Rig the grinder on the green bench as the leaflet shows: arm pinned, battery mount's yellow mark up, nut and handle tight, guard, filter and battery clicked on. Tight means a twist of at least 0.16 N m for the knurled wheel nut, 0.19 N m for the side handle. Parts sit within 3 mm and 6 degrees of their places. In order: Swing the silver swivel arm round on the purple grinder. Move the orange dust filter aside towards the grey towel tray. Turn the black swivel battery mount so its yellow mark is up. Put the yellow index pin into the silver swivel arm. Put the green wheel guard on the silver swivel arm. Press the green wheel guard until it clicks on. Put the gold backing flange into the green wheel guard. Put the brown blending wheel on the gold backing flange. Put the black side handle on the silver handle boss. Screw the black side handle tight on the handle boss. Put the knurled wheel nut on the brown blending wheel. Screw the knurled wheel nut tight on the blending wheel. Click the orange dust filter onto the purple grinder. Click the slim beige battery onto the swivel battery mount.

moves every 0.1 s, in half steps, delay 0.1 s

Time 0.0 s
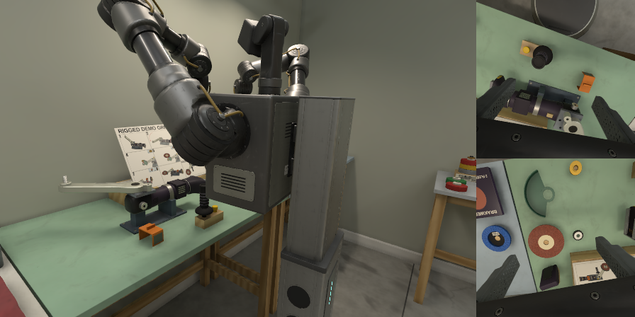C514 R504548574500600500447500415110e564461565 L464549473500600500447500415110e430454424

hold
R500496500 L500496500
R500488500e500488500 L500488500e500488500
R500476500e500476500 L500476500e500476500
R499464498e500464500 L500464500e498464501
R500456497e500458500 L502456499e500458497
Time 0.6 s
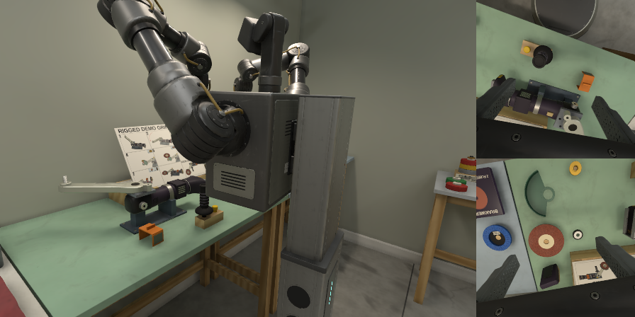C514 R504544574500600500447500415110e564457565 L464545473500600500447500415110e430450424

R502444499e502450496 L502444499e503450493
R500448500e500452497 L499448498e502452496
R500450500e500454497 L499450498e500454497
R500458500e500458500 L500458500e498458501
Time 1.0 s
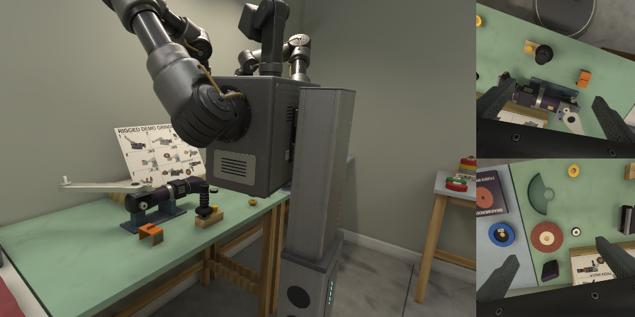C514 R504534574500600500447500415110e565447564 L464535473500600500447500415110e430440423

R500456500e500456500 L500456500e500456500
R500458500e500456500 L500458500e501456502
R500456500e500456500 L500458500e500456500
R500456500e500456500 L500456500e500456500
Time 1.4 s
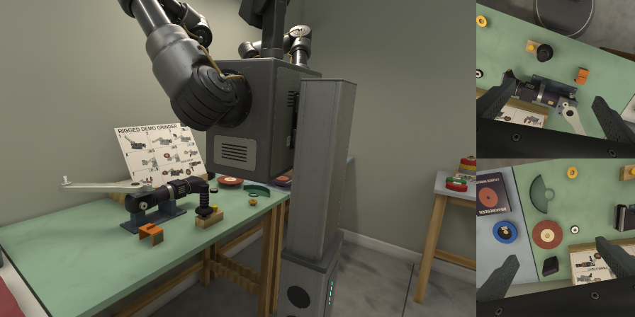C514 R504525574500600500447500415110e565438564 L464526473500600500447500415110e430431423

R500458500e500458503 L499458498e498458501
R500458500e498456501 L499458498e498456501
R499454498e500454500 L500454500e500454500
R499454498e500454500 L500454500e500454500
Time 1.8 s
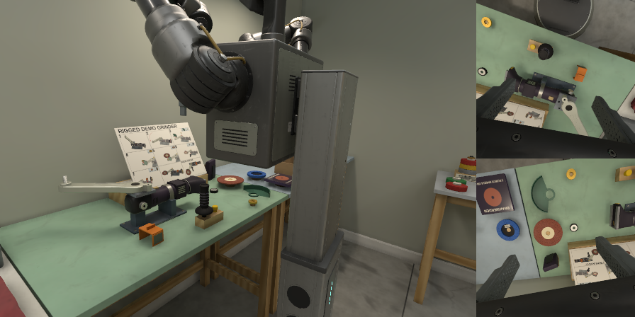C514 R504517574500600500447500415110e564429564 L464517473500600500447500415110e430422423

R502456499e500456500 L502456499e500456500
R502454499e500456500 L502456499e500456500
R500454500e500456500 L500456500e500456500
R500456500e500456500 L500456500e500456500
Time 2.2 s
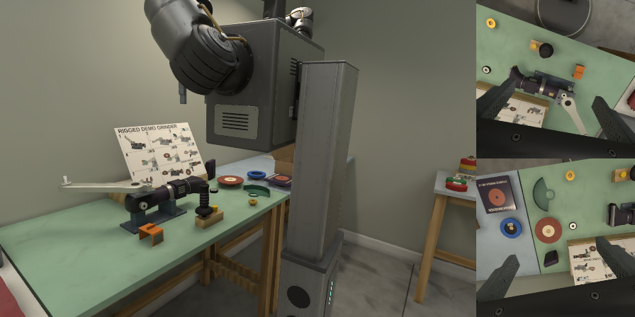C514 R504507574500600500447500415110e565420564 L464508473500600500447500415110e430413423

R500464500e500460503 L500462500e498458504
R500474500e497466507 L500472500e497466507
R500486500e498480504 L500486500e497480507
hold
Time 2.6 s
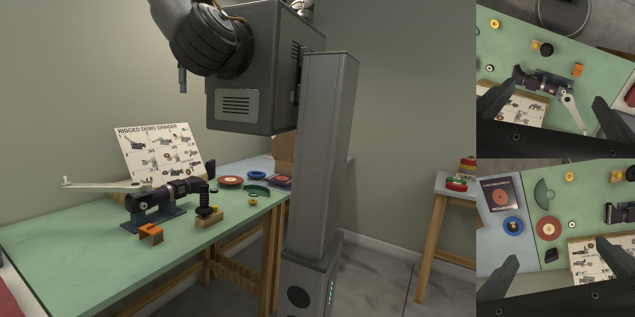C514 R504501574500600500447500415110e564413565 L464501473500600500447500415110e430406424

hold
hold
L499498498
hold
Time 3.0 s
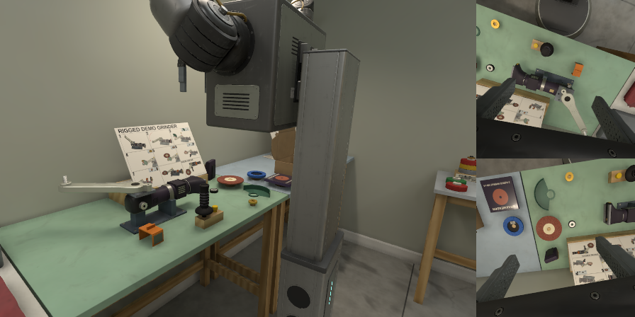C514 R504501574500600500447500415110e564413565 L464501473500600500447500415110e430407424

B500500501
B500500506
B500500516
B501500528
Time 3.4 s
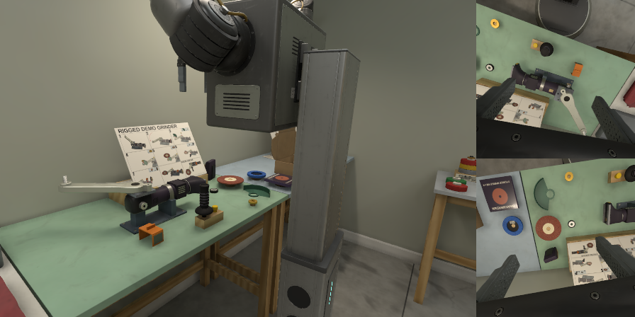C514 R502501574500600500448500414110e562413566 L463501472500600500449500414110e430407423

R495498496 B501500539
B502500550
L497500495 B502500558
B502500567
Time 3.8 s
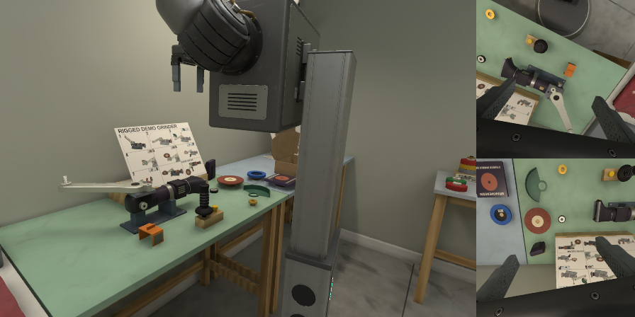C514 R482501569500600500460500408110e543413569 L458501463500600500460500408110e431406410

R499500498 B502500573
B502500579
R499498498 B502500582
R498498497 B502500584
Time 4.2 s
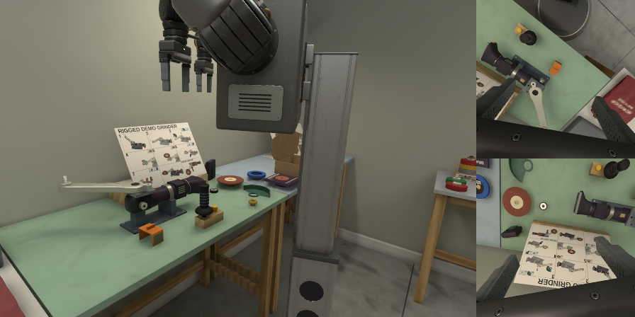C514 R452501555500600500481500402110e511413569 L452501447500600500481500402110e437406389

B503500584
B503500584
B502500581
B502500577
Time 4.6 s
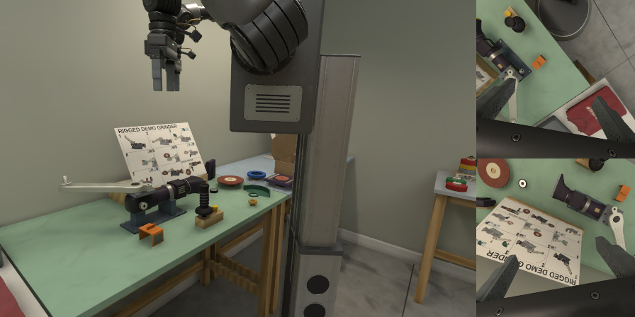C514 R424501533500600500505500400110e478413560 L449501428500600500505500400110e449406368

B502500571
B502500564
R501500502 B502500557
R502500503 B502500546
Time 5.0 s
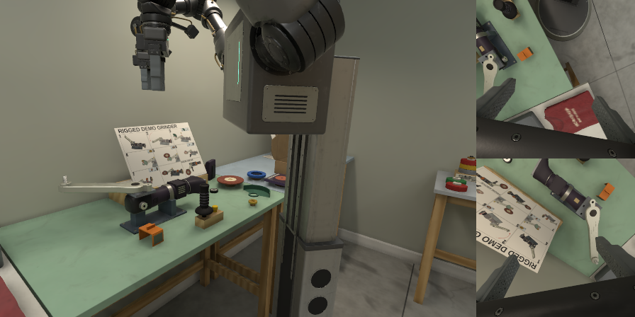C514 R406501512500600500523500403110e454413549 L450501413500600500523500403110e461406354

B501500536
B500500525
B500500515
R503498505 L501498504 B496500506
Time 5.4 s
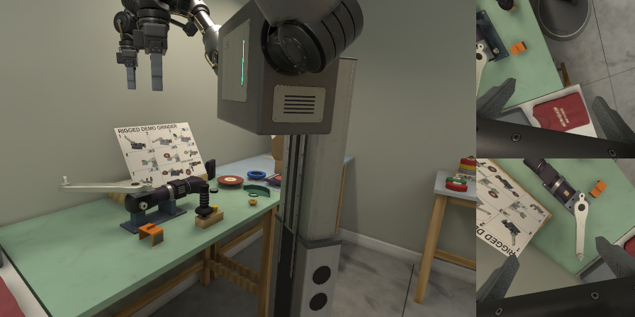C514 R400501502500600500531500405110e445413543 L452501406500600500531500405110e467406349

B484500507
R502500503 B467500513
L511498502 B454499519
B449499521
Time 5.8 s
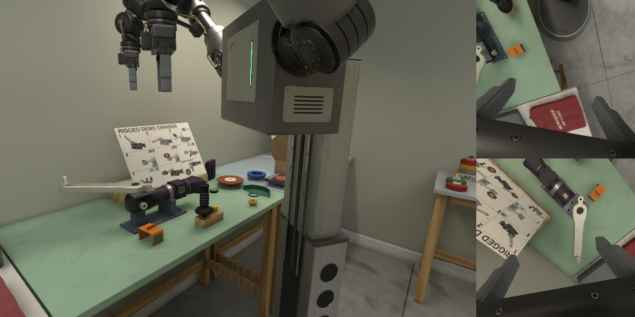C514 R406502501501600500534500406110e452413544 L461502408501600500535500406110e481407351

B454499518
B466500512
B484500506
hold
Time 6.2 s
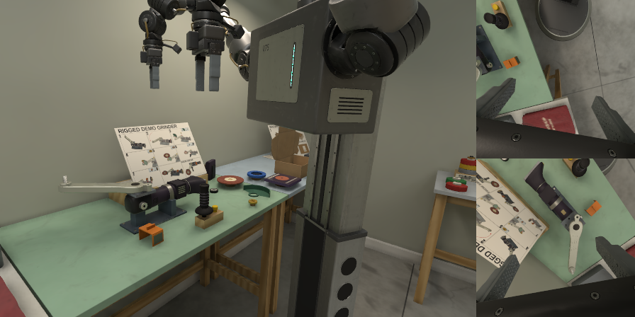C514 R422499502499600500538500407110e461413546 L481500411499600500538500408110e497406354

hold
R489504495
hold
hold
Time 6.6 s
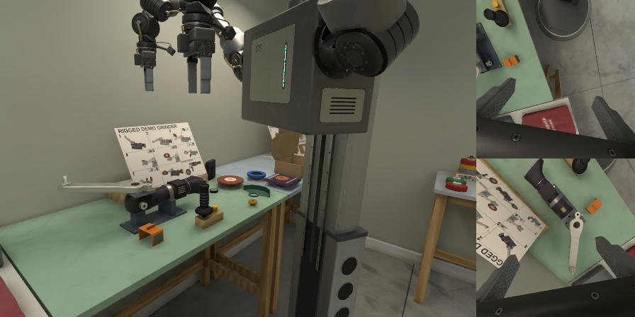C514 R417501501501600500538500407110e461413545 L476502410501600500538500408110e497407354

hold
hold
hold
hold
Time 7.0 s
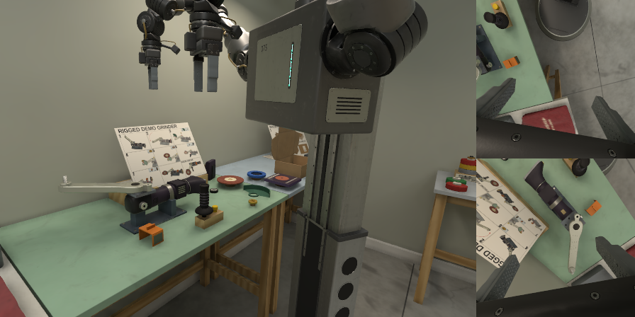C514 R419500502500600500538500407110e461413545 L478501410500600500538500408110e497406354

hold
R522534507473504492460
R538572512444506486460
R542596504428506482460
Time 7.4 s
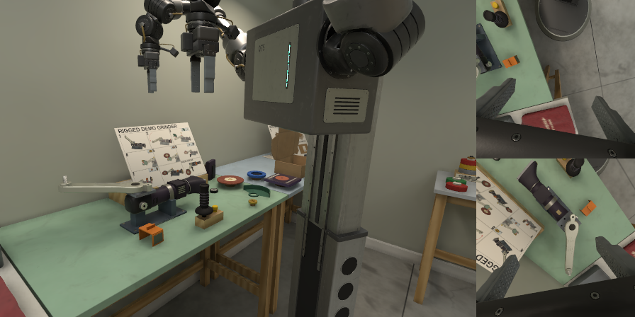C514 R422507502505598482535482408098e463426559 L478501409500600501538501408110e497407354

R536594492430502484460
R528582473438500485460
R522566455452498488467e507706544
R525554445460498489500e503700515
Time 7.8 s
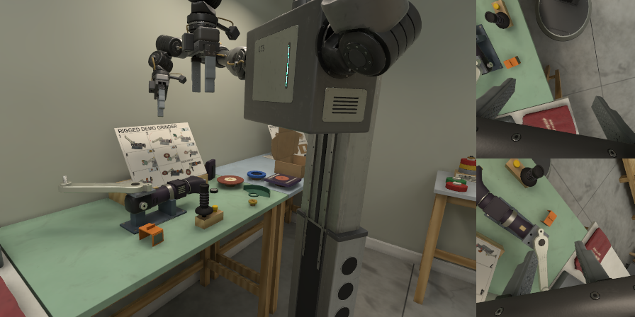C514 R427524499514581443531441425040e467467577 L477501411500600500538500408110e497407354

R528562443460498489500e512660504
R525572438457494488500e511604495
R521580446469488490500e495566486
R514570451483484497500e471558474
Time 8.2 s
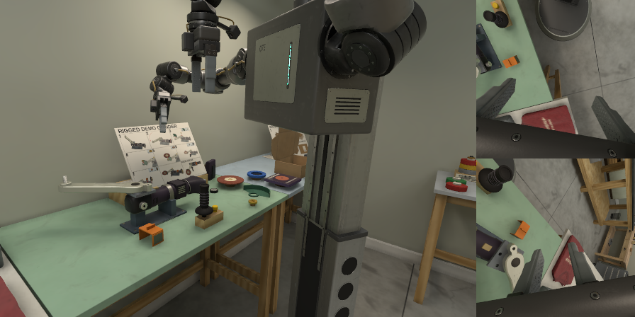C514 R433538487523561425528422445036e468493576 L478501410500600500538500408110e497407354

R509560450495480503500
R509550440507470520500
R508540428517458537500e424546434
R507536419523452550500e408524423
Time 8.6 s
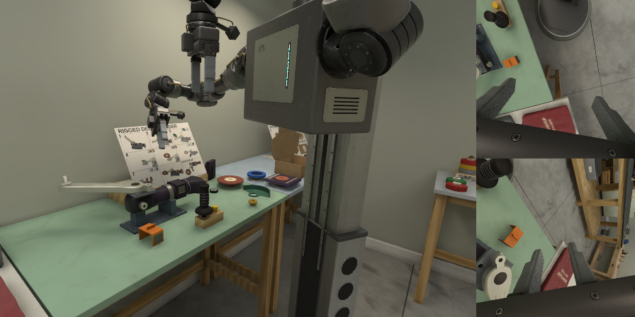C514 R435548475531566432548427451036e457505566 L477501410500600500538500408110e497406354

R501540416525454553500e403512412
R495556420530464545500e408514401
R492574430534476535500e413508395
R488594445537488525500e423502395
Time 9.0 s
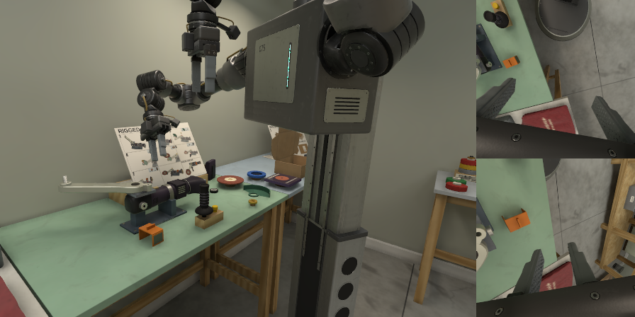C514 R434560459522586454579456456036e439508547 L477501410500600500538500408110e497406354

R487606460540496518500e434502397
R485612476542502517500e444502397
R487614485542504517500e452502394
R484614492543504519500e458502385
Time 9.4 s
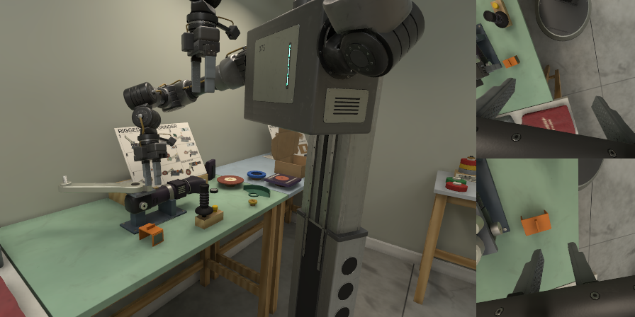C514 R431582453511597480583480449036e427508526 L477501410500600500538500408110e497406354

R484612494542506522500e465504378
R488578496529504516500e478502410
R496534498513502508500
hold
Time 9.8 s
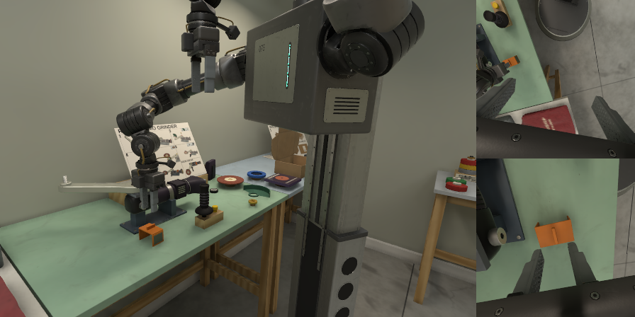C514 R428598451500600500583500445036e422509508 L477501410500600500538500408110e497407354

hold
hold
hold
hold
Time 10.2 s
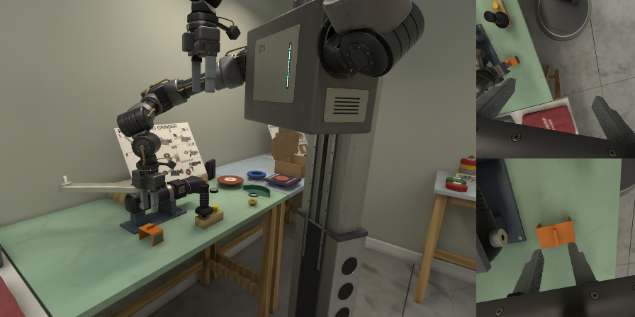C514 R429598452500600500583500445036e422509508 L477501410500600500538500408110e497407354

hold
R502500499
hold
hold
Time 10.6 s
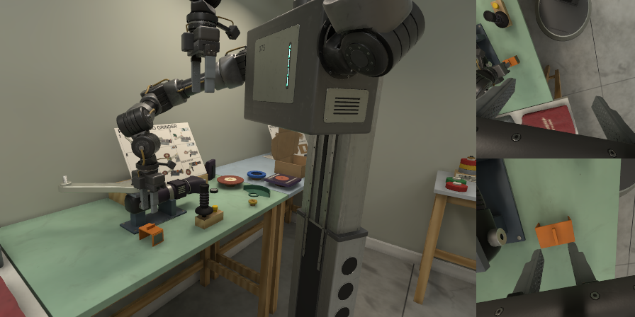C514 R429598452500600500583500445036e422509508 L477501410500600500538500408110e497407354

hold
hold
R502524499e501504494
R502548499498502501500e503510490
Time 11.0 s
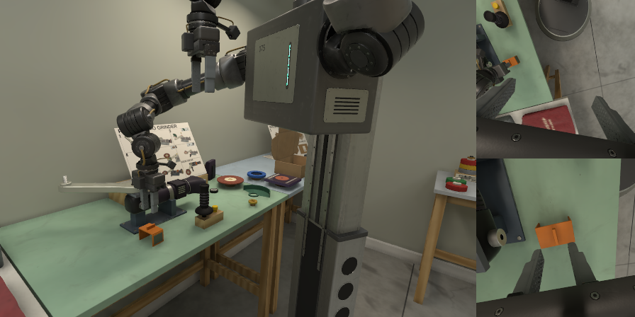C514 R429599452500600500583500445036e422509507 L477501410500600500538500408110e497406354

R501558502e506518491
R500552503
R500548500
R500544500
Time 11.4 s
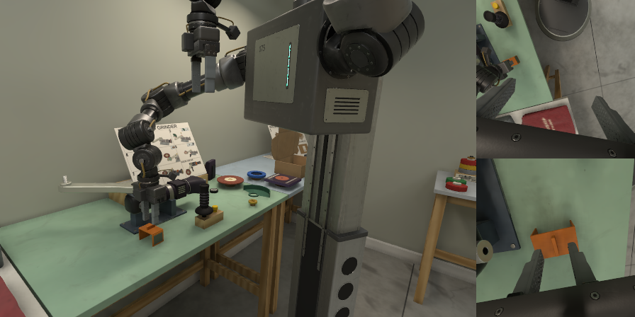C514 R429610452500600500583500444036e424514506 L477501410500600500538500408110e497407354

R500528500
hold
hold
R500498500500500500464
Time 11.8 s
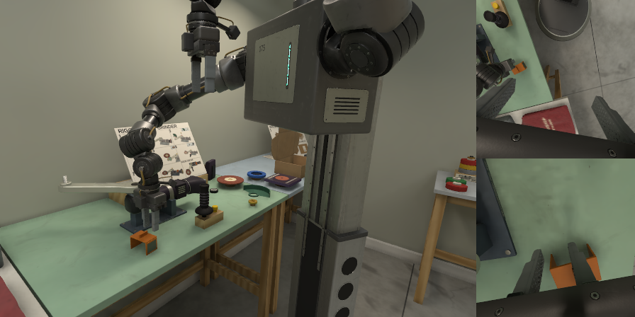C514 R429614452500600500583500444036e425516506 L477501410500600500538500408110e497407354

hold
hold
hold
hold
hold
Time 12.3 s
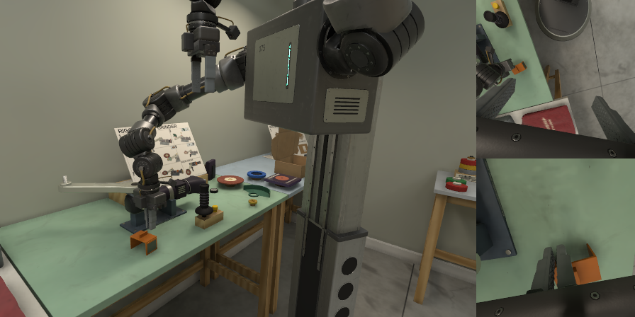C514 R429614452500600500583500444000e425516506 L477501410500600500538500408110e497407354

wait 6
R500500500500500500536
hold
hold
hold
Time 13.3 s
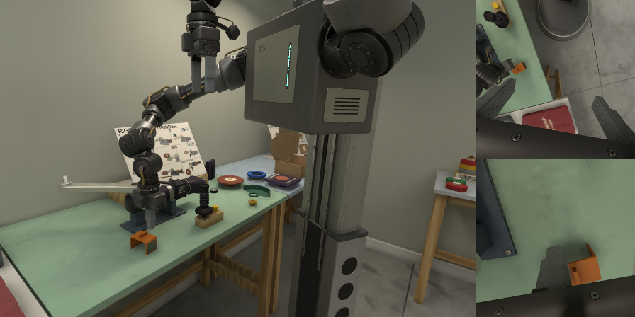C514 R429614452500600500583500444012e425516506 L477501410500600500538500408110e497407354

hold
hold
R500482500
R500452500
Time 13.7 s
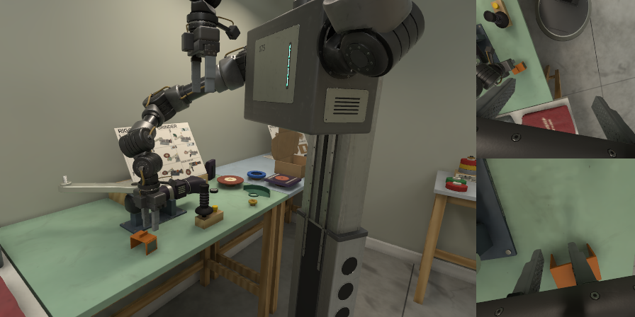C514 R429614452500600500583500444036e425515506 L477501410500600500538500408110e497407354

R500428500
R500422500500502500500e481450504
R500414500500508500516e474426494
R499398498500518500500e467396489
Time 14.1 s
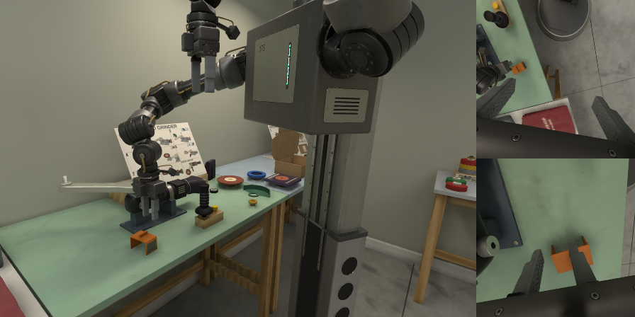C514 R429600452500600499582500443036e421505507 L477501410500600500538500408110e497407354

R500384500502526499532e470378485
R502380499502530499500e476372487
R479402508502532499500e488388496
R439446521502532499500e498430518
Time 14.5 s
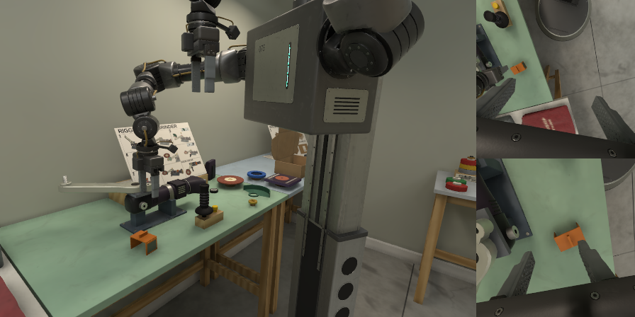C514 R429577452499600499571500430068e416481506 L477501410500600500538500408110e497407354

R404482531500532497500e504468534
R392498535499530498500e502490530
R389500534500530500500
R390496531500530500500
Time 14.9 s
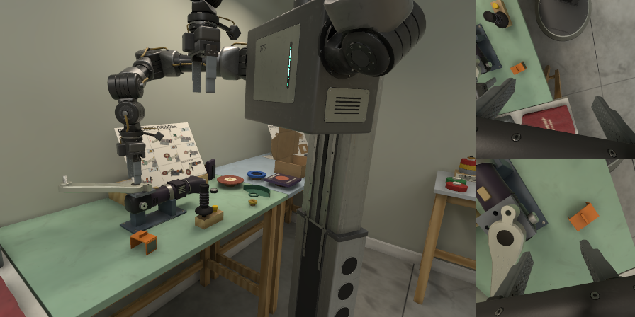C514 R410573458500600500554500416068e417477512 L477501410500600500538500408110e497407354

R393494529500530500500
R396494530501530502500
R393496532501530502500
R391498533501530502500
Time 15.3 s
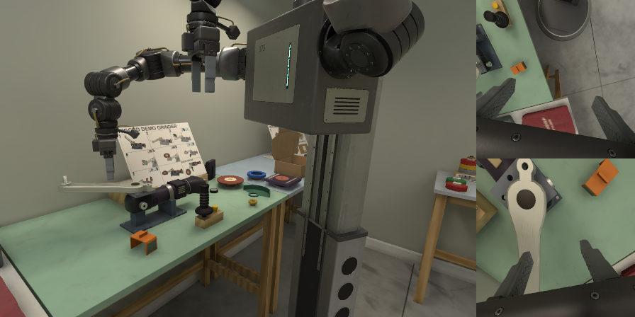C514 R389572464501600500535500406068e416477510 L477501410500600500538500408110e497407354

R391498533501530502500e494506450
R393498532501530502500e492508430
R416498523501522502500
R454498511500512503500
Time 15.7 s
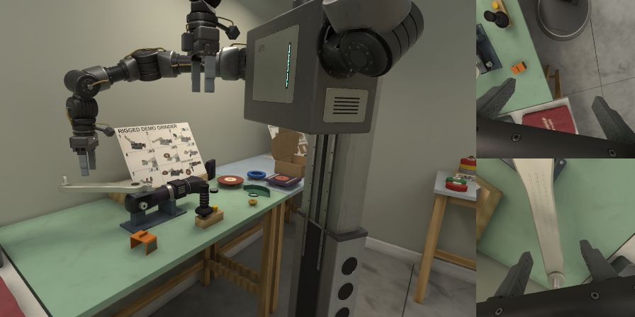C514 R367572470501600500515500401068e415479498 L477501410500600500538500408110e497406354

hold
hold
hold
R502526499
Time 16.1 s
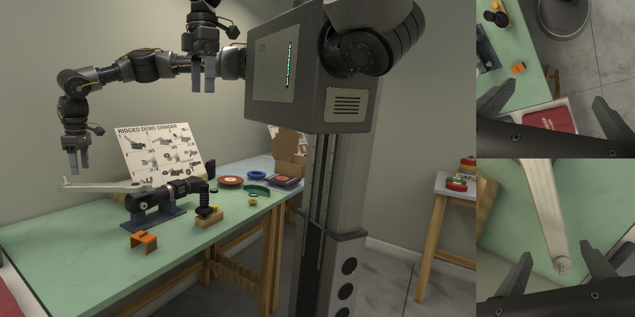C514 R364572471500600500512500401068e415480497 L477501410500600500538500408110e497406354

R500550497
R502564499502498499500
R500560500
R502556499
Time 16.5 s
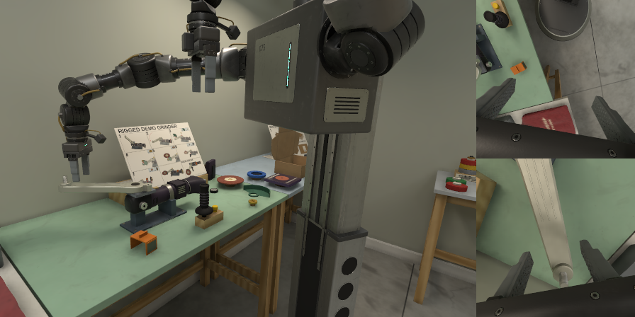C514 R364581471501600500513500401068e416487492 L477501410500600500538500408110e497406354

R501548502501500502493
R501530502
R500512500
R500500500498500501493
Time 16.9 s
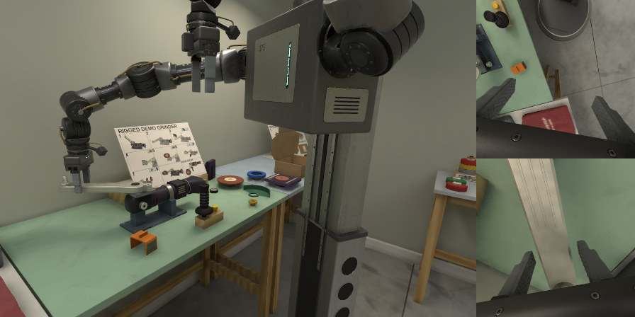C514 R364589471500600501513501401061e417493490 L477501410500600500538500408110e497406354

hold
R500500500500500500493
hold
R500500500500500500493
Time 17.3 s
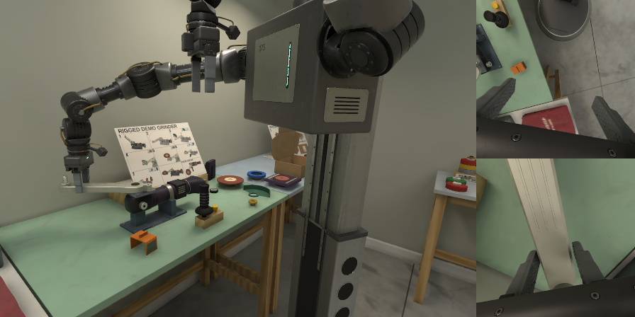C514 R364589471500600500513500401047e417493490 L477501410500600500538500408110e497406354

hold
hold
R500498497500498500500
R503498483500490500500
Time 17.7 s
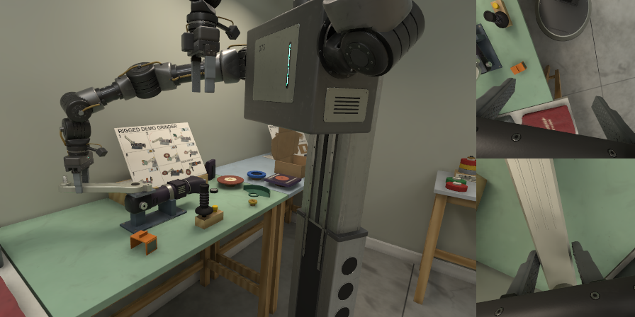C514 R364589471500600500513500401047e417493490 L477501410500600500538500408110e497406354

R507498465500478500500
R511498450500468500500
R518498438500462500500
R523498432500460500500
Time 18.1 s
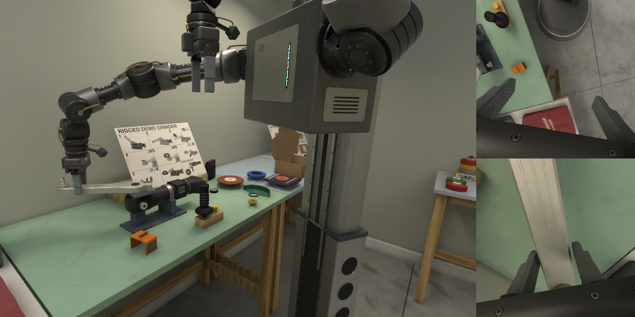C514 R365589464499600500531500405047e417492486 L477501411500600500538500408110e497406354

R529498433500460500500
R534498434500458500500e498482477
R539498438500456500500
R546500438502454499500
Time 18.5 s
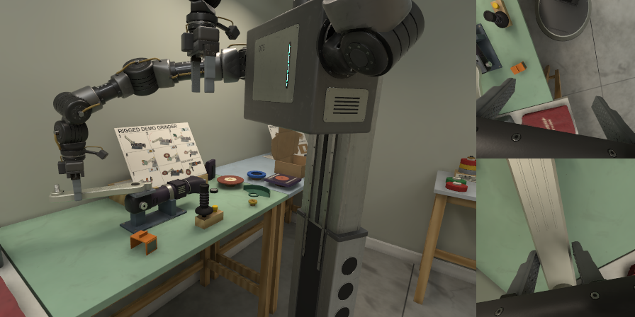C514 R371589451499600500558500418047e417489482 L477501410500600500538500408110e497406354

R552500439502452499500
R558498444502452499500
R563498448500452500500
R566498455500452500500
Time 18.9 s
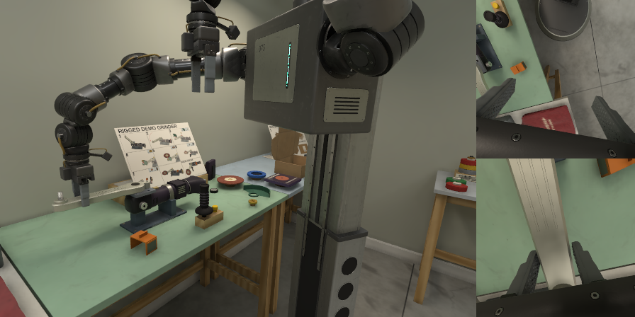C514 R382589440500600501582501443047e417486479 L477501410500600500538500408110e497406354

R568498461500452500500e500476493
R575498467500452500500
R572498474499456498500
R571498482499458498500
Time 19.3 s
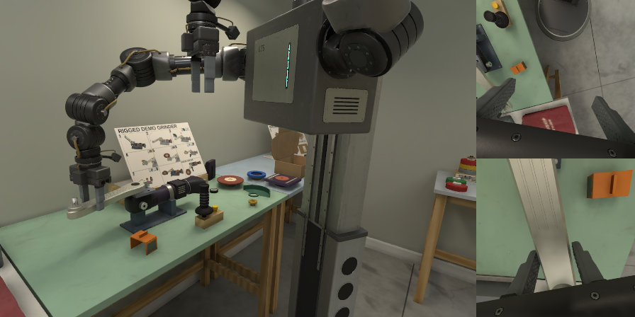C514 R396589434499600500596501473047e416482478 L477501410500600500538500408110e497407354

R567498487500460500500
R564498494500462500500
R559498497500468500500
R554500501502470499500e500506510
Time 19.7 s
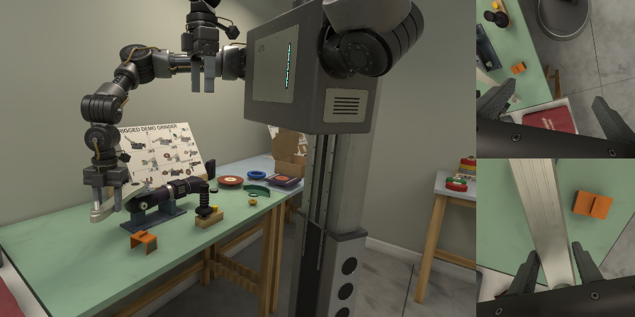C514 R408589432499600500600501501047e416480478 L477501410500600500538500408110e497407354

R546498502502476499500
R527498503499486498500
hold
hold
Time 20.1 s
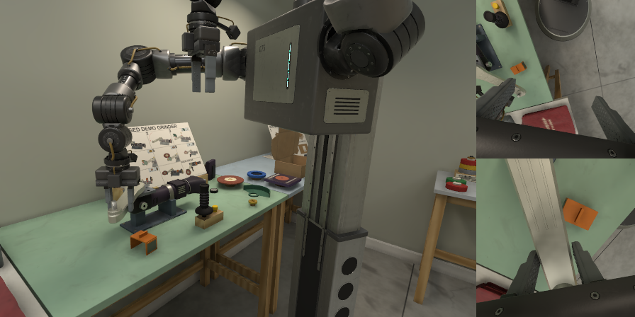C514 R414589432500600500599500513047e416481479 L477501410500600500538500408110e497407354

R501500502500500500516
hold
hold
hold
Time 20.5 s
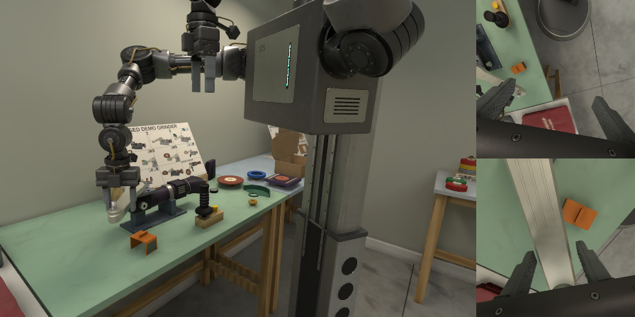C514 R414589432500600500599500513063e416481480 L477501410500600500538500408110e497407354

R499494498
R499468498
R500440500500500500493
R502424503498502501500
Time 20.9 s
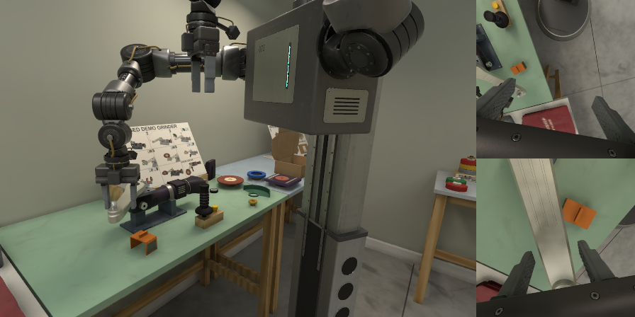C514 R414583432500600500599500513063e416477481 L477501410500600500538500408110e497407354

R511426512497508502500
R529444538489524505493e496460574
R549472566479540508500e499486613
R557504577471548511493
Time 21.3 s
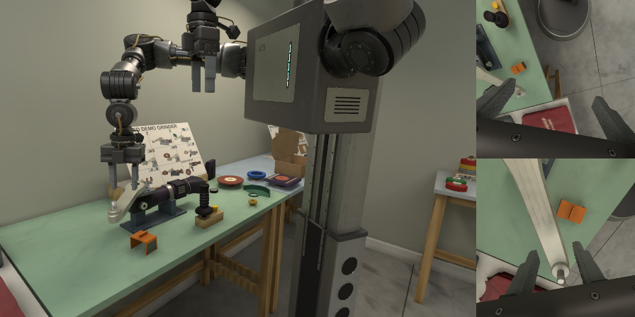C514 R419572439495600493600505498049e415469495 L477501410500600500538500408110e496406354

R554530572468550510500
R539556548467548506495
R525582529468548503500
R514602512468546503500e535612581
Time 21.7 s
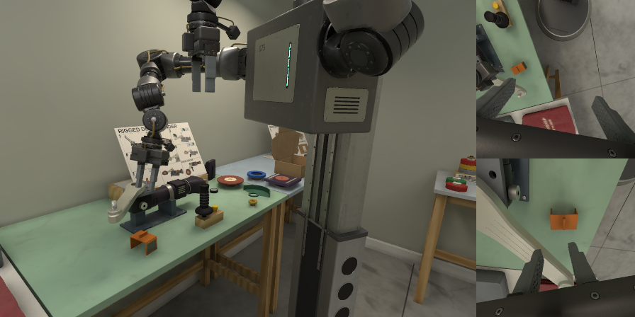C514 R428582450485595474593505463037e418484517 L477501411500600500538500408110e497406354

R506604508469544505500
R500572507480530502500
R499528506491512501500
R499502498
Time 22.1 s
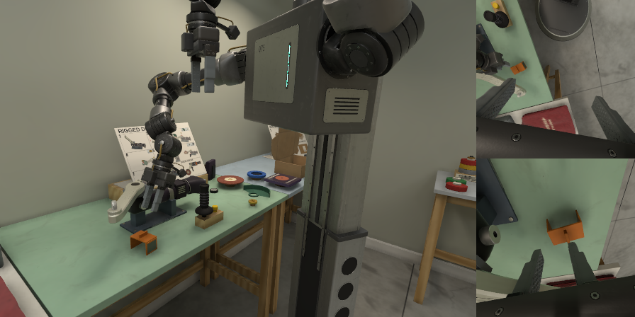C514 R428596451477591465583500444037e424499527 L477501410500600500538500408110e497406354

hold
hold
hold
R496500473483494510500
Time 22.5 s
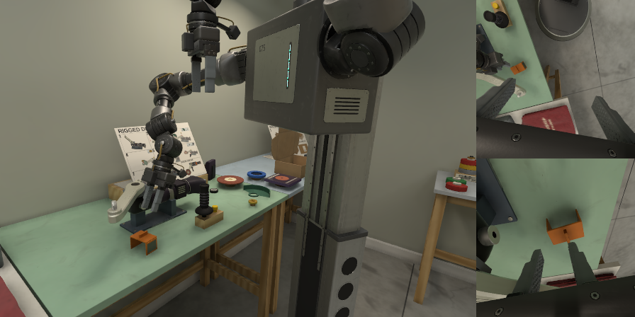C514 R428597451477591465583500444037e425499527 L477501410500600500538500408110e497407354

R493498449465490520500
R492498440458488527500
R488494442460488526500
R492496461472492520500
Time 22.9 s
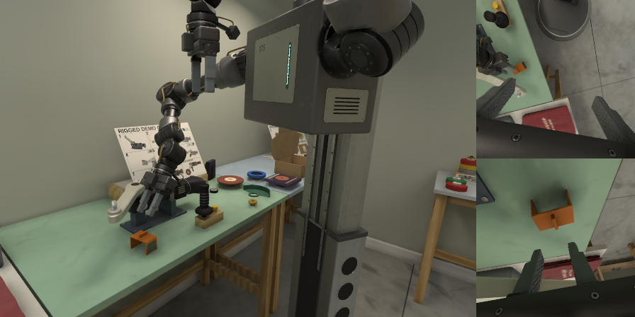C514 R427596440468576443587499451037e432511534 L477501410500600500538500408110e497407354

Re511516505
R498498497
hold
hold
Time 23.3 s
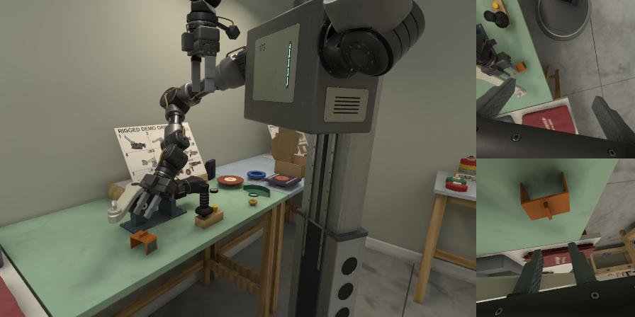C514 R426596438466571438588500452037e433513534 L477501410500600500538500408110e497406354

hold
R500522500
R500546500
R502558499
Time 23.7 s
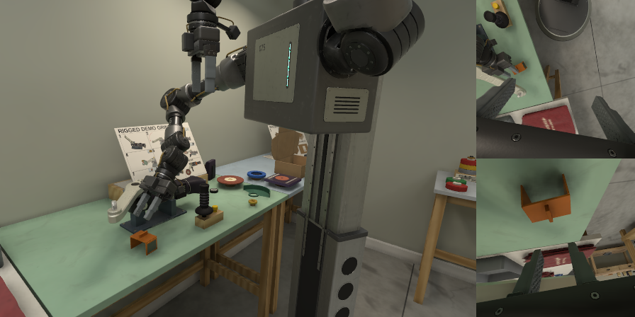C514 R426600438466571438588500452037e434515533 L477501410500600500538500408110e497406354

R502554499
R500548500
R500542500e506524484
R501528502e502514489
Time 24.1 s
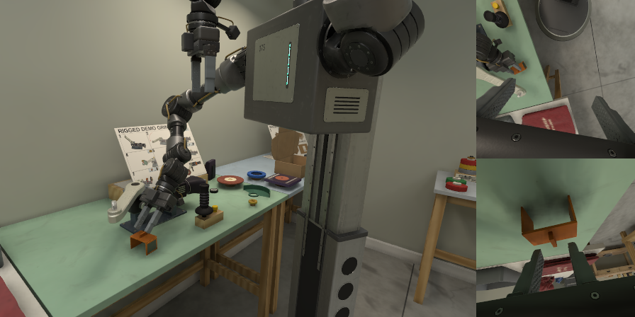C514 R426610438466571438588500452037e436522530 L477501410500600500538500408110e497406354

Re499506496
hold
R500498500500500500464
hold
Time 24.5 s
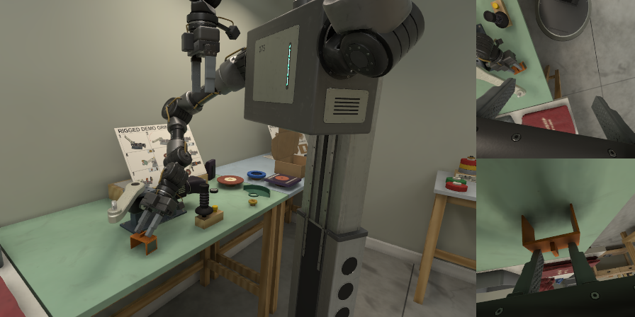C514 R426612438466571438588500452037e436522530 L477501410500600500538500408110e497407354

hold
hold
hold
hold
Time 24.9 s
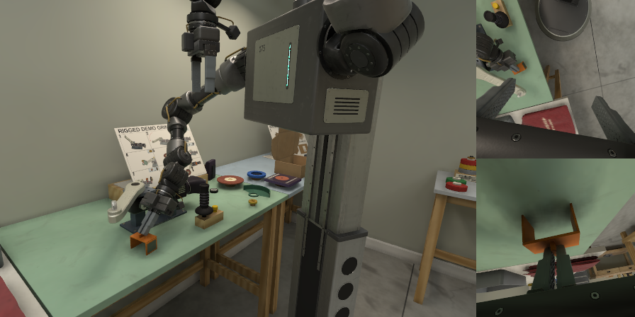C514 R426612438466571438588500452005e436522530 L477501410500600500538500408110e497407354

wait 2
R502470499 L497528468500480500500
R501442494500498500500 L492558437500462500500
R505430472498488501500 L489574415500452500500
R509440444500476503500e468460479 L489574412500450500500
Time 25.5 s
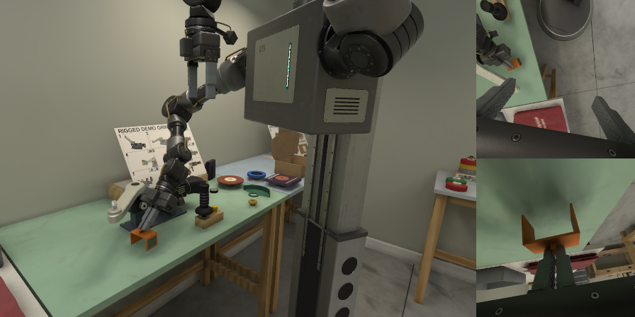C514 R427605438466571438588500453005e434518532 L476508403500600500553500415110e494413346

R516450415500462503500e457462447 L490574414500450500500
R520456397501454504500e453464423 L490574416500450500500
R524460395502450503500e454464415 L489572419500450500500
R528460397503448505500e457460408 L488572418498450501500
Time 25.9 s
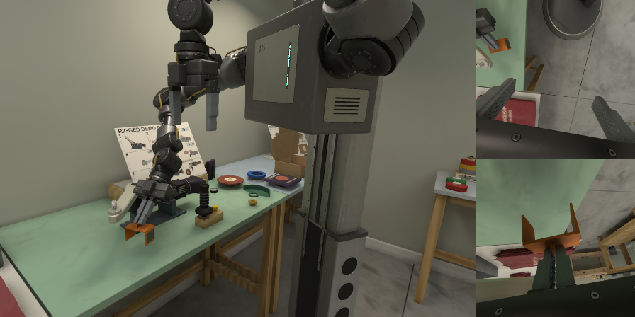C514 R430595420482570430597503478005e425510518 L474523386501600500579500439110e491424332

R530452398505442504500e457446398 L490572416498452501500
R534440395507436507500e459432384 L490572416498450501500
R529430403510432507500e466416382 L491572418501450502500
R524422417509430509500e475408385 L491572418501450502500
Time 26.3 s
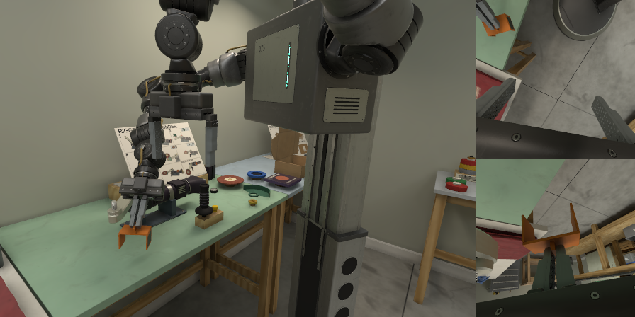C514 R436584400508572431598507519005e418498497 L472538369500600500595500470110e491436319

R508412435504430509500 L491572418498452501500
R489408454496434508500 L491568425498454501500
R455414478481444508500 L494544453498470501500
R424432500467458509500
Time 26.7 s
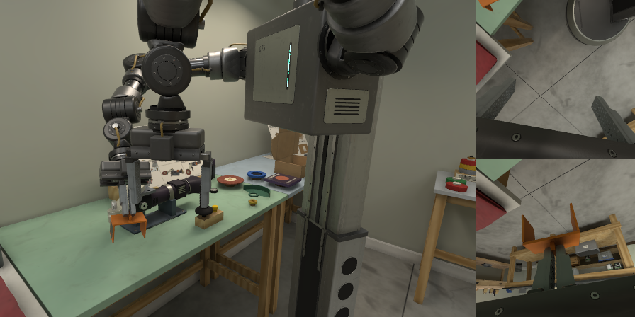C514 R437567387534574442578512562005e416482483 L471553353500600500600500502110e495448309

R403458522458474513500
R395480538456488517500e498520560 L497496507
R393500549461496521500e503534567 L500498503500500500500
R397512551467502523500e504536558
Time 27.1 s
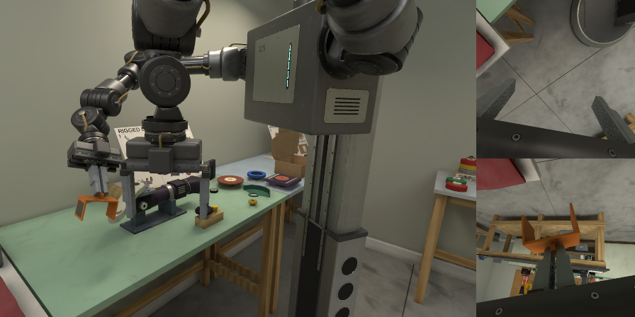C514 R417560392538560430564538567005e415484494 L470553353500600500600500504110e495448309

R401522553472506527500e508538556
R402530559476506529500e509538547
R407538566484508529500e508536536
R412548570491510526500
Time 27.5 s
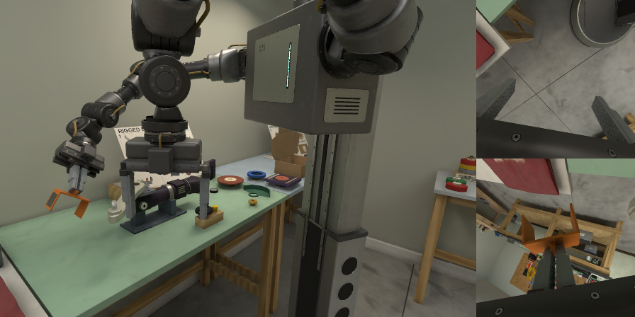C514 R397564403526552418556560556005e417492503 L470553352500600500600500504110e495448309

R421560568505514514500
R433574565518518497500 L500500500
R450576560528530473500
R465576561530540456500
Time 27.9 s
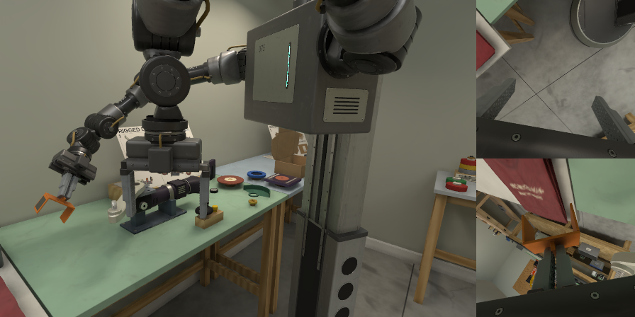C514 R382577417515557419559561554005e418499503 L470553353500600500600500504110e495448309

R477570571529548448500
R482566582526552447500
R483562590523554449500
R489560591518552453500
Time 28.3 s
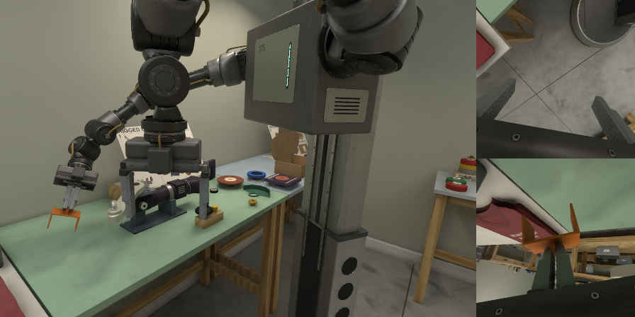C514 R377591431511568427590524536005e420505505 L470553352500600500600500504110e495448309

R493554569513540464500
R495550545509526479500
R497546517505512489500
R499542506
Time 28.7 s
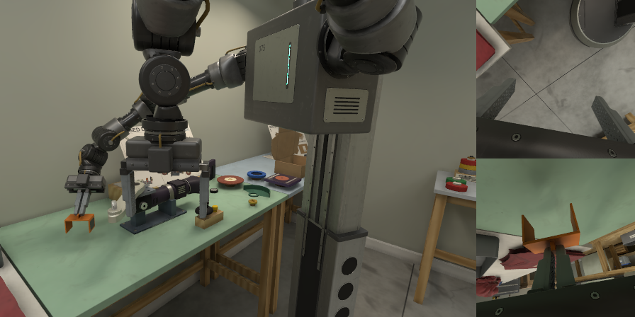C514 R375602444509572431599500513005e423512505 L470553353500600500600500504110e495448309

R503528498
hold
R500500500
hold
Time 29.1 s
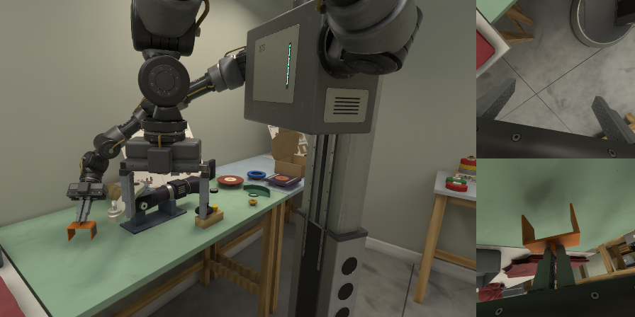C514 R375607444509572431599500513005e424516502 L470553352500600500600500504110e495448309

hold
R499514498500500503500
R497530500
R500532500
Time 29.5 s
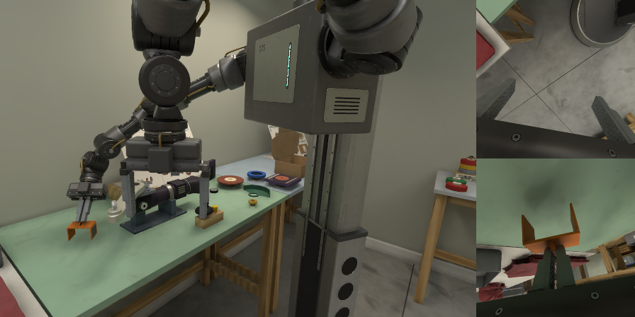C514 R375608444509572431599501513005e426519500 L470553352500600500600500504110e495448309

R500520500
hold
R501504502
hold
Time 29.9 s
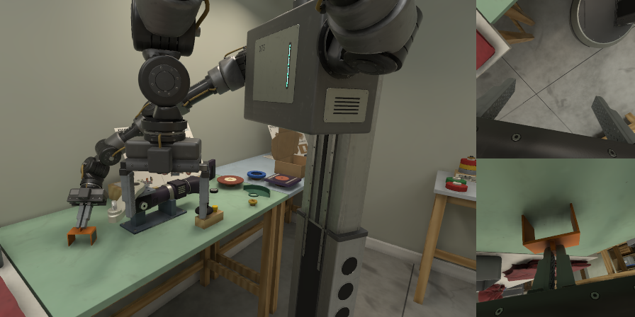C514 R375612444508571430599501513005e427522497 L470553352500600500600500504110e495448309

hold
hold
R500502500502500499518
hold
hold
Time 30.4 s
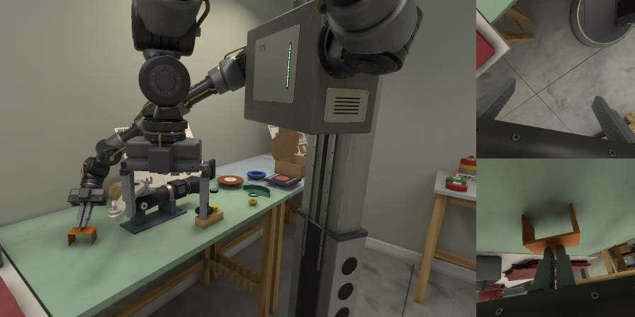C514 R375612444509571430599500512005e427522496 L470553352500600500600500504110e495448309

hold
hold
hold
R500484503
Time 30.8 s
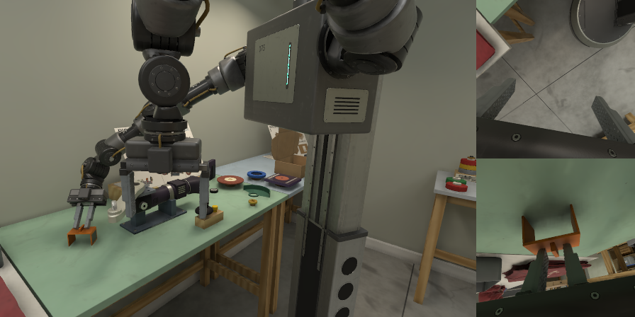C514 R375612444509572431599500512023e427522496 L470553352500600500600500504110e495448309

R499458508
R498436511500500503500
R504428509500498503500
R514426495496494508526
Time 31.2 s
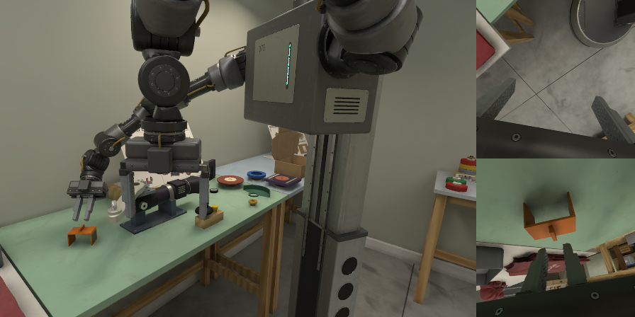C514 R375602446508572431599502513023e423511508 L470553352500600500600500504110e495448309

R530420476489488515500e493436569
R548416456485484523540
R558414447482482527538
R560414440479482529539
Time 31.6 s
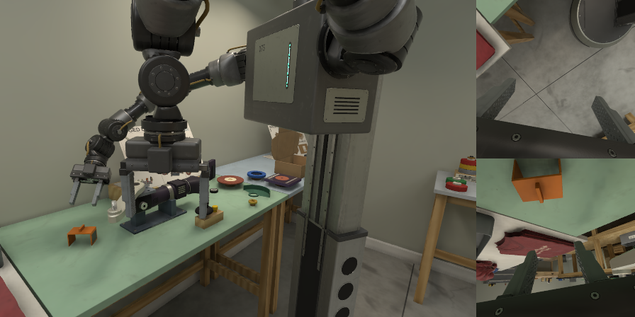C514 R383585439504566425596517521067e423499522 L470553352500600500600500504110e495448309

R560416440480482531500
R560420443480482531500
R557418442482484533500
R557424445483486532500e503478518
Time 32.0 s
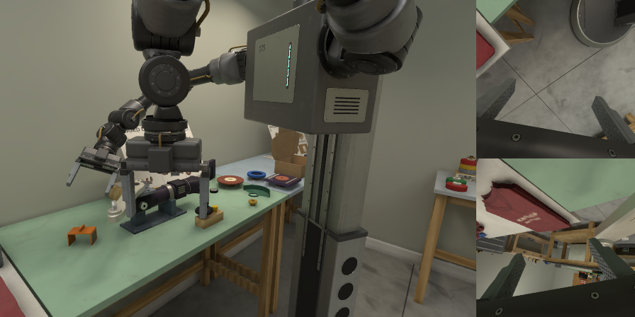C514 R395569427500556417587541528092e424494530 L470553352500600500600500504110e495448309

R558424444483486532500
R558432444483486532500
R560440443483486532500
R565456437484488533500
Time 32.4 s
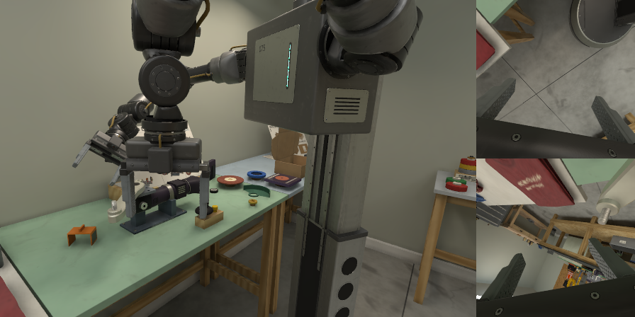C514 R407555416497546411572563530092e424492531 L470553352500600500600500504110e495448309

R577474428482488537500e494530470
R584492421482490537500e492546454
R585506420482492537500
R582512422485494538500
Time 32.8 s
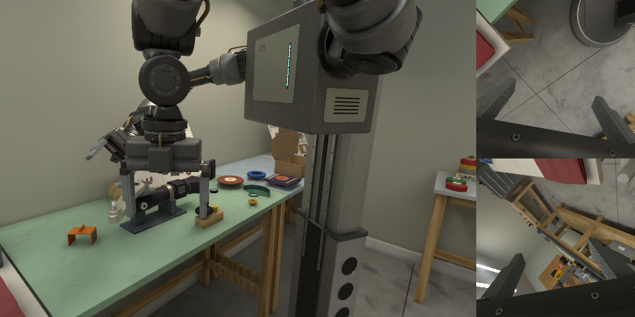C514 R423552401493534406551582526092e423500522 L470553352500600500600500504110e495448309

R582514425485494538500
R580512426487494536500e513580429
R583514427487496536500e519582423
R564510442489498530500
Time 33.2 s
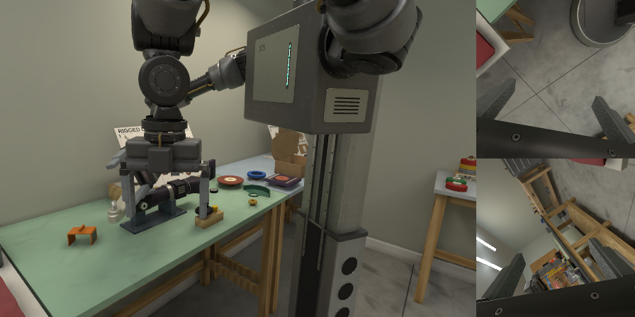C514 R439555386489522403528594519092e425516508 L470553352500600500600500504110e495448309

R537506469
R509500491496500505500
hold
hold
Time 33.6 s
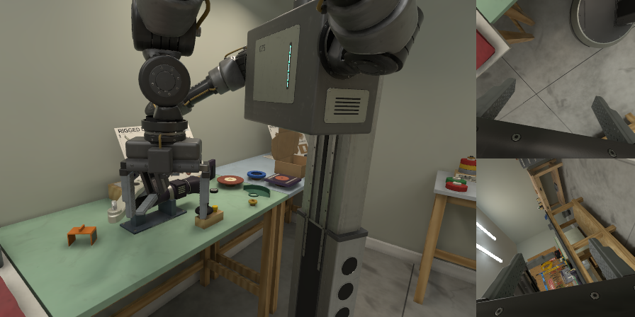C514 R444555382488518402521597516092e428522504 L470553352500600500600500504110e495448309

hold
hold
B500500498
B500500493
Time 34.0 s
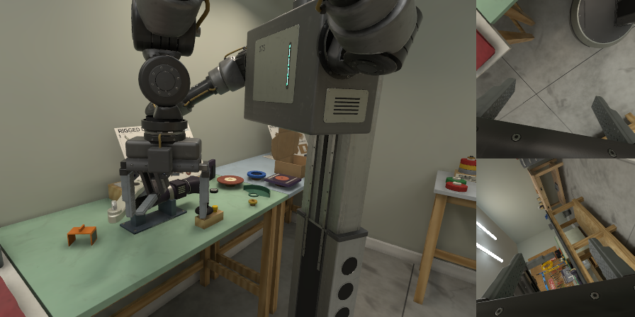C514 R443555382488518402521597516092e428522504 L470553352500600500600500504110e495448309

B500500485
B500500476
R498500504 L498500504 B500500467
B500500459
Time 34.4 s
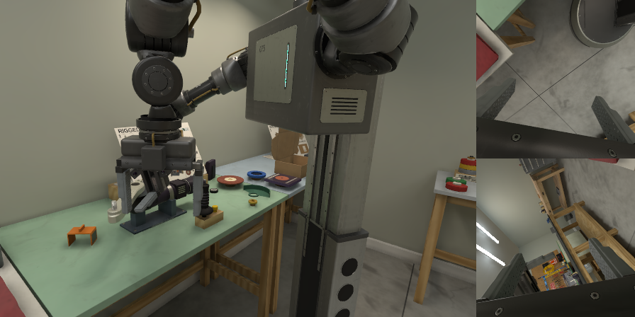C514 R440555388482518403522597514092e432521512 L465553357500600500600500498110e487448312

B500500452
B500500445
R501500502 B500500438
B500500432
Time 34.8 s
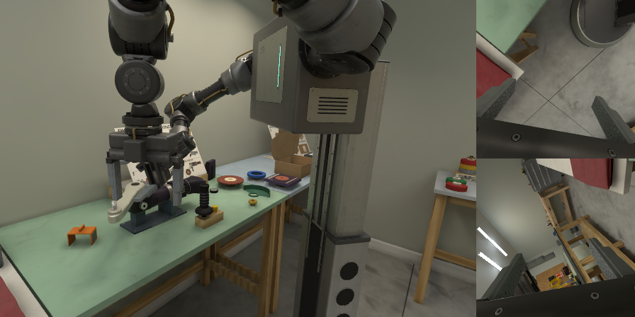C514 R434555406468518407524597511092e444521529 L453553371500600500599500483110e468448324

R501500504 L500498503 B500500427
B500500423
B500500419
B500500416
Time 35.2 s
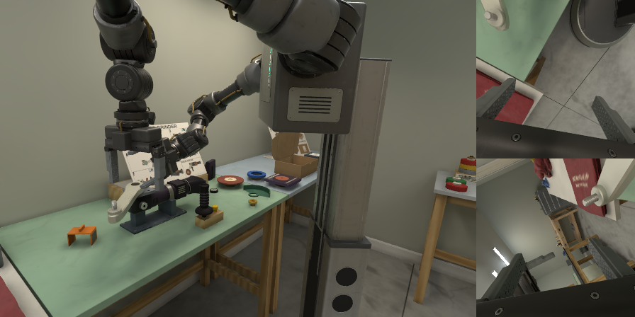C514 R429556432449518416525597506092e466521550 L441553394500600500593500462110e445448344

B500500413
L501500502 B500500412
B500500411
B500500411
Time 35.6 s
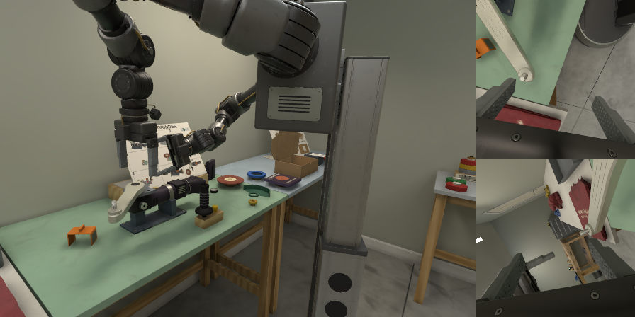C514 R431556463430518431526597499092e496521568 L433553423500600500580500440110e425448373

B500500411
B500500414
B500500417
B500500420
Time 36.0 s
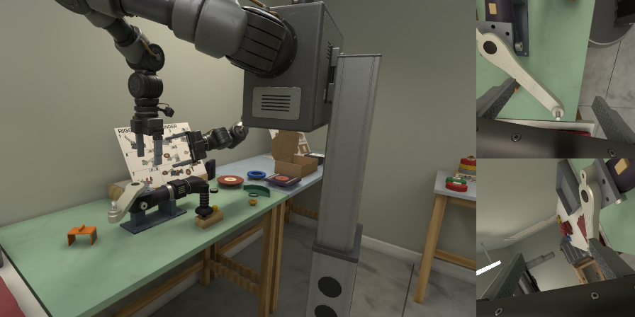C514 R440556491415518451525597493092e529521577 L433553452500600500563500423110e413448406

B500500424
B500500430
L500500497 B500500436
B500500441
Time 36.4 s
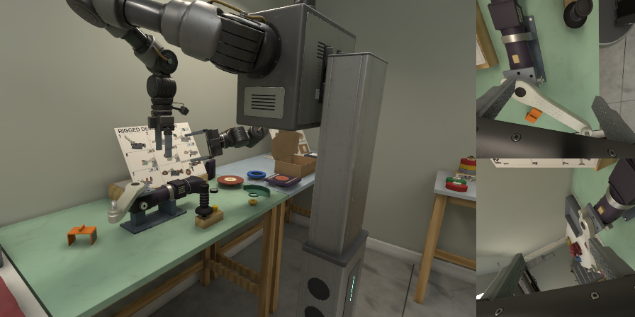C514 R453556512407518469523597488092e557521579 L438553476500600500546500411110e409448435

R499498498 B500500448
B500500455
L499500498 B500500464
R498500497 B500500471
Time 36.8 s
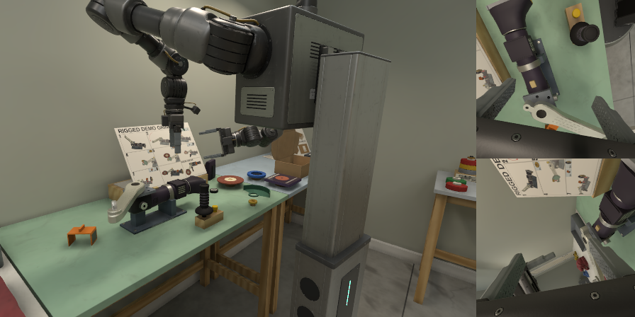C514 R464555525403518481521597485092e575521577 L444553490500600500534500406110e410448453

B500500480
B500500488
R499500498 L498500497
hold
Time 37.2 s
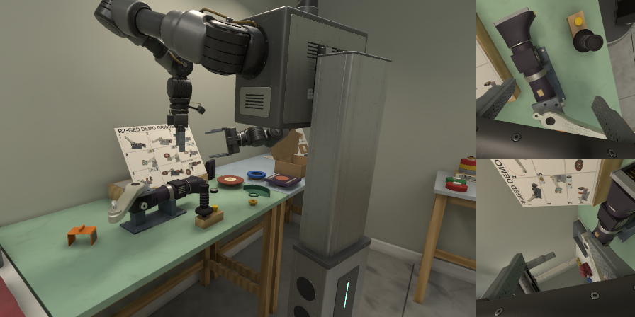C514 R467555528403518485520597484092e581521575 L446553494500600500530500405110e410448459

R499500498
hold
hold
hold
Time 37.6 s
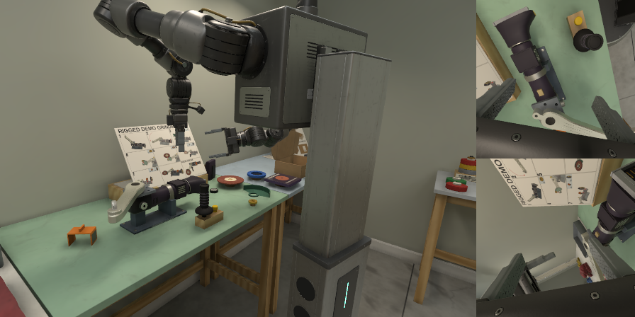C514 R467555528403518485521597484092e581522575 L445553494500600500530500405110e410448459

R504546502
R505592504
R505610504e499556464
R502598503e493548466
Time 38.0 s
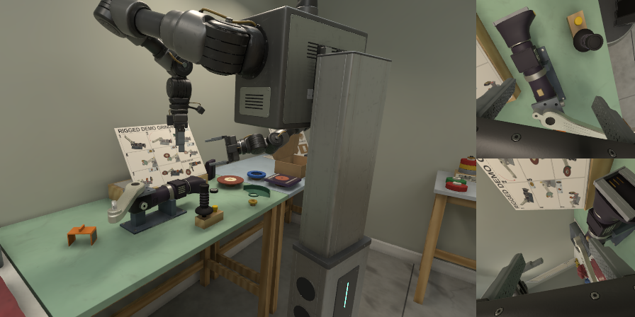C514 R467569528403518485520597484092e581529571 L445553494500600500530500405110e410448459

R503598500e491548463
R502604499e489554456
R502606499e485554452
R500598500
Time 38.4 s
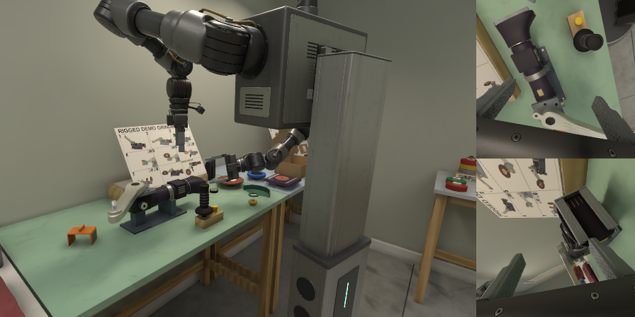C514 R467590528403518485520597484092e579539563 L445553494500600500530500405110e410448459

R502564499
R500526500
hold
hold
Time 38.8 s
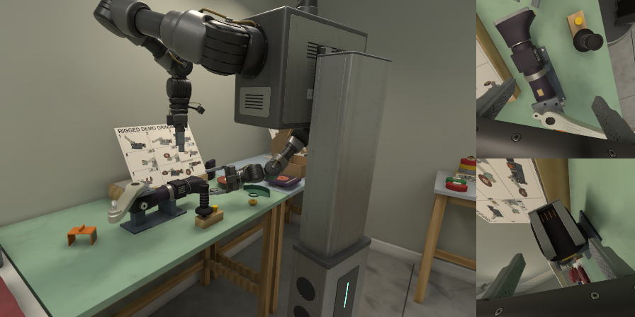C514 R468598528403518485520597484092e577544558 L445553494500600500530500405110e410448459

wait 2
R478510496510502510500
R458518493518502522500
R446518487517500520500
R447512491512500514500
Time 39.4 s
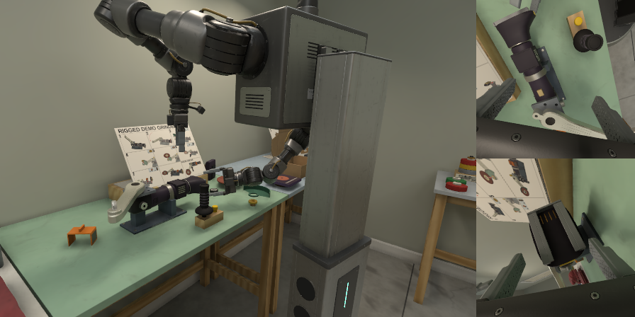C514 R462600528401510487511599491092e571549550 L446553494500600500530500405110e410448459

R448508493
R455504495
R470500496500502500500
hold
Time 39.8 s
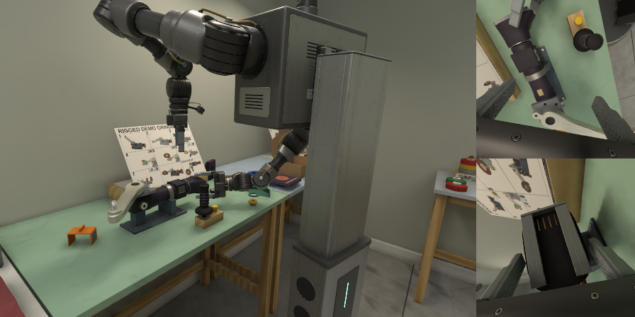C514 R452601526401506487507600495092e564552543 L445553494500600500530500405110e410448459

hold
R501500502500500500460
R500500500500500500460
R500500500500500500460
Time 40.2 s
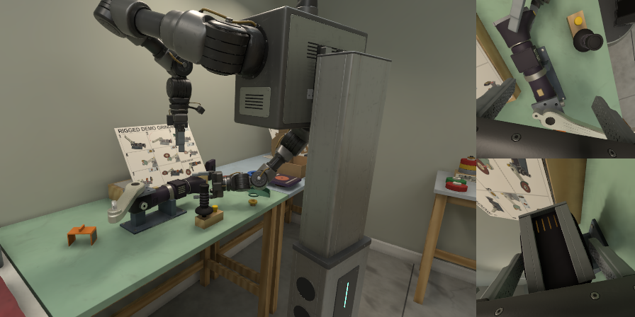C514 R452602526401507488507600495084e564552543 L445553494500600500530500405110e410448459

R500500500500500500460
R500496500500500500490
R500498500500500500490
R500496500497500500490
R498496501489500488500
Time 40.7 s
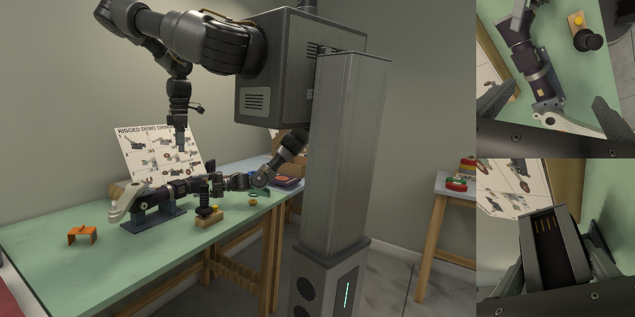C514 R452602526401507488507600495074e564552543 L445553494500600500530500405110e410448459

R498494501481500477500
R498492501474500470500e502456558
R497492502472500468500
R497492502472500468500
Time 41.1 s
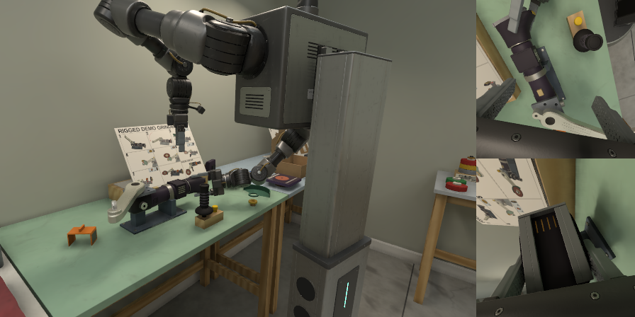C514 R452601526403520486523596483075e564545552 L446553494500600500530500405110e410448459

R497492502474500470500
R495492503474500470500
R495492503476500470500
R495494503476500470500
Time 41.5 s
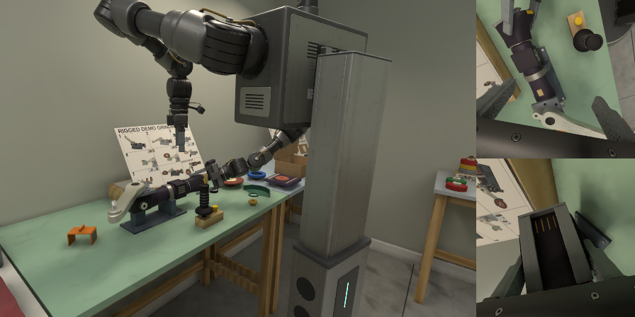C514 R452600526410539481543584467074e563537560 L446553494500600500530500405110e410448459

R493494505476500470500
R493494505475500469500
R493494505475500469500
R492496506475500469500
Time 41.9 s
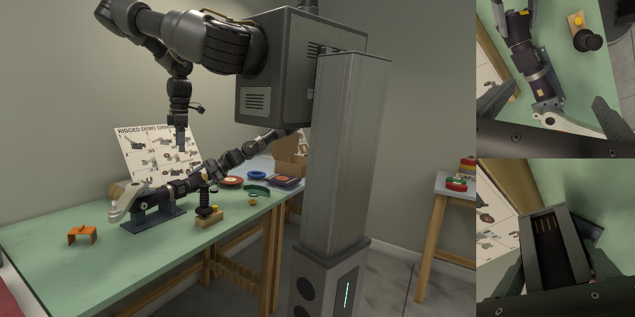C514 R451599527420553473559566454074e558530564 L446553494500600500530500405110e410448459

R492496506476500470500e460462509
R492496506476500470500
R492498506476500470500
R490498507475500469500
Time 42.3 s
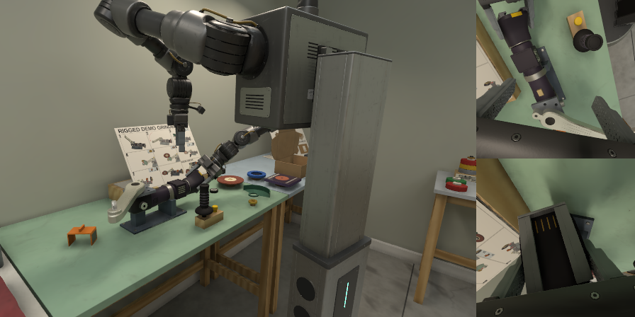C514 R451598527433564463571543444074e551523565 L446553494500600500530500405110e410448459

R490498507475500469500
R490500507476500470500
R490500507476500470500
R490502507476500470500
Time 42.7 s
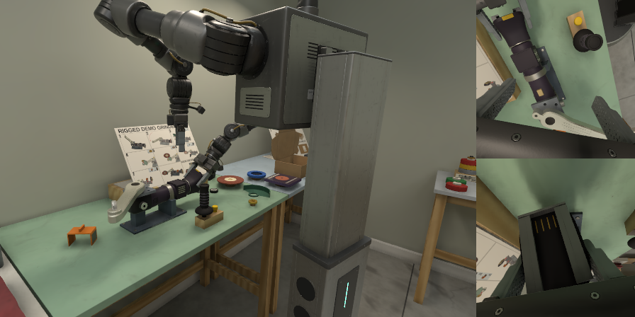C514 R450598528447570451578516439074e541518561 L446553494500600500530500405110e410448459

R490502507479500471500
R492502506487500482500
hold
R494502502502500503500
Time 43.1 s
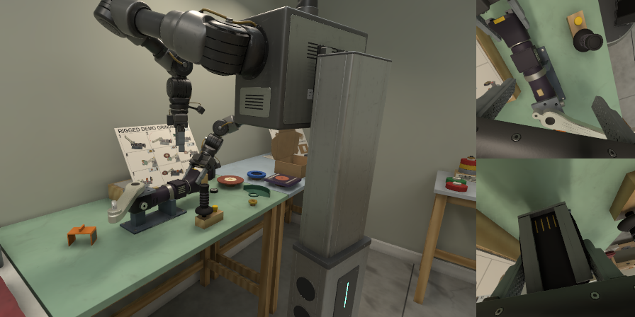C514 R449597528460571441579493439074e531515555 L445553494500600500530500405110e410448459

hold
hold
R494502502503500505516
hold
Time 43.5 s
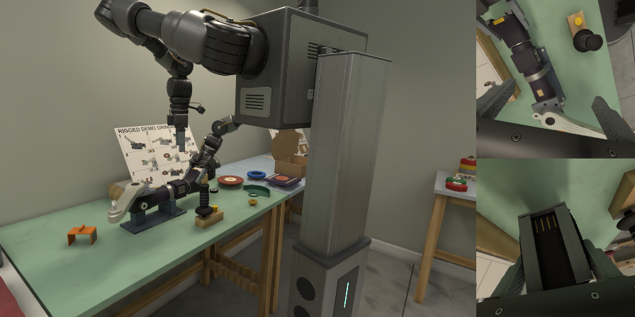C514 R449597528460571442579493439074e531515554 L446553494500600500530500405110e410448459

hold
hold
hold
hold
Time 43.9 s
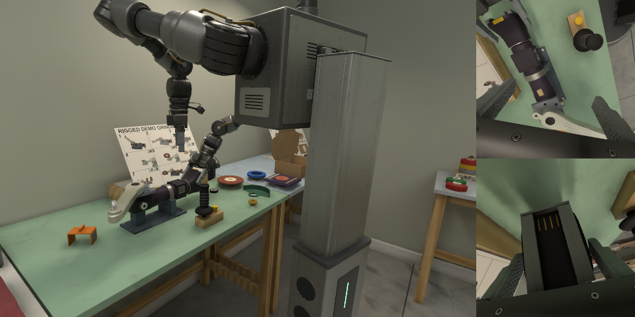C514 R448598529459571442579495439090e531516554 L445553494500600500530500405110e410448459

R506486505 L524500500498494501478
R514462517 L564504501496486505500
R520444528 L600506503493478507460
R525436531 L617506506493476507463
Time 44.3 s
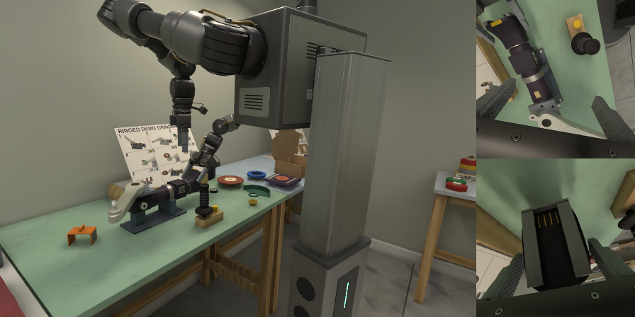C514 R449593530459571443579496438090e535512560 L453554494498600499536499407096e417448469

R531430527502498496500 L617504506493474507460e592500599
R538420522507496490500 L612506502493474507470e600500593
R543412516512494486500 L585526499493474507500
R552408515516494484500e530414545 L547566496493476507500
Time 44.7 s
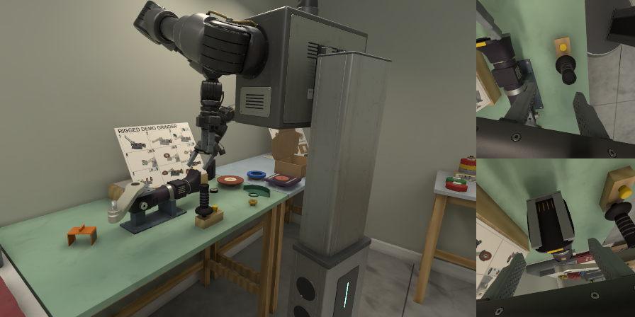C514 R456578536462574445579495439090e542501570 L476555495494600493552497415044e436450488

R563412516519496482500 L512596496496476508500
R570416519521496481500 L497608500496476508500
R578424523522496479500 L494608499496476508500
R586432525524496478500 L498606497494478509500e517608517
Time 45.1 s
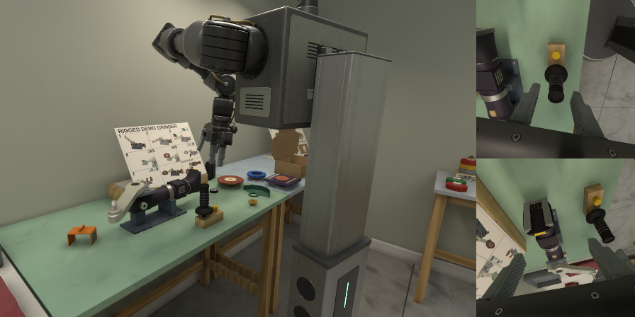C514 R469561540473585455580494441090e549484577 L479574495490599487566497425044e441469495

R596442525524498478500 L499606496495478511500e516614508
R605454526527500479500 L500606497497476510500e516612501
R608472531528502480500 L499582498499482508500e511588495
R612488533528502480500e546442514 L499544498
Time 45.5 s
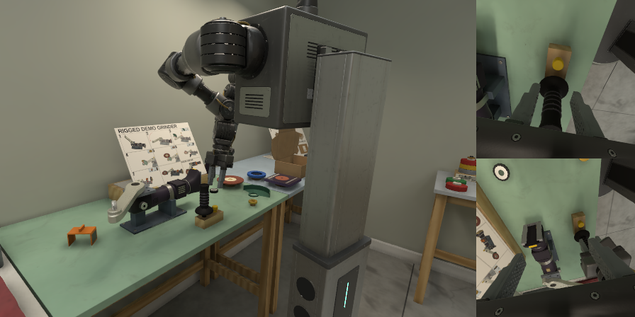C514 R488550545485594471580494440090e558472582 L479595494486597481578499437044e444490496

R614498532526504481500e547442511 L500510500501498502500
R614508529524504483500e546454509
R615516527524504485500e543458506
R613522525525504487500e542472507 L500500500
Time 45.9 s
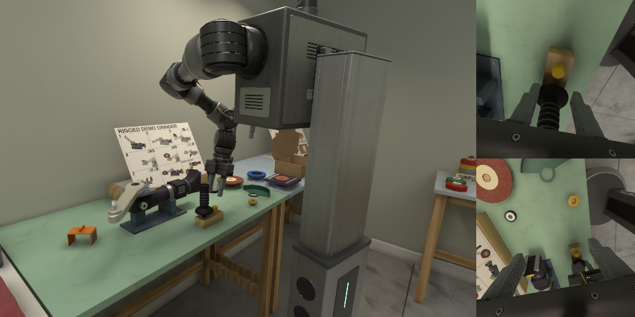C514 R510550552495599489577497437090e568462584 L479598494485597481579500439044e444492496

R588520521520504491500e531484505
R547512511
hold
R499500498
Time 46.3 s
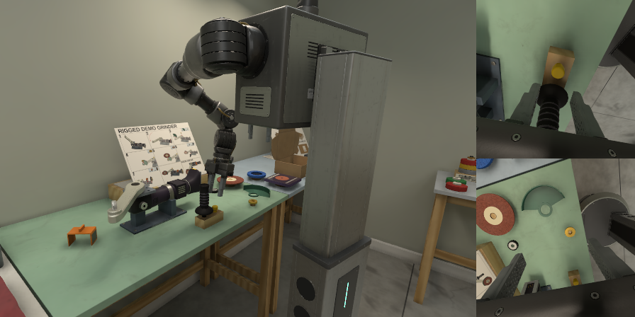C514 R525553555499600500576501435090e572460585 L479598494485597481579500439044e444492496

hold
hold
hold
hold
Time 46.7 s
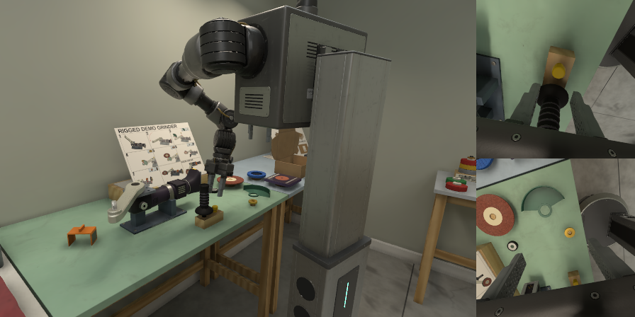C514 R525553555500600500576500435090e572460585 L478598494485597481579500439044e444492496

L501498502
hold
hold
hold
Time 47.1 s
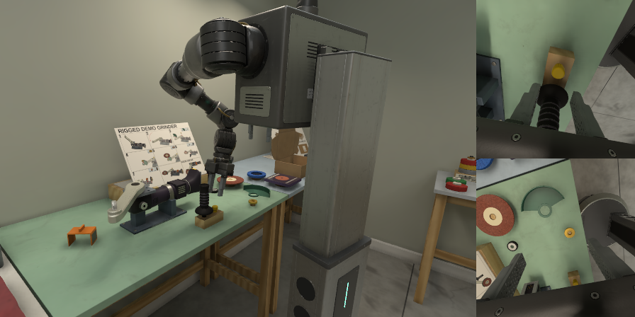C514 R525553555500600500576500435090e572460585 L479598494485597481579500439044e444492496

L500524497
L502548496e502552489
L502560496e500568483
L500556497500498500500e500558483
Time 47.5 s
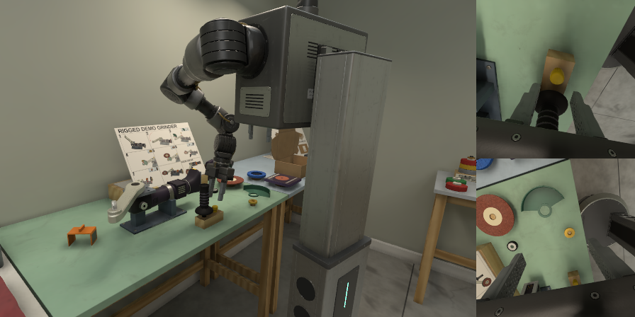C514 R525553555500600500576500435090e572460585 L479606494485597481579500439044e444500494

L499550498
L499546498500500500500
L500528500
hold
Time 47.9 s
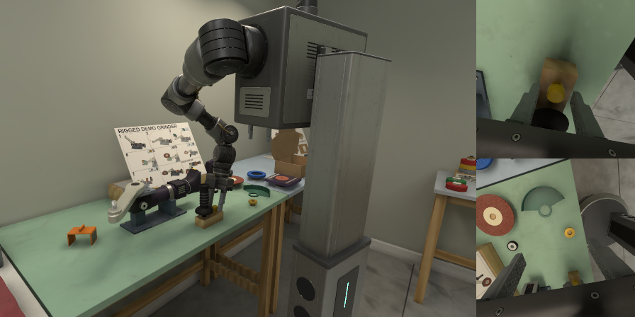C514 R525553555500600500576500435090e572460585 L479615494486597480579500439044e446507492

hold
L500500500500500500460
L500500500500500500460
L500500500500500500460
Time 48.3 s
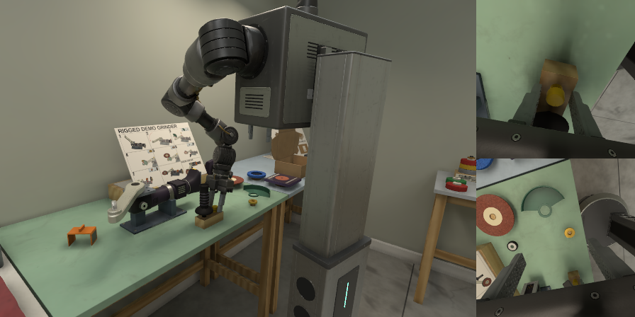C514 R525553555500600500576500435090e572460585 L479615494485597481579500439026e446507492

hold
hold
hold
L499470498
L499442498
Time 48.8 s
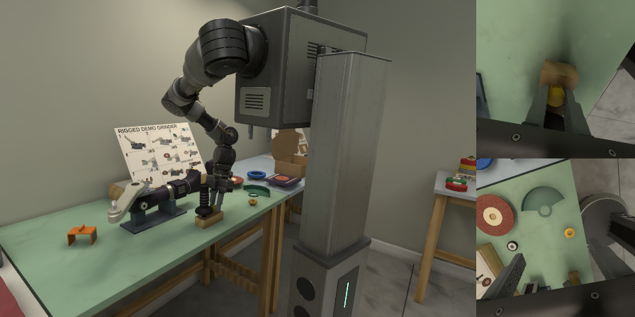C514 R525553555500600500576500435090e572460585 L479613494485597481579500439022e445506492

L500426500
L497428500498498501500
L487428502498494501500
L472428502498488501500
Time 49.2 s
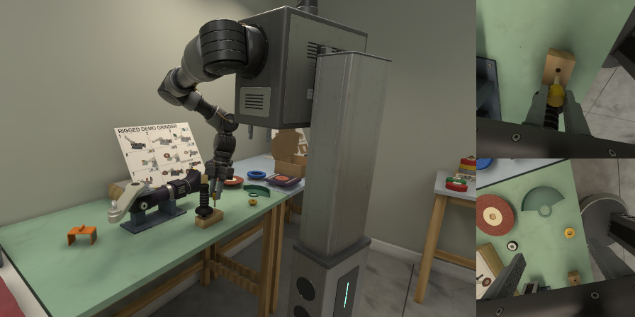C514 R525553555500600500576500435090e572460585 L478598494485597481580500440022e441495493

L449428504498478504500
L427428505497470507500e451430479
L416428506497464507500e449410473
L413428505497462507500e451410469
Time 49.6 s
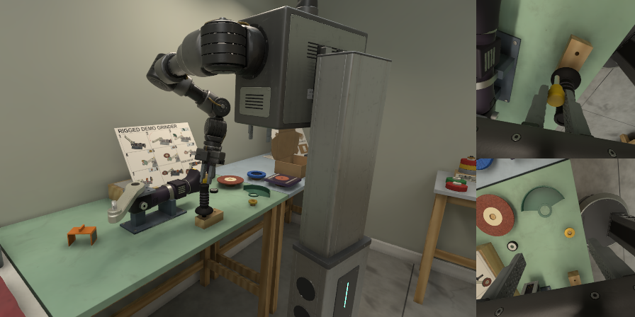C514 R525553555500600500576500435090e572460585 L465584495486596477590503457022e432481489

L414428503496460505500
L412432501498458504500
L408436499498456504500
L406442496501452504500
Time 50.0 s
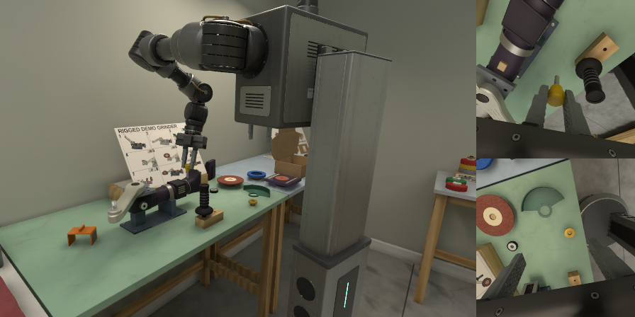C514 R525553555500600500576500435090e572460585 L447570495491596472599505484022e420468479

L404452492502450503500
L400460487501446502500
L398472484502444499500
L397486480506442498500
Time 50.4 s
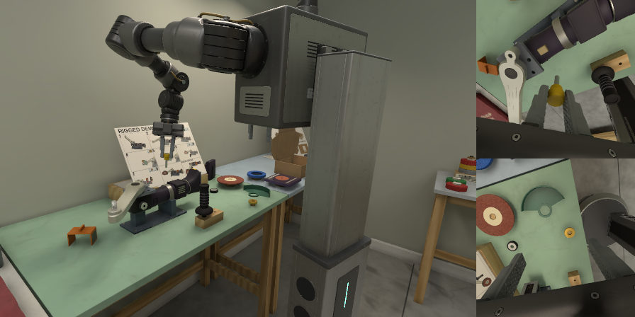C514 R525553555500600500576500435090e572460585 L428561493501596471598506521022e410462464

L398502474508438497500
L404514472508440494500
L432526480507456495500
L460532489505476497500
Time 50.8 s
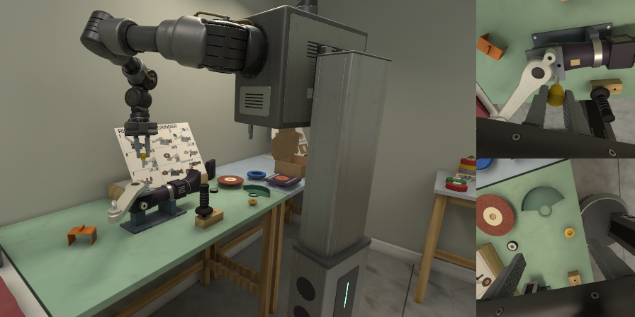C514 R524553555500600500576500435090e572460585 L409564488514597479582500557022e401466449

L488538496
L498536501501498502500
L504524502
L501510502
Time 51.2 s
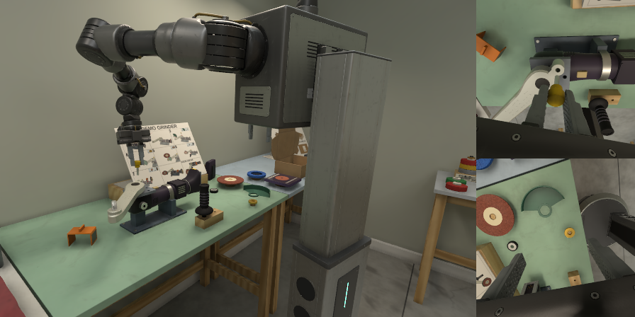C514 R525553555500600500576500435090e572460585 L407570487515597480580500561022e401471449

hold
hold
hold
L502508499
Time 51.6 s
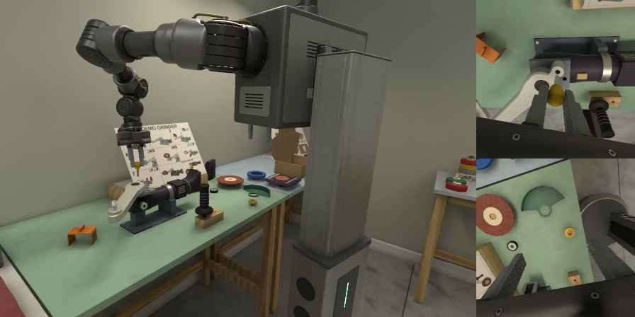C514 R525553555500600500576500435090e572460585 L407571487515597481580500560022e401471449

L502518499
L500522497
L499518498
L499514498
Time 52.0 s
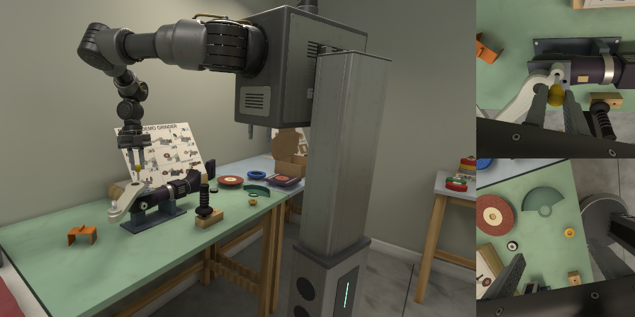C514 R525553555500600500576500435090e572460585 L407574487515597481580500561022e401474449

L500512500
L500508500
hold
hold
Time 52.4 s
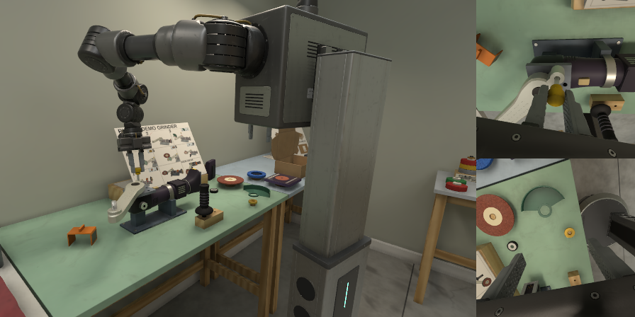C514 R525553555500600500576500435090e572460585 L407576487515597481580500560022e401475450

hold
L500508500
L500516500
L500522500
L500522500
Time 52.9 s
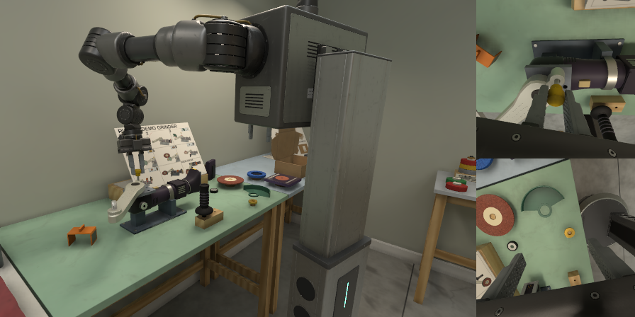C514 R525553555500600500576500435090e572460585 L407579487515597481580500560022e401477450

L500524500
L500522500
L500514500
hold
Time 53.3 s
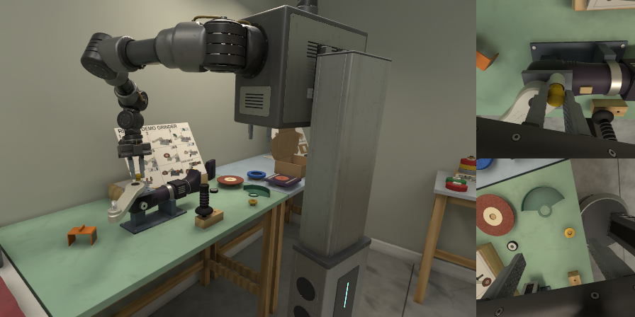C514 R525553555500600500576500435090e572460585 L407583487515597480580500561022e402479451

hold
hold
L500504500500500500516
hold
hold
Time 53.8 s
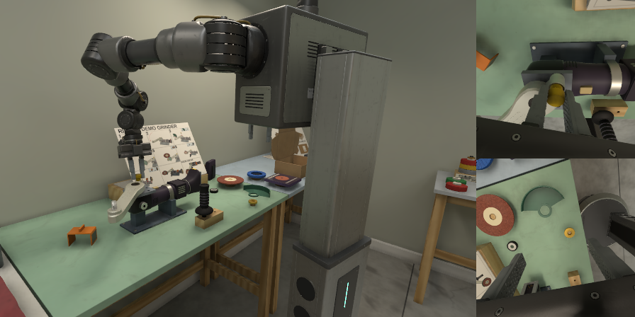C514 R525553555500600500576500435090e572460585 L407583487515597481580500561029e402479451

hold
L500494500
L502470499
L504444502500498500500
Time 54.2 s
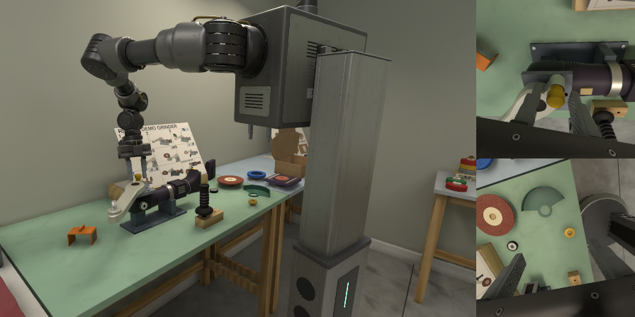C514 R525553555500600500576500435090e572460585 L407581487515597481580500561038e401478451

L514436520502486499500
L529444541502470499500
L547460567504452499500
L560472588504438499500
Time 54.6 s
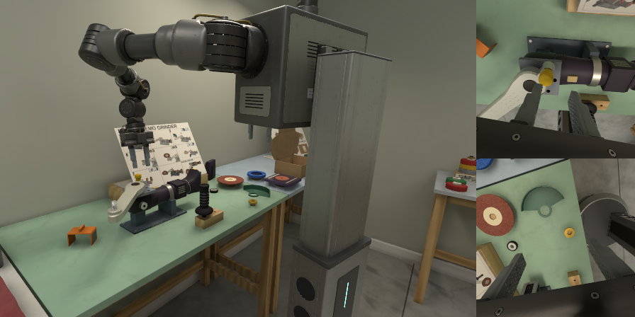C514 R525553555500600500576500435090e572460585 L412570495518597486567498574038e401473451

L565478596506432498500
L569478601505430497500
L568486599505430494500
L568496596503430490500e524526537
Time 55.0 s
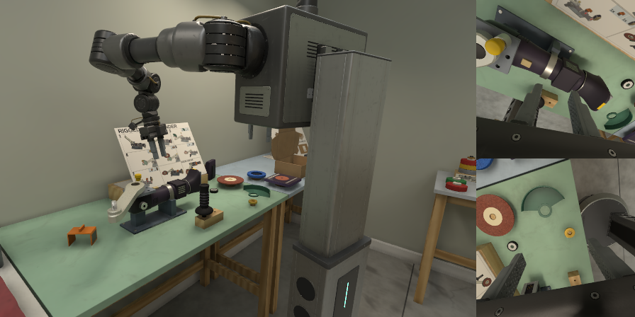C514 R525553555500600500576500435090e572460585 L426566515524597499525495597038e405477458

L564512594504430488500e522538541
L564526594502430486500e527546542
L563536593501432484500
L564538594500432483500
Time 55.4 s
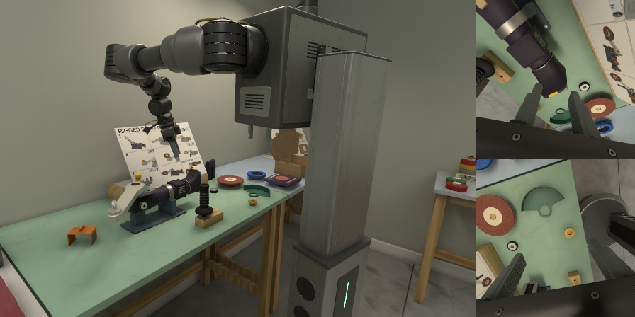C514 R525553555500600500576500435090e572460585 L439570534530595513476494597038e411485467

L564538594499432481500
L560536588498436480500
L538524557500458486500
hold
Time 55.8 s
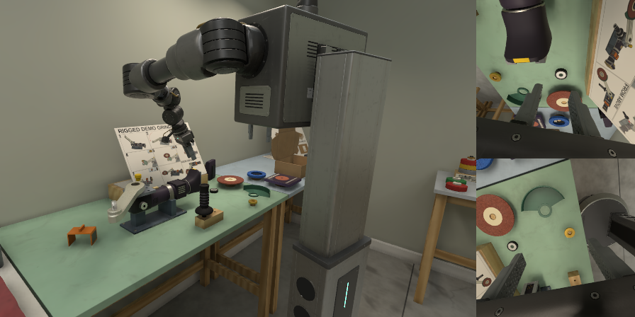C514 R525553555500600500576500435090e572460585 L450577550534591525439501580038e419496474

hold
hold
L499500498
B500500499
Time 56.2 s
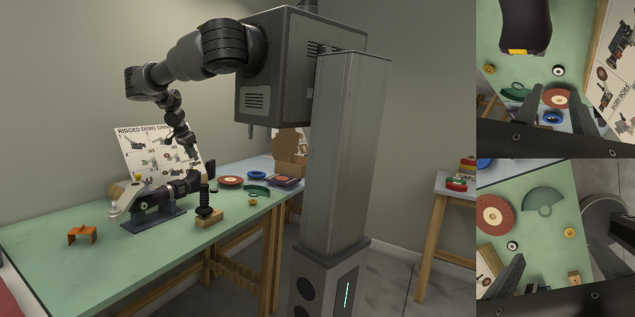C514 R525553555500600500576500435090e572460585 L450577550534590526438500579038e419497474

B500500492
B500500479
R503500500 L503500500 B500500463
B500500449
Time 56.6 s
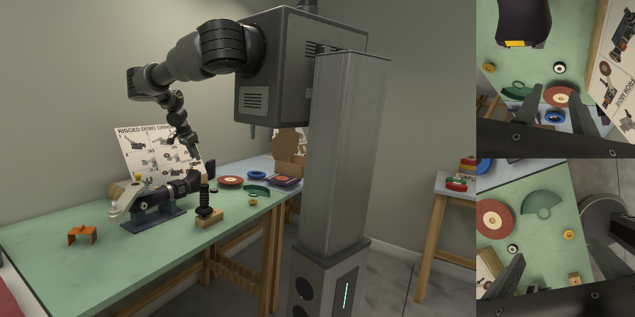C514 R530553556500600500572500431090e579460583 L455577556535590524443500582038e421497481

L507498503 B500500438
R506500501 B500500430
L504498502 B500500423
R502500499 B500500422
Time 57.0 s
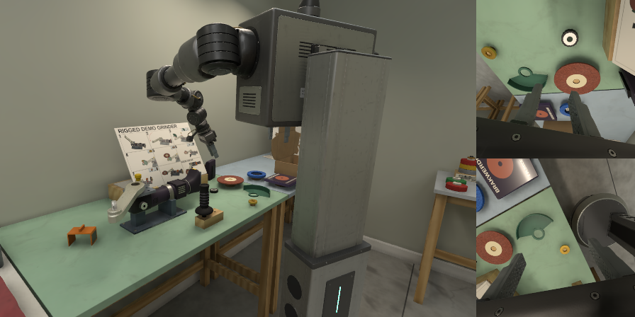C514 R554553558500600500558500419090e607460575 L480577572539591517459500591038e432497505

B500500423
B500500429
B500500436
L497500500 B500500448
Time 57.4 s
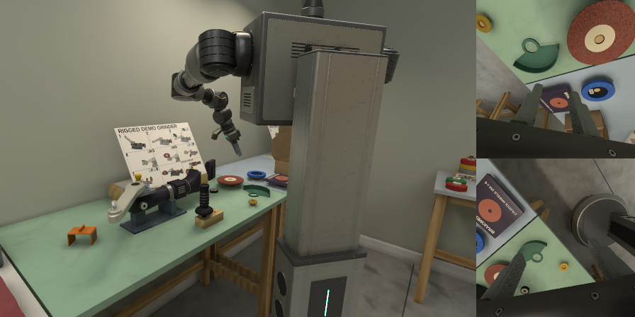C514 R578553555500600500540500408090e633460561 L509577584542591508479500598038e448497528

B500500462
R494498499 L494500499 B500500475
hold
L493500497
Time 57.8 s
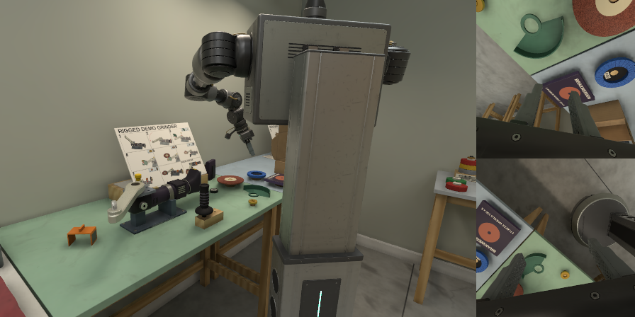C514 R587553552499600500533500405090e643460554 L521577587542591505487500599038e455497536

R496500501
hold
hold
hold
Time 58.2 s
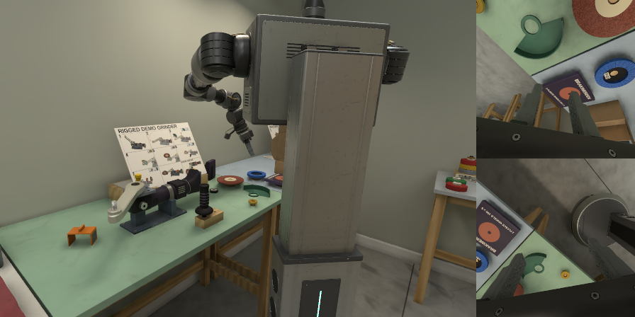C514 R586553552500600500533500406090e642460554 L519577586542591505487500599038e454497536

L502538499
L500576500
L500602497
L501600502
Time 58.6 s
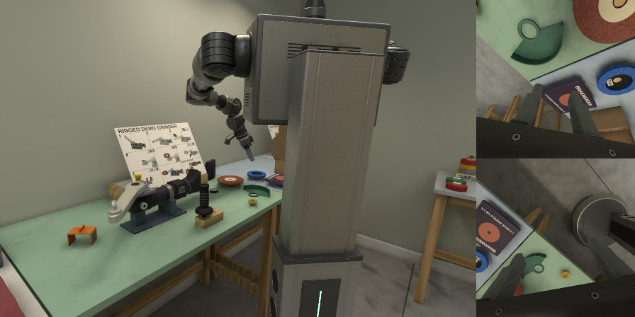C514 R586553552500600500533500406090e642460554 L520589586542590505487501599038e458504535

L503600500
L503592500
L502560499501500502500
hold
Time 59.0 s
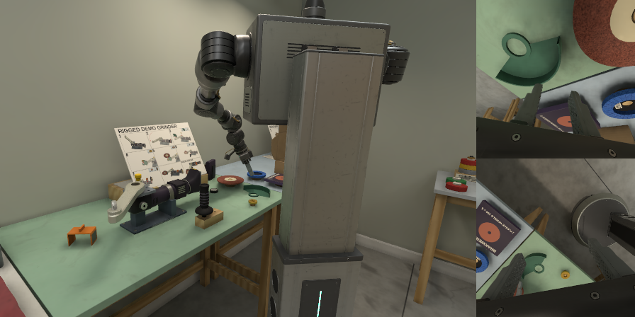C514 R587553553500600500533500406090e642460554 L520607586542591505487501599038e467514534

hold
L499500498
hold
hold
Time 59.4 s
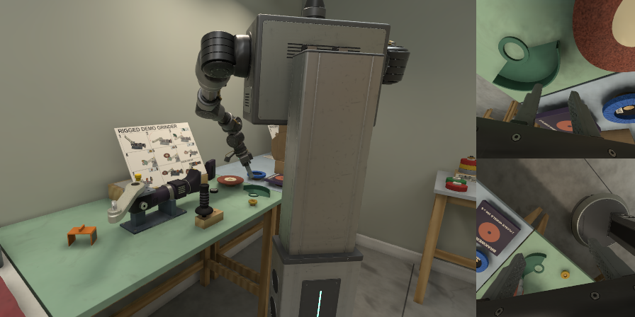C514 R586553552500600500533500406090e642460554 L520607586542591505487500599038e467514534

L502522499
L503546498
L503560498
L503554500
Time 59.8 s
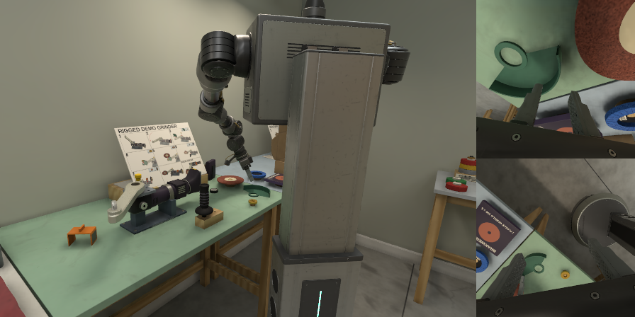C514 R586553552500600500533500406090e642460554 L520614586542591505487501599038e473518533

L500550500
L500544500
L500528500
hold
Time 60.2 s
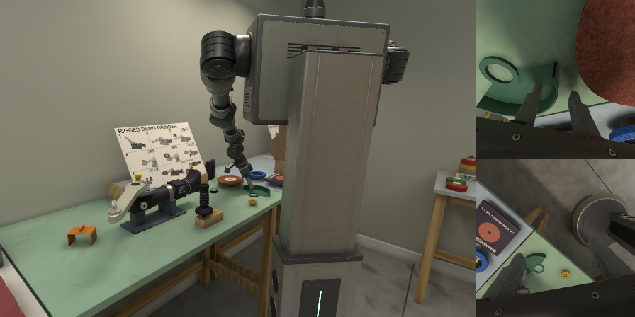C514 R586553553500600500533500406090e642460554 L521623586542591505487500599038e486523530

hold
L498500501502500499462
hold
L500500500
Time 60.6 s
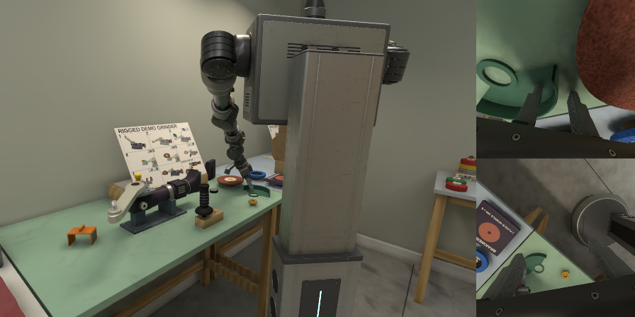C514 R586553553500600500533500406090e642460554 L520623586542590506487500599021e485523530

hold
hold
hold
hold
hold
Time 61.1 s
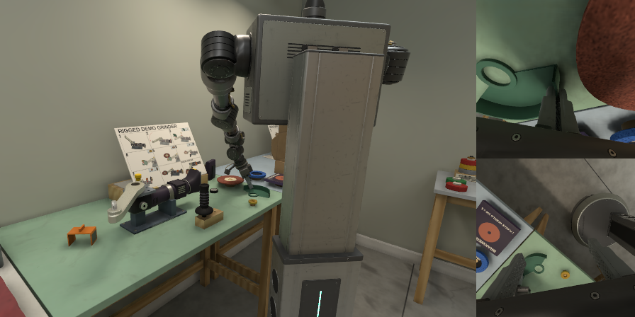C514 R586553552500600500533500406090e642460554 L521623586542590506487500599003e485523530

L499470498
L499442496e408464516
L491424480498500497500e379460510
L482432451491502491500
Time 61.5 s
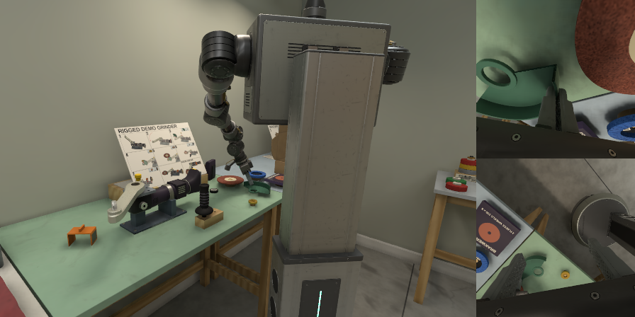C514 R587553553500600500533500406090e642460554 L520614585542591506487500599003e470518532

L470440426491502487500
L464444408488502484500
L458446400488502484500
L456444404488502484500
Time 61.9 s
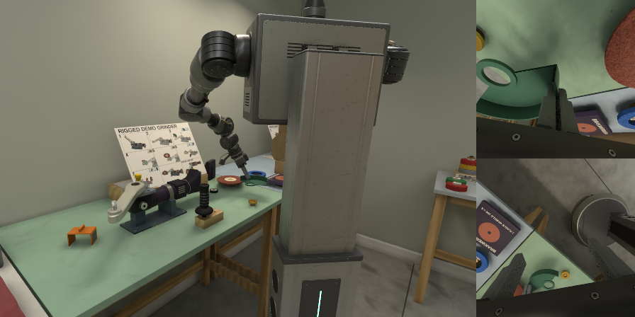C514 R586553553500600500533500406090e642460554 L514603568550587500488507599003e444516524

L454442408491502487500
L452440409490500490500e403478443
L451440410491500491500e408472440
L448442409491498491500e413472436
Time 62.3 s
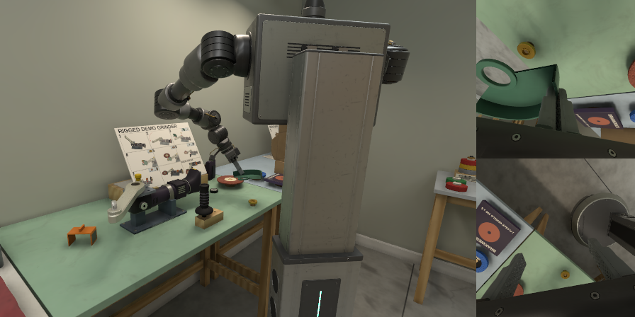C514 R586553553500600500533500406090e642460554 L504591550556583495489513598003e425512512

L445444409490496493500e419472430
L442448408488494494500e425470428
L441448410485494493500
L441452410484492494500
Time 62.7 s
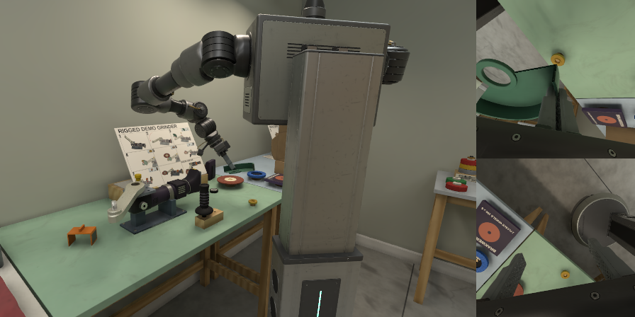C514 R586553552500600500533500406090e642460554 L493581532559580492486520597003e409506498

L441456410481488494500
L440460408477484495500
L438460406473478492500
L436460406467472489500
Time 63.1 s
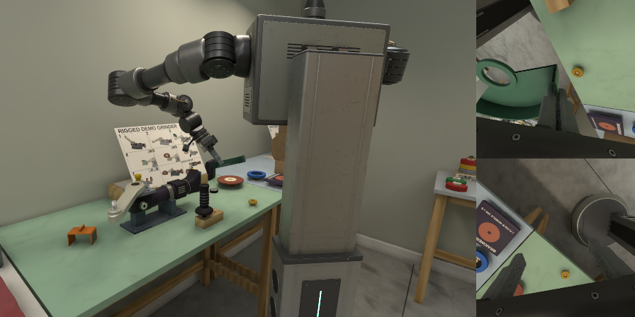C514 R586553553500600500533500406090e642460554 L481572514564576488476535591003e397499479

L437464407466464483500
L439468414465456475500
L441474424474448470500
L442476438487440465500
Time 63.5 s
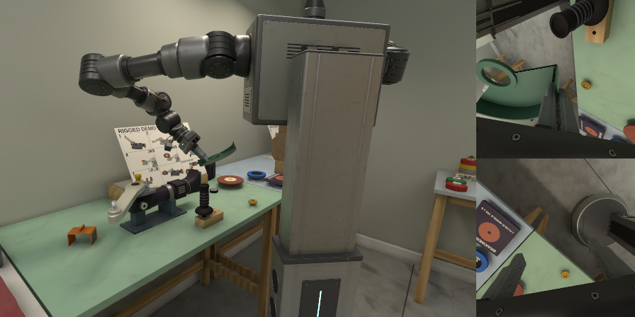C514 R586553553500600500533500406090e642460554 L469566497578563493459558571003e390488453

L442474453510438469500
L439468462528438480500
L431460468542442500500e518400397
L418456467546446516500e526404405
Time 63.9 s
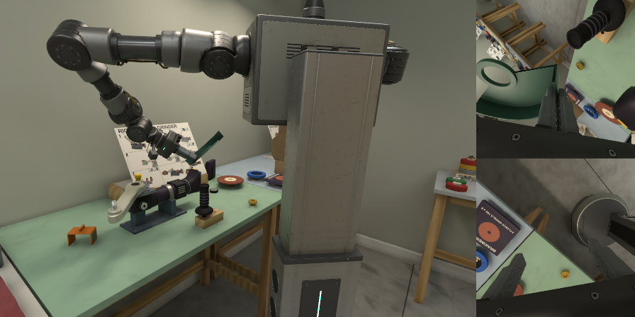C514 R586553552500600500533500406090e642460554 L456560488580549535440555558003e391469430

L405466462538456532500e533416418
L396484451526464540500
L398502440513478542500
L406514429502488540500
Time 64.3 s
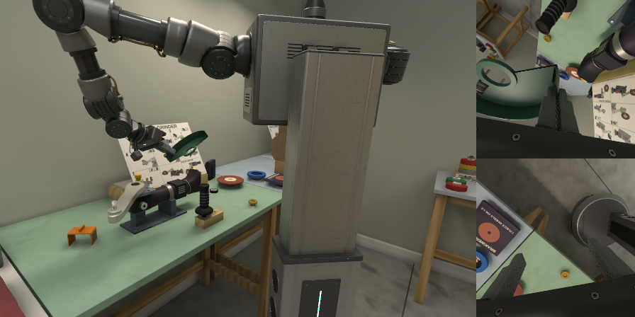C514 R586553552500600500533500406090e642460554 L437555479554557562416526548003e398453416

L413522422494496536500
L419524417490502534500
L424526410486506532500
L427524404484510529500
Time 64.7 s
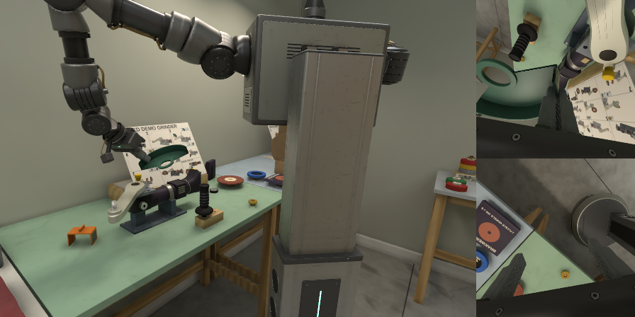C514 R586553552500600500533500406090e642460554 L420560462538572558412507548003e401446412

L431522399481512526500
L434520400481512521500
L437520400479512519500
L440518405479514519500
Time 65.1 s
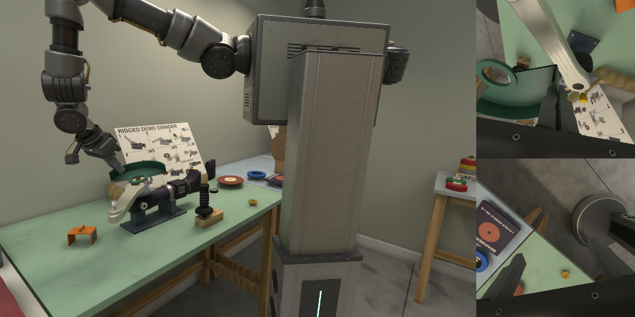C514 R586553552500600500533500406090e642460554 L407565442530584545416500555003e403442413

L456524428484510516500
L474530457490506510500
L491538484
L497540495
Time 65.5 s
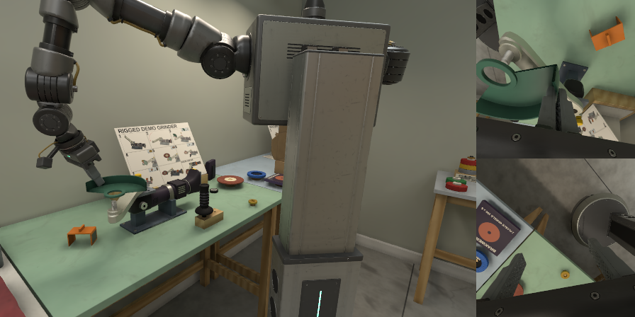C514 R586553552500600500533500406090e642460554 L400570431525590537419498559003e401445414

L500542500
L500538500
L503524500
hold
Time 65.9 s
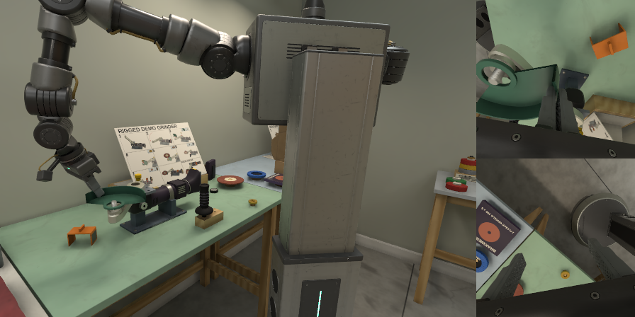C514 R586553552500600500533500406090e642460554 L400578431525590537419498559003e398453416

hold
hold
L501500502
L501504502500500497500
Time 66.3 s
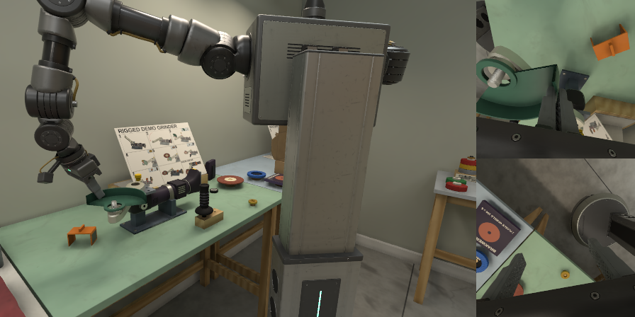C514 R586553552500600500533500406090e642460554 L400578431525590537419498559003e398453416

L501510502
L500512500
L500512500
L500512500500500500500
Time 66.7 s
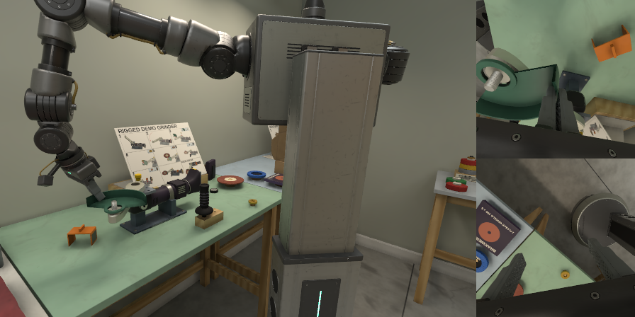C514 R586553552500600500533500406090e642460554 L400580431526589536419499559003e397455416

hold
L503502500
hold
hold
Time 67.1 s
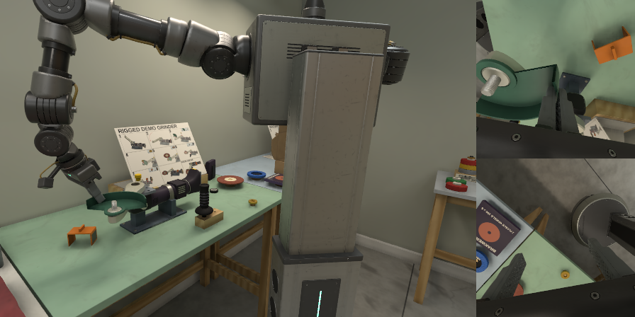C514 R586553552500600500533500406090e642460554 L400581431526590536420499559003e397456417

hold
L501500502500500500519
hold
hold
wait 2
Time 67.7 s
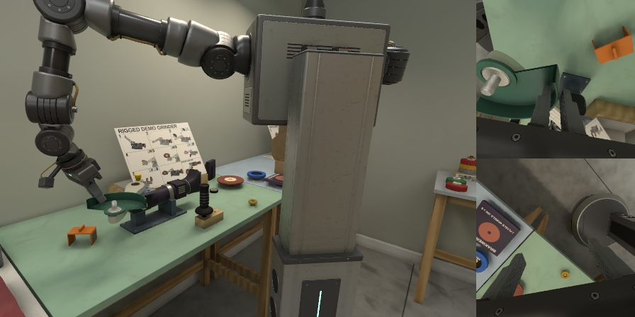C514 R586553552500600500533500406090e642460554 L400581431526590536420499559022e397456417

hold
L500484500501500502506
L502452499
L510436490500500500505
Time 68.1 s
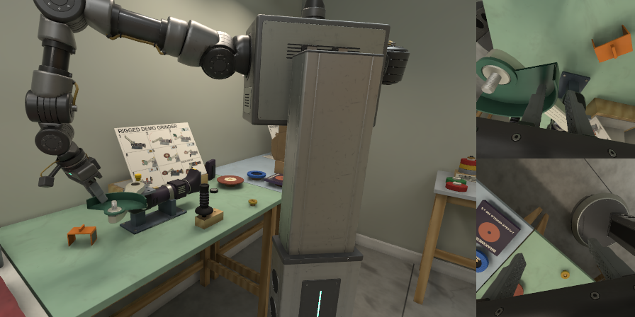C514 R586553552500600500533500406090e642460554 L400578431525590536420498559028e398452416

L529446479
L550470467502500499506
L566488455
L568504454502500499503e509504474
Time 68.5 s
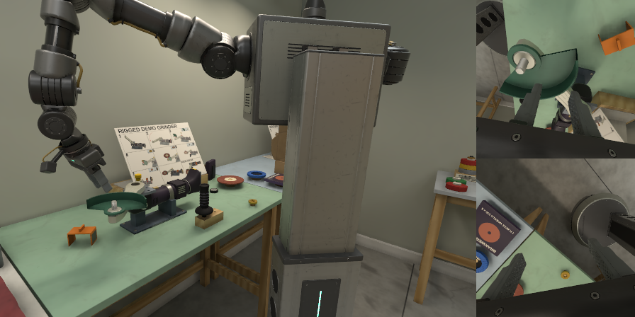C514 R587553553500600500533500406090e642460554 L409570426525590537420499559039e402445413

L555518461
L536530475
L516538488e504534470
L502542496e530528428
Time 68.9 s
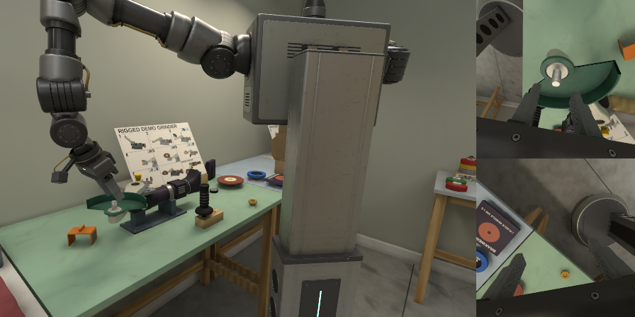C514 R586553552500600500533500406090e642460554 L417575420526589537420499559042e402450408

L499538498e550524401
L502528496e546526416
L503518498e530520449
Le512510479
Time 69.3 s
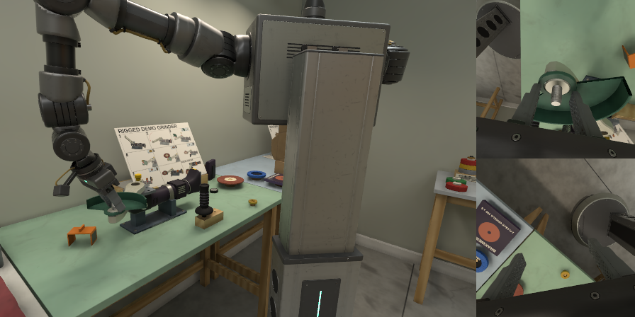C514 R587553552500600500533500406090e642460554 L417581420526589538419498559041e411455392

hold
hold
hold
L498514501e506514488
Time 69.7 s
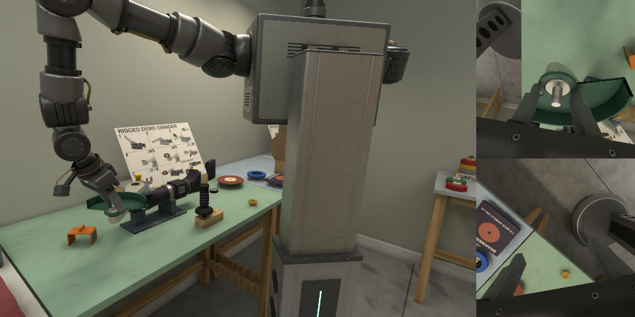C514 R586553553500600500533500406090e642460554 L417581420526589537420499559042e411455391

L500520500e514524475
L500520500e511524480
Le503516490
L498512501
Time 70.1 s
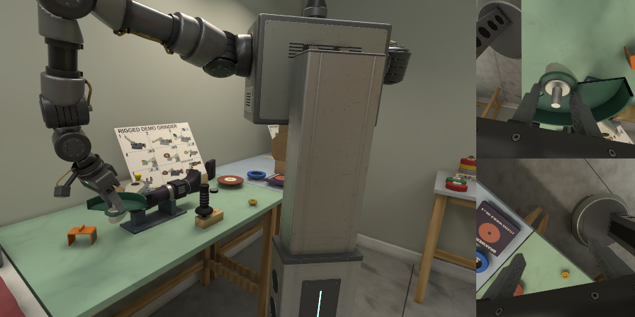C514 R587554553499600500533500406090e642460554 L418581420526589537419499559041e413457388

L498506501
L498504501
hold
L498504501
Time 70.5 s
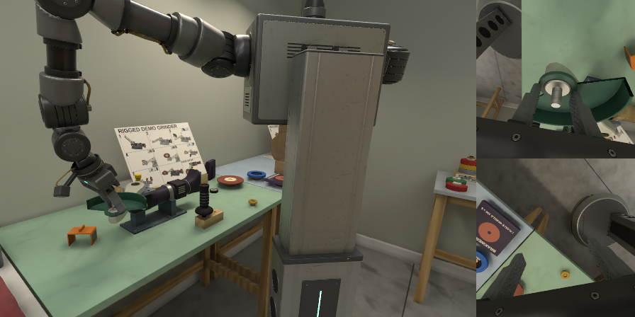C514 R586553552500600500533500406090e642460554 L417581420526589537420499559042e413456388

hold
hold
L498474501
L500446503498500501503
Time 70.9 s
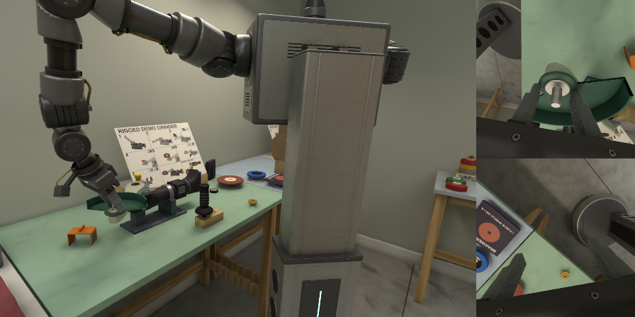C514 R586553552500600500533500406090e642460554 L417580420526589537420499559042e414455388

L504432509496500498500
L513442525493500493516
L526464558484498482500
L539488585475498471504
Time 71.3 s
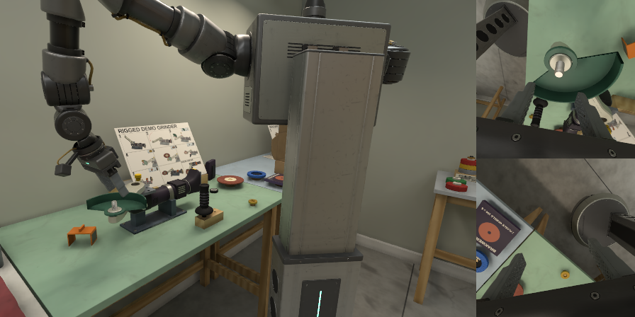C514 R587553552500600500533500406090e642460554 L420569425530590531419507559058e413444394

L545504601469500470500
L547506601468502476500
L553504602470504482500e447544577
L558504599471504486500e452560574
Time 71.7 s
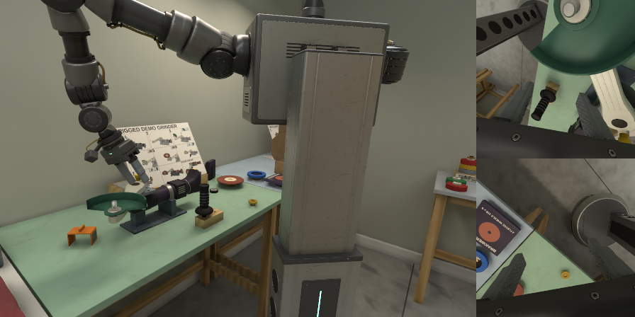C514 R586553553500600500533500406090e642460554 L429569445546588512423533555062e401449411

L561504596473506492500
L560508592474508499500
L559512593477508502500
L560516595479508505500
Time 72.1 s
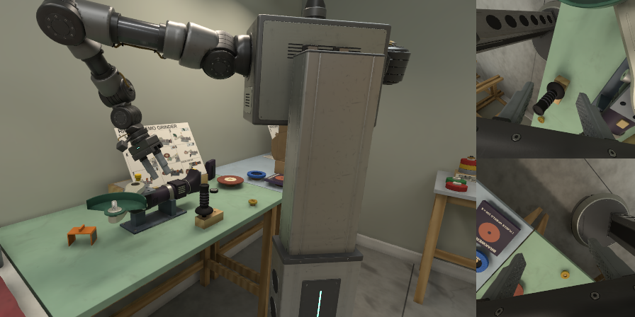C514 R586553552500600500533500406090e642460554 L441571464549587494427545551062e392465428

L563520593483508507500
L568522589485508510500
L571524587488506514500
L571526587490506514500
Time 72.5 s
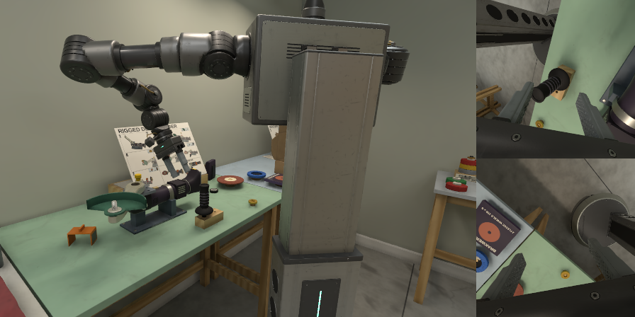C514 R586553552500600500533500406090e642460554 L454575482542589482426546550062e390488452

L569532583493508515500e539586644
L571534580494508516500e551570648
L576536579498506518500e563546654
L579538577501506519500e572524653
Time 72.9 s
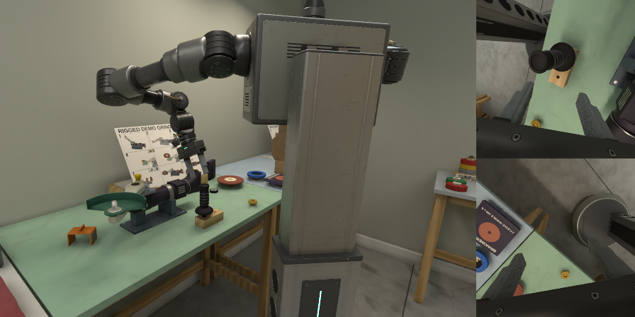C514 R586553552500600500533500406090e642460554 L468582499532592476424540552062e399502481

L579538574504506519500e581504649
L580538571506504518500e592508633
L582540567508504519500e601516618
L584542563512504516500e610514606
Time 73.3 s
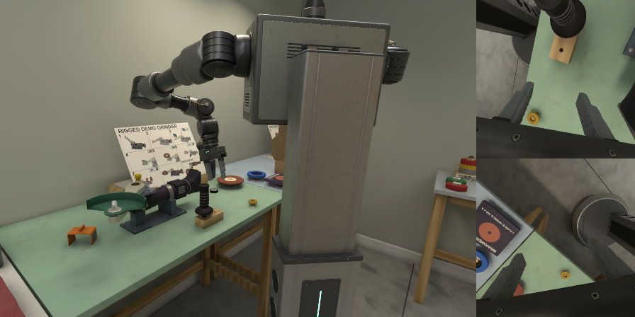C514 R587553553500600500533500406090e642460554 L484590514519596478421528555062e417505509

L587542561514504517500e614514595
L590542558516502516500e617520579
L594542553518502514500e622526565
L596540549518502512500e626512560
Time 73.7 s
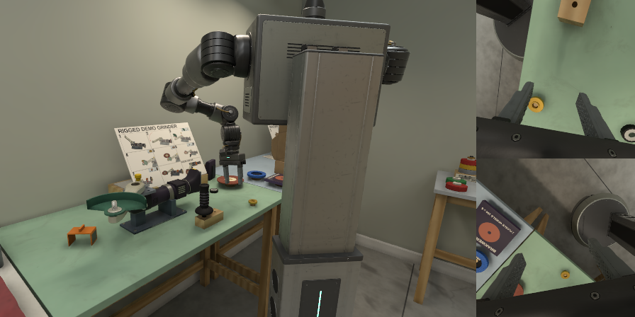C514 R586553553500600500533500406090e642460554 L502599526508599488420513559062e441508526

L597540547521502512500e629512551
L591536546520502511500e623516535
L561524528513502508500
hold
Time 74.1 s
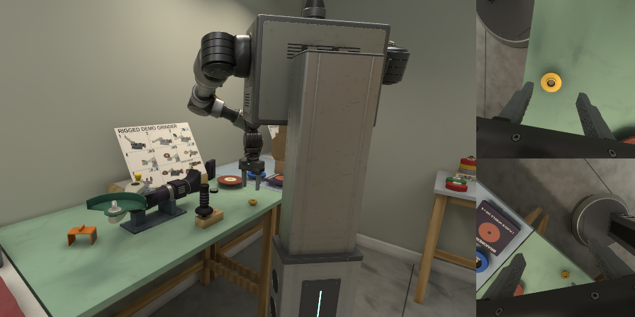C514 R587553553500600500533500406090e642460554 L519606534500600499421500561062e464511534

L500500500
hold
hold
hold
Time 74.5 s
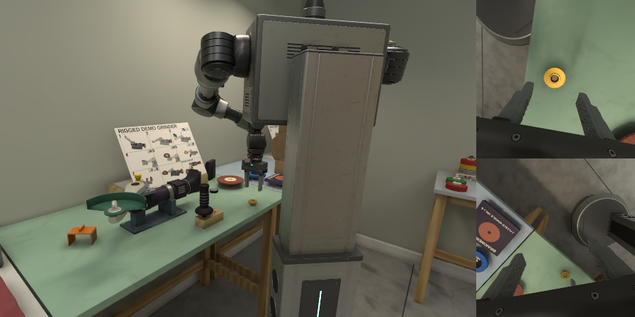C514 R586553552500600500533500406090e642460554 L519606535500600500421500561062e465511534

L502524499
L503548498
L501562494
L500554497
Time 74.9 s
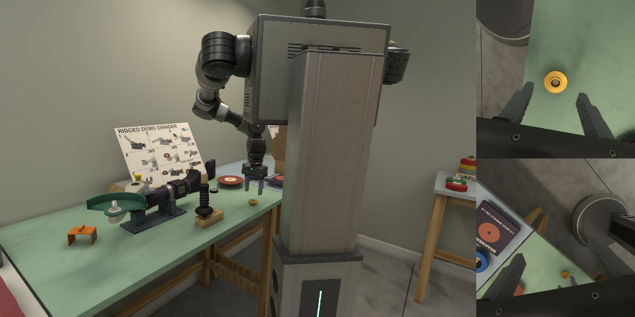C514 R587553552500600500533500406090e642460554 L520613534500600500421500561062e466516532

L499552498
L500546500
L500528500
L500510500
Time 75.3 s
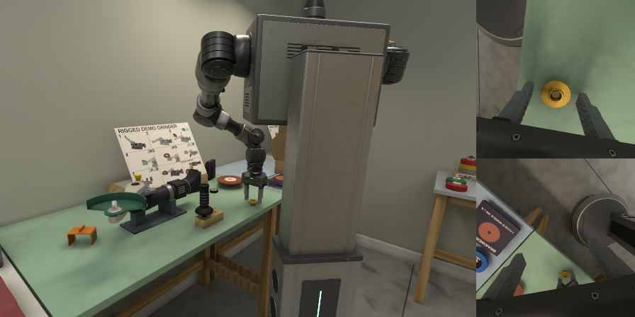C514 R586553553500600500533500406090e642460554 L520622534500600500421500561062e467522529

hold
L500500500502500499460
L500500500500500500460
L500500500500500500460
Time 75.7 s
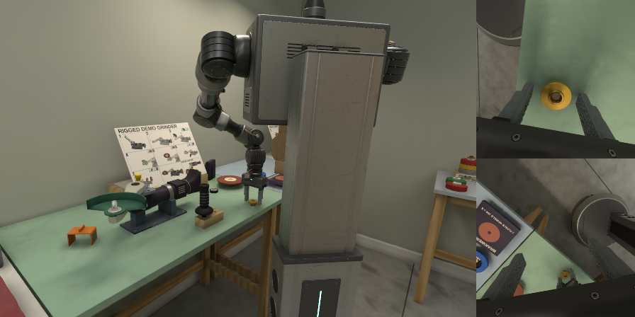C514 R586553552500600500533500406090e642460554 L520622534500600500421500561058e467522529

L500498500500500500460
L500498500500500500460
L500500500500500500490
L500500500500500500490
L500500500500500500490
hold
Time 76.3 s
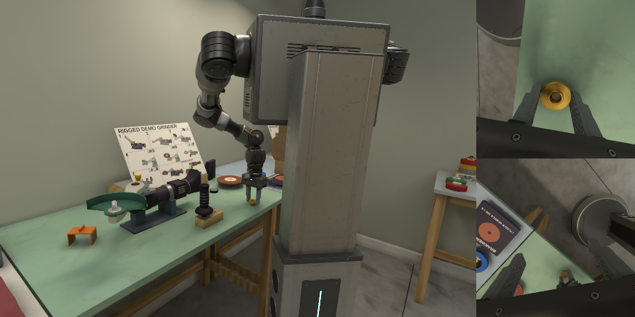C514 R586553552500600500533500406090e642460554 L520622534500600500421500561041e467522529

hold
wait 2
L499468498e494476512
L494438499499502498500
L478420503494504495500
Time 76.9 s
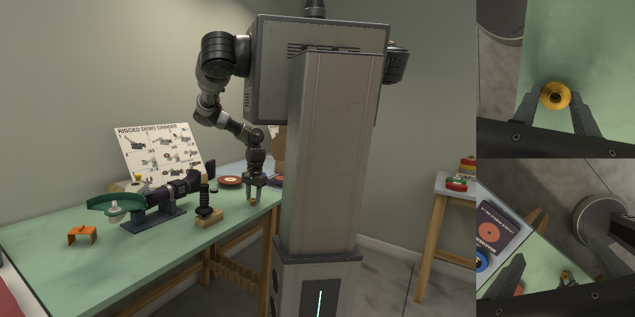C514 R586553553500600500533500406090e642460554 L519617534500600500421500561041e466518531

L458424503486508490500
L435424502477514485500
L422426497472518478500
L422420484470520465500
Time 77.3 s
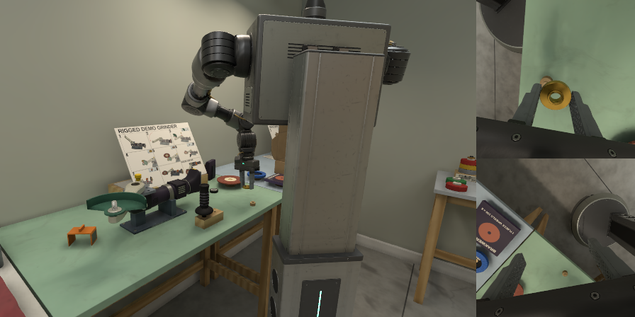C514 R587553553500600500533500406090e642460554 L508601534510599487427516567041e448507530

L431414465469518453500e365448444
L450410443473514441500
L468414424476510431500
L485424410481502425500
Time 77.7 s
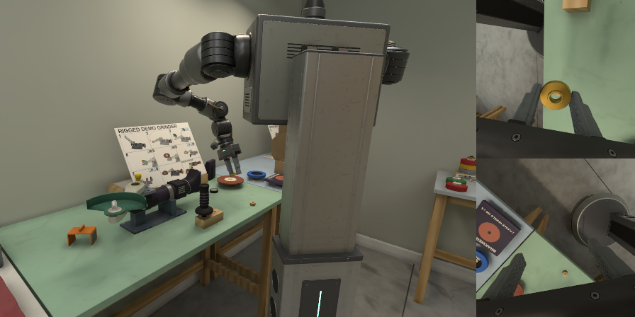C514 R586553553500600500533500406090e642460554 L498584524542585467448552567041e422500516

L493432404486492422500
L498440401492480423500
L495446400494468426500
L485452403497456433500e424502321
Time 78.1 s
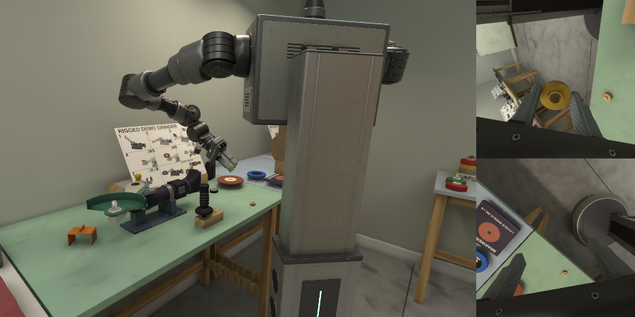C514 R586553553500600500533500406090e642460554 L497572505581550471474576559041e402504486

L471456408497446443500
L451464414496440456500
L431474419494436470500
L414482426490438485500
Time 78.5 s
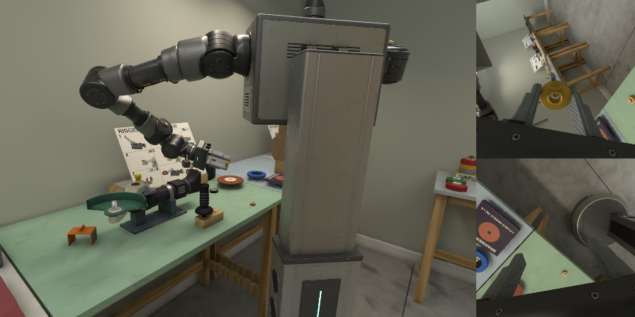C514 R586553552500600500533500406090e642460554 L488565488597522506478585548041e392497452

L407490431488446496500
L402496435486454505500
L399500437486460512500
L397502438487468516500
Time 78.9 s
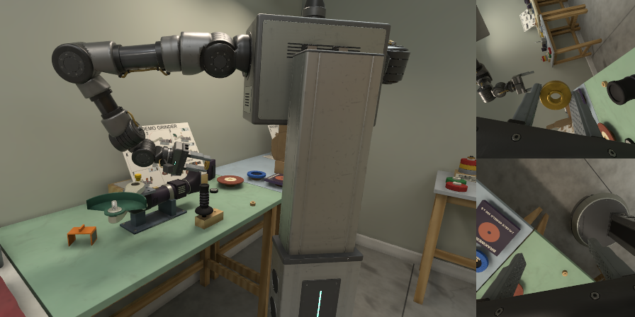C514 R586553552500600500533500406090e642460554 L469563474590526536463588531041e390480436

L397506434488474521500
L400514431489480530500e508434467
L402522427489486540500
L408530423491494553500
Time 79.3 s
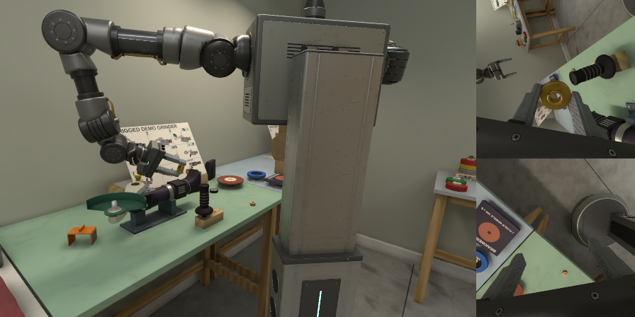C514 R586553552500600500533500406090e642460554 L449566461577545545442580517041e392466429

L413532415490502566500
L423528415488512572500
L429518413483518576500
L434504410476526573500
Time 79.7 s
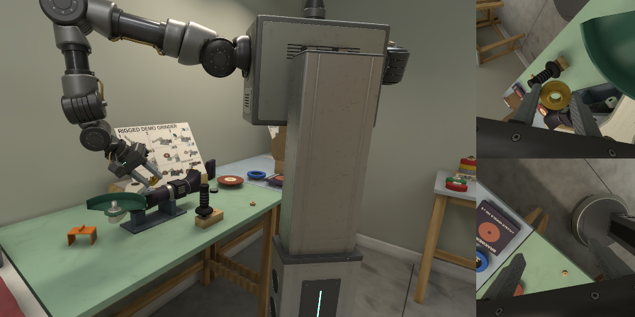C514 R586553552500600500533500406090e642460554 L432571443548580537413546516041e395452427

L436490406471530570500
L439474404467534565500
L445468409464534557500
L459480428471528542500
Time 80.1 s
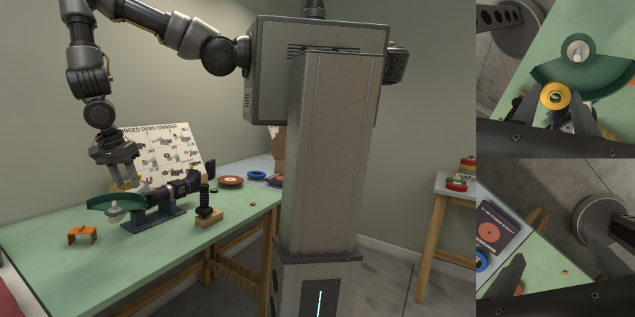C514 R586553552500600500533500406090e642460554 L420567424512599510405509531041e399438428

L473502455481518528500
L488526479490508514500
L495536493
L499528498
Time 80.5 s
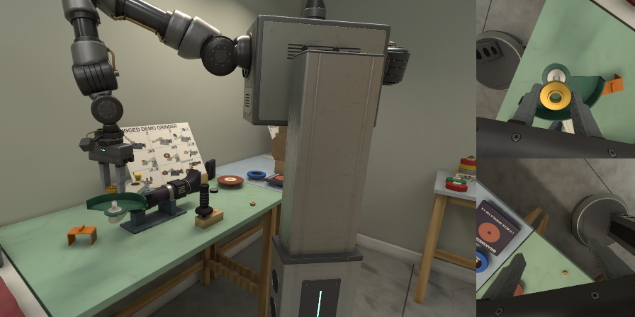C514 R586553552500600500533500406090e642460554 L416571418500600500408500538041e398442429

hold
hold
hold
hold
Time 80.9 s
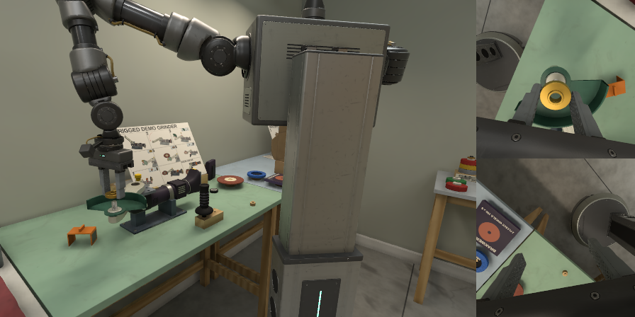C514 R586553552500600500533500406090e642460554 L416572418500600500408500538041e397443428

hold
L498500501
L498500501
hold
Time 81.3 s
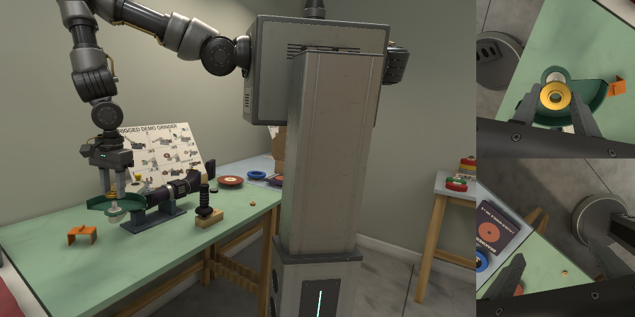C514 R586553552500600500533500406090e642460554 L416572418500600500408500538041e397443429

L500498500
hold
hold
L500512500
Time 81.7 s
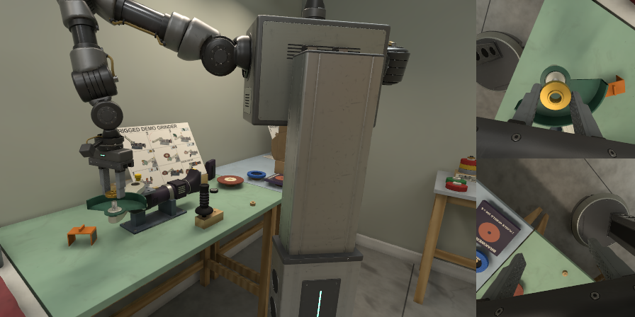C514 R586553552500600500533500406090e642460554 L416572419500600500408500538041e397443429

L502522499499500498500
L502522499
L500516500
L499512498
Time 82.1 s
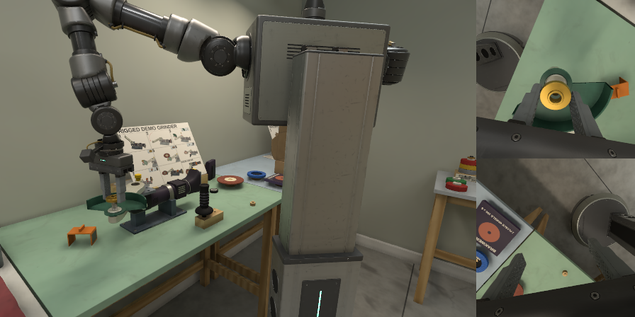C514 R586553552500600500533500406090e642460554 L416576418501600500408500538041e396447429

L500512500
hold
hold
hold
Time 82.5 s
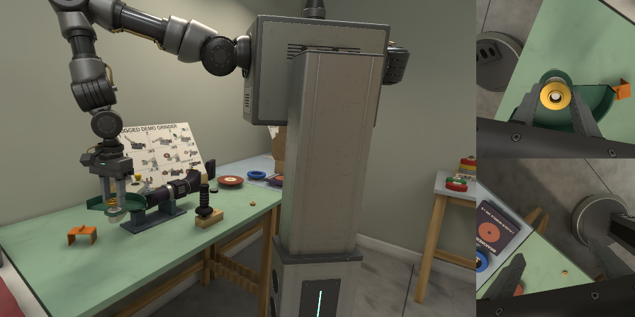C514 R586553552500600500533500406090e642460554 L416578418500600500408500538041e395449429

L502508499
L502518499
L500524500
L500522500500500500513
L500514500
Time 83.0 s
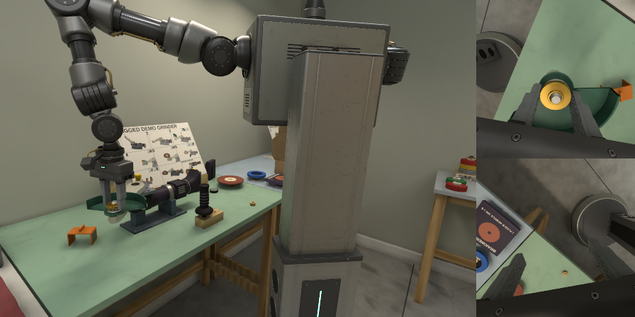C514 R586553552500600500533500406090e642460554 L416581418500600500408500538041e394454429

hold
hold
L500494500
L500468500
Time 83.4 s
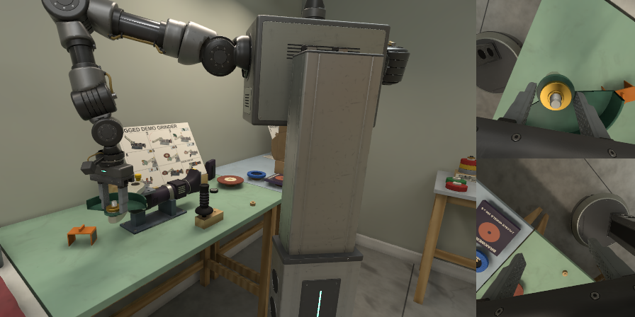C514 R586553552500600500533500406090e642460554 L416582418500600500408500538054e394454429

L497444502
L481440521504504502500e525426490
L460456541511506505500e521440492
L436474565517510507500e515460497
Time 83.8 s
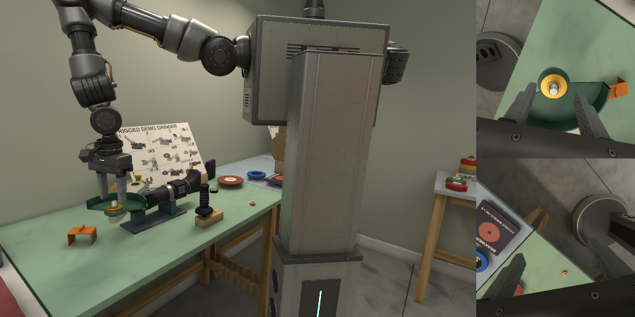C514 R586553552500600500533500406090e642460554 L414573421499600502408499540054e398442428

L422490580519512509497e508478501
L419496594521514509500
L430496599521512509500
L446490607521512512500
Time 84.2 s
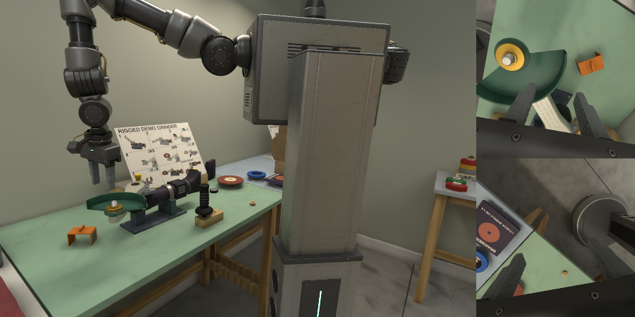C514 R586553552500600500533500406090e642460554 L399571437494599515412488546051e399439428

L463488614521512512500
L480486620522514514500
L492488623522514514500
L504490623520512515500
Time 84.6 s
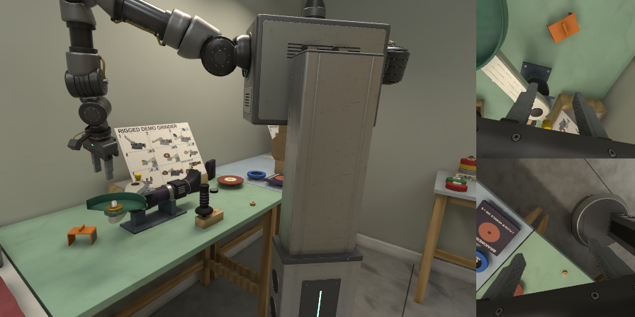C514 R587553552500600500533500406090e642460554 L392568460488595530418473551051e398441429

L514492620519512513500
L527494618520512515500
L539496617520512515500
L547496614520512515500
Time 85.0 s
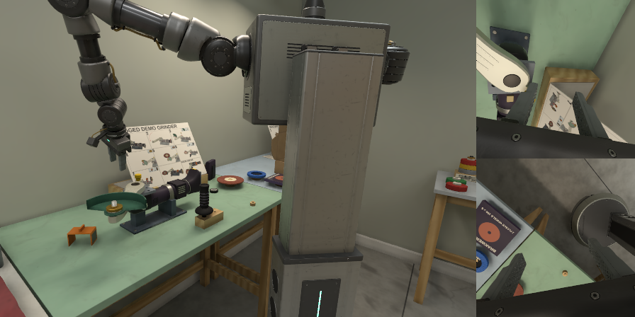C514 R586553552500600500533500406090e642460554 L395567484482588544426458553051e395449430

L553496612520512515500
L559496608519510516500
L567496602519510516500
L574494597519510516500
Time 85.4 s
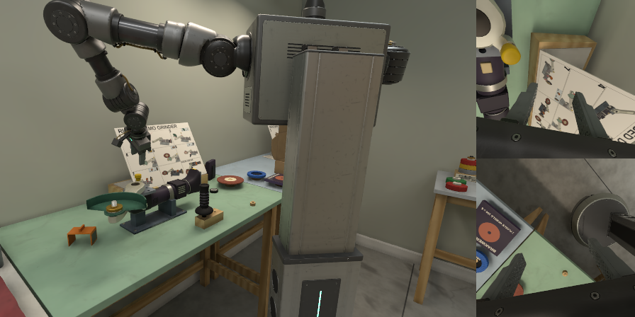C514 R586553552500600500533500406090e642460554 L406566507476579556436444552051e391465435

L578496592520510518500
L583494586520510518500
L583496579519510516500
L575496564515508514500
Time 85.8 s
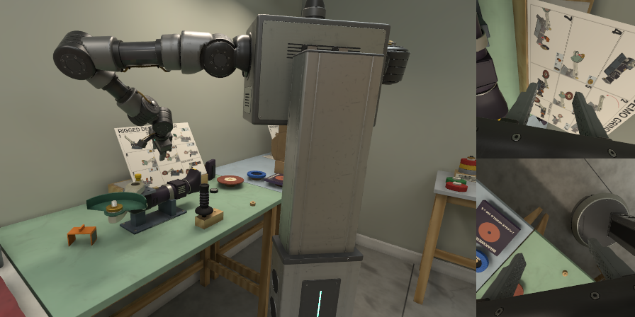C514 R586553552500600500533500406090e642460554 L421565525472568568447430548051e390490444

L563498551512506514500
L556500541511504512500
L555504539511504512500
L558510544512502514500e635706500
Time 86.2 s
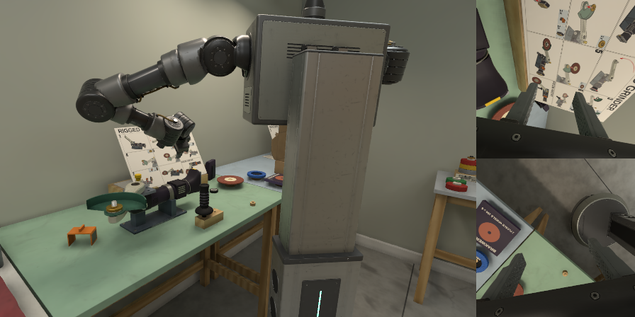C514 R586553553500600500533500406090e642460554 L435565535471560574455423545051e403524449

L562516546513502515500e660688494
L570522551514502517500e673660488
L582526557517502520500e674628489
L593534562517504520500e674602489
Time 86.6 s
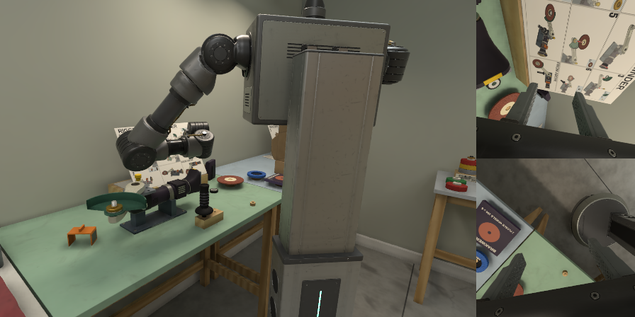C514 R586553553500600500533500406090e642460554 L449568546468551580464416540051e434556448

L600542564518504519500e650570504
L597548561517504517500
L590548558514504517500
L584548556512504514500
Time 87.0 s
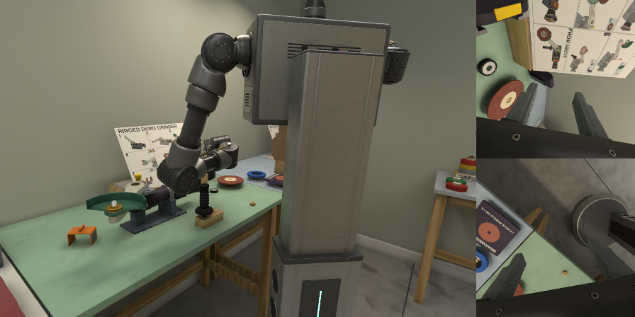C514 R587553552500600500533500406090e642460554 L468576558464538585475408531051e460567452

L584552553512504514500
L587554554512504514500
L588558555509502513500
L588558555509502513500
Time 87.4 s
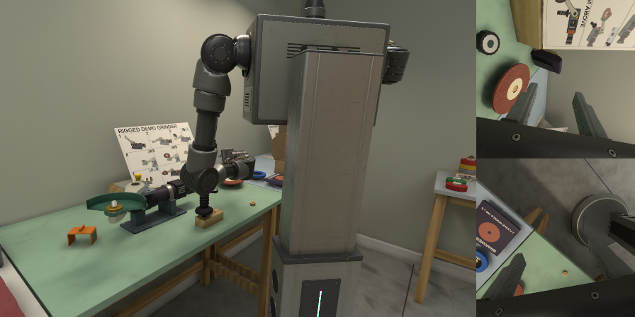C514 R586553552500600500533500406090e642460554 L485587569463528589485404524051e476569461

L590558554511504512500
L568544540509504509500
L534522520
hold
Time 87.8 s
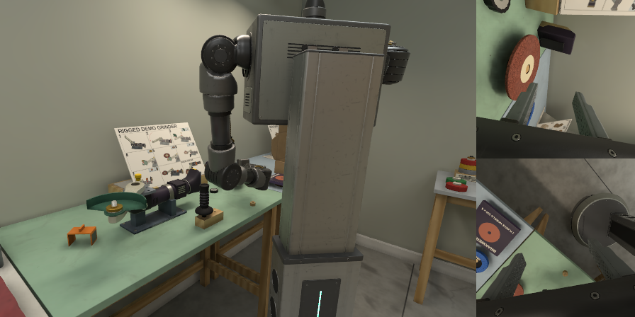C514 R587553553500600500533500406090e642460554 L500597579463520591492402518051e491567470

hold
hold
hold
hold
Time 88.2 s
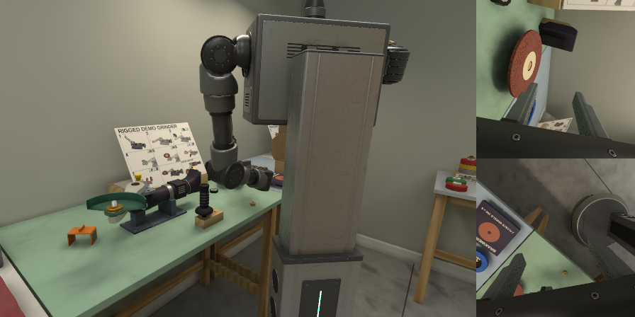C514 R586553552500600500533500406090e642460554 L500597579463520591492402518051e490567470

hold
L500502500
hold
hold
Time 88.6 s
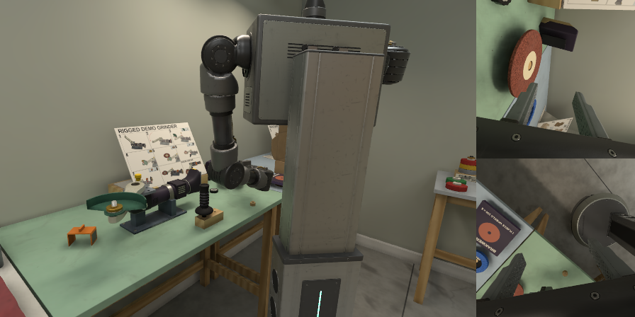C514 R586553552500600500533500406090e642460554 L500597579463520591492402518051e490567470

hold
hold
Le488498511
Le479496522
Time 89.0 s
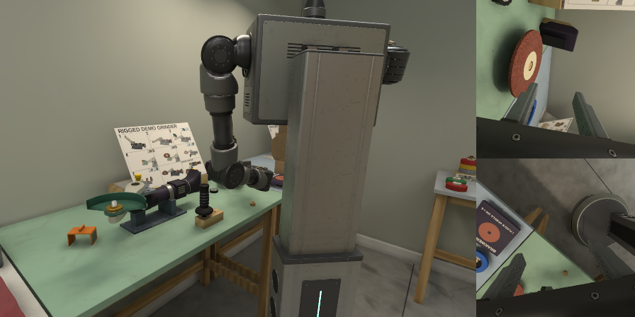C514 R587553552500600500533500406090e642460554 L500597579463520591492402518051e490567470

Le474494529
Le473492531
L500506500e481492528
L500534500e502494520
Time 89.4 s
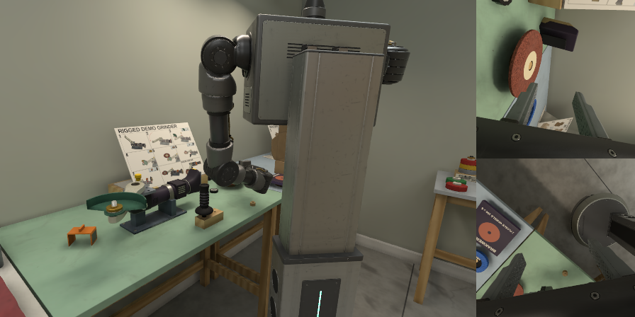C514 R586553553500600500533500406090e642460554 L500598579463520591492402518051e485566476

L501560502
L500568507498500501500
L496558515
L488538528
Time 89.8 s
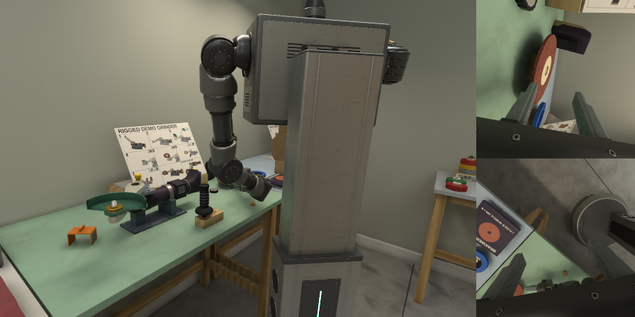C514 R586553552500600500533500406090e642460554 L500610581463520591493402518051e491565479

L485522538
L482514544
L483510542
L489506525
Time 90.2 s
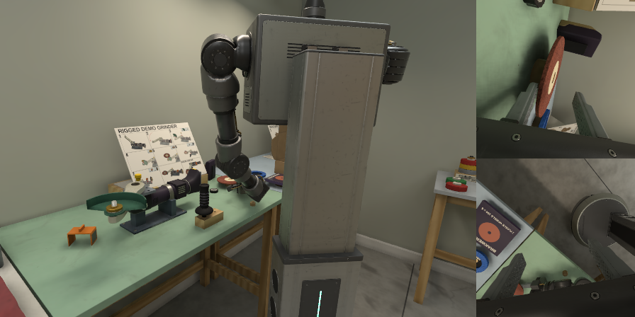C514 R586553553500600500533500406090e642460554 L496613589463520591493402518051e496561486

hold
hold
L500500500500500500460
L500500500500500500460
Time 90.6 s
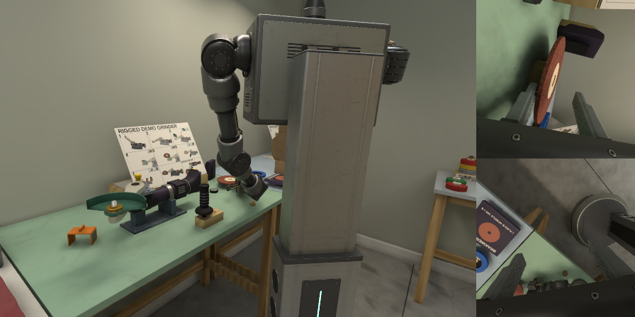C514 R586553552500600500533500406090e642460554 L496614590463520591493402519051e496561488

L500500500500500500460
L500500500500500500461
hold
hold
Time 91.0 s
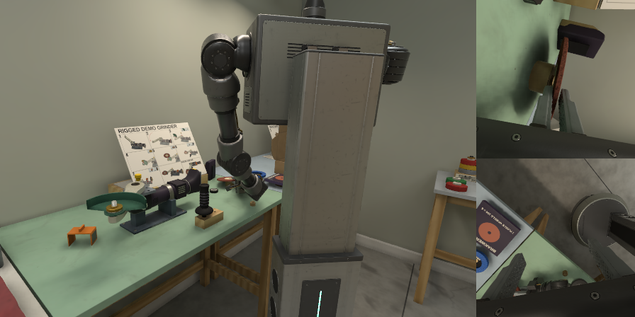C514 R586553553500600500533500406090e642460554 L496614590463520591493402519006e497561488

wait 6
L500498500
hold
hold
L499494498
L500468500e464508494
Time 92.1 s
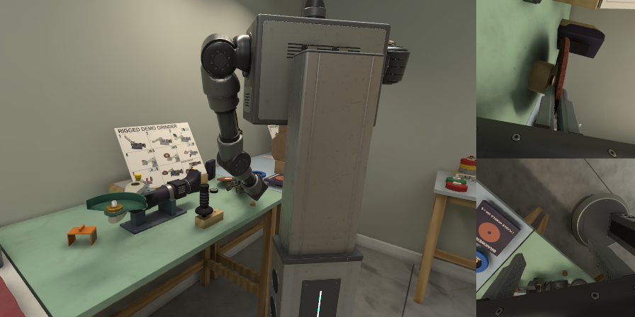C514 R586553553500600500533500406090e642460554 L496613590463520591493402519006e496561487

L497438500502500503500
L488416504505498511500
L473404507511496522500
L461394511517492534500
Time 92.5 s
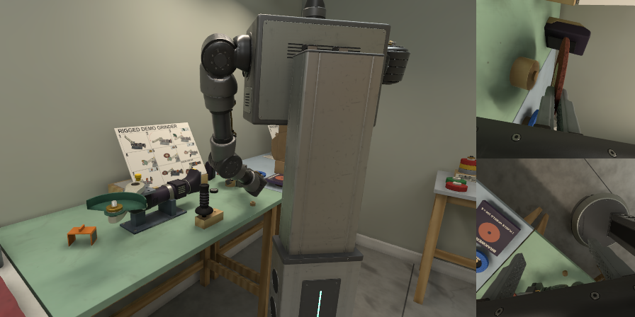C514 R586553552500600500533500406090e642460554 L494601591461517590497402518006e486562486

L453388509521488544500e490494514
L447386498521482544500e501498502
L449390480518478539500e501506484
L460404450511480519500e493520456
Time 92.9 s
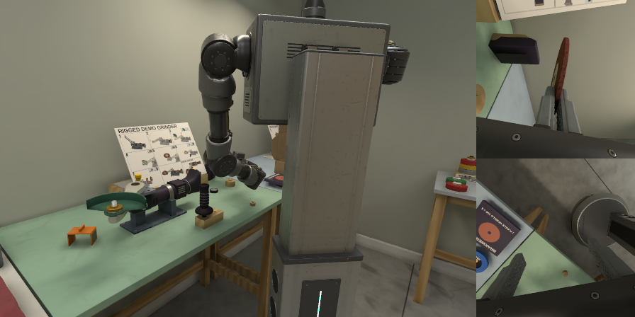C514 R586553553500600500533500406090e642460554 L485579591451494587523403507006e483562487

L473424424504486495500e489530422
L488454400499502471500e486536380
L501478387497514458500e485534351
L504492382498522460500e481524339
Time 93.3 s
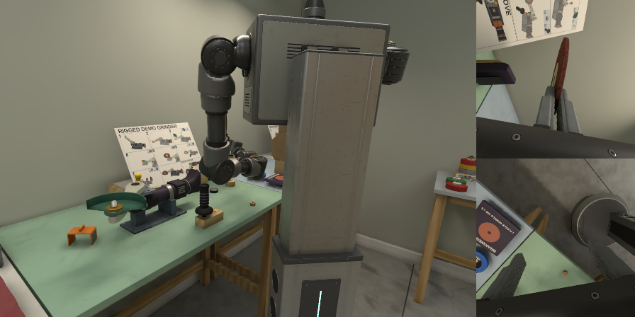C514 R586553553500600500533500406090e642460554 L481566576447498585516402507006e481568465

L504494382498524467500e464510349
L502494386499524478500e439496369
L501496387498524487500
L499498385497522495500
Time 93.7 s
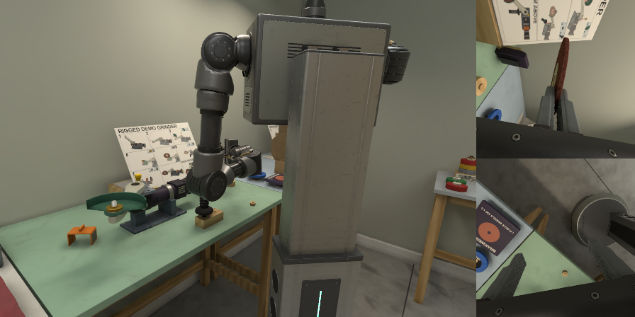C514 R587553552500600500533500406090e642460554 L482565552462509592496400508006e470569437

L497498385496522501500
L493500383496522508500
L488502383496522512500
L485506386497520520500e405426411
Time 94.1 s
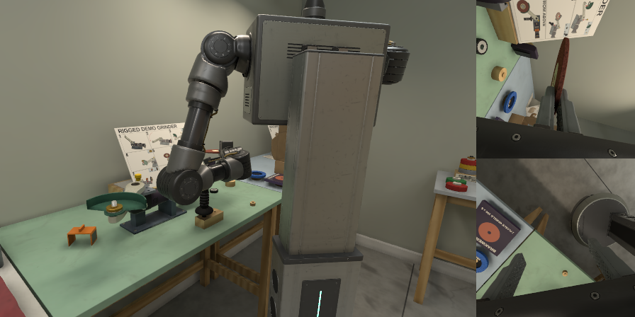C514 R586553552500600500533500406090e642460554 L481564529477512596499401513006e453559415

L481506386499520526500e407418421
L470506389504516529500e413414432
L461504393508512529500
L447496415514496517500
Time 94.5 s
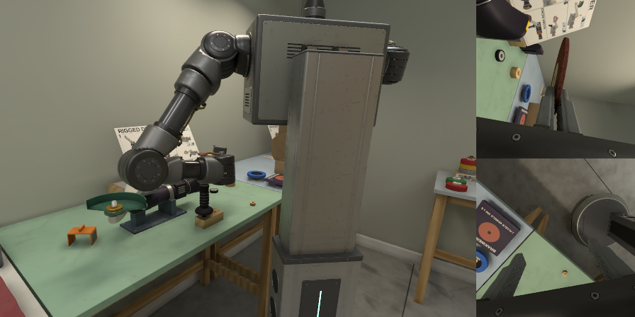C514 R586553552500600500533500406090e642460554 L476565506487510599518402512006e436542401

L437492442519478499500
L440490481520460473500e563516465
L454492508517456458500e595540472
L474496516511468467500
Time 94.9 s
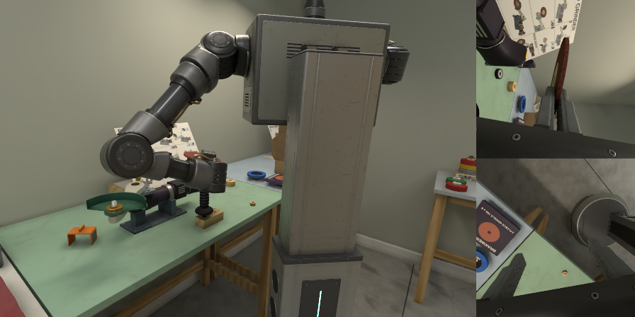C514 R586553552500600500533500406090e642460554 L465564497471500596510401503006e444541394

L490498507505486487500
hold
L497500500
hold
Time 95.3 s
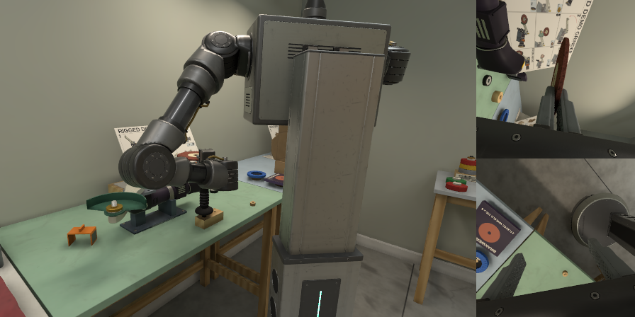C514 R587553553500600500533500406090e642460554 L462563498462500592500400500006e448544393

B500500502
B500500510
B500500522
R497500500 L499500498 B500500535
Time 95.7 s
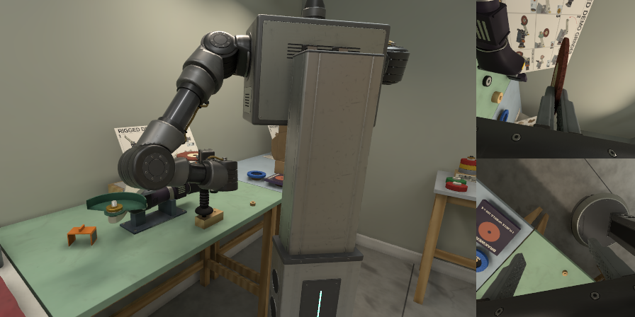C514 R585553553500600500534500406090e639460557 L462563497460500592500400500006e449544390

B500500547
B500500557
R497498500 L499500498 B500500565
B500500572
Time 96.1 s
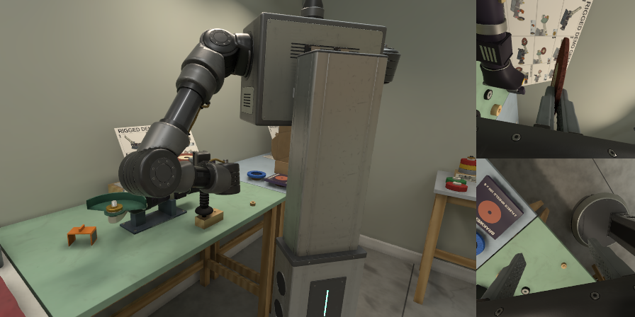C514 R568553557500600500547500412090e620460569 L454563484448500585500400500006e458543375

B500500577
R498500501 L499500498 B500500581
B500500584
B500500583
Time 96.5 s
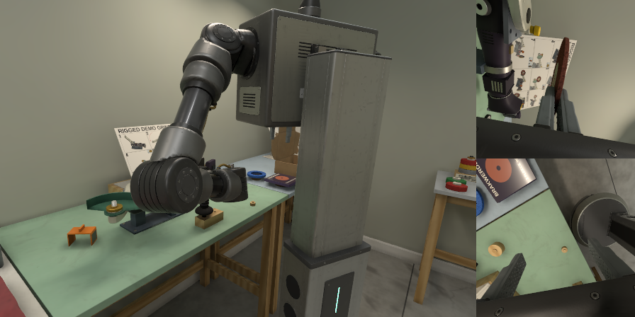C514 R542553558500600500565500424090e588460581 L447563461430500572500400500006e475543356

B500500582
R502500499 B500500578
B500500572
B500500565
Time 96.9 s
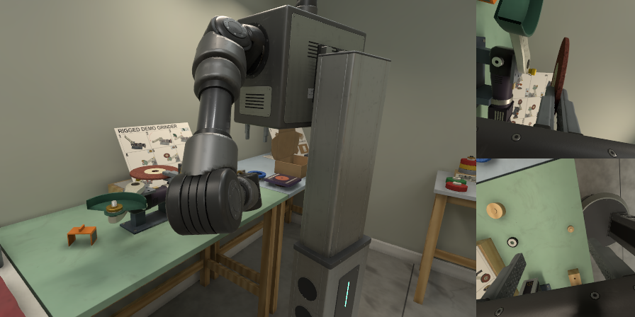C514 R515553552500600500581500441090e556460586 L445563437416500554500400500006e495543341

B500500555
R503500500 B500500546
L501498502 B500500535
B500500523
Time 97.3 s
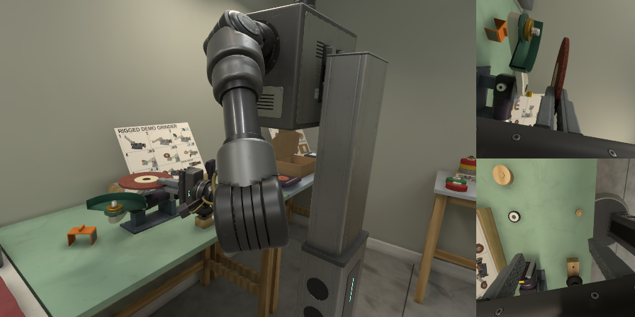C514 R498553546500600500589500454090e536460585 L446564421409500541500400500006e509543335

hold
R504500502 L501498504
hold
L501500502
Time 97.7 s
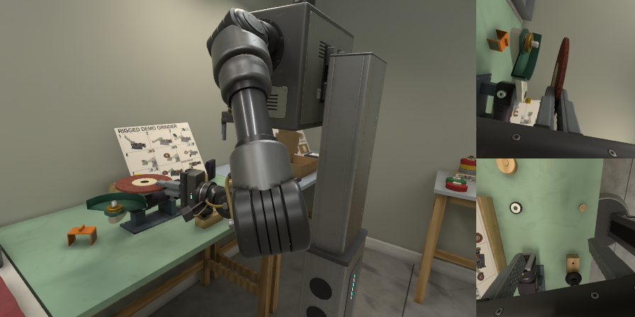C514 R496553544500600500590500456090e534460585 L447563419408500538500400500006e511544334

hold
L499500498
hold
hold
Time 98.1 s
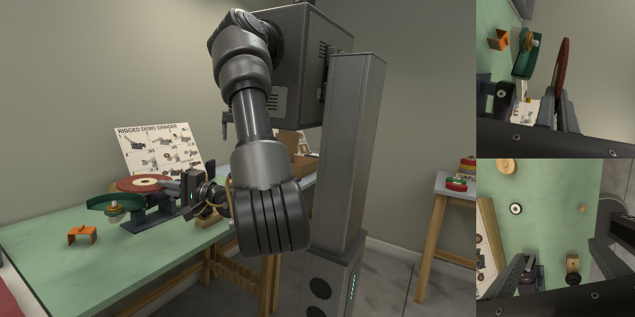C514 R496553544500600500590500456090e534460585 L447563419408500538500400500006e511544334

hold
L463502492
L424506483
L402510476
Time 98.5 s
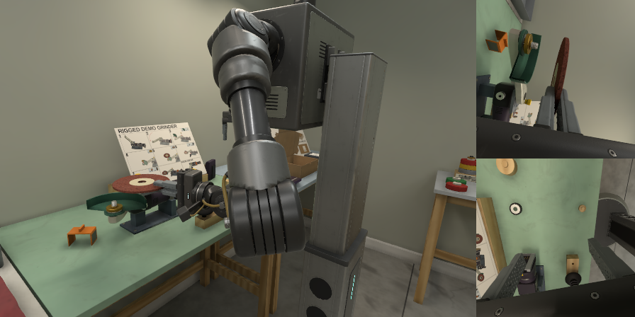C514 R497553545500600500590500456090e534460585 L440564417408500538500400500006e505543333

L408514477
L440520484
L474524494
L497530500
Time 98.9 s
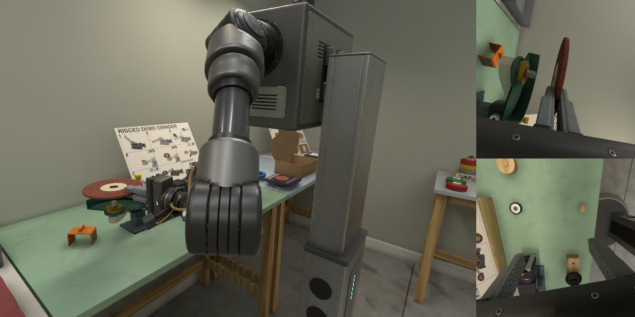C514 R496553544500600500590500456090e534460585 L427568414408500538500400500006e496543332

L503532500
L502522499
L500510500
hold
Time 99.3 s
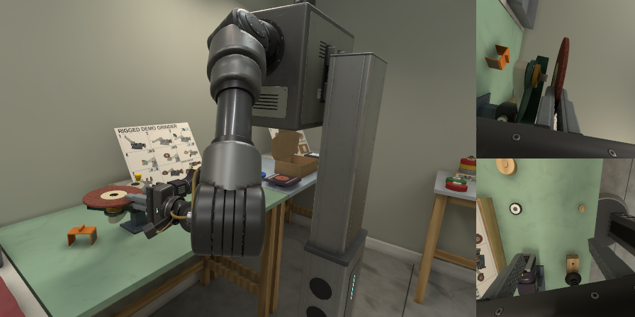C514 R496553545500600500590500456090e534460585 L427572414408500538500400500006e497544334

hold
hold
hold
L499506498
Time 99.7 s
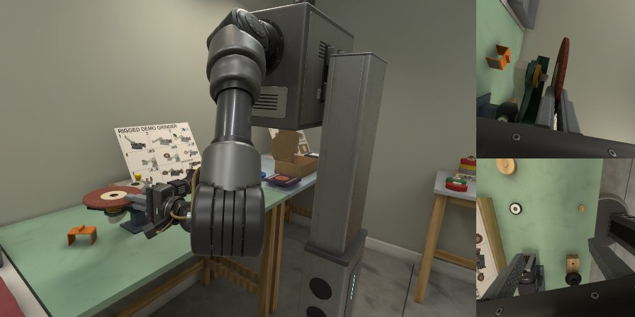C514 R496553545500600500590500456090e534460585 L427572414408500538500400500006e497544334

L498512497
L499516498
L500516500
L501516502
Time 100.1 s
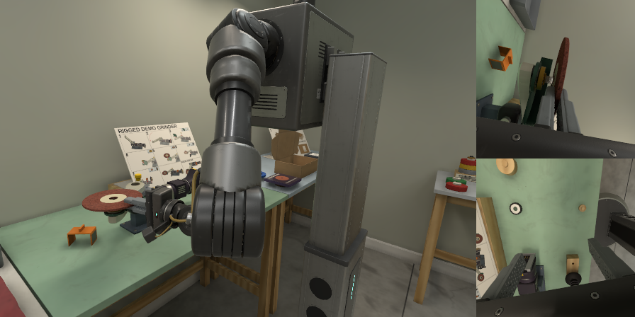C514 R496553544500600500590500456090e534460585 L427575414408500538500400500006e497545335

L500518500
L500518500
L500516500
L500510500
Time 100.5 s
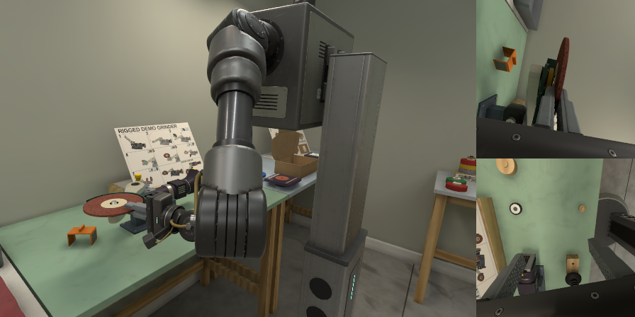C514 R496553545500600500590500456090e534460585 L427579414408500538500400500006e498546336

hold
hold
hold
L500502500500500500518
hold
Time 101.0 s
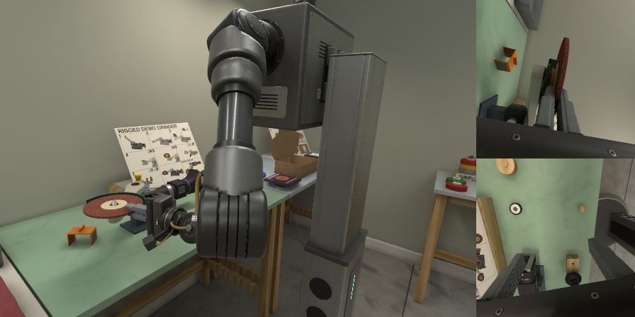C514 R496553545500600500590500456090e534460585 L427579414408499538500400500006e498547336

hold
hold
hold
hold
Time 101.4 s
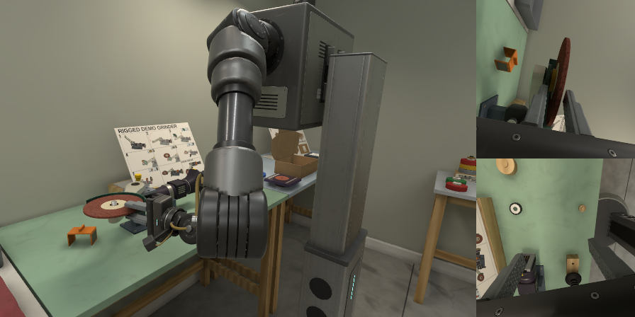C514 R496553545500600500590500456090e534460585 L427579414408499538501400500024e498547336

L503498498
L520498491
L539498482e517488486
L551500479e526484484
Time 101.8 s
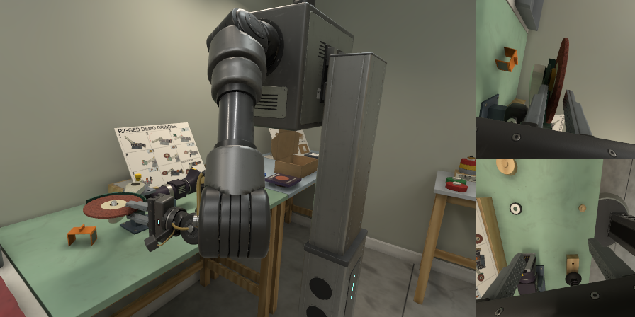C514 R496553545500600500590500456090e534460585 L430579412408500538500400500024e500546335

L553496477500500500500e542482483
L552480480e553474477
L550464491503504498515e539468472
L550468529513520491500
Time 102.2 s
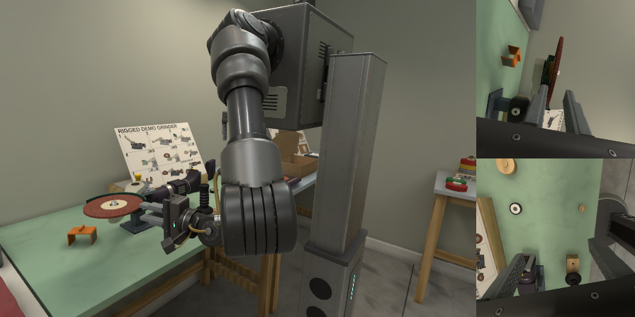C514 R496553545500600500590500456090e534460585 L441575409408500539499400499024e508541331

L551486569524536483532
L554500597531546475500
L557508604534550471506
L565512601532556465500
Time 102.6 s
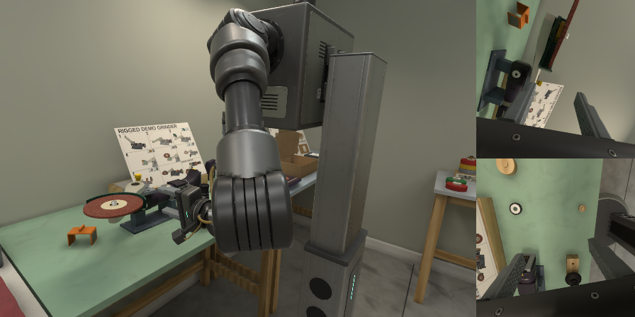C514 R496553545500600500590500456090e534460585 L452574425423503563482403483058e502539329

L574514590528560460500
L580518571522560452500
L581522553517558448500
L578526538509554444500
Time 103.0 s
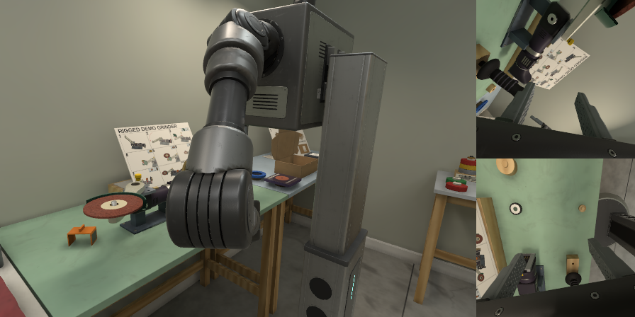C514 R496553545500600500590500456090e534460585 L467577440455509589446418481058e488537327

L575530526503552442500
L568530520496548436500
L563528519491544433500
L555524522484540433500
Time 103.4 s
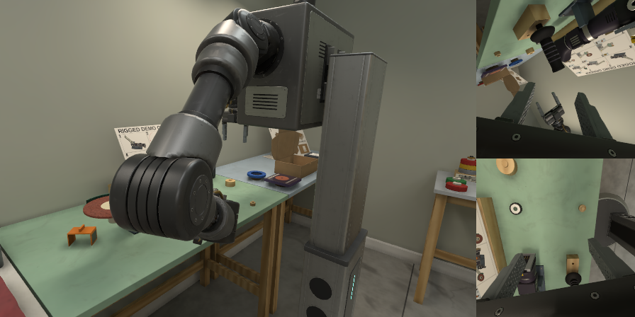C514 R496553545500600500590500456090e534460585 L481583445492520598414449503058e473533327

L546518531480538433500
L536510543472538436500
L522500555467540443500
L497488566458542458500
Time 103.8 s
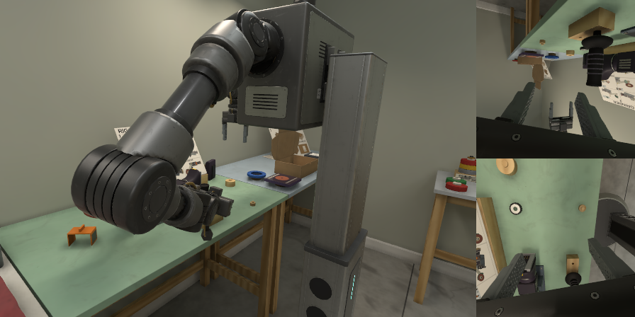C514 R496553544500600500590500456090e534460585 L489585453528531591405492531058e458534335

L474478567451542473500
L446470558448538495500
L423468547446534514500
L407466534444526528500
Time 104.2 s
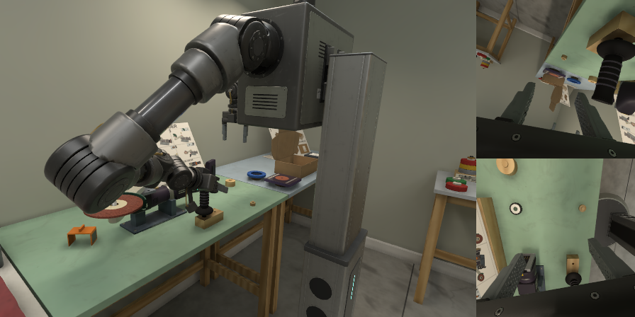C514 R496553545500600500590500456090e534460585 L481580465551555566416514553058e434534358

L396468527438516537500
L405474525435502539500e398426685
L422480531433490540500e415406705
L456488541435476539500e441392728
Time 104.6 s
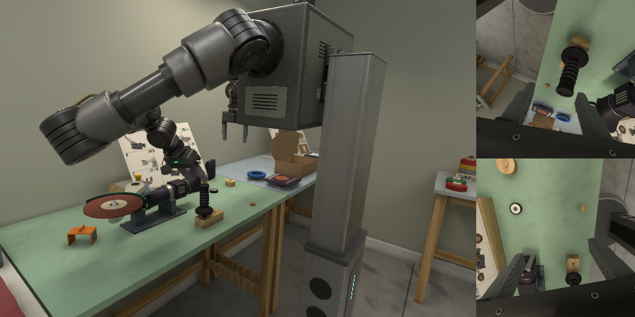C514 R496553544500600500590500456090e534460585 L463575470537587533415517549058e414520392

L491496550438466541500e476384750
L530504557448460541500e522386759
L556508558461456542500e568390756
L549506541476468532500e571422680
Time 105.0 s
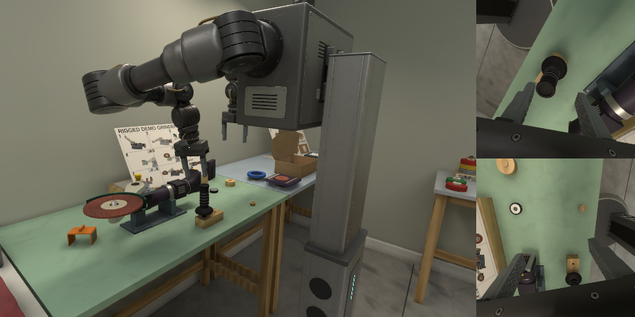C514 R496553545500600500590500456090e534460585 L467576480507600505402506521058e416499441

L526502519490484517500e545464588
Le512488521
L495502493500500500500
hold
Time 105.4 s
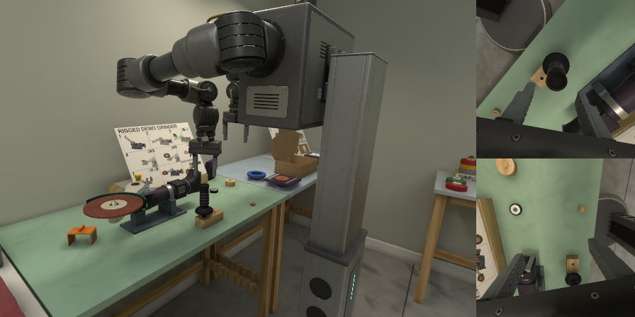C514 R496553544500600500590500456090e534460585 L470576483500600500401500513058e421493452

L500506500
L502528503e500502500
L502548499e505498507
L499556496499500498500e505500507
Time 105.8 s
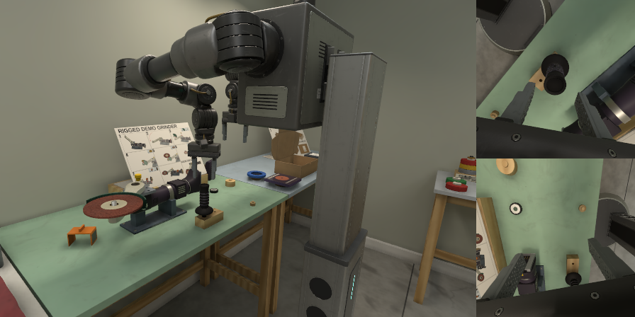C514 R497553545500600500590500456090e534460585 L470581483500600500401500514058e422494453

L497552495e503502505
L496550498e506508505
L500542500e505512504
L503524500
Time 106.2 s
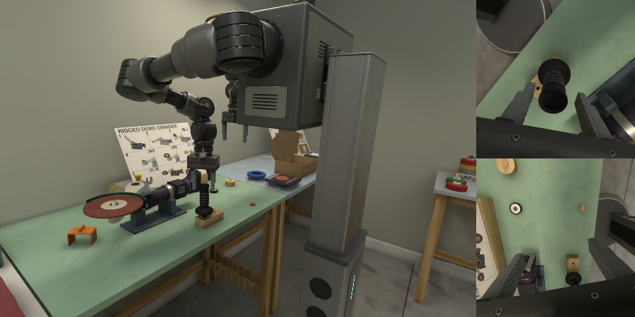C514 R496553544500600500590500456090e534460585 L469591482501600499401501514058e423495454

hold
L500500500
L499500498500500500460
L499500498500500500460
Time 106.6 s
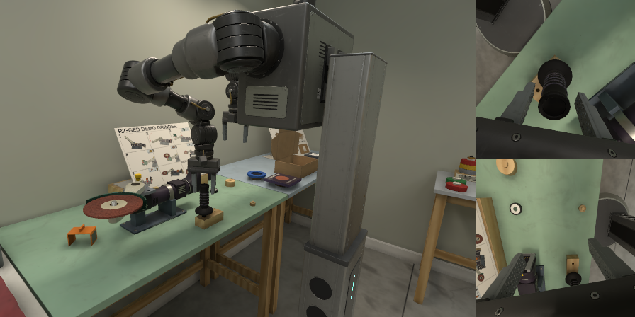C514 R496553545500600500590500456090e534460585 L470592482500600499401501514058e423496454

L500500500500500500460
L501498502500500500460
L500498500500500500462
hold
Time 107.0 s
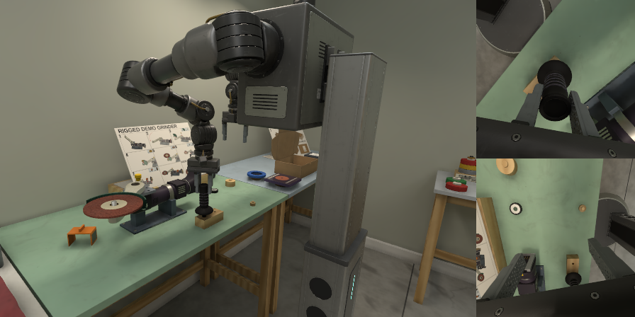C514 R496553545500600500590500456090e534460585 L470592482500600499401501514036e423496454

hold
L500500500
hold
hold
L502470499
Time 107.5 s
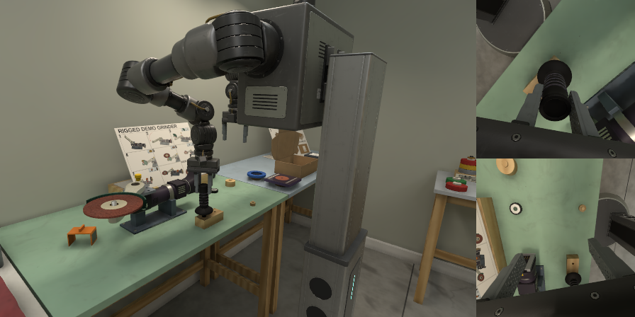C514 R496553545500600500590500456090e534460585 L469592482500600499401501514036e423496454

L502442499502500499500
L504434492503496490500
L509450479502490479500
L517472461505480462500
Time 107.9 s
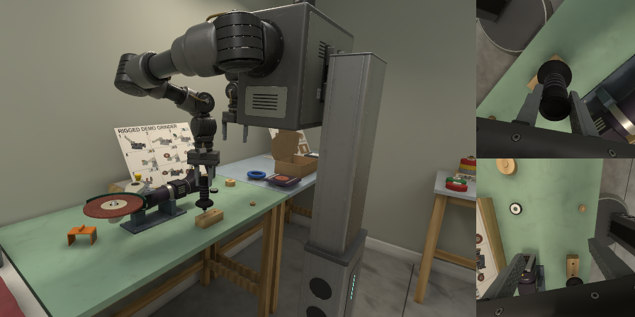C514 R496553545500600500590500456090e534460585 L470583481504600501401504512036e419489450

L521486451511472446500
L521488451516468437500
L515478460521466436500e453548303
L504466475529464440500e476540304
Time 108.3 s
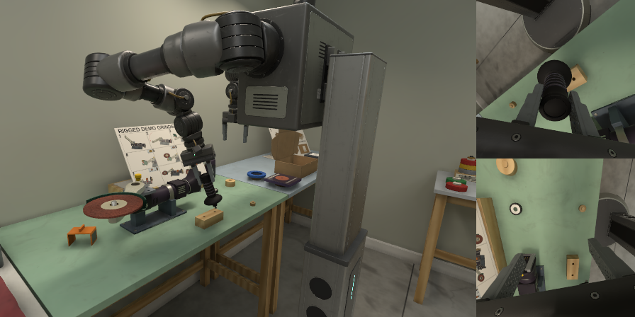C514 R496553545500600500590500456090e534460585 L474579473539591513408539495036e407498417

L492458489534460444500
L472456498539456451500
L451458500542454456500
L430462501544452462500
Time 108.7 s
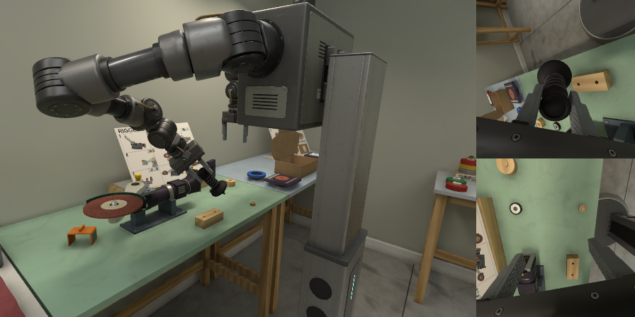C514 R496553545500600500590500456090e534460585 L471571470560566546431571486036e409504380

L416464499546448465500
L412462501546446468500
L419458503544446469500
L434450515539446465500
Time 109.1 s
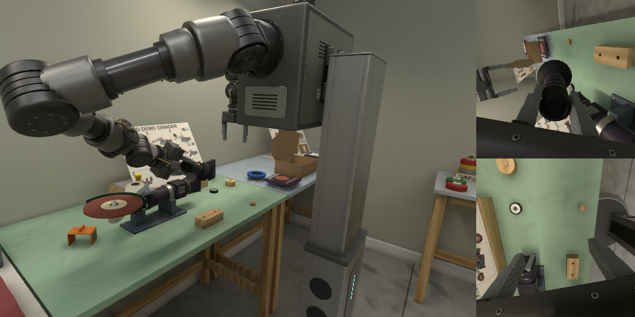C514 R496553544500600500590500456090e534460585 L455563470549533581455589491036e419508357

L451444525536448457500e535542473
L470440534533452450500e529554496
L486442542529456445500
L500450552526462440500
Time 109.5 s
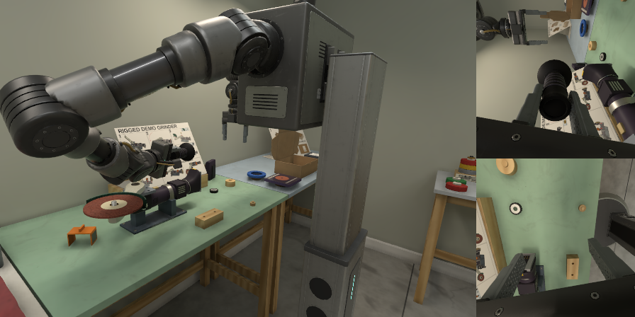C514 R496553545500600500590500456090e534460585 L446552475523501597485599503036e425518355

L509462555525468435500
L517480559520472432500
L525500563516474430500
L533524565511476429500
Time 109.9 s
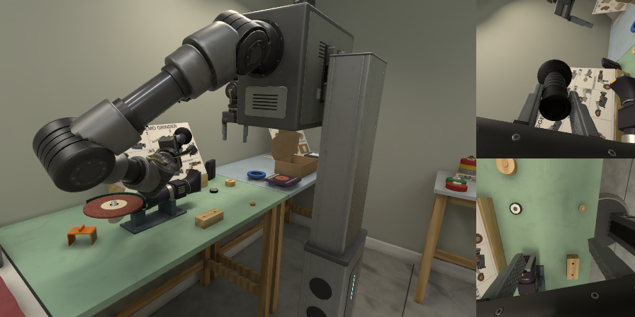C514 R496553545500600500590500456090e534460585 L448545486497481598526595519036e434537364

L538546564506478429500e583604576
L543570558500480431500e588590572
L547588552496482432500
L552600542491482435500
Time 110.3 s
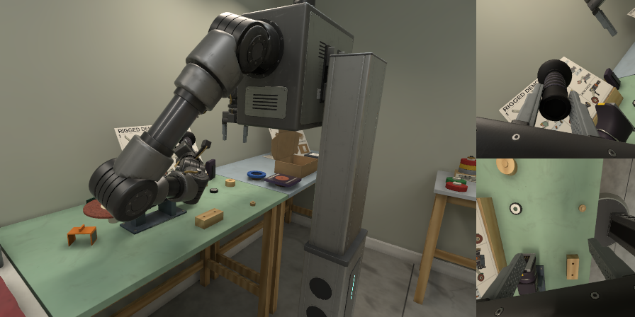C514 R496553545500600500590500456090e534460585 L455555498474485595563572529036e451555378

L549598531489484444500
L533564516492490464500
L513528505
L500504500
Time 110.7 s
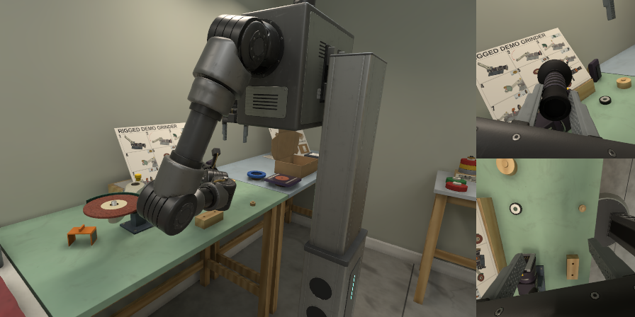C514 R496553545500600500590500456090e534460585 L463571504463500593580551532036e464563383

hold
hold
B500500503
B500500513
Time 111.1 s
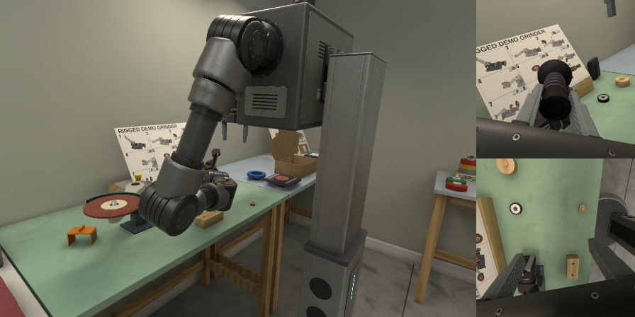C514 R496553545500600500590500456090e534460585 L462571504463501593580550532036e463563383

B500500529
L499500498502500499500 B500500544
R495500496 L497500495 B500500557
B500500566
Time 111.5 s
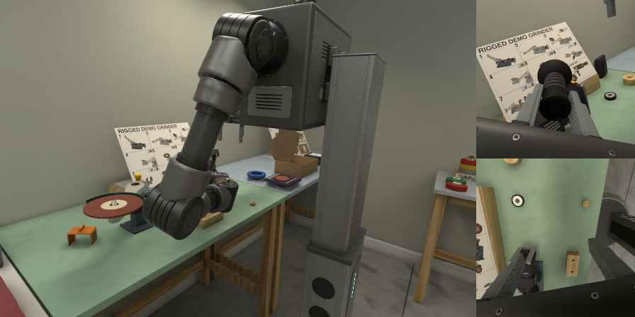C514 R487553540500600500594500465090e518460582 L457571496455501589577550539036e470563374

R498498497 B500500574
B500500578
B500500578
B500500575
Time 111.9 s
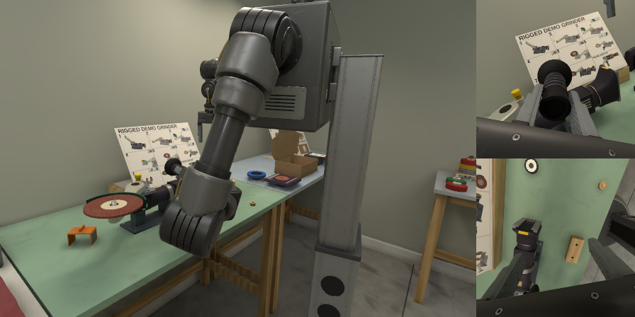C514 R467553524500600500599500485090e488460572 L447571474437500578568550554036e486563358

B500500569
B500500559
B500500547
B500500533
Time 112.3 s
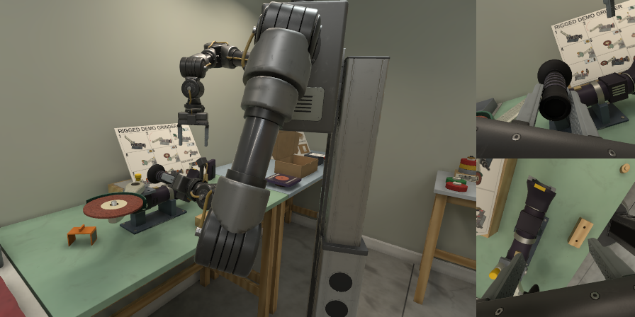C514 R453553506500600500600500503090e466460559 L443571454424500565556550566036e501563348

R502500503 B500500518
hold
R503500505 L501498504
R502500503
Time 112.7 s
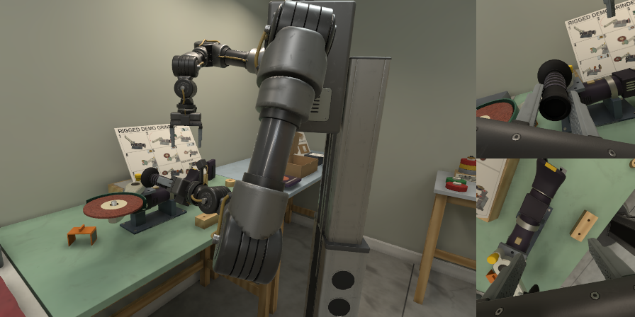C514 R450553502500600500600500508090e462460556 L442571449421500561553550568036e504563346

hold
hold
L502506499
L508538494
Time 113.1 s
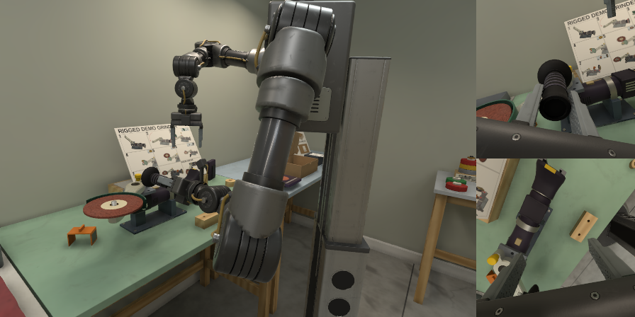C514 R450553502500600500600500508090e462460557 L442571450421500561553550568036e504563347

L516574491
L521594488
L521598488500502500500e545512515
L516596488e561516523
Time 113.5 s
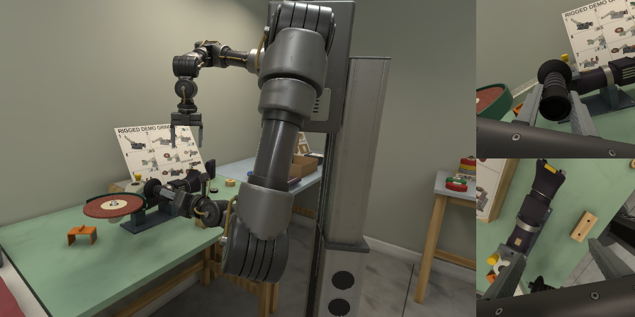C514 R450553502500600500600500508090e463460557 L445586448421500561553550568036e511565349

L511588492e565518533
L501560502e543514533
L488528511e517508527
L474506519e503506525
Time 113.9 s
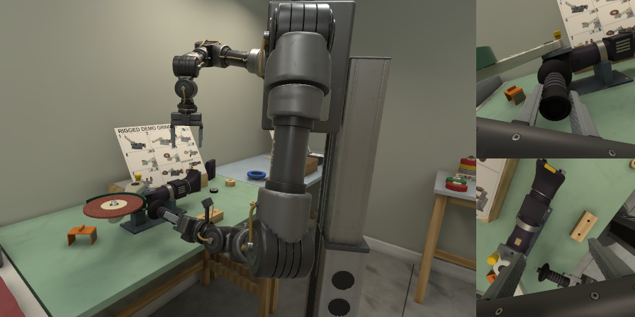C514 R451553502500600500600500508090e463460557 L446601448422500562554550568036e519567355

L472502520e503506525
L482500513e502504516
Le502500506
hold
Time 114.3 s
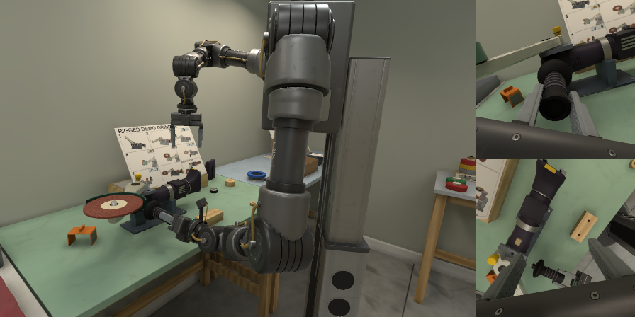C514 R450553502500600500600500508090e463460557 L442601451422500562554550568036e520568358

hold
L500498500
L495498503
L490498507
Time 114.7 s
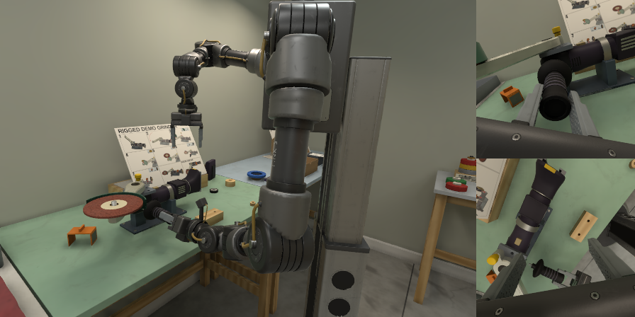C514 R450553502500600500600500508090e462460557 L442601451422500562554550568036e520568359

L487498509e501502512
L487498509e505504514
L488500511e506504515
L486498512e502502516
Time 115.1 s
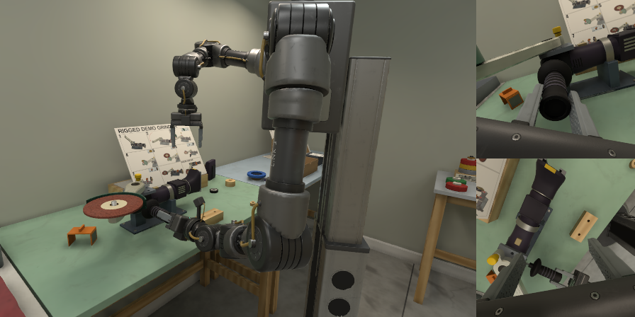C514 R450553502500600500600500508090e462460557 L440601452421500562554550568036e520569361

L485498513e499502516
Le494500509
hold
hold
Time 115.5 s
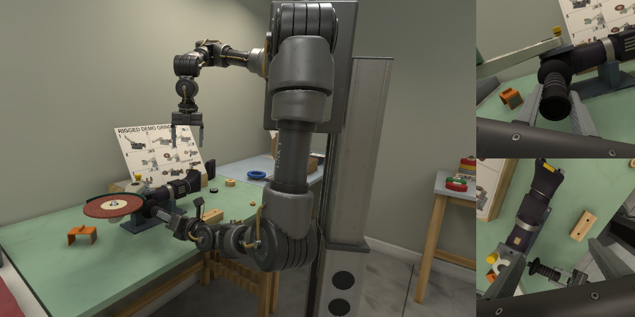C514 R451553502500600500600500508090e462460557 L440601453421500562554550568036e521569362

L491496504
L494496499e507500495
L494498499e512500499
L496502501e513502508
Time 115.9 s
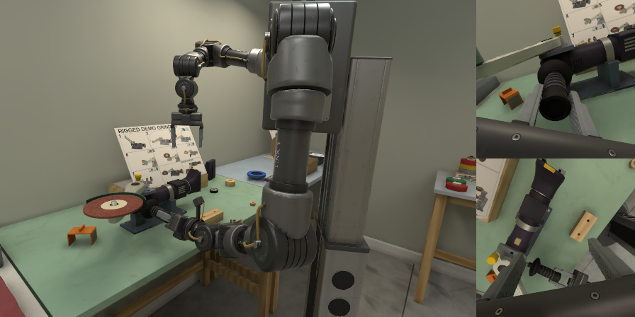C514 R451553502500600500600500508090e463460557 L440601452422501562554550568036e522569361

L497502502e513502511
L498502504e513502511
L501502504e513500511
L502500506e514500510
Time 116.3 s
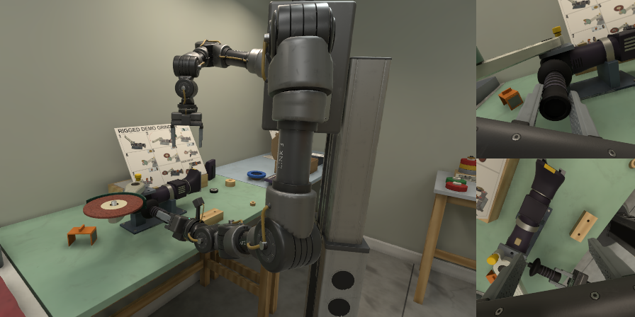C514 R451553502500600500600500508090e463460557 L440601452422500562554550568036e525569363

L502498506e509500506
L502496503e506500501
L504494502
L501492502500502500500
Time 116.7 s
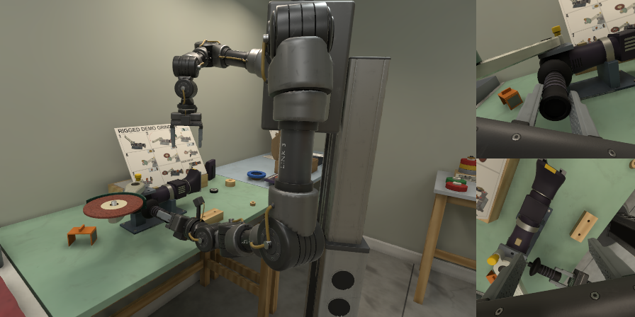C514 R450553502500600500600500508090e462460557 L440601453421501562554550568036e526569364

L500494500
L498496497
L497498495
L497498495
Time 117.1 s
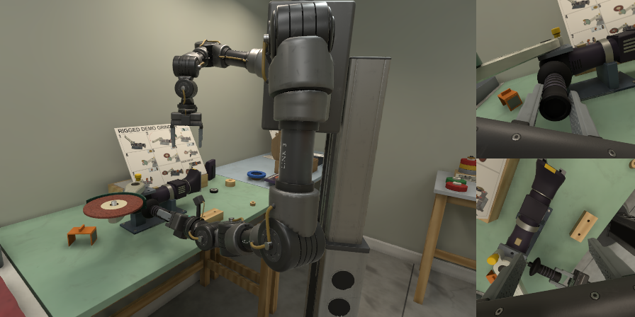C514 R450553502500600500600500508090e463460557 L440600453422501562554550568036e526569363

L497502495
L495504496
L492502503
L488500511
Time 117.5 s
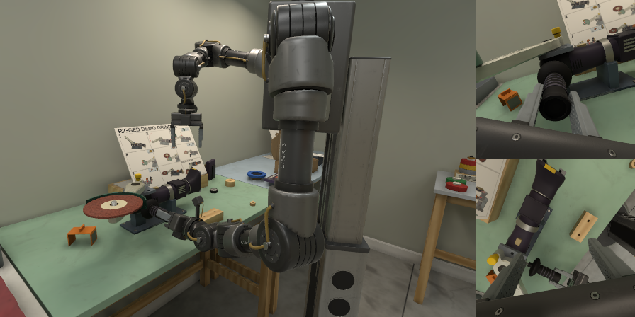C514 R451553502500600500600500508090e463460557 L439601453422501563555550567036e525569363

L491500511
hold
hold
hold
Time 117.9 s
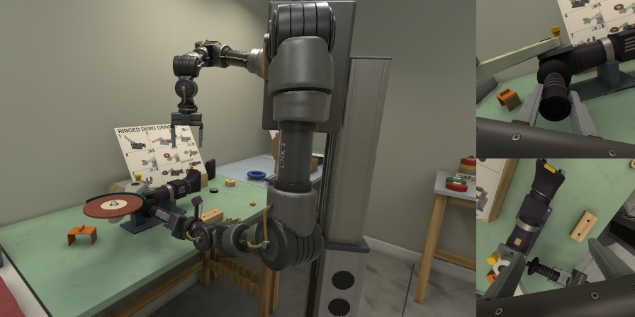C514 R451553502500600500600500508090e462460557 L439601454422501563555550567036e525569364

L495498503465498530500
L495500503430500560500
L495500503410500576500e461498491
L495500503408500578500
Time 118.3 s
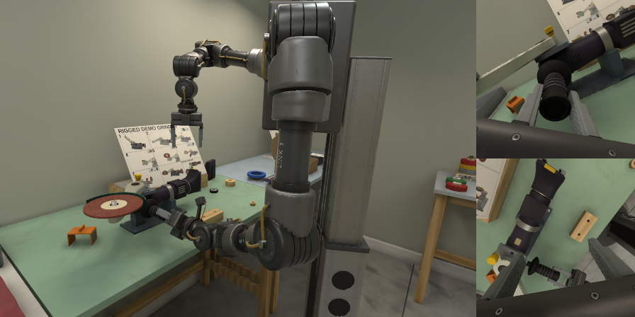C514 R451553502500600500600500508090e463460557 L439601454422501563539579547036e521569363

L494500502406500579500
L494500502406500579500e458494496
L493500500406500579500
L493498500405502580500
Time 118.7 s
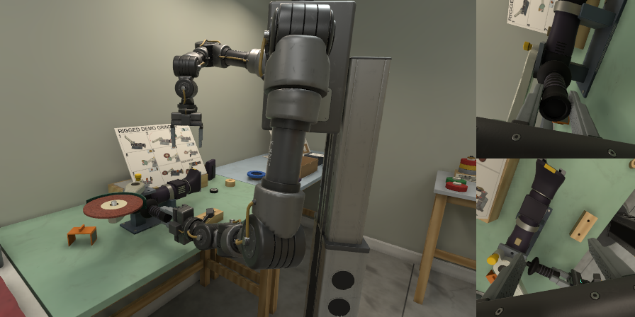C514 R451553502500600500600500508090e463460557 L439602454422502562490598485036e514568361

L493498500406502579500
L492498499406502579500e456492500
L492496499407504580500
L492496499406504579500
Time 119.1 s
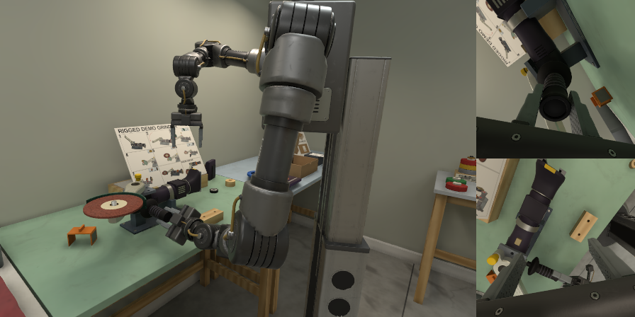C514 R451553502500600500600500508090e463460557 L438602454421502561448552432036e506567361

L492494499408504578500
L492494499406502579500e458490503
L493492500406502579500
L493492500406502579500
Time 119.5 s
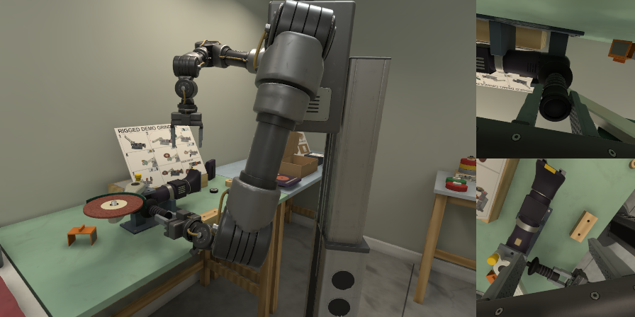C514 R451553502500600500600500508090e463460557 L438602453421501562441472425036e500566361

L494492499405502577500
L496492501405502577500e457486506
L496492501405502577500
L497492502405502577500
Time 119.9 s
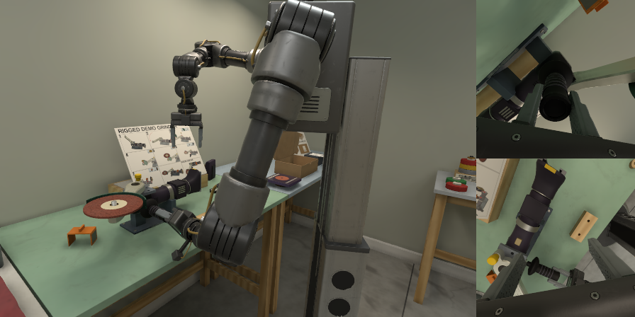C514 R450553502500600500600500508090e463460557 L438602453421501562473409467036e493564363

L497492502407502576500
L498492504407502576500e465486510
L498492504405502577500e469488512
L498492504405502577500e483492507
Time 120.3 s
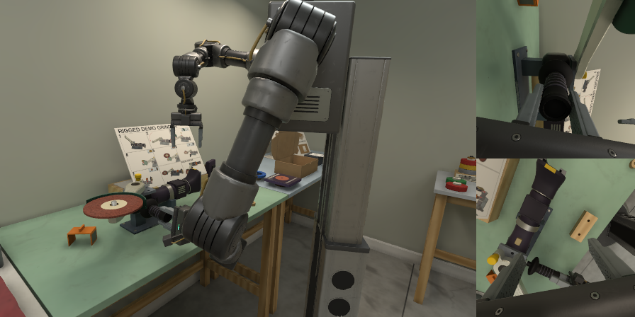C514 R450553502500600500600500508090e463460557 L438602453422501562523408531036e488562365

L498494504407502576500e495498503
L499494506408502578500
L499496506408502578500e498502501
L499496506406502579500
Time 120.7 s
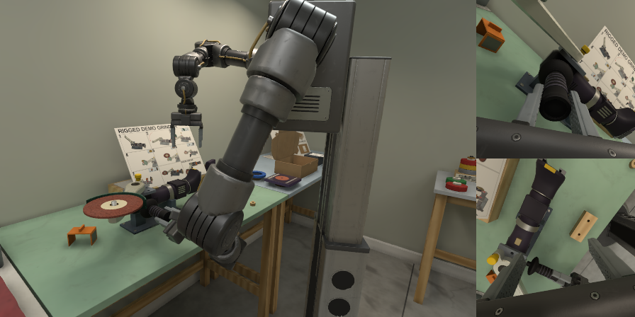C514 R451553502500600500600500508090e462460557 L438601453421501561558467575036e487561365

L499498506406504579500
L499498506412504572500
L498498504442504546500
L498498504475504520500
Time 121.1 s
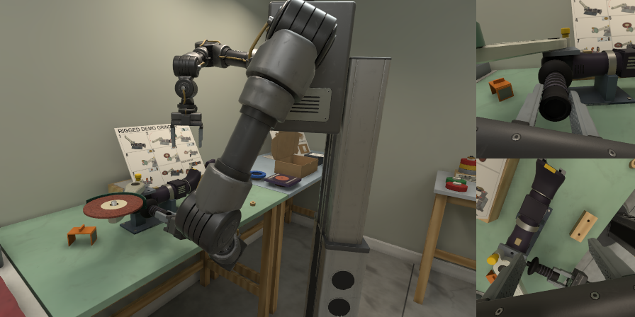C514 R451553502500600500600500508090e463460557 L438601454421500561555544571036e486561367

hold
L497498502498502501500
hold
hold
L497498502500502500514
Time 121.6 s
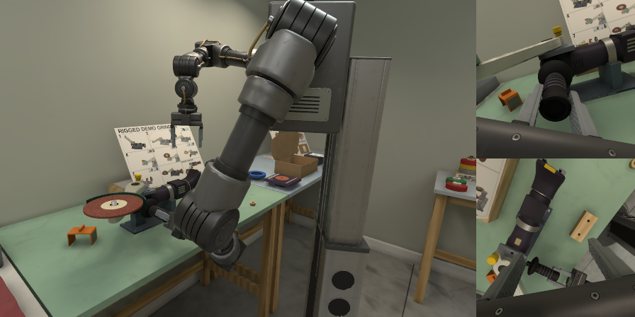C514 R451553502500600500600500508090e463460557 L438601454421500562553550568036e485561367

hold
hold
hold
hold
hold
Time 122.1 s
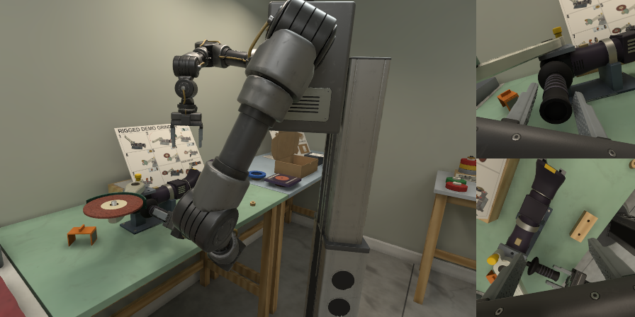C514 R450553502500600500600500508090e463460557 L438601454422500562554550568050e485561367

L502502499518500484500
L502504496550500457500
L501504494579500434500
L500502497590500426500e521506488
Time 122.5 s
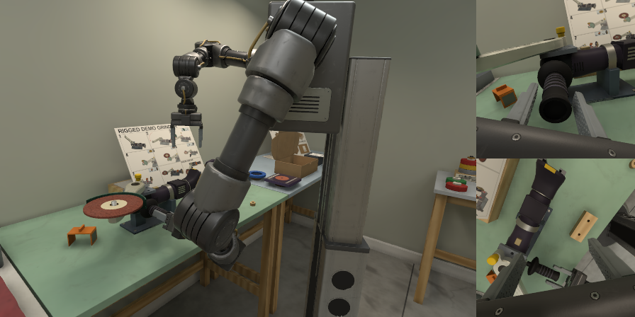C514 R450553502500600500600500508090e463460557 L438601454422501562561523576050e487562365

L500500500591500428500
L500500500591500428500
L502500499590498426500
L502500499590498426500e525508490
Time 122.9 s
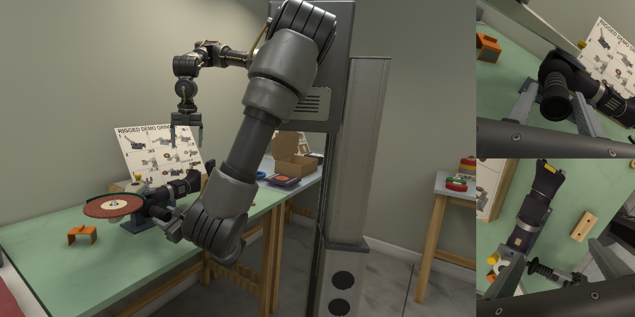C514 R450553502500600500600500508090e462460557 L438602454422500562552445565050e492563363

L502500499590500426500
L500500500591500428500
L500498500592500425500
L501500502592500425500
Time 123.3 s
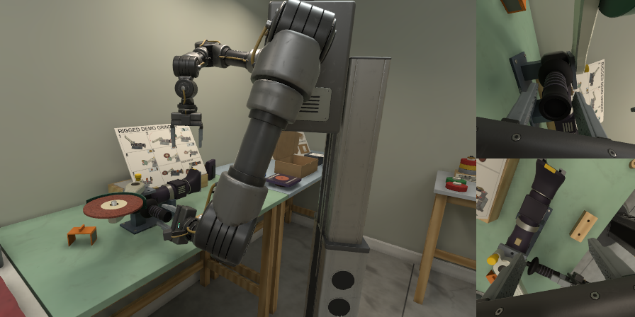C514 R450553502500600500600500508090e463460557 L438602454422500562511402514050e498565361

L502500499590500426500e527506493
L502500499590498426500
L499498498590498426500
L500500500590500426500
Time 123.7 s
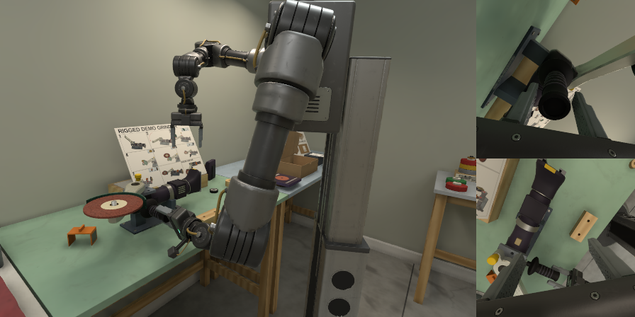C514 R450553502500600500600500508090e462460557 L438602454422501562463420454050e504566360

L500500500593500427500e529506499
L501500502591500428500
L501500502590500426500
L500500500590500426500
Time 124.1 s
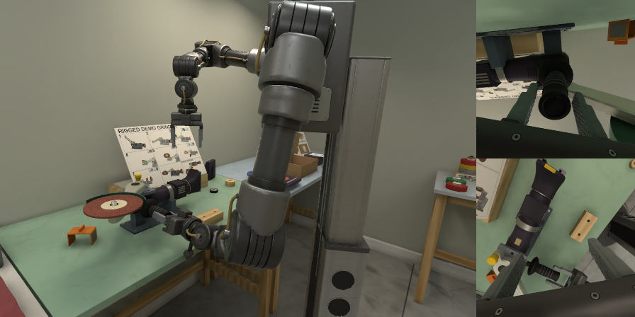C514 R450553502500600500600500508090e463460557 L438602454422500562438488422050e511568361

L500500497590500426500
L502500499592500425500e532504507
L500498500590498426500
L500500500590498426500
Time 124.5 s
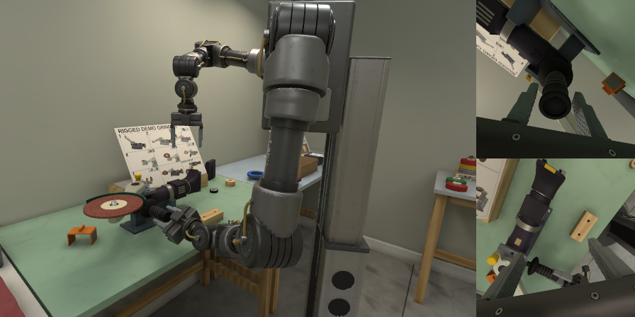C514 R451553502500600500600500508090e462460557 L438601454422501562452564440050e518569362

L500500500590500426500
L502500499591500428500e530504511
L500500500591500428500
L500500500590498426500
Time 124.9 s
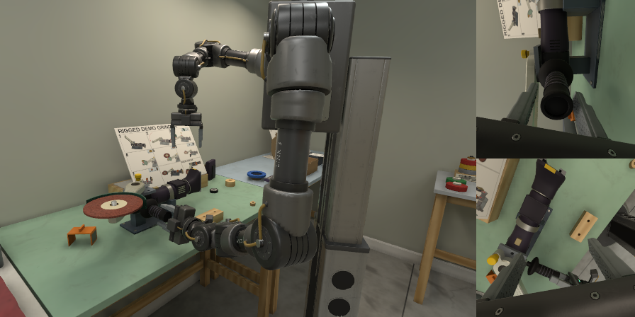C514 R451553502500600500600500508090e462460557 L438602454422501562496600494050e524569365

L500498500590500426500
L500498500590500429500
L500500500591500428500e527502520
L500502500590498426500
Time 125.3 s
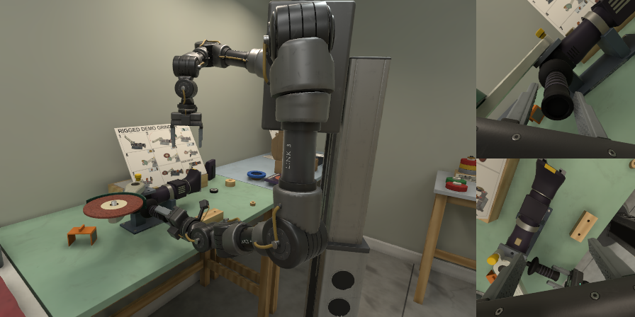C514 R451553502500600500600500508090e463460557 L438601454422500562542574553050e531570369

L500500500583498431500e537498538
L500500500573500441500e545496554
L500500500566500448500e546494568
L502500499547500462492e536494565
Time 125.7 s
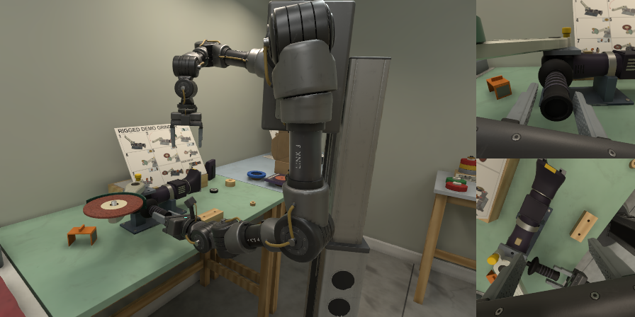C514 R450553502500600500600500508090e463460557 L438602454422501562562510578050e539569380

L503500500525500480500
L500500500
hold
hold
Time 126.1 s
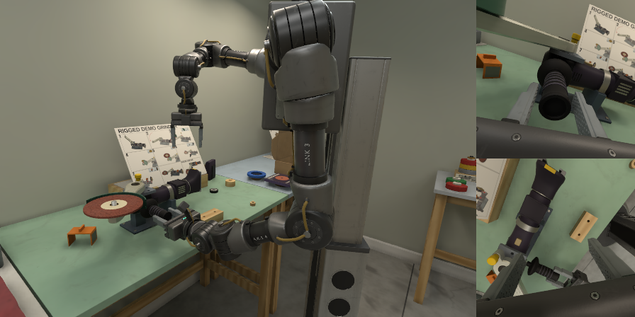C514 R451553503500600500600500508090e463460557 L438602454422500562562489578050e541569384

hold
L500498500500500500492
hold
L499500498500500500492
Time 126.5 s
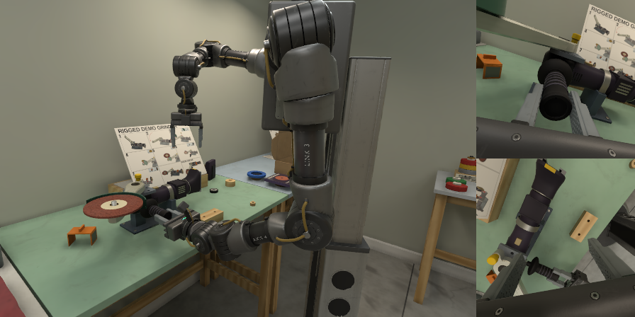C514 R451553502500600500600500508090e463460557 L438602454422500562562489578036e541569384

hold
hold
hold
L499500498480500517500e503498508
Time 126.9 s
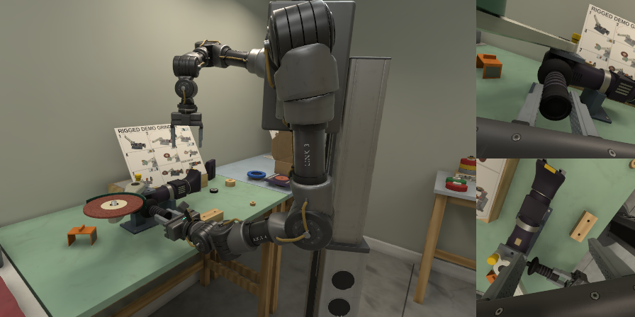C514 R451553502500600500600500508090e463460557 L438602454422500562562489578036e541569384

L499500498447500543500
L499500498420500564500
L499500498412500572500
L499498498410500574500
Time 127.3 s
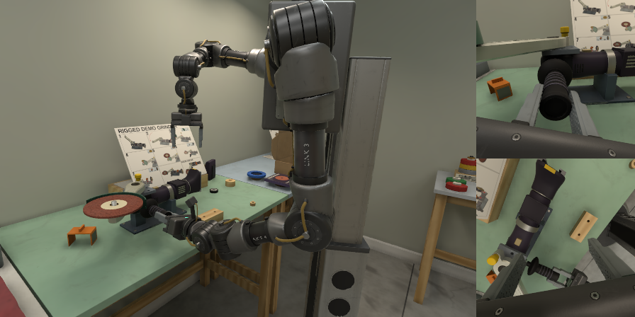C514 R451553502500600500600500508090e463460557 L438602454422501562555547569036e540569382

L499498498410502574500
L499498498410502574500
L499498498408502575500
L499498498408502575500
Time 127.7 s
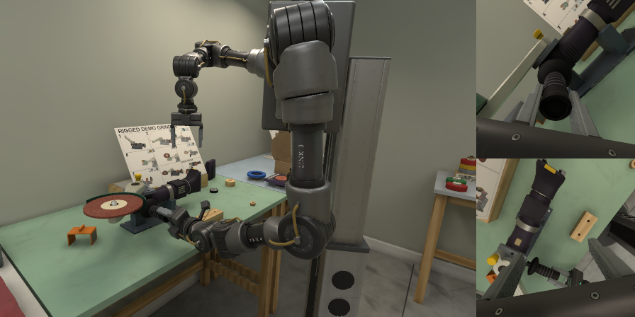C514 R451553503500600500600500508090e463460557 L438602454422501562517596520036e537570375

L499498498408502575500
L499498498408502575500e466500465
L498498497410502574500
L499496498411502575500
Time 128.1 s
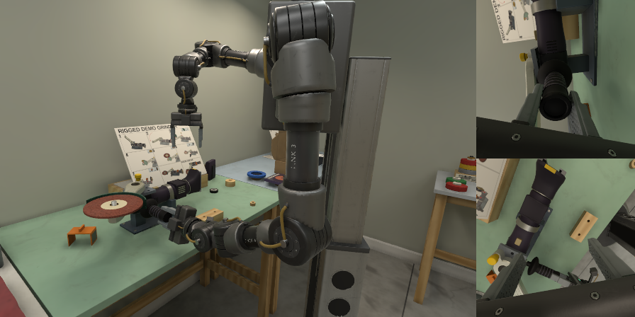C514 R450553503500600500600500508090e463460557 L438602454422502562469585458036e531570369

L499496498411502575500
L499496498411502575500
L499496498413504574500
L500496497410504574500
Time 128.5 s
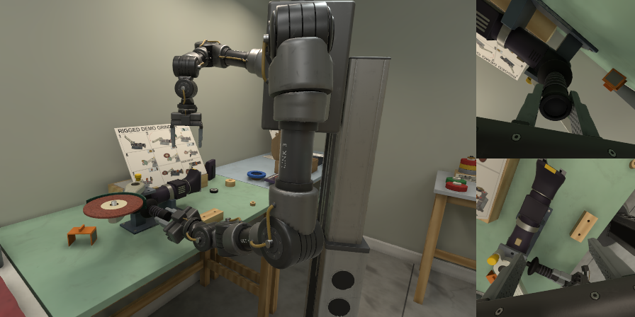C514 R450553503500600500600500508090e462460557 L438602454421501561440522423036e525570366

L500496497408504575500
L500496497408504575500e456496480
L502496499410504574500
L502496499410504574500
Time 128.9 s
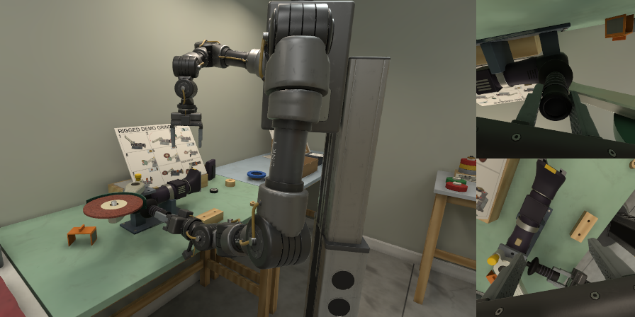C514 R450553503500600500600500508090e463460557 L438602454421501561449444435036e518569363

L502496499409504572500
L502498499409502572500
L502498499409502572500
L502498499409502572500e458492493
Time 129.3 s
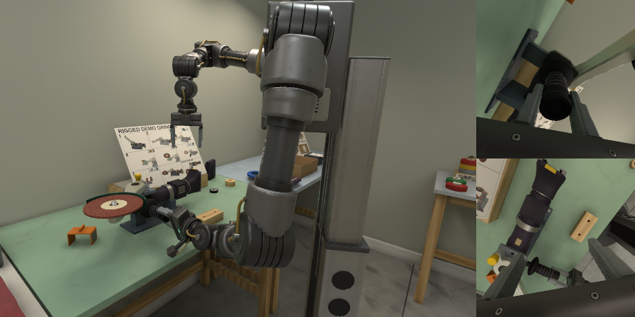C514 R450553503500600500600500508090e463460557 L438602454421501562490401488036e511568361

L502498499409502572500
L502498499408502575500
L502498499410502574500
L502498499410502574500
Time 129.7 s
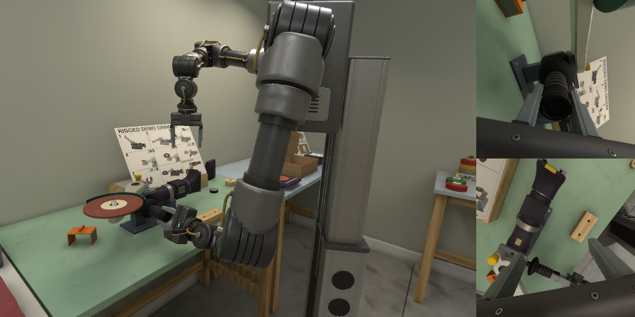C514 R450553503500600500600500508090e463460557 L438602454421501562537421549036e504566361

L502498499410502574500
L502498499408502575500
L502498499410504574500e459488507
L502498499410504574500
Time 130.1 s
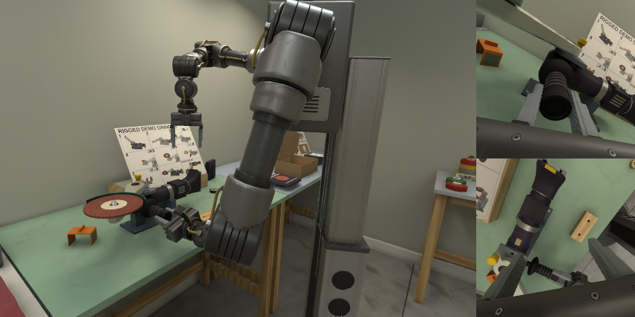C514 R450553503500600500600500508090e463460557 L438602454421501561561489579036e498565362

L502498499408504575500
L500498497427504559500e469490505
L502498496463504531500
hold
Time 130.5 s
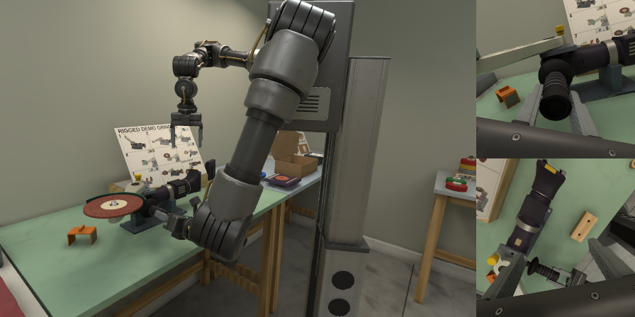C514 R450553503500600500600500508090e462460557 L438602454421500561553550569036e492563364

hold
L502500496499502498514
hold
hold
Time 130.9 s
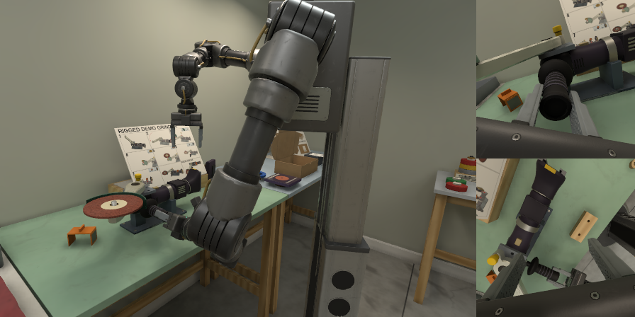C514 R450553503500600500600500508090e462460557 L438602454421500561553550568045e492563364

L502500499
L498500501507502495500
L498500504536500472500
L500500503568500444500
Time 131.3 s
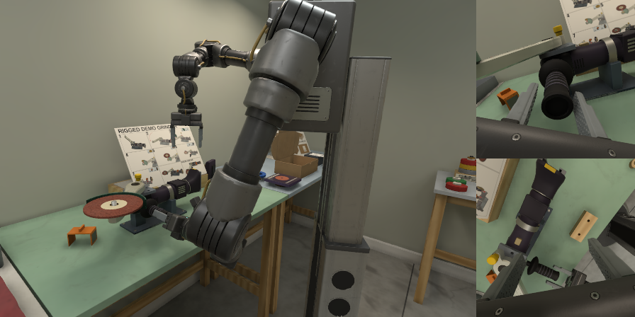C514 R450553502500600500600500508090e462460557 L437602454422500562557540572050e493563363

L501500502587500429500
L500500497590500426500
L502500499590498426500e525508494
L500498500590498426500
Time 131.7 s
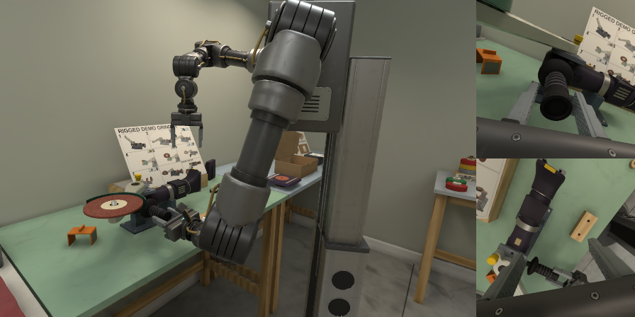C514 R451553502500600500600500508090e462460557 L438602454422501562558463573050e498565361

L500498503593500427500
L500500500591500428500
L502500499590500426500
L502500499590498426500
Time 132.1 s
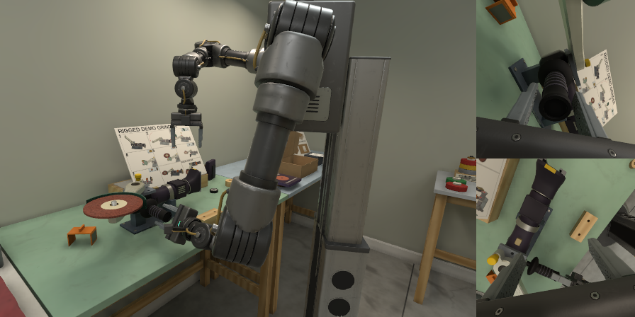C514 R450553502500600500600500508090e462460557 L437602454422501562523407529050e504566361

L500500500590498426500
L500500500590500426500e528506502
L500498500591500428500
L500500500588500428500
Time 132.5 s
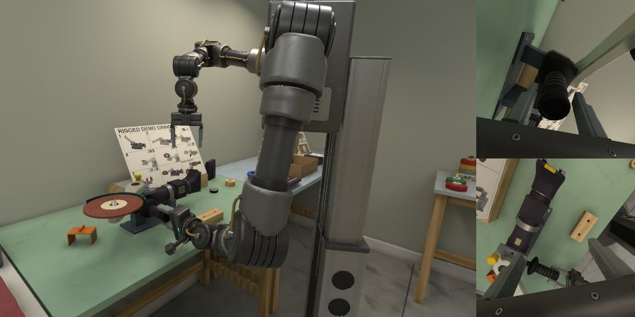C514 R450553502500600500600500508090e462460557 L437601454422500562473410467050e511568361

L500500500588500428500
L500500500592500425500
L503500500592498425500
L502500499590498426500e531504510
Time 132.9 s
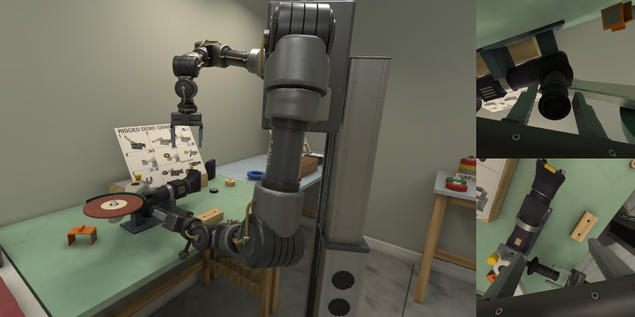C514 R450553502500600500600500508090e462460557 L438602454422501562441469426050e519569363

L499500498590500429500
L500500500591500428500
L500500500590500426500
L502498499590500426500
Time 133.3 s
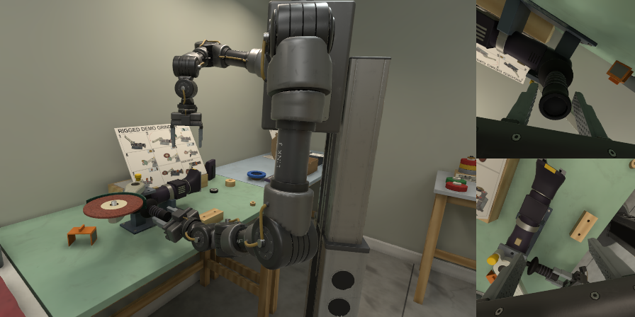C514 R450553502500600500600500508090e462460557 L438602454422501562445547431050e525569366

L500498500590500426500
L500500500590498426500
L500500500590498426500e526502523
L500502500591500428500
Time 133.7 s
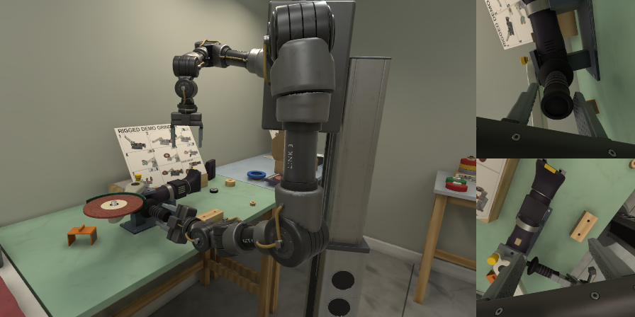C514 R450553502500600500600500508090e462460557 L438601454422501562484596478050e532570370

L500500500591500428500
L500500500590500426500
L500498500590498426500
L500500500590498426500
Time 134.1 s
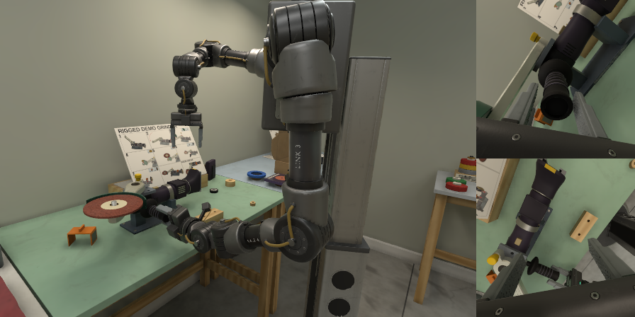C514 R450553502500600500600500508090e463460557 L437601454422501562533586540050e537570376

L502500499591500428500
L500500500591500428500e515498528
L500500500590500426500
L500500500585500430492e519494551
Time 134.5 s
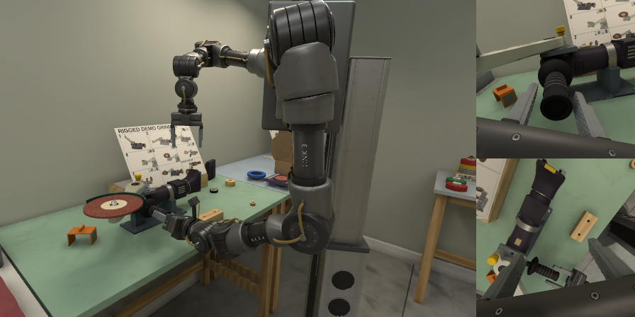C514 R450553502500600500600500508090e463460557 L438602454422501562561521576050e540569383

L499500498555498456500
L501500502523498481492
L500500500503500498492
L499500498500500500492
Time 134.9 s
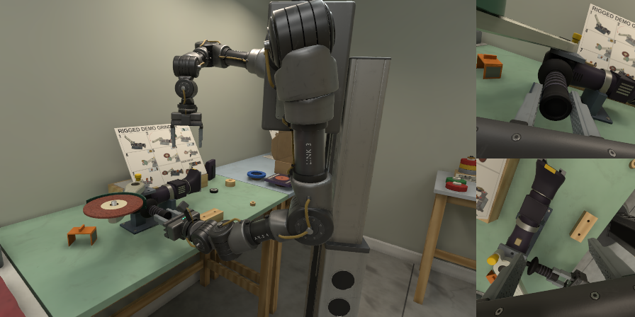C514 R451553503500600500600500508090e463460557 L438602454422501562562489578036e542568388

hold
L499500498493500505500
L499500498465500530492
L499500498432502556500
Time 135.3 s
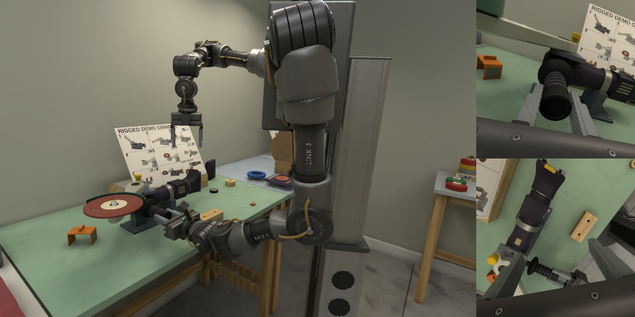C514 R451553503500600500600500508090e463460557 L438602454422501562562500578036e542568388

L499500498413502571500
L499500498410502574500
L499500498408502575500
L499500498409502572500
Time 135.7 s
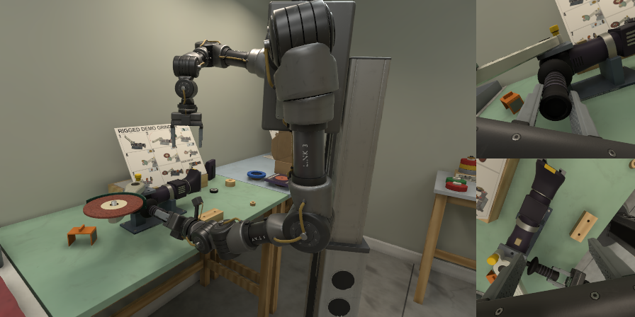C514 R451553502500600500600500508090e463460557 L438602454422500562544572555036e539569381

L499498498409502572500e475502459
L499498498408502575500
L499498498410502574500
L498498497410502574500
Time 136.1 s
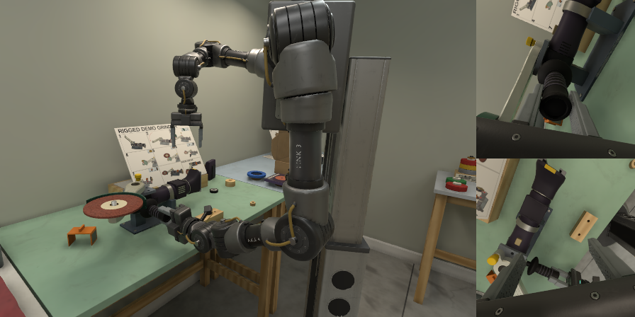C514 R450553502500600500600500508090e463460557 L438602454422501562499600497036e535570374

L498498497408500575500
L499496496410502574500
L500496497410502574500
L500496497411502575500e462498471
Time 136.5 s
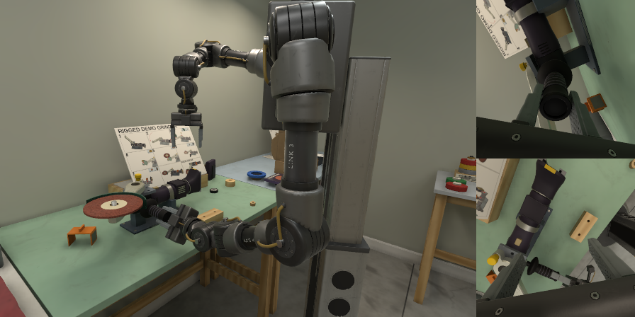C514 R450553503500600500600500508090e463460557 L438602454421502562455566440036e530570369

L500496497411502575500
L500496497411504575500
L500496497408504575500
L500496497408504575500
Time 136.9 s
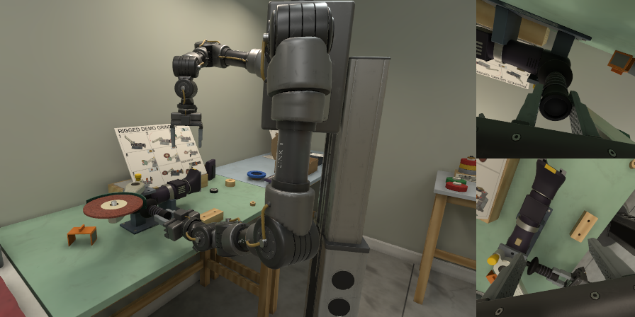C514 R450553503500600500600500508090e462460557 L437602454421501561439490421036e523569365

L502496499410504574500
L502496499410504574500
L502496499409502572500
L502498499409502572500
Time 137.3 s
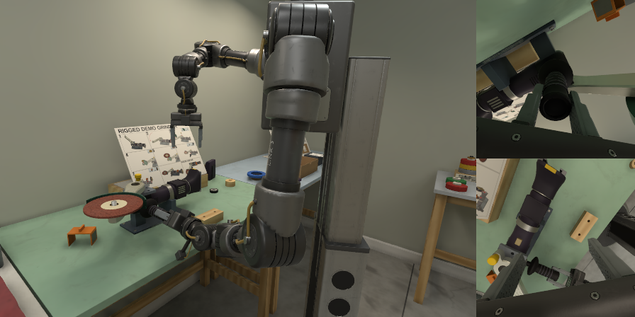C514 R450553502500600500600500508090e462460557 L437602454421500562462421452036e516569362

L502498499409502572500e457492488
L502498499409502572500
L502498499409502572500
L502498499408502575500
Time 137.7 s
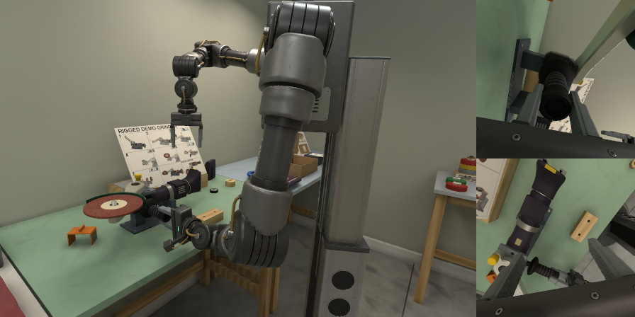C514 R450553503500600500600500508090e462460557 L437602454421501562509401512036e508567361

L502498499410502574500
L502498499410502574500
L502498499410502574500
L502498499410502574500
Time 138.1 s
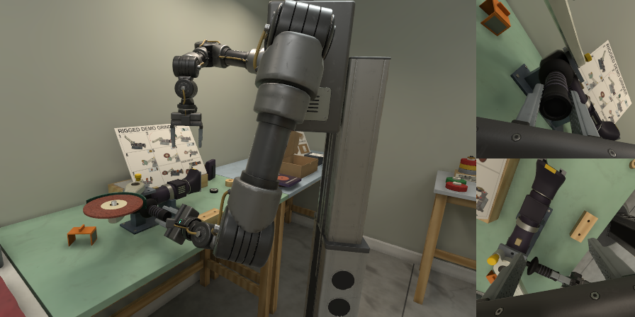C514 R450553503500600500600500508090e462460557 L437602454421501562550442565036e502566361

L502498499408504575500e462490505
L502498499408504575500
L502498499410504574500
L502498499415504570500
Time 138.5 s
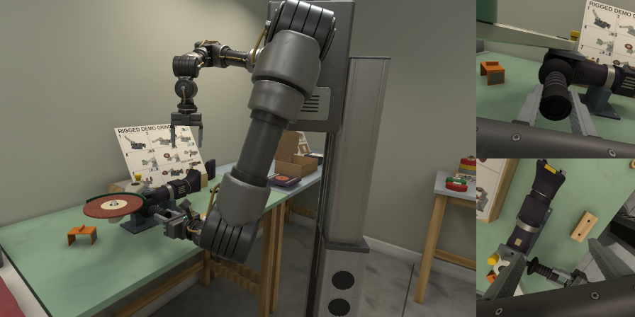C514 R450553503500600500600500508090e462460557 L437602454421501561560520578036e496564363

L502498496444504545500
L502500496477504519500
hold
hold
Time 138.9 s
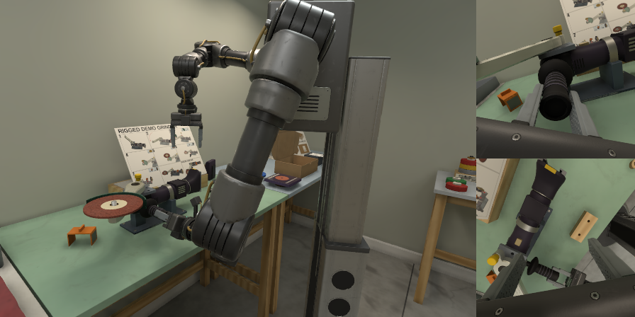C514 R450553503500600500600500508090e462460557 L437602454421500562553550568036e494564364

L502500496499502498514
hold
hold
hold
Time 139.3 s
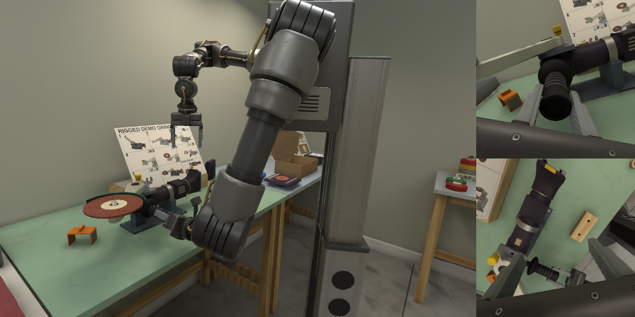C514 R450553502500600500600500508090e462460557 L438602454421500562553550568049e494564363

hold
hold
L498500501507500495500
L498500501536500472500
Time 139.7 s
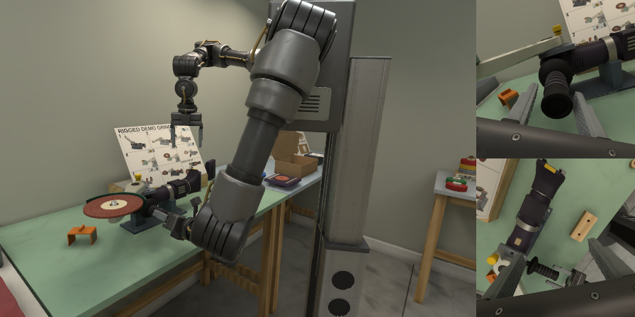C514 R450553502500600500600500508090e462460557 L437602454422501562554549568050e494563363

L500500503570500443500
L501500502588500428500e521508492
L500498500592500425500
L500500500592500425500
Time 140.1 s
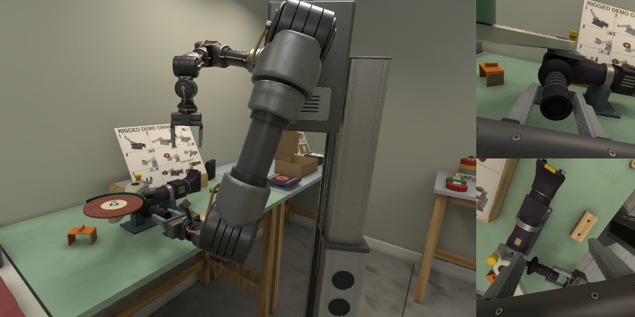C514 R451553502500600500600500508090e463460557 L437602454422501562561481577050e498565361

L500500500593498424500
L501500502593498424500
L501498502593498427500
L502500499593500427500
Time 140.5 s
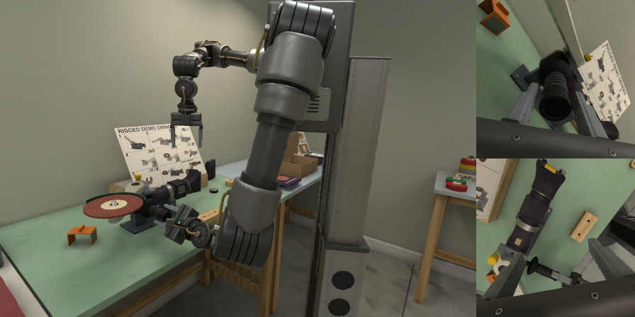C514 R450553502500600500600500508090e463460557 L437602454422501562532415542050e505567361

L502500499593500424500e529506499
L499500498593500424500
L500500500592500425500
L502500499592500425500
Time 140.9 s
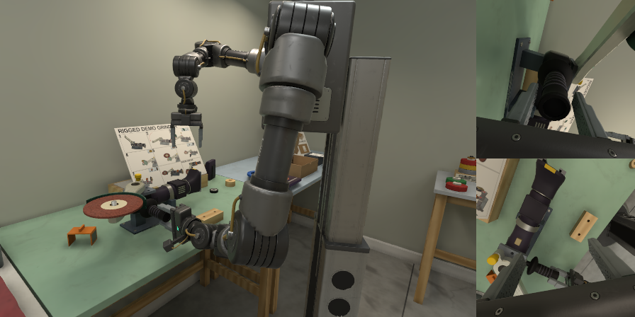C514 R450553502500600500600500508090e463460557 L437602454422500562483404479050e512568361

L502500499593500424500
L500498500593498424500
L500500500593498424500
L500500500592500425500e530504511
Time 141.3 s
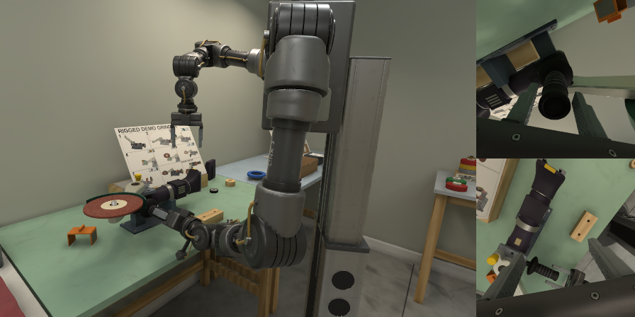C514 R451553502500600500600500508090e463460557 L437601454421501562444456430050e520569363

L500500500592500425500
L500500500592500425500
L502500499593500424500
L500498500594498426500
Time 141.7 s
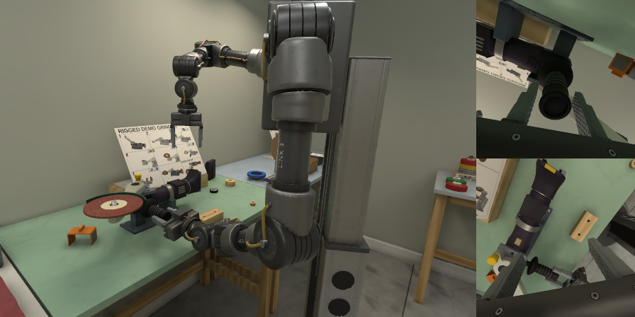C514 R450553502500600500600500508090e463460557 L437602454422501562442536427050e526570366

L500498500594498426500
L501500502592500425500
L500500500592500425500e524500520
L500500500593500424500
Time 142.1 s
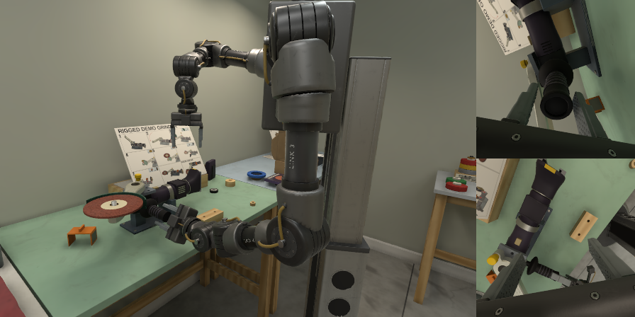C514 R451553502500600500600500508090e463460557 L437601454422501562478593471050e532570371

L500502500592500425500
L500500500593500427500
L500500500588498430492
L502500499556498455500
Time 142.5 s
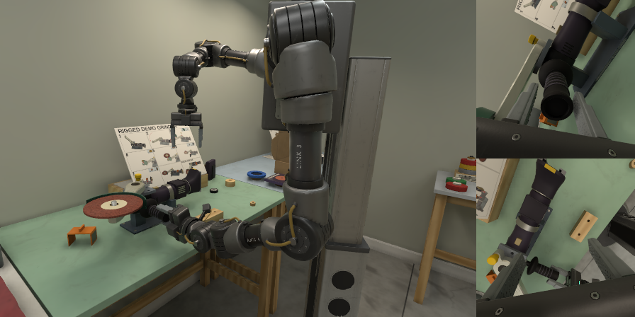C514 R450553502500600500600500508090e463460557 L437602454422500562527590534050e537570378

L500500500523500481500
L499500498503500498492
L499500498
L499498498498500501492
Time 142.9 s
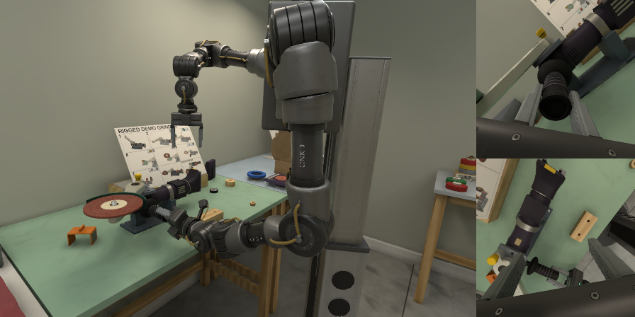C514 R450553502500600500600500508090e463460557 L437602454422501562535584543036e538569379

hold
hold
L499498498493500505500
L499498498464500528500
L499498498432500556500
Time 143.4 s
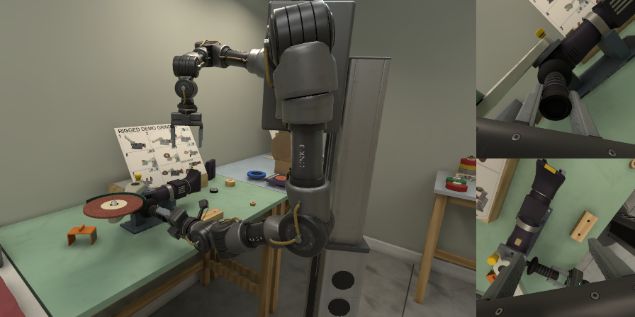C514 R450553502500600500600500508090e463460557 L437602454422501562528589535036e538569378

L499498498412502572500
L499498498408502575500e468502462
L499498498407502576500
L499498498407502576500
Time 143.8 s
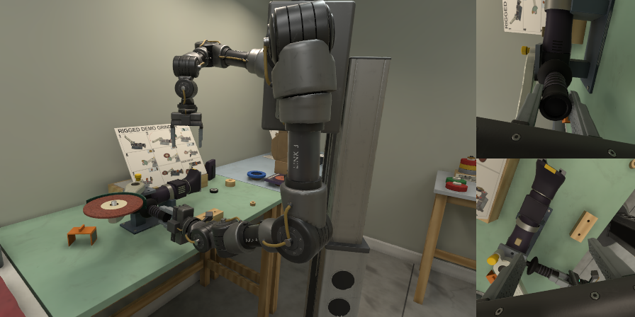C514 R450553502500600500600500508090e463460557 L437602454422501562480594473036e533570372

L499498498408502578500
L499496498410502576500
L499496498408502578500
L499496498408504575500
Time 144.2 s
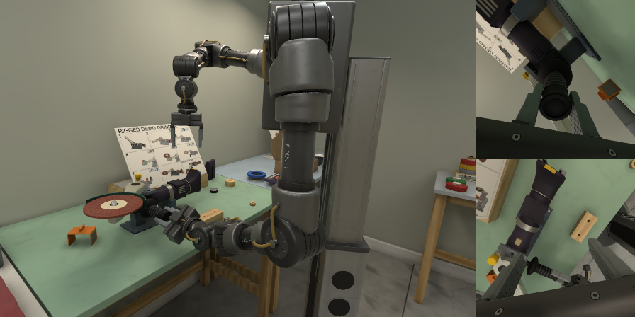C514 R450553503500600500600500508090e463460557 L437602454421501561444538427036e527570367

L499496498408504575500
L500496497408504575500e455496475
L502496499408504575500
L502496499408504575500
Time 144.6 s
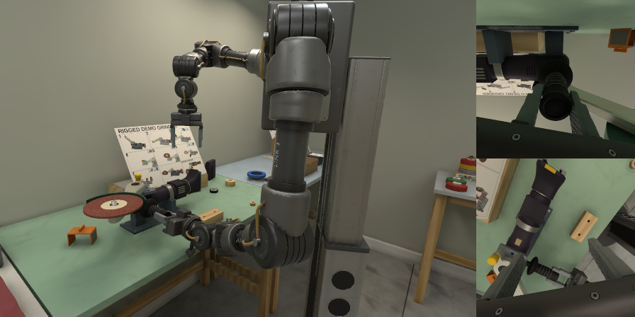C514 R450553503500600500600500508090e463460557 L437602454421501561444458428036e519569364

L502496499408504575500
L502498499406504574500
L502498499406502574500
L502498499406502574500
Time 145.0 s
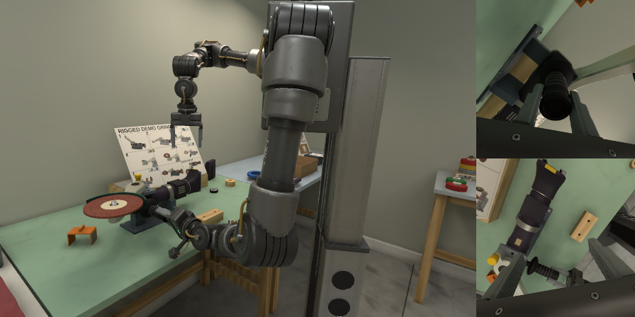C514 R450553503500600500600500508090e463460557 L437602454421500562481405476036e512568362

L502498499406502574500
L502498499407502573500e458490496
L502498499408502575500
L502498499408502575500
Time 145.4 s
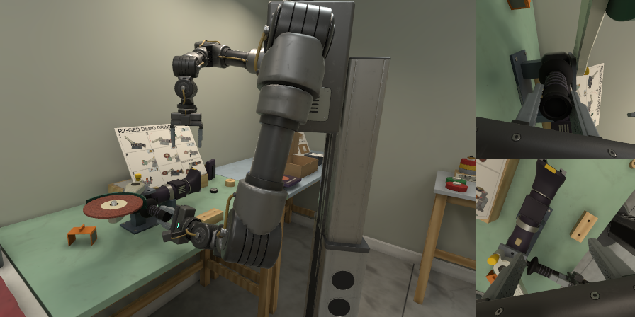C514 R450553503500600500600500508090e462460557 L437602454422501562530413539036e505566361

L502498499407502576500
L502498499408502575500
L502498499410502576500
L502498499408504578500
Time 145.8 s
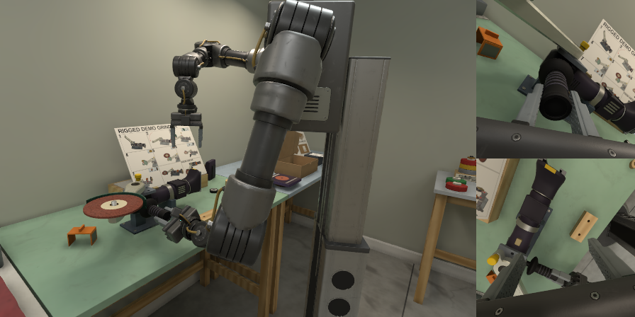C514 R450553503500600500600500508090e462460557 L437602454421501561560477577036e499565362

L502498499405504577500
L500500497409500572500e466490507
L500502497437500550500
hold
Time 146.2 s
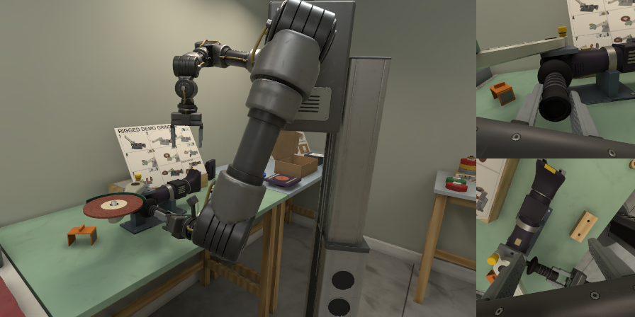C514 R451553503500600500600500508090e463460557 L437601455422501562555546569037e493563363

hold
hold
L499502496498500501514
hold
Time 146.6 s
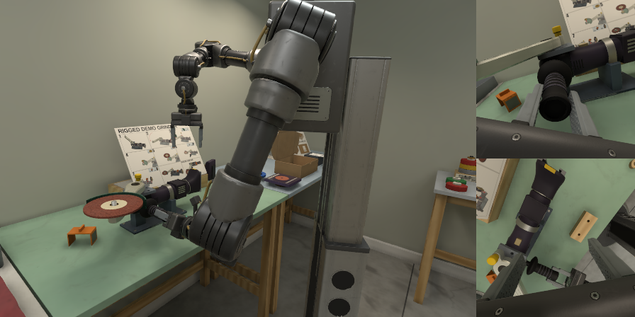C514 R451553502500600500600500508090e463460557 L437601455422501562554549568036e493563363

hold
hold
hold
hold
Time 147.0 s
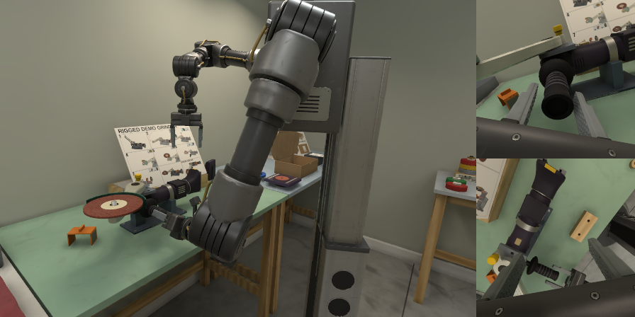C514 R450553502500600500600500508090e462460557 L437602454422501562554550568050e493563363

R506494523500502500492 L513500491
R518486561500504500500 L536500472e510500476
R530480594500506500488 L554500459502504499500e505494459
R536480607500506500500e582478589 L557494460502510496500
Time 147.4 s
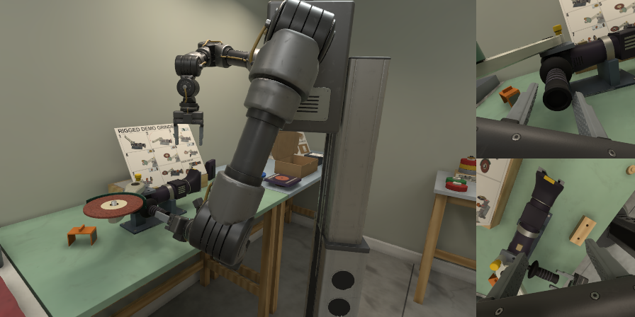C514 R453551512500600500600500506075e470459566 L443602449422501563555549567050e494563359

R532486604500506500492e583472576 L546488465507524490500
R529498597500506500500 L534482471512540479500
R525516588502506499500 L524482468511554467500
R522532580502506499500 L523482459509560457500
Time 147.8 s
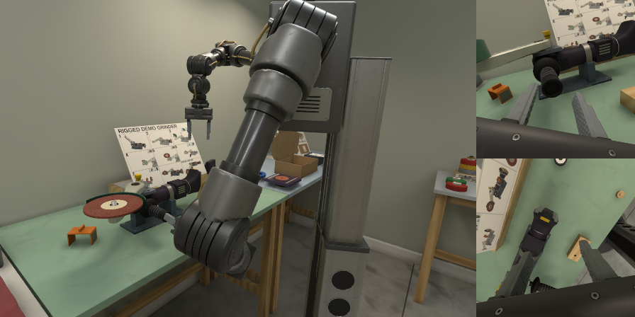C514 R460550533500600499600500502067e486457581 L451599443440506580576537554050e486554342

R519548572500506500500 L529486448503558449500
R520562567500506500500 L537488435493554441500
R520576559500506500497e537544528 L547488428480548441500
R519586555501506502500e528548519 L550488423470544440500
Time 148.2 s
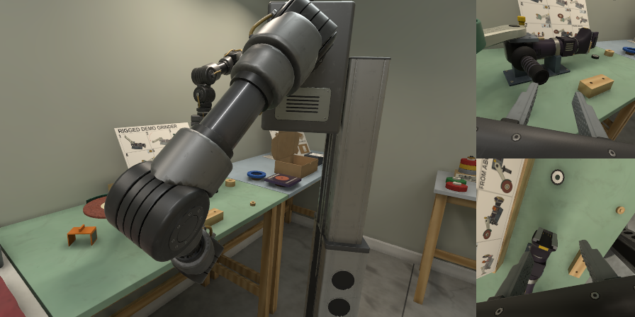C514 R463562546500600499600500497066e496466589 L459596431478525594598504522050e472532323

R515592553501506502500e532564521 L551484430460544450500e450380447
R515596553503506500500e533570518 L550478440452548463500e452392468
R515596553500506500500e528560512 L546468455451554486500e449404490
R515596553500506500500e523548508 L536460465454560511500e437406515
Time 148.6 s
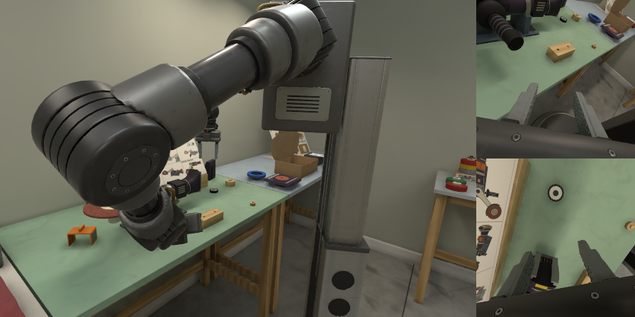C514 R466581556501600500600499493064e502478592 L469592419515553584598481494050e463510315

R515596553501508502500 L531446471466560524500e447416515
R517596552501506502500e522556504 L530426474479554529500e467426506
R516594550500506503500 L521414471479544519500e472422505
R518594549500506503500 L495410465469530508500e459402522
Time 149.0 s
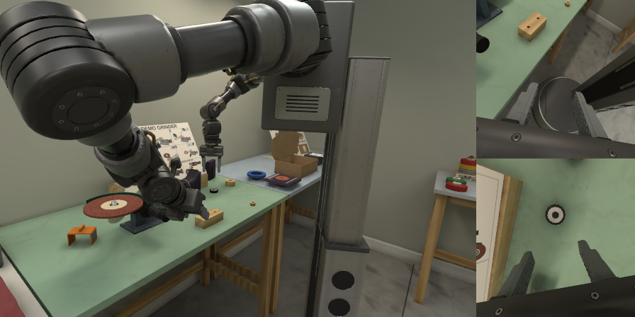C514 R470601567501600500599499489064e505489593 L475578413532571563592493462050e455495316

R511574539501506502500 L456426462453518506500e439384556
R505542521 L412444466442512519500e428378585
R497512507 L387452475442512532500
L378450481446510538500
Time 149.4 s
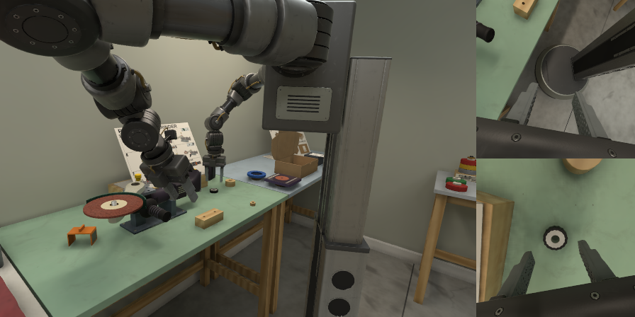C514 R471611573500600501599500486064e506494592 L461566406528591532589488456050e443472330

L382440486451508542500
L387434489457504543500
L412444496467502536500e485418589
L450468499e494452558
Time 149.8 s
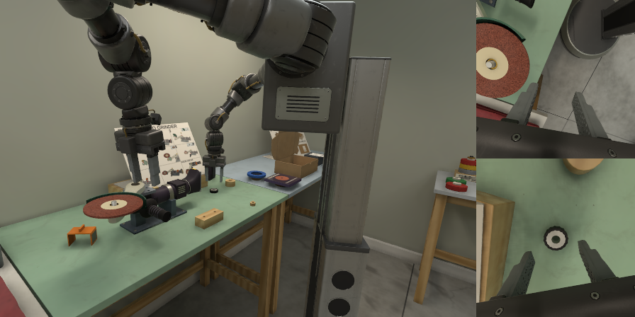C514 R471611573500600501599500486064e506494592 L440554404503600504589499455050e438453349

L483490500493502507500e497482524
hold
hold
hold
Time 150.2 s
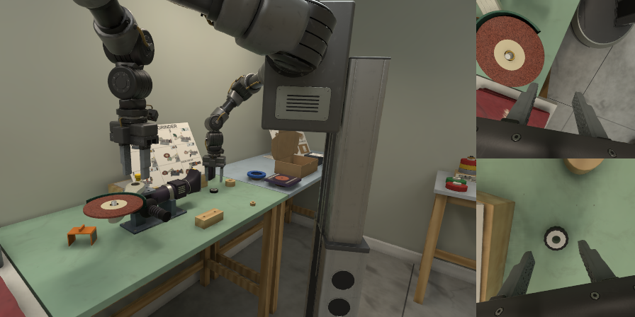C514 R471611573500600501599500486064e505494592 L438553403500600500589500454050e437451351

hold
R501530502497500500500
R501560502
R503572500
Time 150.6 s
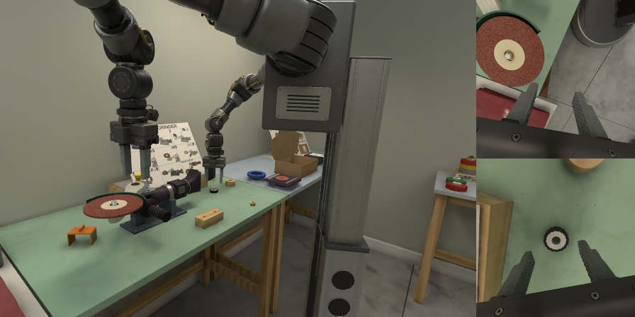C514 R471617573500600499599499486064e504497591 L438553404500600500589500454050e437451351

R502562499
R502536499
R502514499
hold
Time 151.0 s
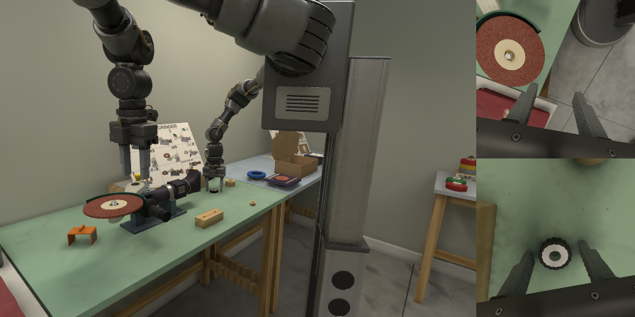C514 R471625573500600499599500487064e502503588 L438553404500600500589500454050e437451351

R500500500500500500460
R500500500500500500460
R500500500500500500460
R500498500500500500460
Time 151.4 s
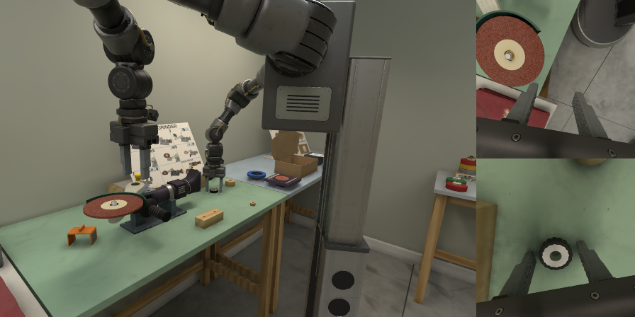C514 R471625573500600499599500487045e502503588 L438553404500600500589500454050e437451351

R500498500500500500460
R500498500500500500490
R502500499500500500490
R500500500500500500490
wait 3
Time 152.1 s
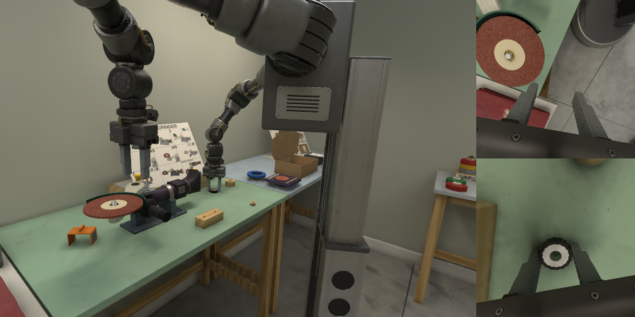C514 R471625573500600499599500487043e502503588 L438553404500600500589500454050e437451351

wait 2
R502468499
R500438497500496500500
R494420492501478502500
R490422483500458500500 L502500499
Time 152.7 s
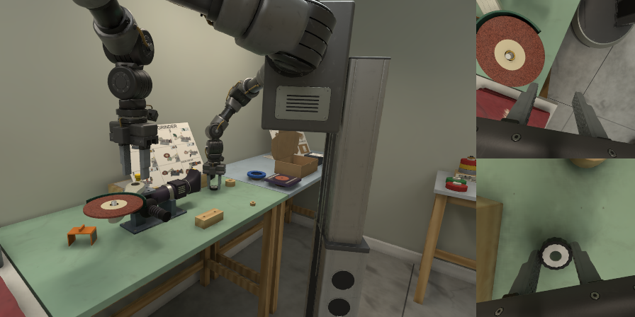C514 R471617573500600500599500489043e505497591 L438553404500600500589500454050e437451351

R484424474500436500500
R481424469500420500500
R478426466500410500500
R480426465500410500500
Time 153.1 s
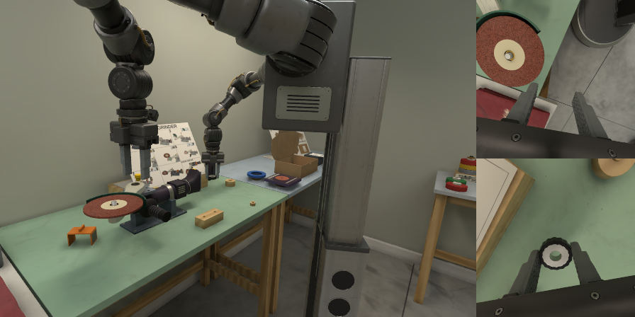C514 R468602567499600500594501535043e504488593 L438553404500600500589500454050e437451351

R480426465500408500500
R480426465500410500500
R479426463500410500500
R479426463502410499500
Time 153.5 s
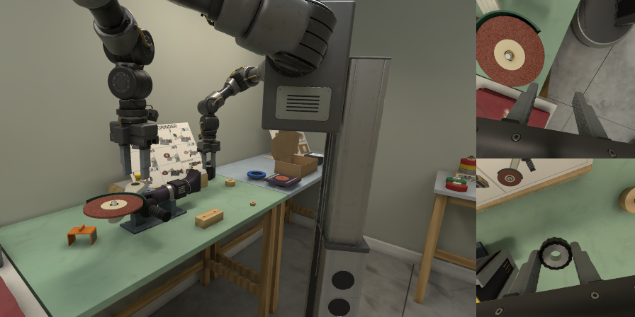C514 R464587560499600499554501584043e502480592 L438553404500600500589500454050e437451351

R478428466502412499500
R480428468499414498500
R480428465499412498500e477450489
R479426463500406500500
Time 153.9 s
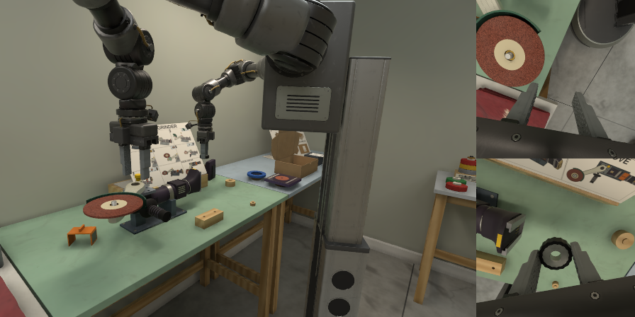C514 R460572554500600500496500600043e498472590 L438553404500600500589500454050e437451351

R475430459502400499500
R471440452500400500500
R467460447500404500500
R468480444500410500500e445478461
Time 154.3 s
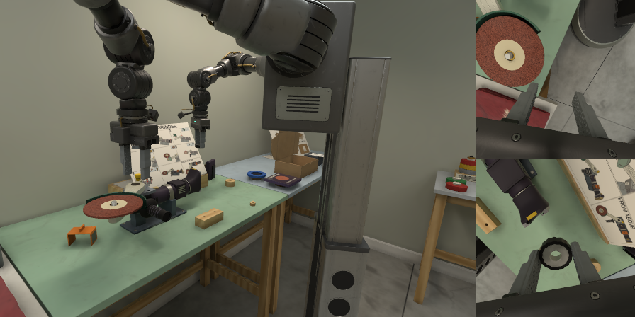C514 R455559545500600500434500575043e490464585 L438553404500600500589500454050e437451351

R466498441500414500500e440482454
R463508438500418500500e438492451
R461514435500416500500
R459514431500412500500
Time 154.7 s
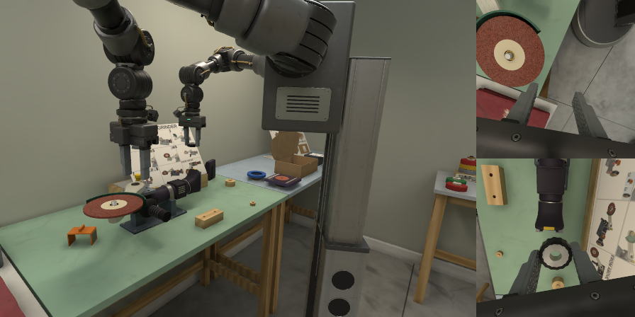C514 R448559533500600500403500524043e477462575 L438553404500600500589500454050e437451351

R459520431500410500500
R460518433500414500500
R473510455500444500500
R492504481
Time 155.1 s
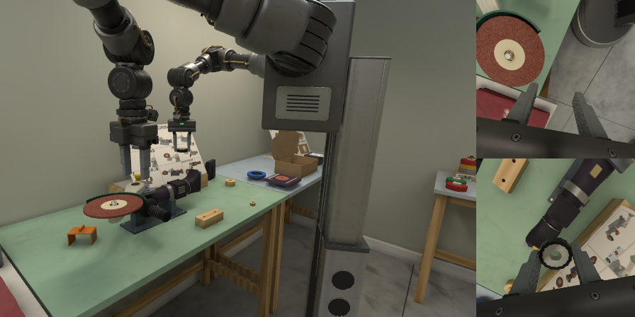C514 R440563519500600501406500465043e467464564 L438553404500600500589500454050e437451351

R502500499498496501500
hold
hold
hold
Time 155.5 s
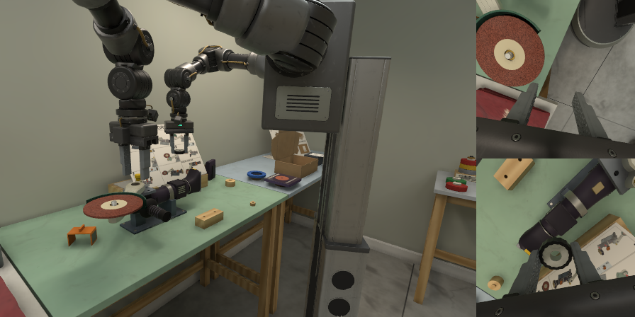C514 R440563519500600500408500461043e467464564 L438553404500600500589501454050e437451351

hold
hold
R499498498
hold
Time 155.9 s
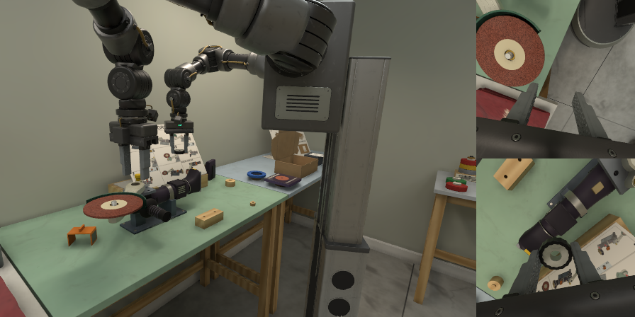C514 R439563518500600500408500461043e467464564 L438553403500600500589500454050e437451351

hold
hold
hold
B500500503
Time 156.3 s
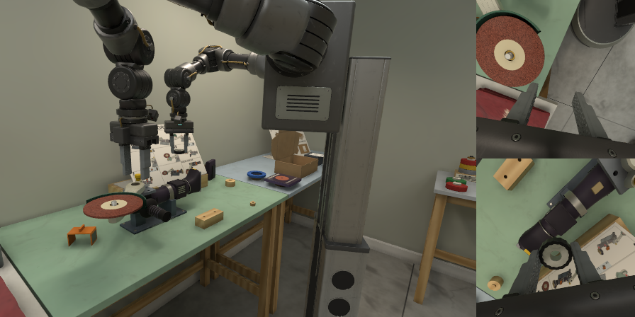C514 R439563518500600500408500461043e467464564 L438553404500600500589500454050e437451351

B500500511
B500500523
R498498497 L500500497 B500500535
B500500547
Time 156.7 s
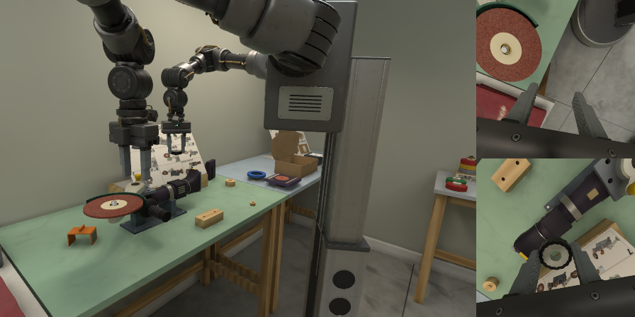C514 R435563512500600500410500456043e460464559 L440553398500600500591500459050e442451345

R498498494 B500500557
L501500494500498500500 B500500566
B500500572
R502500499 B500500578
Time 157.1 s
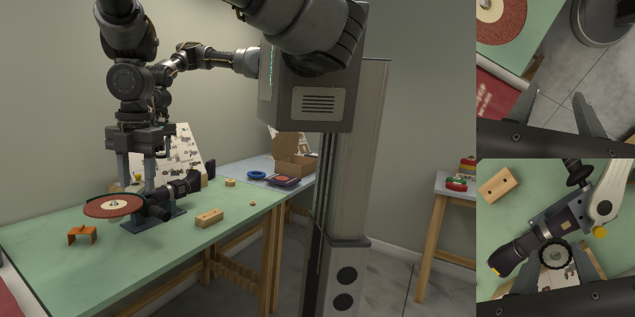C514 R424563490500600500420500441043e440464540 L449553378500600500597500477050e461451327

B500500581
B500500583
L502500499 B500500584
R502498499 B500500581
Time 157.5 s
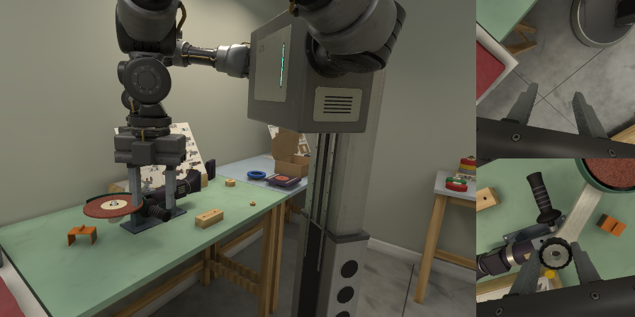C514 R415563459500600500436500424043e420464512 L467553356500600500600500500050e490451309

B500500577
B500500570
B500500563
B500500554
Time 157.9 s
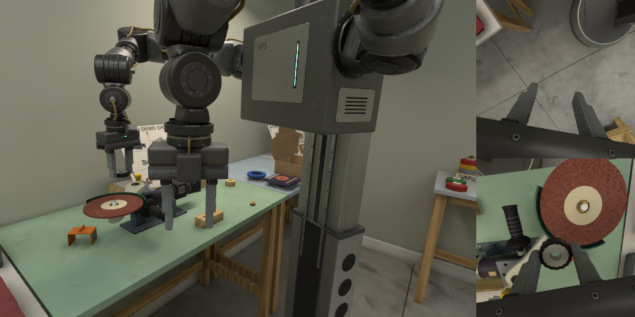C514 R415563430500600500453500412043e408464483 L486553340500600500598500521050e518451300

R500500503 B500500544
L500500503 B500500532
R498500504 L498500504 B500500520
hold
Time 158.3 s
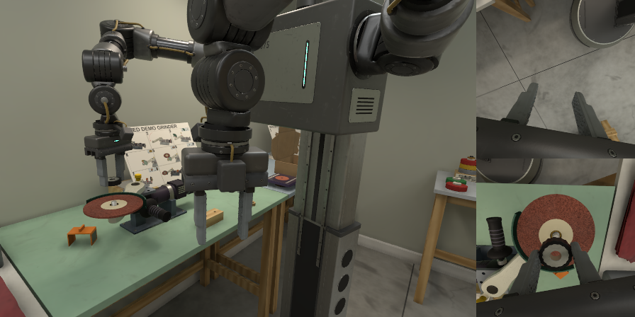C514 R416563417500600500462500408043e404464469 L496553334499600500595500530050e532451297

R499500506 L495498503
L497498502
L498498501500502500500
L502500499
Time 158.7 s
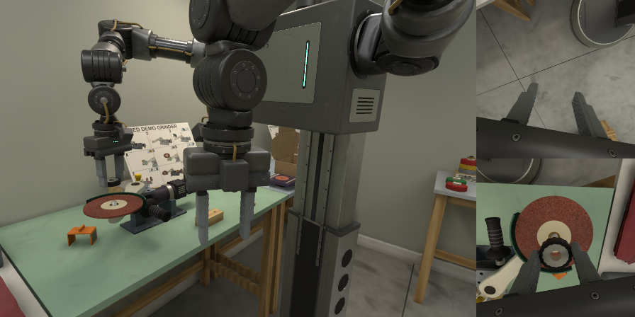C514 R416563418500600500462500408043e404464469 L495553335500600500595500530050e531451297

hold
hold
hold
hold
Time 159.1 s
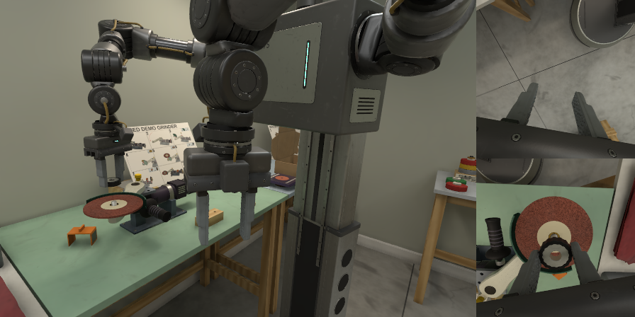C514 R416563417500600500462500408043e404464469 L495553335500600500595500530050e531451297

R499518506
R500536507
R499544506
R500538503
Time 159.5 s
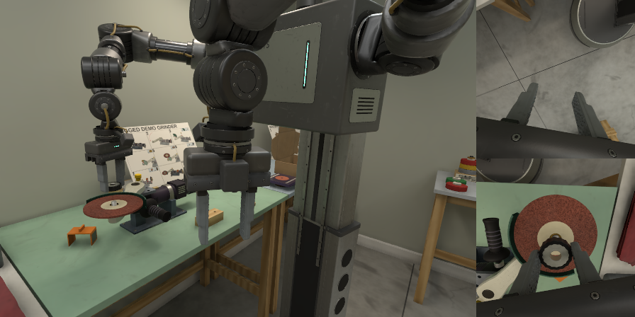C514 R416569418500600500462500408043e403468469 L495553335500600500595500530050e531451297

R500524500
hold
hold
hold
hold
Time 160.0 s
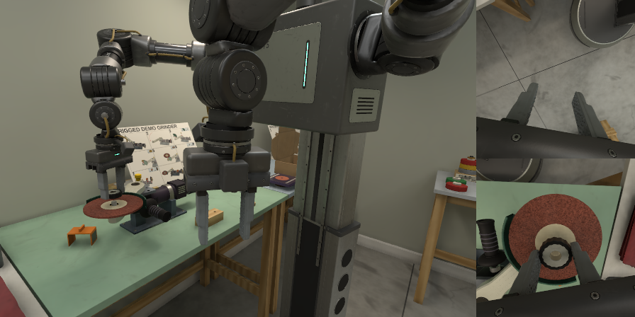C514 R416572418500600500462500408043e403470469 L495553335500600500595500530050e531451297

hold
R500500503
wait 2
R501498502
hold
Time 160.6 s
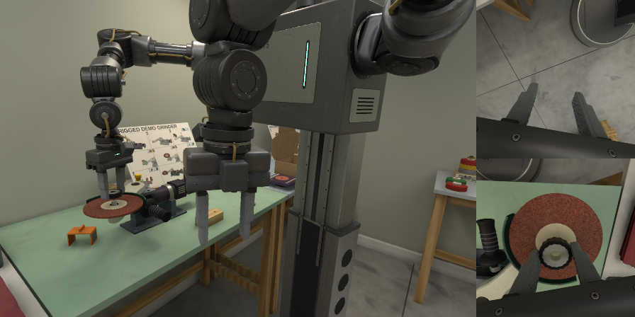C514 R416572419500600500462500408043e403470469 L495553335500600500595500530050e531451297

hold
R502508499
R502516496
R503520498
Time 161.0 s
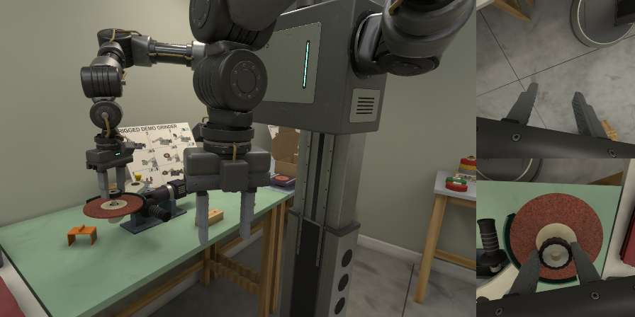C514 R416573419500600500462500408043e403471468 L495553335500600500595500530050e531451297

R502516499
R500514500
R498512501
hold
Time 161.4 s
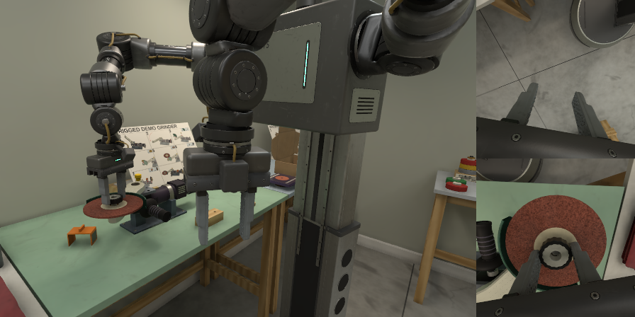C514 R416576418500600500462500408043e403474468 L495553335500600500595500530050e531451297

hold
R501502502500546500500
R501502502500590500500
R501502502500614500500
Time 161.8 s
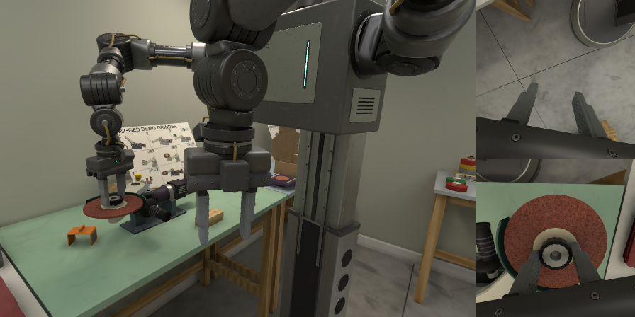C514 R416576418500600500445500417043e403475469 L495553335500600500595500530050e531451297

R501502502500616500500e499516506
R501502502500616500500
R501502502500618500500
R501502502500616500500e500516507
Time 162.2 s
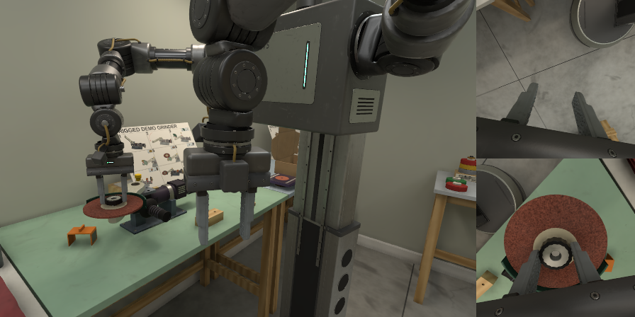C514 R416576418500600500402500481043e403478470 L495553335500600500595500530050e532451297

R501502502500616500500
R501502502500618500500
R501502502500618500500e500516507
R501502502500618500500
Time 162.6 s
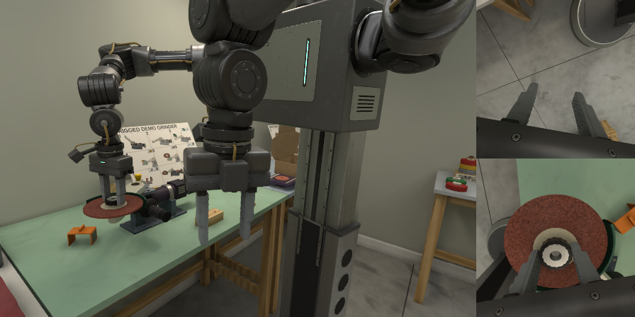C514 R416576418500600500418500558043e403481471 L495553335500600500595500530050e531451297

R501502502500616500500
R501502502500616500500e501514504
R501502502500616500500e499492496
R501502502500618500500
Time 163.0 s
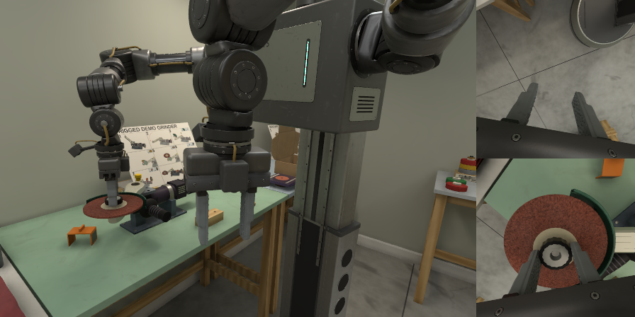C514 R416577418500600500486500599043e403483472 L495553335500600500595500530050e531451297

R501502502500616500500
R501500502500616500500e501512504
R501500502500616500500e499490496
R501500502500616500500
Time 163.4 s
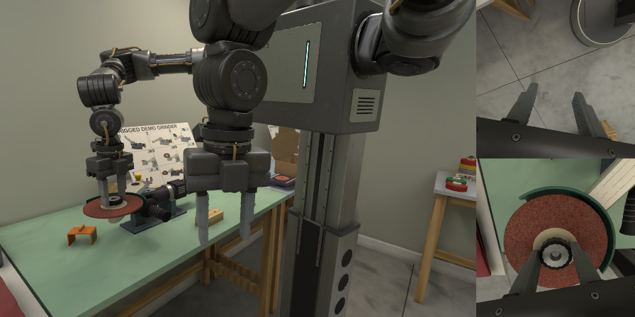C514 R416577418500600500561500579043e403483472 L495553335500600500595500530050e532451297

R501500502500616500500e500500500
R501500502500616500500
R501500502500616500500e500498497
R501500502500616500500e500496497
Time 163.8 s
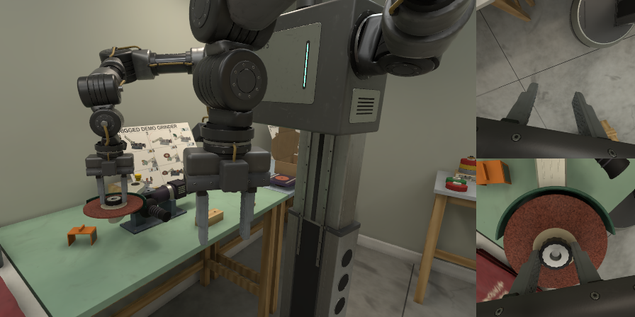C514 R416577418500600500599500510043e403483472 L495553335500600500595500530050e531451297

R501500502500616500500
R501500502500616500500e501512504
R501500502500608500500
R501500502500572500500
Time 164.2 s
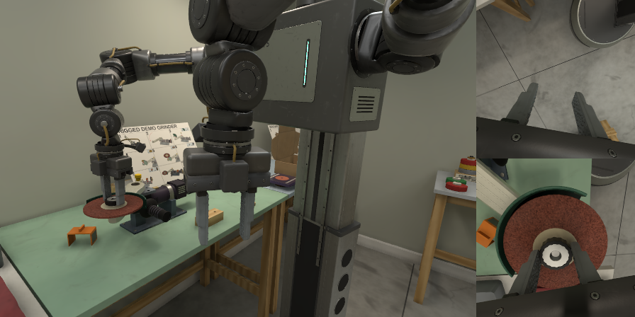C514 R416577418500600500577500436043e403484472 L495553335500600500595500530050e531451297

hold
hold
hold
R501500502500500500514
hold
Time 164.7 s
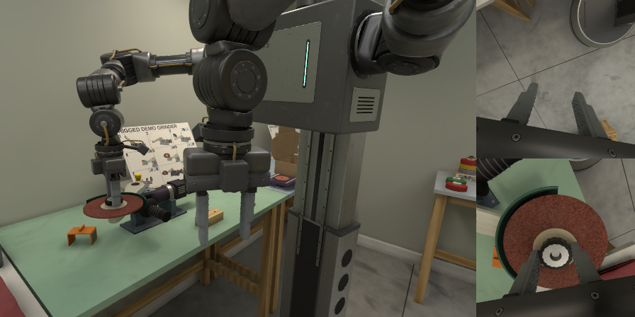C514 R416577418500600500561500421043e403485473 L495553335500600500595500530050e531451297

hold
hold
hold
hold
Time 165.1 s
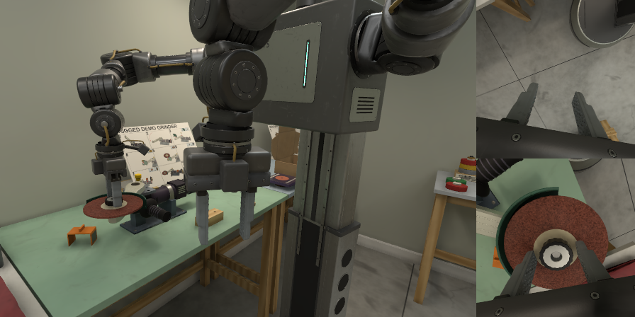C514 R416577419500600500561500420057e403485473 L495553335500600500595500530050e531451297

R500500500500476500500
R498500501500434500500e499488498
R500500503500398500500
R500498503500384500500
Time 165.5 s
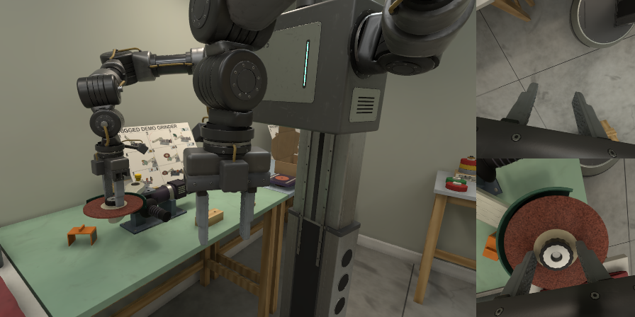C514 R416577419500600500586500450057e403484472 L495553335500600500595500530050e531451297

R500500500500384500500e499484496
R499500498500386500500
R500500500500384500500
R501500502501384502500e499484496
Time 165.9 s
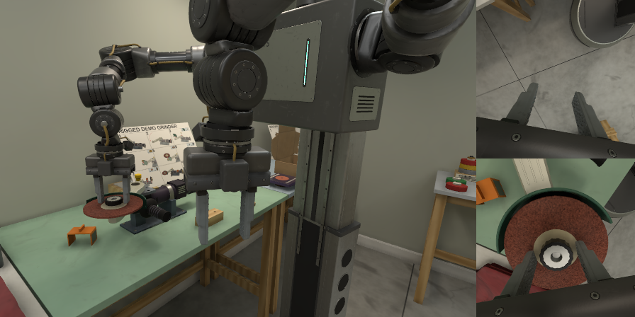C514 R416577419500600500596500527057e403481471 L495553335500600500595500530050e531451297

R500498500498384501500
R502498499500384500500
R501500502500384500500e500482493
R500500500500384500500
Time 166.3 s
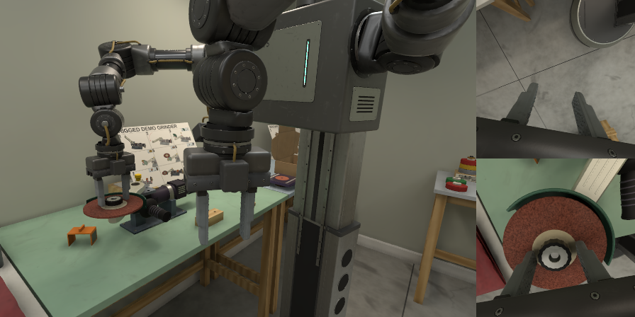C514 R416577419500600500547500588057e403478470 L495553335500600500595500530050e531451297

R500500500500384500500
R500498500500384500500
R500500500500382500500e502482489
R500500500500384500500
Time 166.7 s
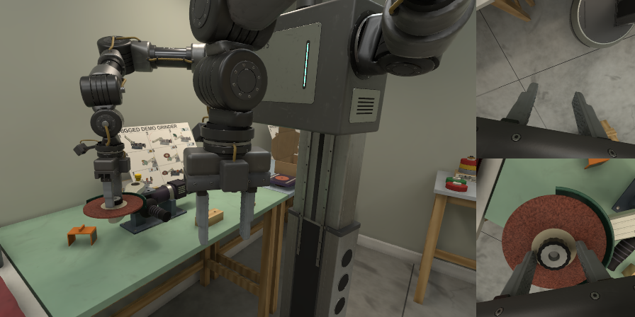C514 R416577419500600500468500595057e403475469 L495553335500600500595500530050e532451297

R500500500500384500500
R500498500500384500500
R500500500500384500500e500498497
R500500500500384500500
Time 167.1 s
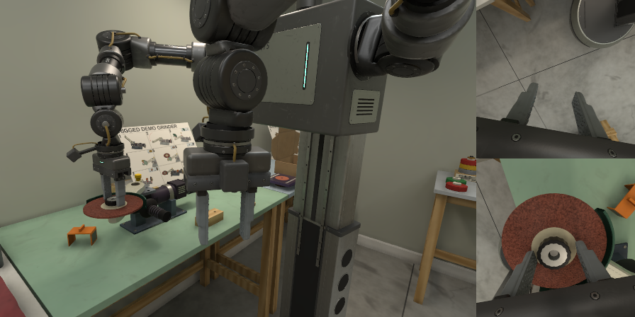C514 R416577419500600500410500543057e403472467 L495553335500600500595500530050e532451297

R501500502500384500500
R500498500498384501500e500498503
R500500500500384500500
R500500500500384500500
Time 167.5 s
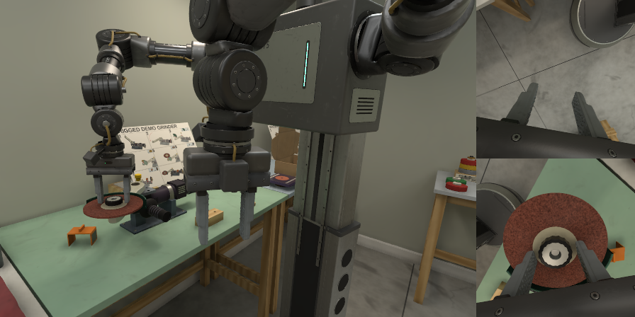C514 R416577419500600500407500464057e403472467 L495553335500600500595500530050e531451297

R500500500500384500500e500500500
R500500500500384500500e499510506
R500500500500384500500
R501500502500384500500
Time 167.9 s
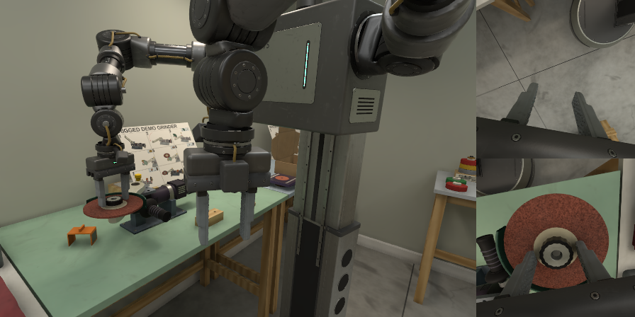C514 R416577419500600500461500408057e403472467 L495553335500600500595500530050e531451297

R501500502500408500492
R500500500501450502500
hold
R500500500500498500492
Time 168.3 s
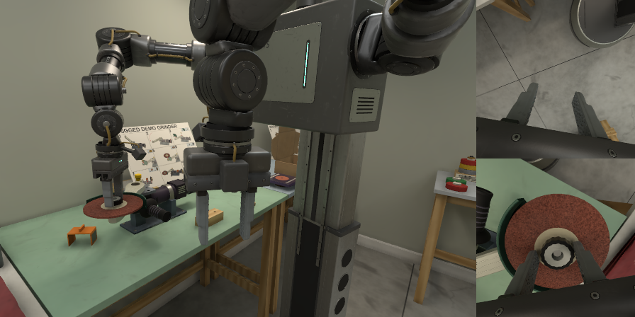C514 R416577419499600500503500400049e404471466 L495553335500600500595500530050e531451297

hold
R501500504500502500492
hold
hold
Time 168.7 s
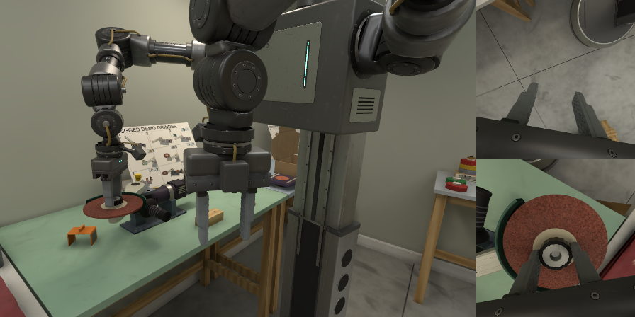C514 R416577418499600499502499400042e404471466 L495553335500600500595500530050e531451297

R501500504502524499500
R501500504500568500500
R501500504500602500500
R501500504500614500500
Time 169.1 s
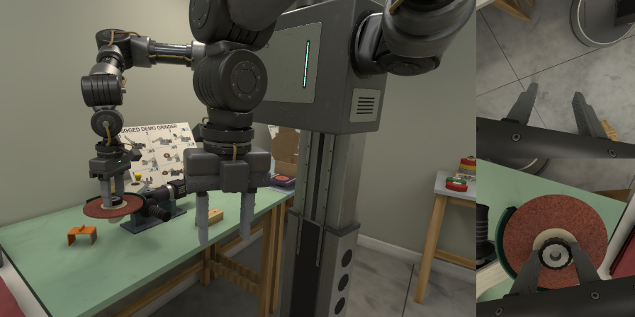C514 R416577418499600500465500406042e403473467 L495553335500600500595500530050e531451297

R501500504500618500500e497512510
R501500504500620500500
R501498504500618500500
R501498504500618500500
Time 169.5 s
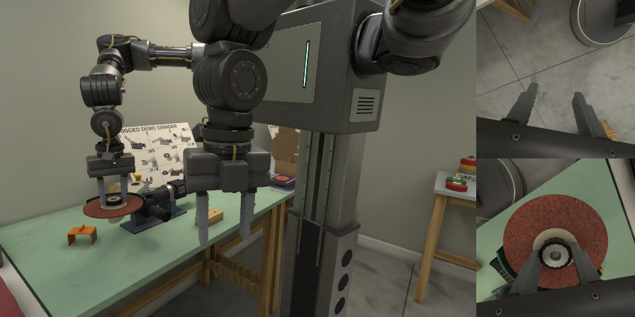C514 R416577418500600500408500461042e403476469 L495553334500600500595500530050e531451297

R501498504500618500500
R501498504498618501500e499512508
R501498504498618501500
R501498504500620500500
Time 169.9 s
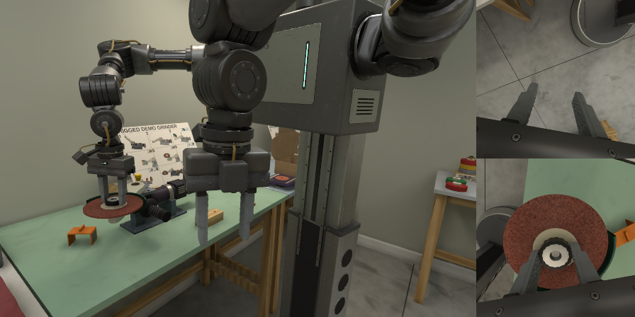C514 R416577418500600500408500539042e403479470 L495553335500600500595500530050e532452297

R501498504500620500500
R501498504500618500500
R501498504500616500500e501508504
R501498504500618500500
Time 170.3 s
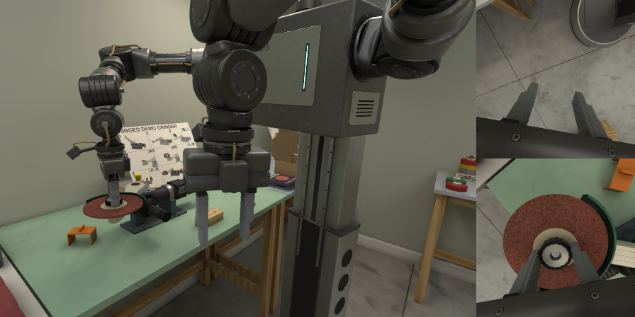C514 R416577418499600500465500594042e403482472 L495553335500600500595500530050e532451297

R501498504500618500500
R501498504500618500500e500508507
R501498504500618500500e499492498
R501498504500616500500
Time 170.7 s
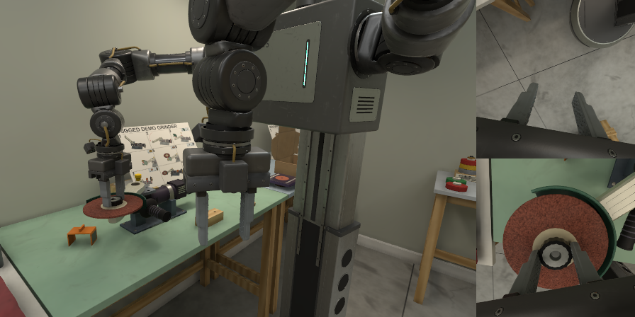C514 R416577418500600500544500590042e403483471 L495553335500600500595500530050e531451297

R501498504498616501500
R501498504498618501500e500504507
R501496504498618501500e500490503
R501496504498618501500
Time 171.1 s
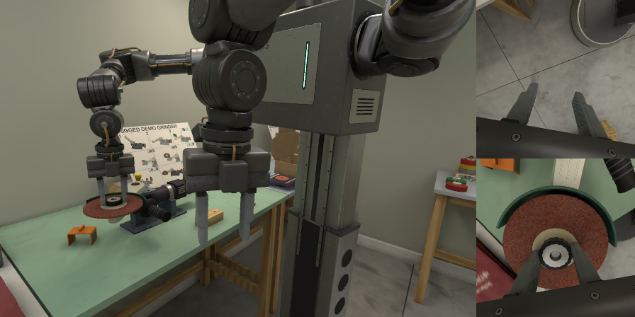C514 R416577418500600500595500531042e403483472 L495553334500600500595500530050e531451297

R501496504500618500500e499500506
R501496504500618500500e500498503
R501496504500616500500e499488498
R501496504500618500500
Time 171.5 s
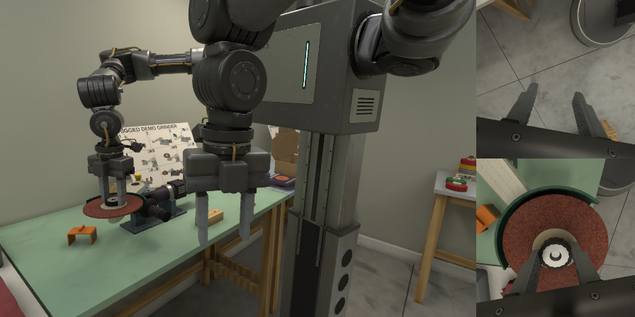C514 R416577418500600500588500453042e403483472 L495553334500600500595500530050e531451297

R501496504500594500500
R501496504500550500500
R501496504500516500500
hold
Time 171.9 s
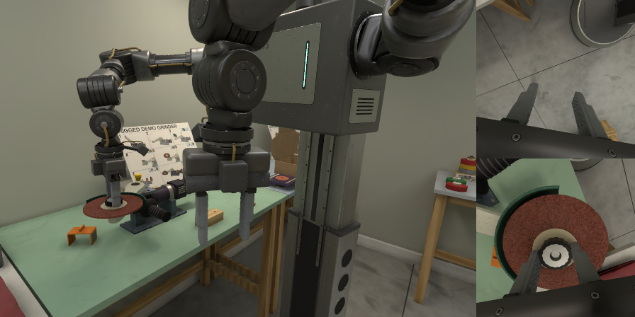C514 R416577418500600500561500421042e403484472 L495553335500600500595500530050e532451297

hold
R501496504500500500514
hold
hold
hold
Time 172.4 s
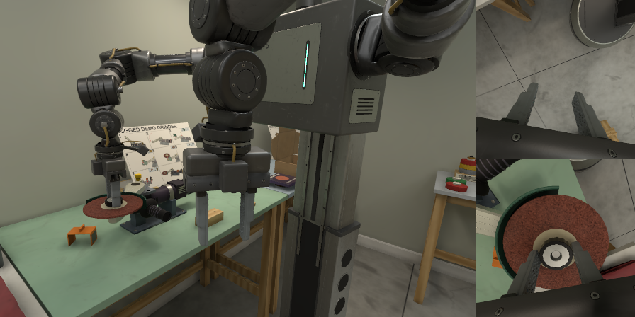C514 R416577419500600500561500421056e403484473 L495553335500600500595500530050e532451297

R500500500500494500500
R500502500500456500500
R500502500500414500500e499484496
R500502500500390500500
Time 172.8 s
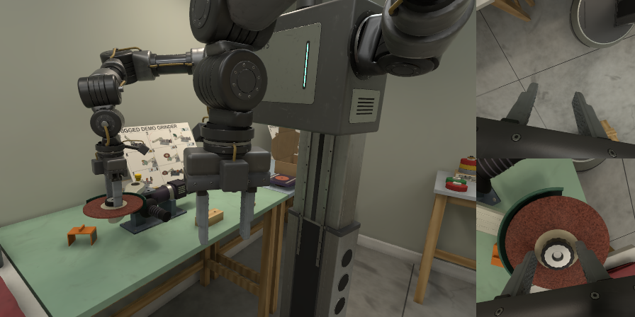C514 R416577419500600500575500434056e403483472 L495553335500600500595500530050e531451297

R500500500500384500500
R501500502500384500500
R500498500500384500500e500482493
R500500500500384500500
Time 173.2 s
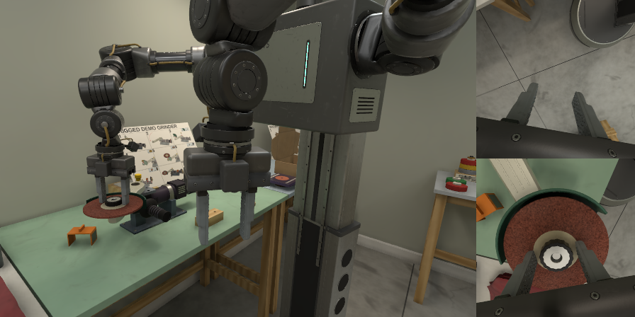C514 R416577419500600500600500507056e403480471 L495553335500600500595500530050e531451297

R502500499501384502500
R502500499500384500500e501484492
R500500500500384500500
R500500500500384500500
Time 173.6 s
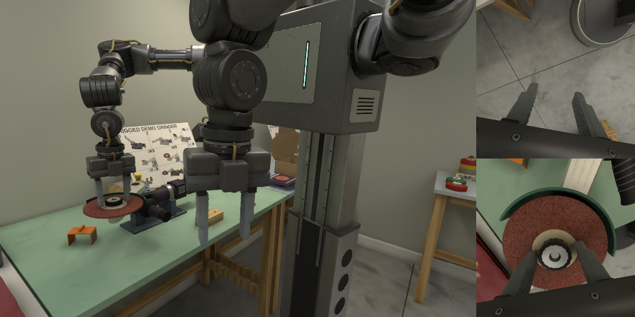C514 R416578419500600500564500577056e403477469 L495553335500600500595500530050e532451297

R501498502500384500500e502480489
R501500502500384500500
R500498500500384500500
R500500500500384500500
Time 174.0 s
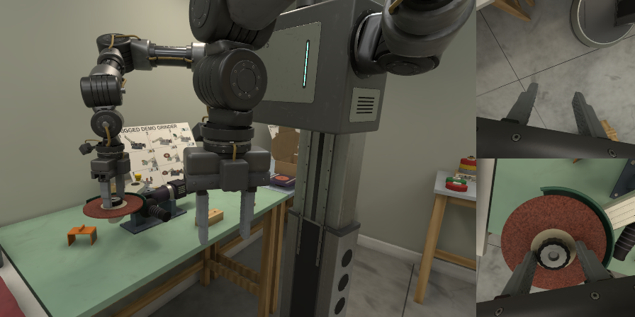C514 R416577419500600500488500599056e403473467 L495553335500600500595500530050e531451297

R500498500500384500500
R500500500500382500500e500500500
R500500500500384500500
R500500500500384500500e500506503
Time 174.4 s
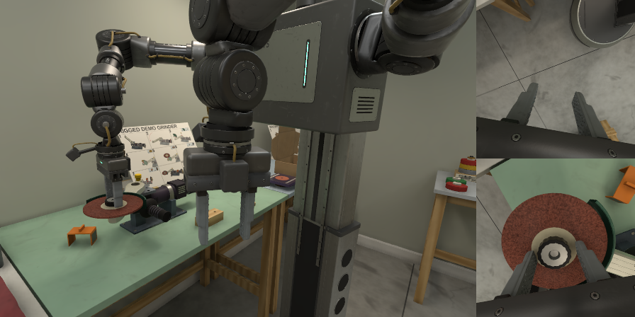C514 R416577419500600500420500560056e403473467 L495553335500600500595500530050e532451297

R499498498500384500500
R501500502500384500500
R500500500500384500500e500496497
R500500500500386500500e499510506
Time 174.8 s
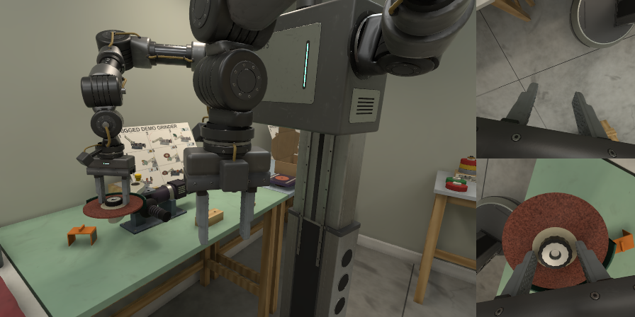C514 R416577419500600500401500483056e404472467 L495553335500600500595500530050e532451297

R500500500500384500500
R500500503500384500500
R500498500500384500500
R500500500500384500500
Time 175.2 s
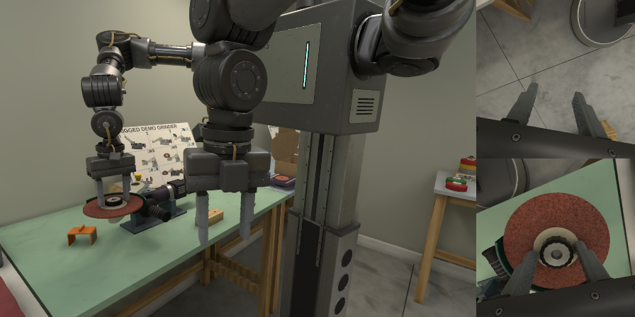C514 R416577419500600500444500417056e404471467 L495553335500600500595500530050e532451297

R502500499500392500492e502478489
R500500500500430500500
R500498500500470500500
R501500502500494500492
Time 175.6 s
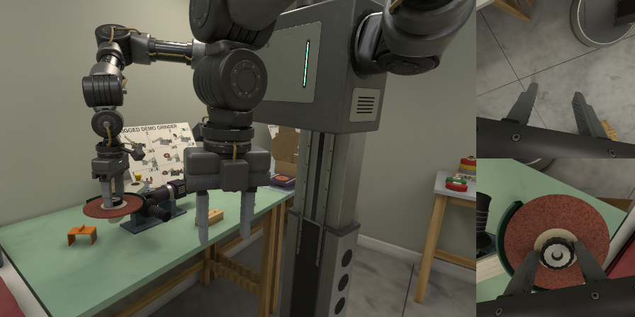C514 R416577419500600500502500400048e404469465 L495553335500600500595500530050e531451297

hold
R501500504500502500492
hold
hold
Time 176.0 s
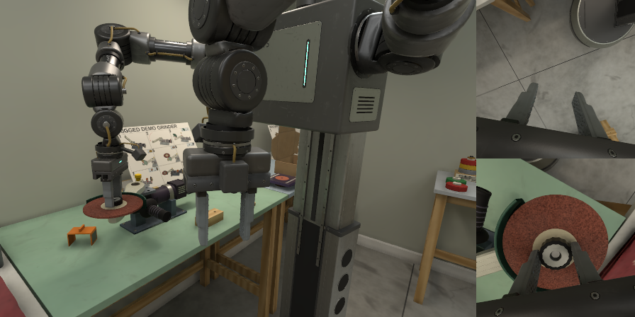C514 R416577418500600499503499400043e404469465 L495553335500600500595500530050e531451297

R501500504502508499500
R501500504502546499500
R501500504500588500500
R501500504500612500500
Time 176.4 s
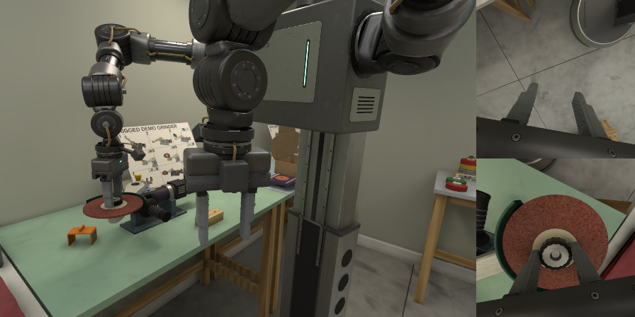C514 R416577418500600500484500401043e404470466 L495553335500600500595500530050e531451297

R501500504500618500500
R501500504500618500500
R501500504500620500500e498514511
R501500504500618500500
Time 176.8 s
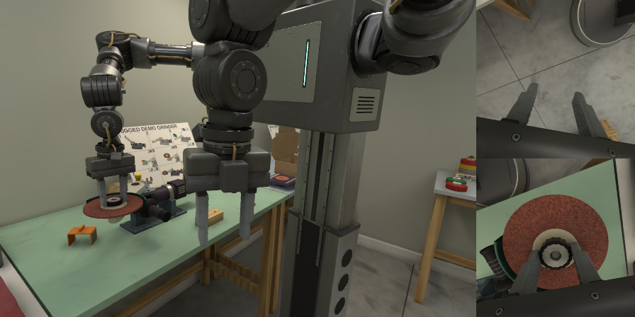C514 R416577418500600500418499443043e403474468 L495553335500600500595500530050e531451297

R501500504500618500500
R501500504500618500500
R501500504500618500500e499512506
R501498504500618500500
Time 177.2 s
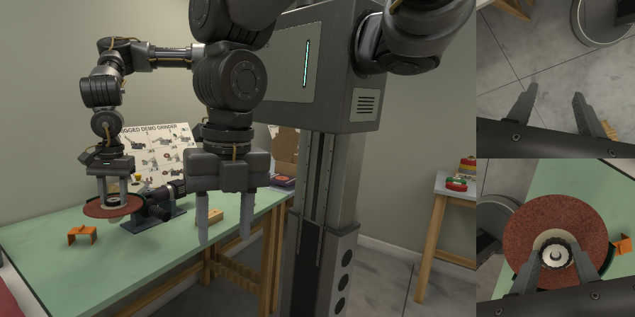C514 R416577418499600500402499520043e403477469 L495553335500600500595500530050e531451297

R501498504500618500500
R501498504499620498500
R501498504499618498500
R501498504500618500500e500514507
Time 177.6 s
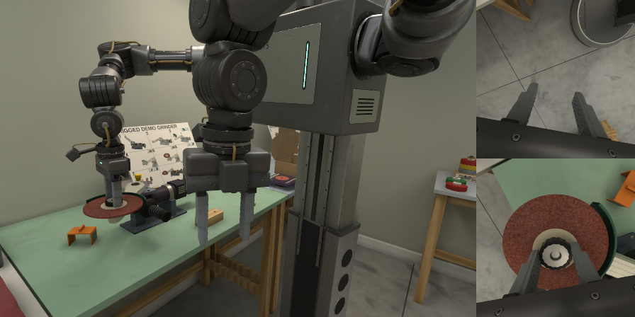C514 R416577418500600500447500585043e403481471 L495553334500600500595500530050e532451297

R501498504500618500500
R501498504500618500500
R501498504500618500500e500510507
R501498504500618500500
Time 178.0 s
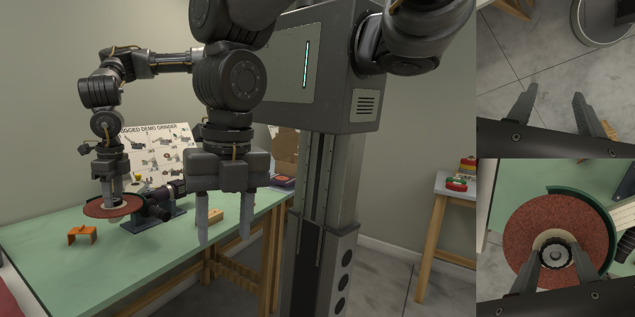C514 R416578418500600500524500597043e403483472 L495553334500600500595500530050e531451297

R501498504500618500500e500498503
R501498504500618500500e498490501
R501498504500618500500
R501498504500618500500
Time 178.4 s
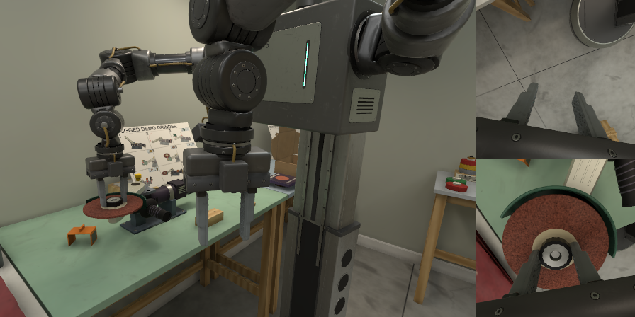C514 R416578418500600500587500550043e403483472 L495553335500600500595500530050e532452297

R501498504500618500500e501502502
R501498504500618500500e500492497
R501498504500618500500
R501498504500618500500e500504503
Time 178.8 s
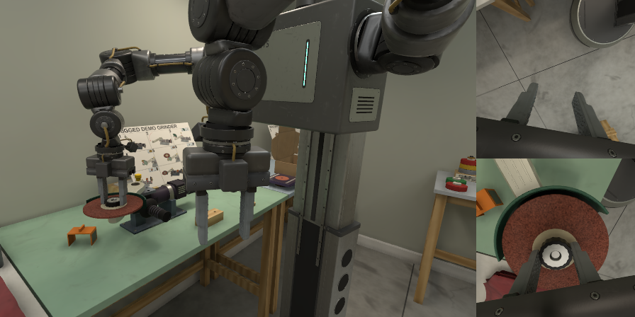C514 R416578418500600499596500471043e403484472 L495553335500600500595500530050e531451297

R501498504500610500500
R501496504500572500500
R501496504500532500500
hold
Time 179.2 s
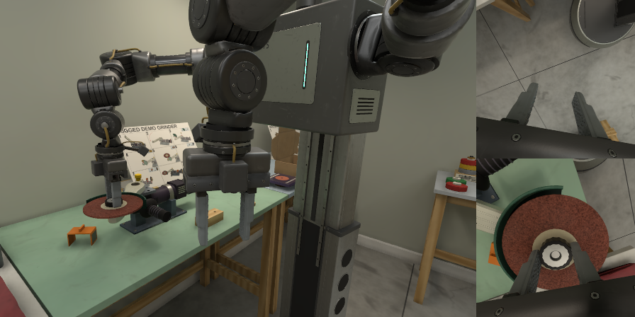C514 R416578418499600500562500421043e403485472 L495553335500600500595500530050e532451297

hold
R501496504500500500514
hold
hold
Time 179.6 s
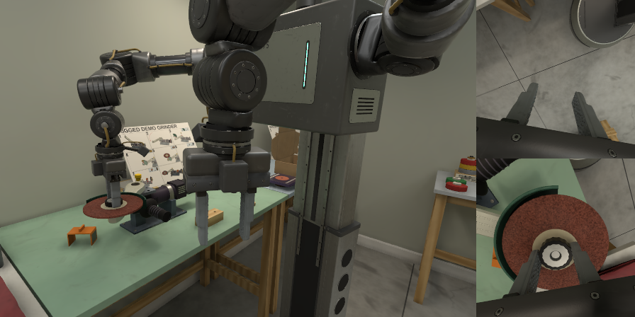C514 R416578419499600500561500421049e403485473 L495553335500600500595500530050e532451297

hold
R500500500500494500500
R500502500502458499500
R500504500502418499500
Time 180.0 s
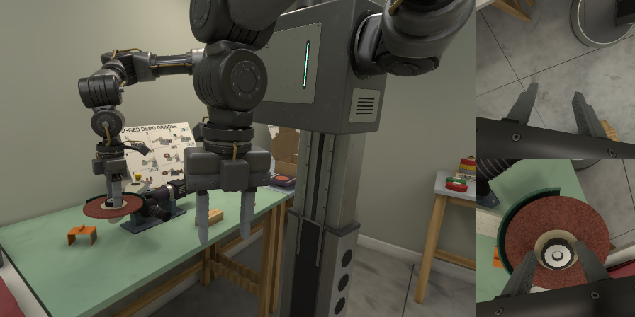C514 R416577419499600500564500423057e403485473 L495553335500600500595500530050e531451297

R500502500500394500500
R500500500500390500500e499486496
R500498500500388500500
R500500500500388500500e500482493
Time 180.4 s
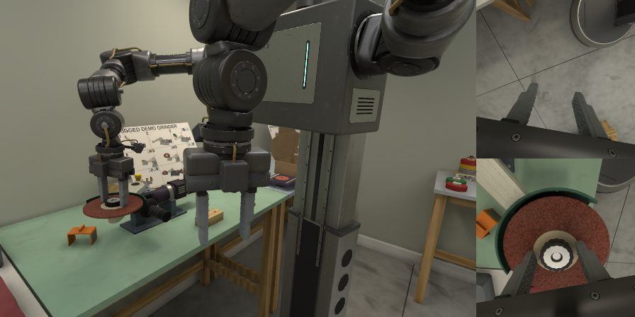C514 R416578419500600500599500484057e403482472 L495553335500600500595500530050e531451297

R502500499500388500500
R500500500500388500500
R500500500500390500500e499484496
R500498500500390500500
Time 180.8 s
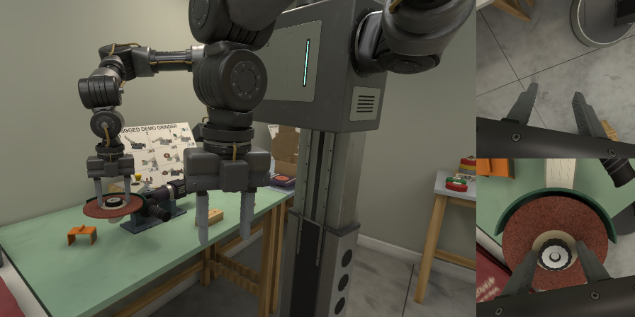C514 R416578419500600500582500558057e403480471 L495553335500600500595500530050e531451297

R500498500500390500500
R500498500500388500500e500482490
R501500502500388500500
R500500500500390500500
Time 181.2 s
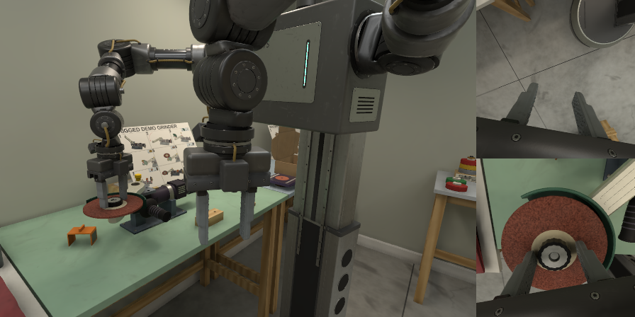C514 R416578419500600500518500598057e403476469 L495553335500600500595500530050e531451297

R502500499500390500500
R500500500500396500492e502484489
R500498500500432500500
R500498500498472501500
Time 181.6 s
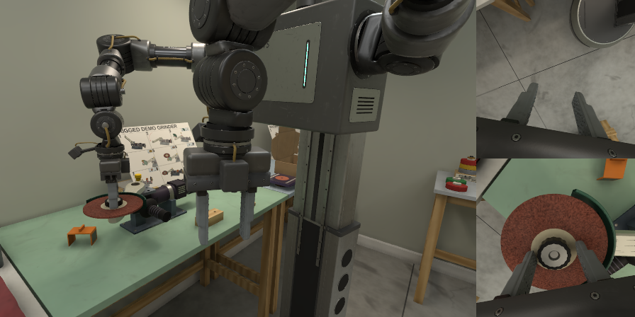C514 R416578419500600500448500585056e403473467 L495553335500600500595500530050e531451297

R501500502500496500492
R501500502500500500500
R500500503500500500492
hold
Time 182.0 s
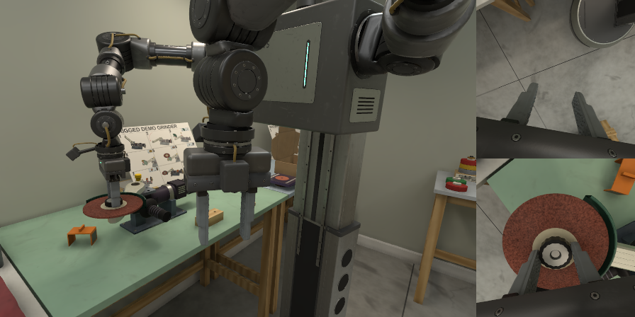C514 R416578418500600500443500582043e403473467 L495553335500600500595500530050e531451297

hold
R500500503500508500500
R500500503500544500500
R500500503500584500500
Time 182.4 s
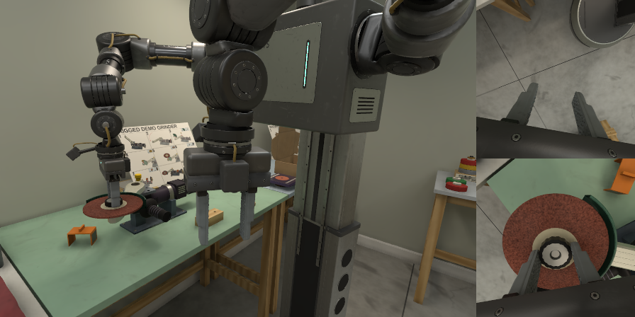C514 R416578418500600500452500588043e403474468 L495553335500600500595500530050e531451297

R500500503500606500500
R500500503500612500500e499512506
R499500506500612500500
R499500506500614500500
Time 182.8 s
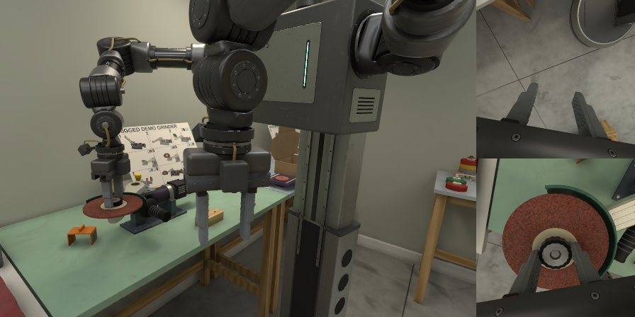C514 R416578418500600500524500597043e403477469 L495553335500600500595500530050e531451297

R499500506500612500500
R499500506500612500500e500512510
R499500506500612500500
R499500506500614500500
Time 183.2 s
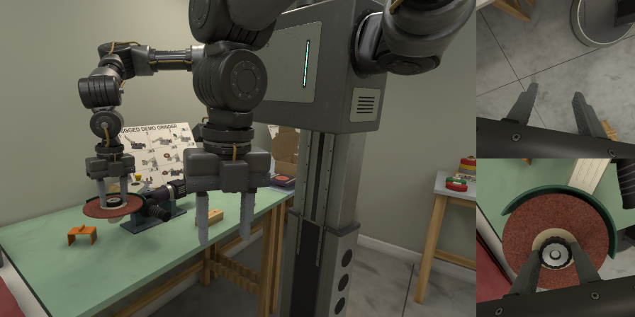C514 R416578418500600500585500553043e403480471 L495553334500600500595500530050e531451297

R500500507500614500500
R500500507500614500500e499508506
R502500506500612500500
R502500506502614499500
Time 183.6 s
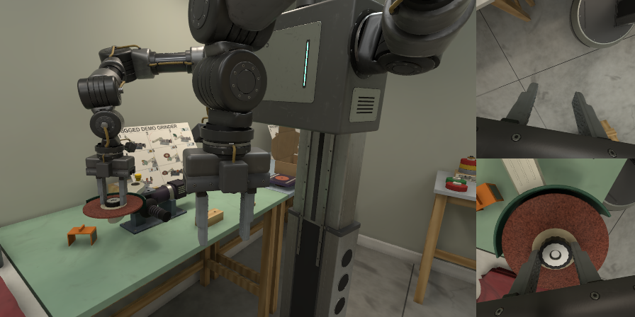C514 R416578418499600499598500479044e403482472 L495553334500600500595500530050e532452297

R502500506502614499500
R501500504500608500500
R500500503500572500492
R500500500500534500500
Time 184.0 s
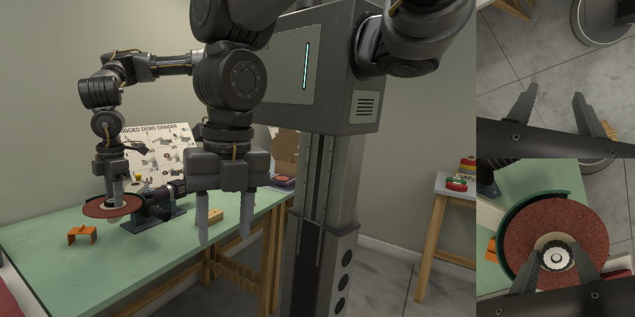C514 R416578419500600500563500423044e403486473 L495553335500600500595500530050e532451297

hold
R497500500
hold
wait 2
R497500500500514500500
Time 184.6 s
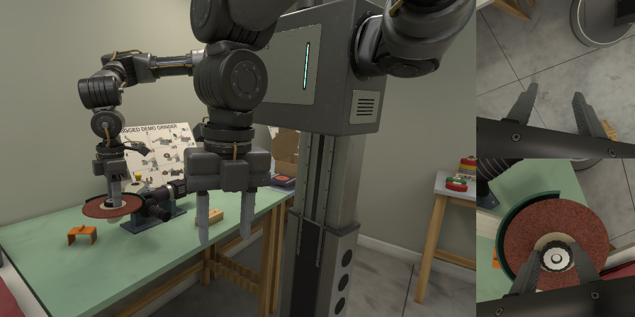C514 R416578419500600500561500421043e403486473 L496553335500600500595500530050e532451297

R497500500500526500500
R498500501500522500500
hold
hold
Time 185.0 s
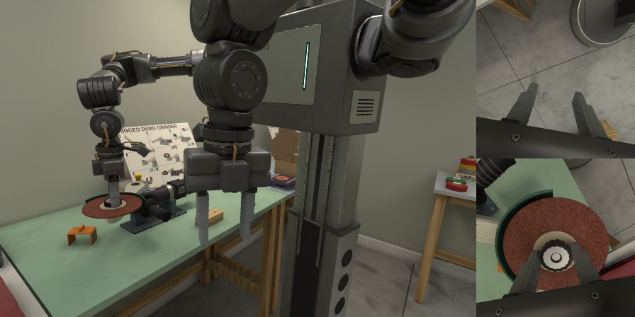C514 R416578419500600500551500414043e403486473 L495553335500600500595500530050e532451297

R498500501500500500514
hold
hold
hold
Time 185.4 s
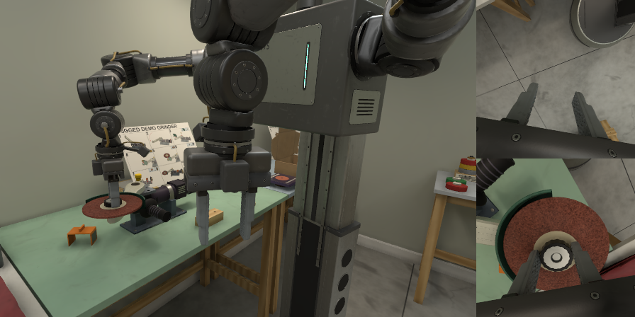C514 R416578419500600500551500414057e403486473 L495553335500600500595500530050e532451297

R500494500e499484496
R502470499e497458492
R497442502500498500492e496440501
R469432522500484500500e495440531
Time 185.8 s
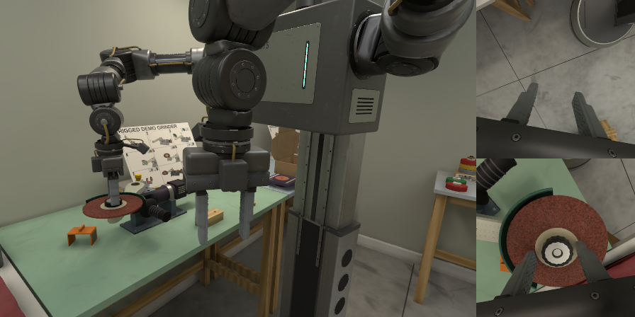C514 R416572419500600500551500414057e403480473 L495553335500600500595500530050e532452297

R440440543500468500500e498442553
R425464553500460500492e501452553
R425486553500460500500e501468550
R421498554500458500496e502480545
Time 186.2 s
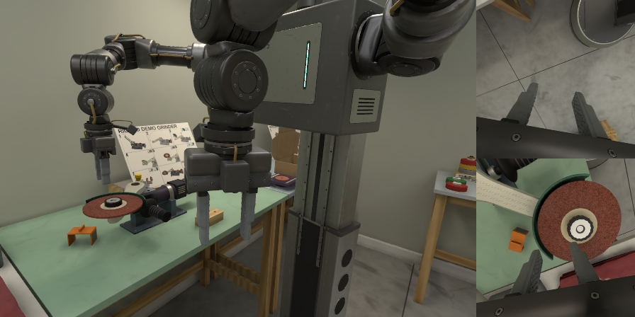C514 R402564428500600500570500429040e403470483 L495553335500600500595500530050e532451297

R414504556500454500500e504490544
R416512555501452502500e503504532
R425526550501450502500e501518526
R435544543501448502500e499528513
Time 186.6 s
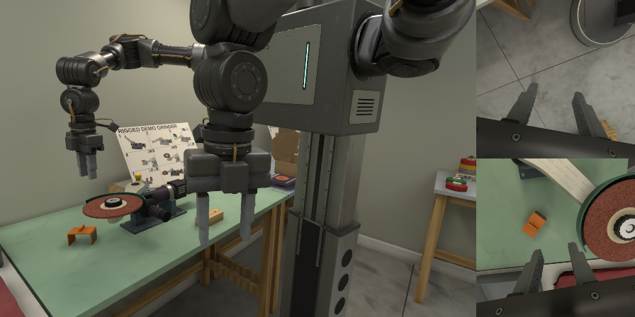C514 R386566438500600500589500455036e403470490 L495553335499600500595501530050e532451297

R447568540500448500500e498534501
R461586528500448500500
R471600518501448502500
R482612513501448502500
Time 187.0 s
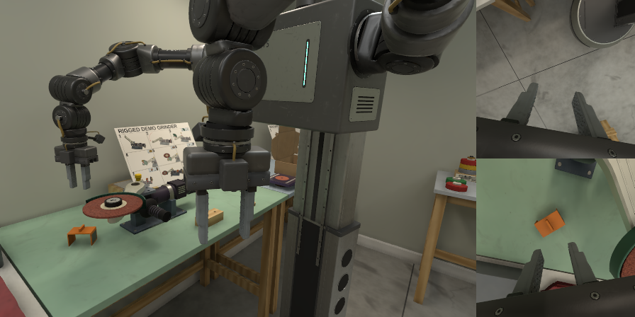C514 R377582445501600500599499490036e403479488 L495553335500600500595500530050e531451297

R484608509498452501500
R492572506498468501500
R497530502
R502504499
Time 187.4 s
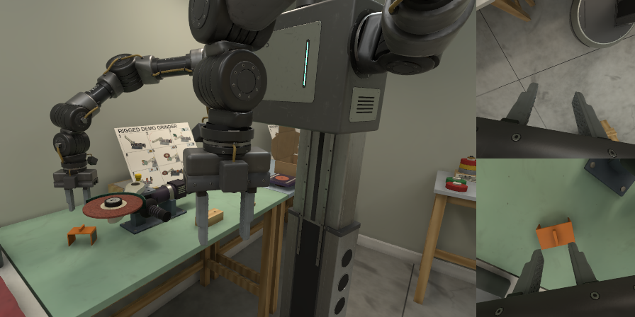C514 R374597446500600500599500513036e403488484 L495553335500600500595500530050e531451297

hold
hold
hold
hold
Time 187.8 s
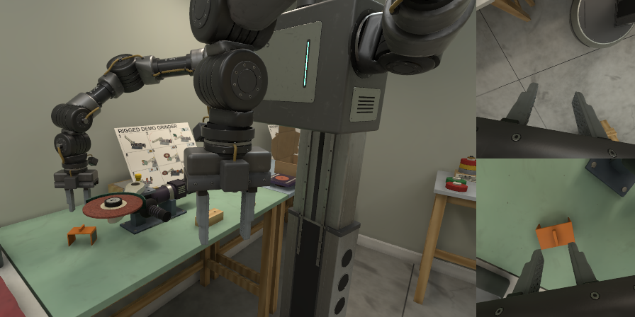C514 R375597446500600500599500513036e403488484 L495553335500600500595500530050e531451297

R500502500
hold
R502500499
hold
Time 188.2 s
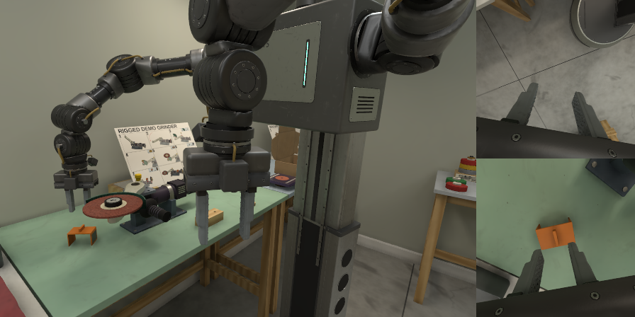C514 R375598446500600500599500513036e403488484 L495553335500600500595500530050e531451297

hold
hold
R499524498
R500546497
R500558497
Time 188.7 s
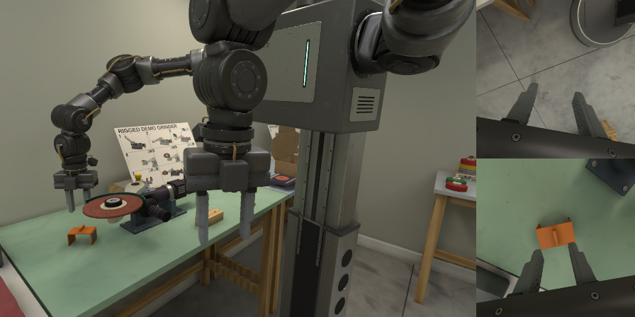C514 R375600446500600500599500513036e404491482 L495553335500600500595500530050e531451297

R500554497
R499550498
R500544500e507528478
R500526500
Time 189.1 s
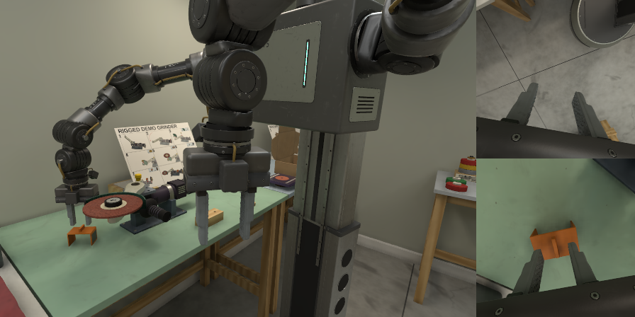C514 R375611445500600500599500513036e406499477 L495553335500600500595500530050e531451297

hold
R500500500
R500500500501500502464
hold
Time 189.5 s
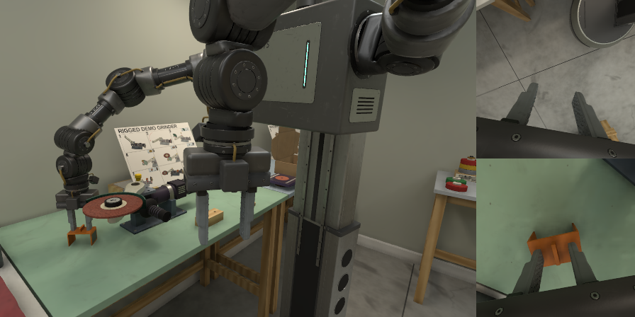C514 R375614446500600500599500513036e406500477 L495553335500600500595500530050e531451297

hold
hold
hold
hold
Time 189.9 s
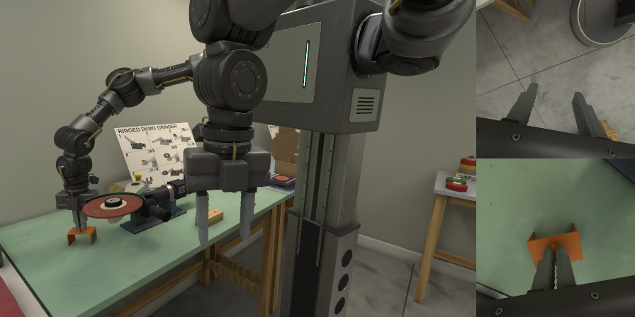C514 R375614445500600500599500513005e406499477 L495553335500600500595500530050e531451297

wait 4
R501498502
hold
hold
hold
R500470500
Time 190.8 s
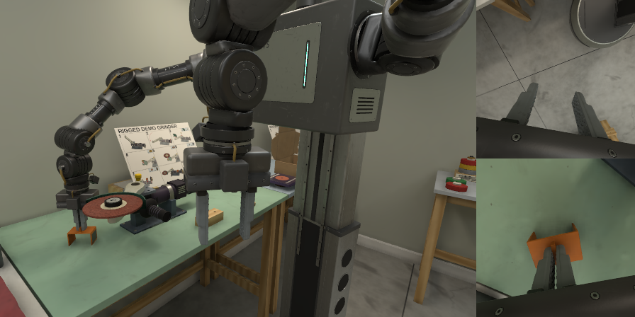C514 R375613446499600500599500513005e406499477 L495553335500600500595500530050e531451297

R502438499500498500500
R507412495499484498500e488442538
R514406492500464497500e491442536
R520398483500440500500e490426524
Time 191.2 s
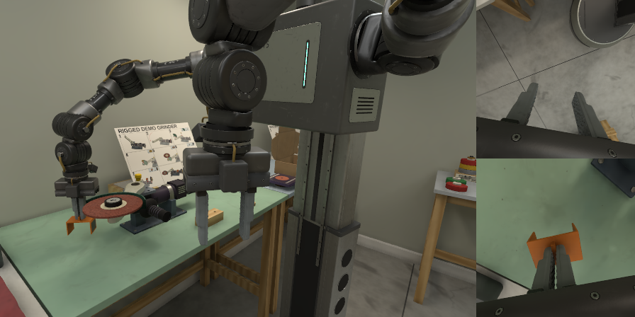C514 R376599445500600500597500524005e403489484 L495553335500600500595500530050e531451297

R527392479500424500500e491420519
R530390476502416499500e497426517
R530386476502414499500
R530388476502414499500
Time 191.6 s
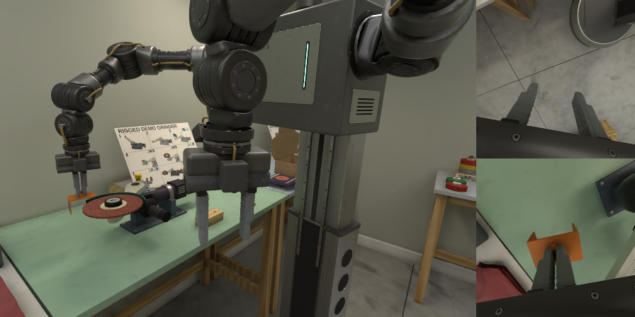C514 R381577440499600500570501571005e403474488 L495553335500600500595500530050e532451297

R530388476500414500500
R530388476500414497500
R528388478500414497500
R530388476502414499500
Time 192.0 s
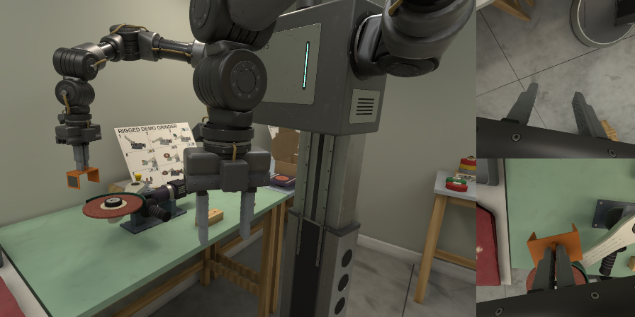C514 R387554436500600500518500598005e404459489 L495553335500600500595500530050e532451297

R530390476500416500500e518418494
R531388475500414500500e521418492
R533394474500412500500e522426489
R540424469502410499500e518446480
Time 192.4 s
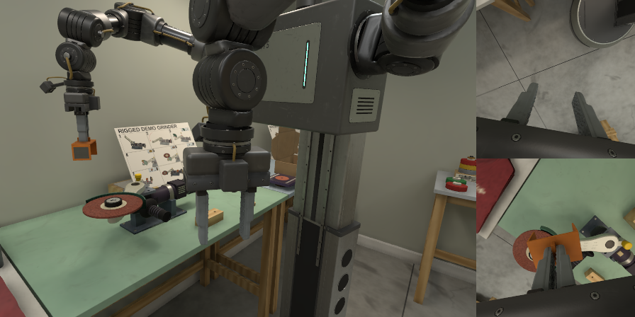C514 R393532431499600499459500591005e408443488 L495553335500600500595500530050e531451297

R547460462502408499500e512462469
R550502460502412499500e505484465
R550530457500418500500e498502460
R556556455499420498500e492518451
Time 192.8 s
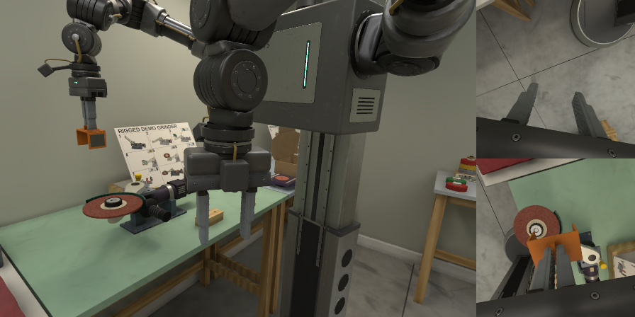C514 R403530424500600500414500551005e410439481 L495553335500600500595500530050e531451297

R562572453499418498500
R566580451498416501500
R563578450498420501500
R540550467498448501500
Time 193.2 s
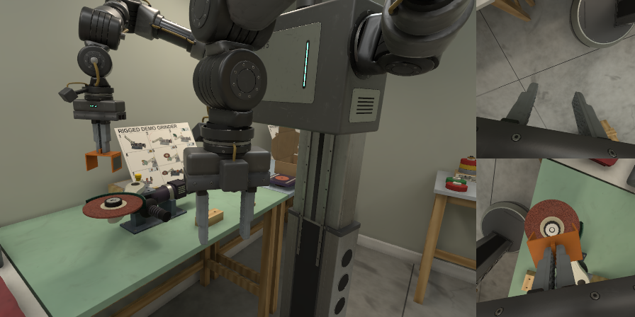C514 R416545414500600500400500496005e408445467 L495553335500600500595500530050e531451297

hold
R503500500
R501498504499502498500
hold
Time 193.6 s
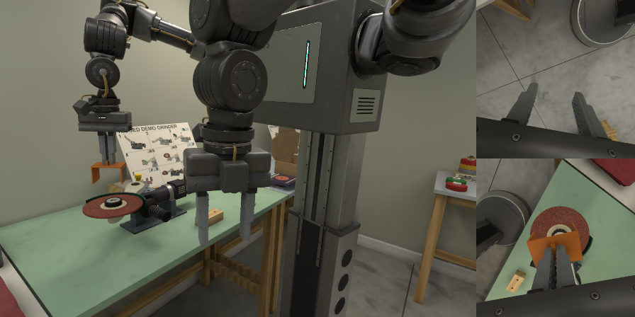C514 R418548412500600499401500487005e408447465 L495553335500600500595500530050e531451297

hold
B500500498
B500500490
B500500478
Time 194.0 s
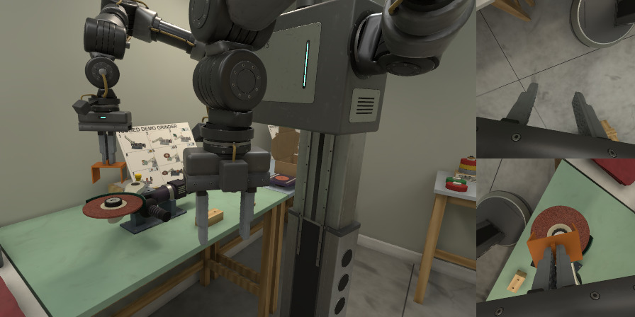C514 R418547413500600499401500488005e408447466 L495553335500600500596500529050e530451297

R499500506 B500500464
L496498505 B500500453
B500500443
L498500504 B500500435
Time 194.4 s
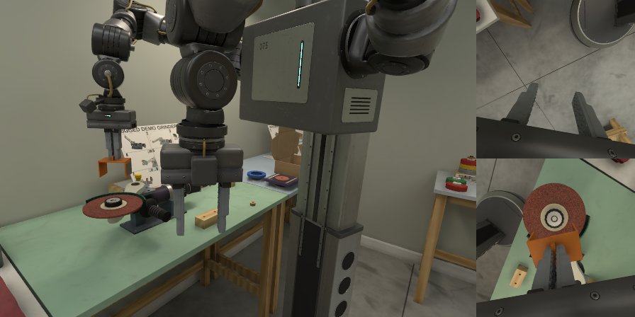C514 R415548430500600499400500501005e413447484 L482553343500600500599500517050e513451301

R501500502 B500500427
B500500423
L501498502 B500500418
L500498503 B500500417
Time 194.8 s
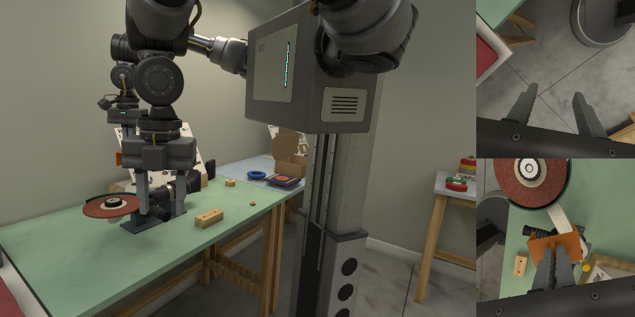C514 R417548459500600499402500522005e425447513 L463553360500600500600500495050e484451312

B500500416
B500500419
B500500424
R502498499 B500500429
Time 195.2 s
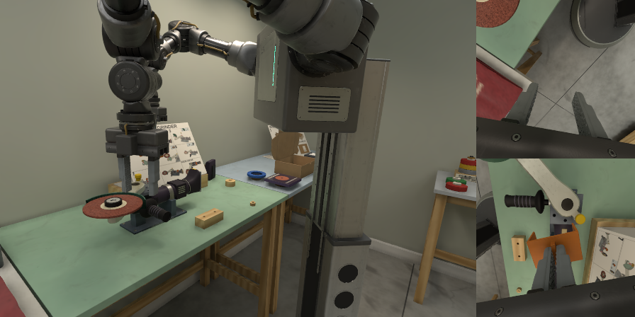C514 R425548490500600499410500544005e445447540 L447553383500600500596500473050e456451331

B500500436
B500500445
B500500455
R499498496 L500500497 B500500466
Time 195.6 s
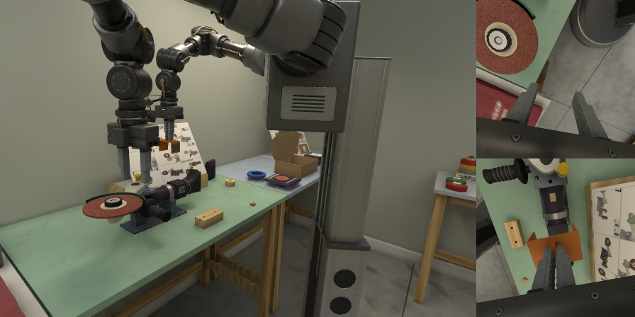C514 R435548510499600499418500558005e463447555 L439553400500600500590500457050e440451348

B500500479
L501500494 B500500491
R499500496 L501500494
hold
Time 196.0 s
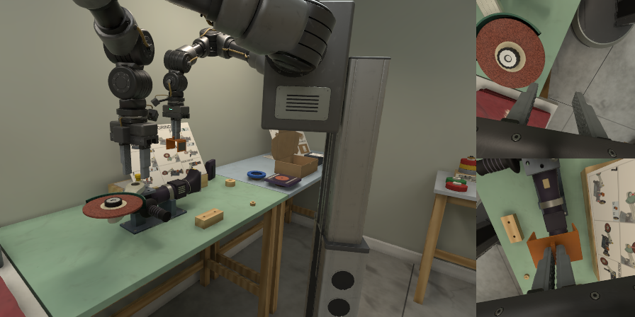C514 R437547514499600499421500561005e467447558 L438553404500600500589500454050e437451352

R499500498
hold
hold
hold
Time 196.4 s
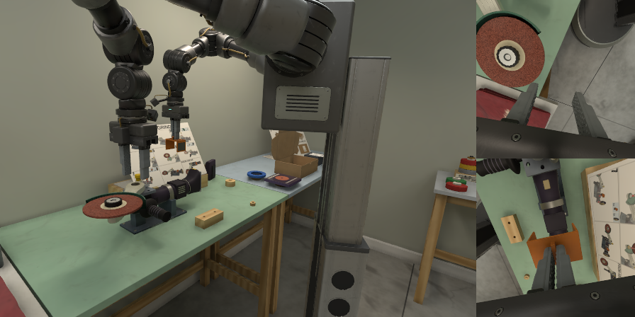C514 R437548514499600499421500561005e467447558 L438553404500600500589500454050e437451352

hold
hold
R502540499
R501582502
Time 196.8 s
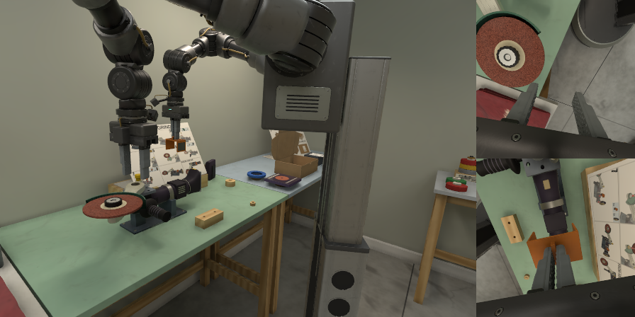C514 R437550513499600499421500561005e466449558 L438553404500600500589500454050e437451352

R501608502
R498604501
R501584502e487576499
R503560500e494562502
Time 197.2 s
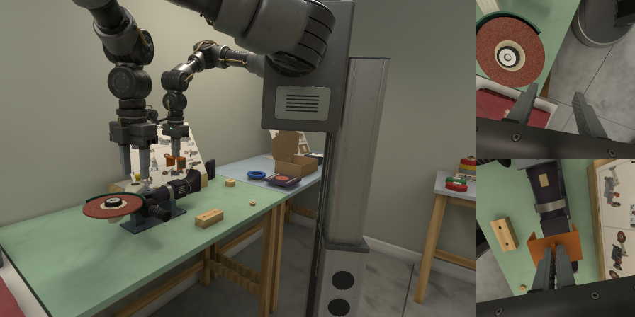C514 R437570514500600499421500561005e462464557 L437553404500600500589500454050e437451352

R503542498
R502534499
R502524499
hold
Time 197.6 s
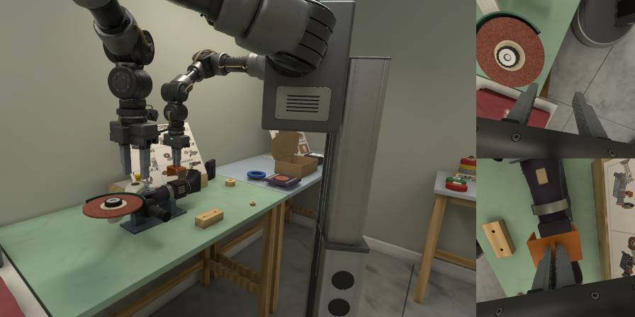C514 R437577514499600499421500561005e461471557 L438553404500600500589500454050e437451352

hold
hold
hold
hold
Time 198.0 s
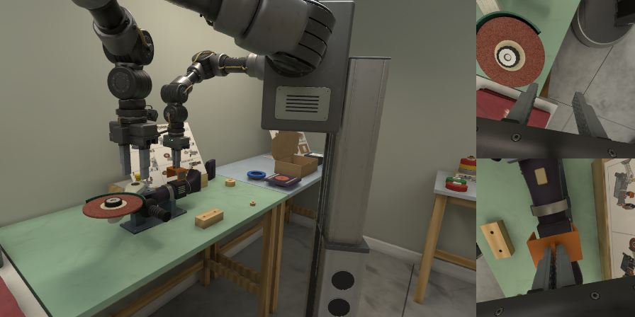C514 R437578514499600499421500561005e461471557 L438553404500600500589500454050e437451352

R500510503
R500520503502502499500
R500522503
R499516498
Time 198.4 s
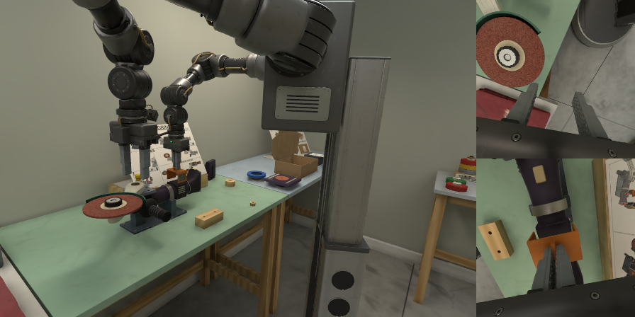C514 R437581514500600500421500561005e461474556 L438553404500600500589500454050e437451352

R500514500
R502514499e503518505 Le500498500
hold
hold
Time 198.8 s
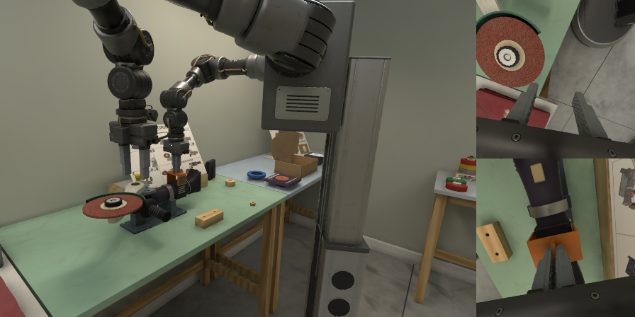C514 R437583514500600500421500562005e461477557 L438553404500600500589500454050e437451352

hold
R500500500
hold
R500508500
R500522500
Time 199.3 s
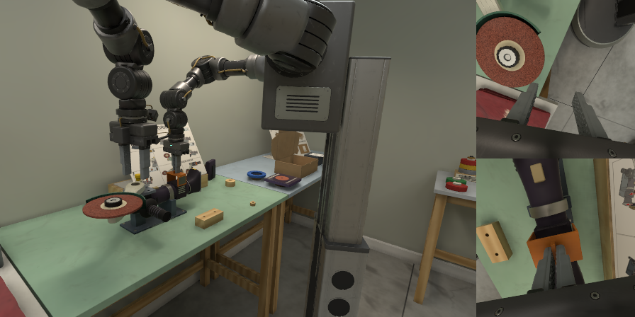C514 R437583514500600500421500562005e461477556 L438553404500600500589500454050e437451352

R501534502
R500536500
R500532500
R500524500
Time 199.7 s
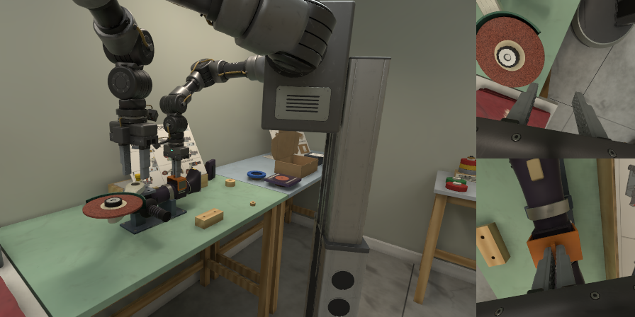C514 R437590514500600500421500562005e460482555 L438553404500600500589500454050e437451352

R500520500
R500518500
R500518500
hold
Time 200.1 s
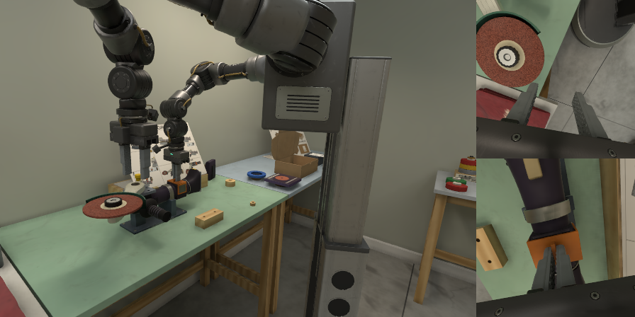C514 R437592514499600500421499562005e460484555 L438553404500600500589501454050e437451352

R500510500
R500498500
R500492500
R500490500
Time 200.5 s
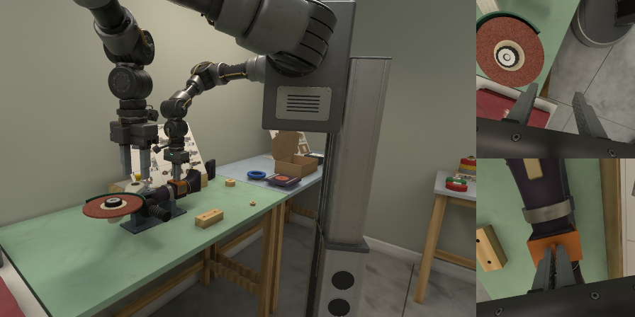C514 R437592514500600500421500561005e461483555 L438553404500600500589500454050e437451352

hold
hold
R498490501500500500518
hold
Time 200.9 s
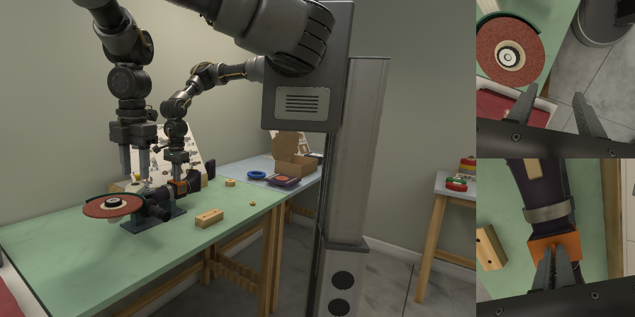C514 R437592514500600500421500561005e461483555 L437553404500600500589500454050e437451352

hold
hold
hold
hold
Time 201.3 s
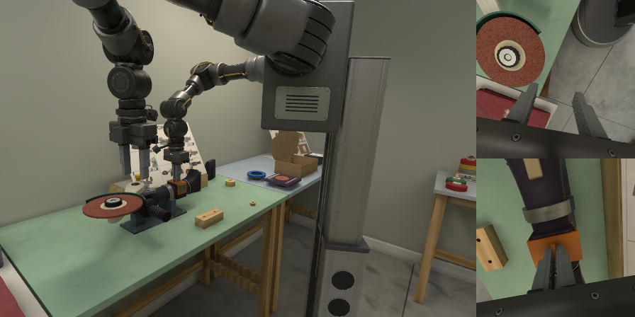C514 R437592514500600499421500562012e461483555 L437553404500600500589500454050e437451352

hold
hold
R503486500
R503458500
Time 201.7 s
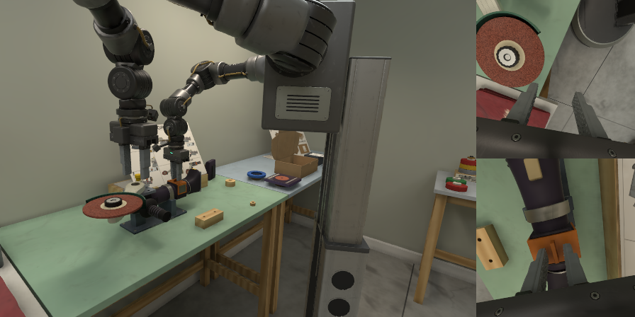C514 R437590514500600500421500562023e461482556 L438553404500600500589500454050e437451352

R510434500500512500519
R529426499500534500500
R550428501500556500540
R565432508500574500536e528458536
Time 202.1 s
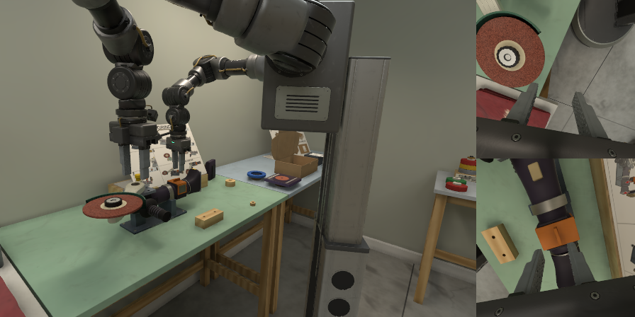C514 R442576514499600500435500576049e464474561 L438553404500600500589500454050e437451352

R567440521499588498540e537458545
R565448540499598498531
R555462554500596497500
R542476563500584497500
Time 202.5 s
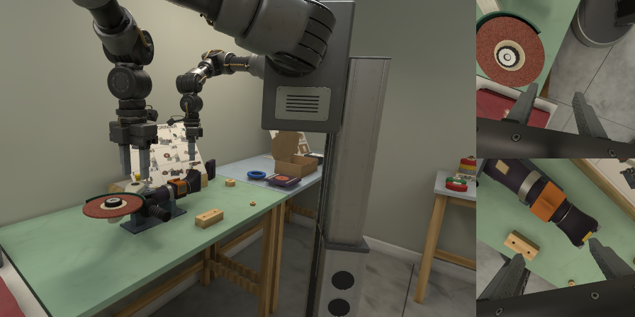C514 R455566521499600500494500600094e473467571 L438553404500600500589500454050e437451352

R531486568499578498500
R527492576500578500500
R524494586502580499500
R524498593500582497500e580500554
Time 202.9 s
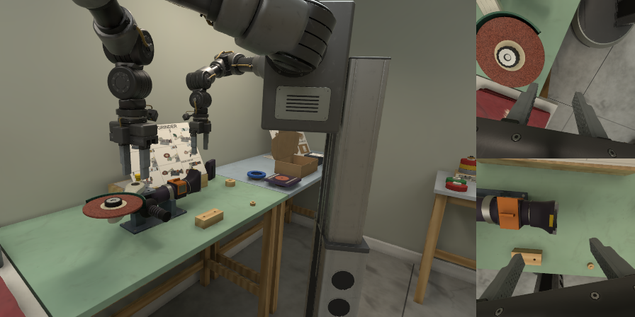C514 R460563536499600500547500588094e487467584 L438553404500600500589500454050e437451352

R522500597499584498500e585500550
R521500595500584500500
R521500595500584500500
R523500594502582499500
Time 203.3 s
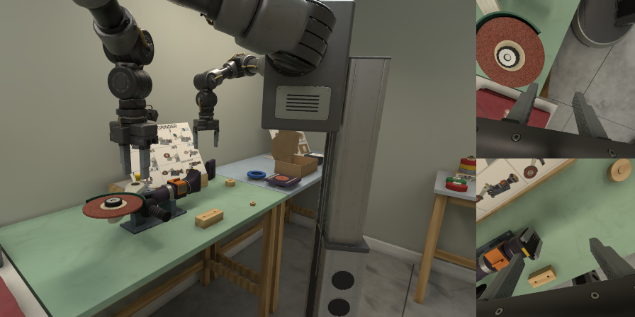C514 R464563556500600499588501547094e504468593 L438553404500600500589500454050e437451352

R522500597502584499500
R523498601502588499500
R523500601500588500500
R522500600503586500500
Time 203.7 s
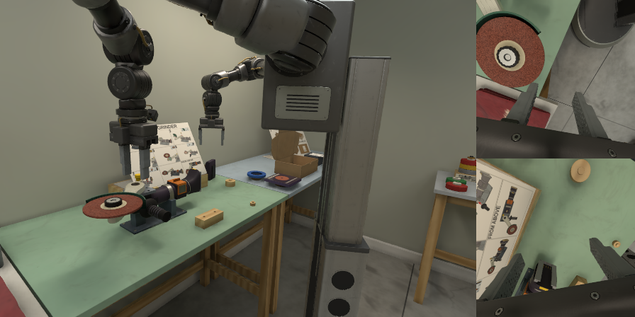C514 R469563576500600499599500488094e520471599 L438553404500600500589500454050e437451352

R518504598503586500500
R512508592502586499500e531502505
R506518589500586500500
R498524587500584500500
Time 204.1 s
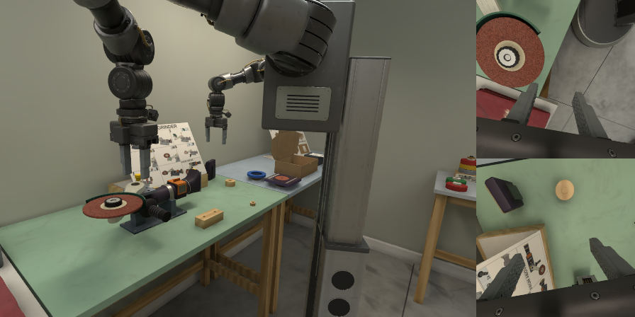C514 R471565595500600499575500433094e527472600 L438553404500600500589500454050e437451352

R491534585502584499500
R483542580502586499500
R476550576503586500500
R469556574503586500500
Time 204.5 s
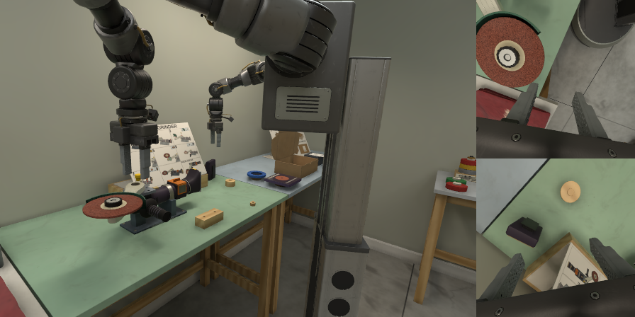C514 R469573611500600499524499403094e521476599 L438553404500600500589500454050e437451352

R465558571501586502500
R462560571501586502500
R471548555501566502500
R484528529502534499500
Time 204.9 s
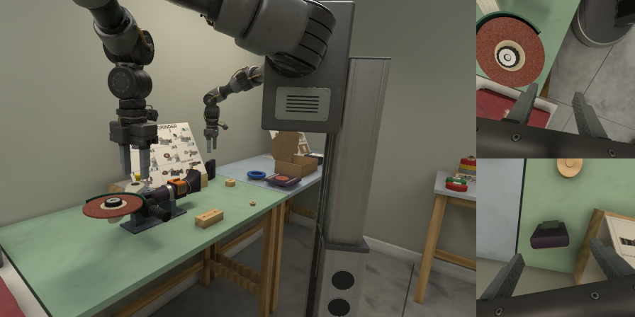C514 R462585625500600499468500405094e506485594 L438553404500600500589500454050e437451352

hold
R500498497501500502500
R500496497501500502500
hold
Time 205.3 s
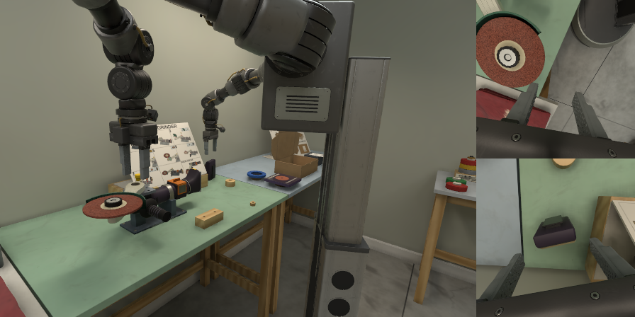C514 R461585626500600500464500407094e505486593 L438553404500600500589500454050e437451352

R497506500
R498530501e487512492
R501552502500498500500
R502562503
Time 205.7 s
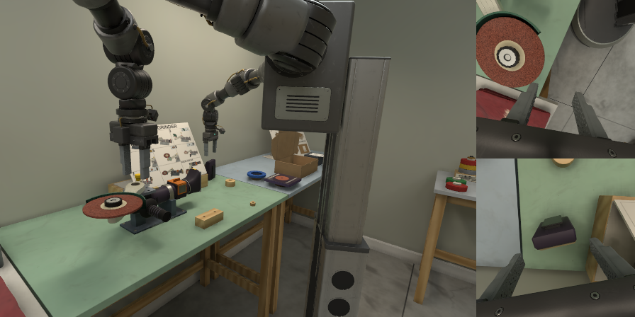C514 R461591626500600500464500407094e503488592 L438553404500600500589500454050e437451352

R503562500
R500558500
R500550500
R500530500
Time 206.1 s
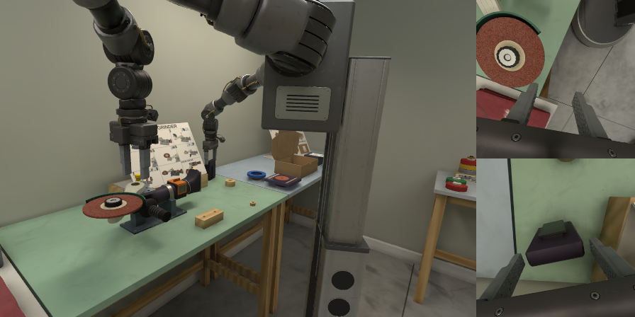C514 R461602626500600500465500406094e498498588 L438553404500600500589500454050e437451352

hold
R500500500
R500498500500500500460
R500500500500500500460
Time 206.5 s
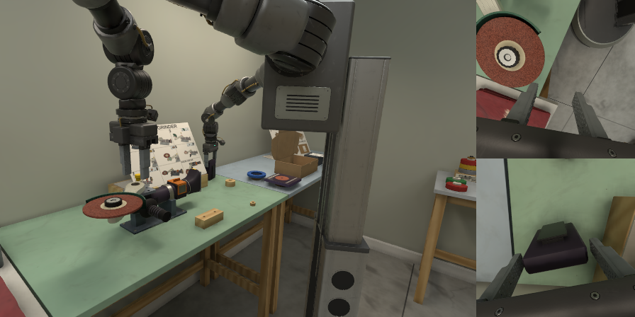C514 R461604626500600500465500406090e498499587 L438553404500600500589500454050e437451352

R500500500500500500460
R500500500500500500460
R500500500500500500490
R500500500500500500490
R500500500500500500490
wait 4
R500470500
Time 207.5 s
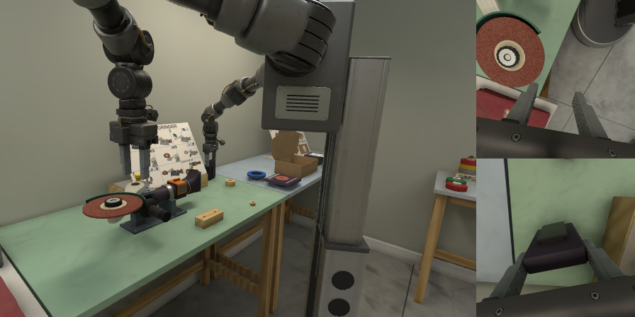C514 R461604626500600500465500406076e498499587 L438553404500600500589500454050e437451352

R500438500500496500500
R498414501500480500500
R502410499500458500500
R500406497500434500500
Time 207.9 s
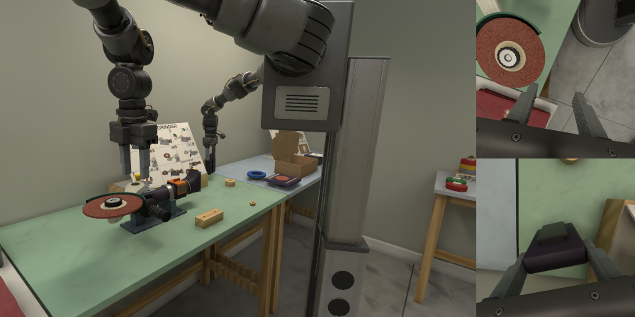C514 R461590626501600500478500402076e503488592 L438553404500600500589500454050e437451352

R500408497500420500500
R500412497498412501500e527450518
R500414497498410501500
R499422491500412500500
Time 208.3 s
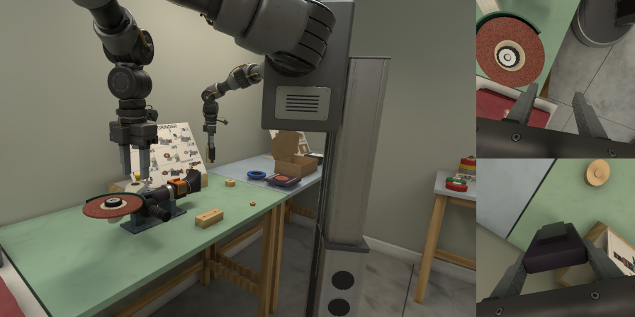C514 R461573626500600500536500407076e508477595 L437553404500600500589500454050e437451352

R498428484500414500500
R498438470500412500500
R497446458500408500500
R497462443500406500500
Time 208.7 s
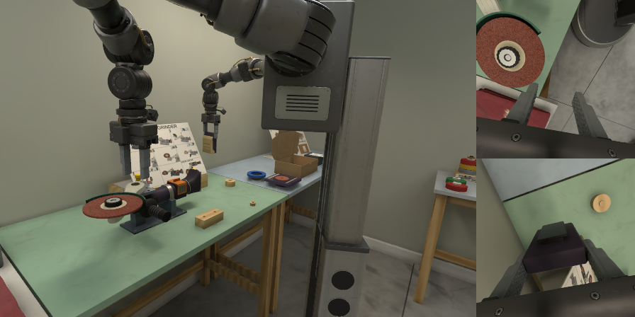C514 R461560621500600500583500445076e513469597 L438553404500600500589500454050e437451352

R495474430500404500500e517476503
R495486417498406501500e517480503
R494490411498406501500e507482500
R496494407499408498500
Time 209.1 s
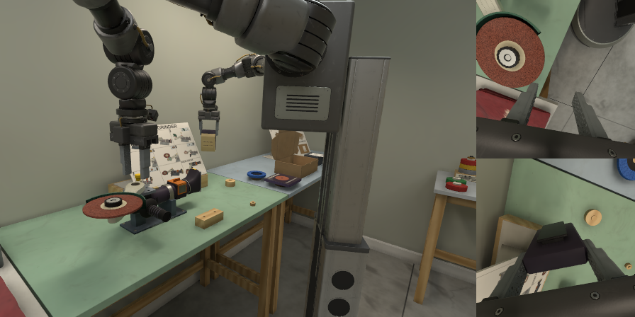C514 R460557606500600500600500508076e516465597 L438553404500600500589500454050e437451352

R494494411500410500500
R495494413500412500500
R495494413497412500500
R495496413497410500500
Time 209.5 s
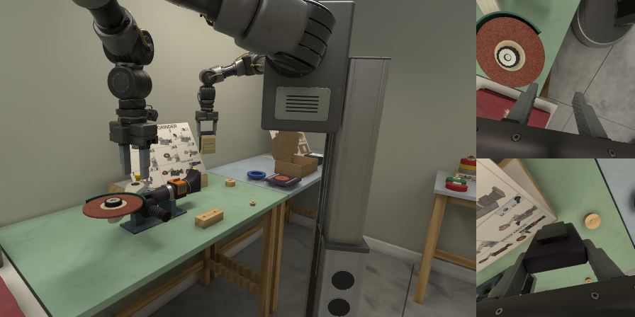C514 R459556588500600501576500565076e514464596 L438553404500600500589500454050e437451352

R494496411498410501500
R495494410500410500500
R496494412500412500500
R495496410499410498500
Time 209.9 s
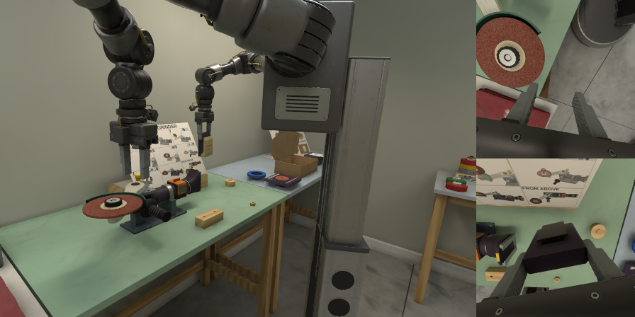C514 R458556571500600500523500597076e508462594 L438553404500600500589500454050e437451352

R494496411499410498500
R495494413500410500500
R495494413498410501500
R496496412497410500500
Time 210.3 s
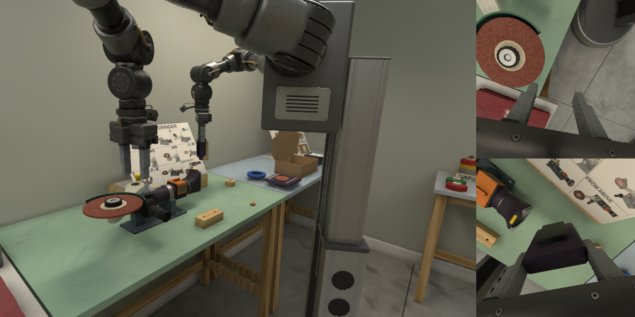C514 R457556553500600500460500592076e498460589 L438553404500600500589500454050e437451352

R494496416499414498500e439486462
R498508435500434500500e449490465
R498520460500458500500e464506477
R502532482500480500500e480530492
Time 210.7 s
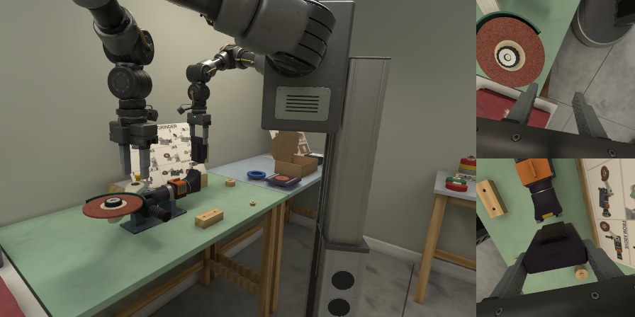C514 R457558540500600500422500563076e488459583 L437553404500600500589500454050e437451352

R499534496e491540501
R503524500
R501510502
hold
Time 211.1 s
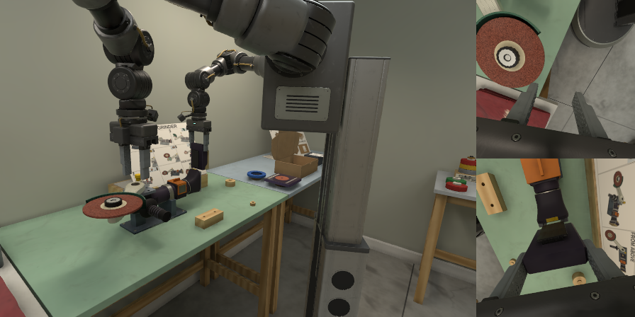C514 R456563539500600500421500561076e486465583 L438553404500600500589500454050e437451352

hold
hold
hold
R503510500
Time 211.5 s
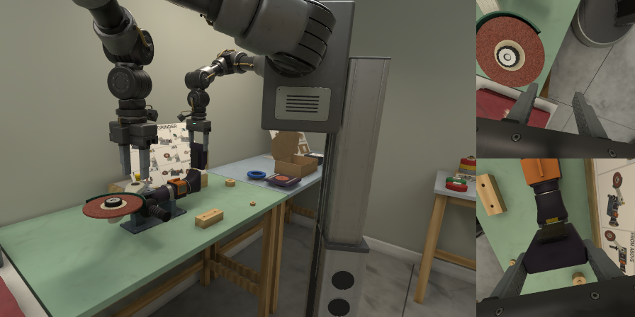C514 R456563539500600500421500561076e486465583 L438553404500600500589500454050e437451352

R506522501
R504522499
R502514499
R500510497
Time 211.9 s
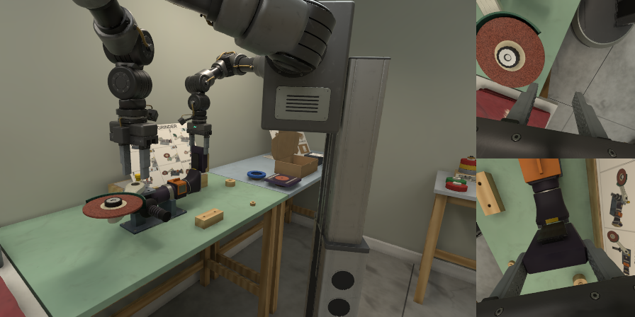C514 R457567539500600500421500561076e486467583 L438553404500600500589500454050e437451352

R502510499
hold
hold
hold
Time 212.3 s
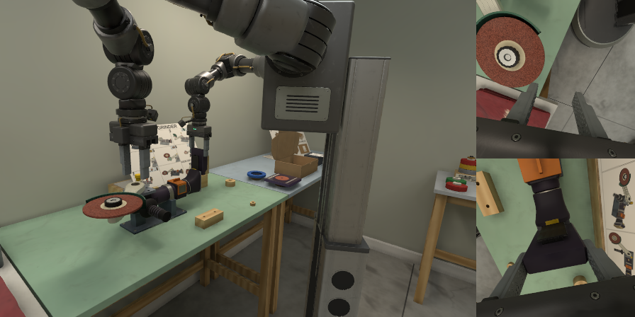C514 R457569539500600500421500561076e486469583 L438553404500600500589500454050e437451352

hold
hold
R502498499
hold
hold
R502496499
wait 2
R500522500
R500546500
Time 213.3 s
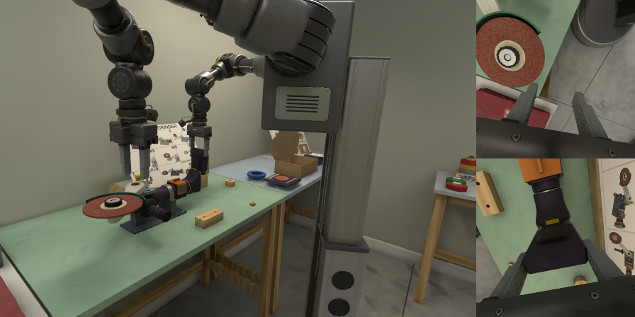C514 R457570539500600500421500561076e485469583 L438553404500600500589500454050e437451352

R501562502
R500560500
R500560500
R502556499
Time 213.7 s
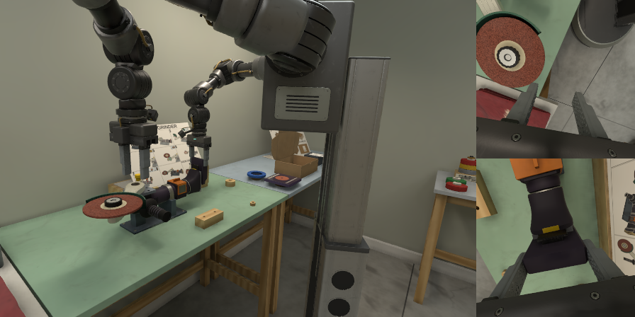C514 R457583539500600500421500561076e483478581 L437553404500600500589500454050e437451352

R502540499
R502520499
R500510500
R502510499
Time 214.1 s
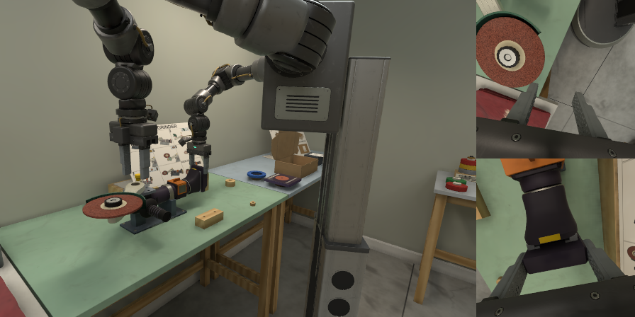C514 R457590539500600500421500561076e482483580 L438553404500600500589500454050e437451352

R502512499e504516502
R500516500e507524503
Re507522503
R501514502
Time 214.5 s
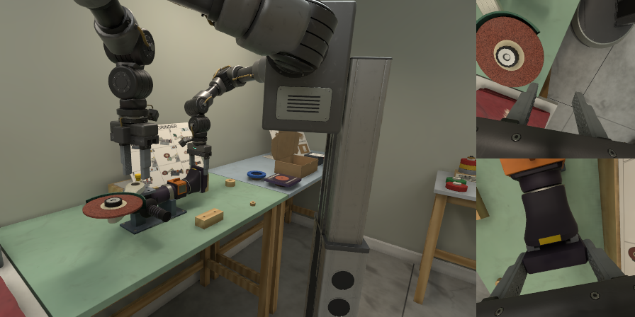C514 R457590539499600500421499561076e484485581 L438553404500600500589501454050e437451352

R501502502
R501492502500500500500
R501490502
hold
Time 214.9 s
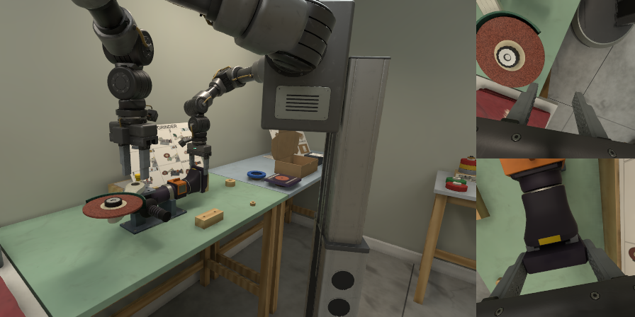C514 R457590539500600500421500561076e484485581 L437553404500600500589500454050e437451352

hold
hold
hold
R500492500501500502516
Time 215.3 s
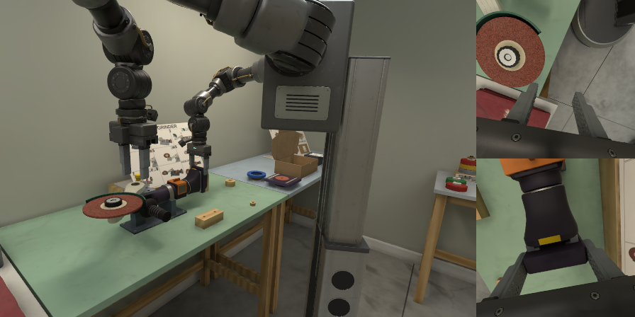C514 R457590539500600500421500561076e484485581 L437553404500600500589500454050e437451352

hold
hold
hold
hold
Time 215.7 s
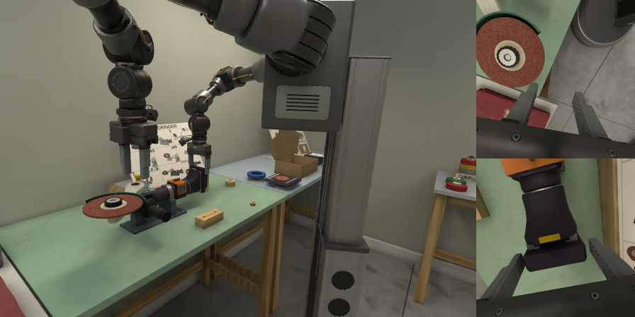C514 R457589539499600500421499561092e484484581 L438553404500600500589500454050e437451352

hold
R500484500
R502454499e505468507
R502426499e507448510
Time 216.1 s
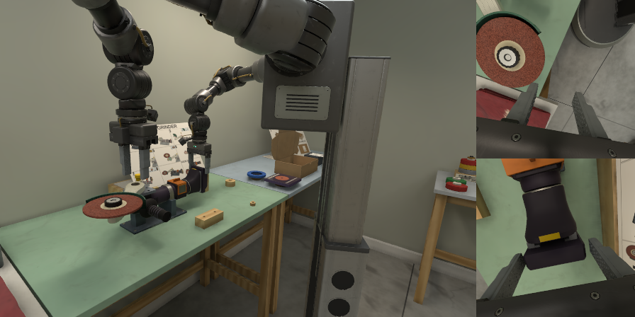C514 R457585539499600500421499561092e485482582 L437553404500600500589500454050e437451352

R502416499
R503412498
R507404493
R527416479
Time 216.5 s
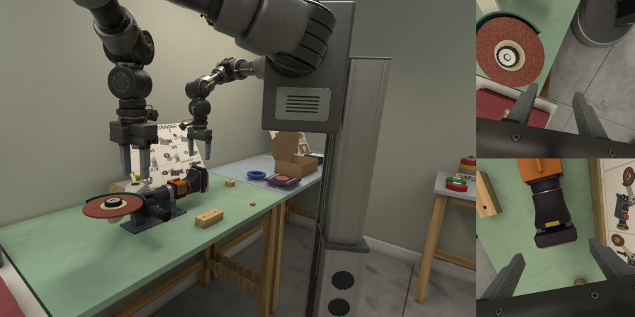C514 R458567538499600500421499561092e487471584 L438553404500600500589500454050e437451352

R556440458
R561468454
R536486472
hold
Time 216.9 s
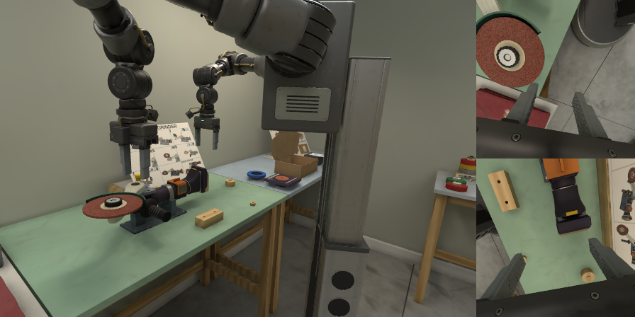C514 R467559531499600500421499561092e487466583 L438553404500600500589500454050e437451352

hold
hold
hold
R502500499
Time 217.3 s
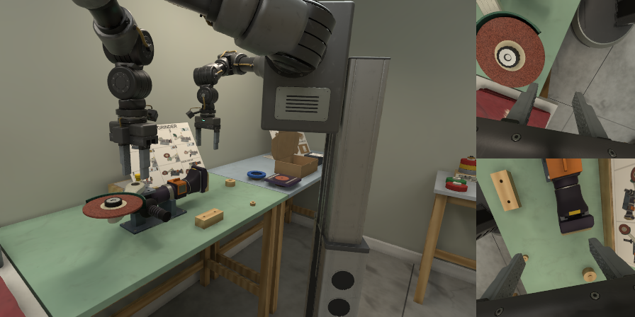C514 R467559532499600500421499561092e487466583 L438553404500600500589500454050e437451352

hold
hold
hold
hold
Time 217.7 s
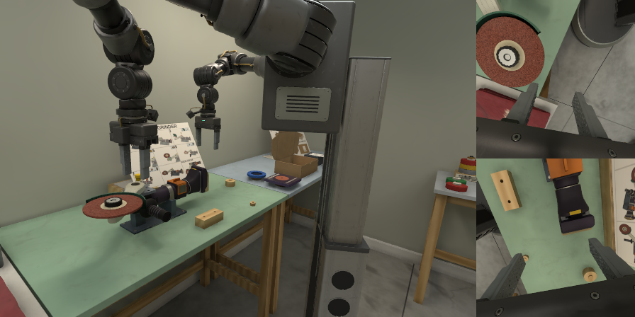C514 R467559531499600500421499561092e487466583 L438553404500600500589500454050e437451352

hold
hold
hold
hold
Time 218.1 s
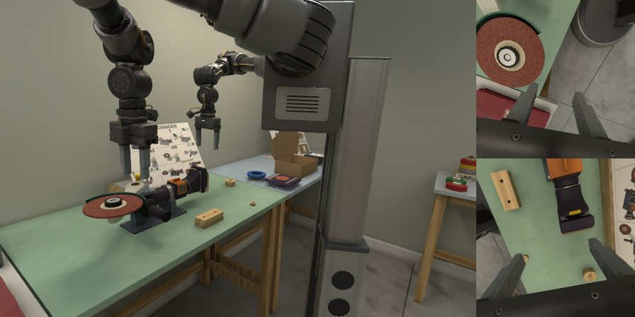C514 R467559531499600500421499561092e487466583 L438553404500600500589500454050e437451352

hold
hold
hold
hold
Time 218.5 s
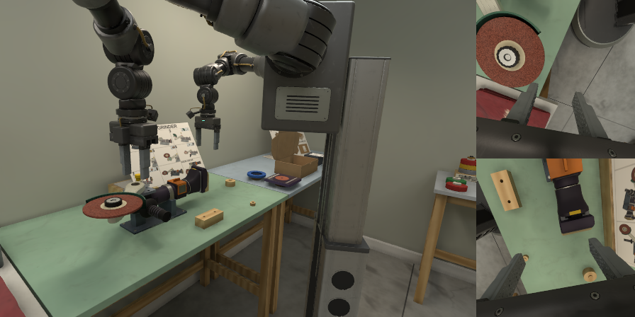C514 R467559531499600500421499561092e487466583 L438553404500600500589500454050e437451352

done
